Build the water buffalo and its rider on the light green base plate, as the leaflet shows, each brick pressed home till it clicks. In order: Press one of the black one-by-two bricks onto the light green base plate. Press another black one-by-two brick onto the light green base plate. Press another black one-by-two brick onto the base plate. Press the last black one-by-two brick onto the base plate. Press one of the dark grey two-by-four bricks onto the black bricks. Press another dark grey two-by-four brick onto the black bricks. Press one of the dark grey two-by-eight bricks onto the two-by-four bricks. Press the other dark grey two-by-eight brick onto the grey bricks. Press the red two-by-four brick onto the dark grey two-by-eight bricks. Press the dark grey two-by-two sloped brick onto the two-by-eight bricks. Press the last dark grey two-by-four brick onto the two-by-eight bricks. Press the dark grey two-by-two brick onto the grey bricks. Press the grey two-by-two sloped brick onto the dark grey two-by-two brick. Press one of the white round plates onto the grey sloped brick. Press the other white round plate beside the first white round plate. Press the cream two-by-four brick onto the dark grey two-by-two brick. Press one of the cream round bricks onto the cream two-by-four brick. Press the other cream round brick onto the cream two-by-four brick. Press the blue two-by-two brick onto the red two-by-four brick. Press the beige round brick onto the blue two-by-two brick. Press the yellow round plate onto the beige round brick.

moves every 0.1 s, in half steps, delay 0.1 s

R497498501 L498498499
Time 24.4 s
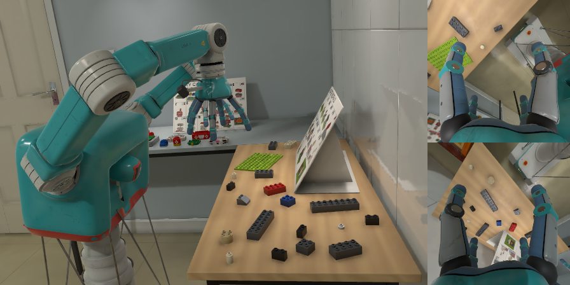C515 R499553481500600500517500599126t500427623i572500623m500572623r428500623e449514431 L492565568500600500483500402126t500573623i573500623m500427623r427500623e479524637

B500500503
B499500510
R498496499 L497496501 B497500520
R497494501 B496500531
L497496503 B495501540
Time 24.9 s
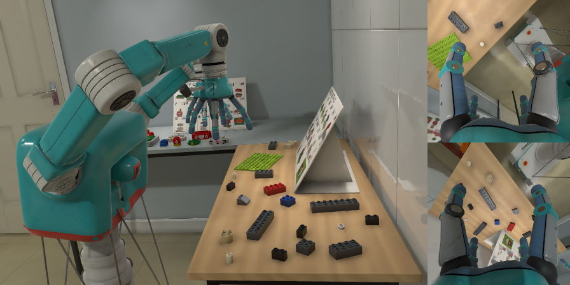C515 R500553484500600500513500599126t500427623i572500623m500572623r428500623e451514432 L490565571500600501486501401126t500573623i573500623m500427623r427500623e475524639

R501498503 B494503548
B493504556
R499498502 B493506564
L497498501 B492508571
L499498502 B491509578
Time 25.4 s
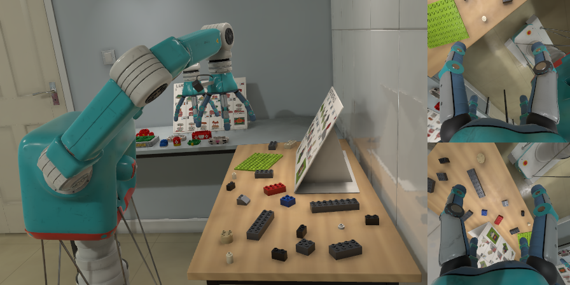C515 R504553506500600500492500600126t500427623i572500623m500572623r428500623e468514445 L476565589500600500507500400126t500573623i573500623m500427623r427500623e446524653

B491512585
R499498502 B491514590
L499498502 B491516594
B492518598
B494521599
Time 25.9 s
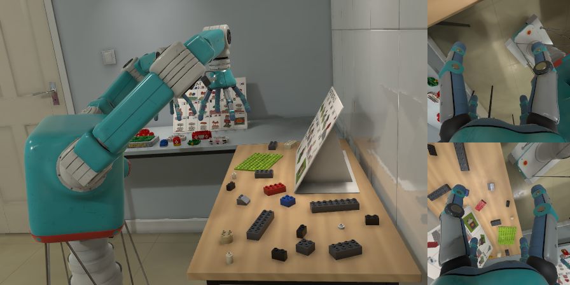C515 R503553535500600500466500594126t500427623i572500623m500572623r428500623e484514466 L453564606500600501534500406126t500573623i573500623m500427623r427500623e407524660

B495523594
R500498500 B495526585
B496529576
B496531571
B496533560
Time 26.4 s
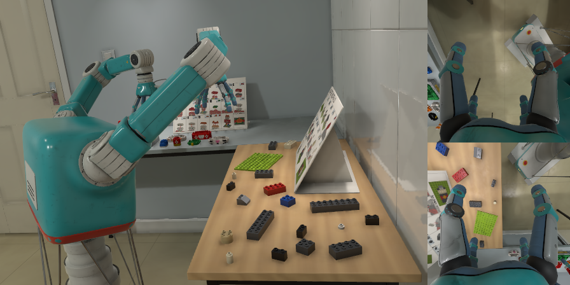C515 R496553564500600500441500581126t500427623i572500623m500572623r428500623e497514493 L428564619500600500558500419126t500573623i573500623m500427623r427500623e370524658

R501498496 B497535550
B498537544
L500500504 B498539527
L504500500 B498540512
B500541508
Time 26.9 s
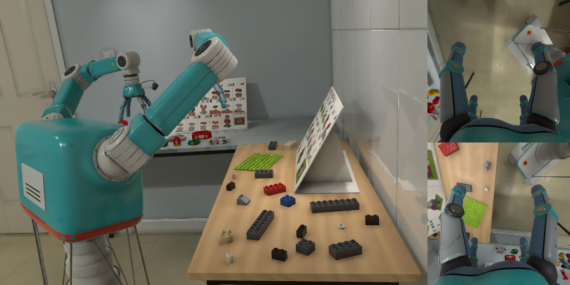C515 R492553576500600500432500573126t500427623i572500623m500572623r428500623e501514505 L418565623500600500567500426126t500573623i573500623m500427623r427500623e355524654

R495494496 B507541502
B518542484
L508500501 B530541469
B540540463
R498498499 B548538457
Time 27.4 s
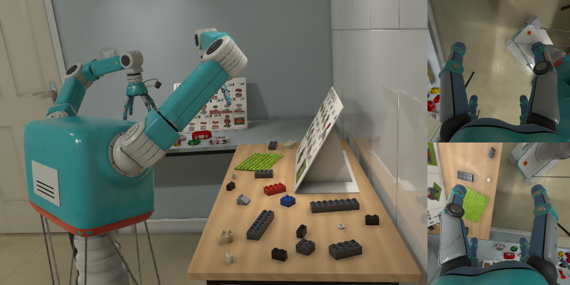C515 R497553587500600500429500571126t500427623i572500623m500572623r428500623e508514516 L422564631500600500570501429126t500573623i573500623m500427623r427500623e356524659

B555536454
B560533452
L502498501 B562531451
L501498498 B562529451
B559527453
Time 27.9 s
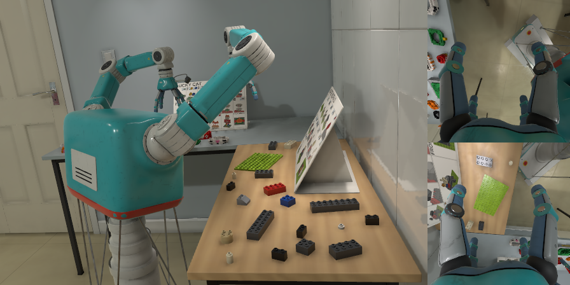C515 R523553602500600500434500575126t500427623i572500623m500572623r428500623e528514529 L452565651500600500565500424126t500573623i573500623m500427623r427500623e386524682

R499496497 B553525456
B545524458
B535522461
B524522465
B512521470
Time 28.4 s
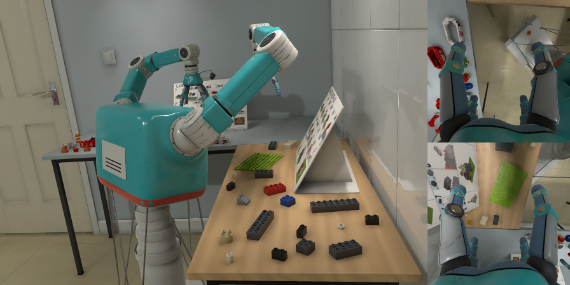C515 R544553611500600500438500579126t500427623i572500623m500572623r428500623e546514540 L475565664499600500561500421126t500573623i573500623m500427623r427500623e413524700

hold
hold
R497498501 L497498501
hold
R500498500
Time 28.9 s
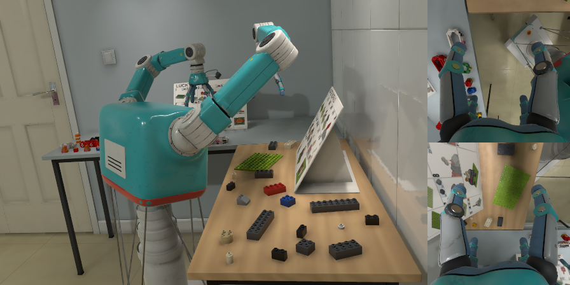C515 R546553607500600500442500582126t500427623i572500623m500572623r428500623e546514536 L480565664500600500557500418126t500573623i573500623m500427623r427500623e422524704

hold
hold
hold
hold
R500498477t500507500i494500500m500494500r506500500 L498514499 B500500500
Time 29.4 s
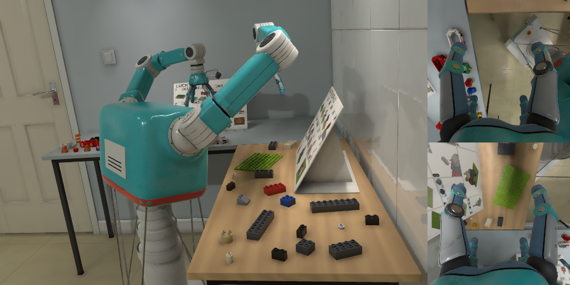C515 R546553607500600500443500582126t500427623i572500623m500572623r428500623e546514536 L480565664500600500557500418126t500573623i573500623m500427623r427500623e422524704

R504500450t500512500i488500500m500488500r512500500 L498530499
R505504431500502500500t500511500i489500500m500489500r511500500 L499536497
R507506421500506500500t500509499i490500499m500490499r510500499 L499534497
R507510415500510500500t500506500i490500500m500490500r510500500e502508415 L498520499
R506514410500512500500t500505500i489500500m500489500r511500500 L498506499
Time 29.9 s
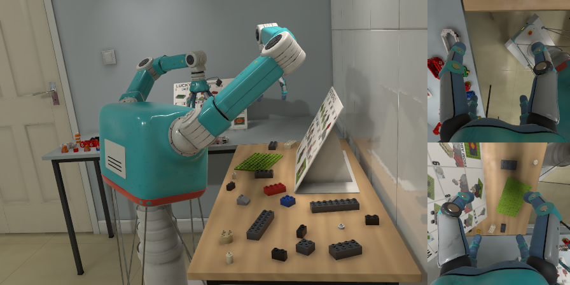C515 R548555591500600500445500584103t500442623i558500623m500558623r442500623e548516523 L480573663500600500557500418126t500573623i573500623m500427623r427500623e422527705

R505516410500512500500t500505500i488500500m500488500r512500500
R506518410499514502500t500506500i489500500m500489500r511500500
R508520413499516502500t500508500i489500500m500489500r511500500
R508522413498514499500t500508500i488500500m500488500r512500500
R508524413498514499500t500509500i488500500m500488500r512500500
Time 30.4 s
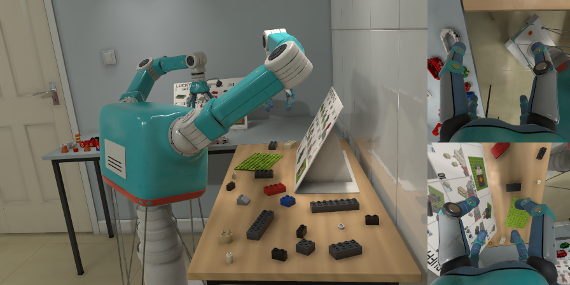C515 R550561567500600501457499590077t500451623i541500623m500542623r459500623e547522498 L480573664500600500557500418126t500573623i573500623m500427623r427500623e422528705

R509526416500516500500t500508500i488500500m500488500r512500500
R511526416500516500500t500512500i494500500m500494500r506500500
R511528416500514500500t500512500i495500500m500495500r505500500
R511530416498514499500t500504499i497500499m500497499r503500499
R513530415497516501500t500507498i486500496m500486496r514500496
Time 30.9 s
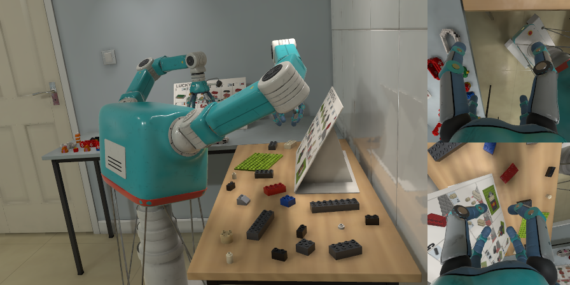C515 R553569544500600501470499595049t500467623i529500623m500529623r471500623e540532477 L480573664500600500557500418126t500573623i573500623m500427623r427500623e422528705

R514530418500516500500t500504500i499500500m500499500r501500500
R514532418500514500500t500507498i492500497m500492497r508500497
R516534418500514500500t500501501i506500502m500506502r494500502
R520534420498514499500t500500501i505500501m500505501r495500501e454540459
R522534421498516499500
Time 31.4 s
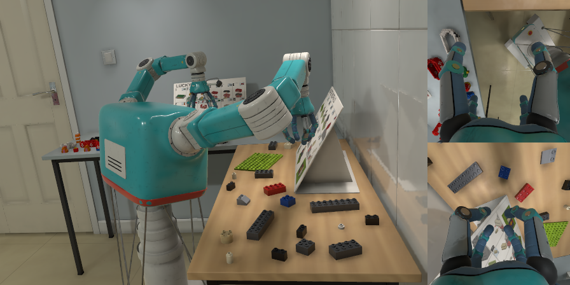C515 R558579521500600500484500599038t500473622i524500622m500524622r476500622e526543460 L480573663500600500557500418126t500573623i573500623m500427623r427500623e422528705

R524536421500516500500
R525536422500514500500
R527536425500514500500
R530536426498516499500e470520484
R536538428498516499500e478516490
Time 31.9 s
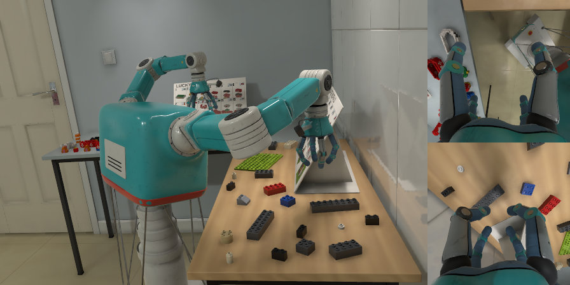C515 R566590498500600500500500600042t500472623i528500623m500528623r472500623e512552452 L480573663500600500557500418126t500573623i573500623m500427623r427500623e422527705

R542538430500514500500e489506496
R543538433500514500500e494502498
R548538437499516497500e506498502
R553538441499516497500e517494506
R553534450498514499500e525488512
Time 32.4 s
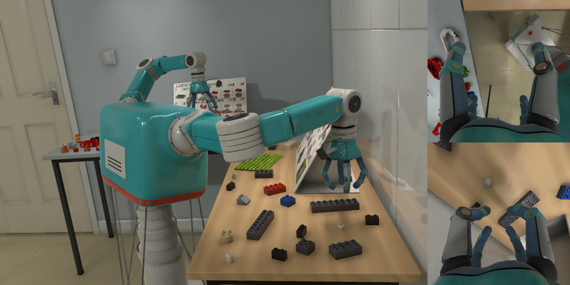C515 R577601481500600500513500599042t500472623i528500623m500528623r472500623e511553451 L480573663500600500557500418126t500573623i573500623m500427623r427500623e422528705

R551528457498512499500e529488513
R542522469500508500500
R532518478501504498500
R517518489
R505514498
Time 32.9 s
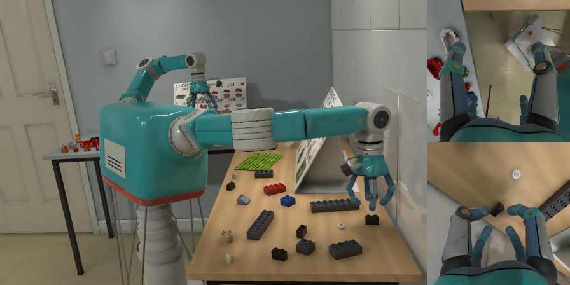C515 R589609472500600500521500598042t500472623i528500623m500528623r472500623e519549455 L480573664500600500557500418126t500573623i573500623m500427623r427500623e422527705

R498510499500502500500
R498506499
R500504500
hold
hold
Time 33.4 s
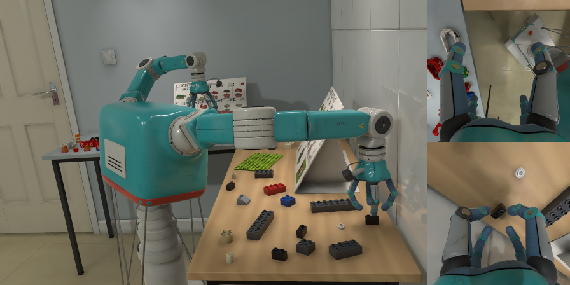C515 R589611472500600500522500598042t500472623i528500623m500528623r472500623e519549455 L480573663500600500557500418126t500573623i573500623m500427623r427500623e422527705

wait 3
L498496499
R496496499
R496494499 L498494499
R498496499
hold
hold
R501508498
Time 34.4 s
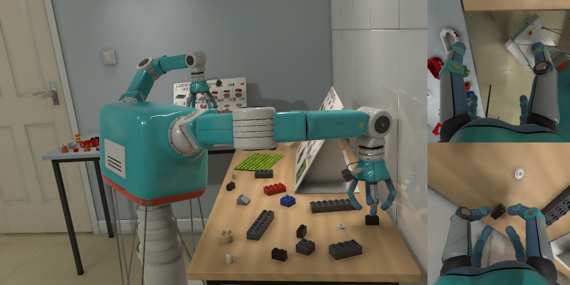C515 R589611472500600500522500598042t500472623i528500623m500528623r472500623e519549455 L480573663500600500557500418126t500573623i573500623m500427623r427500623e422527705

R501520498
R501528498
R500528500t500504500i496500500m500496500r504500500
R500518500t500505500
R500508500t500505500i496500500m500496500r504500500
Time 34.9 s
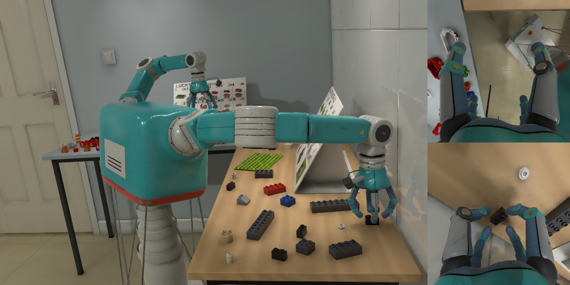C515 R589617472500600500522500598039t500474623i526500623m500526623r474500623e520549456 L480573663500600500557500418126t500573623i573500623m500427623r427500623e422527705

R498502499t500505500i495500500m500495500r505500500
hold
Rt500504498i494500498m500494498r506500498
Rt500511495i484500493m500484493r516500493
Rt500517491i475500486m500477487r525500486
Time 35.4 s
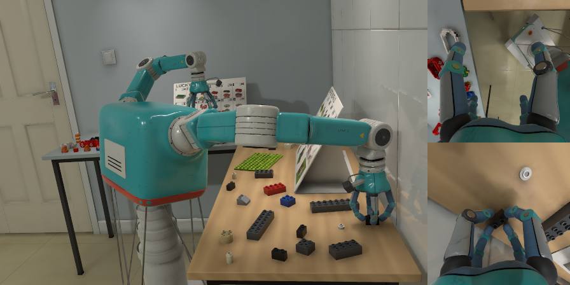C515 R589618472500600500522500598024t500481622i521500623m500519622r479500623e520549456 L480573663500600500557500418126t500573623i573500623m500427623r427500623e422527705

Rt500513493i477500487m500481489r523500487
Rt500493504i500500501m500509505r500500501
Rt500491505m500511506
R498494499t500497502i495500499m500503503r505500499
R489476502500496500500t500513493i479500489m500482490r521500489
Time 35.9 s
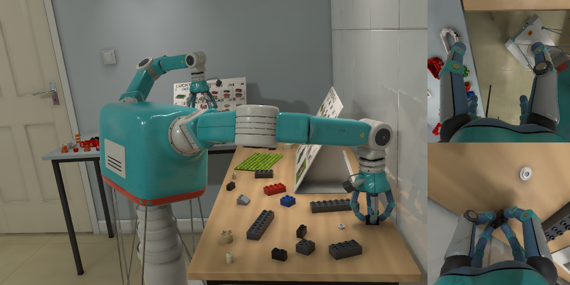C515 R589618472500600500522500598021t500482623i521500623m500517622r479500623e520549456 L480573663500600500557500418126t500573623i573500623m500427623r427500623e422527705

R474458507500490500500t500524484i466500477m500467476r534500477
R445450520500480500500t500522484i464500472m500469475r536500472e450524474 L498498499
R422452537500472500500t500519486i464500473m500473478r536500473
R415458553500468500500t500519487
R421462566500466500500
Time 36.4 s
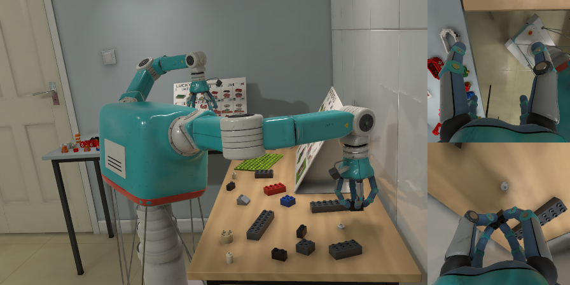C515 R576607478500600500505500600009t500488620i519500622m500511619r481500622e508554450 L480573663500600500557501418126t500573623i573500623m500427623r427500623e422527705

R430466576500466500500m500473479e482510495
R436472585501466503500e500506500
R442476591501466503500e516500504
R447478593502468501500e529494509
R454482598502468501500e547482518
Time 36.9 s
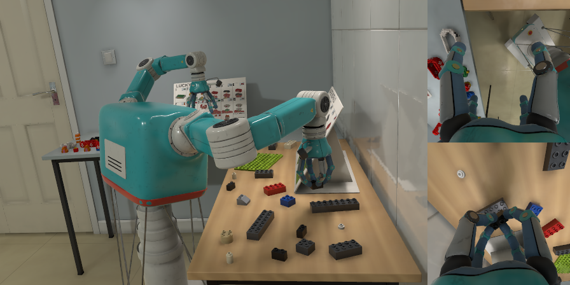C515 R559600498501600499476501597009t500488620i519500622m500511619r481500622e506555449 L480573663500600500557501418126t500573623i573500623m500427623r427500623e422527705

R457486601501466503500e561472525
R461488603501466503500
R465490602502466501500
R471492604500466500500
R473496605500468500500
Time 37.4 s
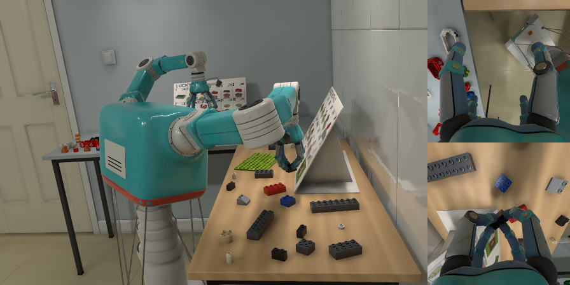C515 R548597526500600500446500584009t500488620i519500622m500511619r481500622e524546458 L480573663500600500557501418126t500573623i573500623m500427623r427500623e422528705

R475498606502468501500
R478500607502466501500e574448599
R481502606502466501500e564450612
R485502608502468501500
R486506608502472501500
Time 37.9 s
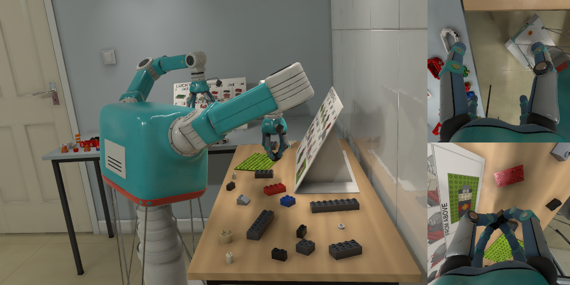C515 R541597559500600499421500561009t500488620i519500622m500511619r481500622e548530491 L480573664500600500557501418126t500573623i573500623m500427623r427500623e422527705

R489510607500478500500
R492512606501488498500t500518488m500474480e526488621
R494514607503496499500e515492617
R498516606e510504613
R502520606e505512609
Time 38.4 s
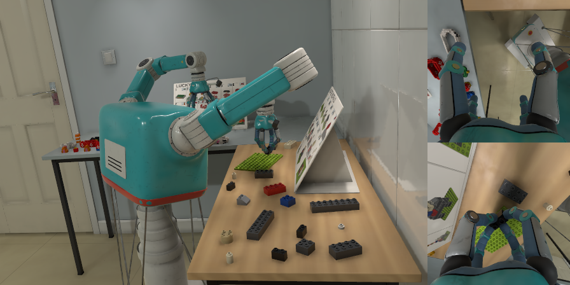C515 R539601586500600500413500549009t500488620i519500622m500511619r481500622e555527518 L480573664500600500557501418126t500573623i573500623m500427623r427500623e422527705

R505526605e501522605
R509528600e495526597
R512526580
R510522557
R506518530
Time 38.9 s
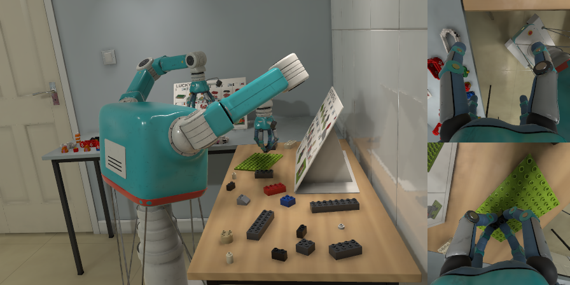C515 R542608613500600500413500550009t500488620i519500622m500511619r481500622e555532545 L480573664500600500557500418126t500573623i573500623m500427623r427500623e422527705

R502516507
R499512497
R499508497
R498506499
hold
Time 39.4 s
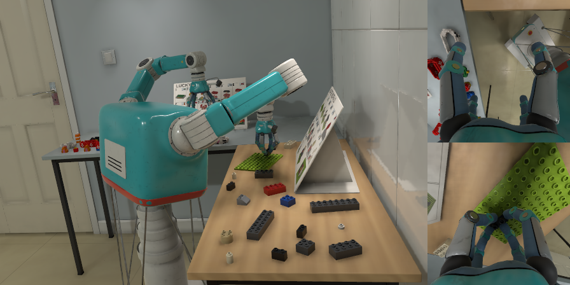C515 R542613617500600500413500550009t500488620i519500622m500511619r481500622e555536550 L480573664500600500557500418126t500573623i573500623m500427623r427500623e422527705

R499500497
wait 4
Ri464500472r536500472
hold
hold
R498500499
R496504499
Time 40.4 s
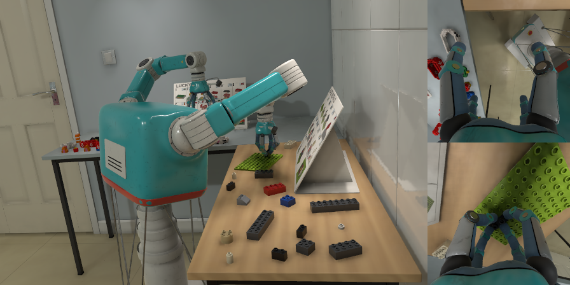C515 R542614617500600500413500550009t500488620i519500622m500511619r481500622e555536550 L480573664500600500557500418126t500573623i573500623m500427623r427500623e422527705

R497506497
R499506497
R500504500
R500504500
R498504499
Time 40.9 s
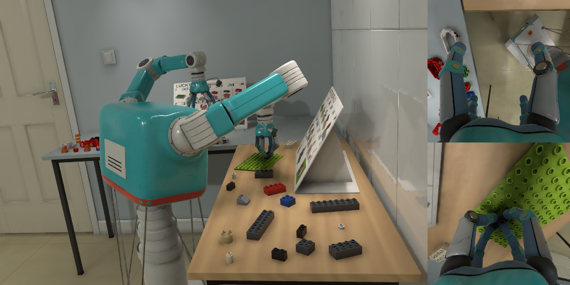C515 R542616617500600500413500550009t500488620i519500622m500511619r481500622e555537550 L480573664500600500557500418126t500573623i573500623m500427623r427500623e422527705

R498506499
R498510499t500517489m500475481
R498510499
hold
R499508497
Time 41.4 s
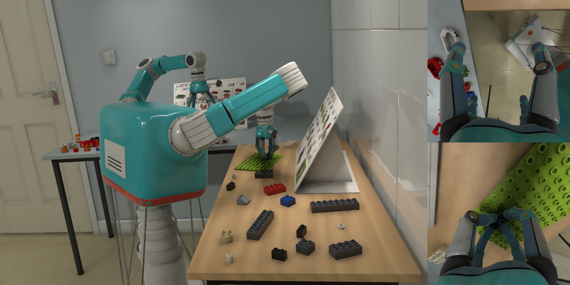C515 R542617617500600500413500550010t500488620i519500622m500511619r481500622e555538550 L480573663500600500557500418126t500573623i573500623m500427623r427500623e422527705

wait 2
R499502497t500509495i479500489m500486492r521500489
R498500499t500501500i499500500m500499500r501500500
R498498499t500499500i501500500m500501500r499500500
Rt500498500i502500500m500502500r498500500
Rt500497500i503500500m500503500r497500500
Rt500492501i506500500m500510501r494500500
Rt500490502i506500500m500512502r494500500
Rt500491502i503500501r497500501
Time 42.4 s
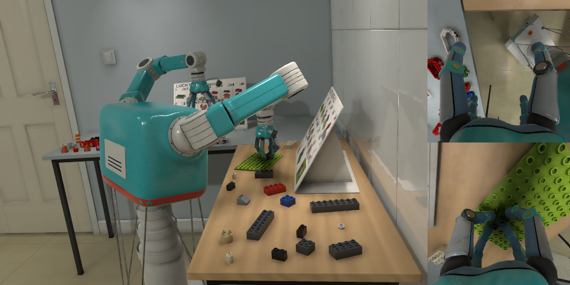C515 R542617617500600500413500550024t500481621i525500622m500518621r475500622e556538550 L480573664500600500557500418126t500573623i573500623m500427623r427500623e422527705

R499492497m500506502
R499476497t500497501m500504502e495484496
R500460496e492472493
R500454477e497470473
R500458455t500499500m500501500e504476455
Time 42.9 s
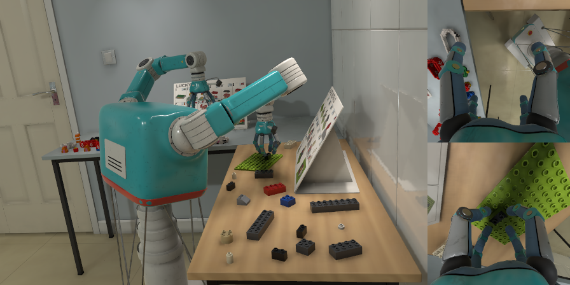C515 R542610615500600500413500550040t500473623i527500623m500527623r473500623e555533547 L480573664500600500557500418126t500573623i573500623m500427623r427500623e422527705

R500474444i501500500
R501488447r499500500
R500498460
R499502474
R499502487
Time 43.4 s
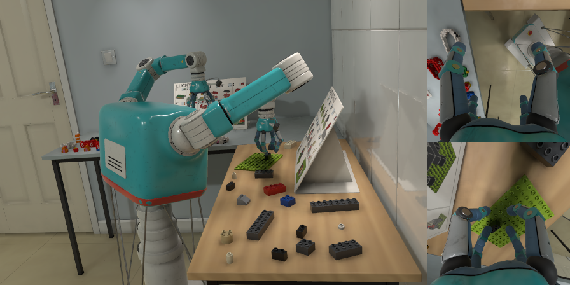C515 R543608603500600500413500550041t500473623i528500623m500527623r472500623e556531535 L480573663500600500557500418126t500573623i573500623m500427623r427500623e422527705

hold
hold
hold
B500500497
B500500487
B500500471
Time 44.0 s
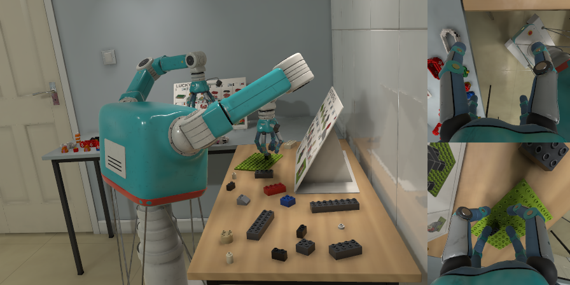C515 R543608602500600500413500550041t500473623i528500623m500527623r472500623e557531535 L480573664500600500557500418126t500573623i573500623m500427623r427500623e422527705

B500499457
R500498496 L501498496 B500498447
B500496438
B500494432
B500492430
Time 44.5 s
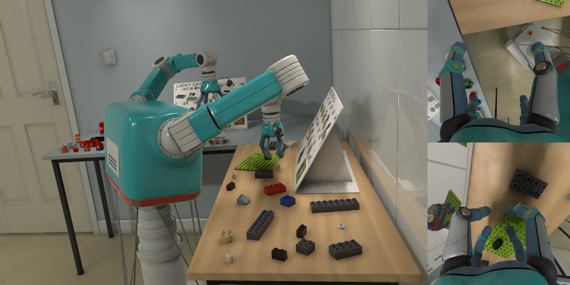C515 R546608582500600500425500566042t500473623i528500623m500527623r472500623e545531511 L496573654500600500540500408126t500573623i573500623m500427623r427500623e451527706

B500489432
B500486436
B499484446
B499481456
B498479465
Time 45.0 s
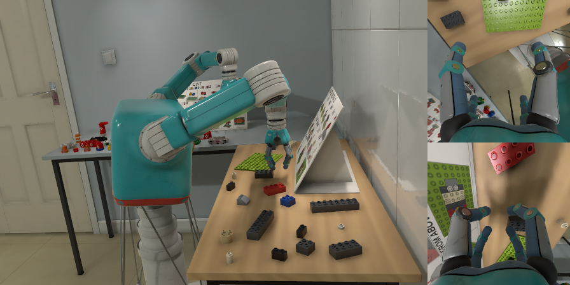C515 R545608558500600500442500581042t500473623i528500623m500527623r472500623e530531491 L514573640500600501518501402126t500573623i573500623m500427623r427500623e479527702

B497477478
L497496501498500499500 B497476488
R497494501
hold
L497498501
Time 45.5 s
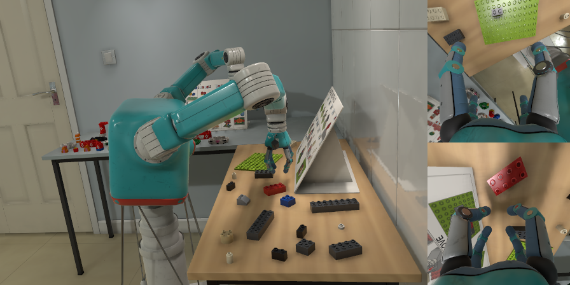C515 R545608551500600500448500585042t500473623i528500623m500527623r472500623e525531486 L519573635500600500510500401126t500573623i573500623m500427623r427500623e489527700

hold
hold
R497492473500496500500 L485496488499492502500 B500500500
R499488442500490500500 L471494474500482504500
R500490415500486500500 L463500462500474506500
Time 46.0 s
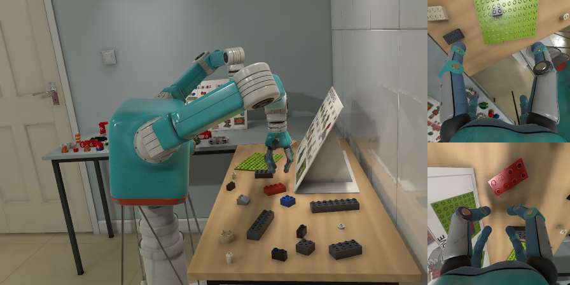C515 R545607550500600500446500584042t500473623i528500623m500527623r472500623e525531484 L518573635499600500513500401126t500573623i573500623m500427623r427500623e489527700

R492488396500484500500e452502413 L451506454497468507500
R493488390500484500500e442504411 L447514454497468507500
R498492392500482500500e439510419 L453522456497466507500
R498496392500482500500e437516424 L454526457496466509500
R498496394500482500500e436516433 L454526459496466509500
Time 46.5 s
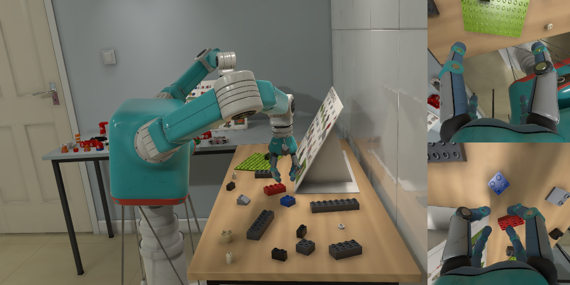C515 R545605522500600501435500576042t500473623i528500623m500527623r472500623e510533461 L506576623493600497540500409126t500573623i573500623m500427623r427500623e492524694

R499496395498482499500e435514441 L453530461495466507500
R500498393498482499500 L457536462495466507500
R498500392500482500500 L460540465495466507500
R496500392500482500500 L463544469493466506500
R496502393498482499500 L471544476493470506500
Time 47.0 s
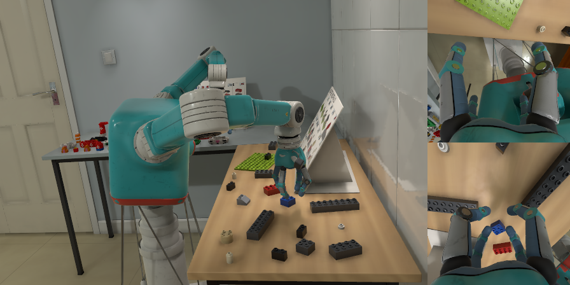C515 R544606490500600501422500562042t500473623i528500623m500527623r472500623e487538442 L493588611488599489570500428126t500573623i573500623m500427623r427500623e497522687

R499504397498482499500 L480540484494476504500
R499506414500486500500 L489530489497482503500
R498510437500490500500 L493520495497488501500e504500495
R499514468498494499500 L496508499497494501500
R499516491 L498500499500498500500
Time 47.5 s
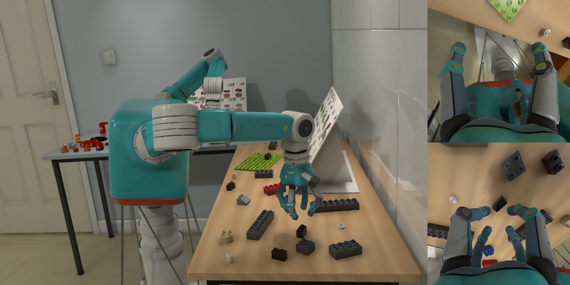C515 R544608468500600501415500552042t500473623i528500623m500527623r472500623e478541438 L489596607488598483581500442126t500573623i573500623m500427623r427500623e499524685

R498514499
R498508499500500500500
R499502502
hold
hold
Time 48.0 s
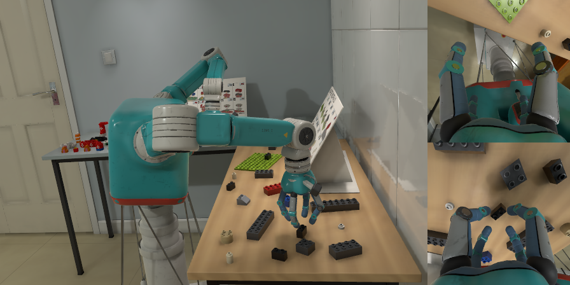C515 R544611466500600500414500551042t500473623i528500623m500527623r472500623e479541438 L489597607488598483582500442126t500573623i573500623m500427623r427500623e499524685

R498498499
hold
hold
hold
Li504500498r496500498
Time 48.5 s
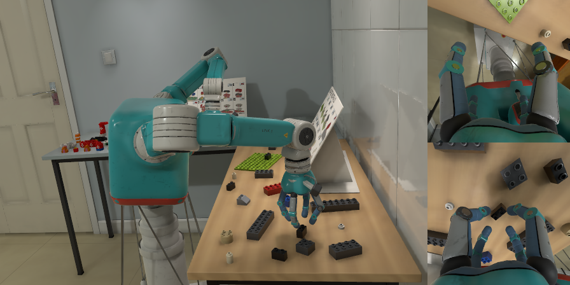C515 R544611466500600500414500551042t500473623i528500623m500527623r472500623e479541438 L489597607488598483582500442126t500573623i573500623m500427623r427500623e499524685

Li511500494r489500494
Li516500491r484500491
Li519500488r481500488
hold
Li508500494r492500494
hold
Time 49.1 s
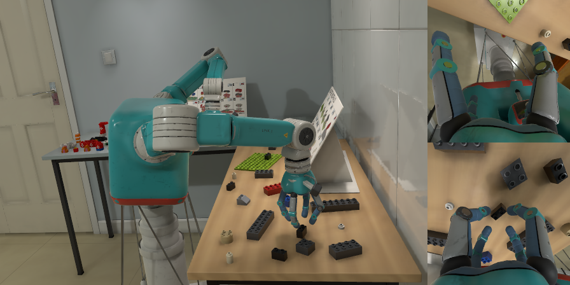C515 R544611466500600500414500551042t500473623i528500623m500527623r472500623e479541438 L489597607488598483582500442126t500573623i593500611m500427623r407500611e499524685

hold
R500508500 Lt500496500m500504500
R500518500 Lt500488500m500512500
R498524499 Lt500488500m500512500
R498524499t500504500i495500500m500495500r505500500 Lt500490500m500511500
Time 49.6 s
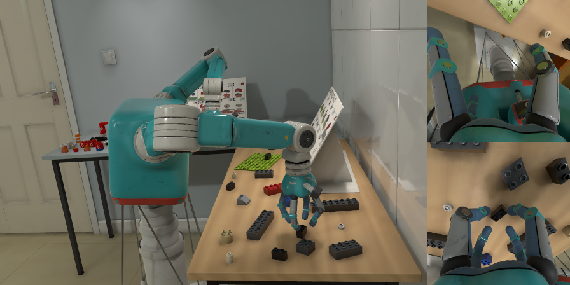C515 R544614466500600500414500551042t500473623i528500623m500527623r472500623e480542438 L489597607488598483582500442115t500564624i596500609m500436624r404500609e499524685

R498516499t500505500 Lt500493500m500511500
R498508499i494500500m500494500r506500500 Lt500495500m500511500
R498502499t500505500i495500500m500495500r505500500 Lt500495500m500511500
Rt500507498i489500496m500489496r511500496 Lt500494500m500511500
Rt500502500i498500500m500498500r502500500 Lt500493500m500511500
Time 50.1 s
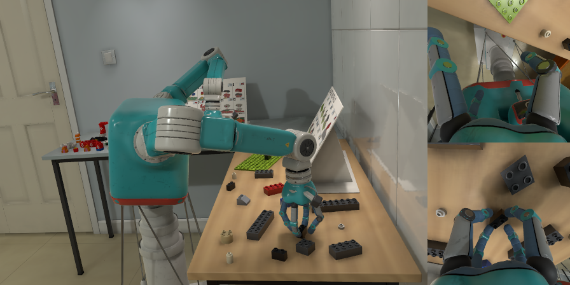C515 R544618466500600500414500551028t500479623i522500623m500521623r478500624e480542438 L489597607488598483582500442088t500554624i596500609m500452624r404500609e499524685

R499494502t500505498i490500496m500491496r511500496 Lt500492500m500511500
R498478512t500512494i478500488m500482490r522500488 Lt500492500m500512500
R496464528t500521487i466500477m500471479r534500477 Lt500492500m500512500
R491466563t500519487i463500472m500472478r537500472 Lt500491500m500513500
R490476595e536486518 Lt500488500m500513500
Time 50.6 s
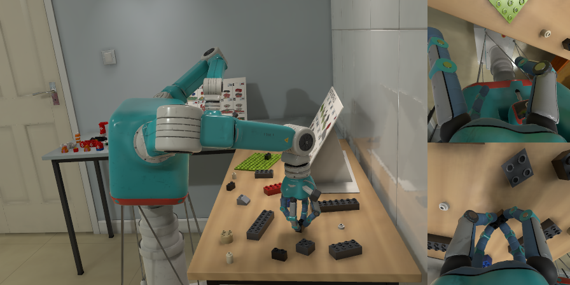C515 R543613471500600500414500552010t500488619i519500622m500511619r481500622e481541439 L489597607488598483582500442060t500541624i596500609m500468624r404500609e499524685

R489484607m500474479e548484525 Lt500487499m500506499
R488486609e556484532 Lt500487499m500506499
R486490608e562484539 Lt500494499
R488490609e566482545 Lt500494497i499500501m500514495r501500501
R488492609e568482552 Lt500498500i500500499m500501500r500500499
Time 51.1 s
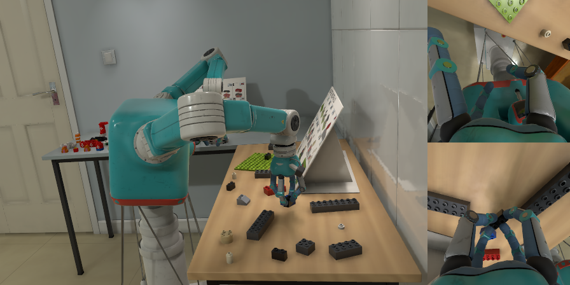C515 R540610500500600500414501551009t500488619i519500622m500511619r481500622e497536448 L489597607488598483582500442032t500525623i596500609m500479623r404500609e499524685

R486494608 Lt500497501
R488494609 Lt500499502i501500499r499500499
R488492609500498500500 Lt500498500m500499500
R486492608e562486584 Lt500490495i501500499m500515493r499500499
R487494606e555484592 Lt500498500i502500498m500499500r498500498
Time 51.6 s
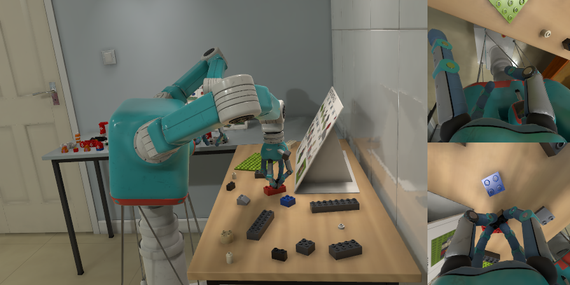C515 R538609528500600499414500551009t500488619i519500622m500511619r481500622e513534463 L489597607488598483582500442028t500522623i594500611m500481623r406500611e499524685

R489496607e549488591 Lt500495498i501500499m500507497r499500499
R488496609e544494598 Lt500503503i503500497m500492504r497500497
R488496609e537496600 Lm500494503
R488496609e529500603 Lt500503502
R486498608502498501500e522504600
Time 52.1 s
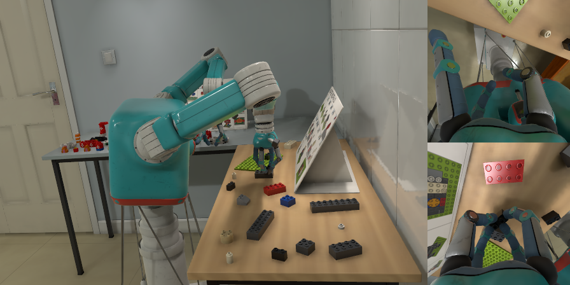C515 R534608561500600499414500551009t500488619i519500622m500511619r481500622e527531496 L489597607488598483582500442024t500519623i593500611m500482623r407500611e499524685

R486500608e515508602 Lm500499500
R489500607e508510604
R488502605501500498500e501512599
R489504586
R491506563
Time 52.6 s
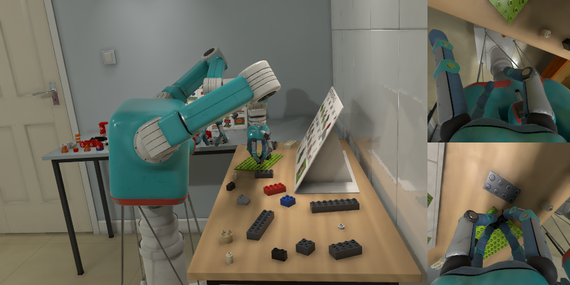C515 R532609588500600500413500550009t500488619i519500622m500511619r481500622e529533519 L489597607488598483582500442026t500520623i593500611m500480623r407500611e499524685

R496510533
R498514510
R500512500t500516489r536501472
R498508499
R498506499
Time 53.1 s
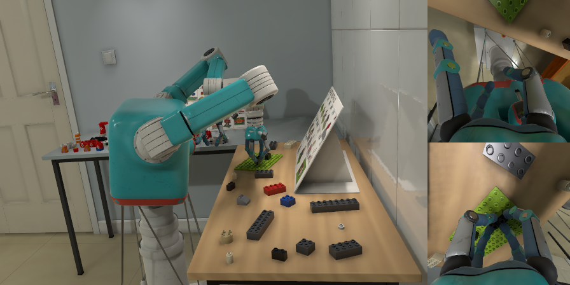C515 R531612596500600500413500550009t500488619i519500622m500510619r481500622e529536527 L489597607488598483582500442026t500520623i593500611m500480623r407500611e499524685

hold
R499500497
hold
hold
hold
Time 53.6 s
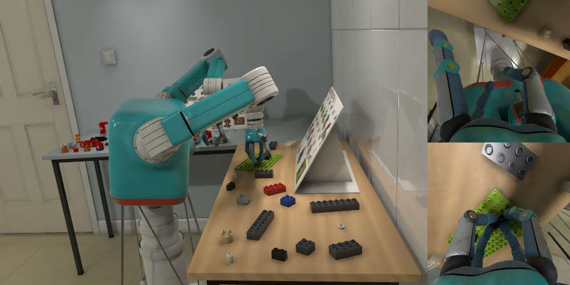C515 R531614596500600500413500550010t500488619i519500622m500510619r481500622e529537527 L489597607488598483582500442026t500520623i593500611m500480623r407500611e499524685

hold
hold
hold
R497502501500498496500
R497504501498498493500
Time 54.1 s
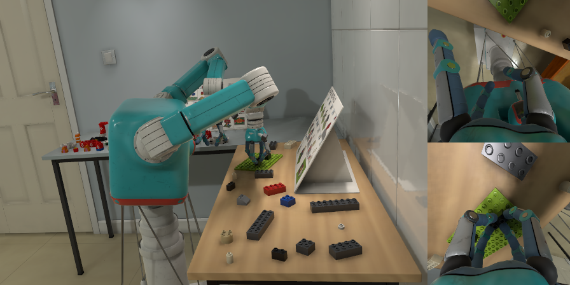C515 R531614596500600500413500550010t500488619i519500622m500510619r481500622e529537527 L489597607488598483582500442026t500520623i593500611m500480623r407500611e499524685

R496504500
R496504500i463501472r536501472
R497504501
R500504500
R498506499
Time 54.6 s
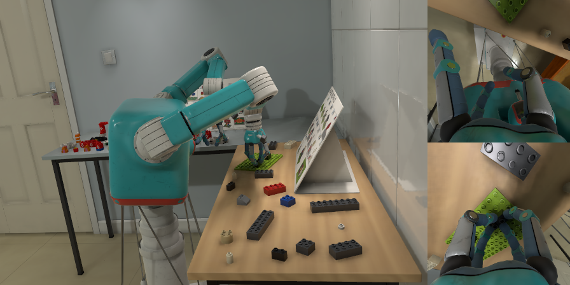C515 R530616596503600499413503549010t500488619i519500622m500510619r481500622e529537529 L489597607488598483582500442026t500520623i593500611m500480623r407500611e499524685

R498508499498500499500
R498512499
R499514497t500516490i464501473m500474480r536501472
R499514497i464501473r536501473
hold
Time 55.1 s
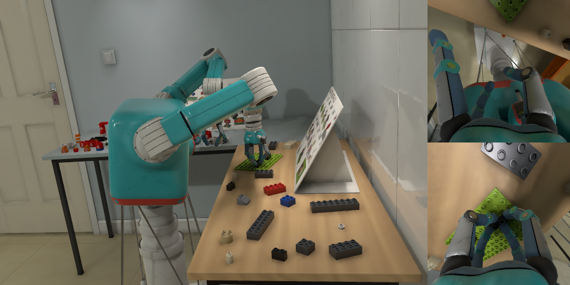C515 R530616596504600499413504549009t500488619i519500622m500510618r481500622e529538529 L489597607488598483582500442026t500520623i593500611m500480623r407500611e499524685

Rt500517488i464500474r535500474
hold
hold
R499506497e499500502
R498500495499498502500e500496496
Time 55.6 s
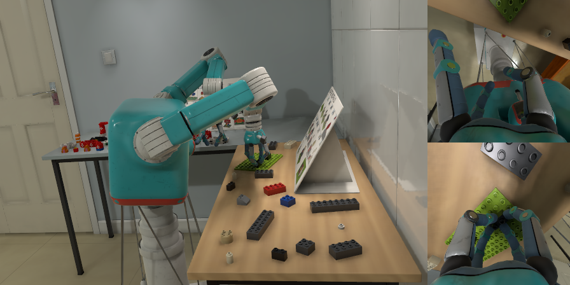C515 R530616596504600499413504549009t500488619i519500622m500510619r481500622e529538529 L489597607488598483582500442026t500520623i593500611m500480623r407500611e499524685

Re500496496
R500500496
R499500497
hold
R498502499
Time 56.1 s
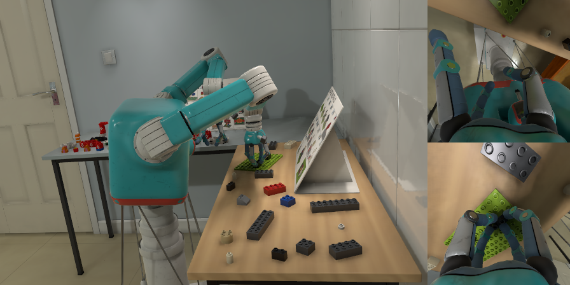C515 R530616596503600499412503548009t500488619i519500622m500511619r481500622e529537529 L489597607488598483582500442026t500520623i593500611m500480623r407500611e499524685

R498506499
R498508499
R498510499
hold
R498506499500500500500
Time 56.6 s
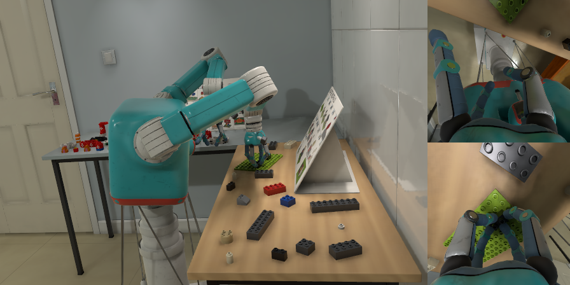C515 R530617596503600499412503548009t500488619i519500622m500510619r481500622e529537529 L489597607488598483582500442026t500520623i593500611m500480623r407500611e499524685

hold
hold
R498504499t500509495i479500490m500485491r520500490
R498502499t500501500i499500500m500499500r501500500
Rt500499500i501500500m500501500r499500500
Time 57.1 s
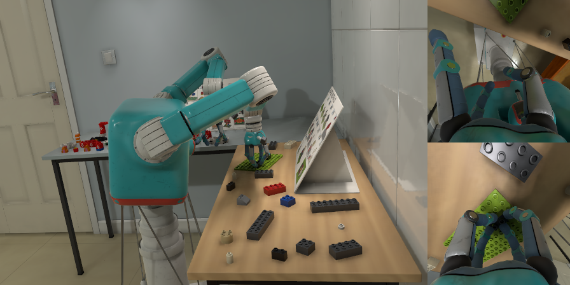C515 R530617596503600499413503548010t500487619i520500622m500511619r481500622e529537529 L489597607488598483582500442026t500520623i593500611m500480623r407500611e499524685

R498502499t500498500i502500500m500502500r498500500
Rt500497500i503500500m500503500r497500500
R498496499t500493501i505500500m500509501r495500500
R500474500t500490502i505500500m500512502r495500500
R503452497500502500500t500491502m500511503
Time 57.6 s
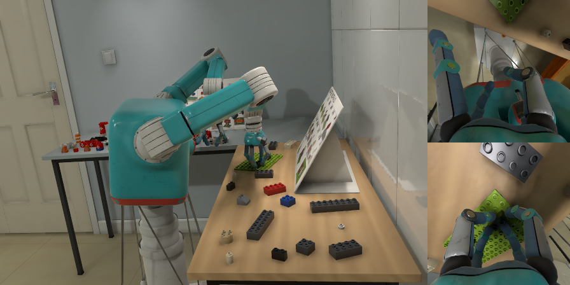C515 R530617596503600499412503548023t500481620i525500623m500517620r476500623e529536529 L489597607488598483582500442026t500520623i593500611m500480623r407500611e499524685

R517452483502512501500t500494502
R533464470501522503500m500504502
R540478464501526503500t500498501
R536492467501524503500
R529500475501518503500e503500475
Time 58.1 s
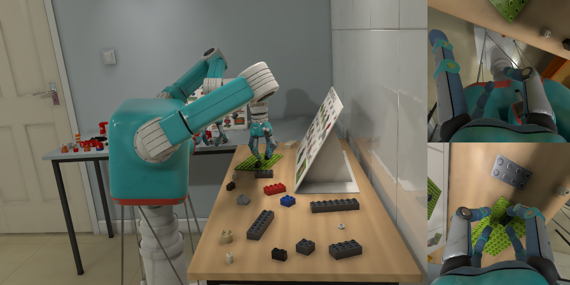C515 R537608590501600499420501560040t500473623i527500623m500527623r473500623e529534522 L489597607488598483582500442026t500520623i593500611m500480623r407500611e499524685

R519502484502510501500
R507500494500504500500
hold
R498498499
hold
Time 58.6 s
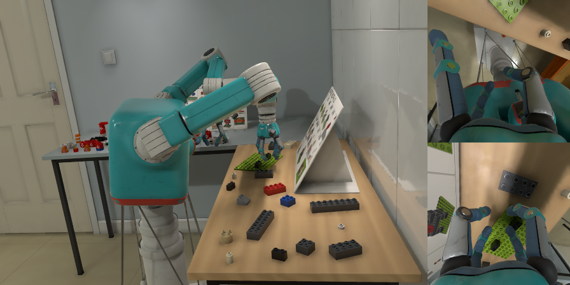C515 R541608586500600500426500567041t500473623i527500623m500527623r473500623e530534518 L489597607488598483582500442026t500520623i593500611m500480623r407500611e499524685

R498498499
B500500495
B500500486
B500500474
B500499464
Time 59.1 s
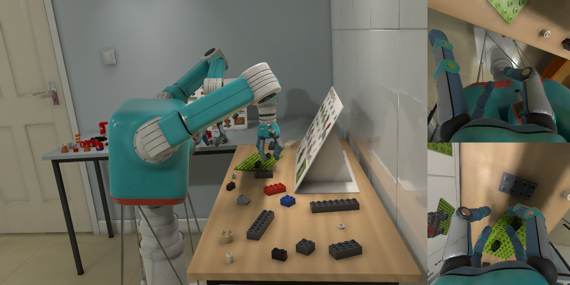C515 R541609585500600500427500568041t500473623i527500623m500527623r473500623e529534517 L490597607488598483581500441026t500520623i593500611m500480623r407500611e501524684

B500498456
R501498498500502500500 B500496448
B500495441
L501498498 B500493436
B500490432
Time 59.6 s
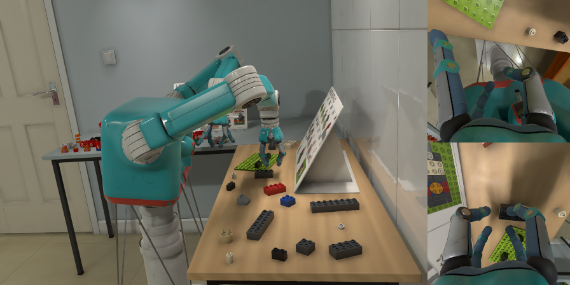C515 R541608567500600500440500580041t500473623i527500623m500527623r473500623e517534503 L494597598485598486569500428026t500520623i593500611m500480623r407500611e519524673

B500488429
R499498497 B499485427
B499482427
B500479425
B500476426
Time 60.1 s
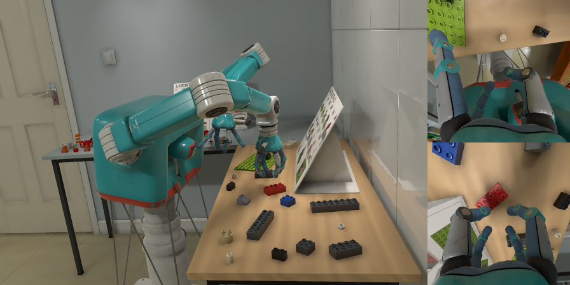C515 R535608541500600500465500594041t500473623i527500623m500527623r473500623e494534485 L499597583482598490547500412026t500520623i593500611m500480623r407500611e543524648

B501474430
B502471431
L499498497 B504469435
B505466445
B505464461
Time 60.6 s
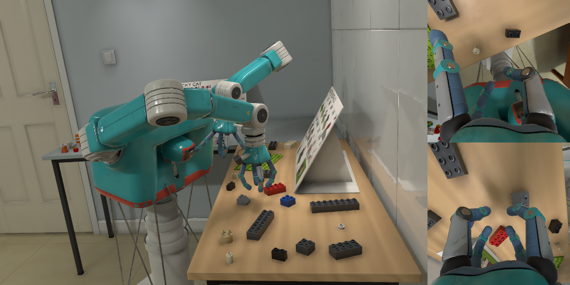C515 R520608514500600500496500600041t500473623i527500623m500527623r473500623e462534473 L499597565480598497517500401026t500520623i593500611m500480623r407500611e562524611

R501498503 L501498503 B505461475
B504460477
B503459487
B503458494
B500458491
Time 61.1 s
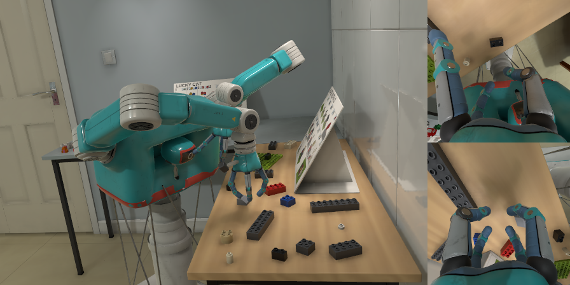C515 R516609506500600500505500600041t500473623i527500623m500527623r473500623e455534471 L499597559479598499507500400026t500520623i593500611m500480623r407500611e566524600

R498498499 B493457485
B484459453
B477461425
R495498496 B472461416
L500498500 B472460414
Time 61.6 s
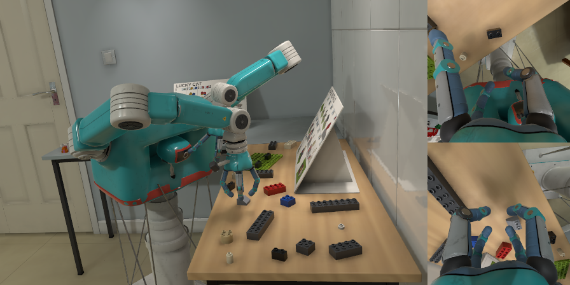C515 R504608507500600500513500599041t500473623i527500623m500527623r473500623e439534478 L492597561479598500500500400026t500520623i593500611m500480623r407500611e560524597

B475458418
B480456428
B488454444
hold
R501498498 L501500498
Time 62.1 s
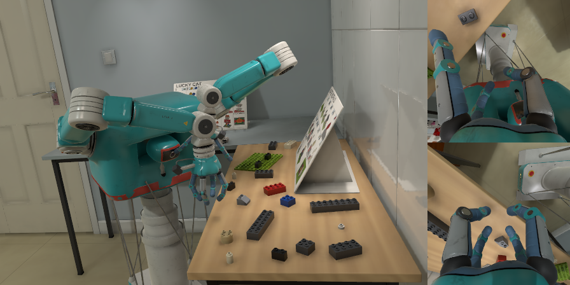C515 R484608505500600500530500595041t500473623i527500623m500527623r473500623e415534486 L481596560480598503482500402026t500520623i593500611m500480623r407500611e556524580

R501498498
R506496507500498500500
hold
hold
L498498499
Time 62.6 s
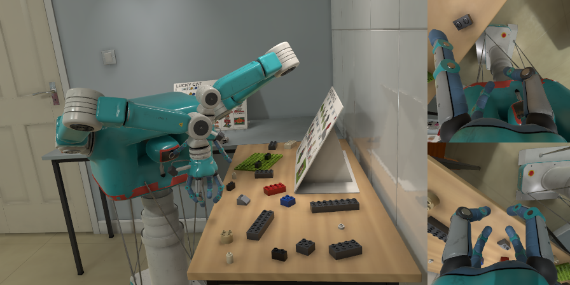C515 R484608504500600500530500595041t500473623i527500623m500527623r473500623e417534485 L481597559480598504482500402026t500520623i593500611m500480623r407500611e556524583

hold
hold
hold
L519496496500508500500t500507500m500494500 B500500500
L540496492500518500500t500508500m500492500
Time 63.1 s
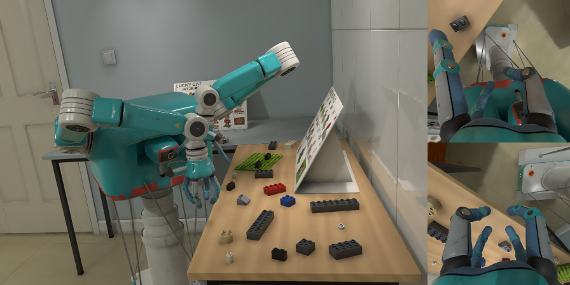C515 R482608502500600500532500595041t500473623i527500623m500527623r473500623e415534485 L481597558480598504480500402026t500520623i593500611m500480623r407500611e556524580

L558506488500526500500
L568518485500532500500
L569530488498534499500
L563540487498534499500
L542540490500528500500
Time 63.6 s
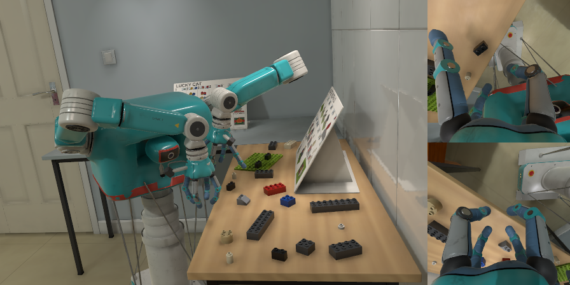C515 R483608502500600500532500595041t500473623i527500623m500527623r473500623e415534485 L498602554481598510453500411042t500528623i593500611m500472623r407500611e567535589

L524536494500520500500
L511528498
L502522501498504499500
L499514502
L497508501e496498494
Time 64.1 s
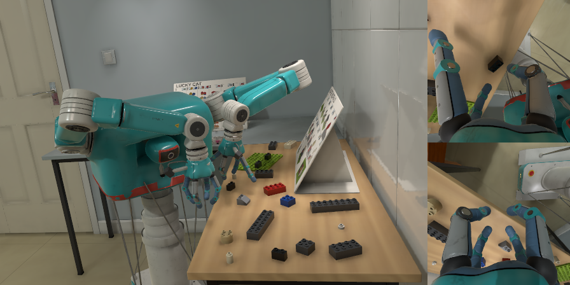C515 R483608502500600500532500595041t500473623i527500623m500527623r473500623e415534485 L503611553483598512442500418042t500528623i593500611m500472623r407500611e568540588

hold
L499498502
hold
hold
hold
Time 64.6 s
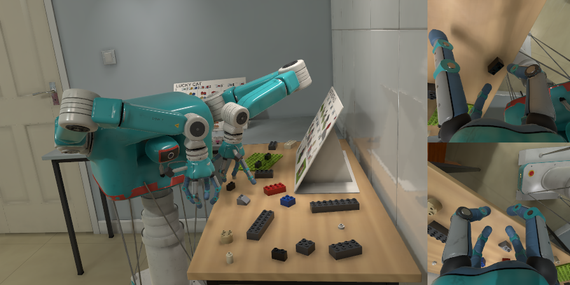C515 R483608502500600500532500595041t500473623i527500623m500527623r473500623e415534485 L503612553483598512442500418042t500528623i593500611m500472623r407500611e568539588

R497482501 L501508498501498498500
R497468501 L503520497501496498500
R497462501 L503526499
R497464503 L500526500t500495500m500504500
R497478503 L499518502t500494500m500505500
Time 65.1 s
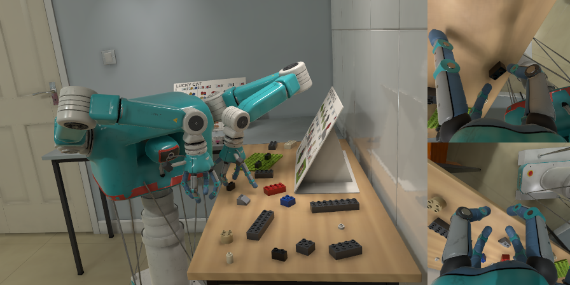C515 R482603502500600500532500595041t500473623i527500623m500527623r473500623e414532486 L504616552483598512444500417042t500528623i593500611m500472623r407500611e568542587

L499506502t500494500m500505500
R499496502 L499500502t500496500m500505500
Lt500495498m500506498
Lt500488495i501500499m500516493r499500499
L498494499t500482490i498500502m500525486r502500502
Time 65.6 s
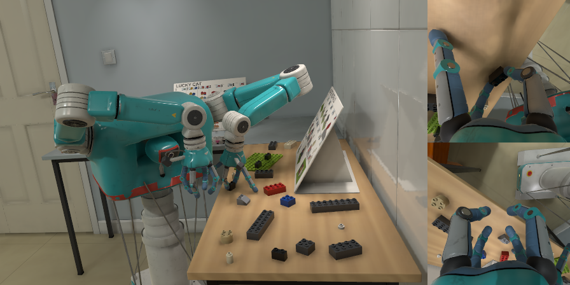C515 R482601502500600500532500595041t500473623i527500623m500527623r473500623e413531486 L504619552483598512444500417028t500520623i593500611m500478623r407500611e568543586

L492472499t500475484i496500503m500535476r504500503
L484450496t500474483i495500503m500536474r505500503
L466450489i496500503r504500503
L449462483i494500504m500536474r506500504
L450478485i494500504r506500504
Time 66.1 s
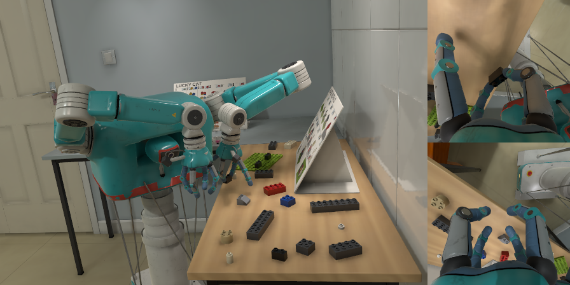C515 R482601503500600500532500595041t500473623i527500623m500527623r473500623e413531486 L500611551483598512444500417025t500518622i588500615m500479622r412500615e566539584

L465490491i496500503r504500503e476490467
L482496495i497500502r503500502e487492484
hold
Li501500499r499500499
L499498502i501500499r499500499
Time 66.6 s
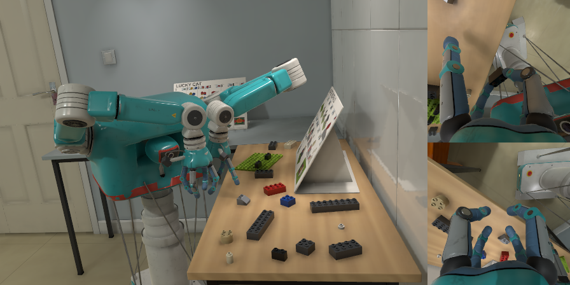C515 R482601502500600500532500595041t500473623i527500623m500527623r473500623e413531486 L492608548483598512444500417025t500518622i582500620m500479622r418500620e561537577

Li500500499r500500499
Li498500501r502500501 B499500505
R500498500 Li496500502r504500502 B498500512
Li495500502r505500502 B496500522
B495501531
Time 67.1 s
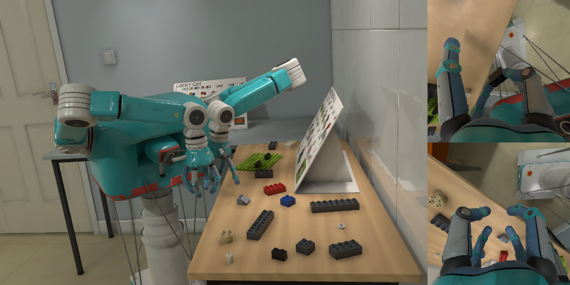C515 R484601504500600500529500596041t500473623i527500623m500527623r473500623e416531486 L493608551483598511447500415025t500518622i579500620m500479622r421500620e561537582

Li497500501m500536473r503500501 B494502538
R501498503 B492503545
R501498503 L501498503 B491504553
B490506561
B489508569
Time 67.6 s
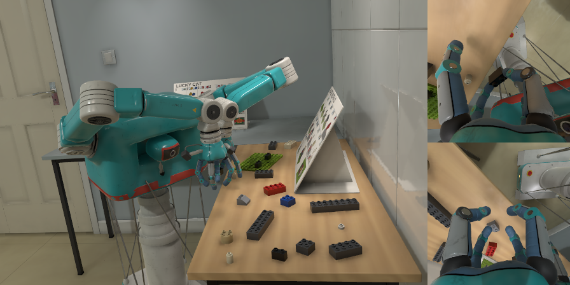C515 R495601518500600500513500599041t500473623i527500623m500527623r473500623e431531488 L495608564481598508461500408025t500518622i576500621m500480622r424500621e558537606

B488510578
R501498503 B488511587
B487513594
L501498503500498500500 B486516597
B485518599
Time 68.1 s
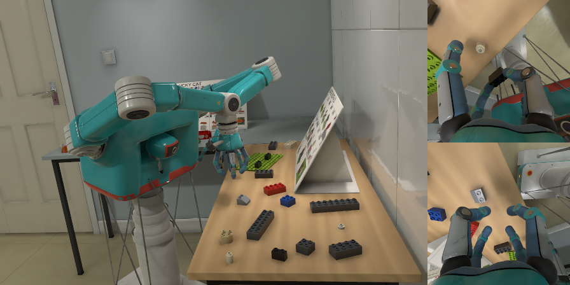C515 R506601537500600500490500599041t500473623i527500623m500527623r473500623e449531492 L496608583480598504483500401025t500518622i576500621m500480622r424500621e549537633

B484521603
R502498501 B484523605
B485526604
B486529601
B486532595
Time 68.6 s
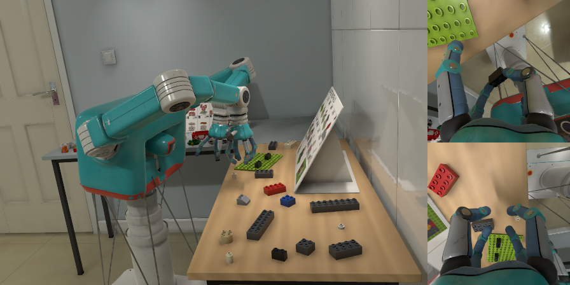C515 R516601567500600500459500591041t500473623i527500623m500527623r473500623e478531508 L492608608480598497516500401025t500518622i576500621m500480622r424500621e523537676

B486535587
B486538583
B487540579
B489542573
B490544565
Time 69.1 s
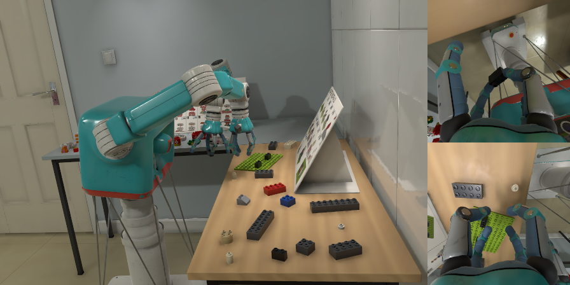C515 R518601587500600500441500581041t500473623i527500623m500527623r473500623e490531520 L486608621481598493535500406025t500518622i576500621m500480622r424500621e505537693

B492547553
R497496497 B495548548
B498549541
L502498501500502500500 B501550525
B510551522
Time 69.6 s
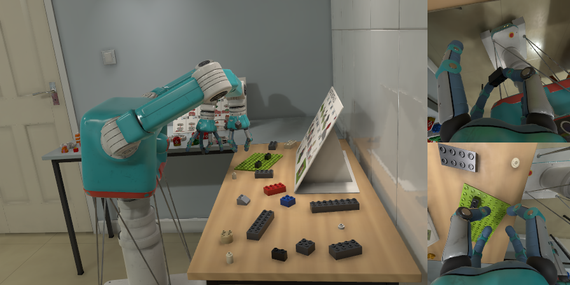C515 R516601598500600500433500574041t500473623i527500623m500527623r473500623e497531529 L481609629482598491545500411025t500518622i576500621m500480622r424500621e490537703

B525552526
B541553513
R508504495 B552551515
B559551523
R499498504 B562552524
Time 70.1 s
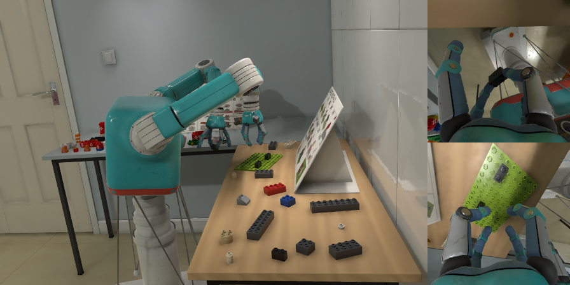C515 R536601618500600500421500561041t500473623i527500623m500527623r473500623e529531548 L495608642484598488560500420025t500518622i576500621m500480622r424500621e491537717

B559552522
B552552515
B540553504
B525554492
R495494496
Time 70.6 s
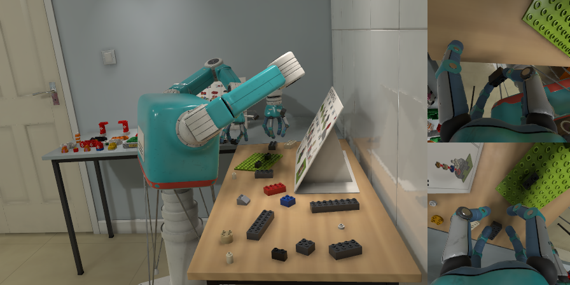C515 R555601635500600500414500551041t500473623i527500623m500527623r473500623e556531563 L513609654485598486569501428025t500518622i576500621m500480622r424500621e498537727

hold
L500498496
hold
L497498503
hold
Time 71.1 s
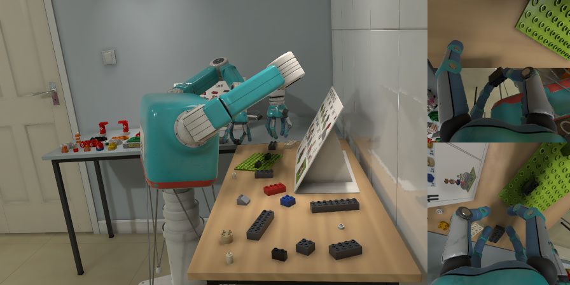C515 R557601631500600500416500554041t500473623i527500623m500527623r473500623e556531560 L514608652484598487566500425025t500518622i576500621m500480622r424500621e504537726

hold
Lt500476485i499500501r501500501
hold
hold
R499478487 L501494496500490500500 B500500500
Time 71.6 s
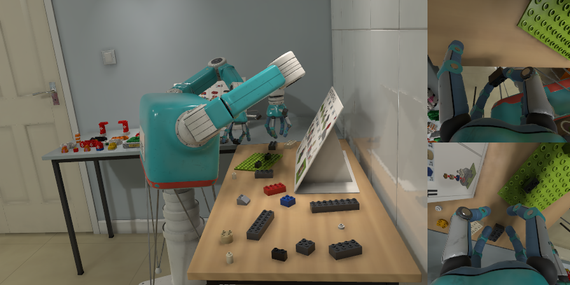C515 R557601632500600500416500554041t500473623i527500623m500527623r473500623e556531561 L514608652485598487567500425025t500518622i576500622m500480622r424500622e503537726

R497456469 L504492489500480500500
R491442450 L504490484500472500500
R501440425500502500500 L510492478500466500500
R500446415e490468415 L515494478500464500500
R493446416e483470414 L510492480500462500500
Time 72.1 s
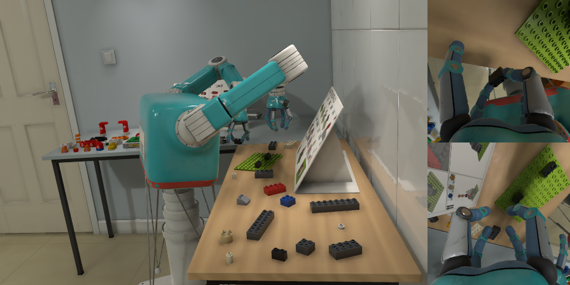C515 R556589618500600500416500554041t500473623i527500623m500527623r473500623e555525549 L516607648488598483582501443025t500518622i575500622m500480622r425500622e503535725

R492454415e483480416 L510494480500462500500
R496462415e481488416 L512496481500462500500
R497464413e477494414 L512496481500462500500
R496464411e471498412 L510496480500462500500
R494468408e467502412 L510498478500462500500
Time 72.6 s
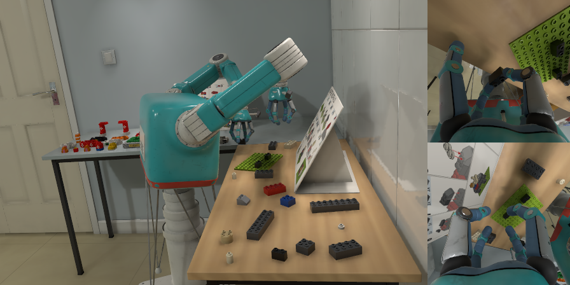C515 R555577592500600500416500554041t500473623i527500623m500527623r473500623e548520520 L520606643495598480598501480025t500518622i575500622m500480622r425500622e506532720

R494474408e464508414 L510498480500462500500
R495480419e465512424 L510498480500462500500
R496486432e468512438 L512498479501464498500
R498494450 L512498479500464500500
R498500467 L510498480500462500500
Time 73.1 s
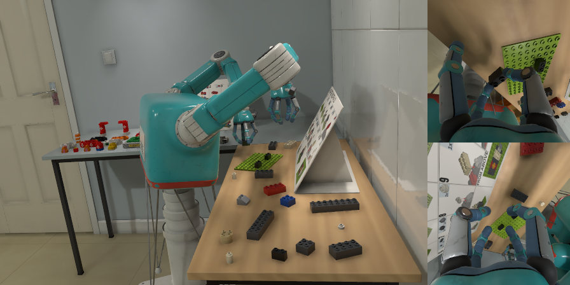C515 R554573573500600500416500554041t500473623i527500623m500527623r473500623e540522503 L524607638502598480599500512025t500518622i575500622m500480622r425500622e508529715

R498500484 L510500480500462500500
L510500478500462500500
L510500480500462500500
L510500480500462500500
L512500479500462500500e506480462
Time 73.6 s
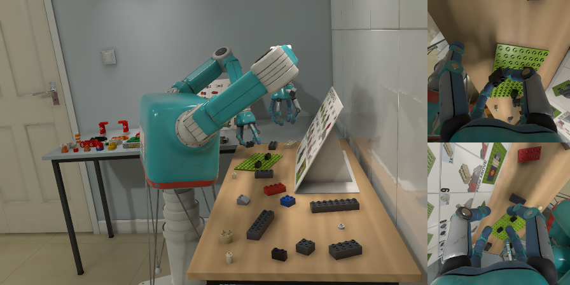C515 R554573570500600500416500554041t500473623i527500623m500527623r473500623e538523499 L527607632509598482589500546025t500518622i575500622m500480622r425500622e511525707

L512502479500462500500e507484464
R498498499 L510504480500462500500e508490467
L510504480500464500500
L510504480500464500500
L510508480500464500500
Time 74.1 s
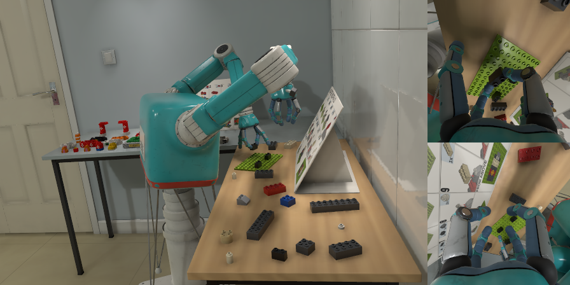C515 R554573570500600500416500554041t500473623i527500623m500527623r473500623e538523499 L531609626515598486567500574025t500518622i575500622m500480622r425500622e513522697

L508508486501468498500
L504508491501476498500
L500510496500488500500
L498514499
L500514500
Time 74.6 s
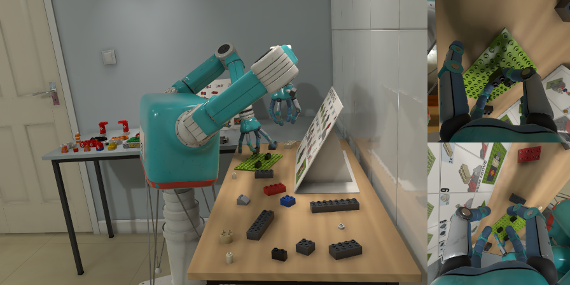C515 R554573570500600500416500554041t500473623i527500623m500527623r473500623e538523499 L532612624518598490549500587025t500518622i575500622m500480622r425500622e515521690

L498510499
L498504499
L498502499
hold
hold
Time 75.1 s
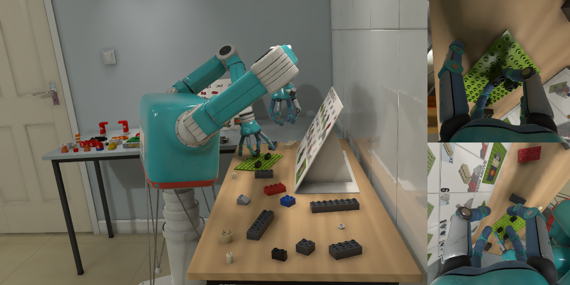C515 R554573570500600500416500554041t500473623i527500623m500527623r473500623e538523499 L532615624518598490549500587025t500518622i575500622m500480622r425500622e516523689

hold
hold
hold
hold
hold
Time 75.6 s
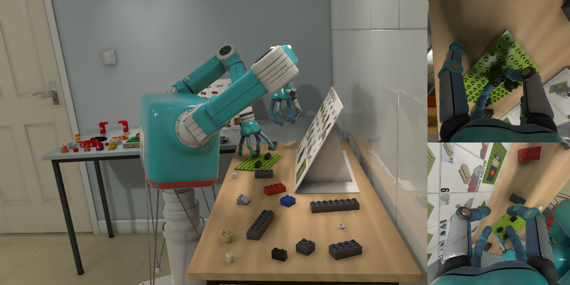C515 R554573570500600500416500554041t500473623i527500623m500527623r473500623e538523499 L532614624518598490549500587025t500518622i575500622m500480622r425500622e516523689

L498500499
L497504497500498500500
L497504497
L498502499
L498502499
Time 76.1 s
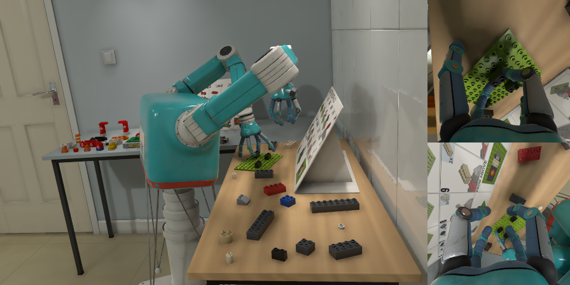C515 R554573570500600500416500554041t500473623i527500623m500527623r473500623e538523499 L532616623518598490549500587025t500518622i575500622m500480622r425500622e516523689

L498504499
L500506500
L500508500
L500512500
L499514502
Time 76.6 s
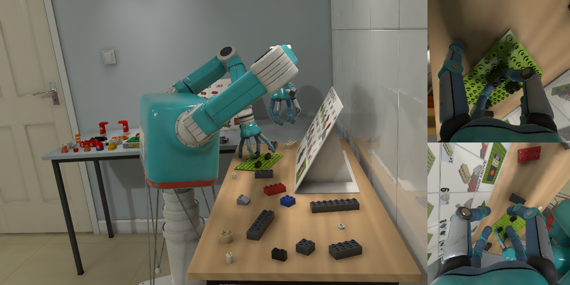C515 R554573570500600500416500554041t500473623i527500623m500527623r473500623e538523499 L532617623519598490549500587025t500518622i575500622m500480622r425500622e517524688

hold
L497508501
hold
hold
L497502501t500481490m500529482
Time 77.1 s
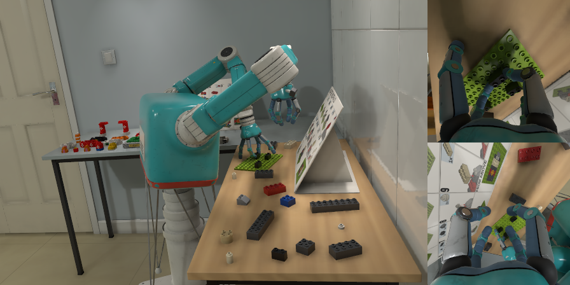C515 R554573570500600500416500554041t500473623i527500623m500527623r473500623e538523499 L532617623518598490549500587025t500518622i576500622m500480622r425500622e517524688

L497500501t500493497m500511495
L499498502t500501500m500499500
Lt500502500m500498500
L497498501t500503500m500498500
Lt500504500m500498500
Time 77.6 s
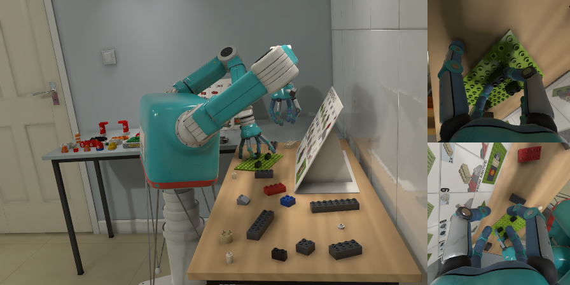C515 R554573570500600500416500554041t500473623i527500623m500527623r473500623e538523499 L532617623518598490549500587030t500520622i575500622m500477622r425500622e517524688

Lm500498500
Li501500500
L500494500m500500499
L500476500e490484503
L499458504502500501500i501500499m500501500r499500499
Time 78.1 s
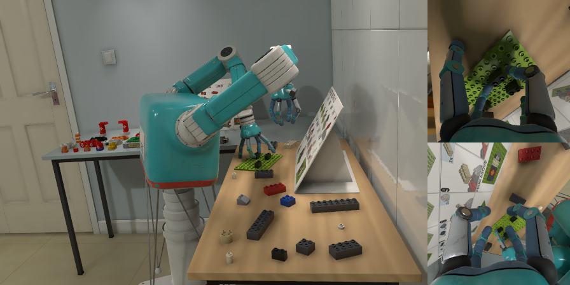C515 R554573570500600500416500554041t500473623i527500623m500527623r473500623e538523499 L532615624518598490549500587035t500524622i576500622m500475622r425500622e516523689

L494454521505500508500t500502500i508500495m500499501r490500494
L490462543508500518500t500503500i511500494m500498501r486500492
L489476551509500521500t500503501i513500492m500498501r486500492
L488490547510500519500i511500493m500498501r488500492
L491498535510500514500i508500493r492500494
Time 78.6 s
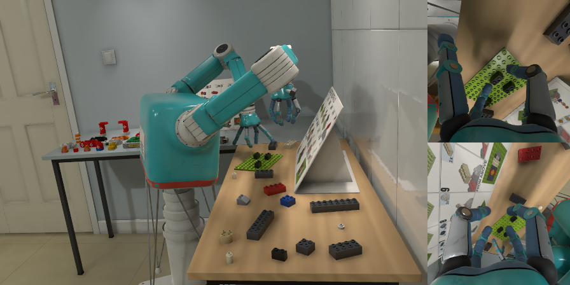C515 R554573570500600500416500554041t500473623i527500623m500527623r473500623e538523499 L530608634504600497549501587040t500527623i589500615m500474623r409500613e513521698

L495502524505500508500i508500494
L498502512503500503500
Li503500497r498500498
Li502500498r499500499
Lr499500499
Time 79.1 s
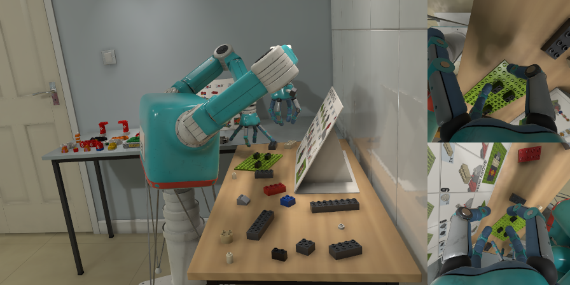C515 R554573570500600500416500554041t500473623i527500623m500527623r473500623e538523499 L529608637500600500549500587041t500527623i595500609m500473623r405500610e513522699

L498496499
R498486499e511510498 L498486499r498500498e499496502
R498470499e520514497 L498470499e500488506
R498456499501500498500e523508500 L498456499e498480510
R496448499e522502504 L498448499e496474509
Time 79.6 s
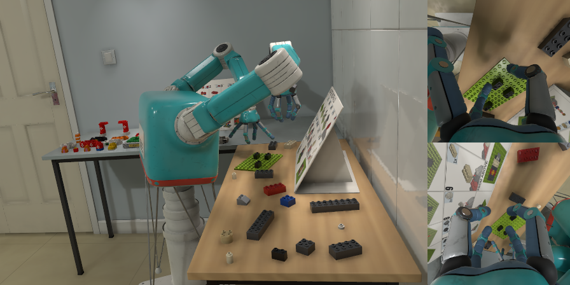C515 R554568570501600500416500554041t500473623i527500623m500527623r473500623e542525499 L529603637500600500549500587041t500527623i596500609m500473623r405500610e512519701

R498450499e518496505 L498450499e497474507
R498458499e515490506 L498458499e498476506
R498460499e512490507 L499462502e500476506
R499460502e516494508 L500460500e500478506
R500466500499500502500e516498508 L498466499e502484505
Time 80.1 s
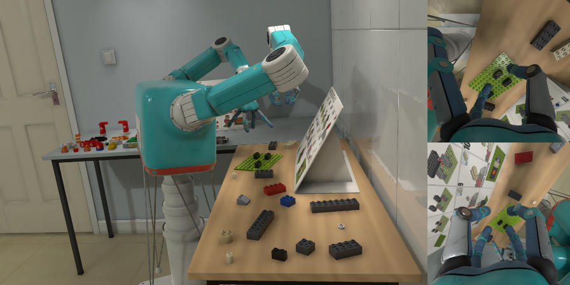C515 R554557570501600500416501554041t500473623i527500623m500527623r473500623e545523500 L529592637500600500549500587041t500527623i596500609m500473623r405500610e511513702

R500482500e516508508 L498482499e507496505
Re510516506 Le507506505
hold
hold
hold
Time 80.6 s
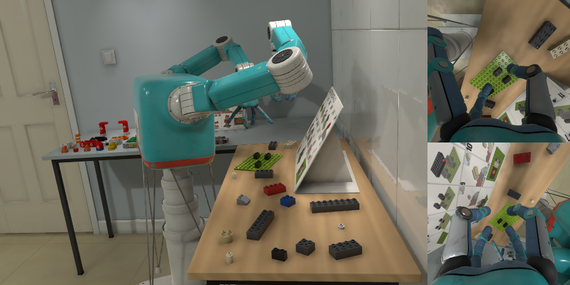C515 R554554570500600500416500554041t500473623i527500623m500527623r473500623e548525502 L529589637500600500549500587041t500527623i596500609m500473623r405500610e512512703

hold
B500500495
B500500484
B500500467
L497496497 B500499452
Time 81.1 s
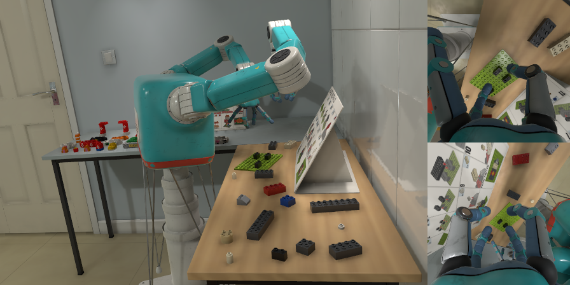C515 R553554568500600500418500557041t500473623i527500623m500527623r473500623e547525501 L530589636500600500551500586041t500527623i596500609m500473623r405500610e514512703

R497498497 B500498441
L503498499 B500496434
R501498498 B501494431
B501491435
L500498500 B500489443
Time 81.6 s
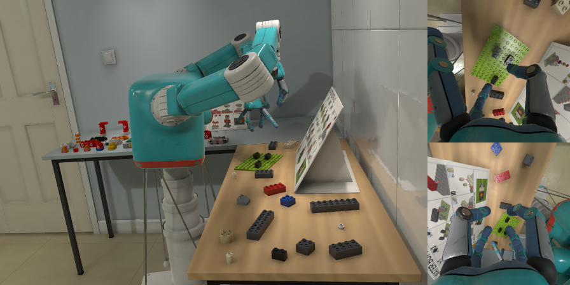C515 R540554545500600500435500576041t500473623i527500623m500527623r473500623e515525482 L535589617500600500572500570041t500527623i596500609m500473623r405500610e538512685

B500486453
B499484464
B498483480
hold
hold
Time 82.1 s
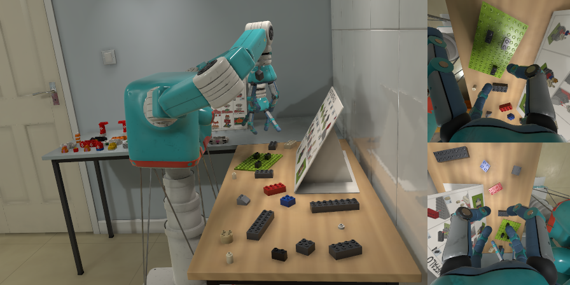C515 R534554537500600500444500583041t500473623i527500623m500527623r473500623e502525477 L537589609500600500579500561041t500527623i596500609m500473623r405500610e547512676

R497496501 L497496501
hold
hold
hold
hold
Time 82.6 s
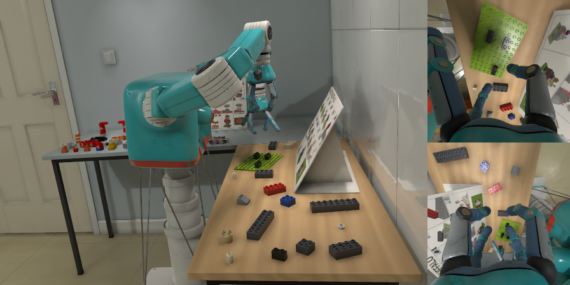C515 R533554537500600500444500583041t500473623i527500623m500527623r473500623e501525477 L536589609500600500579500561041t500527623i596500609m500473623r405500610e547512676

hold
hold
R497498475500508500500t500499500i501500500m500501500r499500500e472488485 L505496521500510500500t500501500m500499500 B500500500
R495500447500516500500e445484470 L513494544500520500500
R493506422500524500500e429494462 L520498561500528500500
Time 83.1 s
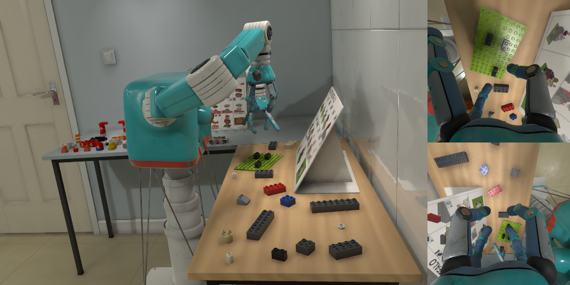C515 R533554531500600500449500586042t500472623i528500623m500527623r472500623e494523473 L538588613500600500584500555042t500528623i596500609m500473623r405500610e547512681

R490514408500528500500 L523506573500534500500
R490522402500530500500 L526514578500538500500
R491526405500530500500 L526518578500538500500
R491528405498530499500 L524522578501536498500
R491532405498530499500 L525524576501536498500
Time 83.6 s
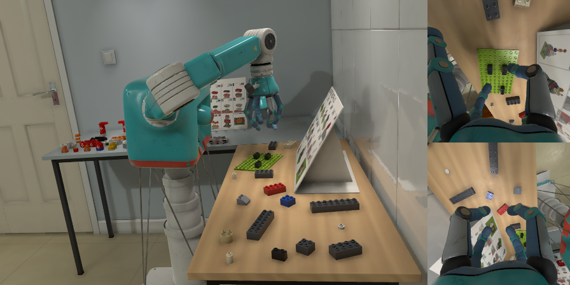C515 R530561505500600500475500597043t500472623i528500623m500528623r472500623e472524465 L545593634500600500597500524042t500528623i596500609m500472623r405500610e544517703

R493536407498530499500 L525528576500538500500
R494538410500530500500 L523534573500538500500
R494538410500530500500 L522538571500538500500e474522556
R492542409498530499500 L523542564501536498500e477518545
R491546411498530499500 L519544552501532498500
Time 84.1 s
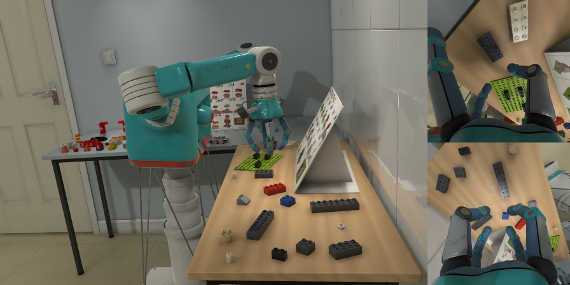C515 R529571482500600501501499600043t500472623i528500623m500528623r472500623e460523463 L551602652500600500600500492042t500528623i596500609m500472623r405500610e539523717

R492548414500530500500 L513542539500528500500
R493550416500530500500 L508532524500520500500
R492556420498530499500 L501524513500514500500
R491562422498530499500 L500512504
R492566426498530499500
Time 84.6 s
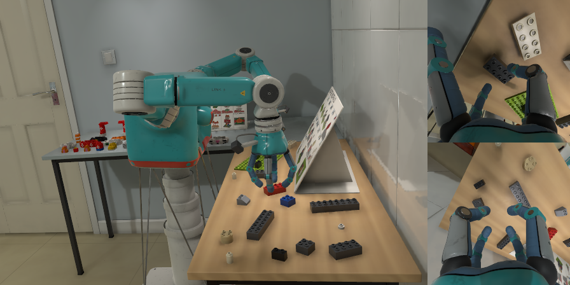C515 R527586459500600500530500596043t500472623i528500623m500528623r472500623e455524463 L554612660499600500596501472042t500528623i596500609m500472623r405500610e536528723

R495572436498530499500
R495576445500528500500
R495566462500524500500
R497554480498518499500
R497536490498510499500
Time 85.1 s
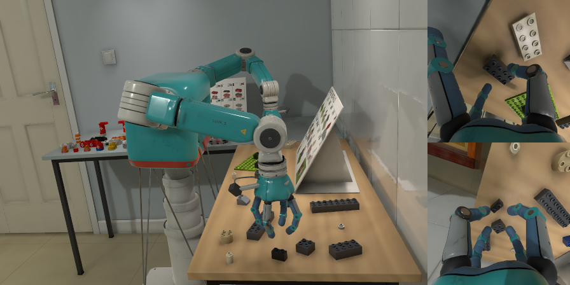C515 R526607443500600500554500584043t500472623i528500623m500528623r472500623e459531462 L554612659500600500596500472042t500528623i596500609m500472623r405500610e536528723

R499524497
R500514500
R499506502
R499502502
hold
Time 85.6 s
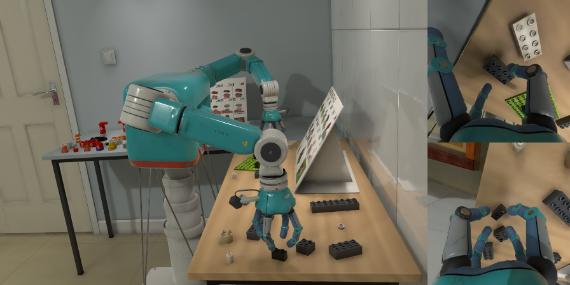C515 R526611443500600500555500583043t500472623i528500623m500528623r472500623e460533461 L554612659500600500596500472042t500528623i596500609m500472623r405500610e536528723

hold
hold
hold
R500508500
R500518500
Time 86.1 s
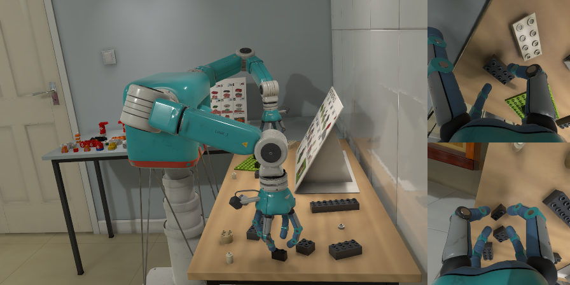C515 R526611443500600500555500583043t500472623i528500623m500528623r472500623e460533461 L554612659500600500596500472042t500528623i596500609m500472623r405500610e536528723

R498524499
R498524499t500504500i497500500m500496500r503500500
R498518499i496500500m500495500r504500500
R498508499t500504500m500495500
R499502502t500504500i496500500m500495500r504500500
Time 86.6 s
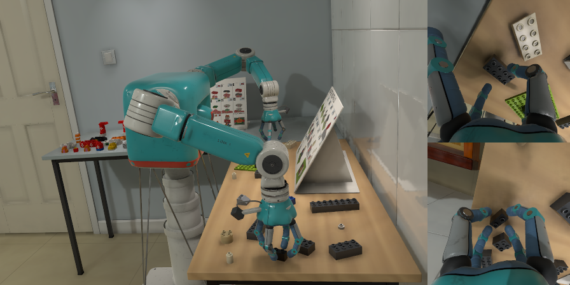C515 R527618443500600500555500583035t500476623i525500623m500524623r475500623e462536461 L554612660499600500596500472042t500528623i596500609m500472623r405500610e536528723

Rt500504500i496500500m500496500r504500500
R498498499i496500500r504500500
Rt500503499i496500499m500495498r504500499
R498496499t500510496i485500494m500484493r515500494
Rt500516491i476500487m500476486r524500487
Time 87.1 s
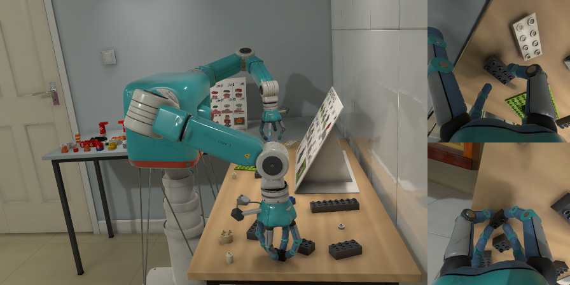C515 R527618443500600500555500583024t500481622i521500623m500518622r479500623e462536461 L554612660500600500596500472042t500528623i596500609m500472623r405500610e536528723

Rm500480488r524500487
Rt500493504i500500501m500509504r500500501
Rt500491505m500511505
R500488506t500502499i489500495m500495498r511500495
R499470515500504500500t500516490i473500484m500476485r527500484
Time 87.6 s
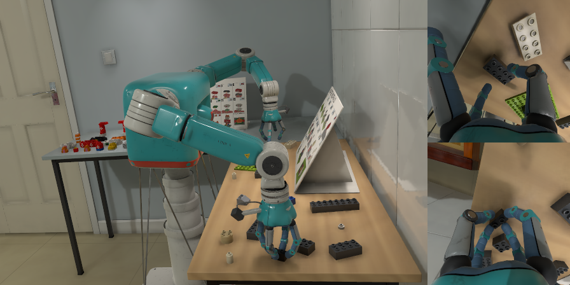C515 R527618443500600500555500583023t500481623i521500623m500517623r479500623e462536461 L554612660500600500596500472042t500528623i596500609m500472623r405500610e536528723

R497458537500510500500t500526483i463500472m500465472r537500472 L498498499
R496462571500520500500t500520487m500471477
R496472595500526500500t500518488m500472478
R495480603500528500500
R494484605502530501500
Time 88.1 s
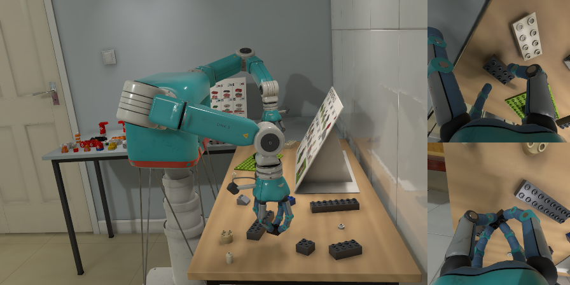C515 R526609463500600499570501572009t500487620i519500622m500510619r481500622e458530462 L554612659499600500596500472042t500528623i596500609m500472623r405500610e536528723

R494486605503530499500
R494490605501530498500e515498501
R496492606500528500500
R496492606502528501500
R495494603502530501500
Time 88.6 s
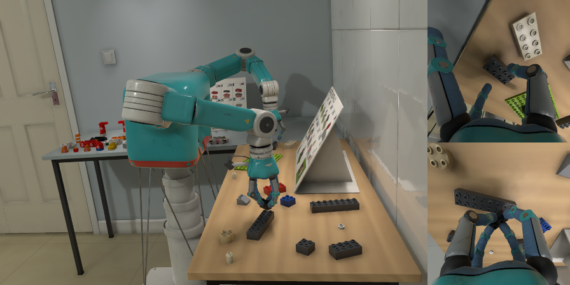C515 R525607492500600500586500551009t500487620i519500622m500510619r481500622e463531462 L554612659499600500596500472042t500528623i596500609m500472623r405500610e536528723

R495494603500530500500
R496494606500530500500
R494496605500530500500
R494498605500530500500e581536518
R494496605502530501500e588534527
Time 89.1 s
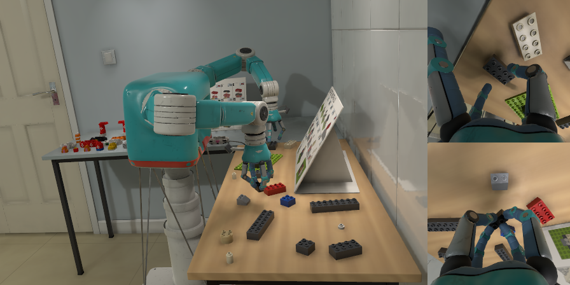C515 R524606521500600499597500525009t500487620i519500622m500510619r481500622e481540464 L554612659500600500596500472042t500528623i596500609m500472623r405500610e536528723

R494498605502528501500e596536541
R494498605500528500500
R494498605500530500500
R494500605502530501500
R494500605502530501500
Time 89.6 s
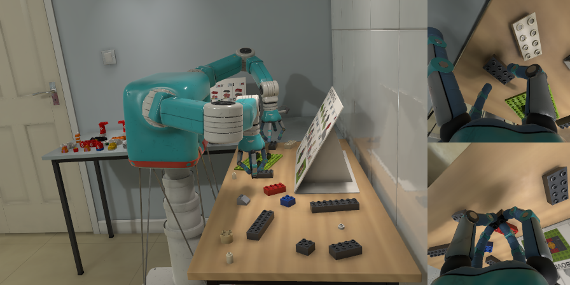C515 R522607550500600500600500498009t500487620i519500622m500510619r481500622e508550479 L554612659500600500596500472042t500528623i596500609m500472623r405500610e536528723

R494500605500530500500
R494502605500530500500
R494502605501528498500
R494502605501528498500
R494504605500530500500
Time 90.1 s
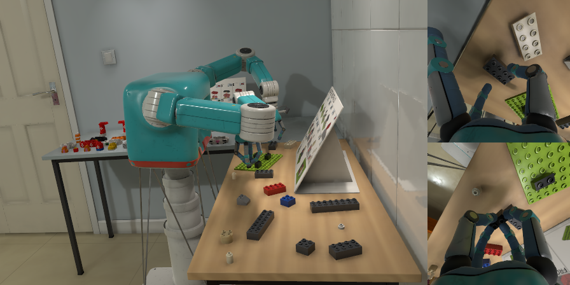C515 R521608576500600500597500474009t500487620i519500622m500510619r481500622e525556501 L554612659500600500596500472042t500528623i596500609m500472623r405500610e536528723

R494506605500530500500
R494506594500526500500
R495506575500520500500
R496508550501514498500
R498512523
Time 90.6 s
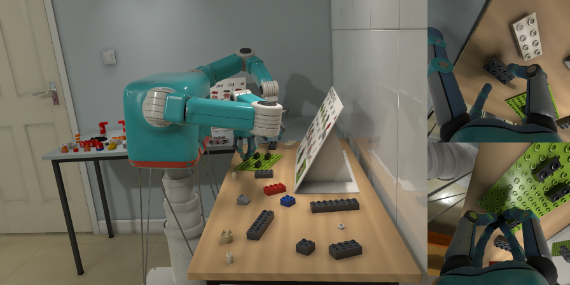C515 R520610601499600499588500452009t500487620i519500622m500510619r481500622e533561528 L554612659500600500596500472042t500528623i596500609m500472623r405500610e536528723

R499514504
R498512499
R498508499
R498504499
R498502499
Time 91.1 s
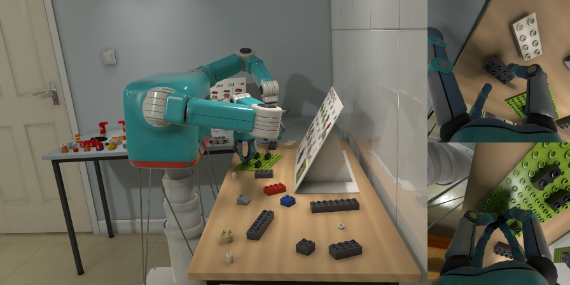C515 R520614602500600500587500451009t500487620i519500622m500510619r481500622e533563531 L554612659500600500596500472042t500528623i596500609m500472623r405500610e536528723

hold
hold
hold
hold
hold
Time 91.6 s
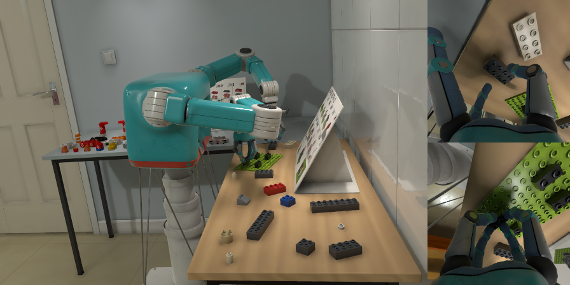C515 R520614602500600500587500451009t500487620i519500622m500510619r481500622e533563531 L554612659500600500596500472042t500528623i596500609m500472623r405500610e536528723

hold
hold
R501502498503500503500
R501504496504500506500
R501504496
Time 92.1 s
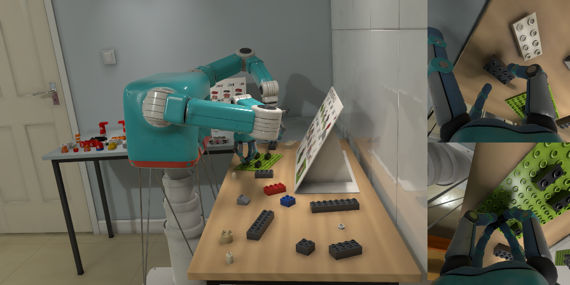C515 R521614602498600501587502451009t500487620i519500622m500510619r481500622e532564530 L554612659500600500596500472042t500528623i596500609m500472623r405500610e536528723

R501504498
R498504499
R498504499
R497506501
R497508501
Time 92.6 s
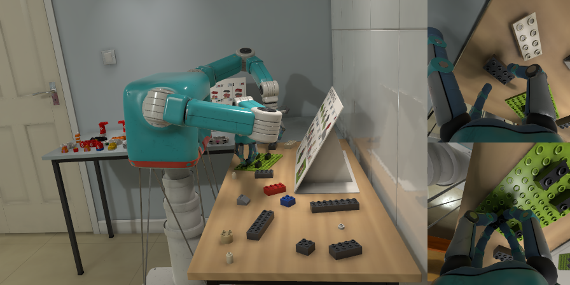C515 R521616601498600502587503451009t500487620i519500622m500510619r481500622e532565529 L554612659500600500596500472042t500528623i596500609m500472623r405500610e536528723

R498508499
R498508499
R497508501
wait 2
R497502501t500509495i480500489m500485491r521500489
R497498501t500500501i499500500m500499500r501500500
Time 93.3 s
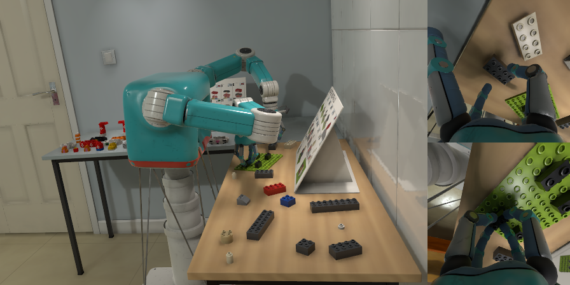C515 R521617601498600502587503451009t500488620i519500622m500510619r481500622e532566529 L554612659500600500596500472042t500528623i596500609m500472623r405500610e536528723

Rt500499500i501500500m500501500r499500500
Rt500498500i502500500m500502500r498500500
Rt500497500i503500500m500503500r497500500
R500496500t500492501i506500500m500510501r494500500
R500474500t500491502i506500501m500513502r494500501
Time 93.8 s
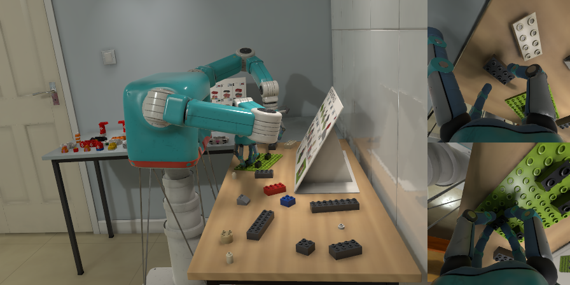C515 R521617602497600502587503451020t500482621i524500622m500516620r476500622e532566529 L554612659499600500596500472042t500528623i596500609m500472623r405500610e536528723

R501454496500500500500t500492502i503500501r497500501
R509462476500494500500t500495502m500507502
R518484458498488499500t500497501
R518502460498490499500t500498500e494490459
R510508474500492500500
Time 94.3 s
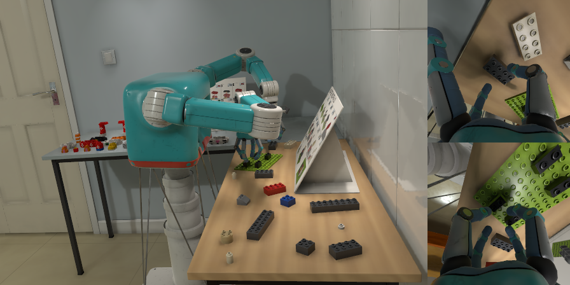C515 R524611595498600501590503456040t500474623i527500623m500527623r473500623e532561522 L554612659500600500596500472042t500528623i596500609m500472623r405500610e536528723

R502506488t500499500i501500500
hold
R500498500
hold
Rm500501500r499500500
Rt500493502i509500502m500507502r489500502
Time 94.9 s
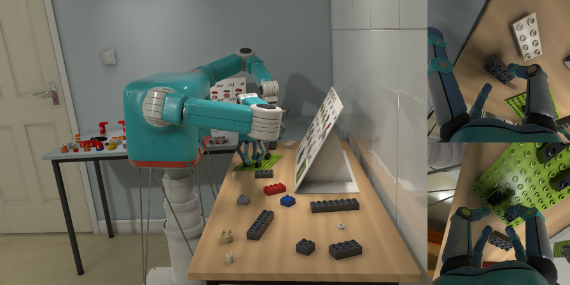C515 R525612593497600501591503458041t500473623i528500623m500527623r473500623e531561520 L554612659499600500596500472042t500528623i596500609m500472623r405500610e536528723

Rt500479504i531500503m500522504r470500503
Rt500464502i554500494m500536502r449500495
Rt500465499i556500484m500537498r444500485
Rt500477497m500526496r459500482
Rt500488497r479500487
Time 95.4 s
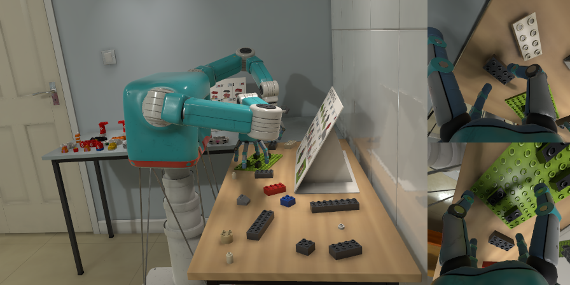C515 R525612593498600501591503458116t500435626i583500618m500564626r417500619e531561520 L554612659499600500596500472042t500528623i596500609m500472623r405500610e536528723

Rt500495498i509500493
Ri504500497r495500495
R499496497t500504500i503500498m500497500r497500497
R507484481501494498500t500512500m500489500
R517472461499488497500t500512500m500489500r498500498
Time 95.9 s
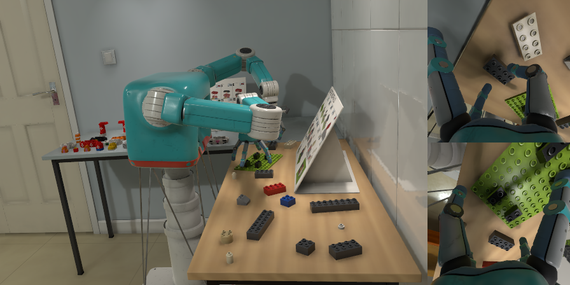C515 R525612592498600501591503458126t500430624i597500608m500570624r406500611e531561520 L554612659499600500596500472042t500528623i596500609m500472623r405500610e536528723

R528472438499482497500t500510499m500490499
R534480423499478497500t500506499m500490499
R531492430499482497500t500505500m500489500
R521504450498486499500t500505500m500488500
R510512474t500506500m500495500
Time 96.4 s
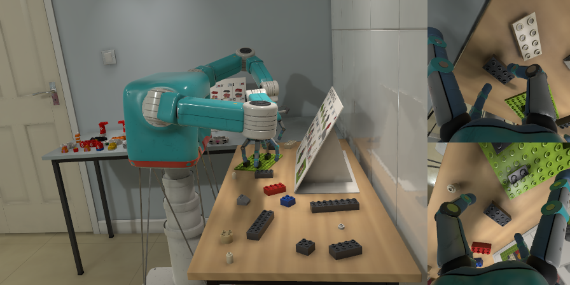C515 R533607576500600500596500474094t500445623i597500608m500552623r406500611e526556504 L554612659500600500596500472042t500528623i596500609m500472623r405500610e536528723

R501516492500498500500t500507500m500495500
R498514499t500508500m500496500
R499508502t500499500m500494500
R499502502t500509499i498500502m500479496r499500499
R498500499t500502500i499500500m500499500r497500497
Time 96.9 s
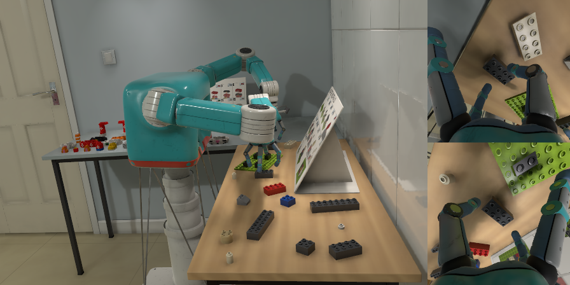C515 R534611574500600500597500476073t500453623i596500609m500539623r407500611e525558502 L554612659499600500596500472042t500528623i596500609m500472623r405500610e536528723

Rt500503500r497500497
Ri501500499
Ri502500498m500505500
Ri502500498
Ri503500497
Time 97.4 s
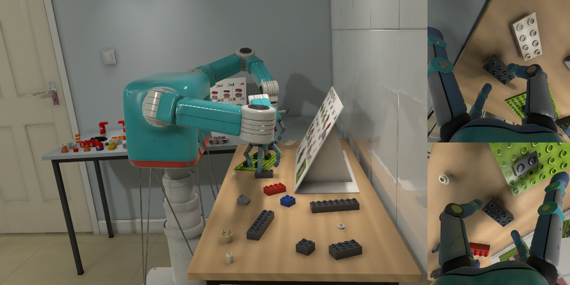C515 R534611573500600500597500476074t500456623i593500611m500544623r407500611e525558501 L554612659500600500596500472042t500528623i596500609m500472623r405500610e536528723

Ri502500498
R499500502i502500498
R498508499
R499518497i502500498
R499524497i502500498
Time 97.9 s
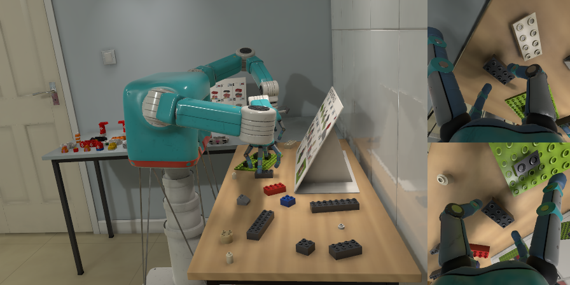C515 R534613573500600500597500476075t500456623i592500613m500544623r407500611e524559501 L554612659500600500596500472042t500528623i596500609m500472623r405500610e536528723

R498524499t500504500i505500496m500496500r497500497
R498516499t500505500m500495500
R500508500t500505500m500495500
Rt500505500m500495500
Rt500501500m500498500
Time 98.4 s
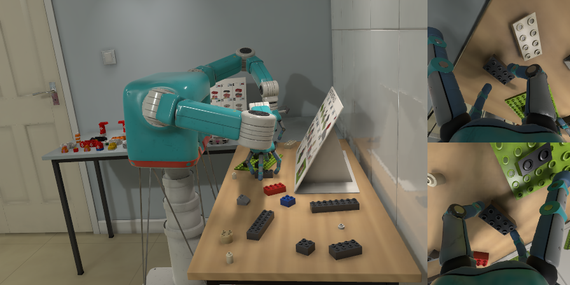C515 R534618573500600500597500476064t500462623i595500609m500539623r407500612e524562501 L554612659499600500596500472042t500528623i596500609m500472623r405500610e536528723

Rt500509498i499500500m500487498r498500498
R497494501t500519494i497500502m500474491r500500499
R496474505498502499500t500528488i495500504m500462482r502500502
R494452515498506499500t500529488i495500504m500460480r503500503
R486446542500514500500t500530487i496500503m500460480r504500503
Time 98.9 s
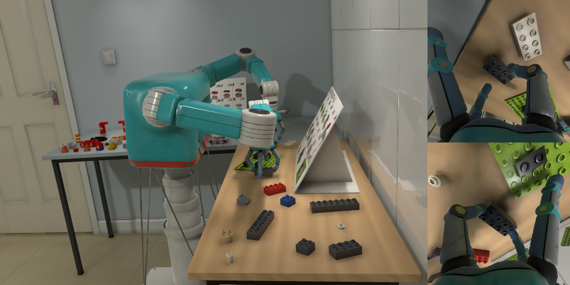C515 R533613574500600499596500474057t500465622i588500615m500536622r411500614e525559503 L554612659499600500596500472042t500528623i596500609m500472623r405500610e536528723

R475450570500522500500
R472460586500524500500i498500501r502500502
R471474587500524500500m500459479
R477490572500520500500e520496572
R482502553502516501500r501500501
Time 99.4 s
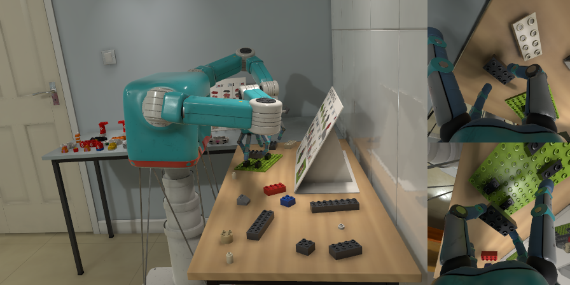C515 R527605594500600499590500456057t500465622i582500619m500536622r415500617e532557520 L554612659500600500596500472042t500528623i596500609m500472623r405500610e536528723

R489510528
R495514509501502498500
R500512500
R500508500500500500500
R498506499
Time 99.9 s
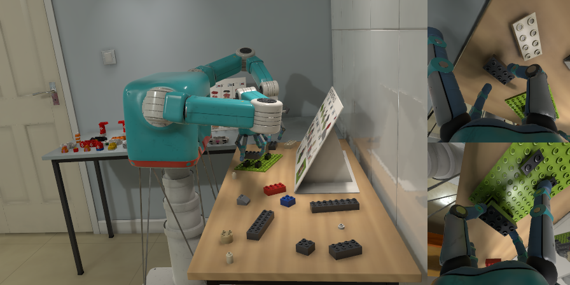C515 R526608599500600500587500451057t500465622i581500620m500536622r416500618e533558527 L554612659499600500596500472042t500528623i596500609m500472623r405500610e536528723

R498504499
hold
hold
hold
hold
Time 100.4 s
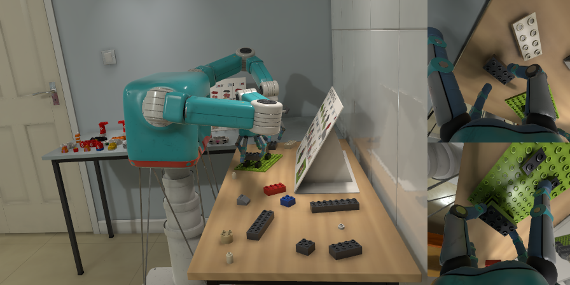C515 R526609599500600500587500451057t500465622i581500620m500536622r416500618e533559527 L554612659499600500596500472042t500528623i596500609m500472623r405500610e536528723

R497498501
hold
hold
hold
R498500499
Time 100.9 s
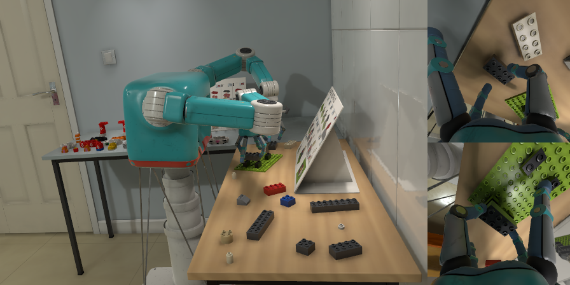C515 R526609599500600500587500451057t500465622i581500620m500536622r416500618e533559527 L554612659499600500596500472042t500528623i596500609m500472623r405500610e536528723

R497504501
R497504501
R497504501
R498502499
R498502499
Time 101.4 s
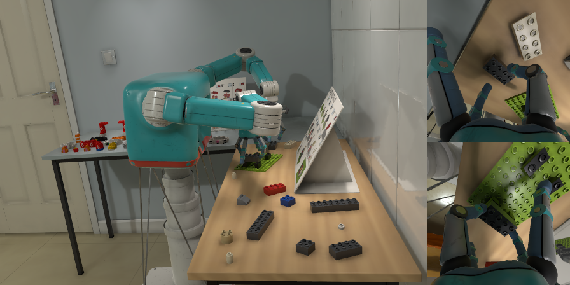C515 R525611599500600500587500451057t500465622i581500620m500536622r416500618e533560527 L554612659499600500596500472042t500528623i596500609m500472623r405500610e536528723

R498506499
R498510499
R498514499
R498518499
R498514499
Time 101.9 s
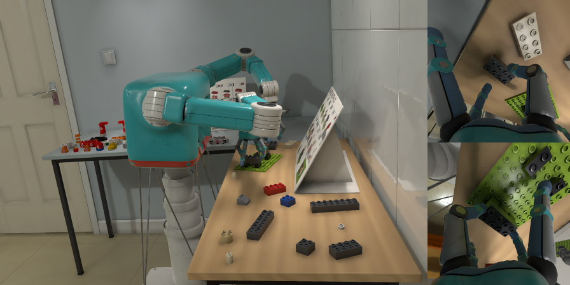C515 R525612599500600500587500451057t500466622i581500620m500536622r416500618e532561527 L554612659500600500596500472042t500528623i596500609m500472623r405500610e536528723

hold
hold
R498506499t500515495i502500499m500477493 L499506497501502498500
R498500499t500501500i501500500m500499500 L498518495
Rt500499500m500501500 L497524497
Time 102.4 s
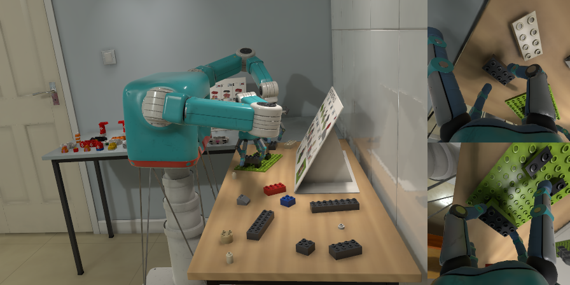C515 R525612599500600500587500451059t500465622i581500620m500537622r416500618e533561527 L554614659500600500596500471042t500528623i596500609m500472623r405500610e537530722

Rt500498500m500502500 L498524499t500495500m500505500r499500499
Rt500497500i499500500m500503500 L500518500
R500494500t500494500i504500497m500504500r497500498 L500508500t500495500m500505500
R500470500t500494501i510500493m500504501r494500496 L497500501t500499500m500502500r498500498
R499448491i511500492 L497498501t500492497i499500501m500512495r499500499
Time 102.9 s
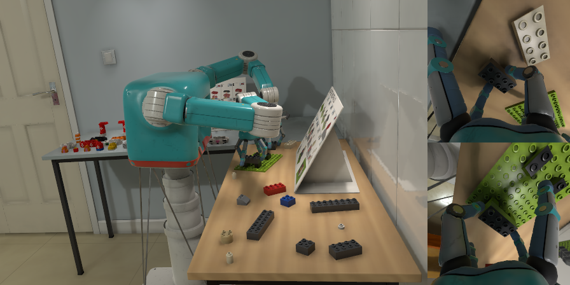C515 R526611599500600500587500451068t500460622i582500619m500541622r415500617e533561527 L554618659500600500596500471033t500523623i596500609m500477623r406500610e538532721

R496458454i510500492r496500497 Lt500497500i501500500m500503500r498500498
R494478421500498500500i507500494r496500497 Lt500492497i499500501m500511496r499500499
R496492438i505500496 Lt500483491i496500504m500523487r501500501
R497496480r497500497 Lt500479488i494500505m500530481r504500503
Rr496500497 Lt500483491i494500505m500526485r505500504
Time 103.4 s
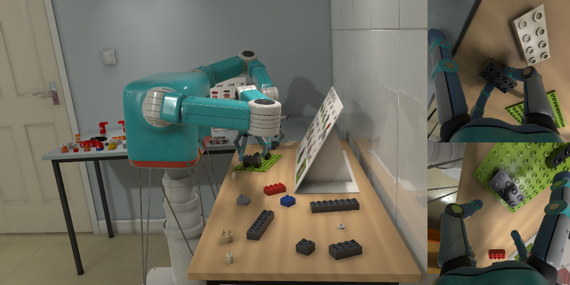C515 R525604587500600500588500452073t500457623i595500609m500543623r409500613e531557515 L554618659500600500596500471026t500520622i593500611m500480622r408500612e538532721

Li494500504r505500504
R499498491 L498494499t500480489i495500504m500529482r505500504
R498496454r497500497 L496480499500504500500t500475485i496500503m500535475
R495494412t500504500m500496500r497500497 L496464494500510500500t500475484i495500503m500536474
R494496393500498500500t500512500m500488500r497500497 L493464485500520500500i498500501
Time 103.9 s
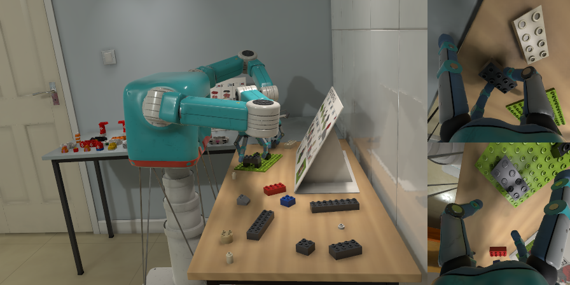C515 R525604577500600500588500452072t500457623i596500609m500543623r407500612e526556505 L553615658500600500595500468025t500519622i585500617m500481622r414500617e537530722

R494498393t500512500m500488500 L491472479500532500500t500475484
R494498393 L489480479500536500500i498500501
R494498393500498500500t500508498i499500501m500488497r497500497 L488484476500536500500i496500502e510486478
R494500393t500503500i501500500m500496500r496500497 L487484473501536498500e512490479
R494500393t500508497i499500501m500488496r497500497 L487486473500536500500i496500502e512496479
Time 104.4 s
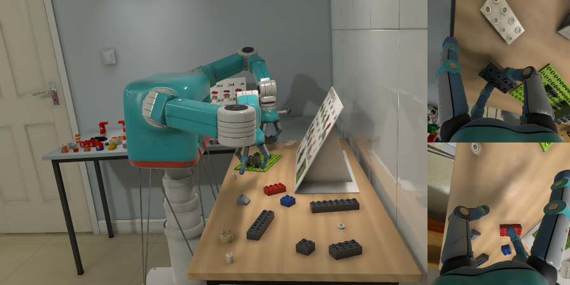C515 R523604550500600500588500453043t500471622i596500609m500528622r408500612e510553482 L551610653500600500582500442025t500519622i581500619m500481622r415500617e539528718

R496500393500498500500t500517493i496500503m500477489r499500500 L487488473500536500500e512496479
R494504393t500499501i500500499m500502501r497500497 L487488472500536500500i496500502e513498477
R494504393 L487488472500536500500e512496479
R494504393498498499500i505500496 L487490473498538499500e511498476
R496504393 L487490473498536499500e510500478
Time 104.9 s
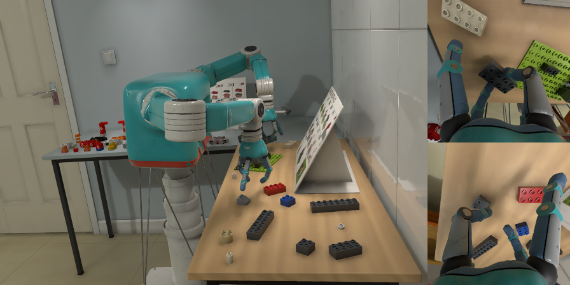C515 R522606520500600501589500454036t500474622i592500612m500524622r405500609e481542464 L548607645500600500557500418025t500519622i577500621m500481622r415500617e542526712

R496504393i502500498 L487492472500536500500e513498473
R494508393500498500500i502500498 L487492472500536500500
R493510395i502500498 L487492472500536500500
R494510408 L487492472500536500500
R497512424498498499500 L487492472500536500500
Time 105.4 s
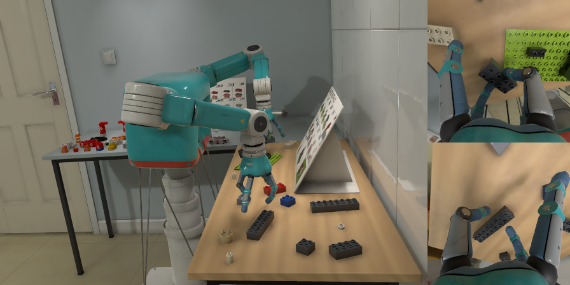C515 R521609489500600501590500455042t500472623i594500611m500527623r404500608e458530462 L544606636500600500522500402025t500519622i576500622m500481622r415500617e546526704

R497512445i503500497 L487494472500536500500
R496510464 L487494472500536500500
R498504484 L487494473500536500500
R500500496i503500497 L487496473500536500500
L487498472498536499500
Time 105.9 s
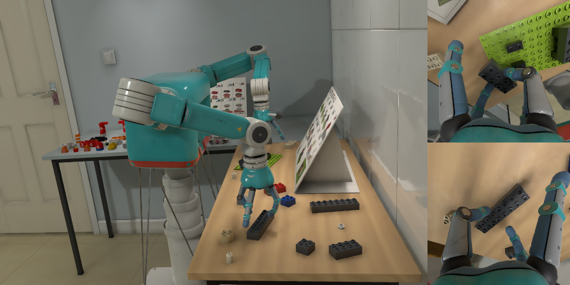C515 R520611480500600500590500456042t500472623i594500610m500527623r404500608e456529462 L541605629500600500487500401025t500519622i576500622m500481622r415500617e549527696

L487498472498536499500e507498471
L485498471500536500500
L487500472500536500500
L489502479500530500500
L492504486500520500500
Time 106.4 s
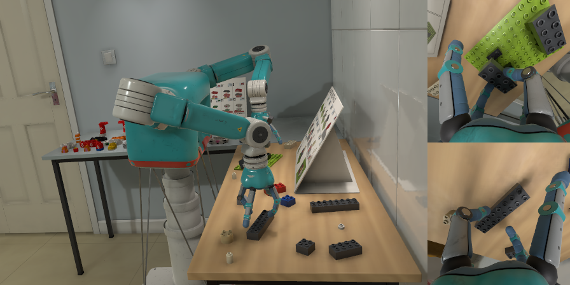C515 R521611480500600500590500456042t500472623i594500610m500527623r404500608e456529462 L538605621500600500455500411025t500519622i576500622m500481622r415500617e551527688

L495510492500510500500
L497514497
L500512500
L499508502
L497506501
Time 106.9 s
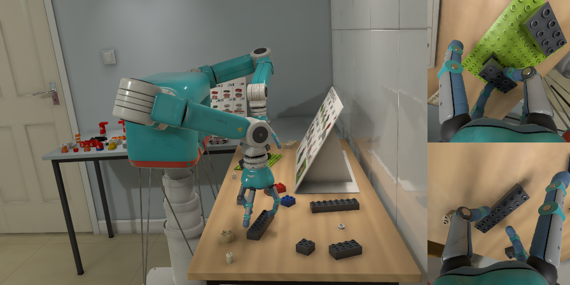C515 R521611480500600500590500456042t500472623i594500610m500527623r404500608e456529462 L537608620500600500451500413025t500519622i576500622m500481622r415500617e552529686

L498504499
hold
hold
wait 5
L500502500500502500500
L500506500
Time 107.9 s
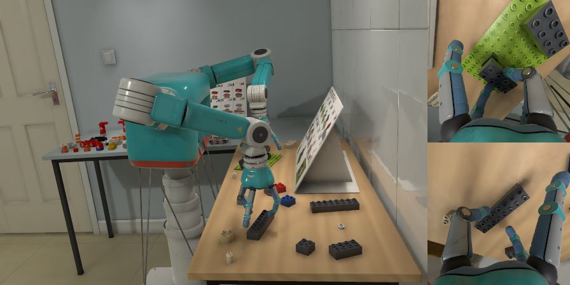C515 R520611480500600500590500456042t500472623i594500610m500527623r404500608e456529462 L537610620500600500451500413025t500519622i576500622m500481622r415500617e552530686

L500504500500502500500
L499502502
L497502501
L498504499
L498506499
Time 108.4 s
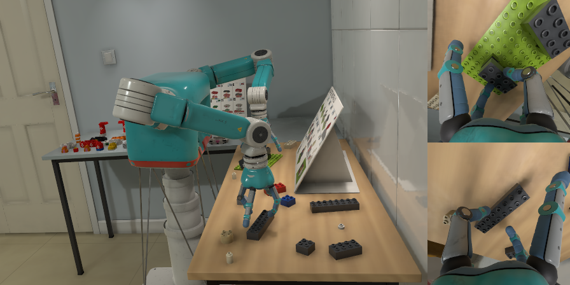C515 R520611480500600500590500456042t500472623i594500610m500527623r404500608e456529462 L537611620500600500450500413025t500519622i576500622m500481622r415500617e552531686

L499510502
L499514502
L499516502
L499512502
L499512502
hold
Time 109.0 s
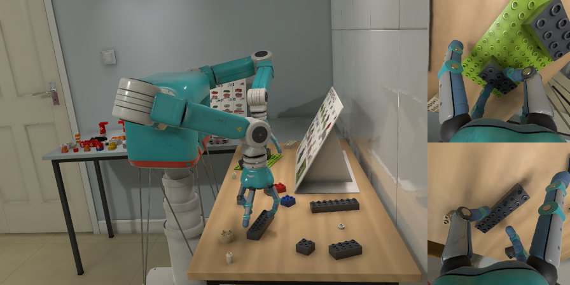C515 R520611480500600500590500456042t500472623i594500610m500527623r404500608e456529462 L537613620500600500450500413025t500519621i576500622m500481622r415500617e552533686

hold
R500508500 L499506502t500487494m500521490
R500518500 L499500502t500501500m500501500
R500526500 L499500502500500500500t500501500m500499500
R500526500t500504500i502500498m500496500 Lt500502500m500498500
R498516499t500505500 Lt500502500m500497500
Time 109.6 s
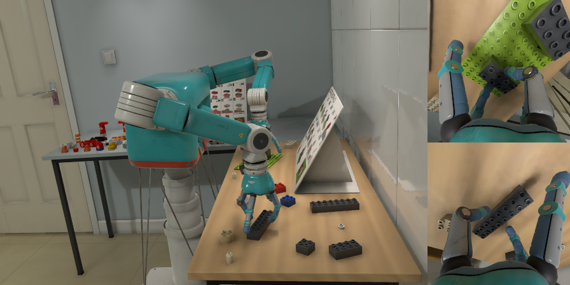C515 R521617480500600500590500456040t500473623i594500610m500527623r404500608e458532461 L538613620500600500450500413030t500522622i576500622m500479622r415500617e552533686

R497506501t500505500m500495500 L498494499t500502500m500497500
R499502502t500505500m500495500 L498470499t500502500
Rt500503499m500496499 L502450505500498500500i505500498m500497500r497500498
Rt500512495i501500499m500483493r503500503 L519456535501488498500t500502500i512500493r494500496e486466542
R499494502t500519490i498500502m500473485r505500504 L539472566499476497500t500503501i514500491m500497501e478472575
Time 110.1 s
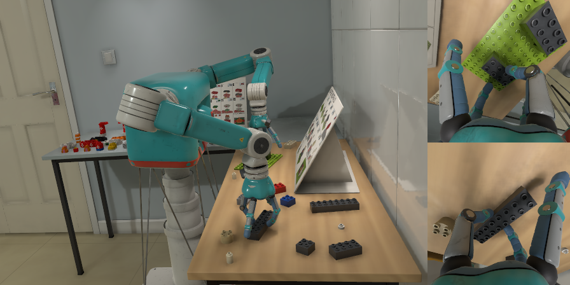C515 R520618480500600500590500456029t500479623i594500611m500521623r404500608e458532461 L538606621500600500452500413036t500524622i579500621m500475622r414500617e551529687

R500476511t500526484i496500503m500465475r505500504 L556486577499470497500i512500492r496500497
R503456527t500526483i495500504m500465474r505500504 L566496574499468497500t500502501i509500493m500498501r497500497
R506456558t500526483i495500504m500464474r505500504 L575500567499468497500i506500495r497500497
R509464589i495500504r505500504 L580502560499468497500t500501500m500499500r496500497
R510472602502502501500t500525484r506500504e551522502 L584504555501470498500
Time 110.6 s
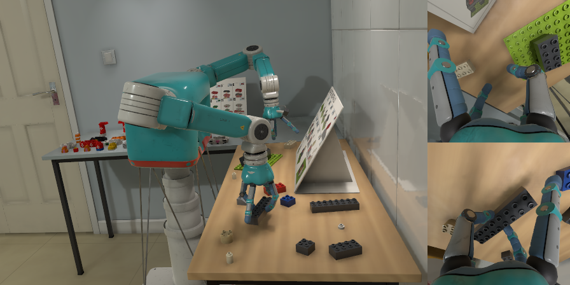C515 R522610493500600500590500456025t500481622i587500616m500520622r412500615e461532461 L558605642503600499482499402041t500527623i595500610m500473623r410500614e544527710

R511476605r506500504 L586506550501470496500r496500497
R511480607500502500500r506500503 L588506544500468496500i501500499r497500497
R511482607r505500503 L591508537500468496500r497500497e503506497
R511482607r504500502 L594510529501470496500r497500497
R511484607500502500500r504500502 L595510519501470496500r498500498
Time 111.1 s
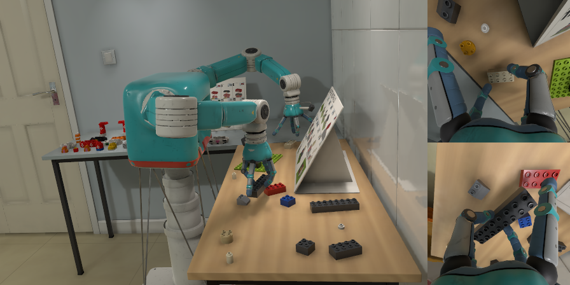C515 R525605519500600500589500455025t500481622i585500618m500520622r419500620e477540463 L581607653505600500509500400042t500528623i596500609m500472623r408500612e543529712

R511486607 L597512509501474496500
R511488607502502501500 L596512500501482498500r498500498
R511488607m500464473r503500501 L585510492r498500498
R511488607500502500500 L568508485501498498500
R510488609 L550504487r497500497
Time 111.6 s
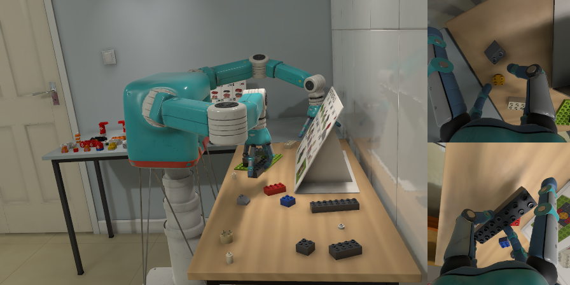C515 R528602549500600500589500454025t500481622i585500618m500520622r424500621e505550477 L606611654505600502525500403042t500528623i596500608m500472623r410500614e549537700

R510490609 L532502489
R511490607503502499500e569502599 L515500495
R511492607 L503498499
R511492607500502500500
R511494607500502500500
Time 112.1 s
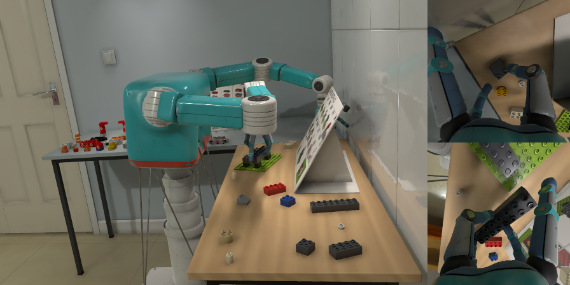C515 R532600578500600500588500452025t500481622i585500618m500520622r425500622e526552503 L612612652506600502525500403042t500528623i596500608m500472623r410500614e552540692

R511496607
R509496604501502498500
R508500586
R504504563
R502510533
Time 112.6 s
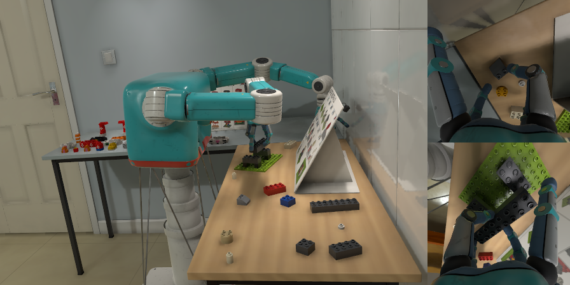C515 R535600605500600500587500451025t500481622i585500618m500520622r425500622e534552531 L612612652506600502525500403042t500528623i596500608m500472623r410500614e552540692

R501514509
R498512499
R498508499
R498506499
hold
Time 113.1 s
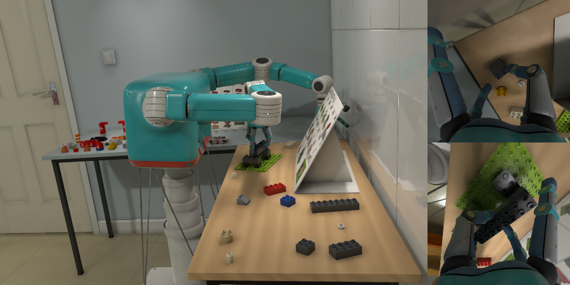C515 R535604607500600500587500451025t500481622i585500618m500520622r425500622e535554535 L612612652506600502525500403042t500528623i596500608m500472623r410500614e552540692

R498500499
hold
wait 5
R497500501
R497504501498500499500
R497504501
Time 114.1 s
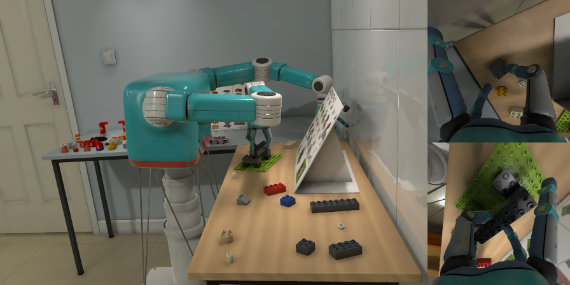C515 R535605607500600500587500451025t500481622i585500618m500520622r425500622e534555535 L612612652506600502525500403042t500528623i596500608m500472623r410500614e552540692

R498502499
R498502499
R498504499
R499506502
R499508502
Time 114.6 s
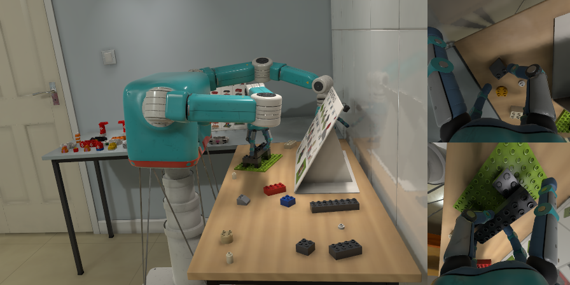C515 R535606607500600499587500451025t500481622i585500618m500520622r425500622e534556535 L612612652506600502525500403042t500528623i596500608m500472623r410500614e552540692

R498512499
R498516499
R498522499
R498528499
hold
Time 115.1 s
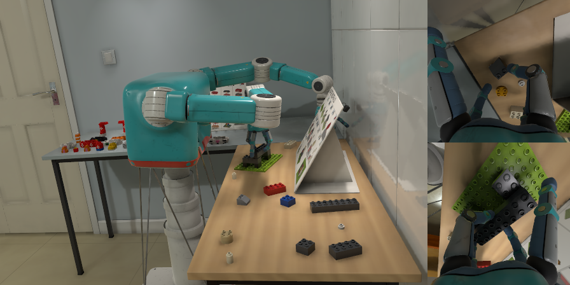C515 R535608607501600500587499451025t500482621i585500618m500520621r425500622e534557535 L612612652506600502525500403042t500528623i596500608m500472623r410500614e552540692

R498522499m500464475
hold
hold
R498510499t500519490m500471484
R498502499t500507497m500489496
R498502499t500499500m500500501
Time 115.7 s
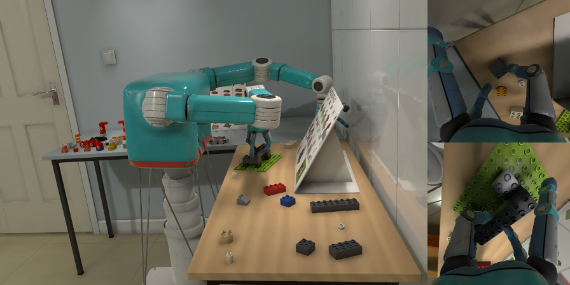C515 R535608607501600500587499451025t500482621i585500618m500520621r425500622e534557535 L612612652506600502525500403042t500528623i596500608m500472623r410500614e552540692

R498502499t500498500m500501500
Rt500497500m500502500
R498496499m500502499
R500470500
R498446493
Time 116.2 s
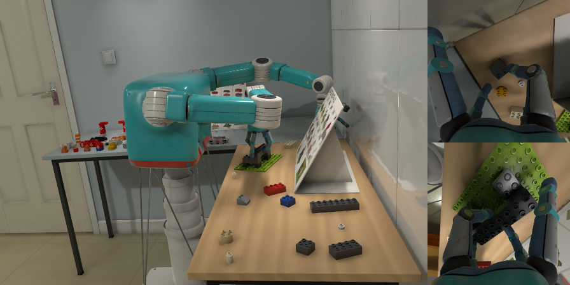C515 R535607607500600499587500451032t500478622i585500618m500523622r425500622e534557535 L612612652506600502525500403042t500528623i596500608m500472623r410500614e552540692

R495450457t500498500i504500497m500501500r492500496
R493464416t500493501i506500496m500506501r486500492
R492474396t500485502i509500493m500515502r486500492e484484397
R496480393t500478501i506500495m500522501r487500491
R498484392t500474501m500526501
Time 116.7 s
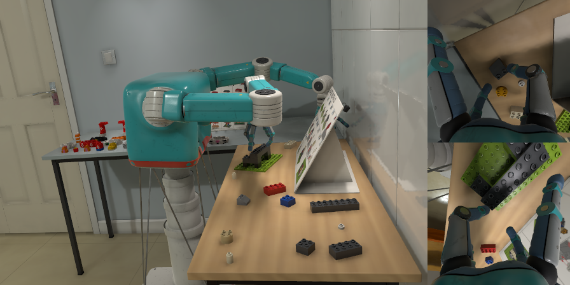C515 R534596586501600500587499451060t500463623i592500613m500536623r410500614e531550514 L612612652506600502525500403042t500528623i596500608m500472623r410500614e552540692

R501486391t500476500i503500497m500528500r494500495
R505486393500496500500t500473500m500529500
R506488393500490500500t500480499i502500498m500520499
R508490394499486502500
R511492393500484500500
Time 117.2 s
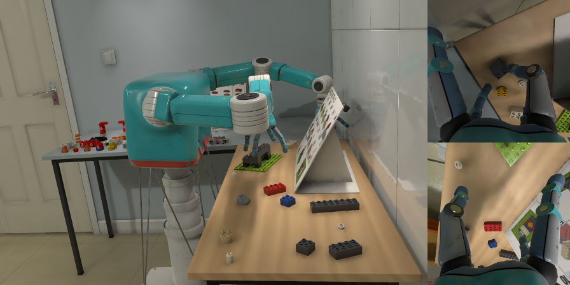C515 R535594559501600500589500455126t500428623i590500614m500571623r405500609e519548492 L612612652506600502525500403042t500528623i596500608m500472623r410500614e552540692

R513496394500484500500t500499500i504500497
R515496392498484499500t500501500
R519498394498484499500t500501500
R523500395500482500500i503500497
R527502395500482500500i503500497
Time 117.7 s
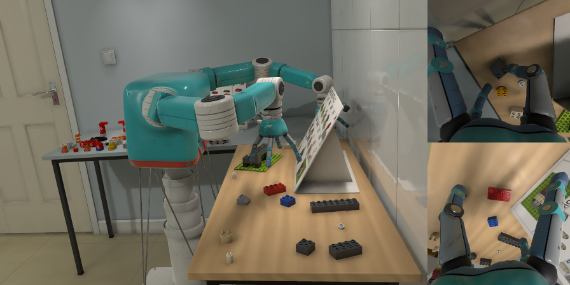C515 R540593530501600500595500469126t500428623i593500611m500572623r404500609e499544472 L612612652506600502525500403042t500528623i596500608m500472623r410500614e552540692

R531506396500482500500i503500497
R536510400500482500500
R543512405498484499500
R556520414498484499500
R568528428500482500500e531516514
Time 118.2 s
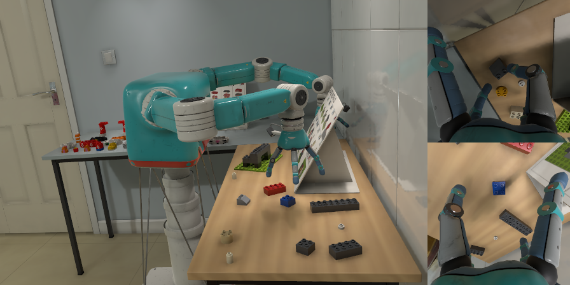C515 R552597500500600500599500486126t500427623i593500612m500572623r404500609e488544467 L612612652506600502525500403042t500528623i596500608m500472623r410500614e552540692

R580536458500484500500
R586540488498488499500
R573538511
R552528522
R526520516
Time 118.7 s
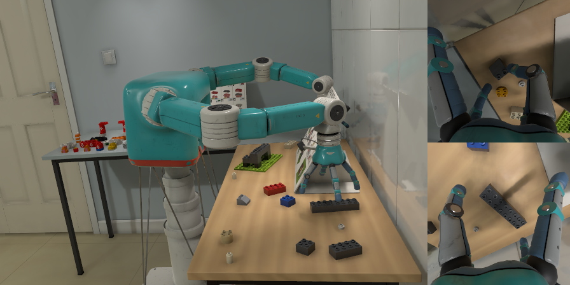C515 R571607496499600500600501495126t500427623i593500611m500572623r404500609e500550474 L612612652506600502525500403042t500528623i596500608m500472623r410500614e552540692

R506516507
R499514502
R499508502
R497502501
hold
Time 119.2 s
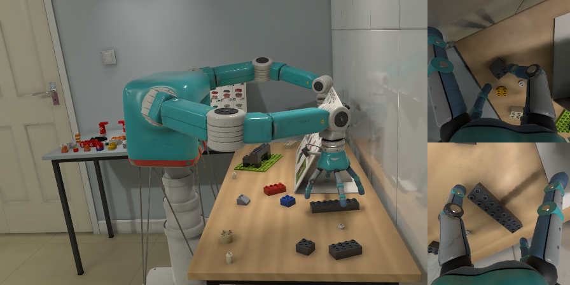C515 R573611497500600500600500495126t500427623i593500611m500572623r404500609e504553477 L612612652506600502525500403042t500528623i596500608m500472623r410500614e552540692

hold
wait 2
R498508499
R498518499
R497526501
R497524501t500505500m500496500
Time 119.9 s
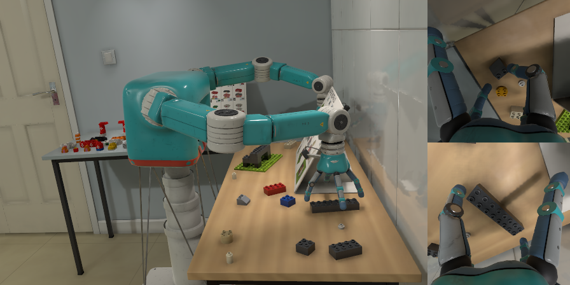C515 R573614497500600500600500495126t500427623i593500611m500572623r404500609e504555477 L612612652506600502525500403042t500528623i596500608m500472623r410500614e552540692

R498516499t500505502i503500497m500493503
R500506500t500515504i501500499m500477505r503500502
R500502500t500505501i503500497m500492502r499500500
R498500499t500517503i501500499m500476504r502500502
Rt500531503i499500501m500457501r503500503
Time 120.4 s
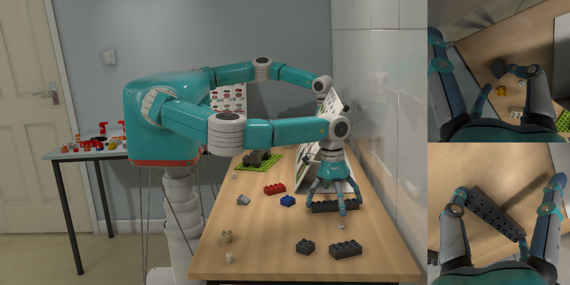C515 R573618497500600500600500495124t500431624i592500612m500568624r405500609e504557477 L612612652506600502525500403042t500528623i596500608m500472623r410500614e552540692

R496496499t500537502i497500502m500448498r505500504
R488478498t500536501i496500503m500448497r505500504
R473458498t500536501i496500503r505500504
R444446506i494500504r506500504
R417446515i496500503r506500504e439460458
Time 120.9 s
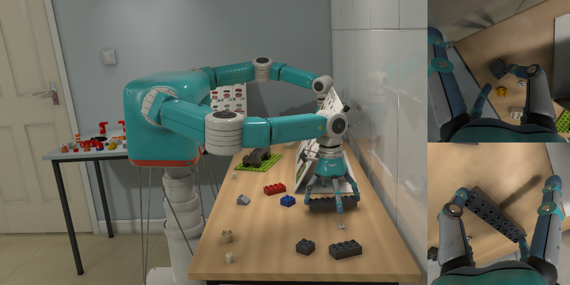C515 R571613497500600500600500495121t500433624i588500615m500567624r410500614e501554475 L612612652506600502525500403042t500528623i596500608m500472623r410500614e552540692

R410450534r506500504e441458463
R414456553i499500501r506500503
R424462570i500500499r505500503
R433466581500498500500
R440472589500488500500i500500499r504500502
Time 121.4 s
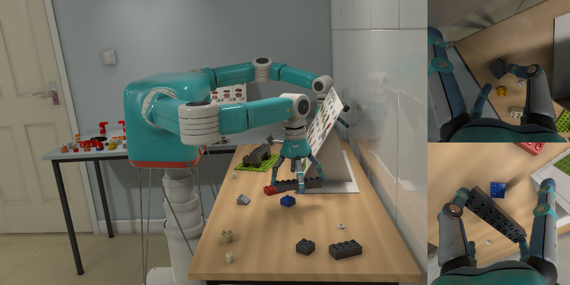C515 R547601510500600500600500495121t500433624i583500618m500567624r420500620e488545467 L612612652506600502525500403042t500528623i596500608m500472623r410500614e552540692

R447476593502478501500i495500503m500447497r502500501
R454480598502470501500
R457482601502466501500i494500503r502500501
R461486603499466502500
R467488603499466502500
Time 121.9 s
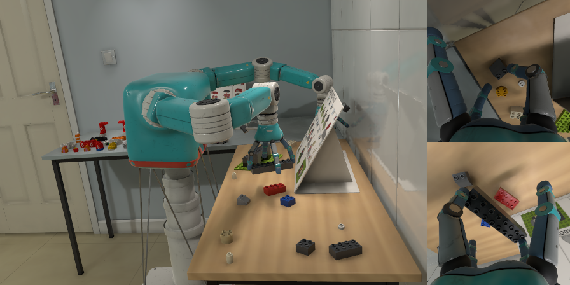C515 R535596534501600500599499517121t500433624i579500621m500567624r422500621e497546472 L612612652506600502525500403042t500528623i596500608m500472623r410500614e552540692

R471490604502466501500i498500501r501500500
R472492607502466501500e578508575
R476496607500464500500
R480496608500464500500
R483498607500466500500
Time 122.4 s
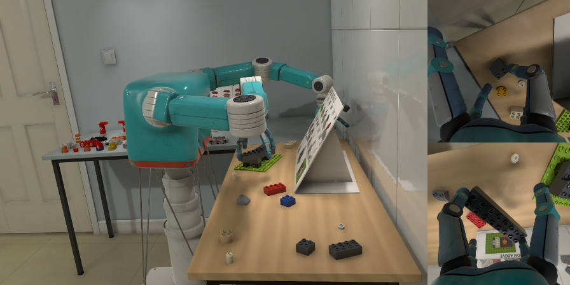C515 R527594563500600500588500548121t500433624i575500622m500567624r424500622e519549492 L612612652506600502525500403042t500528623i596500608m500472623r410500614e552540692

R485500608502466501500
R488504609502466501500
R493506609501466498500
R497510608501466498500
R504514602502466501500
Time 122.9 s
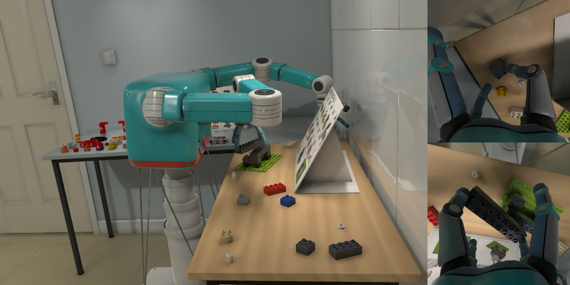C515 R524596596500600499565500576121t500433624i575500622m500567624r424500622e534551528 L612612652506600502525500403042t500528623i596500608m500472623r410500614e552540692

R512518582502472501500
R515520557501480498500
R510520530501490498500
R503516510
R498512499
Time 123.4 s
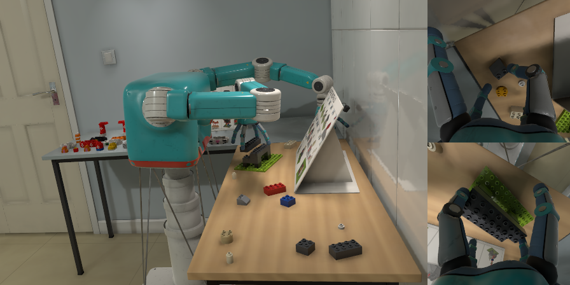C515 R526601612500600500549500587121t500433624i575500622m500567624r424500622e535553541 L612612652506600502525500403042t500528623i596500608m500472623r410500614e552540692

R499508497
R498504499
R498502499
hold
hold
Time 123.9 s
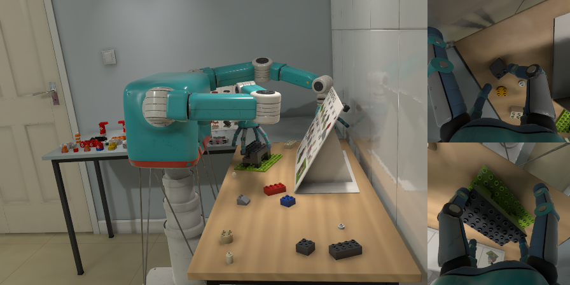C515 R527604612500600500549500587121t500433624i575500622m500567624r424500622e535554540 L612612652506600502525500403042t500528623i596500608m500472623r410500614e552540692

hold
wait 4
R503500497
R508502495500498500500
R506504496
R501502498
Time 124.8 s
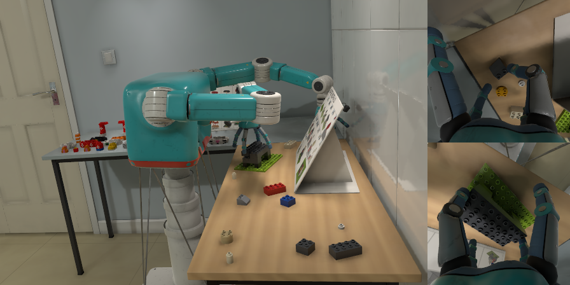C515 R528604611500600500549500587121t500433624i575500622m500567624r424500622e535555539 L612612652506600502525500403042t500528623i596500608m500472623r410500614e552540692

R498502499
R498504499
R497506501
R497508501
R498512499
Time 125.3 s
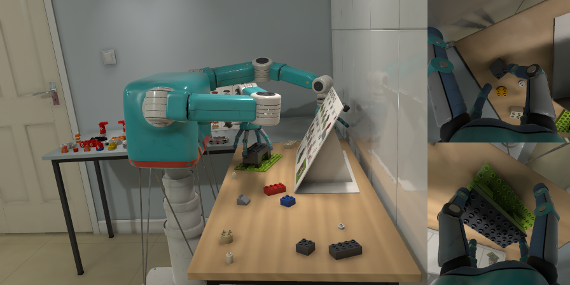C515 R528606611500600500549500587121t500433624i575500622m500567624r424500622e535555539 L612612652506600502525500403042t500528623i596500608m500472623r410500614e552540692

R498518499
R498524499
R498528499
R498524499
R496522499497500501500
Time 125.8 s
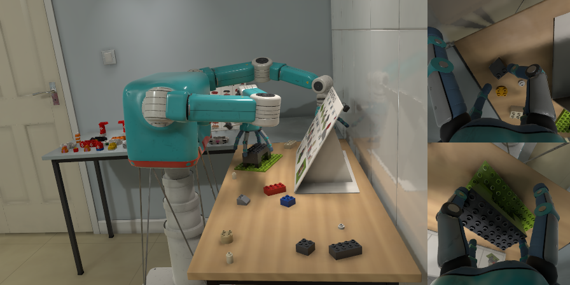C515 R528607611500600500549500587121t500432623i575500622m500566624r424500622e534556539 L612612652506600502525500403042t500528623i596500608m500472623r410500614e552540692

hold
hold
R498510499t500528503m500460501r501500500
R498500499t500509502m500486503r501500500
R498500499t500499500m500501500r499500500
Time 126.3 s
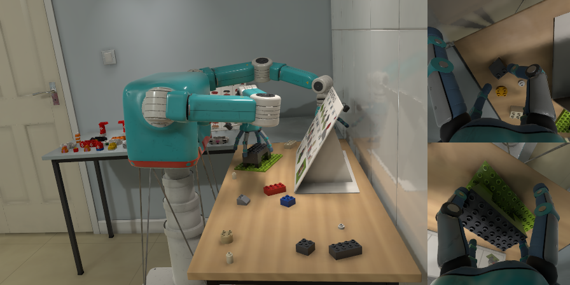C515 R528607611500600500549500587122t500432623i575500622m500567624r425500622e534556539 L612612652506600502525500403042t500528623i596500608m500472623r410500614e552540692

Rt500498500m500502501r499500500
Rt500497500
R498494499m500500501
R498470499
R498450493500502500500
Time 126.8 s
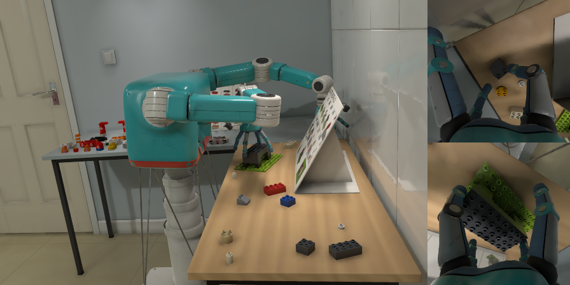C515 R528607611500600499549501587126t500428623i575500622m500571624r424500622e534556540 L612612652506600502525500403042t500528623i596500608m500472623r410500614e552540692

R504456456499512497500t500499500i505500498r495500498
R510476418497524497500i512500494m500501499r488500493
R513490398497528497500i516500490r489500493
R512496395498530495500t500505500i516500488m500498499r485500489
R510500395496530494500t500513500m500489499
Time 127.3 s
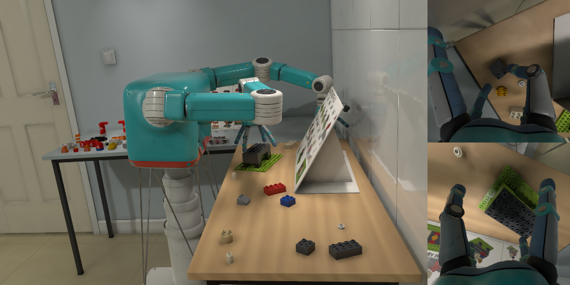C515 R530599596502600498561501579126t500427623i586500617m500571624r415500617e534552525 L612612652506600502525500403042t500528623i596500608m500472623r410500614e552540692

R512502395495528496500i507500494m500489500
R511504397494528498500t500508500m500489500
R511506397495530496500t500505500m500489500
R511508397495530496500m500489500
R511510397494530498500t500504500m500489500
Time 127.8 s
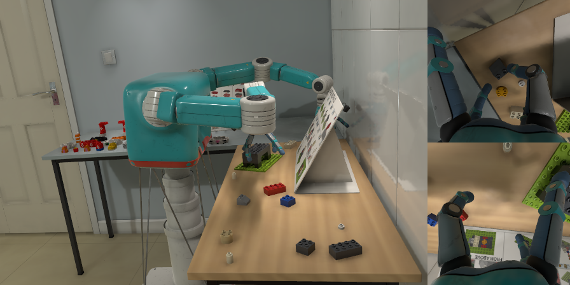C515 R534601567505600493581500559102t500441623i594500610m500556624r404500609e524551499 L612612652506600502525500403042t500528623i596500608m500472623r410500614e552540692

R513514398494528498500t500506500m500496500e439488423
R512518402494528498500t500508500m500496500
R508522422496524499500t500509500m500496500
R506524445496518499500t500499500m500498500
R503522471t500505500i501500499m500486498r502500501
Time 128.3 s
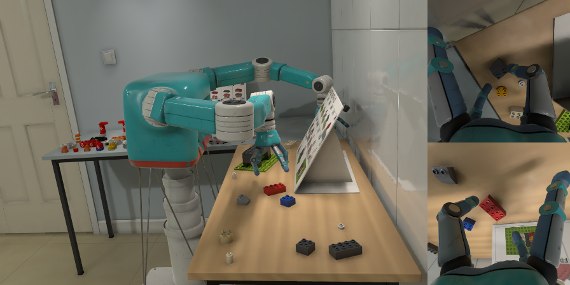C515 R537606539504599488594500534080t500452624i595500610m500545624r404500609e507550478 L612612652506600502525500403042t500528623i596500608m500472623r410500614e552540692

R499520491t500500499i502500498m500499500r499500500
R499514502t500503500
R499508502i502500498m500503500
Rt500503500i503500497m500502500
hold
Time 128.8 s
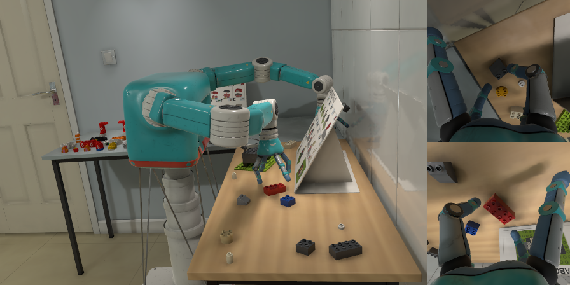C515 R538611537504599487595501532076t500454623i594500610m500542623r403500608e506552478 L612612652506600502525500403042t500528623i596500608m500472623r410500614e552540692

R497498501
Rt500501500m500501500
Ri502500498
hold
Ri503500497
hold
R500498500i502500498
R500508500501502498500
R498518499
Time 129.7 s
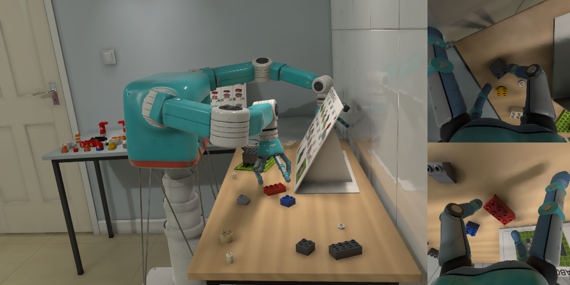C515 R538612537504599487595500532074t500456623i594500611m500544623r404500608e506553478 L612612652506600502525500403042t500528623i596500608m500472623r410500614e552540692

R498524499
R500524500t500504500m500496500
R498518499t500505500m500495500
R498508499t500505500m500495500
Rt500505500m500495500
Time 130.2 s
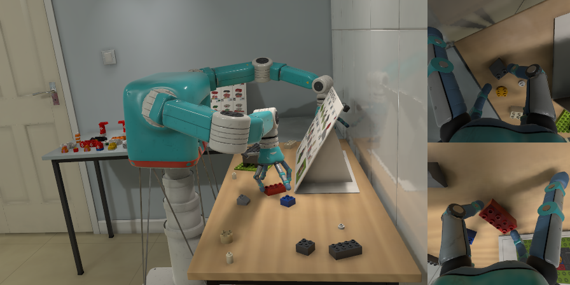C515 R538618537504599487595500531067t500460623i593500611m500540623r404500608e505556478 L612612652506600502525500403042t500528623i596500608m500472623r410500614e552540692

Rt500504499m500494499r501500501
R497498501t500514497i501500499m500480495r504500503
Rt500521493i498500502m500470489r505500504
Ri496500503m500472490r505500504
Rt500517495i495500504m500476492r505500504
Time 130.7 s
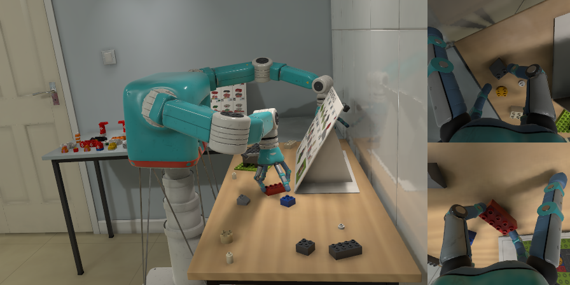C515 R538618537505599487595500531058t500464623i592500613m500535623r407500611e505556478 L612612652506600502525500403042t500528623i596500608m500472623r410500614e552540692

Rt500514497i495500504m500481495r505500504
Rt500511498i495500503m500484496r506500504
R500494500t500513497i498500502m500482495r506500504
R499478502500496500500t500523492m500469488r506500504
R497462507500490500500t500531486i498500501m500459479r506500503
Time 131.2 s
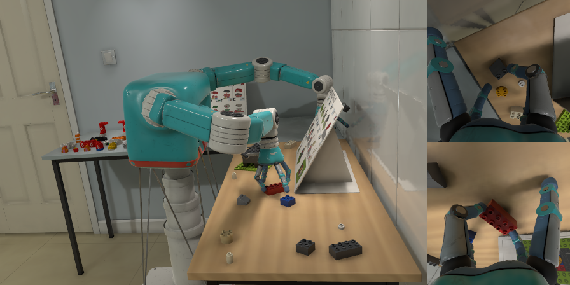C515 R538616537505599487595500532058t500464623i586500617m500536623r416500618e506555478 L612612652506600502525500403042t500528623i596500608m500472623r410500614e552540692

R495460518500478500500r505500503
R496466526500466500500i497500502m500458478r504500502
R493472534500462500500i496500502r504500502
R495476536500462500500
R495478536500462500500
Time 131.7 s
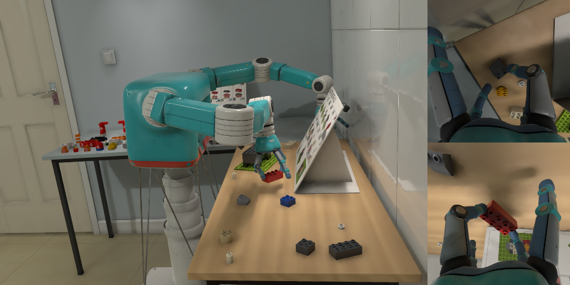C515 R537608544508599489581500559057t500465623i580500620m500536623r423500621e510551481 L612612652506600502525500403042t500528623i596500608m500472623r410500614e552540692

R492480538500462500500i497500501r502500501
R492482538500462500500
R494482538500462500500i497500501
R493484540500462500500
R493484540500462500500
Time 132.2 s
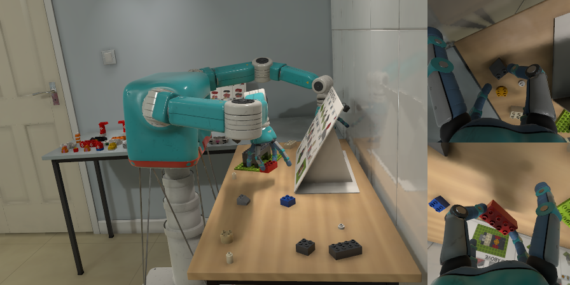C515 R536604554511599492558500582057t500465623i577500621m500536623r424500622e515550486 L612612652506600502525500403042t500528623i596500608m500472623r410500614e552540692

R493486540500464500500e522488526
R493486540502464501500
R493486540502462501500
R494486538501462498500
R494486538501462498500
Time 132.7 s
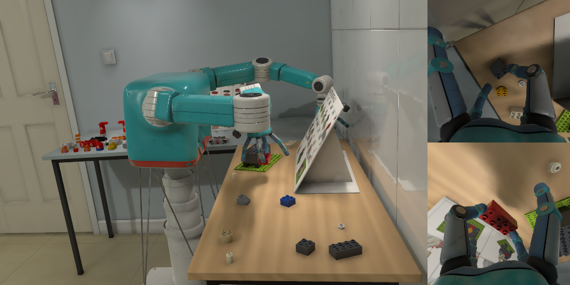C515 R534600566514599497521500598057t500465623i576500621m500536623r424500622e522548495 L612612652506600502525500403042t500528623i596500608m500472623r410500614e552540692

R493486540500462500500
R494488543500462500500
R495490541500462500500
R493490540500462500500
R493488540500462500500
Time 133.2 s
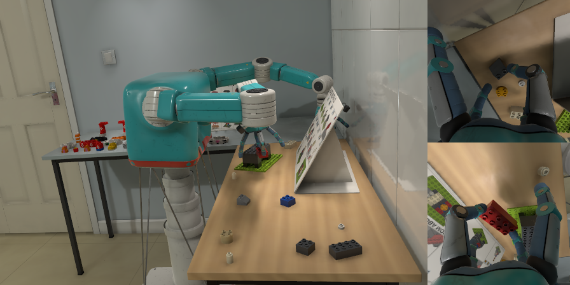C515 R533598576514599502488500599057t500465623i576500621m500536623r424500622e526547502 L612612652506600502525500403042t500528623i596500608m500472623r410500614e552540692

R493490540500464500500
R493490540501464498500
R493490540500462500500
R493490540500462500500
R492492542502462501500
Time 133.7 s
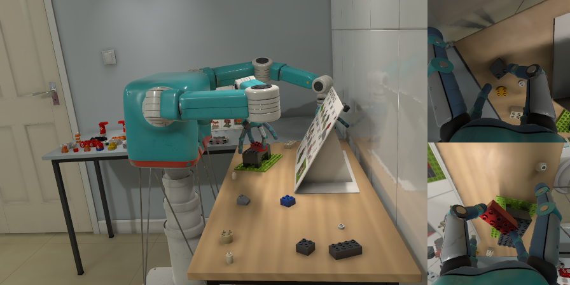C515 R532596587512599506454500589057t500465623i576500621m500536623r424500622e530546511 L612612652506600502525500403042t500528623i596500608m500472623r410500614e552540692

R494494543502462501500
R495494541501462498500
R493494540501462498500
R492494542500462500500
R493498540500464500500
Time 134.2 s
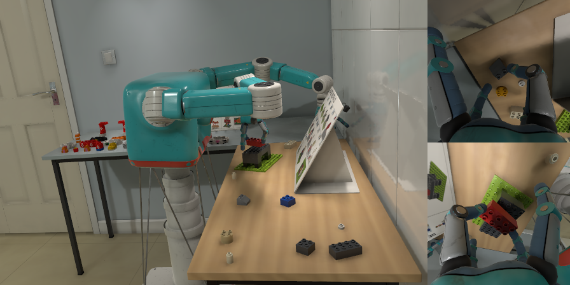C515 R530595600509599511423500563057t500465623i576500621m500536623r424500622e534546523 L612612652506600502525500403042t500528623i596500608m500472623r410500614e552540692

R494500532500470500500
R496502522500478500500
R498508512500488500500
R498514506
R497514501
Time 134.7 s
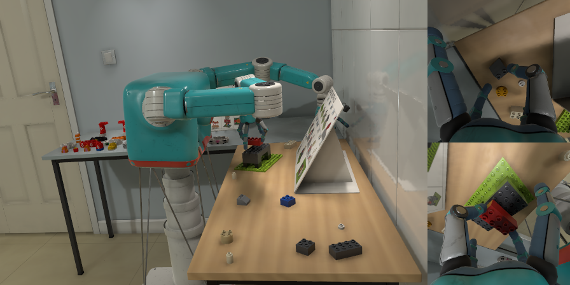C515 R529597606506599512413500549057t500465623i576500621m500536623r424500622e534547528 L612612652506600502525500403042t500528623i596500608m500472623r410500614e552540692

R498510499
R498504499
R498502499
hold
hold
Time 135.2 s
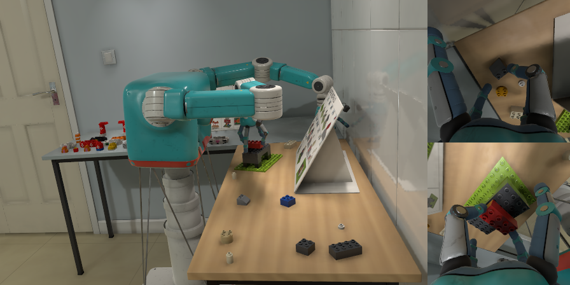C515 R529599606506599512413500549057t500465623i576500621m500536623r424500622e534548527 L612612652506600502525500403042t500528623i596500608m500472623r410500614e552540692

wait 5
R500502500
R500504500
R500504500
R498502499
R498502499
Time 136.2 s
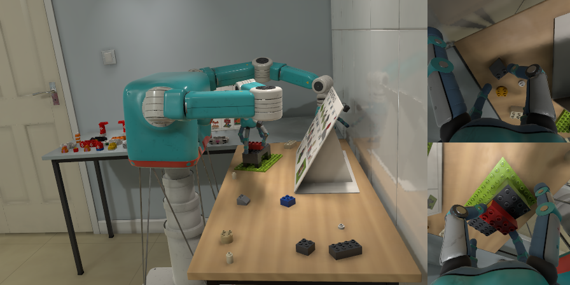C515 R530601605506599512413500549057t500465623i576500621m500536623r424500622e534549527 L612612652506600502525500403042t500528623i596500608m500472623r410500614e552540692

R498504499
R499506502
R497508501
R498512499
R498518499
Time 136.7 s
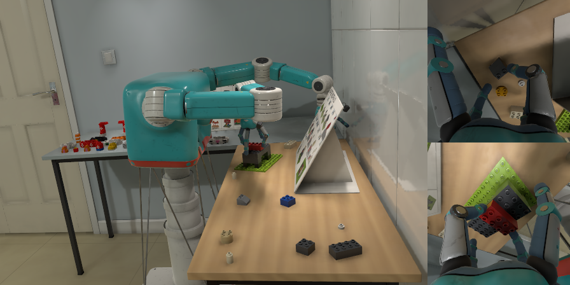C515 R530602606507599512413500549057t500466622i576500621m500536623r424500622e534550527 L612612652506600502525500403042t500528623i596500608m500472623r410500614e552540692

R498524499
R498528499
R497524501
hold
R498522499
hold
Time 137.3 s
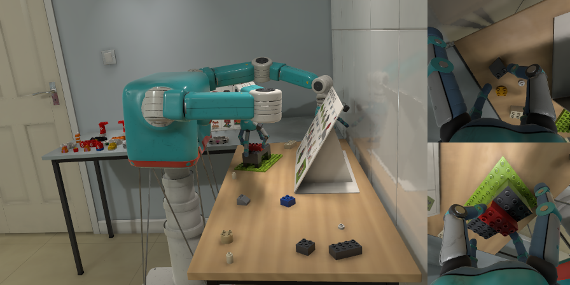C515 R530603606507599513413500549057t500465622i576500621m500535622r424500622e534551527 L612612652506600502525500403042t500528623i596500608m500472623r410500614e552540692

R498520499t500523492m500467487 L500500500
R498510499t500508498m500488498 L500508500498500499500
R498502499t500499500m500500501 L501518498
R500502500t500498500m500501500 L500524500
Rt500497500m500502500 L498524499t500496500m500504500r494500494
Rt500496500m500503500 L497516501t500495500m500505500
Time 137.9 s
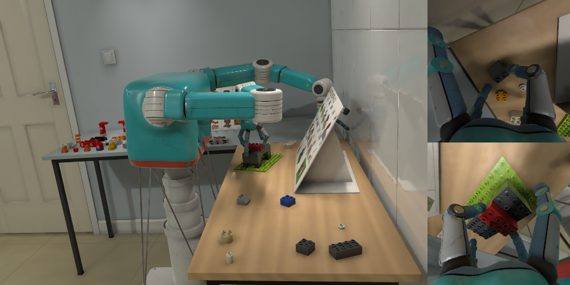C515 R530603605507599512413500549062t500463622i576500621m500538622r424500622e534551527 L612617651507600501525500403042t500528623i596500608m500472623r410500614e552543692

R497492501t500495501i509500495m500505501r490500495 L500508500t500495500m500505500
R497468501t500496501i512500494r488500493 Lt500495500m500505500
R498448493i515500491r489500493 Lt500496499m500506498
R503460452i512500492r490500493 Lt500487494i496500503m500519491r498500498
R507482419t500499500i508500494r490500493 Lt500481490i495500504m500527484r501500501
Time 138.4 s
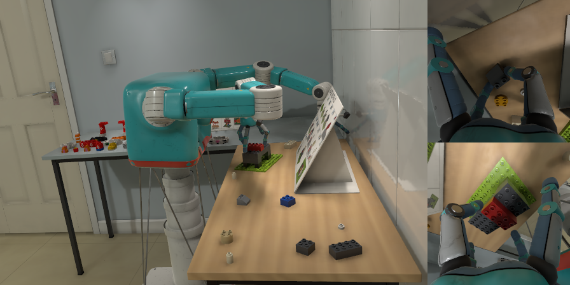C515 R530598605507599512413500549072t500458623i587500616m500543623r414500616e534548527 L612619651507600501525500403029t500521623i596500608m500478623r408500612e552544691

R505496438i505500496 Li495500504m500525486r503500503
Lt500482490i495500504m500525485r504500503
R497498501r498500498 Li495500504r504500503
Ri501500499 Li494500504m500525486r504500503
R499498491 L497494501t500479488i494500504m500530481
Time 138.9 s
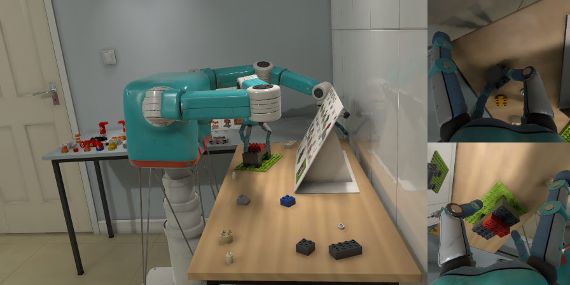C515 R531596594507599512413500549073t500457623i595500609m500543623r405500610e531547515 L612619652507600501525500403026t500519622i589500614m500480622r412500616e552544691

R504496455 L494476504501504498500t500476485i494500504m500534476
R508494411t500504500m500496500 L486458508501510498500t500475484i494500503m500535475
R510494390501504498500t500512500m500488500 L472450513500520500500i494500503
R510494390501510498500m500488500 L457452522499530502500i494500503
R511494393500514500500t500508500 L452454525500536500500
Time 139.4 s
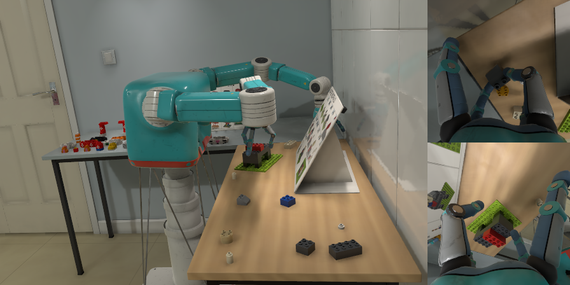C515 R533595577507599512414500550065t500461623i595500610m500539623r405500610e524546499 L609612653507600501517500401025t500519622i580500619m500480622r415500618e551539697

R512494391500518500500t500508498i500500499m500488497r499500499 L450456519500536500500
R514494390500520500500t500502500i501500499m500497500r498500498 L446456513500536500500
R515494392501520498500t500507498i501500499m500489497r499500499 L444458511500536500500
R515496392501518498500t500516494i499500500m500477490r501500501e410474438 L443460508499536502500
R516496391500518500500t500501500i503500498m500497499r498500498 L442462501499536502500e475470531
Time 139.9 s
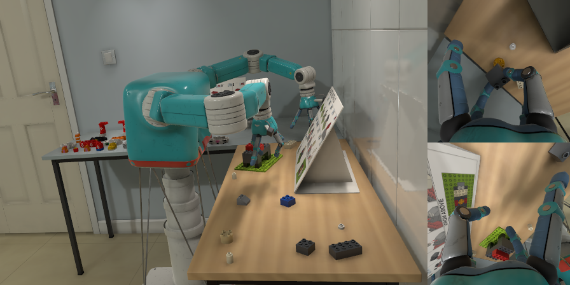C515 R537594544511599512424500565036t500475621i593500611m500523621r406500611e497541471 L594599658508600498479500402025t500519622i576500621m500480622r415500618e542529713

R518498391501520498500t500494503m500509503r497500497 L440464494500536500500
R518498391501520498500i502500498 L440466490502536501500
R520500392501520498500i503500497r497500497 L439468487502536501500
R522502393501520498500i503500497 L440472484500536500500
R522504393501520498500 L440474477499536502500
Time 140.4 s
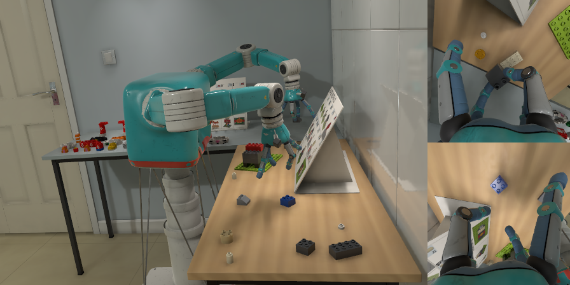C515 R542594517513599511436500577041t500472623i592500612m500526622r406500611e480536464 L579591656506600497450500413025t500519622i576500621m500480622r415500618e538524718

R524506393500520500500 L440478471499536502500
R525508394500518500500i502500498 L442482467500536500500
R527512397501518498500 L444484466500536500500
R529514396499520497500i504500496 L444486462500536500500
R531516396499520497500e508508501 L445488460500536500500e510488478
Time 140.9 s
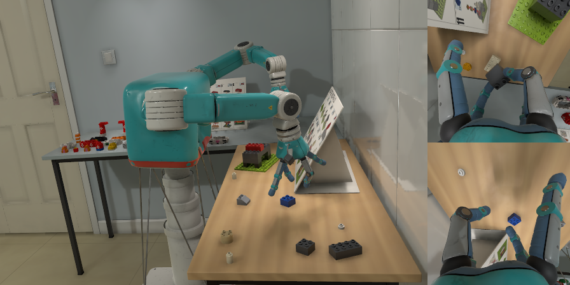C515 R550597485516598509453499588042t500472623i591500613m500528623r406500611e472536462 L561586647505600494421500438025t500519622i576500621m500480622r415500618e537520718

R532522399499520497500e516512502 L448492457500536500500e514490475
R535524402499520497500 L449496455499536502500e517492466
R537530403501520498500 L449498453499536502500e520498465
R538532405501518498500 L452498452500536500500e523502457
R533530418498516499500 L455502451500536500500e523500451
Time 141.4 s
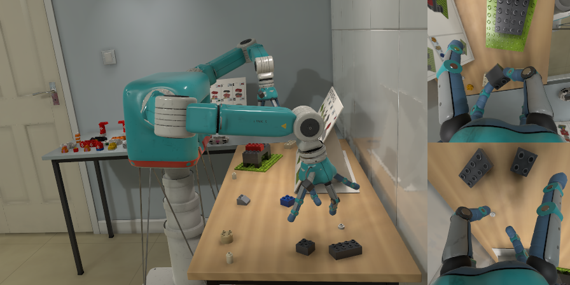C515 R560605457519598507470499595042t500472623i592500612m500528623r406500611e480543464 L547585635502600493405500469025t500519622i576500621m500480622r415500618e542519708

R530526432496514499500 L455504449500536500500
R523520451 L456506447500534500500
R516512470 L459508446500534500500
R508504486 L461510445500536500500
L463512445498536499500
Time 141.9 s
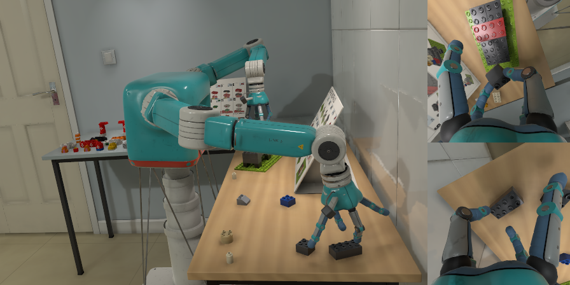C515 R567611443520598505477500597042t500472623i592500612m500528623r406500611e489549467 L536587620500600494400500502025t500519622i576500621m500480622r415500618e548520692

R498496499 L466516444498536499500
L468518445500536500500
L472522444500536500500e509516433
L476524446498534499500e505514438
L481522454498528499500e504518450
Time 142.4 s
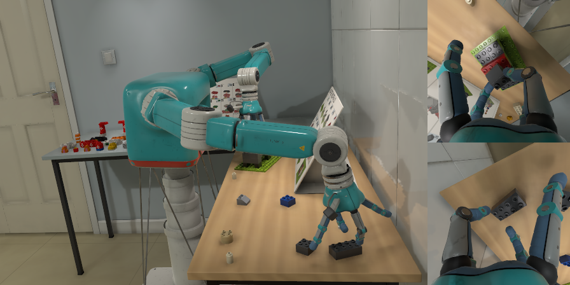C515 R567611442520598504477501597042t500472623i592500612m500528623r406500611e489549467 L528592606498600494406500533025t500519622i576500621m500480622r415500618e551523677

L489518468500522500500
L496516483500512500500
L498516495
L498512499
L497508501
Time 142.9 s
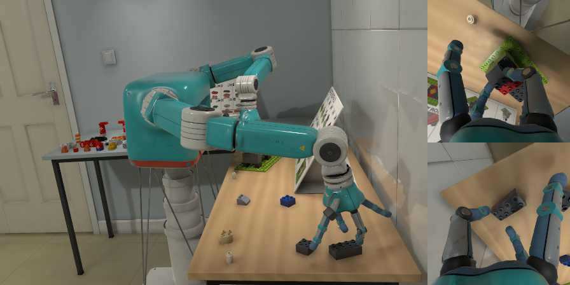C515 R567611442520598504477500597042t500472623i592500612m500528623r406500611e489549467 L526598599497600494413500549025t500519622i576500621m500480622r415500618e552528668

L497506501
hold
L500500500
hold
hold
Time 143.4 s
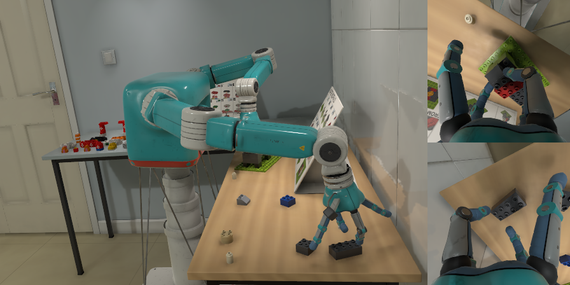C515 R567611442520598504477500597042t500472623i592500612m500528623r406500611e489549467 L526600599497600494413500548025t500519622i576500621m500480622r415500618e552529668

L497498501
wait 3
L500500504500502500500
L502504507
L502506507
L499506502
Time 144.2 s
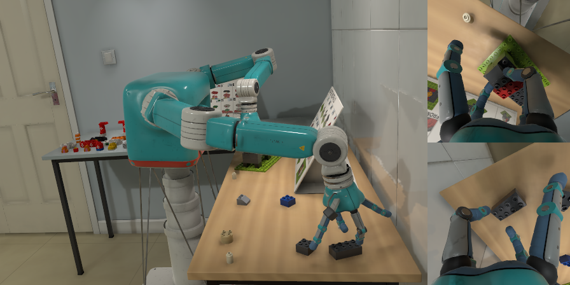C515 R567611442520598504477500597042t500472623i592500612m500528623r406500611e489549467 L526601600497600494413500549025t500519622i576500621m500480622r415500618e552530669

L498504499
L498504499
L499506502
L499510502
L497514501
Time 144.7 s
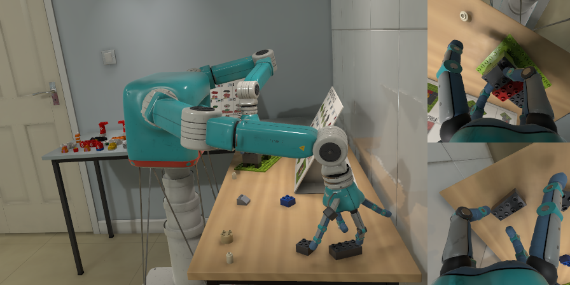C515 R567611442520598504477500597042t500472623i592500612m500528623r406500611e489549467 L526603600497600494413500549025t500519622i576500621m500480622r415500618e552531668

L497516501502500501500
L499514502
L499512502
hold
hold
R500508500503502499500 L499506502t500487494m500520490
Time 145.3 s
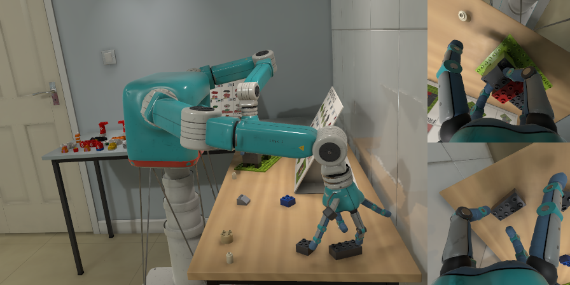C515 R567611442520598504477501597042t500472623i592500612m500528623r406500611e489549467 L526604600496600494413500549025t500518621i576500621m500480622r415500618e552532668

R502518501 L499500502t500499500m500501500
R500526500 L499500502t500501500m500499500
R497526501t500504500m500497501r498500498 Lt500502500m500498500
R497516501t500505500m500496501 Lt500503500m500497500
R500506500t500505500m500496500 L497494501
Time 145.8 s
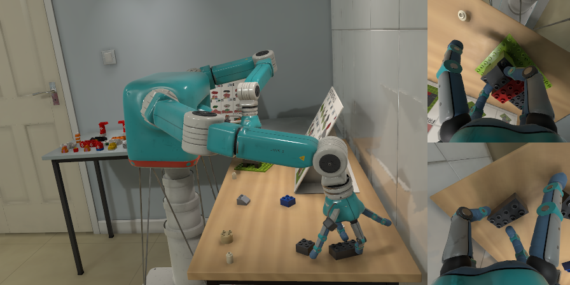C515 R567617443520598505478499598038t500475623i592500612m500526623r407500611e490552468 L526604600496600494413500549030t500522622i576500621m500478622r415500618e552532668

Rt500505500m500494500r497500497 L497470501t500502499
Rt500504499i504500497m500494498 L499444502500498500500
Rt500512494i502500498m500481491r499500499 L504436506500486500500t500501500i505500498m500499500r497500498
Rt500504499i503500497m500494498r497500497 L508442512500472500500t500502501i511500494m500498500r495500496
Rt500511496i499500500m500485494r499500499 L505462508500478500500t500503502i513500492m500498501r493500494
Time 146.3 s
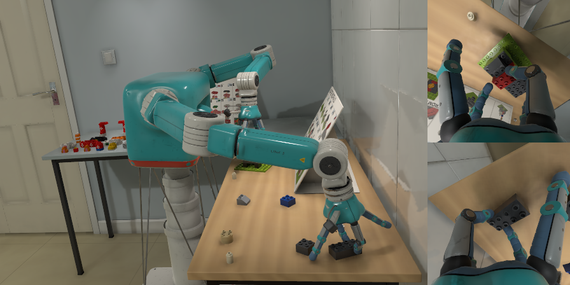C515 R567618443521598505478499598027t500480622i594500610m500520622r408500612e490552468 L527592601497600494408499540036t500524622i581500619m500475622r413500616e551524672

Rt500518491i495500504m500475487r501500501 Li511500493m500498501r494500495
Rt500520489m500472484r503500503 Lt500502501i510500493m500498501
Rt500518490i495500504m500475486r504500503 Li507500495
R497492501500502500500t500519490i494500504m500474485r504500503 L500496504500498500500r496500497
R497472507500506500500t500525484i494500504m500465476r504500503 L507484520501484498500i502500498e496482522
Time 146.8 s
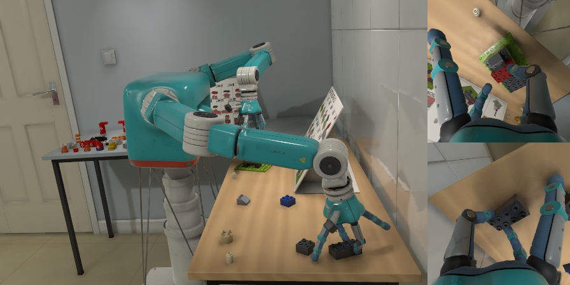C515 R567618443520598505479499598026t500481623i588500615m500520622r412500615e490552468 L528590602497600494407499536040t500527623i595500610m500473623r411500615e551523673

R495448518500510500500t500526483i494500504m500464474 L517470539503470499500r496500497e492470544
R490432543500522500500i494500503 L524470550502464501500r497500497
R487430568500532500500t500526483i494500503 L525476552500462500500r497500497
R485436584500536500500i494500503 L526482555500462500500r497500497
R482446592500538500500 L528488556502462501500r498500498
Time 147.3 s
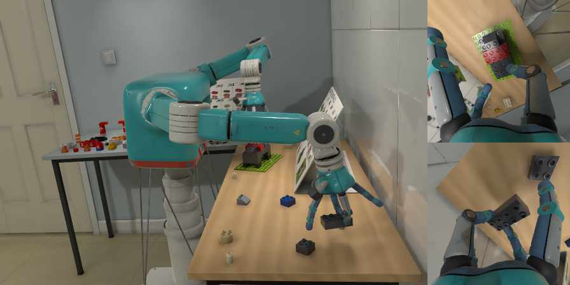C515 R565602456521598500501500600025t500481622i579500620m500520622r415500617e481542464 L534584615499600494400500504041t500527623i596500609m500473623r409500613e548518688

R481456595500540500500i496500502e482466497 L528494556502464501500r497500498
R481462600500538500500e491468501 L530496556503464499500
R482468602502538501500 L531498554503462499500
R480472602502540501500 L533500553502462501500r497500497
R482476604500538500500 L533504553502464501500r497500497
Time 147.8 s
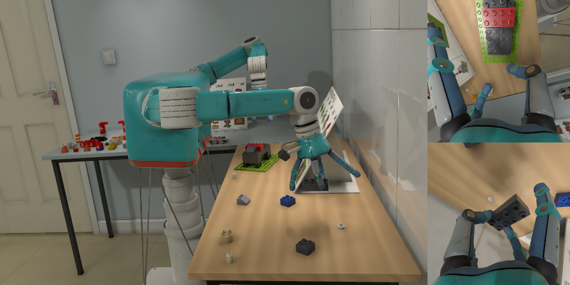C515 R560593480520598493533500594025t500481622i576500622m500520622r415500617e479535464 L542583628501600495404500472041t500527623i596500609m500473623r408500612e545517700

R482478604500538500500 L534506551500462500500r497500497
R480482604502540501500 L535506550500462500500r498500498
R480484604502540501500 L536508550502464501500e479500537
R482486604500538500500 L539512549503464499500
R482488604500538500500 L539512545503462499500
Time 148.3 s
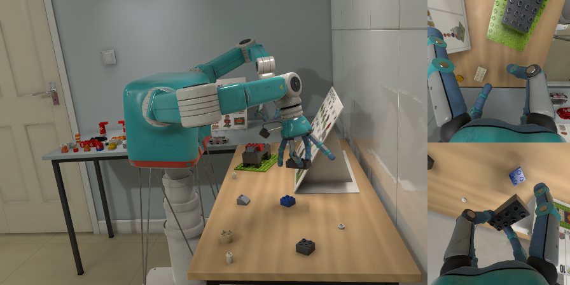C515 R555588509516598486565500576025t500481622i576500622m500520622r415500617e490536468 L552586643502600497420499440041t500527623i596500609m500473623r410500614e539518713

R480490604500538500500e569500543 L539516543502462501500
R480492604502538501500 L543518540500462500500
R482494604502540501500 L546520537500462500500
R482496604500540500500 L547522533502464501500
R482496604500538500500 L548526527502464501500
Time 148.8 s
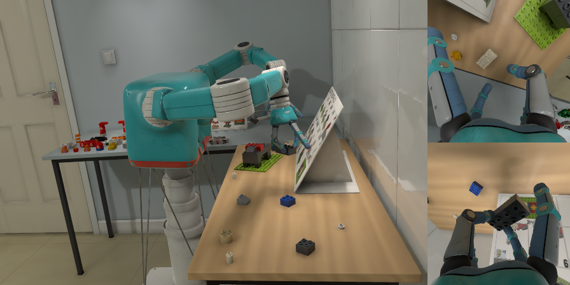C515 R549587540509598481589500545025t500481622i576500622m500520622r415500617e513537485 L566592654502600499450500414041t500527623i596500609m500473623r410500614e536522720

R479498605500538500500e561482581 L548528520500464500500e505508498
R480500604501540498500e555476585 L550530515500462500500e513514488
R480500604501540498500e550488588 L551530507500462500500
R480502604502538501500e543484594 L550532498500464500500
R482504602502538501500e535476599 L549532491500464500500
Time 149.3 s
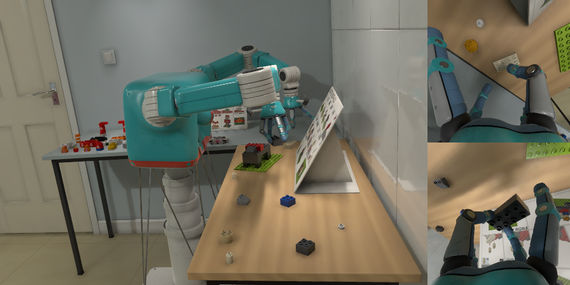C515 R545588566503598479599500514025t500481622i576500622m500520622r415500617e526534504 L578600658501600499480500402041t500527623i596500609m500473623r410500614e539526717

R482504604500538500500 L545532483500462500500
R480506604500538500500 L543532476500462500500
R480508602503538499500 L544532470500464500500
R480510602503538499500 L539528466500464500500
R480514602501538498500 L532524467500468500500
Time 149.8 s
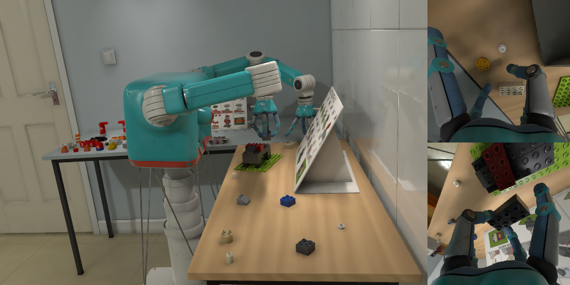C515 R539590598494598480597500474025t500481622i576500622m500520622r415500617e535533536 L592611650500600500519500402041t500527623i596500609m500473623r410500614e548534703

R482518598500536500500 L524520471500472500500
R485520580500530500500 L517512479500480500500
R488520555501522498500 L512506485500488500500
R493518529501512498500 L505502491500494500500
R496516509
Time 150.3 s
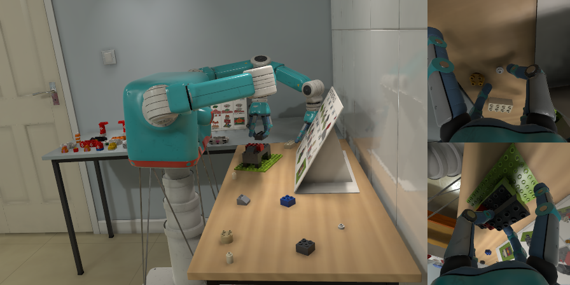C515 R536596616490598482587500451025t500481622i576500622m500520622r415500617e534537554 L597615645500600500535500406041t500527623i596500609m500473623r410500614e551538696

R498512499
R498510499
R498506499
R498502499
R498500499
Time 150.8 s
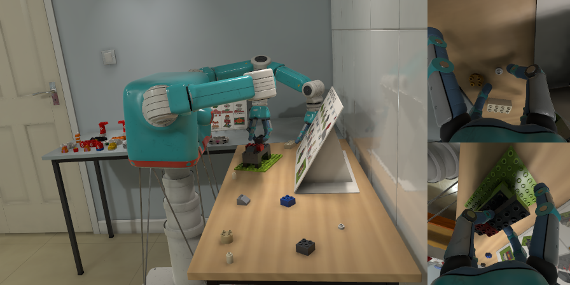C515 R536599616490598482587500451025t500481622i576500622m500520622r415500617e534539555 L597615645500600500535500406041t500527623i596500609m500473623r410500614e551538696

hold
hold
hold
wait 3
R496502499503502497500
R494506498506502496500
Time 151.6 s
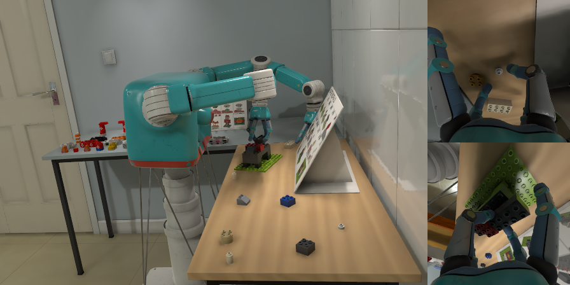C515 R536599616490598482587500451025t500481622i576500622m500520622r415500617e534539554 L597615645500600500535500406041t500527623i596500609m500473623r410500614e551538696

R494504498
R496502499
R498504499
R500504500
R500504500
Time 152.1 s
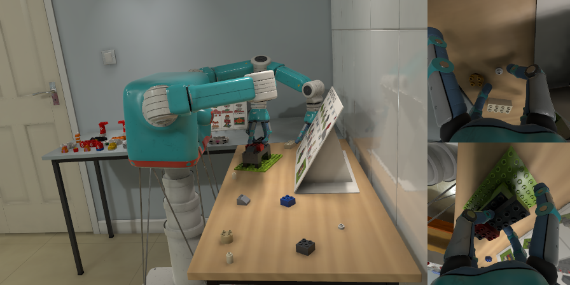C515 R535601616491598484587500451025t500481622i576500622m500520622r415500617e534540553 L597615645500600500535500406041t500527623i596500609m500473623r410500614e551538696

R498506499
R498510499
R498514499
R499518502
R499520502
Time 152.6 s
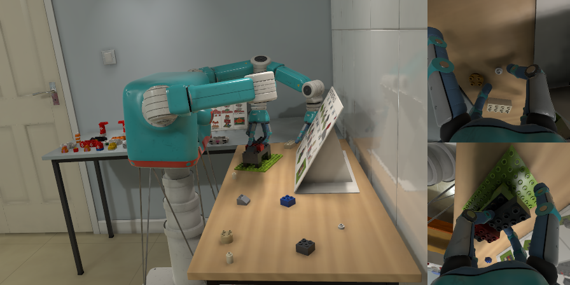C515 R535603616492598484587500451025t500482622i576500622m500520622r415500617e534541553 L597615645500600500535500406041t500527623i596500609m500473623r410500614e551538696

hold
hold
R498508499t500519489m500470482
R498500499t500507497m500489496e500494500
Rt500499500m500500501
R498502499t500498500m500502500
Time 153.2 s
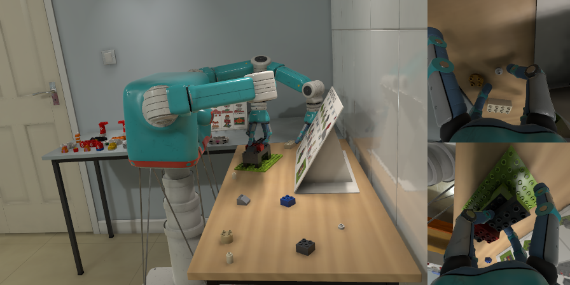C515 R535603616492598484587500451026t500481622i576500622m500521622r415500617e534540553 L597615645500600500535500406041t500527623i596500609m500473623r410500614e551538696

Rt500498500m500503500
R498496499t500497500m500503500
R497470501m500503500
R500446496t500498500i503500499r499500499
R500442460503502499500t500497500i511500494m500502500r495500496
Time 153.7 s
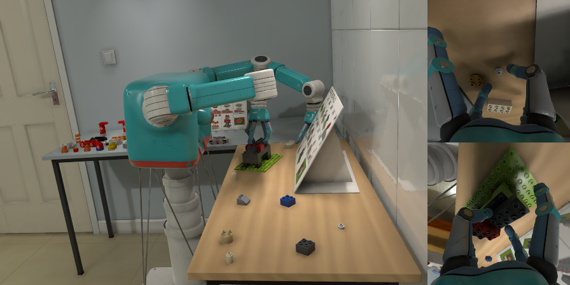C515 R535597616492598484587500451035t500477622i576500622m500525623r415500618e534537552 L597615645500600500535500406041t500527623i596500609m500473623r410500614e551538696

R502452422503504499500t500496501i514500492m500502500r492500494
R504466399503504499500i514500490m500502500r492500494
R503478396503504499500t500498501i511500492r494500496
R501486396503504499500r496500497
R502492394503504499500t500499500i504500497r496500497
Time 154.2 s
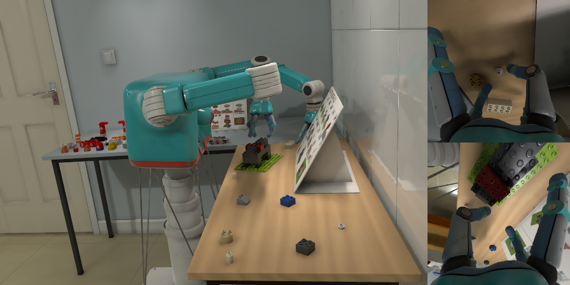C515 R536590593493599488585500448041t500473623i593500611m500527623r408500612e534533530 L597615645500600500535500406041t500527623i596500609m500473623r410500614e551538696

R505494393503504499500e470492394
R504496394500506500500i501500499r497500497
R502498394500506500500r497500497
R502502394503504499500r497500497
R502502394503504499500r498500498
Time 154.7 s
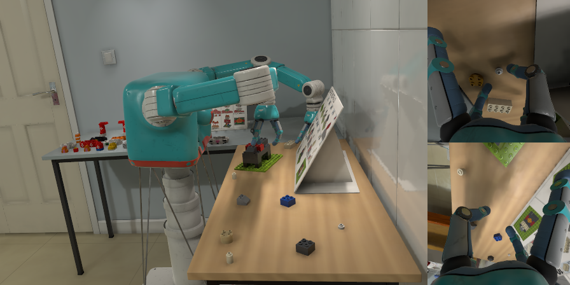C515 R537589563493599490583500444042t500472623i596500609m500527623r407500611e525532501 L597615645500600500535500406041t500527623i596500609m500473623r410500614e551538696

R503502396501504498500
R504504394501504498500
R504506394503504497500r498500498
R502506394503504497500
R502508394501504498500r498500498
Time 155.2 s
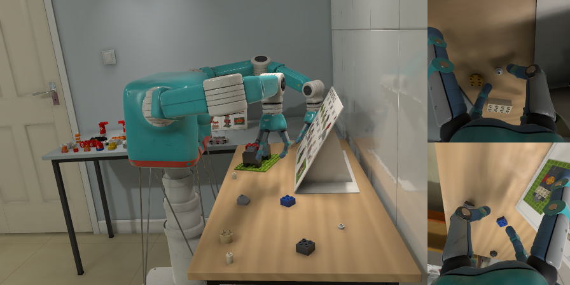C515 R539591534495600493581500441042t500472623i596500608m500527623r408500612e505533478 L597615645500600500535500406041t500527623i596500609m500473623r410500614e551538696

R504508394501506498500r496500496
R504510394503506499500
R504510394503504499500e433488472
R503512396501504498500
R503512396501504496500
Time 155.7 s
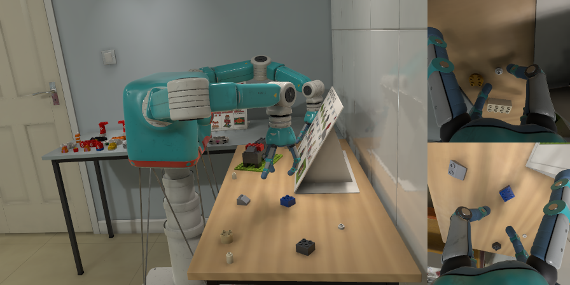C515 R540594505496600496578501437042t500472623i596500608m500527623r408500612e485532467 L597615645500600500535500406041t500527623i596500609m500473623r410500614e551538696

R502514394503504497500
R504514394503504499500
R503516396501504498500
R503518396501504496500
R501518396501506496500
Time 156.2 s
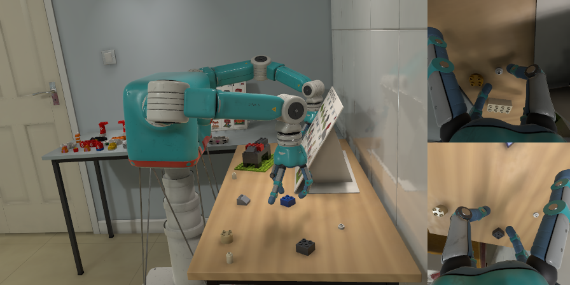C515 R541600473498600499575500434042t500472623i596500608m500527623r408500612e472532463 L597615645500600500535500406041t500527623i596500609m500473623r410500614e551538696

R502522398
R503524403501504498500
R503526420501504498500
R501524442501502498500
R499522470
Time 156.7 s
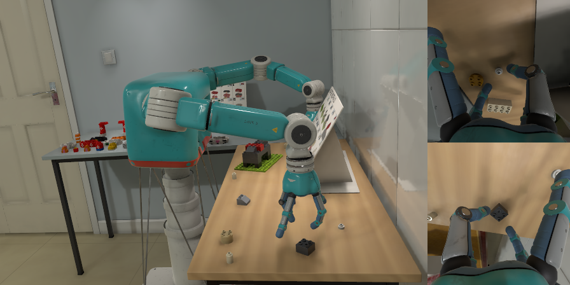C515 R542607449500600500572501431042t500472623i596500608m500527623r408500612e473536463 L597615645500600500535500406041t500527623i596500609m500473623r410500614e551538696

R498518493e504502501
R499514502
R499506502
hold
R498498499
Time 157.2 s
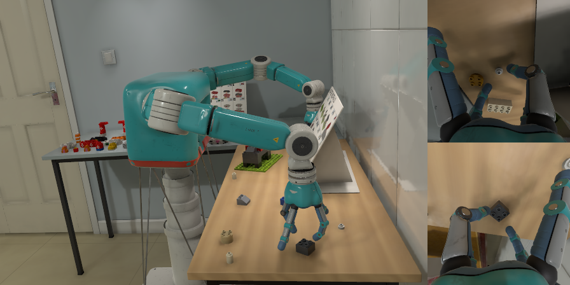C515 R542611448500600500573500431042t500472623i596500608m500527623r408500612e474537463 L597615645500600500535500406041t500527623i596500609m500473623r410500614e551538696

hold
hold
R499498502
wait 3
Lt500503501m500497501
Lt500514503m500487503r498500498
Lt500527504m500471504
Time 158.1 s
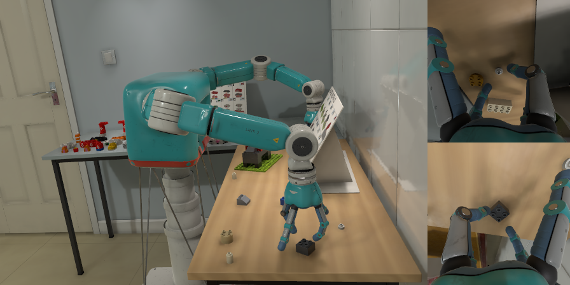C515 R542611448500600500572500431042t500472623i596500608m500527623r408500612e474537463 L597615645500600500535500406044t500529624i596500609m500471624r410500614e551538696

Lt500538500m500462500r496500497
Lt500529497m500467496
Lt500519496r497500498
Lm500491497r497500497
Lr496500497
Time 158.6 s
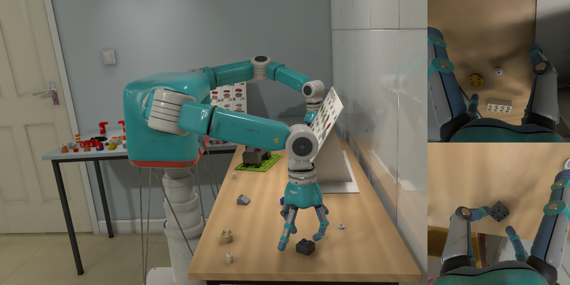C515 R542611448500600500572500431042t500472623i596500608m500527623r408500612e474537463 L597615645500600500535500406126t500572624i596500609m500429623r408500612e551538696

hold
R498502499 Lt500491500m500508500
R499512502 Lt500488500m500512500
R499522502 Lt500489499m500511499r499500499
R497526501 Lt500492499m500510499
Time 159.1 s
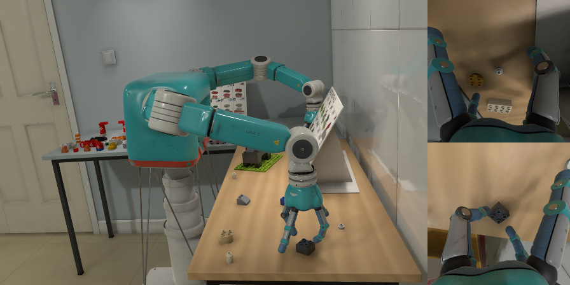C515 R543614448500600500572500431042t500472623i596500608m500527623r408500612e475538463 L597615645500600500535500406109t500562624i596500609m500439623r404500609e551538696

R498522499t500504500m500496500 Lt500494500m500511500
R498512499 Lt500495500m500512500
R497504501t500504500 Lt500495500m500513500
Rt500504500m500496500 Lt500493500m500512497
Rt500504500m500496500 Lt500492500m500512493
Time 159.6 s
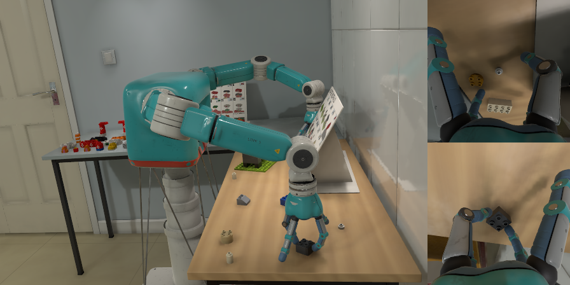C515 R542618449500600500572500431033t500477623i596500608m500523623r408500612e476540463 L597615645500600500535500406083t500552623i596500609m500456622r404500608e551538696

Rt500502499m500497499 Lt500492500m500513489
Rt500511495i497500503m500484493r497500498 Lt500492499m500512491
Rt500521489i495500504m500471483r499500500 Lt500492497m500511495
Rt500525485i495500504m500466477r503500502 Lt500491493m500511498
Ri495500504m500468478r506500504 Lt500489490m500506499
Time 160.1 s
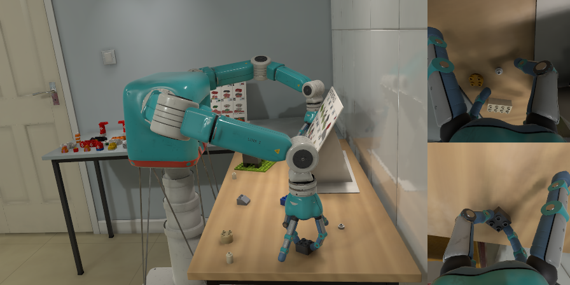C515 R542618449500600500572500431025t500481622i592500612m500519622r408500613e476540463 L597615645500600500535500406051t500539620i596500609m500474612r404500608e551538696

Rt500523486i495500504m500469479r505500504 Lt500488491m500506499
Rt500521488i495500504m500470481r502500502 Lt500490495m500503500
R499492502t500523486i494500504m500467478 Lt500493498
R498474510t500525485i495500503m500466476r501500500 Lt500495499
R499456525t500525484i496500503m500465475 Lt500495500
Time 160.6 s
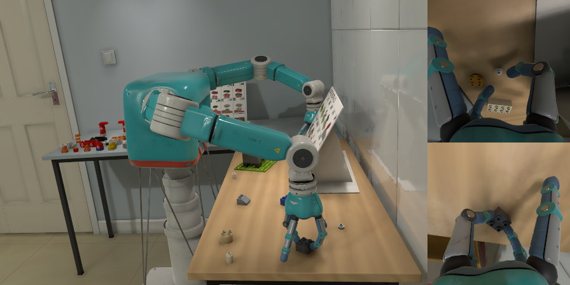C515 R542616449500600500572500431025t500481622i584500618m500520622r415500617e475539463 L597615645500600500535500406031t500524611i596500609m500480611r404500608e551538696

R497452559499498497500i496500502r503500501 Lt500496499m500502499
R495458586500496500500r505500503 Lt500495498i498500502m500506497r502500502
R495466599500496500500i499500500r506500503 Lt500499499i501500500m500502499r501500500
R496470601500496500500i498500501r506500503 Lt500500501m500498501r500500499
R493474602502494501500i496500502 Lr499500499
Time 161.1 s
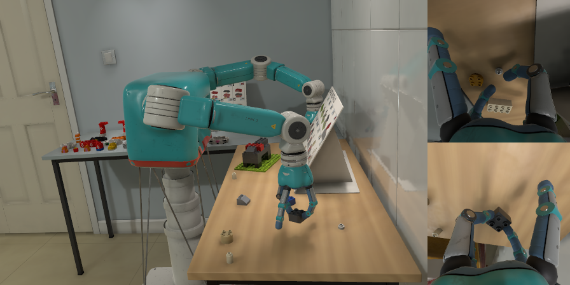C515 R542606469501600499574499433025t500481622i581500619m500520622r421500620e472534463 L597615645500600500535500406023t500519610i596500609m500483610r405500610e551538696

R493476602e515488506
R493478602500496500500
R495478603500496500500
R495480603502496501500
R495480603502494501500
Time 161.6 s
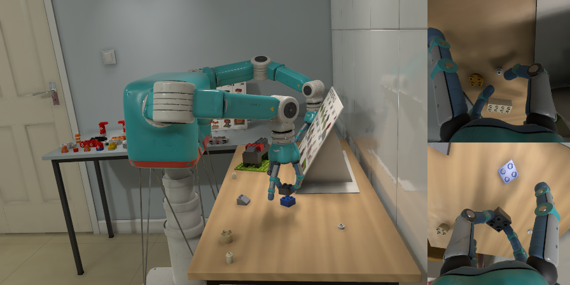C515 R540601497500600499577499436025t500481622i577500621m500520622r423500621e476532464 L597615645500600500535500406027t500520611i595500610m500480611r404500608e551538696

R495482603
R495484603500496500500
R493484602500496500500
R492484604502494501500e568502535
R494484605e573502543
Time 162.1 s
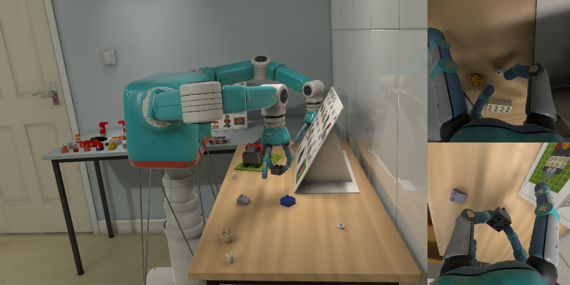C515 R539597525500600500580500440025t500481622i577500621m500520622r423500621e491534469 L597615645500600500535500406027t500520611i595500610m500480611r404500608e551538696

R495486603500496500500e575500550
R495486603500496500500e575502556
R492486604501496498500
R492488604503496499500
R495488603502494501500
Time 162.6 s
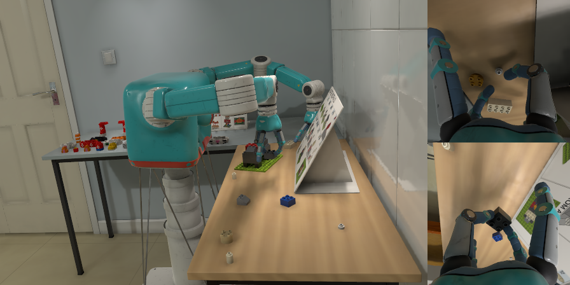C515 R538593557500600500582500443025t500481622i577500621m500520622r423500621e516535488 L597615645500600500535500406027t500520611i595500610m500480611r404500608e551538696

R495488603500494500500
R495488603500496500500
R493490602500496500500
R492490604500496500500
R494492605501496498500
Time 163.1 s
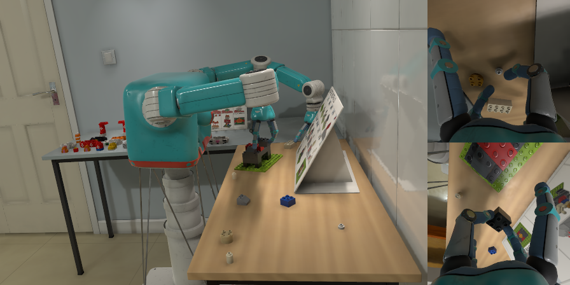C515 R537591585499600500585500447025t500481622i577500621m500520622r423500621e531535514 L597615645500600500535500406027t500520611i595500610m500480611r404500608e551538696

R495492603503494499500e524490601
R493494602e516492603
R494496600500496500500
R495500581500496500500
R497500559
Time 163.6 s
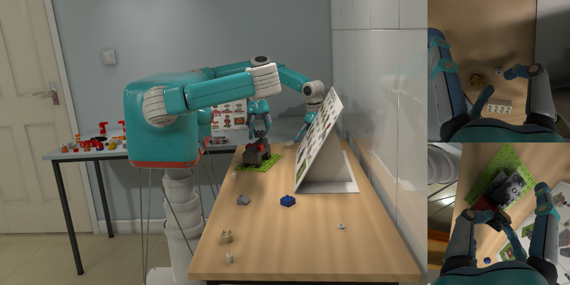C515 R535591611499600499587500450025t500481622i577500621m500520622r423500621e535534536 L597615645500600500535500406027t500520611i595500610m500480611r404500608e551539696

R497508529
R497514507
R498512499
R498508499
R498506499
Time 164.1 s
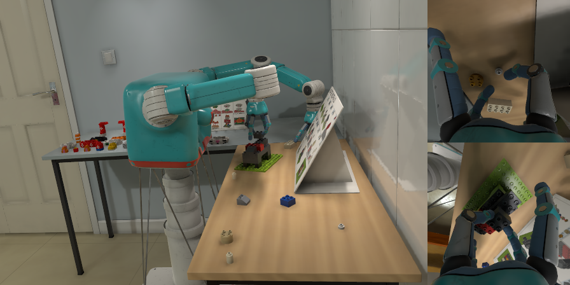C515 R535593616500600500587501451025t500481622i577500621m500520622r423500621e535536544 L597615645500600500535500406027t500520611i595500610m500480611r404500608e551538696

hold
R498500499
hold
hold
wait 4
R500500500
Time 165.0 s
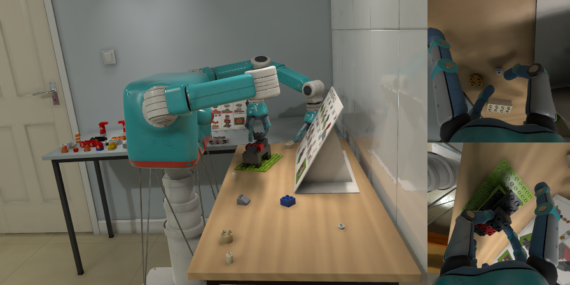C515 R535595616500600500587500451025t500481622i577500621m500520622r423500621e535536544 L597615645500600500535500406027t500520611i595500610m500480611r404500608e551538696

R500504500
R497506501
R497504501
R497502501
R498504499
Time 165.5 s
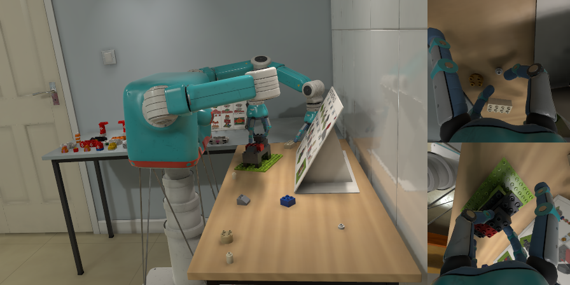C515 R535596616500600500587500451025t500481622i577500621m500520622r423500621e535537544 L597615645500600500535500406027t500520611i595500610m500480611r404500608e551538696

R500506500
R500508500
R498514499
R498518499
hold
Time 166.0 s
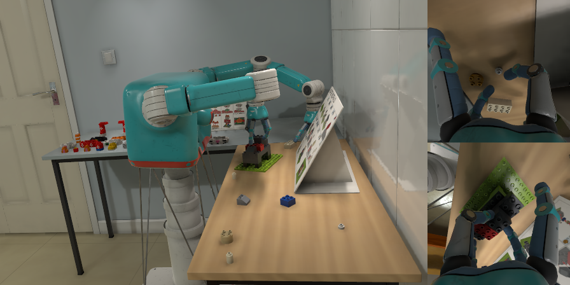C515 R535598616500600501587500451025t500482621i577500621m500520621r423500621e535539544 L597615645500600500535500406027t500520611i595500610m500480611r404500608e551538696

hold
R500506500t500513494i499500500m500480490
R498502499t500499500i501500500m500499500
R498500499t500499500i501500500m500501500
Rt500498500m500502500
Rt500497500i499500500m500503500
R498496499
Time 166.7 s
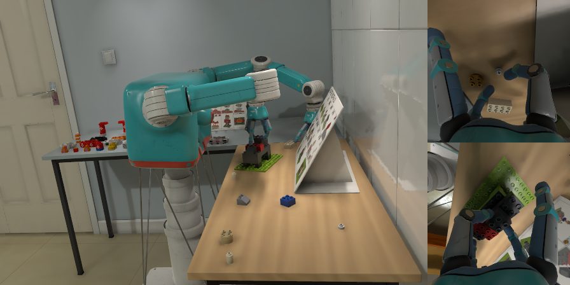C515 R535598616500600500587500451030t500479622i578500621m500522622r423500621e535539544 L597615645500600500535500406027t500520611i595500610m500480611r404500608e551538696

R499472502
R499450497500496500500t500498500i510500495m500502500r490500495
R493458478501484498500t500497501i513500492m500503501r488500493
R488478459501472496500t500496501i511500493m500503501r486500491
R485490449502466494500i506500496r489500492
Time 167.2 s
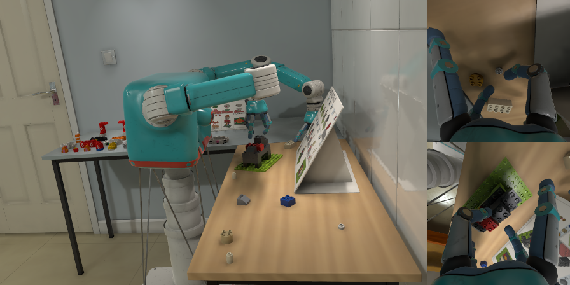C515 R534591613501600501591500458038t500475622i587500616m500526622r414500617e535535539 L597615645500600500535500406027t500520611i595500610m500480611r404500608e551538696

R483496449501464496500i505500496r492500494
R483498449501464496500m500501500r495500496
R485498449501466496500i505500496
R485500449503466497500i506500495
R485500449503464497500e487500444
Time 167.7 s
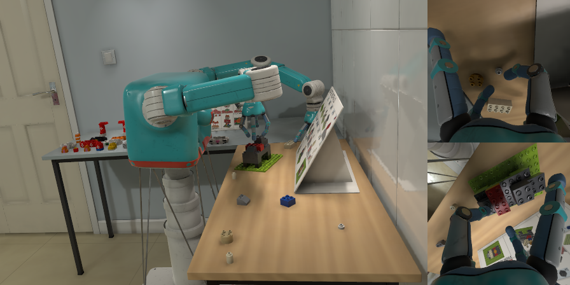C515 R531590600504600503599496487042t500472623i592500612m500527623r405500609e534535526 L597615645500600500535500406027t500520611i595500610m500480611r404500608e551538696

R485500449503464497500
R485502449503466497500
R485502449503466497500
R485502449503464499500
R485504449503464499500
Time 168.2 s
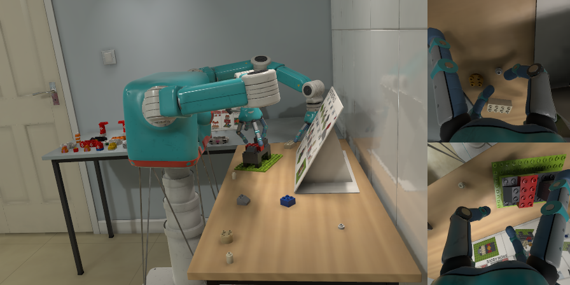C515 R528591586505600508598493521042t500472623i596500609m500527623r404500609e529536510 L597615645500600500535500406027t500520611i595500610m500480611r404500608e551538696

R485504449504466500500
R485502449504466500500
R486502447503464497500
R485504449505464498500
R485506449504464500500
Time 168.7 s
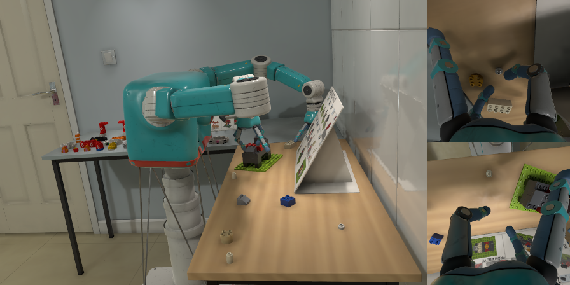C515 R524593572503599513585490552042t500472623i596500609m500527623r404500609e520539493 L597615645500600500535500406027t500520611i595500610m500480611r404500608e551538696

R485506449504464500500
R487506450504466500500
R487506450504466501500
R487506450504464501500
R486506447504464501500
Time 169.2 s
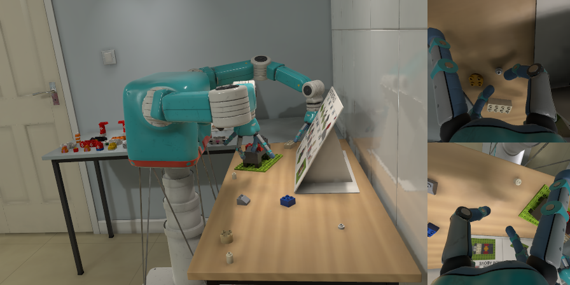C515 R520595558498598518563487576042t500472623i596500609m500527623r404500609e506540478 L597615645500600500535500406027t500520611i595500610m500480611r404500608e551538696

R483510442504466501500
R479514426502478501500
R476520412
R472526404
R475532409
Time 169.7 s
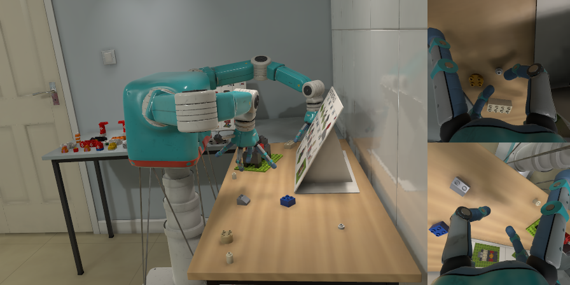C515 R515600537493598520544486589042t500472623i596500609m500527623r404500609e478536464 L597615645500600500535500406027t500520611i595500610m500480611r404500608e551538696

R480534428
R486534452
R492528476
R497522492
R500514500
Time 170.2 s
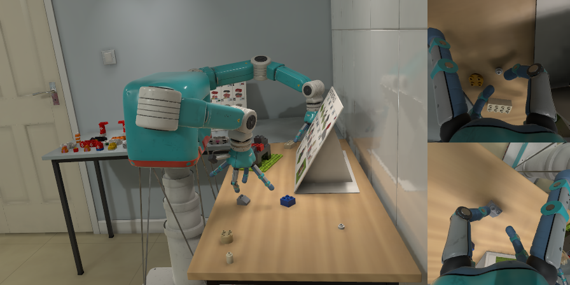C515 R511609522493598519544486589042t500472623i596500609m500527623r404500609e468535462 L597615645500600500535500406027t500520611i595500610m500480611r404500608e551538696

R499508502
hold
hold
R498498499
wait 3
R498508499501500498500
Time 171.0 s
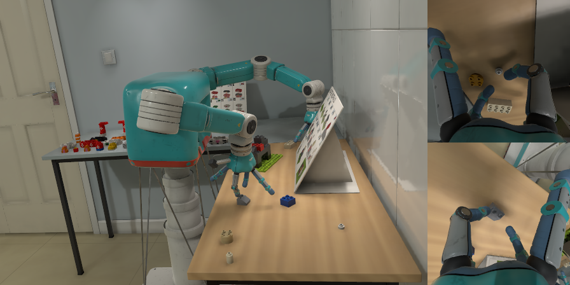C515 R511611522493598519544486589042t500472623i596500609m500527623r404500609e468536462 L597615645500600500535500406027t500520611i595500610m500480611r404500608e551538696

R499520497
R498526499
R498526499t500503500m500496500
R500518500t500504500
R499508502t500504500m500496500
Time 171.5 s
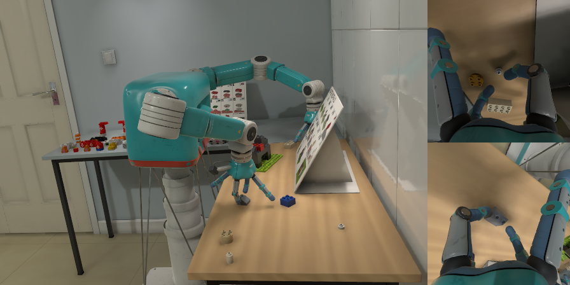C515 R511618522493598519544485589039t500474623i596500609m500526623r404500609e469539461 L597615645500600500535500406027t500520611i595500610m500480611r404500608e551538696

Rt500504500m500496500
R498498499t500504500m500496500
R498498499t500506498i499500501m500491497
Rt500515492i497500502m500477488r502500502
Rt500523486i495500505m500467477r505500504
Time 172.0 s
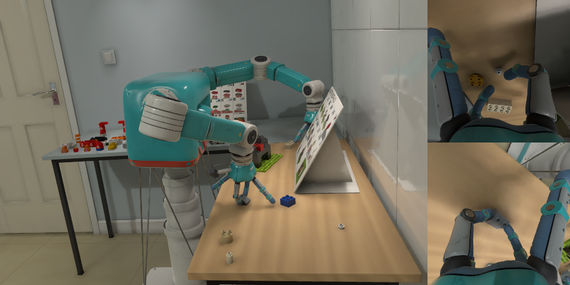C515 R511618522494598520544485589028t500479623i596500609m500521623r404500609e469539461 L597615645500600500535500406027t500520611i595500610m500480611r404500608e551538696

R499494502t500524485i495500504m500467476r507500505
R500474506500496500500t500524485i495500504m500466476r506500504
R504454519500490500500t500525484i495500504r505500504e508480501
R511448543500480500500i494500504r506500504
R519450567502468501500i494500504
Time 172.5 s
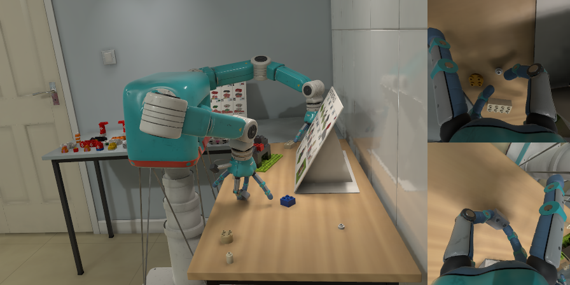C515 R511614524493598519541485590025t500481622i589500614m500519621r412500615e470537462 L597615645500600500535500406027t500520611i595500610m500480611r404500608e551538696

R523454579502464501500i495500503r505500503
R522460581500464500500i495500503r505500503
R522464583500464500500i496500502r505500503
R523468586500464500500i496500502
R524470588500464500500e600506568
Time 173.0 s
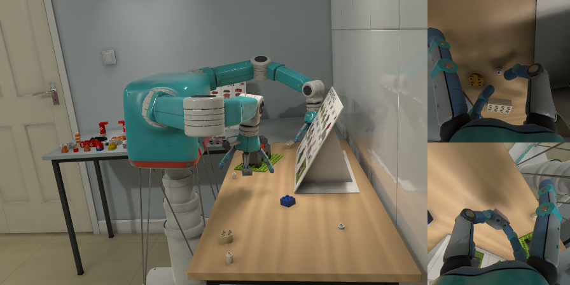C515 R517602544487598516510485598025t500481622i581500619m500519621r420500620e495543470 L597615645500600500535500406027t500520611i595500610m500480611r404500608e551538696

R522472588501464498500i497500502
R523474586501464498500
R523476586500464500500
R524476588500464500500i500500499
R524478588500464500500
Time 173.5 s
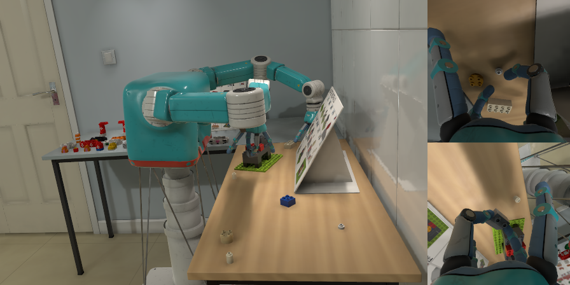C515 R525595571482598510472485595025t500481622i578500622m500519621r421500621e523544497 L597615645500600500535500406027t500520611i595500610m500480611r404500608e551538696

R522480588501464498500
R522482588501464498500i498500501
R524482588500464500500
R524484588502464501500e525488602
R523486590503464499500
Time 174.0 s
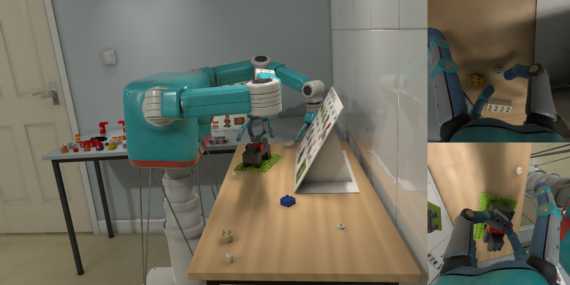C515 R531590593479598503444485582025t500481622i576500621m500519621r421500621e533543519 L597615645500600500535500406027t500520611i595500610m500480611r404500608e551538696

R523490590501464498500
R523494590501464498500
R521500585501466498500
R517508568501472498500
R514516548501478498500
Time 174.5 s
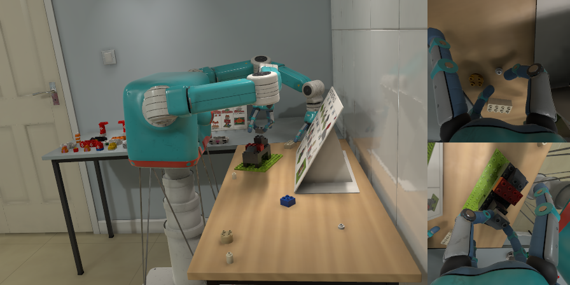C515 R538589619479598496418485556025t500481622i575500622m500519621r421500621e534541552 L597615645500600500535500406027t500520611i595500610m500480611r404500608e551538696

R506518524500488500500
R502516507
R500512500501500498500
R498508499
R498504499
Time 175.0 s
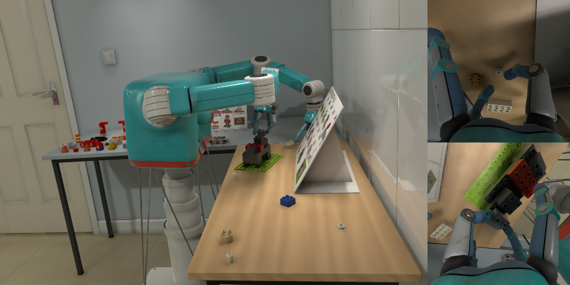C515 R540594623480598494414485549025t500481622i575500622m500519621r421500621e533543556 L597615645500600500535500406027t500520611i595500610m500480611r404500608e551538696

R498502499
hold
R497500501
hold
hold
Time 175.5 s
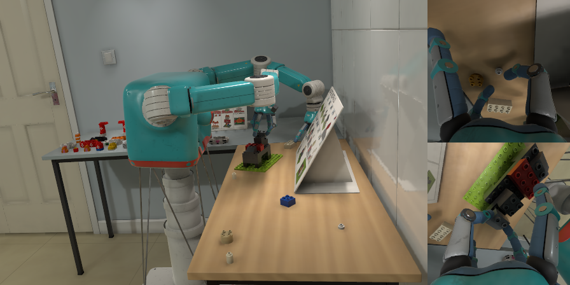C515 R540595623480598494414485549025t500481622i575500622m500519621r421500621e533544556 L597615645500600500535500406027t500520611i595500610m500480611r404500608e551538696

hold
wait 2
R495500496498500495500
R493504491495498492500
R494504493494498493500
R496502499
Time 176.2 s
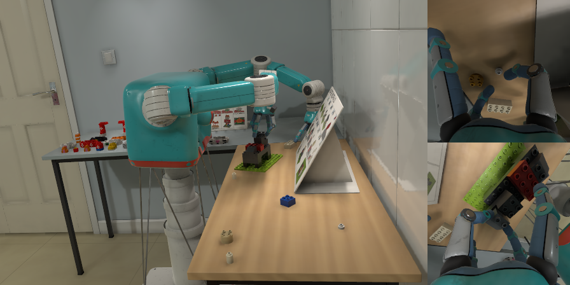C515 R539596622484598492413490549025t500481622i575500622m500519621r421500621e534543556 L597615645500600500535500406027t500520611i595500610m500480611r404500608e551538696

R497502501
R498504499
R498506499e500498500
R497508501
R497514501
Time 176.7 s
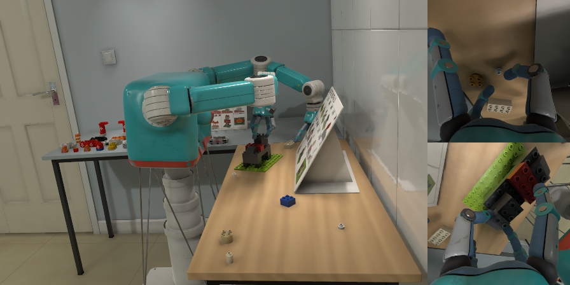C515 R539597622484598491413491549025t500481621i575500622m500519621r421500621e533543556 L597615645500600500535500406027t500520611i595500610m500480611r404500608e551538696

R497518501
hold
hold
R497506501t500513494m500481491 L499510502
R497500501t500501500m500499500 L499524502
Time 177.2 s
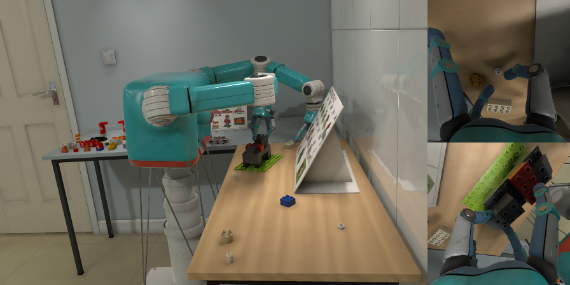C515 R539598622485598491413491549025t500481621i575500622m500519621r421500621e533544556 L597615645500600500535500406027t500520611i595500610m500480611r404500608e551539696

Rt500499500m500501500 L499532502
Rt500498500m500502500 L498532499499500497500t500495500m500504500
Rt500498500m500502500 L498522499t500494500m500505500
R498494499 L498510499m500505500
R498470499t500499499 Lt500496500m500505500
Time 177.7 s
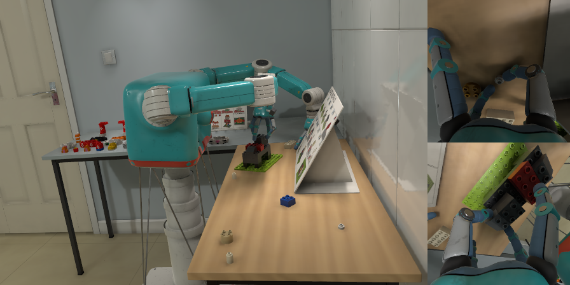C515 R539599622484598491413491549031t500478622i575500622m500522622r421500621e533544556 L597623645500600500535500406020t500516611i595500610m500482611r404500608e551543695

R496446494 Lt500496500m500505500
R486444465t500498500i509500495m500502500r492500495 Lt500496497i500500499m500507496r501500501
R477452431t500497502i512500494m500503501r490500493 Lt500490492i498500501m500516488r505500504
R475464409t500497502i512500493m500503501r489500493e508480407 Lt500487488i496500503m500521481
R478474402i511500492m500503501r489500492 L497494501t500488491i495500504m500518485r505500504
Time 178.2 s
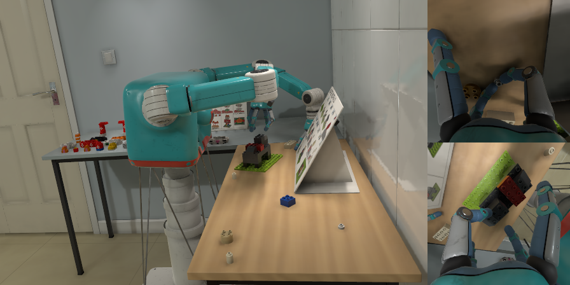C515 R536588615485598491413491549036t500476622i582500619m500524622r416500618e535539548 L597623645501600500535499406011t500512610i593500611m500488610r405500609e551543695

R483482399500502500500t500498501i505500496r492500494 L490478505i496500503r505500504
R485488398500508500500t500499500i506500496r495500496 L480456507i497500502m500518487r505500504
R488490397501518498500r497500497 L455446513500502500500t500489492m500517488r506500504
R491494396501528496500 L429444518t500490492m500516488r506500504
R493496395501534496500i505500496 L416444513499504502500t500491493i501500499m500515489r506500504
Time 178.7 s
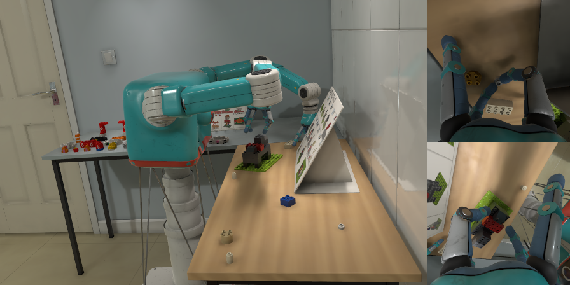C515 R532583584486599494418492557041t500473623i592500612m500527623r405500609e530537512 L590614647501600500534499406010t500512611i583500619m500488611r414500616e548535704

R497498396502534494500r497500497 L415444500499504502500t500492494m500513491r506500503e476450536
R499502397500534494500r497500497e439494395 L414448484502504501500t500493495m500512492r505500503
R501504396500534494500e431492405 L414450474502504501500m500511492r504500502
R505504397500534494500e425496411 L417454466499504502500t500494495m500510493r504500502
R507508398500534494500e422496419 L420456457499504502500
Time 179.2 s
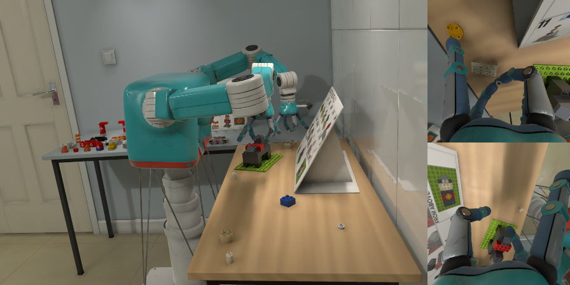C515 R532584558490599499438494579041t500473623i596500609m500527623r407500611e517537489 L569602645501600500531500405010t500512611i581500620m500488611r421500620e544525709

R508510396498534495500 L422462447501504503500t500494496
R511512397498534495500 L424464441501504503500m500509494r502500501
R515514399498534493500 L428470436500504500500
R517516399498534493500 L433474434
R519518400498534495500 L447484441
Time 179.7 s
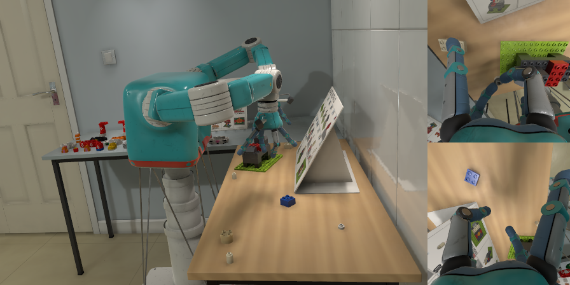C515 R536588527496600501470498595041t500473623i596500609m500527623r407500612e490535468 L546591629501600500527500404010t500512611i581500620m500488611r424500622e546516696

R523520402496532494500 L465496457499500502500
R528522404498522495500 L483508476
R532524405499512497500 L495514492
R537528409 L500512500
R542532413e503510499 L499508502
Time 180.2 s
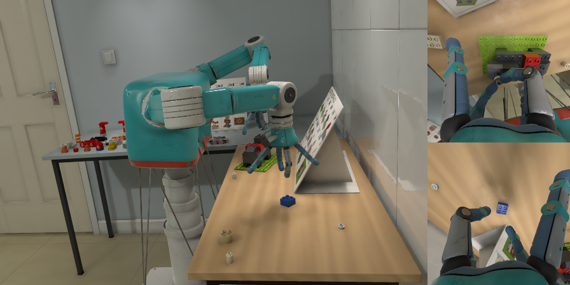C515 R543595500500600500491500600041t500473623i596500609m500527623r407500612e480536464 L540593621500600500527500404010t500512611i581500620m500488611r425500622e548517689

R547534417e514514503 L499506502
R550538420e523520507 L500504500
R558542428e538532512
R563540436 L500496500
R560538450
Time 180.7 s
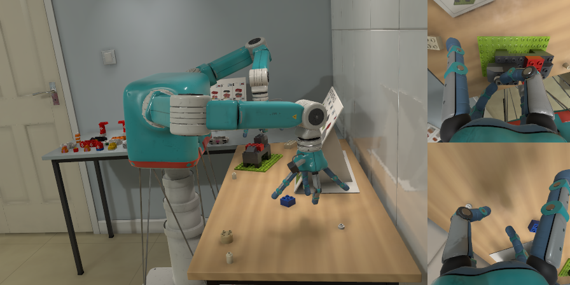C515 R558606478499600501491499600041t500473623i596500609m500527623r407500612e489543467 L540594621500600500527500404010t500512611i581500620m500488611r425500622e548518689

R553532462
R540524474
R527516487
R513506494
R503498499498500499500
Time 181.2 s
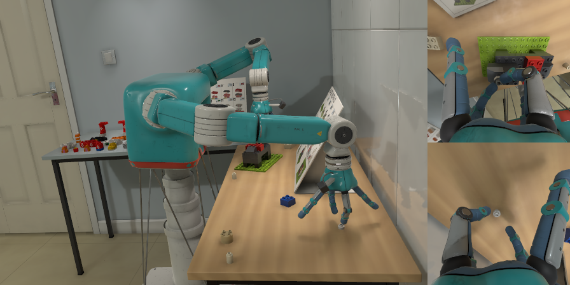C515 R569614470500600501491499600041t500473623i596500609m500527623r407500612e497549472 L540594621500600500527500404010t500512611i581500620m500488611r425500622e548518689

hold
hold
L498502499498500499500
L498506499497500497500
L497506501e501496498
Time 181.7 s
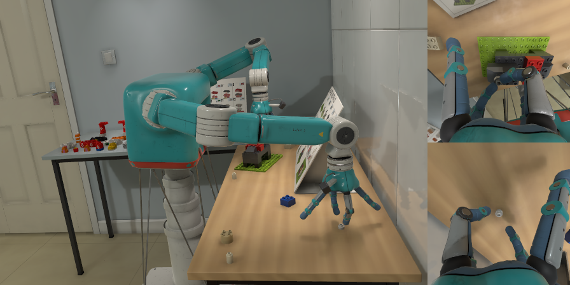C515 R570614470500600500491500600041t500473623i596500609m500527623r407500612e498549472 L540595621500600499527499404010t500512611i581500620m500488611r425500622e548519689

L497504501
L498502499
L500502500
L500500500
L497502501
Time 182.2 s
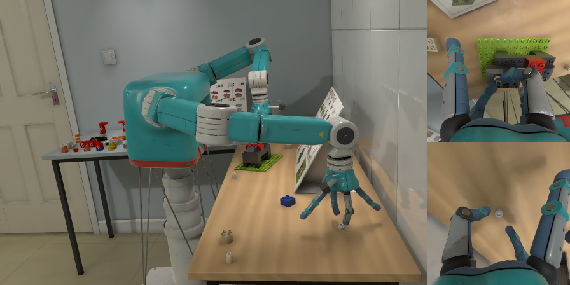C515 R570614470500600500491500600041t500473623i596500609m500527623r407500612e498549472 L540596621501600499527498404010t500512611i581500620m500488611r425500622e548518689

L497502501
L497502501
L497502501
hold
hold
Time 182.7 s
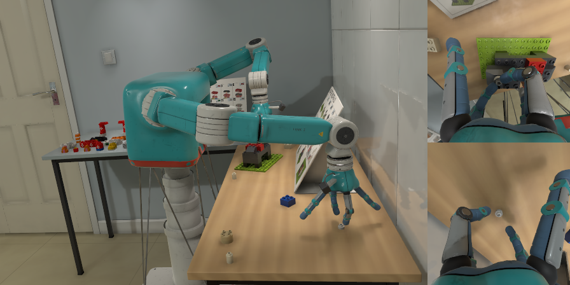C515 R570614470500600500491500600041t500473623i596500609m500527623r407500612e498549472 L540597621501600498527498404010t500512611i581500620m500488611r425500622e548519689

L497506501
L497510501
hold
L497506501t500493495m500512492
Lt500491493m500514490
L497506501t500490493m500515489
R500498500 Lt500492495i503500498m500512492
L497502501t500497499i501500499m500505498
L497500501t500501500i501500500m500499500
L497498501t500502500m500498500
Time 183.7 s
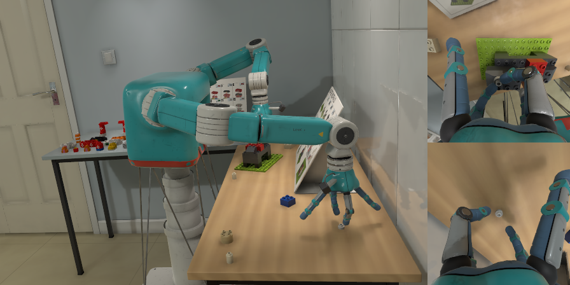C515 R570614470500600500491500600041t500473623i596500609m500527623r407500612e498549472 L540597621501600498527498404011t500512610i580500621m500488610r425500622e549519689

Lt500504500m500496500
Lt500505500m500495500
Lt500505501i508500495m500495501r490500495
Li508500494r487500493
Lt500502501i507500495r489500493
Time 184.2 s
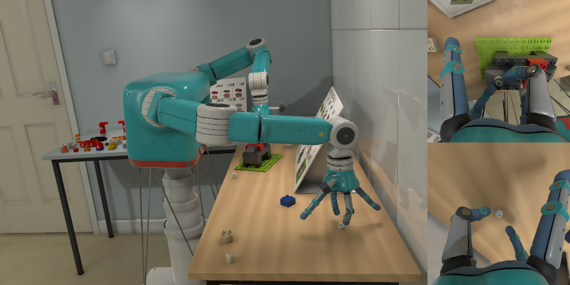C515 R570614470500600500491500600041t500473623i596500609m500527623r407500612e498549472 L540598621501600499527498404021t500517610i583500619m500483610r423500621e549519689

Rt500499500 Li509500493r492500494
Rt500493502m500507502 Lt500501500i509500492r493500495
Rt500479504m500521504 Li507500494r492500494
Rt500465502m500536502 Li505500495r494500495
Rt500465498m500538498 Li503500497
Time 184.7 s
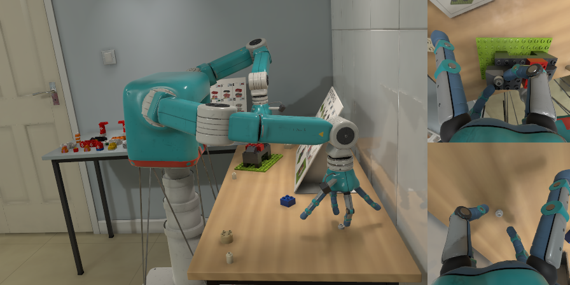C515 R570614470500600500491500600068t500459626i596500609m500540626r407500612e498549472 L540598621501600499527498404025t500519611i592500612m500481611r406500611e549519689

Li505500495
Rt500488497 Lr498500498
Li506500495
Li503500497
Li503500497
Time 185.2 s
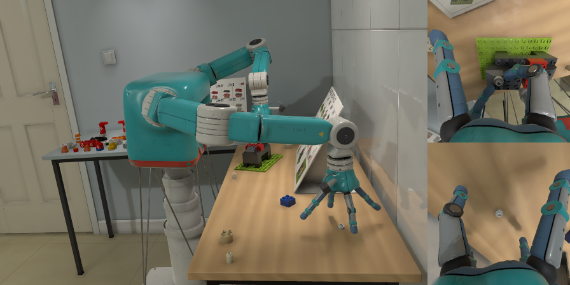C515 R570614470500600500491500600126t500428623i596500609m500572624r407500612e498549472 L540598621501600499527498404025t500519611i594500611m500481611r405500610e549519689

Rt500505500m500497500 L498492499
Rt500513500m500489500 L499470502500502500500
Rt500512500m500489500 L504450506500504500500
Rt500510499m500490499 L523462528500516500500
Rt500506499m500490499 L543486551500530500500
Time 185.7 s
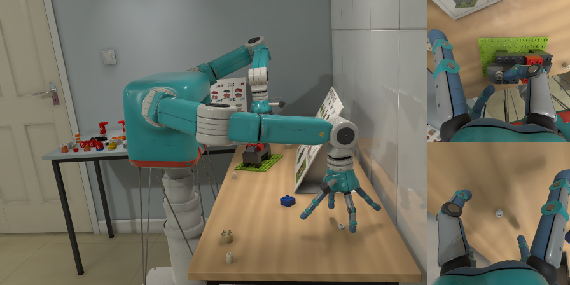C515 R570614470500600500491500600111t500439623i596500609m500563624r407500612e498549472 L541592621501600499525498403025t500519611i594500611m500481611r405500610e547516690

Rt500505500m500489500 L552506560500538500500
Rt500505500m500488500 L554514561502538501500
Rt500506500m500488499 L553518559502538501500
Rt500507500m500488496 L551522558501538498500
Rt500508500m500488492 L551528558501538498500e487520540
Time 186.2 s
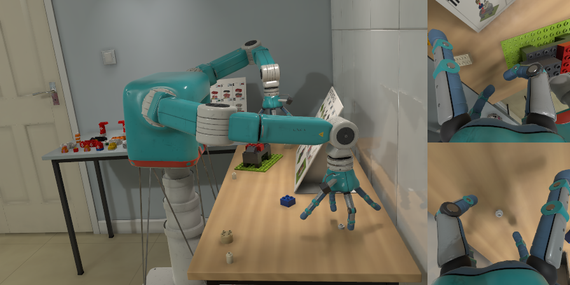C515 R570614470500600500491500600085t500448623i596500609m500546623r407500612e498549472 L554593636500600499493499400025t500519611i594500611m500481611r405500610e544521706

Rt500508499m500487489 L550530555501540498500e489516530
Rt500507498m500489492 L548536555500540500500
Rt500509494m500489495 L543540551500538500500
Rt500511491m500490498 L534544541501534498500
Rt500512491m500494500 L525540529501528498500
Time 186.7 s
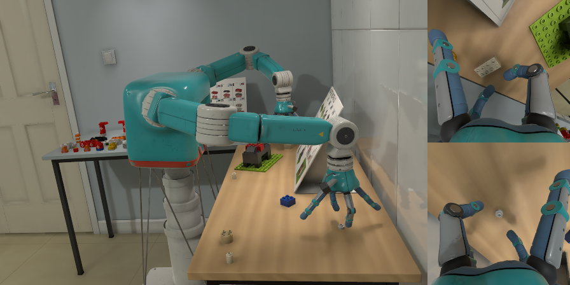C515 R570614470500600500491500600050t500463619i596500609m500526611r407500612e498549472 L569605653499600499455499411025t500519611i594500611m500481611r405500610e541529716

Rt500510494m500495500 L514532518501520498500
Rt500507497 L507522509501514498500
Rt500505499 L501510503
Rt500505500
Rt500505500
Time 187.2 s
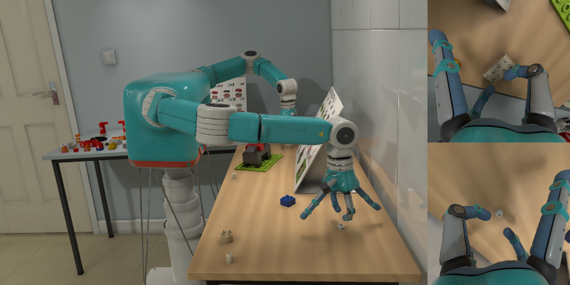C515 R570614470500600500491500600032t500475611i596500609m500520611r407500612e498549472 L572612656500600500443500418025t500519611i594500611m500481611r405500610e541532716

Rt500504499m500497498r497500497
Rt500499500m500499500 Lm500499500
Rt500502499i499500500m500496498 Lt500506505m500493505
Rt500505497i497500503m500492496r499500500 Lt500523513m500477513
Rt500507496i495500504m500490494r502500502 Lt500539513m500463513
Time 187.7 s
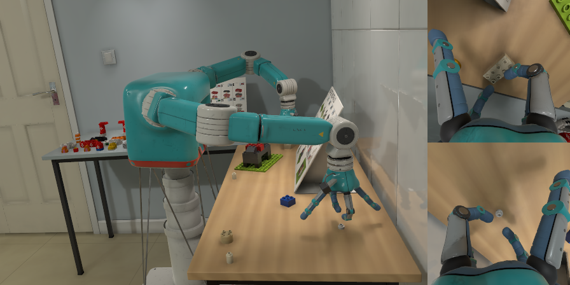C515 R570614470500600500491500600024t500480610i595500610m500517610r408500612e498549472 L572612656500600500443500418032t500523614i594500611m500477614r405500610e541532716

Rt500506497i495500504r504500503 Lt500542506m500458507
Ri495500504m500496498r505500504
Rt500502500i495500504m500499500r505500504 Lt500516497m500481497
Ri494500504r505500503 Lm500491498
Ri494500504r503500502 Lt500504499
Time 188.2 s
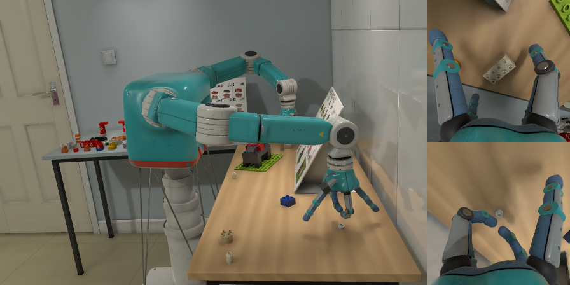C515 R570614470500600500491500600008t500487607i587500616m500509605r414500617e498549472 L572612656500600500443500418126t500571623i594500611m500429624r405500610e541532716

Ri495500503r502500501
Rt500493504i510500493m500511506r488500491
Ri512500491
R497502501t500494503r492500494 Lt500492500m500507500r499500499
R497514501r496500496 Lt500487500m500512500
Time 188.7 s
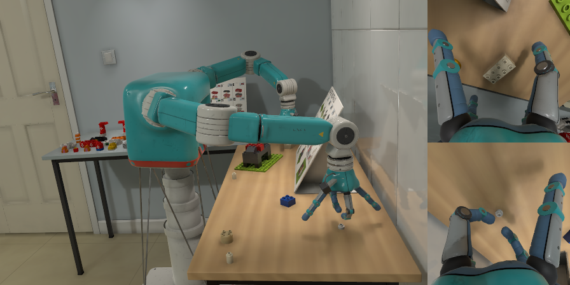C515 R570614470500600500491500600024t500481611i594500611m500518611r405500610e498549472 L572612656500600500443500418126t500571623i594500611m500429624r405500610e541532716

R497526501 Lt500488500m500511499
R498532499 Lt500491500m500510499
R498530499t500506500m500495500r498500498 Lt500493500m500511500r498500498
R497518501501500498500t500506500 Lt500495500m500512500
R497506501t500505500i501500499m500495500 Lt500495500m500512500
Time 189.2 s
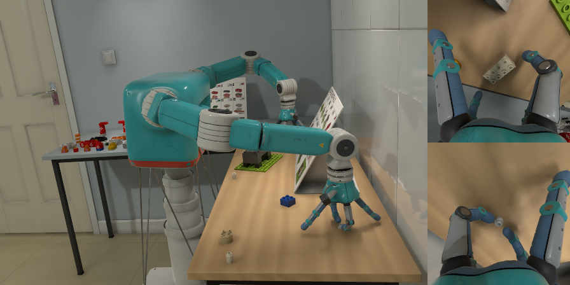C515 R570622470500600500491500600021t500483611i595500610m500518611r407500611e499552473 L572612656500600500443500418096t500556623i594500611m500446623r406500610e541532716

Rt500504500m500495500 Lt500494500m500505500
R500498500t500503498m500495497 Lt500493500m500505500
Rt500501500m500498500 Lt500492500
Rt500503498m500495497 Lt500498500i502500498m500510499r498500498
Ri499500500r499500499 Lt500503500i503500497m500501500
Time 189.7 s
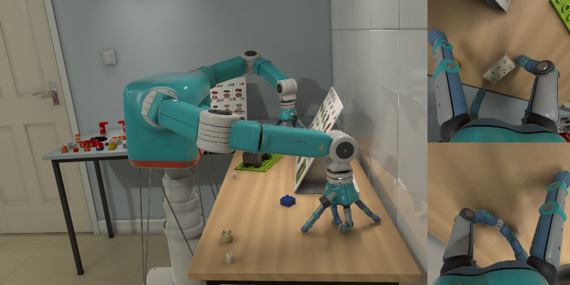C515 R570622470500600500491500600012t500487611i595500610m500513611r407500611e498553473 L572612656500600500443500418077t500546623i594500611m500456623r406500610e541532716

Ri499500501m500495497 Lt500499500m500502500
Rr500500499 Lt500497500m500497500r497500497
Lt500496500
Ri500500499r499500499 Lr498500498
Ri499500500
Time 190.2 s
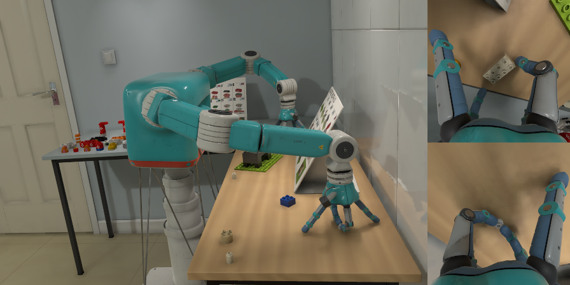C515 R570622470500600500491500600011t500488611i593500611m500512611r410500614e498553473 L572612656500600500443500418074t500545623i593500611m500457623r406500611e541532716

R495490502i499500501r498500498
R489468506i497500502 Lr498500498
R478448517t500503498m500494497
R458438537t500504497i497500502r498500498 Lr498500498
R441436553t500505497i497500502m500493496 Lr498500498
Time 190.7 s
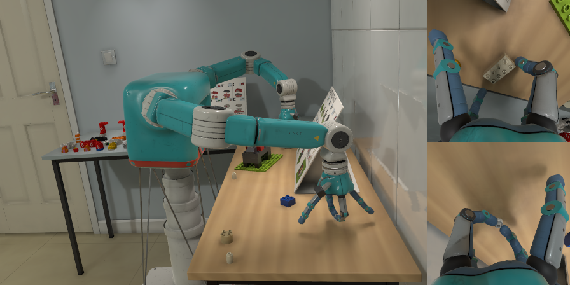C515 R565613475501600500491500600011t500488611i589500614m500512611r412500615e493547469 L572612656500600500443500418074t500544623i593500611m500457623r408500612e541532716

R438438562i497500502m500492495r498500498
R443444570t500506496i496500503m500491494r498500499 Lr495500496
R447450576i496500503m500490493r498500499
R450454581t500507495i495500503m500489492r499500499
R455458585t500508495m500488492r501500501e492478499
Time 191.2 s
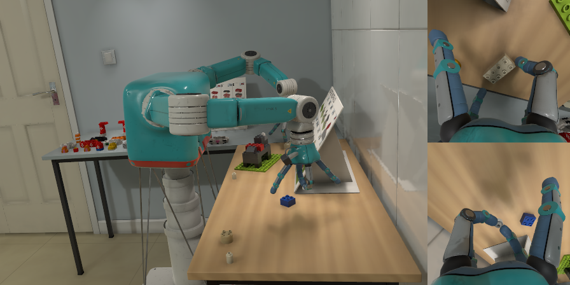C515 R551600492501600500491501600011t500488611i585500617m500512611r412500615e484540465 L572612656500600500443500418074t500544623i593500611m500457623r406500610e541532716

R458462589502502501500t500508494i496500502m500487491r502500501e505482504
R462468593i495500503m500488492r501500501e518486509
R467474597501502503500t500507495i495500503
R471478598499502502500i496500502m500489492r503500502
R473480599500502500500m500490493r502500501
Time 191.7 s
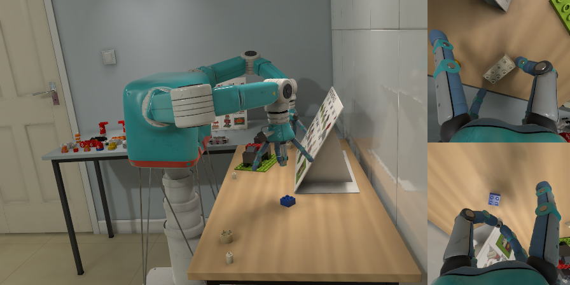C515 R540591520500600499492501600011t500488611i577500621m500512611r415500617e489536468 L572612656500600500443500418074t500544623i593500611m500457623r404500609e541532716

R477482600
R480486604502502501500t500506496i499500500r501500500
R484490603502504501500r503500501
R487492602m500490494r504500502
R488494605500502500500m500491494r505500503e578500570
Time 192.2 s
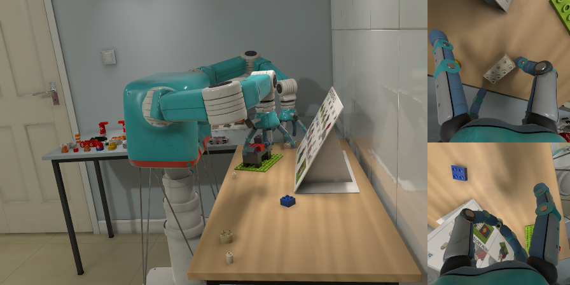C515 R535589545500600500495500600011t500488611i575500622m500512611r419500619e504537477 L572612656500600500443500418074t500544623i593500611m500457623r404500609e541532716

R490494605500502500500r505500502
R492496604500502500500 L499498502
R495498603500502500500t500505496r502500501
R497500604500504500500r501500501
R501500605m500492494
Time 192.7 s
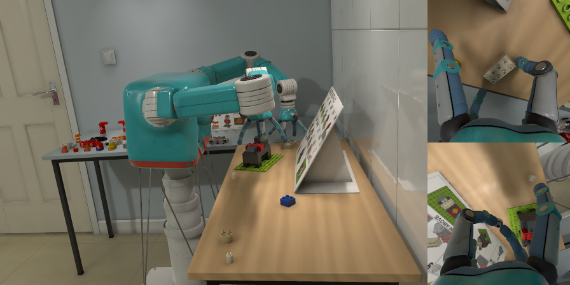C515 R533588577500600499497501600011t500488611i575500622m500512611r424500622e527538505 L572612656500600500443500418074t500544623i593500611m500457623r404500609e541532716

R501500603
R501500603503502499500
R503500604
R506500603500502500500
R508502604
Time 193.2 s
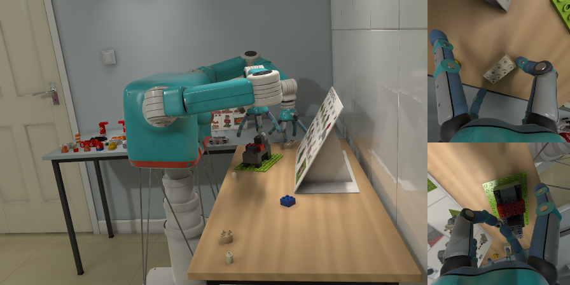C515 R534589603500600500499500600011t500488611i575500622m500512611r425500622e534538527 L572612656500600500443500418074t500544623i593500611m500457623r404500609e541532716

R507502595e499494592
R505500577
R503500553
R501508524
R500512504
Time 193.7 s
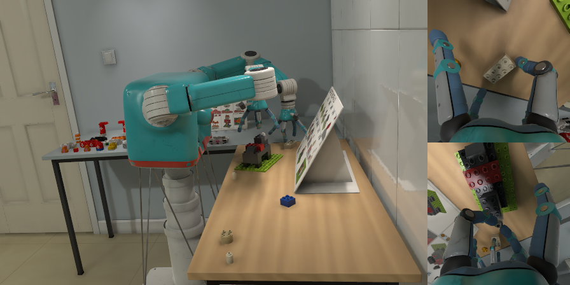C515 R536591623499600499499501600011t500488611i575500622m500512611r425500622e534538551 L572612656500600500443500418074t500544623i593500611m500457623r404500609e541532716

R498512499
R497508501501500498500
R497504501
R498502499
hold
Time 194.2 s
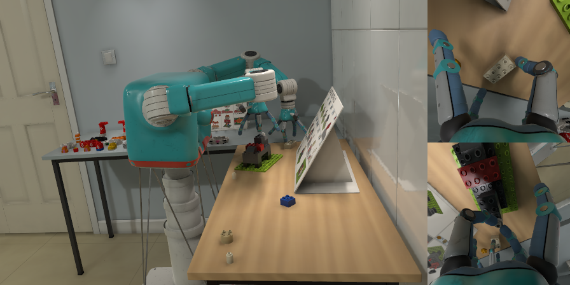C515 R536593623500600500499500600011t500488611i575500622m500512611r425500622e534540551 L572612656500600500443500418074t500544623i593500611m500457623r404500609e541532716

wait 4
R498498499
hold
hold
R499502497
R498504493
R498504493
R499504497
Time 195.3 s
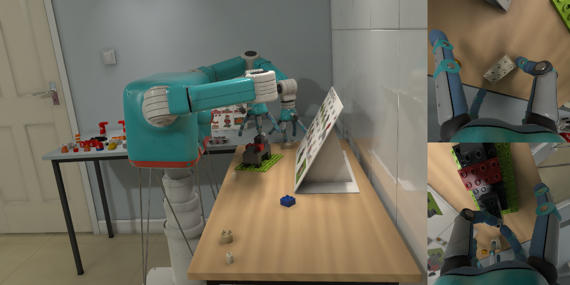C515 R536595622500600500499500600011t500488611i575500622m500512611r425500622e534540550 L572612656500600500443500418074t500544623i593500611m500457623r404500609e541532716

R499504502
R497502501
R498502499t500507496m500490493r500500499
R498504499t500507495m500488492
R498506499t500508495m500487491
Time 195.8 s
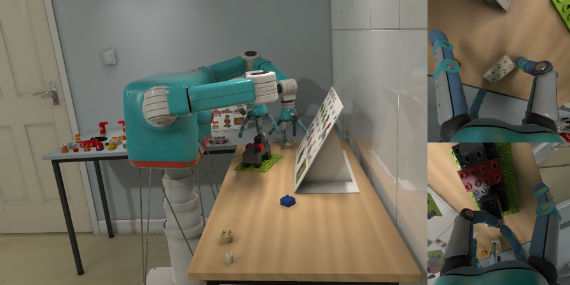C515 R537595622500600500499500600011t500488610i575500622m500512611r425500622e535541550 L572612656500600500443500418074t500544623i593500611m500457623r404500609e541532716

Rm500486491
R498506499m500486490
Rm500485490
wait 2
R498500499
R498494499499500502500
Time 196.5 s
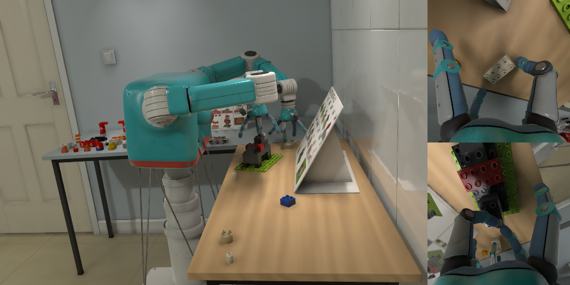C515 R537596622500600500499500600011t500488610i575500622m500512611r425500621e535541550 L572612656500600500443500418074t500544623i593500611m500457623r404500609e541532716

R498492499503500510500
R498494499506502517500 L498496499
R500496500507502520500t500507495m500489491
R500496500506500519500t500506496m500490493
R498498499504500512500m500491493
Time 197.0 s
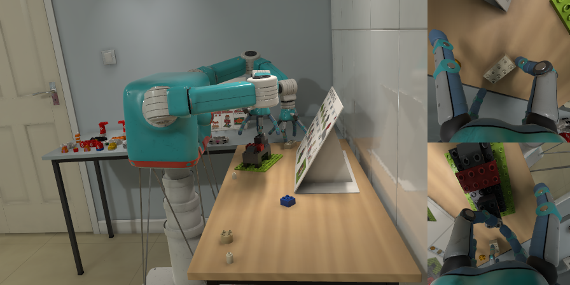C515 R536595622486599504500496600010t500488611i575500622m500512611r425500621e535544548 L572612656500600500443500418074t500544623i593500611m500457623r404500609e541532716

Rt500505496m500492494
R498500499t500505497m500493495
hold
R498502499t500504497
R498502499
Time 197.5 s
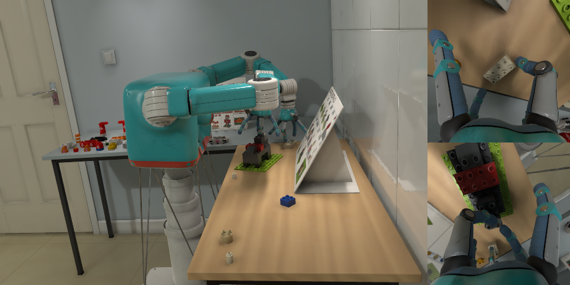C515 R536595622484599505500495600010t500488612i575500622m500512611r425500621e535545547 L572612656500600500443500418074t500544623i593500611m500457623r404500609e541532716

R497502501m500494496
R497502501
R500504500
Rt500506496m500493495
R498502499m500492495
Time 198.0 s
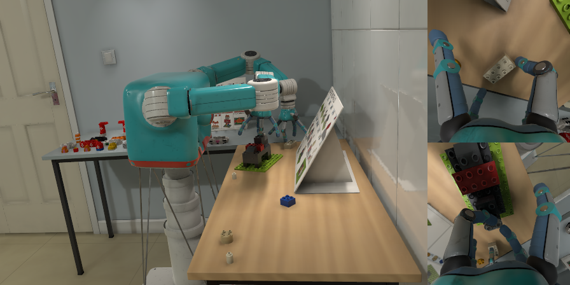C515 R536596622484599505500495600011t500488611i575500622m500512611r425500621e535546548 L572612656500600500443500418074t500544623i593500611m500457623r404500609e541532716

Rm500491494
Rt500506496m500490493
hold
Rt500505497m500492495
Rt500502499m500497498 L500508500
Rt500499500m500501500 L500518500500502500500
Rt500497500m500502500 L497524501
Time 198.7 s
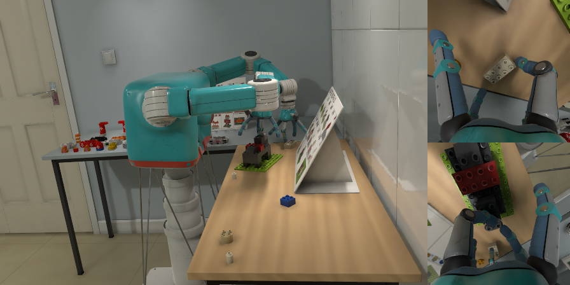C515 R536596622484599505500495600011t500488611i575500622m500512611r425500621e535546547 L572613656500600500443500418074t500544623i593500611m500457623r404500609e542533716

Rt500496500m500504500 L497524501t500496500i503500497m500504500
Rt500495500m500505500 L498516499t500495500m500505500
R497492501t500494500i510500495m500506500r491500496 L498508499t500495500m500505500
R498470499t500494500i512500494r485500492 Lt500495500m500505500
R493450491498502499500t500497500i514500492 Lt500495499i503500497m500506499
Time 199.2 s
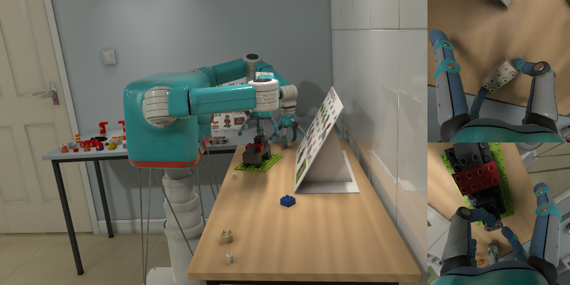C515 R536596622484599505500495600023t500482611i580500620m500518611r420500620e535545547 L572618656500600500442500418065t500539623i593500612m500461623r404500609e542536715

R473462460496510499500i511500492r489500492 Lt500486496i501500499m500520495r502500501
R449488425494518498500t500501501i508500494r492500494e503486430 L500494500t500477492i499500501m500531488r504500504
R441508409493522497500r494500495 L499476497500496500500t500471488i497500502m500540481r506500505
R441518409492522499500 L495456496500490500500i496500503m500540480r506500504
R442526411492522499500i503500497r499500499 L486452491500478500500t500470487i496500503m500541479r505500504
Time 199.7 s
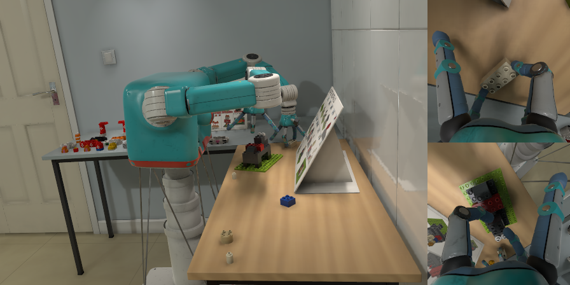C515 R526591606487599503514499599026t500480611i594500611m500520611r405500609e535542530 L572615656500600500444500417057t500535622i590500614m500465622r409500613e542534716

R444532412490522498500 L481454482500468500500i494500504r505500503
R443538414491520501500i502500498 L477458476499464502500r505500503
R447544420491520501500i503500497r497500497 L475460476500464500500e501470487
R455548433491518501500 L473462475502464501500i497500502r505500503e502470484
R465548450494516500500 L472462472500462500500
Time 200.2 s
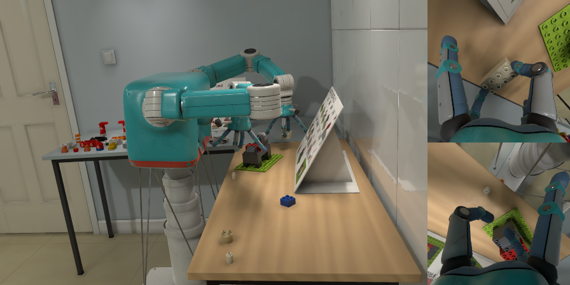C515 R512601584488599498532506595026t500480611i594500611m500520611r405500610e531546514 L568605651500600500468500405057t500535622i584500618m500465622r417500618e542528714

R478540468496512500500 L472466472499462502500
R487528484496508500500 L471468470500464500500
R494514493r497500497 L469470469500464500500
L469470469500462500500
L469470469500462500500
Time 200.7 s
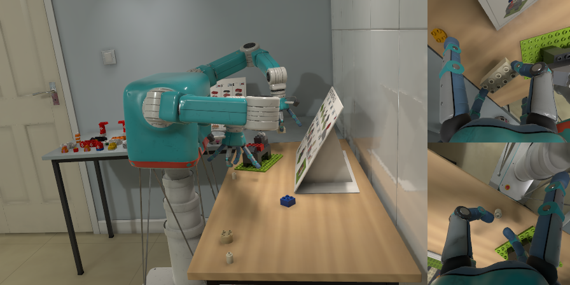C515 R507611576487599495541510591026t500480611i594500611m500520611r406500610e529552508 L560596643500600500503500400057t500535622i582500620m500465622r420500620e542523710

L467472468499464502500
L468474466499464502500
L468476466500462500500
L468476466500462500500
L466478466500464500500
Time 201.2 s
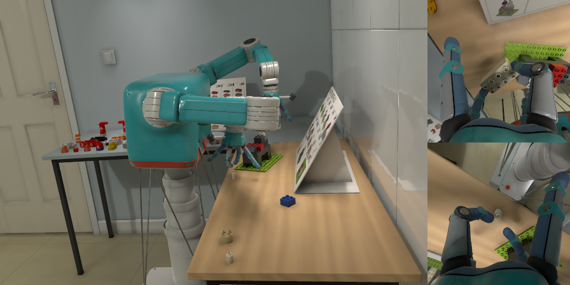C515 R507611576487599495541510591026t500480611i594500611m500520611r406500610e529552508 L551589633500600500541500409057t500535622i582500620m500465622r420500620e544516702

L466480466500464500500
L466482466500462500500e502474462
L464484465500462500500
L464486465500464500500
L464492465499464502500
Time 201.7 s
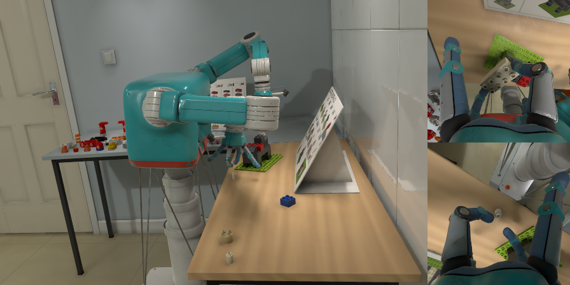C515 R507611576487599495541510591026t500480611i594500611m500520611r406500610e529552508 L543585624500600500568500426057t500535622i582500620m500465622r420500620e544511694

L466500466499464502500
L474508473500470500500
L483514483500478500500
L492516493500488500500
L496516499
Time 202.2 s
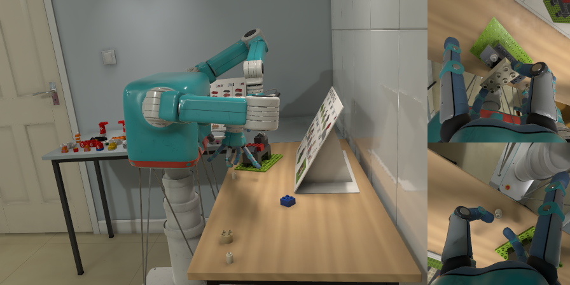C515 R507611576487599495541510591026t500480611i594500611m500520611r406500610e529552508 L535587616500600500587500450057t500535622i582500620m500465622r420500620e546510684

L497512501
L497508501500500500500
L498504499
L498502499
L500500500
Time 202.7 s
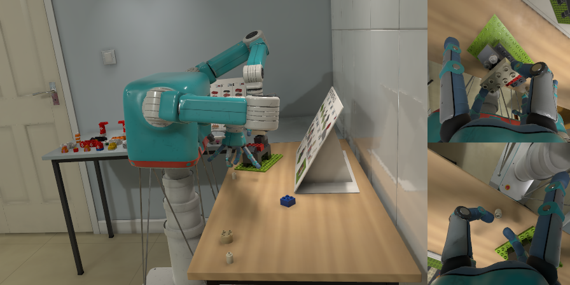C515 R507611576487599495541510591026t500480611i594500611m500520611r406500610e529552508 L535590616500600500587500451057t500535622i582500620m500465622r420500620e546511683

hold
hold
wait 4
L500502500
L501506498501500498500
L501506498
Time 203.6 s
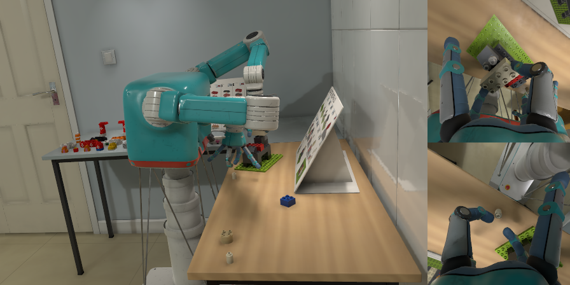C515 R507611576487599495541510591026t500480611i594500611m500520611r406500610e529552508 L535591616500600500587500451057t500535622i582500620m500465622r420500620e546511683

hold
L499500502
hold
L499500502
L497500501
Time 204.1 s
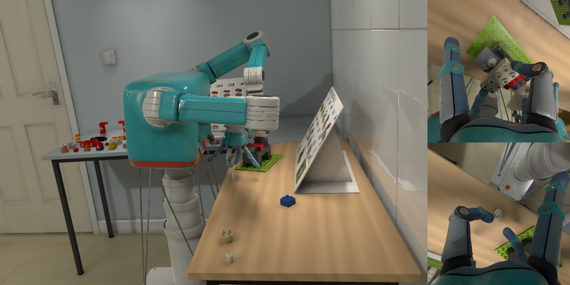C515 R507611576487599495541510591026t500480611i594500611m500520611r406500610e529552508 L536592616500600500587500451057t500535622i582500620m500465622r420500620e547512682

L497500501
L498502499
L498506499
L497508501
L497514501
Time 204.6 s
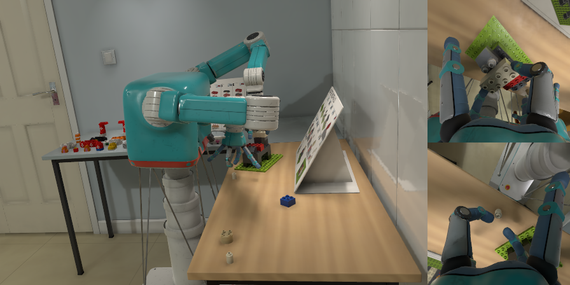C515 R507611576487599495541510591026t500480611i594500611m500520611r406500610e529552508 L536593616501600500587499451057t500535622i582500620m500465622r420500620e547512682

L499518502
hold
L497512501
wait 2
R500498500t500498502i502500498m500502502r498500498
Rt500487509i497500503m500513510r504500503
Rt500469514i488500508m500532515r512500509
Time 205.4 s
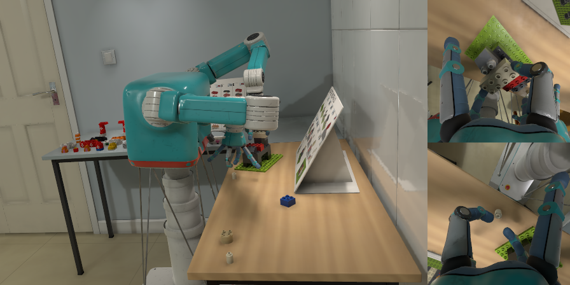C515 R507611576487599495541510591029t500479613i593500611m500521612r406500611e529552508 L536594616501600500587499451057t500535622i582500620m500465622r420500620e547513682

Rt500457510i482500511m500543510r518500511
Rt500462502i483500509m500539502r516500508
Rt500476497m500525497r510500504
Rr503500500
Rr499500498
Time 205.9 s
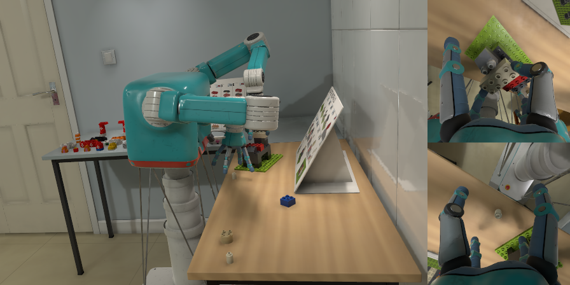C515 R507611576487599495541510591126t500428623i573500623m500571624r430500626e529552508 L536594616501600500587499451057t500535622i582500620m500465622r420500620e547513682

Rt500499500r497500497
Rt500511500i491500500m500492500r505500497 L497508501t500484495m500523493
Rt500513500i488500500m500488500r509500497 L497502501t500499500m500501500
Rt500511500i489500500m500489500 L497500501t500501500m500499500
Rt500508500i490500500m500490500r508500499 L497500501t500502500m500498500
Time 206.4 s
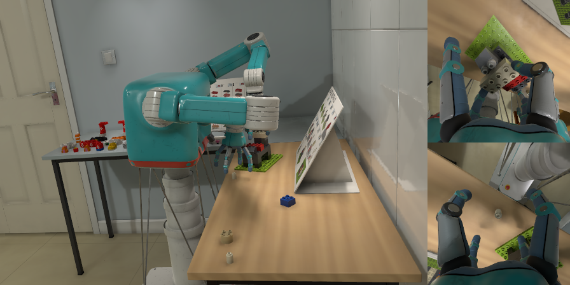C515 R507611576487599495541510591111t500438623i563500624m500563624r438500624e529552508 L536593616500600500587500451060t500536622i582500620m500463622r420500620e547513682

Rt500506500i489500500m500489500r511500500 Lt500503500m500497500
Rt500505500i489500500m500489500r512500500 Lt500505500i504500497m500495500r495500497
Rt500505500i489500500m500490500r511500500 L500482500t500506501i507500495m500495501r490500494
Rt500506500i489500500m500489500r511500500 L502456501t500504501i511500492r487500491
Rt500507500i489500500m500489500r512500500 L523450513i510500493r489500492
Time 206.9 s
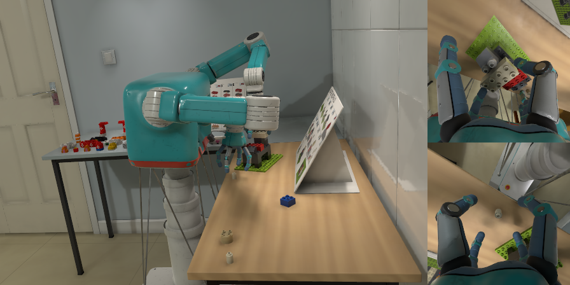C515 R507611576487599495541510591085t500448624i546500624m500546624r454500623e529552508 L536590616500600500587500451073t500543623i588500615m500457623r411500615e546511683

Rt500508500i488500500m500489500r512500500 L557466535i508500494r493500494
Rt500508500i488500500m500488500r512500500 L582486555500498500500r497500497e491506563
Rt500509500i487500500m500487500r512500500 L585504569i503500498r497500497e490514565
Rt500512500i487500500m500487500r513500500 L580514571500498500500e491522563
Rt500512500i488500500m500487500r512500500 L577520572r497500497e491526557
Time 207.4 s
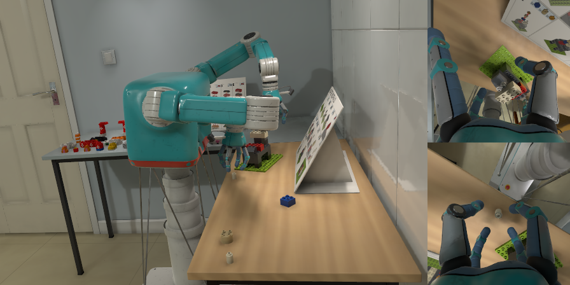C515 R507611576487599495541510591057t500460624i530500624m500531624r470500624e529552508 L553587629500600500587500452073t500544623i595500610m500457623r408500612e544512696

Rt500513499i493500499m500493499r506500499 L579524573500498500500i502500498
Rt500513499i495500499m500495499r505500499 L577530572
Rt500504498i492500497m500492497r507500497 L577534568501498498500
Rt500510495i480500491m500480491r520500491 L576538565501496498500
Rt500502500i499500500m500499500r500500501 L575544561
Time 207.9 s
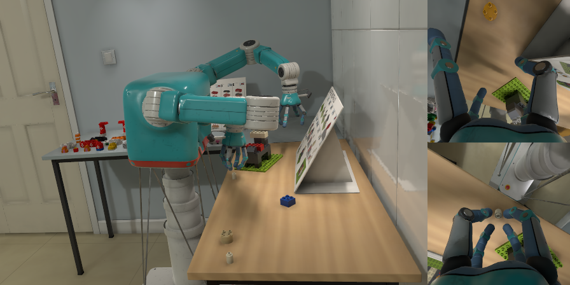C515 R507611576487599495541510591028t500476622i517500622m500518622r482500622e529552508 L575595648500600500588500453073t500544623i595500610m500457623r409500613e542520708

Rt500509497i490500495m500490495r509500495 L576552555
Rt500497503i510500504m500510504r490500504 L570556540
Rt500499501i501500501m500501501r499500501 L560556523
Rt500497503i510500504m500509504r491500504 L541548509501498498500
Ri506500502 L526536499
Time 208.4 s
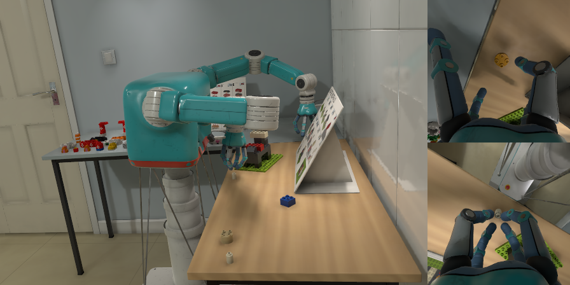C515 R507611576487599495541510591022t500480622i515500621m500515621r484500622e529552508 L595612660499600500589501455073t500544623i595500610m500457623r409500613e546533707

Rt500500501 L513520494
L503506497
hold
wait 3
Lt500504501m500495501
Lt500514502m500486502
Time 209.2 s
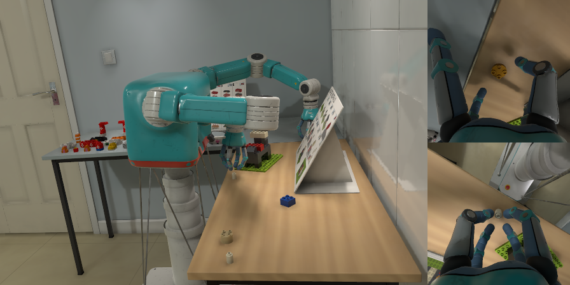C515 R507611576487599495541510591026t500480623i520500623m500519623r480500623e529552508 L597615659500600500589500455074t500544623i595500610m500457623r409500613e547536705

Lt500521501m500477501
Lt500523499m500476499
hold
Lt500509498m500492498
Lt500503499
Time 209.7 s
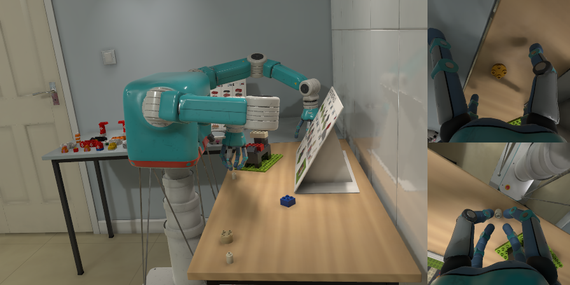C515 R507611576487599495541510591026t500480623i520500623m500519623r480500623e529552508 L597615659500600500589500455126t500571624i595500610m500429624r409500613e547536705

hold
Lt500495500i501500499m500504500r495500496
R500508500 Lt500488500m500512500
R500520500 Lt500488500
R498526499 Lt500490499m500510499
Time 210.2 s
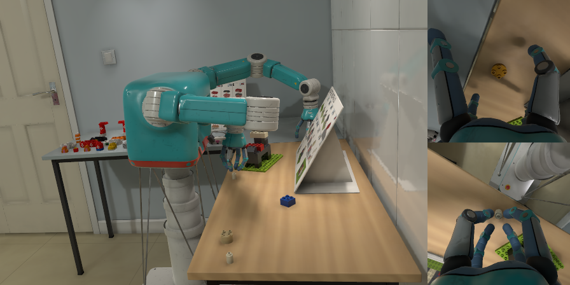C515 R507613576487599495541510591026t500480623i520500623m500519623r480500623e529553508 L597615659500600500589500455115t500564624i594500610m500436624r405500610e547536705

R498526499t500505500i497500500m500496500r504500500 Lt500493499i502500498m500510499
R498518499i496500500m500495500 Lt500495500m500511500
R497508501t500506500i496500500m500495500r505500500 Lt500495500m500512500
Rt500505500i496500500m500495500r505500500 Lt500494500m500512498
Ri496500500r505500500 Lt500493500m500512495
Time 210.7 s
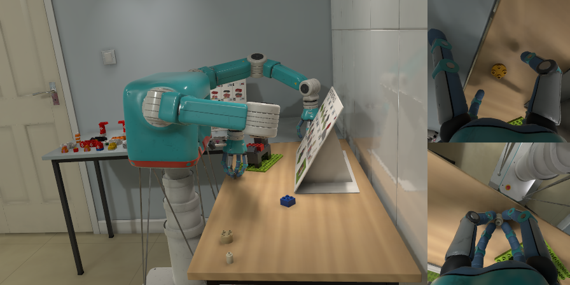C515 R507618576487599495541510591016t500486623i516500623m500515623r484500623e528557508 L597615659500600500589500455088t500554623i594500611m500452623r404500609e547536705

Rt500505498i494500498m500493497r506500497 Lt500492500m500512491
Rt500514492i482500489m500481488r518500489 Lt500492500m500513490
Rt500519487i475500483m500473481r525500482 Lt500492498m500505495
R500494500502502501500t500515490i481500487m500478485r520500487 Lt500492494m500504496
R501474503500506500500t500517489i478500486m500475483r523500485 Lt500490491m500503498
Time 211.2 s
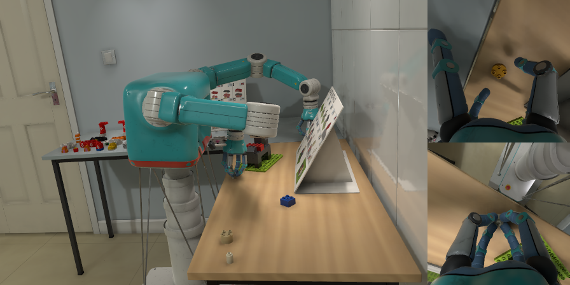C515 R507618576487599495541510590010t500489622i512500621m500512622r488500622e528557508 L597615659500600500589500455058t500540621i594500611m500469612r404500609e547536705

R502454505500510500500t500517489i478500485m500474482r524500484 Lt500488491m500503499
R507442515500520500500 Lt500489496i502500499m500507497r501500500
R513440527500532500500 Lt500503501i502500498m500501500r500500499
R519442535500538500500 Lt500503499
R519446539500538500500t500518488 Lt500501497
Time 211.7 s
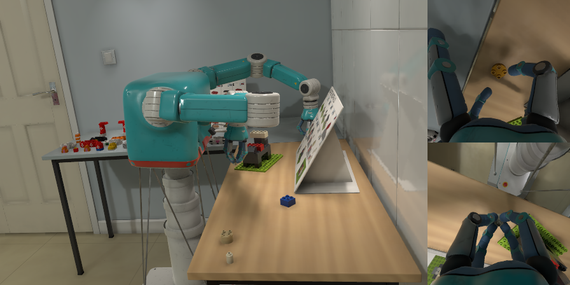C515 R510605580486599498558510581010t500489622i511500621m500512622r488500622e529550510 L597615659500600500589500455044t500531614i595500610m500473610r407500611e547536705

R522448545500538500500 Lt500496497r497500497
R523452545500538500500 Lt500495499i499500501m500508497r498500498
R525456548500538500500 Lt500490496i495500504m500517491r500500499
R526458550500538500500 Lt500499499i501500500m500501499r496500497
R526462550498538499500 Lt500502500m500493503r497500497
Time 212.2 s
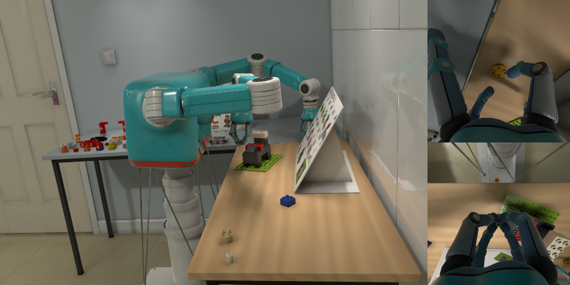C515 R516592593486599503583510555010t500489622i511500621m500512622r488500622e533542518 L597615659500600500589500455028t500524610i594500611m500482606r409500613e547536705

R528464551500536500500 Lt500504502
R529466554501536498500 Lr497500497
R528468556501538498500
R528472556500538500500 Lr496500497
R528476556500536500500e501476543
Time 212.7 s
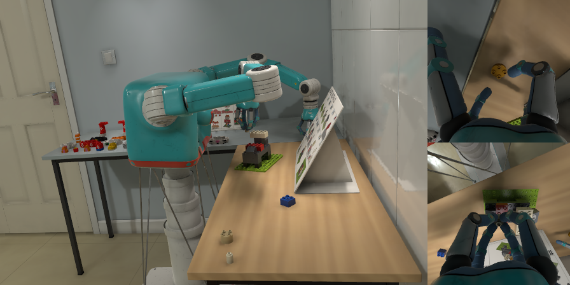C515 R525583609488599508598510518010t500489622i511500621m500512622r488500622e535534533 L597615659500600500589500455042t500528611i596500609m500473611r408500612e547536705

R523486545501530498500 Le501494496
R517496534501522498500 Lr497500497
R508506518500512500500
R500512506 Lr497500497
R498512499
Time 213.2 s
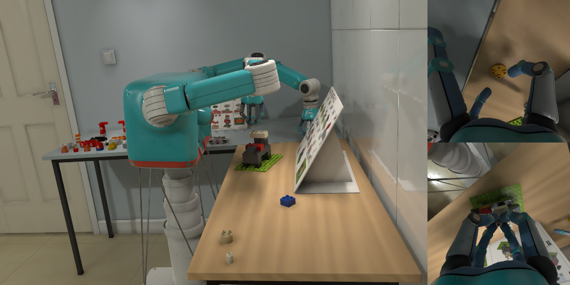C515 R530582617490599510599510501010t500489622i511500621m500512622r488500622e534532540 L597615659500600500589500455042t500528611i596500609m500473611r407500611e547535705

R498510499 Lr497500497
R498506499 Lr497500497
R497504501
hold
hold
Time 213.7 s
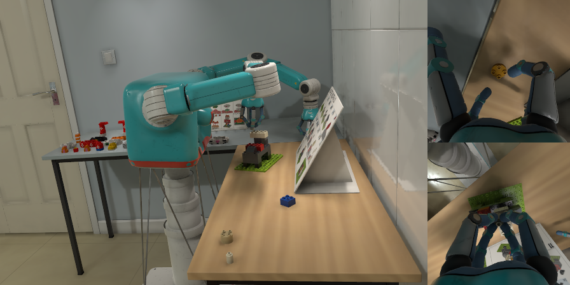C515 R530585617490599510599510501010t500489622i511500621m500512622r488500622e535534540 L597615659500600500589500455042t500528611i596500609m500473611r407500611e547535705

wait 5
R496502499496500494500
R496504499493500491500
R496504500494500493500
R497504501
R498502499
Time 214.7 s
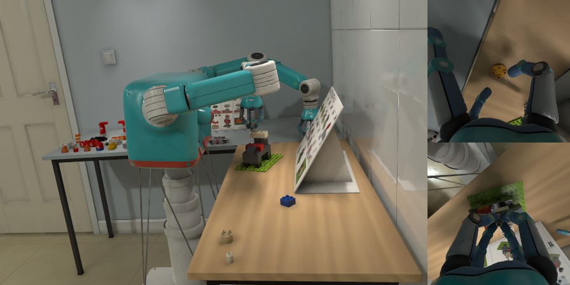C515 R529586617494600506600506501010t500489622i511500621m500512622r488500622e535533542 L597615659500600500589500455042t500528611i596500609m500473611r407500611e547535705

R498502499
R498502499
hold
R498502499
R498504499
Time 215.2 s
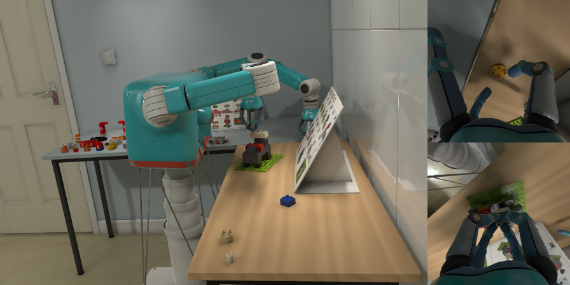C515 R529587617494600506600506501010t500489622i511500621m500512622r488500622e535533541 L597615659500600500589500455042t500528611i596500609m500473611r407500611e547535705

Rt500519487i477500484m500472479r525500483
Rt500521485i474500481m500469475r528500479
Rt500524482i471500477m500467471r531500475
Rt500525481i470500476m500466470r532500474
hold
R498502499
R498506499
hold
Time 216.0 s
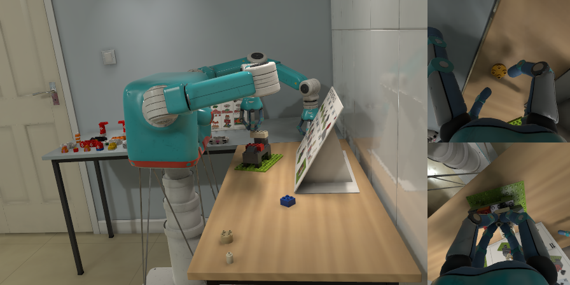C515 R529588617494600506600506501009t500489622i511500621m500512622r489500621e535534541 L597615659500600500589500455042t500528611i596500609m500473611r407500611e548535705

hold
R498502499t500519487i476500483m500472479r525500482
R498500499t500507496i491500495m500489494r510500495
Rt500499500i501500500m500501500r499500500
Rt500498500i502500500m500502500r498500500
Rt500497500i503500500m500503500r497500500
R497496501t500497500i503500500m500503500r497500500
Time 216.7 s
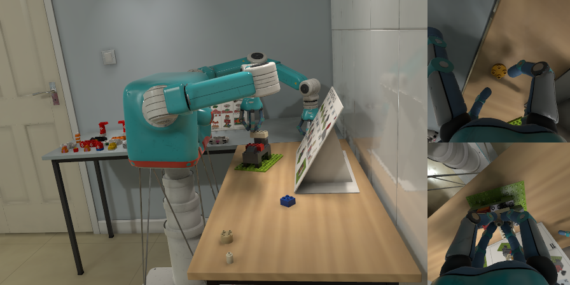C515 R529588617494600506600506501014t500487622i514500621m500514622r487500622e535534541 L597615659500600500589500455042t500528611i596500609m500473611r407500611e548535705

R497470501
R498446495t500498500i501500500
R492444459t500497501i502500501m500502501r498500501
R485454421t500497501i503500501m500503501r497500501
R482468401t500497501r497500501
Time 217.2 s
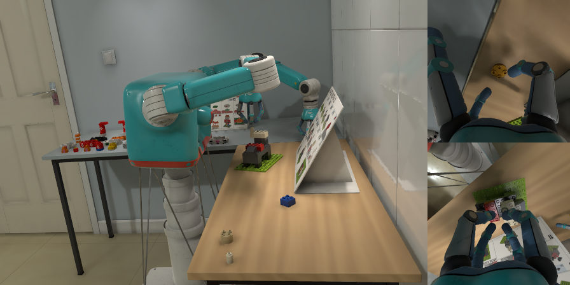C515 R528579611494600506600506501021t500483623i517500622m500517623r483500622e534529538 L597615659500600500589500455042t500528611i596500609m500473611r407500611e547535705

R480480396t500498500i502500501
R480488396i502500501r498500500
R480492396m500501500
R480494396r499500500e456496397
R480498396
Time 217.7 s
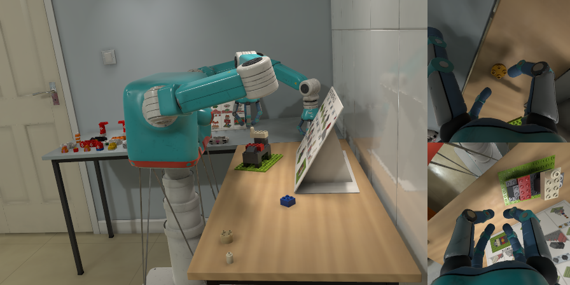C515 R523575582495600506600505501026t500480623i520500623m500519623r481500623e528528510 L597615659500600500589500455042t500528611i596500609m500473611r407500611e547535705

R480500396
R478502395
R480504396498498499500
R480506396
R480508396498498499500
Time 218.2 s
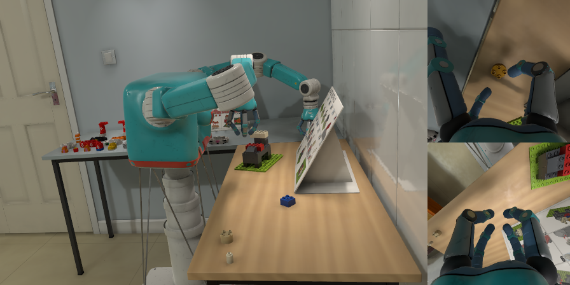C515 R518576553495600506600505502026t500480623i520500623m500520623r480500623e509529482 L597615659500600500589500455042t500528611i596500609m500473611r407500611e548535705

R482508397498498499500
R482510397498498499500
R480512396498496499500
R480512396496496499500
R480512396
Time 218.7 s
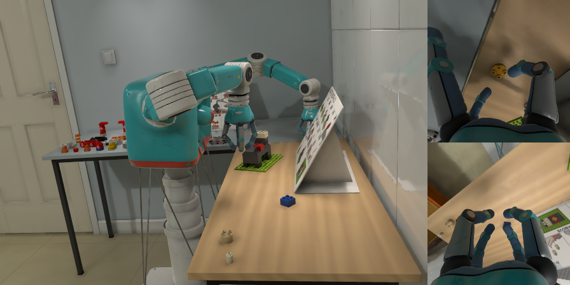C515 R513580524495600505600504504026t500480623i520500623m500520623r480500623e475528465 L597615659500600500589500455042t500528611i596500609m500473611r407500611e548535705

R480514396499498497500
R480518396499498497500
R481518399496498499500
R481520399496496499500
R481522399
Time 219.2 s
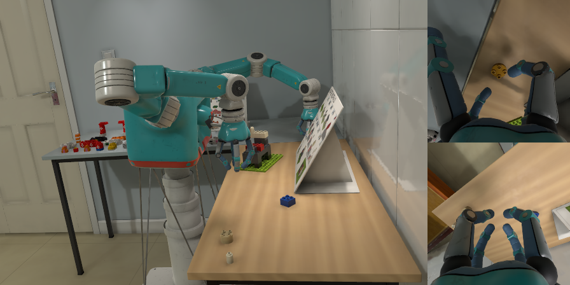C515 R508585496497600503600503506026t500480623i520500623m500520623r480500623e446518466 L597615659500600500589500455042t500528611i596500609m500473611r407500611e548535705

R481524399499498497500e460486515
R481526399499496497500
R480528400
R480532400496498499500
R481536403496498499500
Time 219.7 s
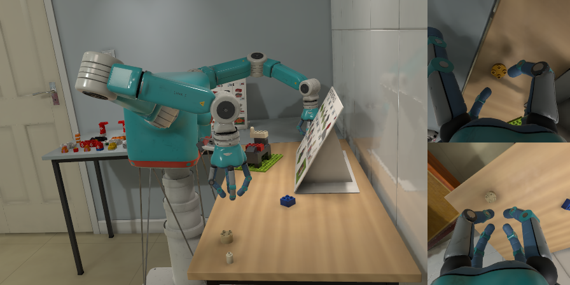C515 R503593468498600502600502508026t500480623i520500623m500520623r480500623e436514470 L597615659500600500589500455042t500528611i596500609m500473611r407500611e548535705

R482542407498496499500
R482548414498496499500
R487548433
R491542456
R494532481499500497500
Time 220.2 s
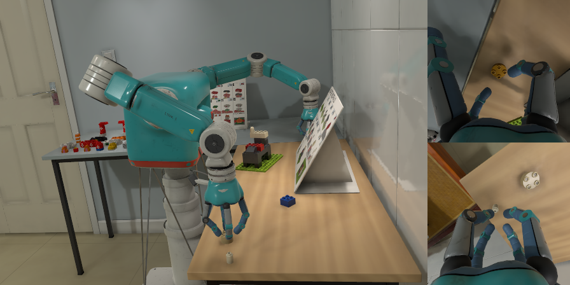C515 R499606446499600501599501511026t500480623i520500623m500520623r480500623e439516468 L597615659500600500589500455042t500528611i596500609m500473611r407500611e547535705

R497522497
R499514502498500499500
R500508500
hold
R497500501
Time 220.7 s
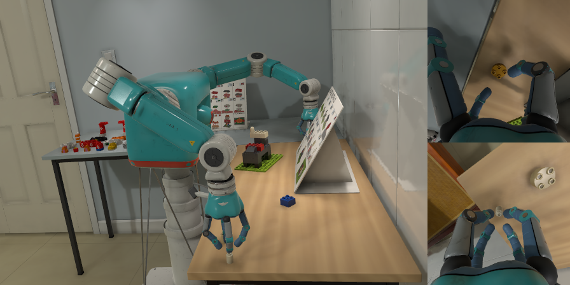C515 R499611444500600500599500511026t500480623i520500623m500520623r480500623e442518467 L597615659500600500589500455042t500528611i596500609m500473611r407500611e547535705

hold
hold
R500496500
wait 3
R499508502
R501520503
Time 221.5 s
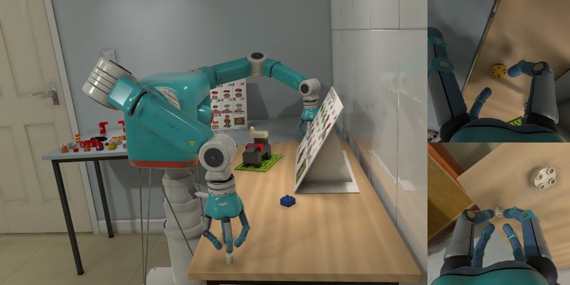C515 R499611444500600500599500511026t500480623i520500623m500520623r480500623e442519467 L597615659500600500589500455042t500528611i596500609m500473611r407500611e548535705

R500526500
R498526499t500504500i496500500m500496500r503500500
R498516499i495500500m500495500r504500500
R500508500t500505500i495500500m500495500
Rt500505500i495500500m500495500r504500500
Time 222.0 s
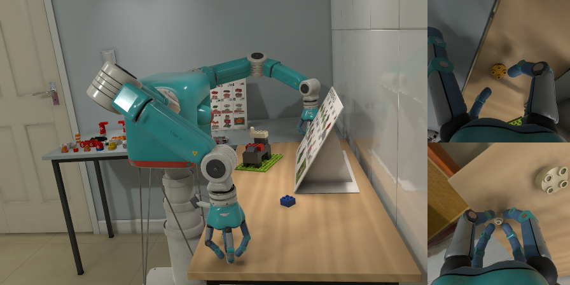C515 R499617444500600500599500511020t500484623i517500623m500517623r483500623e444521465 L597615659500600500589500455042t500528611i596500609m500473611r407500611e548535705

Ri496500500m500496500r504500500
Rt500501500i499500500m500499500r501500500
Rt500508496i487500493m500487493r512500494
Rt500515490i478500485m500477485r521500486
Rt500516490i477500485m500476484r522500486
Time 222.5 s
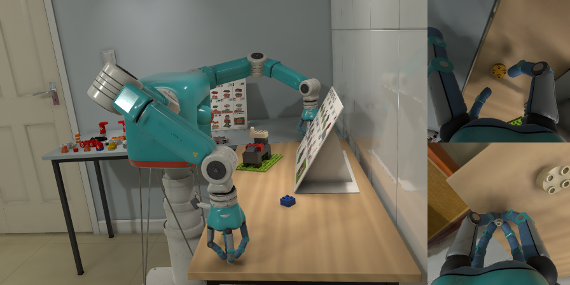C515 R499618444500600500599500511012t500487623i513500623m500513623r487500622e445521465 L597615659500600500589500455042t500528611i596500609m500473611r407500611e548535705

Rt500511493i484500490m500483489r515500491
Rt500512493i482500489m500481488r517500490
R499494502t500515491i478500486m500477485r521500487
R501474509t500517489i476500483m500475483r523500485
R504454523i475500483r523500484
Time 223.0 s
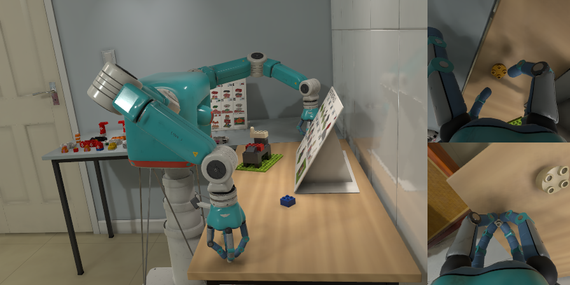C515 R499616445500600500599500510010t500489622i511500622m500512622r488500621e444520466 L597615659500600500589500455042t500528611i596500609m500473611r407500611e548535705

R512446554m500475482
R519448580
R522456594500502500500
R522462598
R524466601502502501500
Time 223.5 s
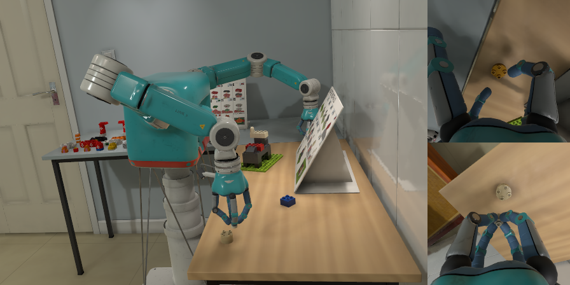C515 R504603466500600499600500510010t500489622i511500622m500512622r488500621e440516468 L597615659500600500589500455042t500528611i596500609m500473611r407500611e548535705

R525468602
R525470602503502499500
R524472601501502498500
R523474603500502500500
R525476604
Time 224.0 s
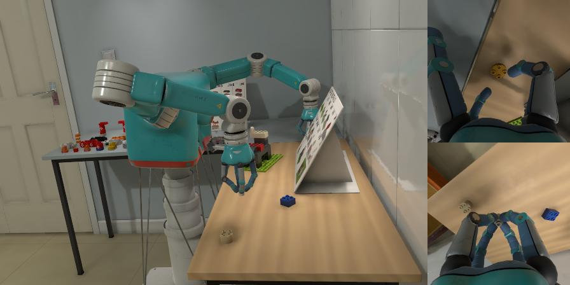C515 R510596491500600500600500508010t500489622i511500622m500512622r488500621e445518466 L597615659500600500589500455042t500528611i596500609m500473611r407500611e547535705

R525478604502502501500
R523478603e595534493
R523478603500504500500e608532503
R525478604
R525482604
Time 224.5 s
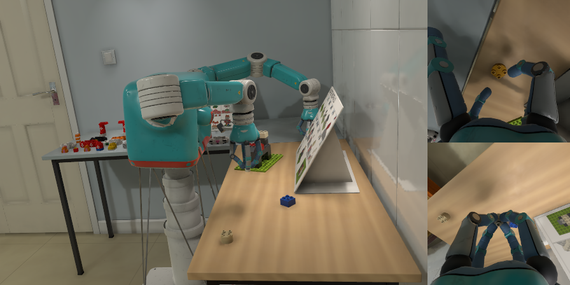C515 R517591520500600499600500506010t500489622i511500622m500512622r488500621e469528463 L597615659500600500589500455042t500528611i596500609m500473611r407500611e547535705

R525480604
R523480603500502500500
R523482603500504500500
R524484605
R524484605e596496586
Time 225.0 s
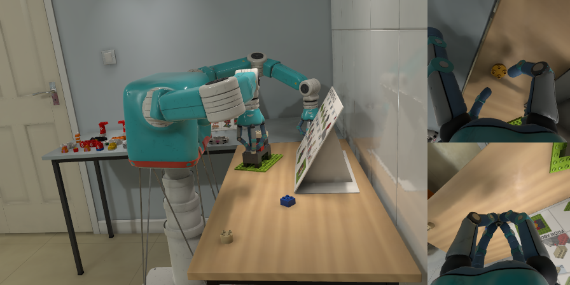C515 R524586548500600499600500504010t500489622i511500622m500512622r488500621e503535476 L597615659500600500589500455042t500528611i596500609m500473611r407500611e547535705

R522484605503502499500
R522484605
R525486604500502500500
R525486604
R523488603501502498500
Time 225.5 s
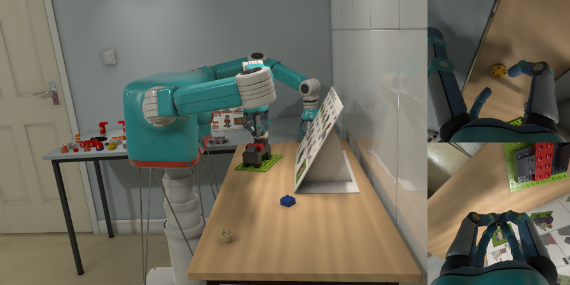C515 R532583577499600500600501503010t500489622i511500622m500512622r488500621e525534502 L597615659500600500589500455042t500528611i596500609m500473611r407500611e547535705

R523490603
R524490605
R524492601500502500500t500519488i474499482m500473481r524499484
R519496584t500517488i476499483m500475482r523499485
R513502561t500520487i473499480m500472479r526499482
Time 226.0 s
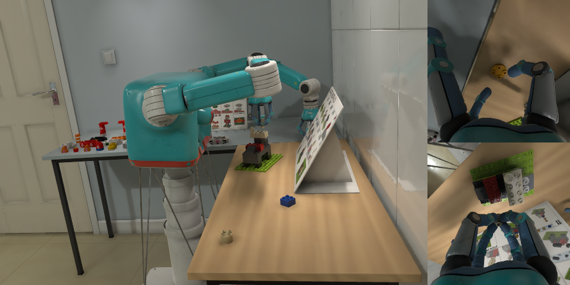C515 R539581607499600499600501501010t500489622i511500622m500512622r488500621e534532535 L597615659500600500589500455042t500528611i596500609m500473611r407500611e547535705

R505508532t500519487i474499481m500473480r524499483
R500512511t500517489i476499483m500475482r522499485
R500512500i476499483r522499485
R498508499i476499483
R498504499
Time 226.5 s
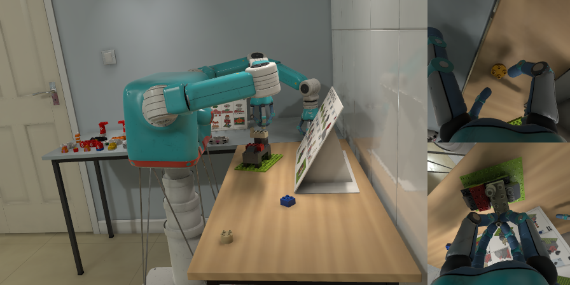C515 R540584611500600500600500501010t500489622i511500622m500512622r488500621e535534539 L597615659500600500589500455042t500528611i596500609m500473611r407500611e547535705

R498502499
R498502499
hold
hold
hold
hold
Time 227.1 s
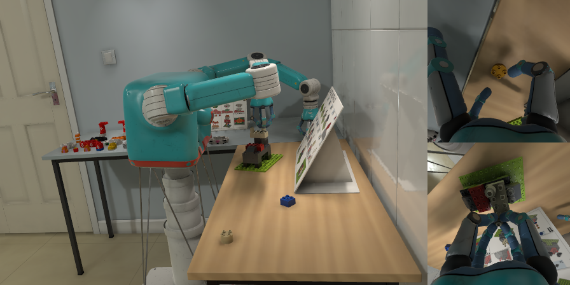C515 R540585611500600500600500501010t500489622i511500622m500512622r488500621e535535539 L597615659500600500589500455042t500528611i596500609m500473611r407500611e547535705

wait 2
R497500501503500499500
R496504500
R496504499
R498502499
R498502499
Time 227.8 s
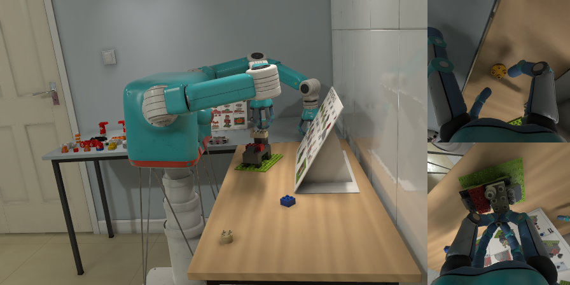C515 R540586611500600501600500501010t500489622i511500622m500512622r488500621e535535539 L597615659500600500589500455042t500528611i596500609m500473611r407500611e547535705

R498502499
R498502499
R499502502
hold
R498502499t500519488i474499482m500473481r524499484
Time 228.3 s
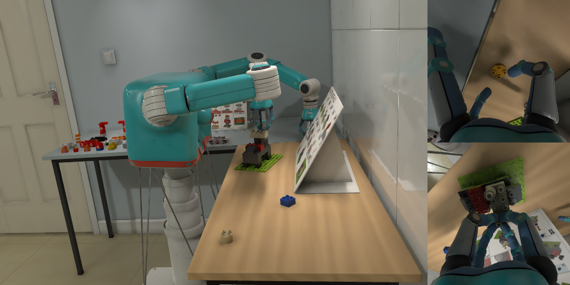C515 R540587611500600501600500501009t500489622i511500622m500512622r488500621e535536539 L597615659500600500589500455042t500528611i596500609m500473611r407500611e547535705

Rt500521485i471499478m500470477r527499480
Rt500523483i468499474m500467473r530499477
Rt500524482i467499472m500466471r531499475
Ri467499473r531499475
Ri468499473r531499475
R497502501
R497506501
hold
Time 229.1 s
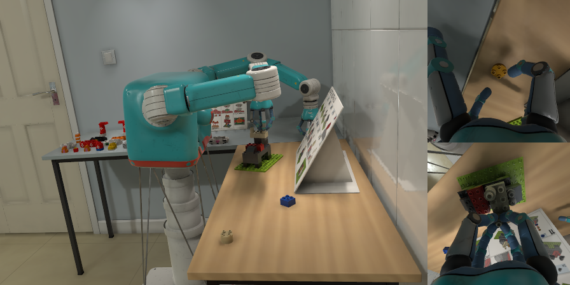C515 R540588611500600501600500501009t500489621i511500622m500511622r489500621e535536538 L597615659500600500589500455042t500528611i596500609m500473611r407500611e547535705

R497502501502500501500
hold
hold
Rt500513492i481500489m500480488r518500490
R497500501t500499500i499500500m500499500r501500500
Rt500499500i501500500m500501500r499500500
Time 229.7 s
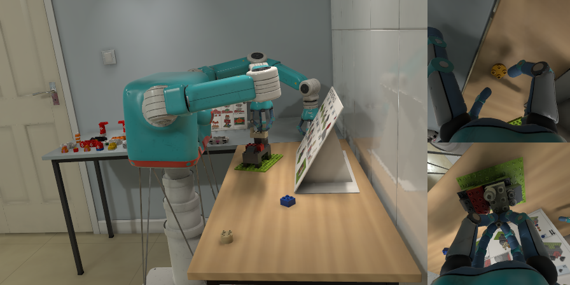C515 R540588611500600502600500501011t500488622i512500622m500512622r488500622e535537538 L597615659500600500589500455042t500528611i596500609m500473611r407500611e547535705

Rt500498500i502500500m500502500r498500500
Rt500497499i503500499m500503499r497500499
R497496501t500497500
R498474499t500498500e498480499
R500452494i503500501m500502501r499500501
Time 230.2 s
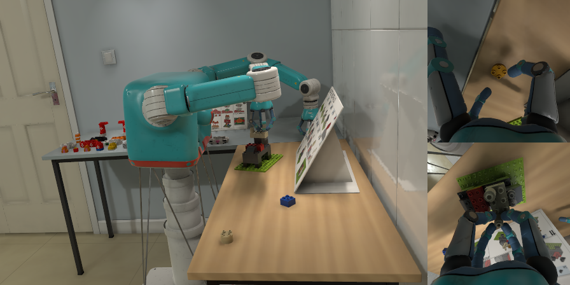C515 R539586611500600502600500501018t500484622i515500621m500516622r484500621e535535538 L597615659500600500589500455042t500528611i596500609m500473611r407500611e548535705

R501452464502494501500t500498501i503500501m500502501r498500501
R501466430504486501500t500497501i503500501m500503501r498500501
R502484411506484502500r498500501
R503496409506484502500t500498501i502500501r498500501
R501504419504484501500
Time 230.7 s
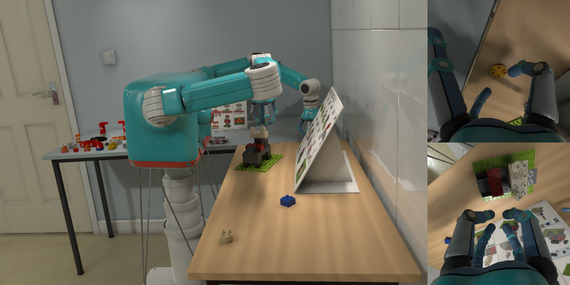C515 R540579596499600505599501510024t500482623i518500623m500519623r482500622e533533524 L597615659500600500589500455042t500528611i596500609m500473611r407500611e547535705

R500508432504486501500
R501510453504490501500
R500512472502494501500
R499506487
hold
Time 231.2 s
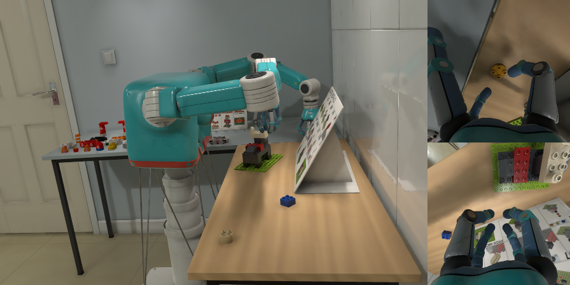C515 R541582582497600508598501520025t500481623i519500623m500519623r481500623e528537507 L597615659500600500589500455042t500528611i596500609m500473611r407500611e547535705

R497498501
hold
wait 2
Rt500497501i504500501m500503501r495500502
Rt500485504i520500505m500516504r483500504
Rt500469505i545500503m500535505r449500501
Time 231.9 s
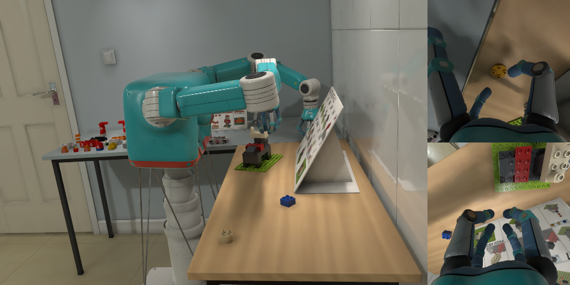C515 R541582582497600508598501520028t500479624i521500624m500521623r479500624e528537507 L597615659500600500589500455042t500528611i596500609m500473611r407500611e547535705

Rt500455500i560500492m500545500r433500488
Rt500464496i551500486m500539496r443500482
Rt500477495i532500486
Ri515500490
Ri507500495r495500495
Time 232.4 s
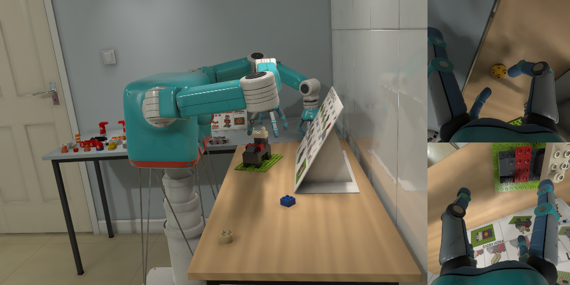C515 R541582582497600508598501520126t500429624i588500616m500571624r408500612e528537507 L597615659500600500589500455042t500528611i596500609m500473611r407500611e547535705

Rr497500497
R499496487500498500500t500509500i507500494m500492500
R502492462502494501500t500512500m500488500
R501492436504488501500t500510499m500489499
R502496415506486500500t500508499m500490499
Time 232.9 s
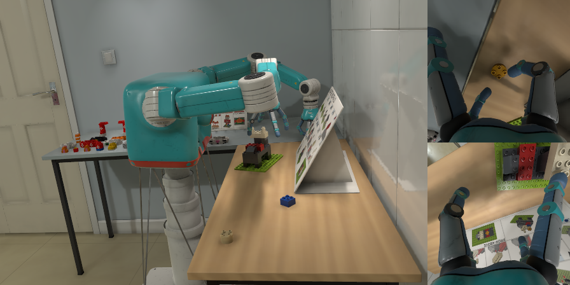C515 R541582576496600508597502523113t500437624i593500611m500563624r406500611e525538500 L597615659500600500589500455042t500528611i596500609m500473611r407500611e547535705

R502504405506484500500t500506499i503500497m500490499
R502508400506482502500t500506500m500488500
R503512403504482501500t500506500m500488500e435504428
R503516403504484501500t500507500m500487500
R502520405506484502500t500507500m500488500
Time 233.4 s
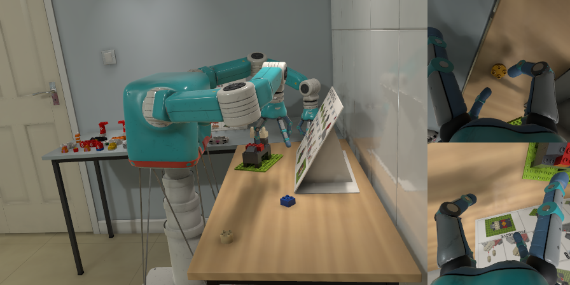C515 R542584553494599513593501537089t500446623i593500611m500548623r406500611e511540482 L597615659500600500589500455042t500528611i596500609m500473611r407500611e547535705

R502526405506484502500t500508500m500488500
R503530407504482501500t500508500m500488500
R502536411504482501500t500508500m500493500
R502546417506482502500t500511500m500495500
R501558423505484504500t500512500m500496500
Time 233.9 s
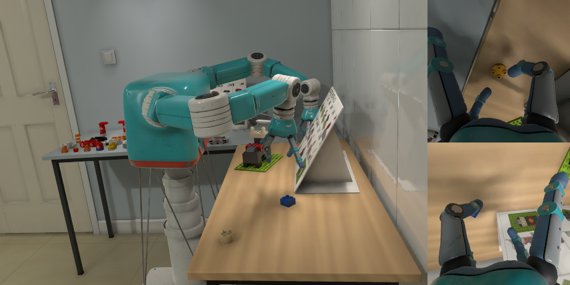C515 R543593524489598517585500553059t500459623i593500611m500531623r406500611e492544469 L597615659500600500589500455042t500528611i596500609m500473611r407500611e548535705

R502560439503486503500t500506500m500499500
R500554461502488501500t500507498i502500498m500487496r498500498
R498542482502492501500t500503500i503500497m500499500r497500497
R500530496500496500500t500508498i503500498m500490497r498500498
R500518500t500516494i501500499m500481491r501500500
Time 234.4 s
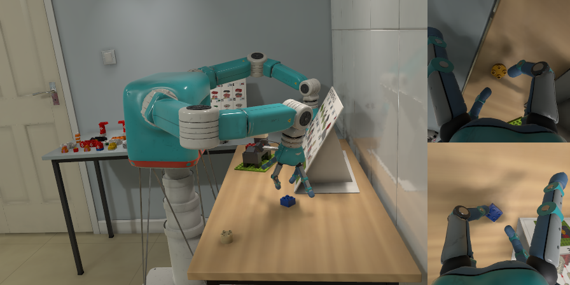C515 R543607513485597519579500561039t500471622i592500612m500523621r407500611e488548467 L597615659500600500589500455042t500528611i596500609m500473611r407500611e548535705

R497510501t500500501i503500497m500504502r498500498
R497504501m500511504r498500498
hold
R500498500
hold
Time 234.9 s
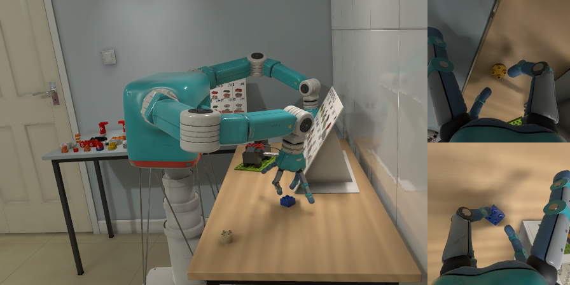C515 R543611513485597518579500562040t500473623i595500609m500526623r409500613e489550467 L597615659500600500589500455042t500528611i596500609m500473611r407500611e547535705

hold
Rr497500497
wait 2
R497508501
R496518499501500498500
R496524499
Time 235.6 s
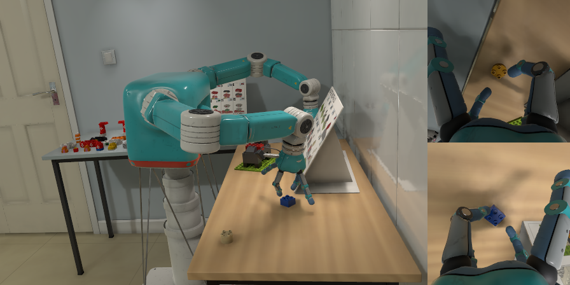C515 R543612513485597518579500562042t500472623i596500609m500528623r410500614e489550467 L597615659500600500589500455042t500528611i596500609m500473611r407500611e548535705

R498524499t500505500m500496500r494500495e500504500
R497518501m500495500
R498508499t500506500m500495500
Rt500505500m500495500r497500497
Rt500505498m500494498
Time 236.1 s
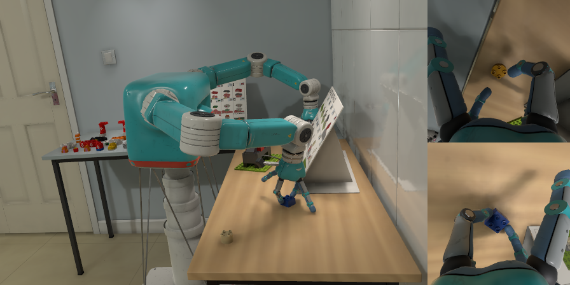C515 R543617512486597518579500562031t500479623i596500609m500523623r405500610e489552467 L597615659500600500589500455042t500528611i596500609m500473611r407500611e548535705

Rt500512494i497500503m500482492r501500501
Rt500518491i495500504m500474486r503500502
Rt500516492i495500504m500476487r505500504
R499492502t500519490i495500504m500473484r505500504
R499472508500504500500t500524484i495500504m500465475r505500504
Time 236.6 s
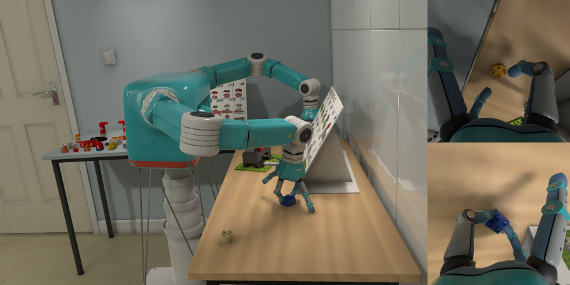C515 R543617512486597518579500562026t500481622i591500613m500520622r410500613e489552467 L597615659500600500589500455042t500528611i596500609m500473611r407500611e547535705

R497452520500510500500t500525484i494500504m500464474r505500503
R490440548500520500500i494500504m500464473
R486438576500530500500t500525484i494500504r502500501
R485444589500534500500i494500503r505500503
R486450593500534500500
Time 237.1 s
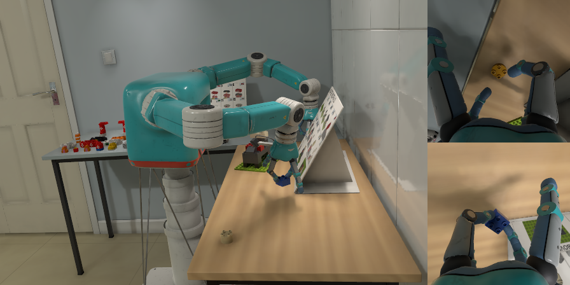C515 R541603528490597521590500544025t500482622i582500619m500520622r416500618e492548469 L597615659500600500589500455042t500528611i596500609m500473611r407500611e548535705

R484454597500536500500i496500502r505500503
R484456599502536501500i495500502
R484460599502536501500
R484462599500536500500e560486544
R484466599500536500500
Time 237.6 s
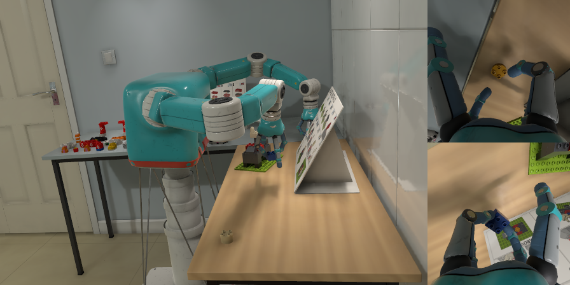C515 R537592555498597523599500512025t500482622i576500621m500520622r421500621e506545478 L597615659500600500589500455042t500528611i596500609m500473611r407500611e548535705

R483468601500536500500
R483472601502536501500
R482476602502536501500
R484480603500536500500
R484486603500536500500
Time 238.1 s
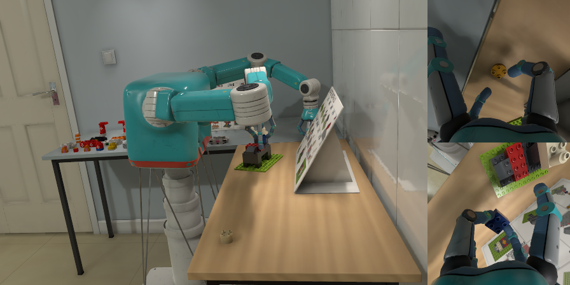C515 R534586580504597523598500482025t500482622i575500621m500520622r421500621e521543494 L597615659500600500589500455042t500528611i596500609m500473611r407500611e547535705

R482496604500536500500
R482508598500534500500
R486520576502528501500
R490530548502522501500
R496528522501512498500
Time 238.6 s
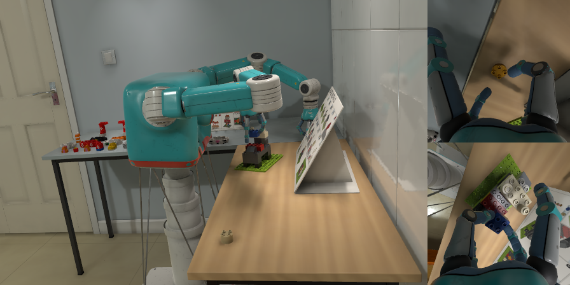C515 R530590605511597520588500452025t500482622i575500621m500520622r421500621e534542523 L597615659500600500589500455042t500528611i596500609m500473611r407500611e547535705

R497520507
R497512501
R498508499
R498506499
hold
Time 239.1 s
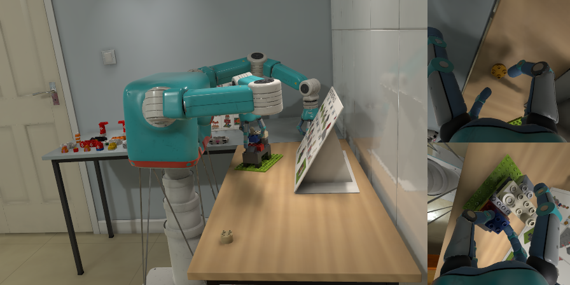C515 R530594606512597520587500451025t500482622i575500621m500520622r421500621e534544524 L597615659500600500589500455042t500528611i596500609m500473611r407500611e547535705

R498500499
hold
hold
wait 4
R497502501500502500500
R497504501
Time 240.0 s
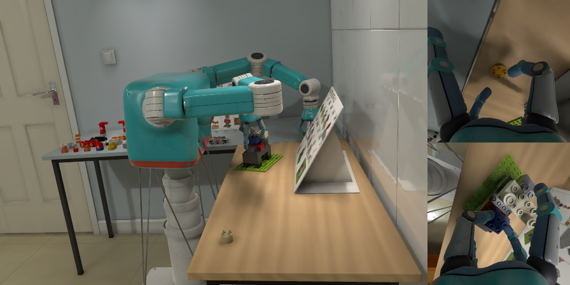C515 R530594606512597520587500450025t500482622i575500621m500520622r421500621e534545524 L597615659500600500589500455042t500528611i596500609m500473611r407500611e547535705

R497506501
R498504499
R498502499
R498500499
R497500501
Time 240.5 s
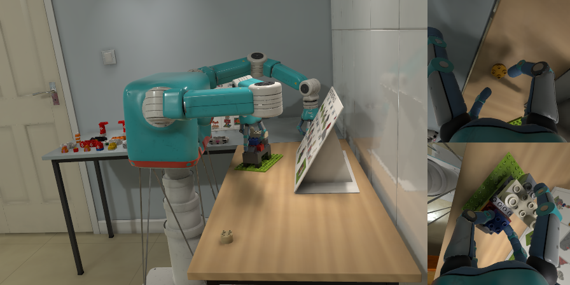C515 R530596606512597520587500450025t500482622i575500621m500520622r421500621e534546524 L597615659500600500589500455042t500528611i596500609m500473611r407500611e547535705

R497502501
R498504499
R498508499e499500502
R498514499
R498518499
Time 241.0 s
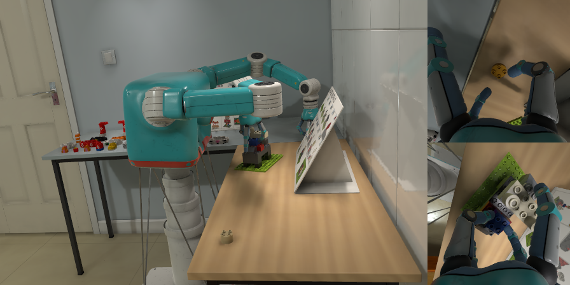C515 R530597606512597520587500450025t500482622i575500621m500520622r421500621e534546524 L597614659500600500589500455042t500528611i596500609m500473611r407500611e547535705

hold
hold
hold
R498506499t500513494m500479490
R498502499t500500501m500499500
R498502499t500499500m500501500
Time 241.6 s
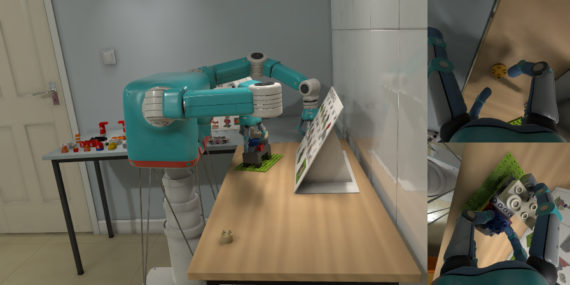C515 R530597606512597521587500450026t500482622i575500621m500521622r421500621e534546523 L597615659500600500589500455042t500528611i596500609m500473611r407500611e548535705

Rt500498500m500502500
Rt500497499m500503500
R498494499t500496500i501500500r499500499
R498470499t500497500i501500500
R496448494
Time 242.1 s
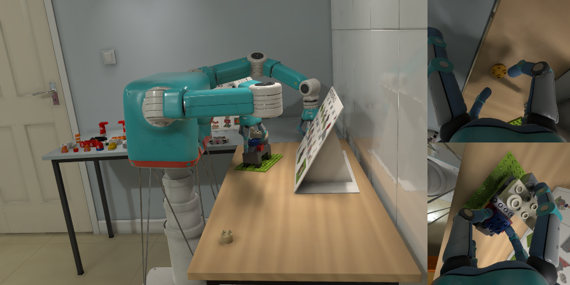C515 R530595606512597520587500450035t500476622i577500621m500525622r421500620e534545523 L597615659500600500589500455042t500528611i596500609m500473611r407500611e548535705

R486444463497494501500t500498500i509500495m500501500r491500495
R477454425497490501500t500497501i513500492m500502501r488500492
R477472403497486501500i513500492m500503501r489500493
R482490397495486502500i511500492r495500496
R489500395495486502500t500499500i507500494r496500497
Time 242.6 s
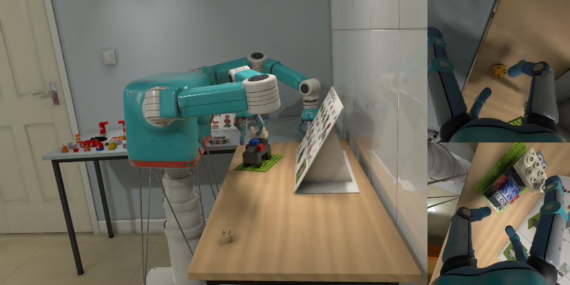C515 R526586589509598519591500458040t500473623i590500614m500527623r410500614e530540510 L597615659500600500589500455042t500528611i596500609m500473611r407500611e548535705

R491506394497486503500t500499500i505500496
R491508394497486503500r497500497
R491512396496486500500r497500497
R491514396496486500500r497500497
R491514396496488500500r495500496
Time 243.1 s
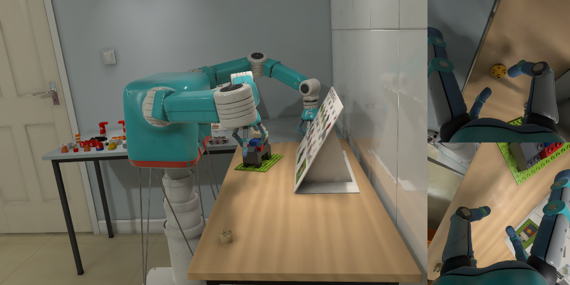C515 R523590557505598516596500471042t500472623i596500609m500528623r409500613e505541477 L597615659500600500589500455042t500528611i596500609m500473611r407500611e548535705

R491516396496488500500
R491518396496486500500
R491518396497486501500
R488518397497486503500
R486518396496486500500
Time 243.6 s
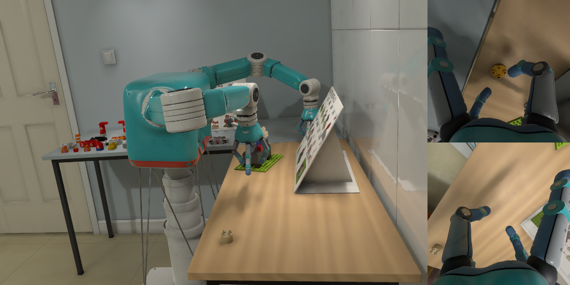C515 R521594531503599514598500482042t500472623i596500609m500528623r404500609e481537465 L597615659500600500589500455042t500528611i596500609m500473611r407500611e548535705

R486520396496486500500
R484520397496484500500
R481520399496484500500
R476520399496486500500
R472520399494486500500
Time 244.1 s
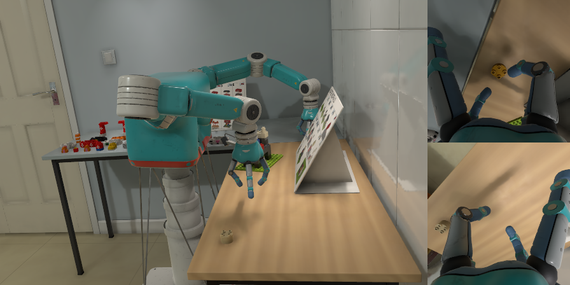C515 R516601502500599511600500495042t500472623i596500609m500528623r404500609e457527463 L597615659500600500589500455042t500528611i596500609m500473611r407500611e547535705

R465520401494486500500
R460518403496486499500
R452516407498488499500
R444514417498492499500e459474517
R444508438
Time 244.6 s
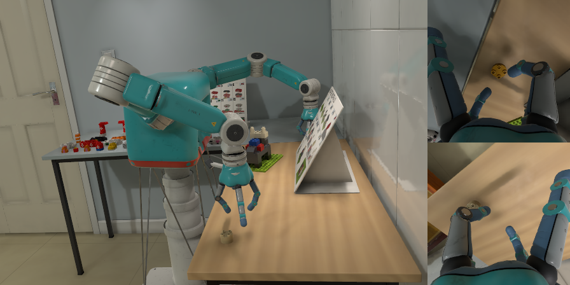C515 R505606476499600508600500507042t500472623i596500609m500528623r404500609e444517467 L597615659500600500589500455042t500528611i596500609m500473611r407500611e547535705

R454504459
R471510480
R490516494
R498514499
R499508502
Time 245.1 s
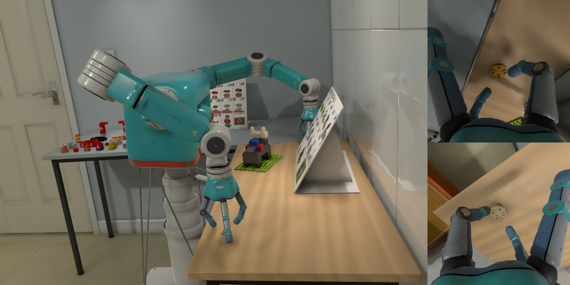C515 R497610468500600507600500508042t500472623i596500609m500528623r404500609e439514469 L597615659500600500589500455042t500528611i596500609m500473611r407500611e548535705

R499502502
hold
hold
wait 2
R500510500
R500522500497500501500
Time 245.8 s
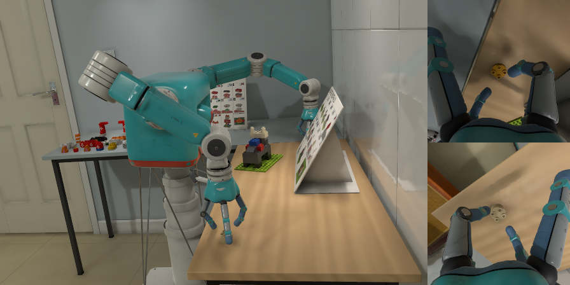C515 R498612468500600507600500508042t500472623i596500609m500528623r404500609e440515469 L597615659500600500589500455042t500528611i596500609m500473611r407500611e547535705

R498528499
R497526501t500504500m500496500
R499518502t500505500m500495500
R500508500t500505500m500495500
Rt500505500m500495500
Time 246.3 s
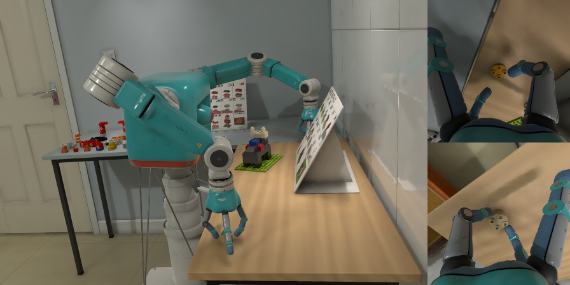C515 R498618468499600506600501508033t500477623i596500609m500524623r404500609e443518467 L597615659500600500589500455042t500528611i596500609m500473611r407500611e547535705

Rt500507497i499500501m500489496r501500500
R497498501t500502500i500500499m500497500r500500499
Rt500506497i499500501m500491496r501500500
Rt500512495i495500504m500482492r501500501
Rt500515492m500478488r503500502
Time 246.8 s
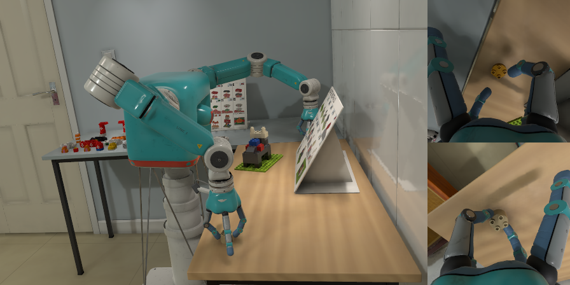C515 R498618468499600506600500508028t500480623i595500609m500521623r408500612e443518467 L597615659500600500589500455042t500528611i596500609m500473611r407500611e547535705

Rt500514493i495500504m500480489r504500503
Ri495500504m500480490r505500503
R500494500t500516492i495500504m500477487r506500504
R506476507t500525485i494500504m500466476r506500504
R512456519t500526484i494500504m500464474r506500503
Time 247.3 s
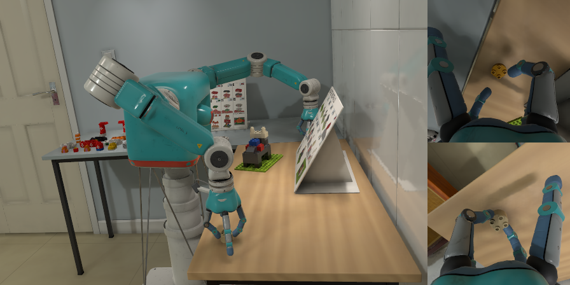C515 R498616469499600506600500508025t500481622i587500616m500520622r415500617e442517467 L597615659500600500589500455042t500528611i596500609m500473611r407500611e548535705

R526448544500504500500t500526483m500464473r505500503
R538450570500508500500i496500502r504500502
R541454584500508500500r505500502
R537458587501508498500
R534462590503508499500t500525484i496500502r503500501
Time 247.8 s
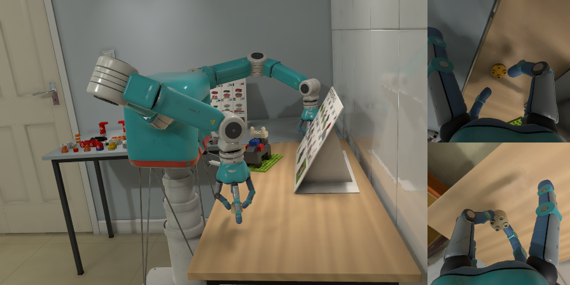C515 R507605485500600506600500503025t500482622i581500619m500520622r422500621e444517467 L597615659500600500589500455042t500528611i596500609m500473611r407500611e548535705

R533466594502508501500
R530468595500508500500
R528470596500508500500
R527472598500508500500i498500501
R525476597500508500500
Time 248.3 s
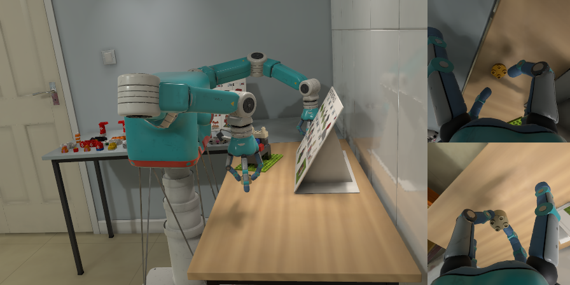C515 R516595513500600506600500495025t500481622i577500621m500520622r424500621e463529462 L597615659500600500589500455042t500528611i596500609m500473611r407500611e547535705

R522478598502508501500e605542510
R522476600502508501500e613532524
R521478602500508500500
R520480600500508500500
R520482600501508498500
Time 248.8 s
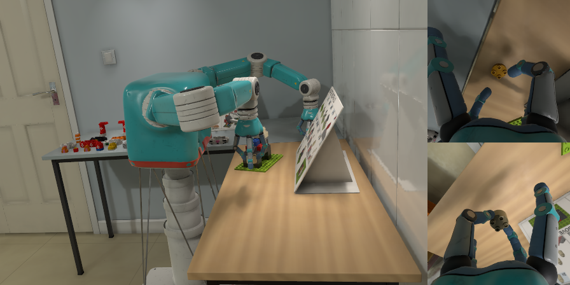C515 R522591538500600506599500488025t500481622i576500622m500520622r424500621e488537467 L597615659500600500589500455042t500528611i596500609m500473611r407500611e547535705

R517482601503510499500
R516484603502508501500
R515486602500508500500
R514486604501508498500
R512486603501508498500
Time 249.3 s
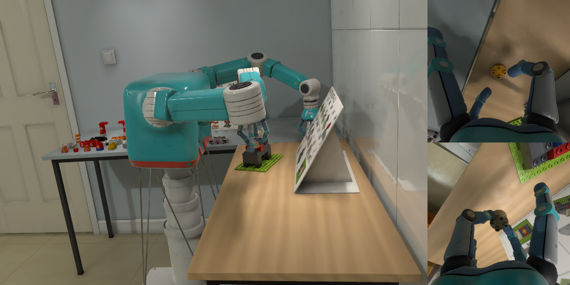C515 R527586569501600507598500480025t500481622i576500622m500520622r424500621e521540494 L597615659500600500589500455042t500528611i596500609m500473611r407500611e547535705

R510488602500508500500
R510490602500508500500
R508494604
R505496600
R498502583
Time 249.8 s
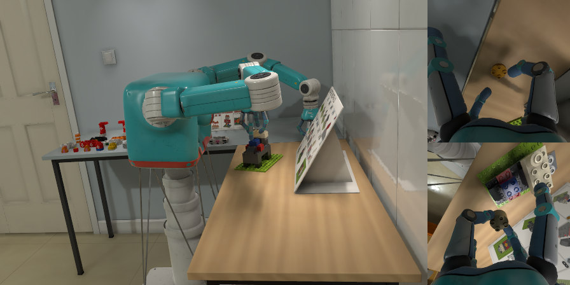C515 R530585597501600506597500475025t500481622i576500622m500520622r424500621e533539522 L597615659500600500589500455042t500528611i596500609m500473611r407500611e547535705

R494506560
R495512530
R499514508
R498512499
R498508499
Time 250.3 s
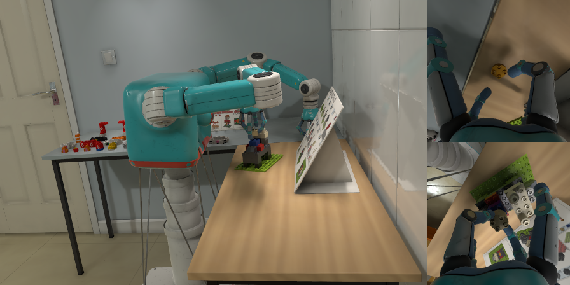C515 R530588605501600506597500475025t500481622i576500622m500520622r424500621e535540530 L597615659500600500589500455042t500528611i596500609m500473611r407500611e547535705

R497506501
hold
R498500499
hold
hold
hold
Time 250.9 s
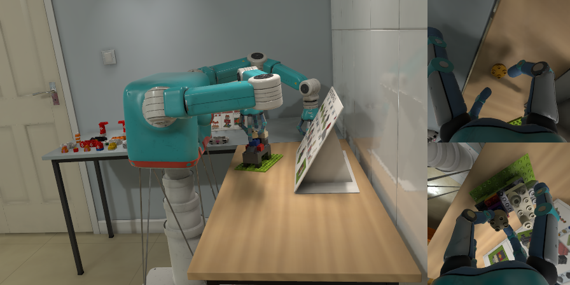C515 R530590605502600507597500475025t500481622i576500622m500520622r424500621e535541530 L597615659500600500589500455042t500528611i596500609m500473611r407500611e547535705

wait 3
R497502501
R496506500500498500500
R496506499
R498504499
hold
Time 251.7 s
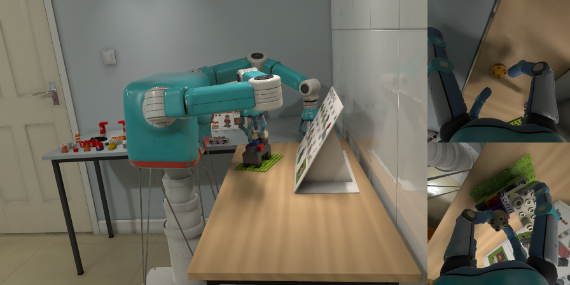C515 R529591605501600507597500476025t500481622i576500622m500520622r424500621e535542530 L597615659500600500589500455042t500528611i596500609m500473611r407500611e547535705

R497500501
R498502499
R498502499
R498504499
R498510499
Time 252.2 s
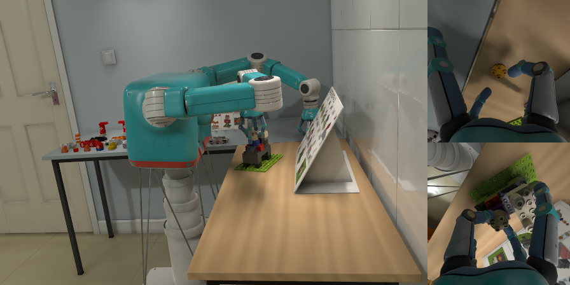C515 R529592605501600507597500476025t500482622i576500622m500520622r424500621e535543530 L597615659500600500589500455042t500528611i596500609m500473611r407500611e547535705

R498514499
R498516499
R498514499
hold
hold
R498506499t500513494m500479490 L500512500498502499500
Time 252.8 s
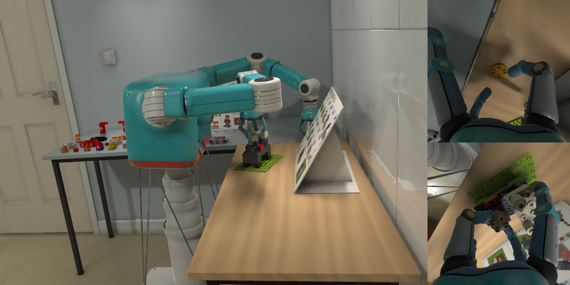C515 R529593605502600507597500476025t500482622i576500622m500520622r424500621e535544529 L597614659500600500589500455042t500528611i596500609m500473611r407500611e548535705

R498500499t500500501m500499500 L498524499
R500500500t500499500m500501500 L498532499
Rt500498500m500502500 L500532500t500495500m500504500r497500497
Rt500497499m500503500 L499524502t500494500m500505500
R498494499t500497499m500503500 L498510499
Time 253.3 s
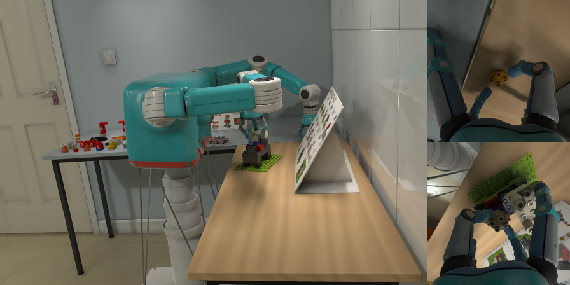C515 R529593605501600507597500476030t500478622i576500622m500522622r424500621e535544530 L597622659500600500589500454038t500525611i596500609m500474611r407500611e548539704

R498472499 Lt500496500m500505500r497500497
R498448495t500498500i507500496m500502500r493500497e498464495 L498498499t500497500m500505500
R501436470498500499500t500498501i512500493m500502500r487500493 Lt500497500
R503434441497500501500t500498501i515500490m500502500r486500492 Lt500496497i498500502m500509495r498500498
R503446420496500500500t500498501i512500492m500502501r489500492 Lt500490492i495500504m500518488r501500500
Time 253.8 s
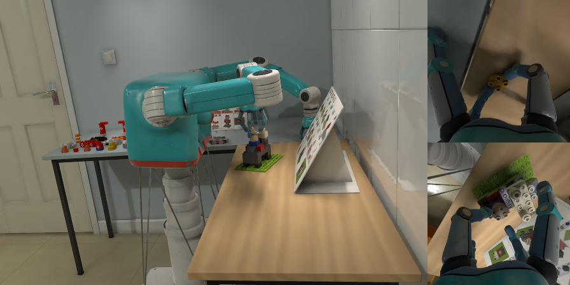C515 R530583601502600506597500476037t500475622i584500618m500525622r416500617e533535523 L597623659500600500589500454028t500520612i596500609m500479611r407500612e548540704

R504458412496500500500i509500494r492500493 L497494501t500487489m500522483r503500502
R504466405495500502500i506500496r494500495 L493472502t500487491i495500504m500520485r504500503
R504474405495500502500t500499500 L487446501t500486491i495500504m500521486r503500502
R502482415496500500500 L470426495t500487492i495500504m500520487
R502490428496500500500i501500499 L451416488t500488492i494500504m500519488r501500500
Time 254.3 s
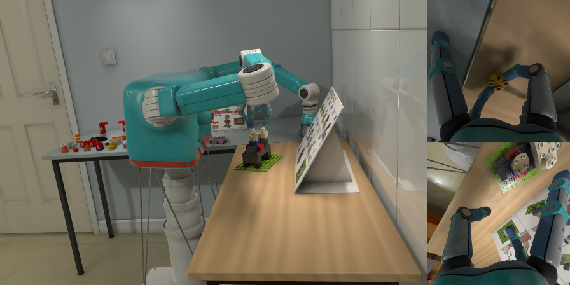C515 R531574578500600503597500476041t500473623i595500610m500527623r405500609e527532505 L595618659500600500589499454026t500520611i590500614m500480610r415500617e547536706

R500498449 L441416475500502500500t500489493i494500504m500517489
R501504468497500501500 L435426462t500490493i494500504m500516490
R501502485 L432436453t500491494i495500503m500514491
R500500496 L431442446t500491495m500514492
L429448439499502502500t500492495m500513492e499462476
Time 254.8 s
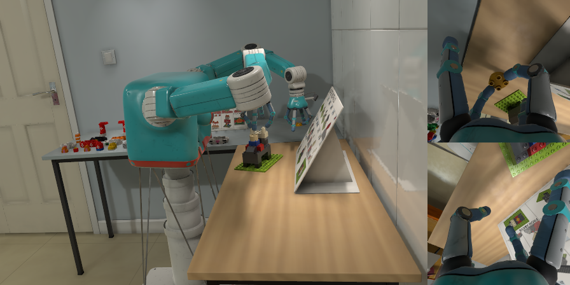C515 R532573565500600500597500476041t500473623i596500609m500527623r404500609e521533495 L580598651501600500588499453026t500520611i582500619m500480611r419500620e543523710

L428456436i498500501m500512493
L429462434
L428466432
L426470429502502501500m500511493
L426476429i499500500m500511494
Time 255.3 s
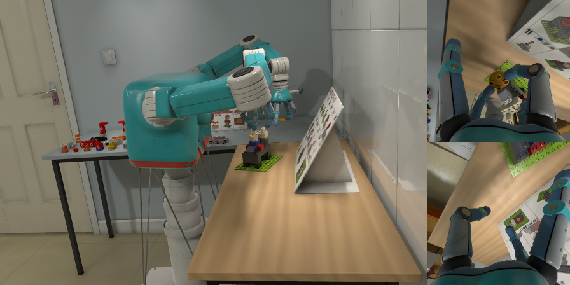C515 R532573565500600500597500476041t500473623i596500609m500527623r404500609e521533495 L559586631500600500588500452026t500520611i579500621m500481611r419500620e544513698

L426482429499502502500
L425486428i499500500e505478431
L422496430t500493496i497500501e501478423
L424504435500502500500
L436512450
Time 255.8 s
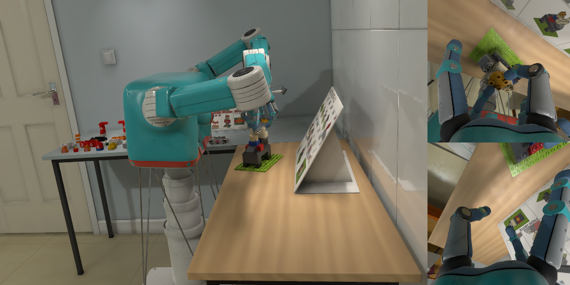C515 R532573565500600500597500476041t500473623i596500609m500527623r404500609e521533495 L540583614500600500587500451026t500520611i577500621m500481611r419500620e545508682

L452518469
L473520486
L491518495
L498512499m500510494
L500508500
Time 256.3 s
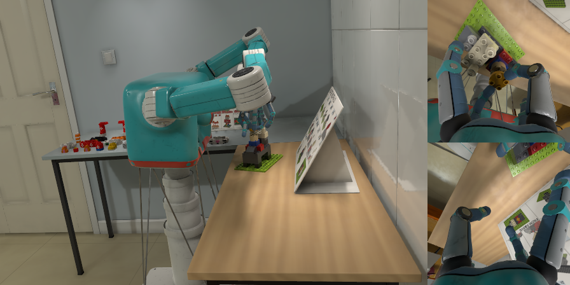C515 R532573565500600500597500476041t500473623i596500609m500527623r404500609e521533495 L530588606500600500587500451026t500520611i575500622m500481611r419500620e545508671

L499506502
hold
L497500501
hold
L498498499
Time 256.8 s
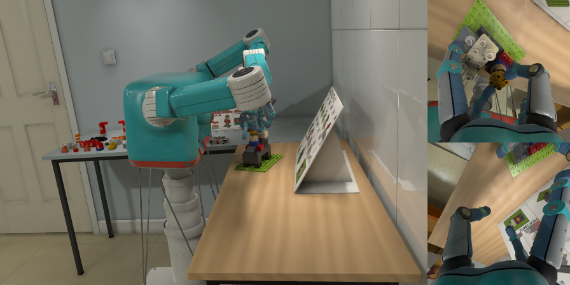C515 R532573565500600500597500476041t500473623i596500609m500527623r404500609e521533495 L530590606500600500587500451026t500520611i575500622m500481611r419500620e546509671

hold
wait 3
L497498501496502494500
L496496500492506488500
L496496500494504489500
hold
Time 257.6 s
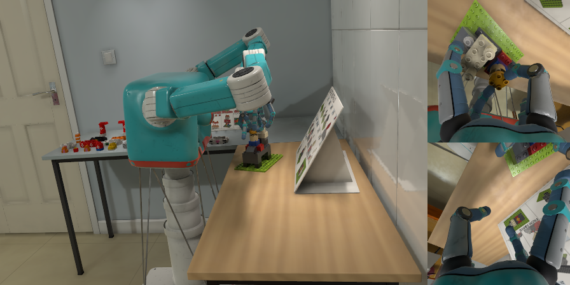C515 R532573565500600500597500476041t500473623i596500609m500527623r404500609e521533495 L530590605505600496585494448026t500520611i575500622m500481611r419500620e545508671

hold
hold
hold
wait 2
L499500502
L499504502
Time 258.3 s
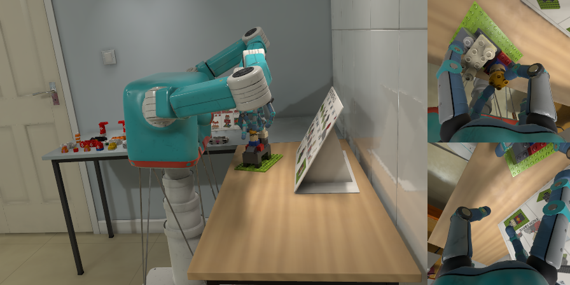C515 R532573565500600500597500476041t500473623i596500609m500527623r404500609e521533495 L530590606506600496586493449026t500520611i575500622m500481611r419500620e545508671

L499506502
L498504499
L498502499
hold
L497502501
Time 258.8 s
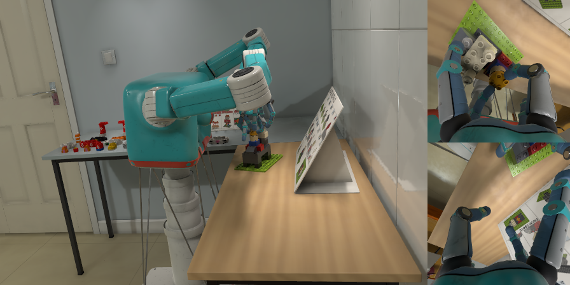C515 R532573565500600500597500476041t500473623i596500609m500527623r404500609e521533495 L530591606506600496586493449026t500520611i575500622m500481611r419500620e545509671

hold
L498502499
hold
L499502502
Lt500491495m500511494
Lt500491494m500512493
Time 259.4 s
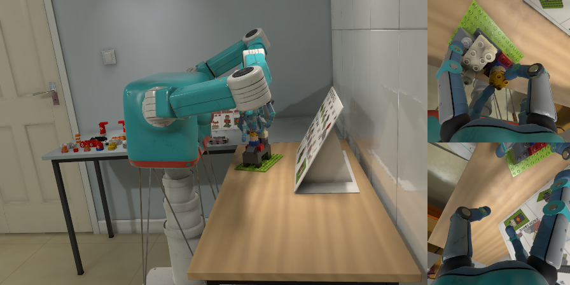C515 R532573565500600500597500476041t500473623i596500609m500527623r404500609e521533495 L530592606506600496585492449026t500520611i575500622m500481610r419500620e546509671

hold
L497504501
L497506501
L497510501m500513493
L497514501t500489494m500515492
L499514502t500488493m500516491
L499510502m500517489
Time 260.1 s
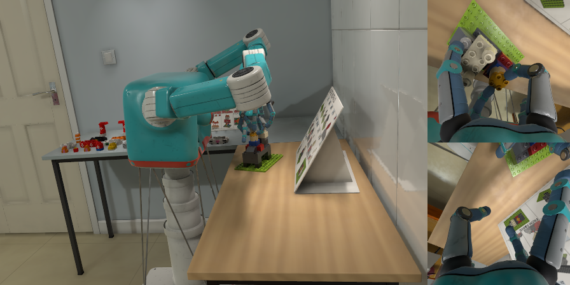C515 R532573565500600500597500476041t500473623i596500609m500527623r404500609e521533495 L530593605506600496585492449027t500520610i575500622m500480610r419500620e546510670

Lt500488493m500519488
hold
Lt500487493m500520487
Lm500520486
Lt500489494m500518488
L497504503t500495498m500508496r499500499
L497500503t500501500m500500501r499500500
Lt500502500m500498500r499500500
L499500502t500503500m500496500
Lt500504500m500495500
L498496499t500505501i507500497m500494500r493500496
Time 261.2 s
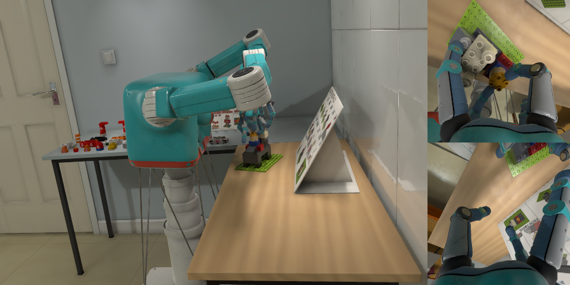C515 R532573565500600500597500476041t500473623i596500609m500527623r404500609e521533495 L530593606506600496586492449030t500522610i576500622m500478611r420500620e546510670

L498478499i509500495r489500493
L499454502t500502501i514500492r491500494
L503440527i512500492r490500492
L506438558501502503500t500502500i510500492m500498500r493500494
L510448581t500506504i507500494m500490507r494500495
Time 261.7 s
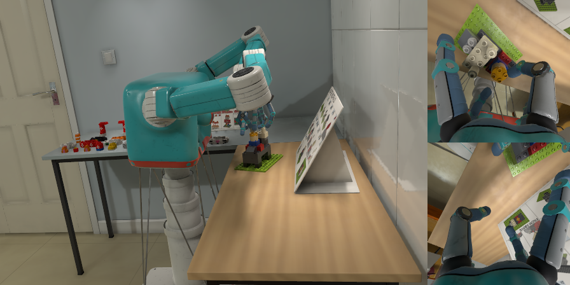C515 R532573565500600500597500476041t500473623i596500609m500527623r404500609e521533495 L530584610506600496585493449041t500527611i590500614m500473611r410500614e543505680

L511460588503500503500t500511510m500489510r494500495e476484598
L510468592503500503500t500512510m500488509r494500495e469490597
L511472594503500503500r497500497
L512478597503500503500m500497502r499500499
L511484594503500503500
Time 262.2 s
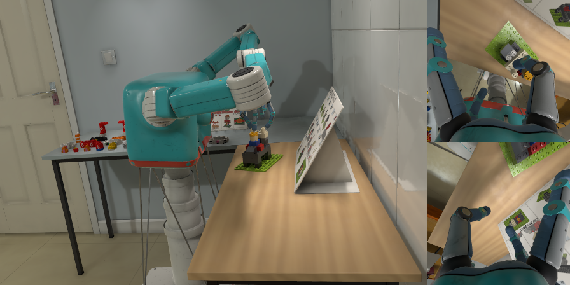C515 R532573565500600500597500476041t500473623i596500609m500527623r404500609e521533495 L533575632503600498585496448068t500540621i595500609m500459621r404500609e537503703

L508488585503500503500t500501500r498500498
L509492572
R498496499 L507498554502500501500
L504504536
L502502518502500501500
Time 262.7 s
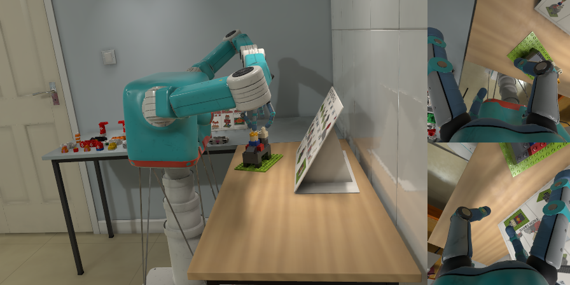C515 R532573565500600500597500476041t500473623i596500609m500527623r404500609e521533495 L536573654500600499585499448070t500542622i595500609m500458622r405500610e524508725

L500500506
hold
hold
hold
hold
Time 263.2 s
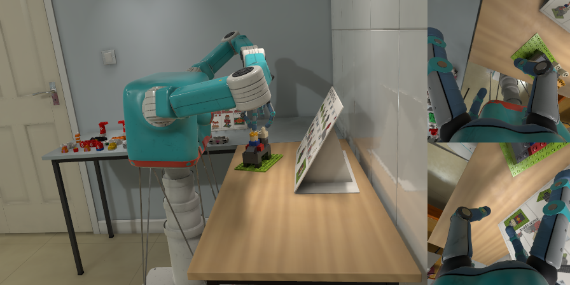C515 R532573565500600500597500476041t500473623i596500609m500527623r404500609e521533495 L536573656500600500585500448070t500542622i595500609m500458622r405500610e524508726

hold
hold
hold
hold
hold
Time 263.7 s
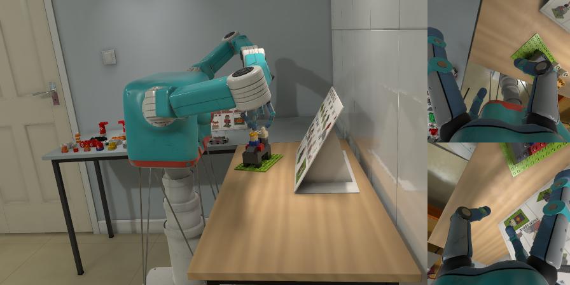C515 R532573565500600500597500476041t500473623i596500609m500527623r404500609e521533495 L536573656500600500585500448070t500542622i595500609m500458622r405500610e524508726

done
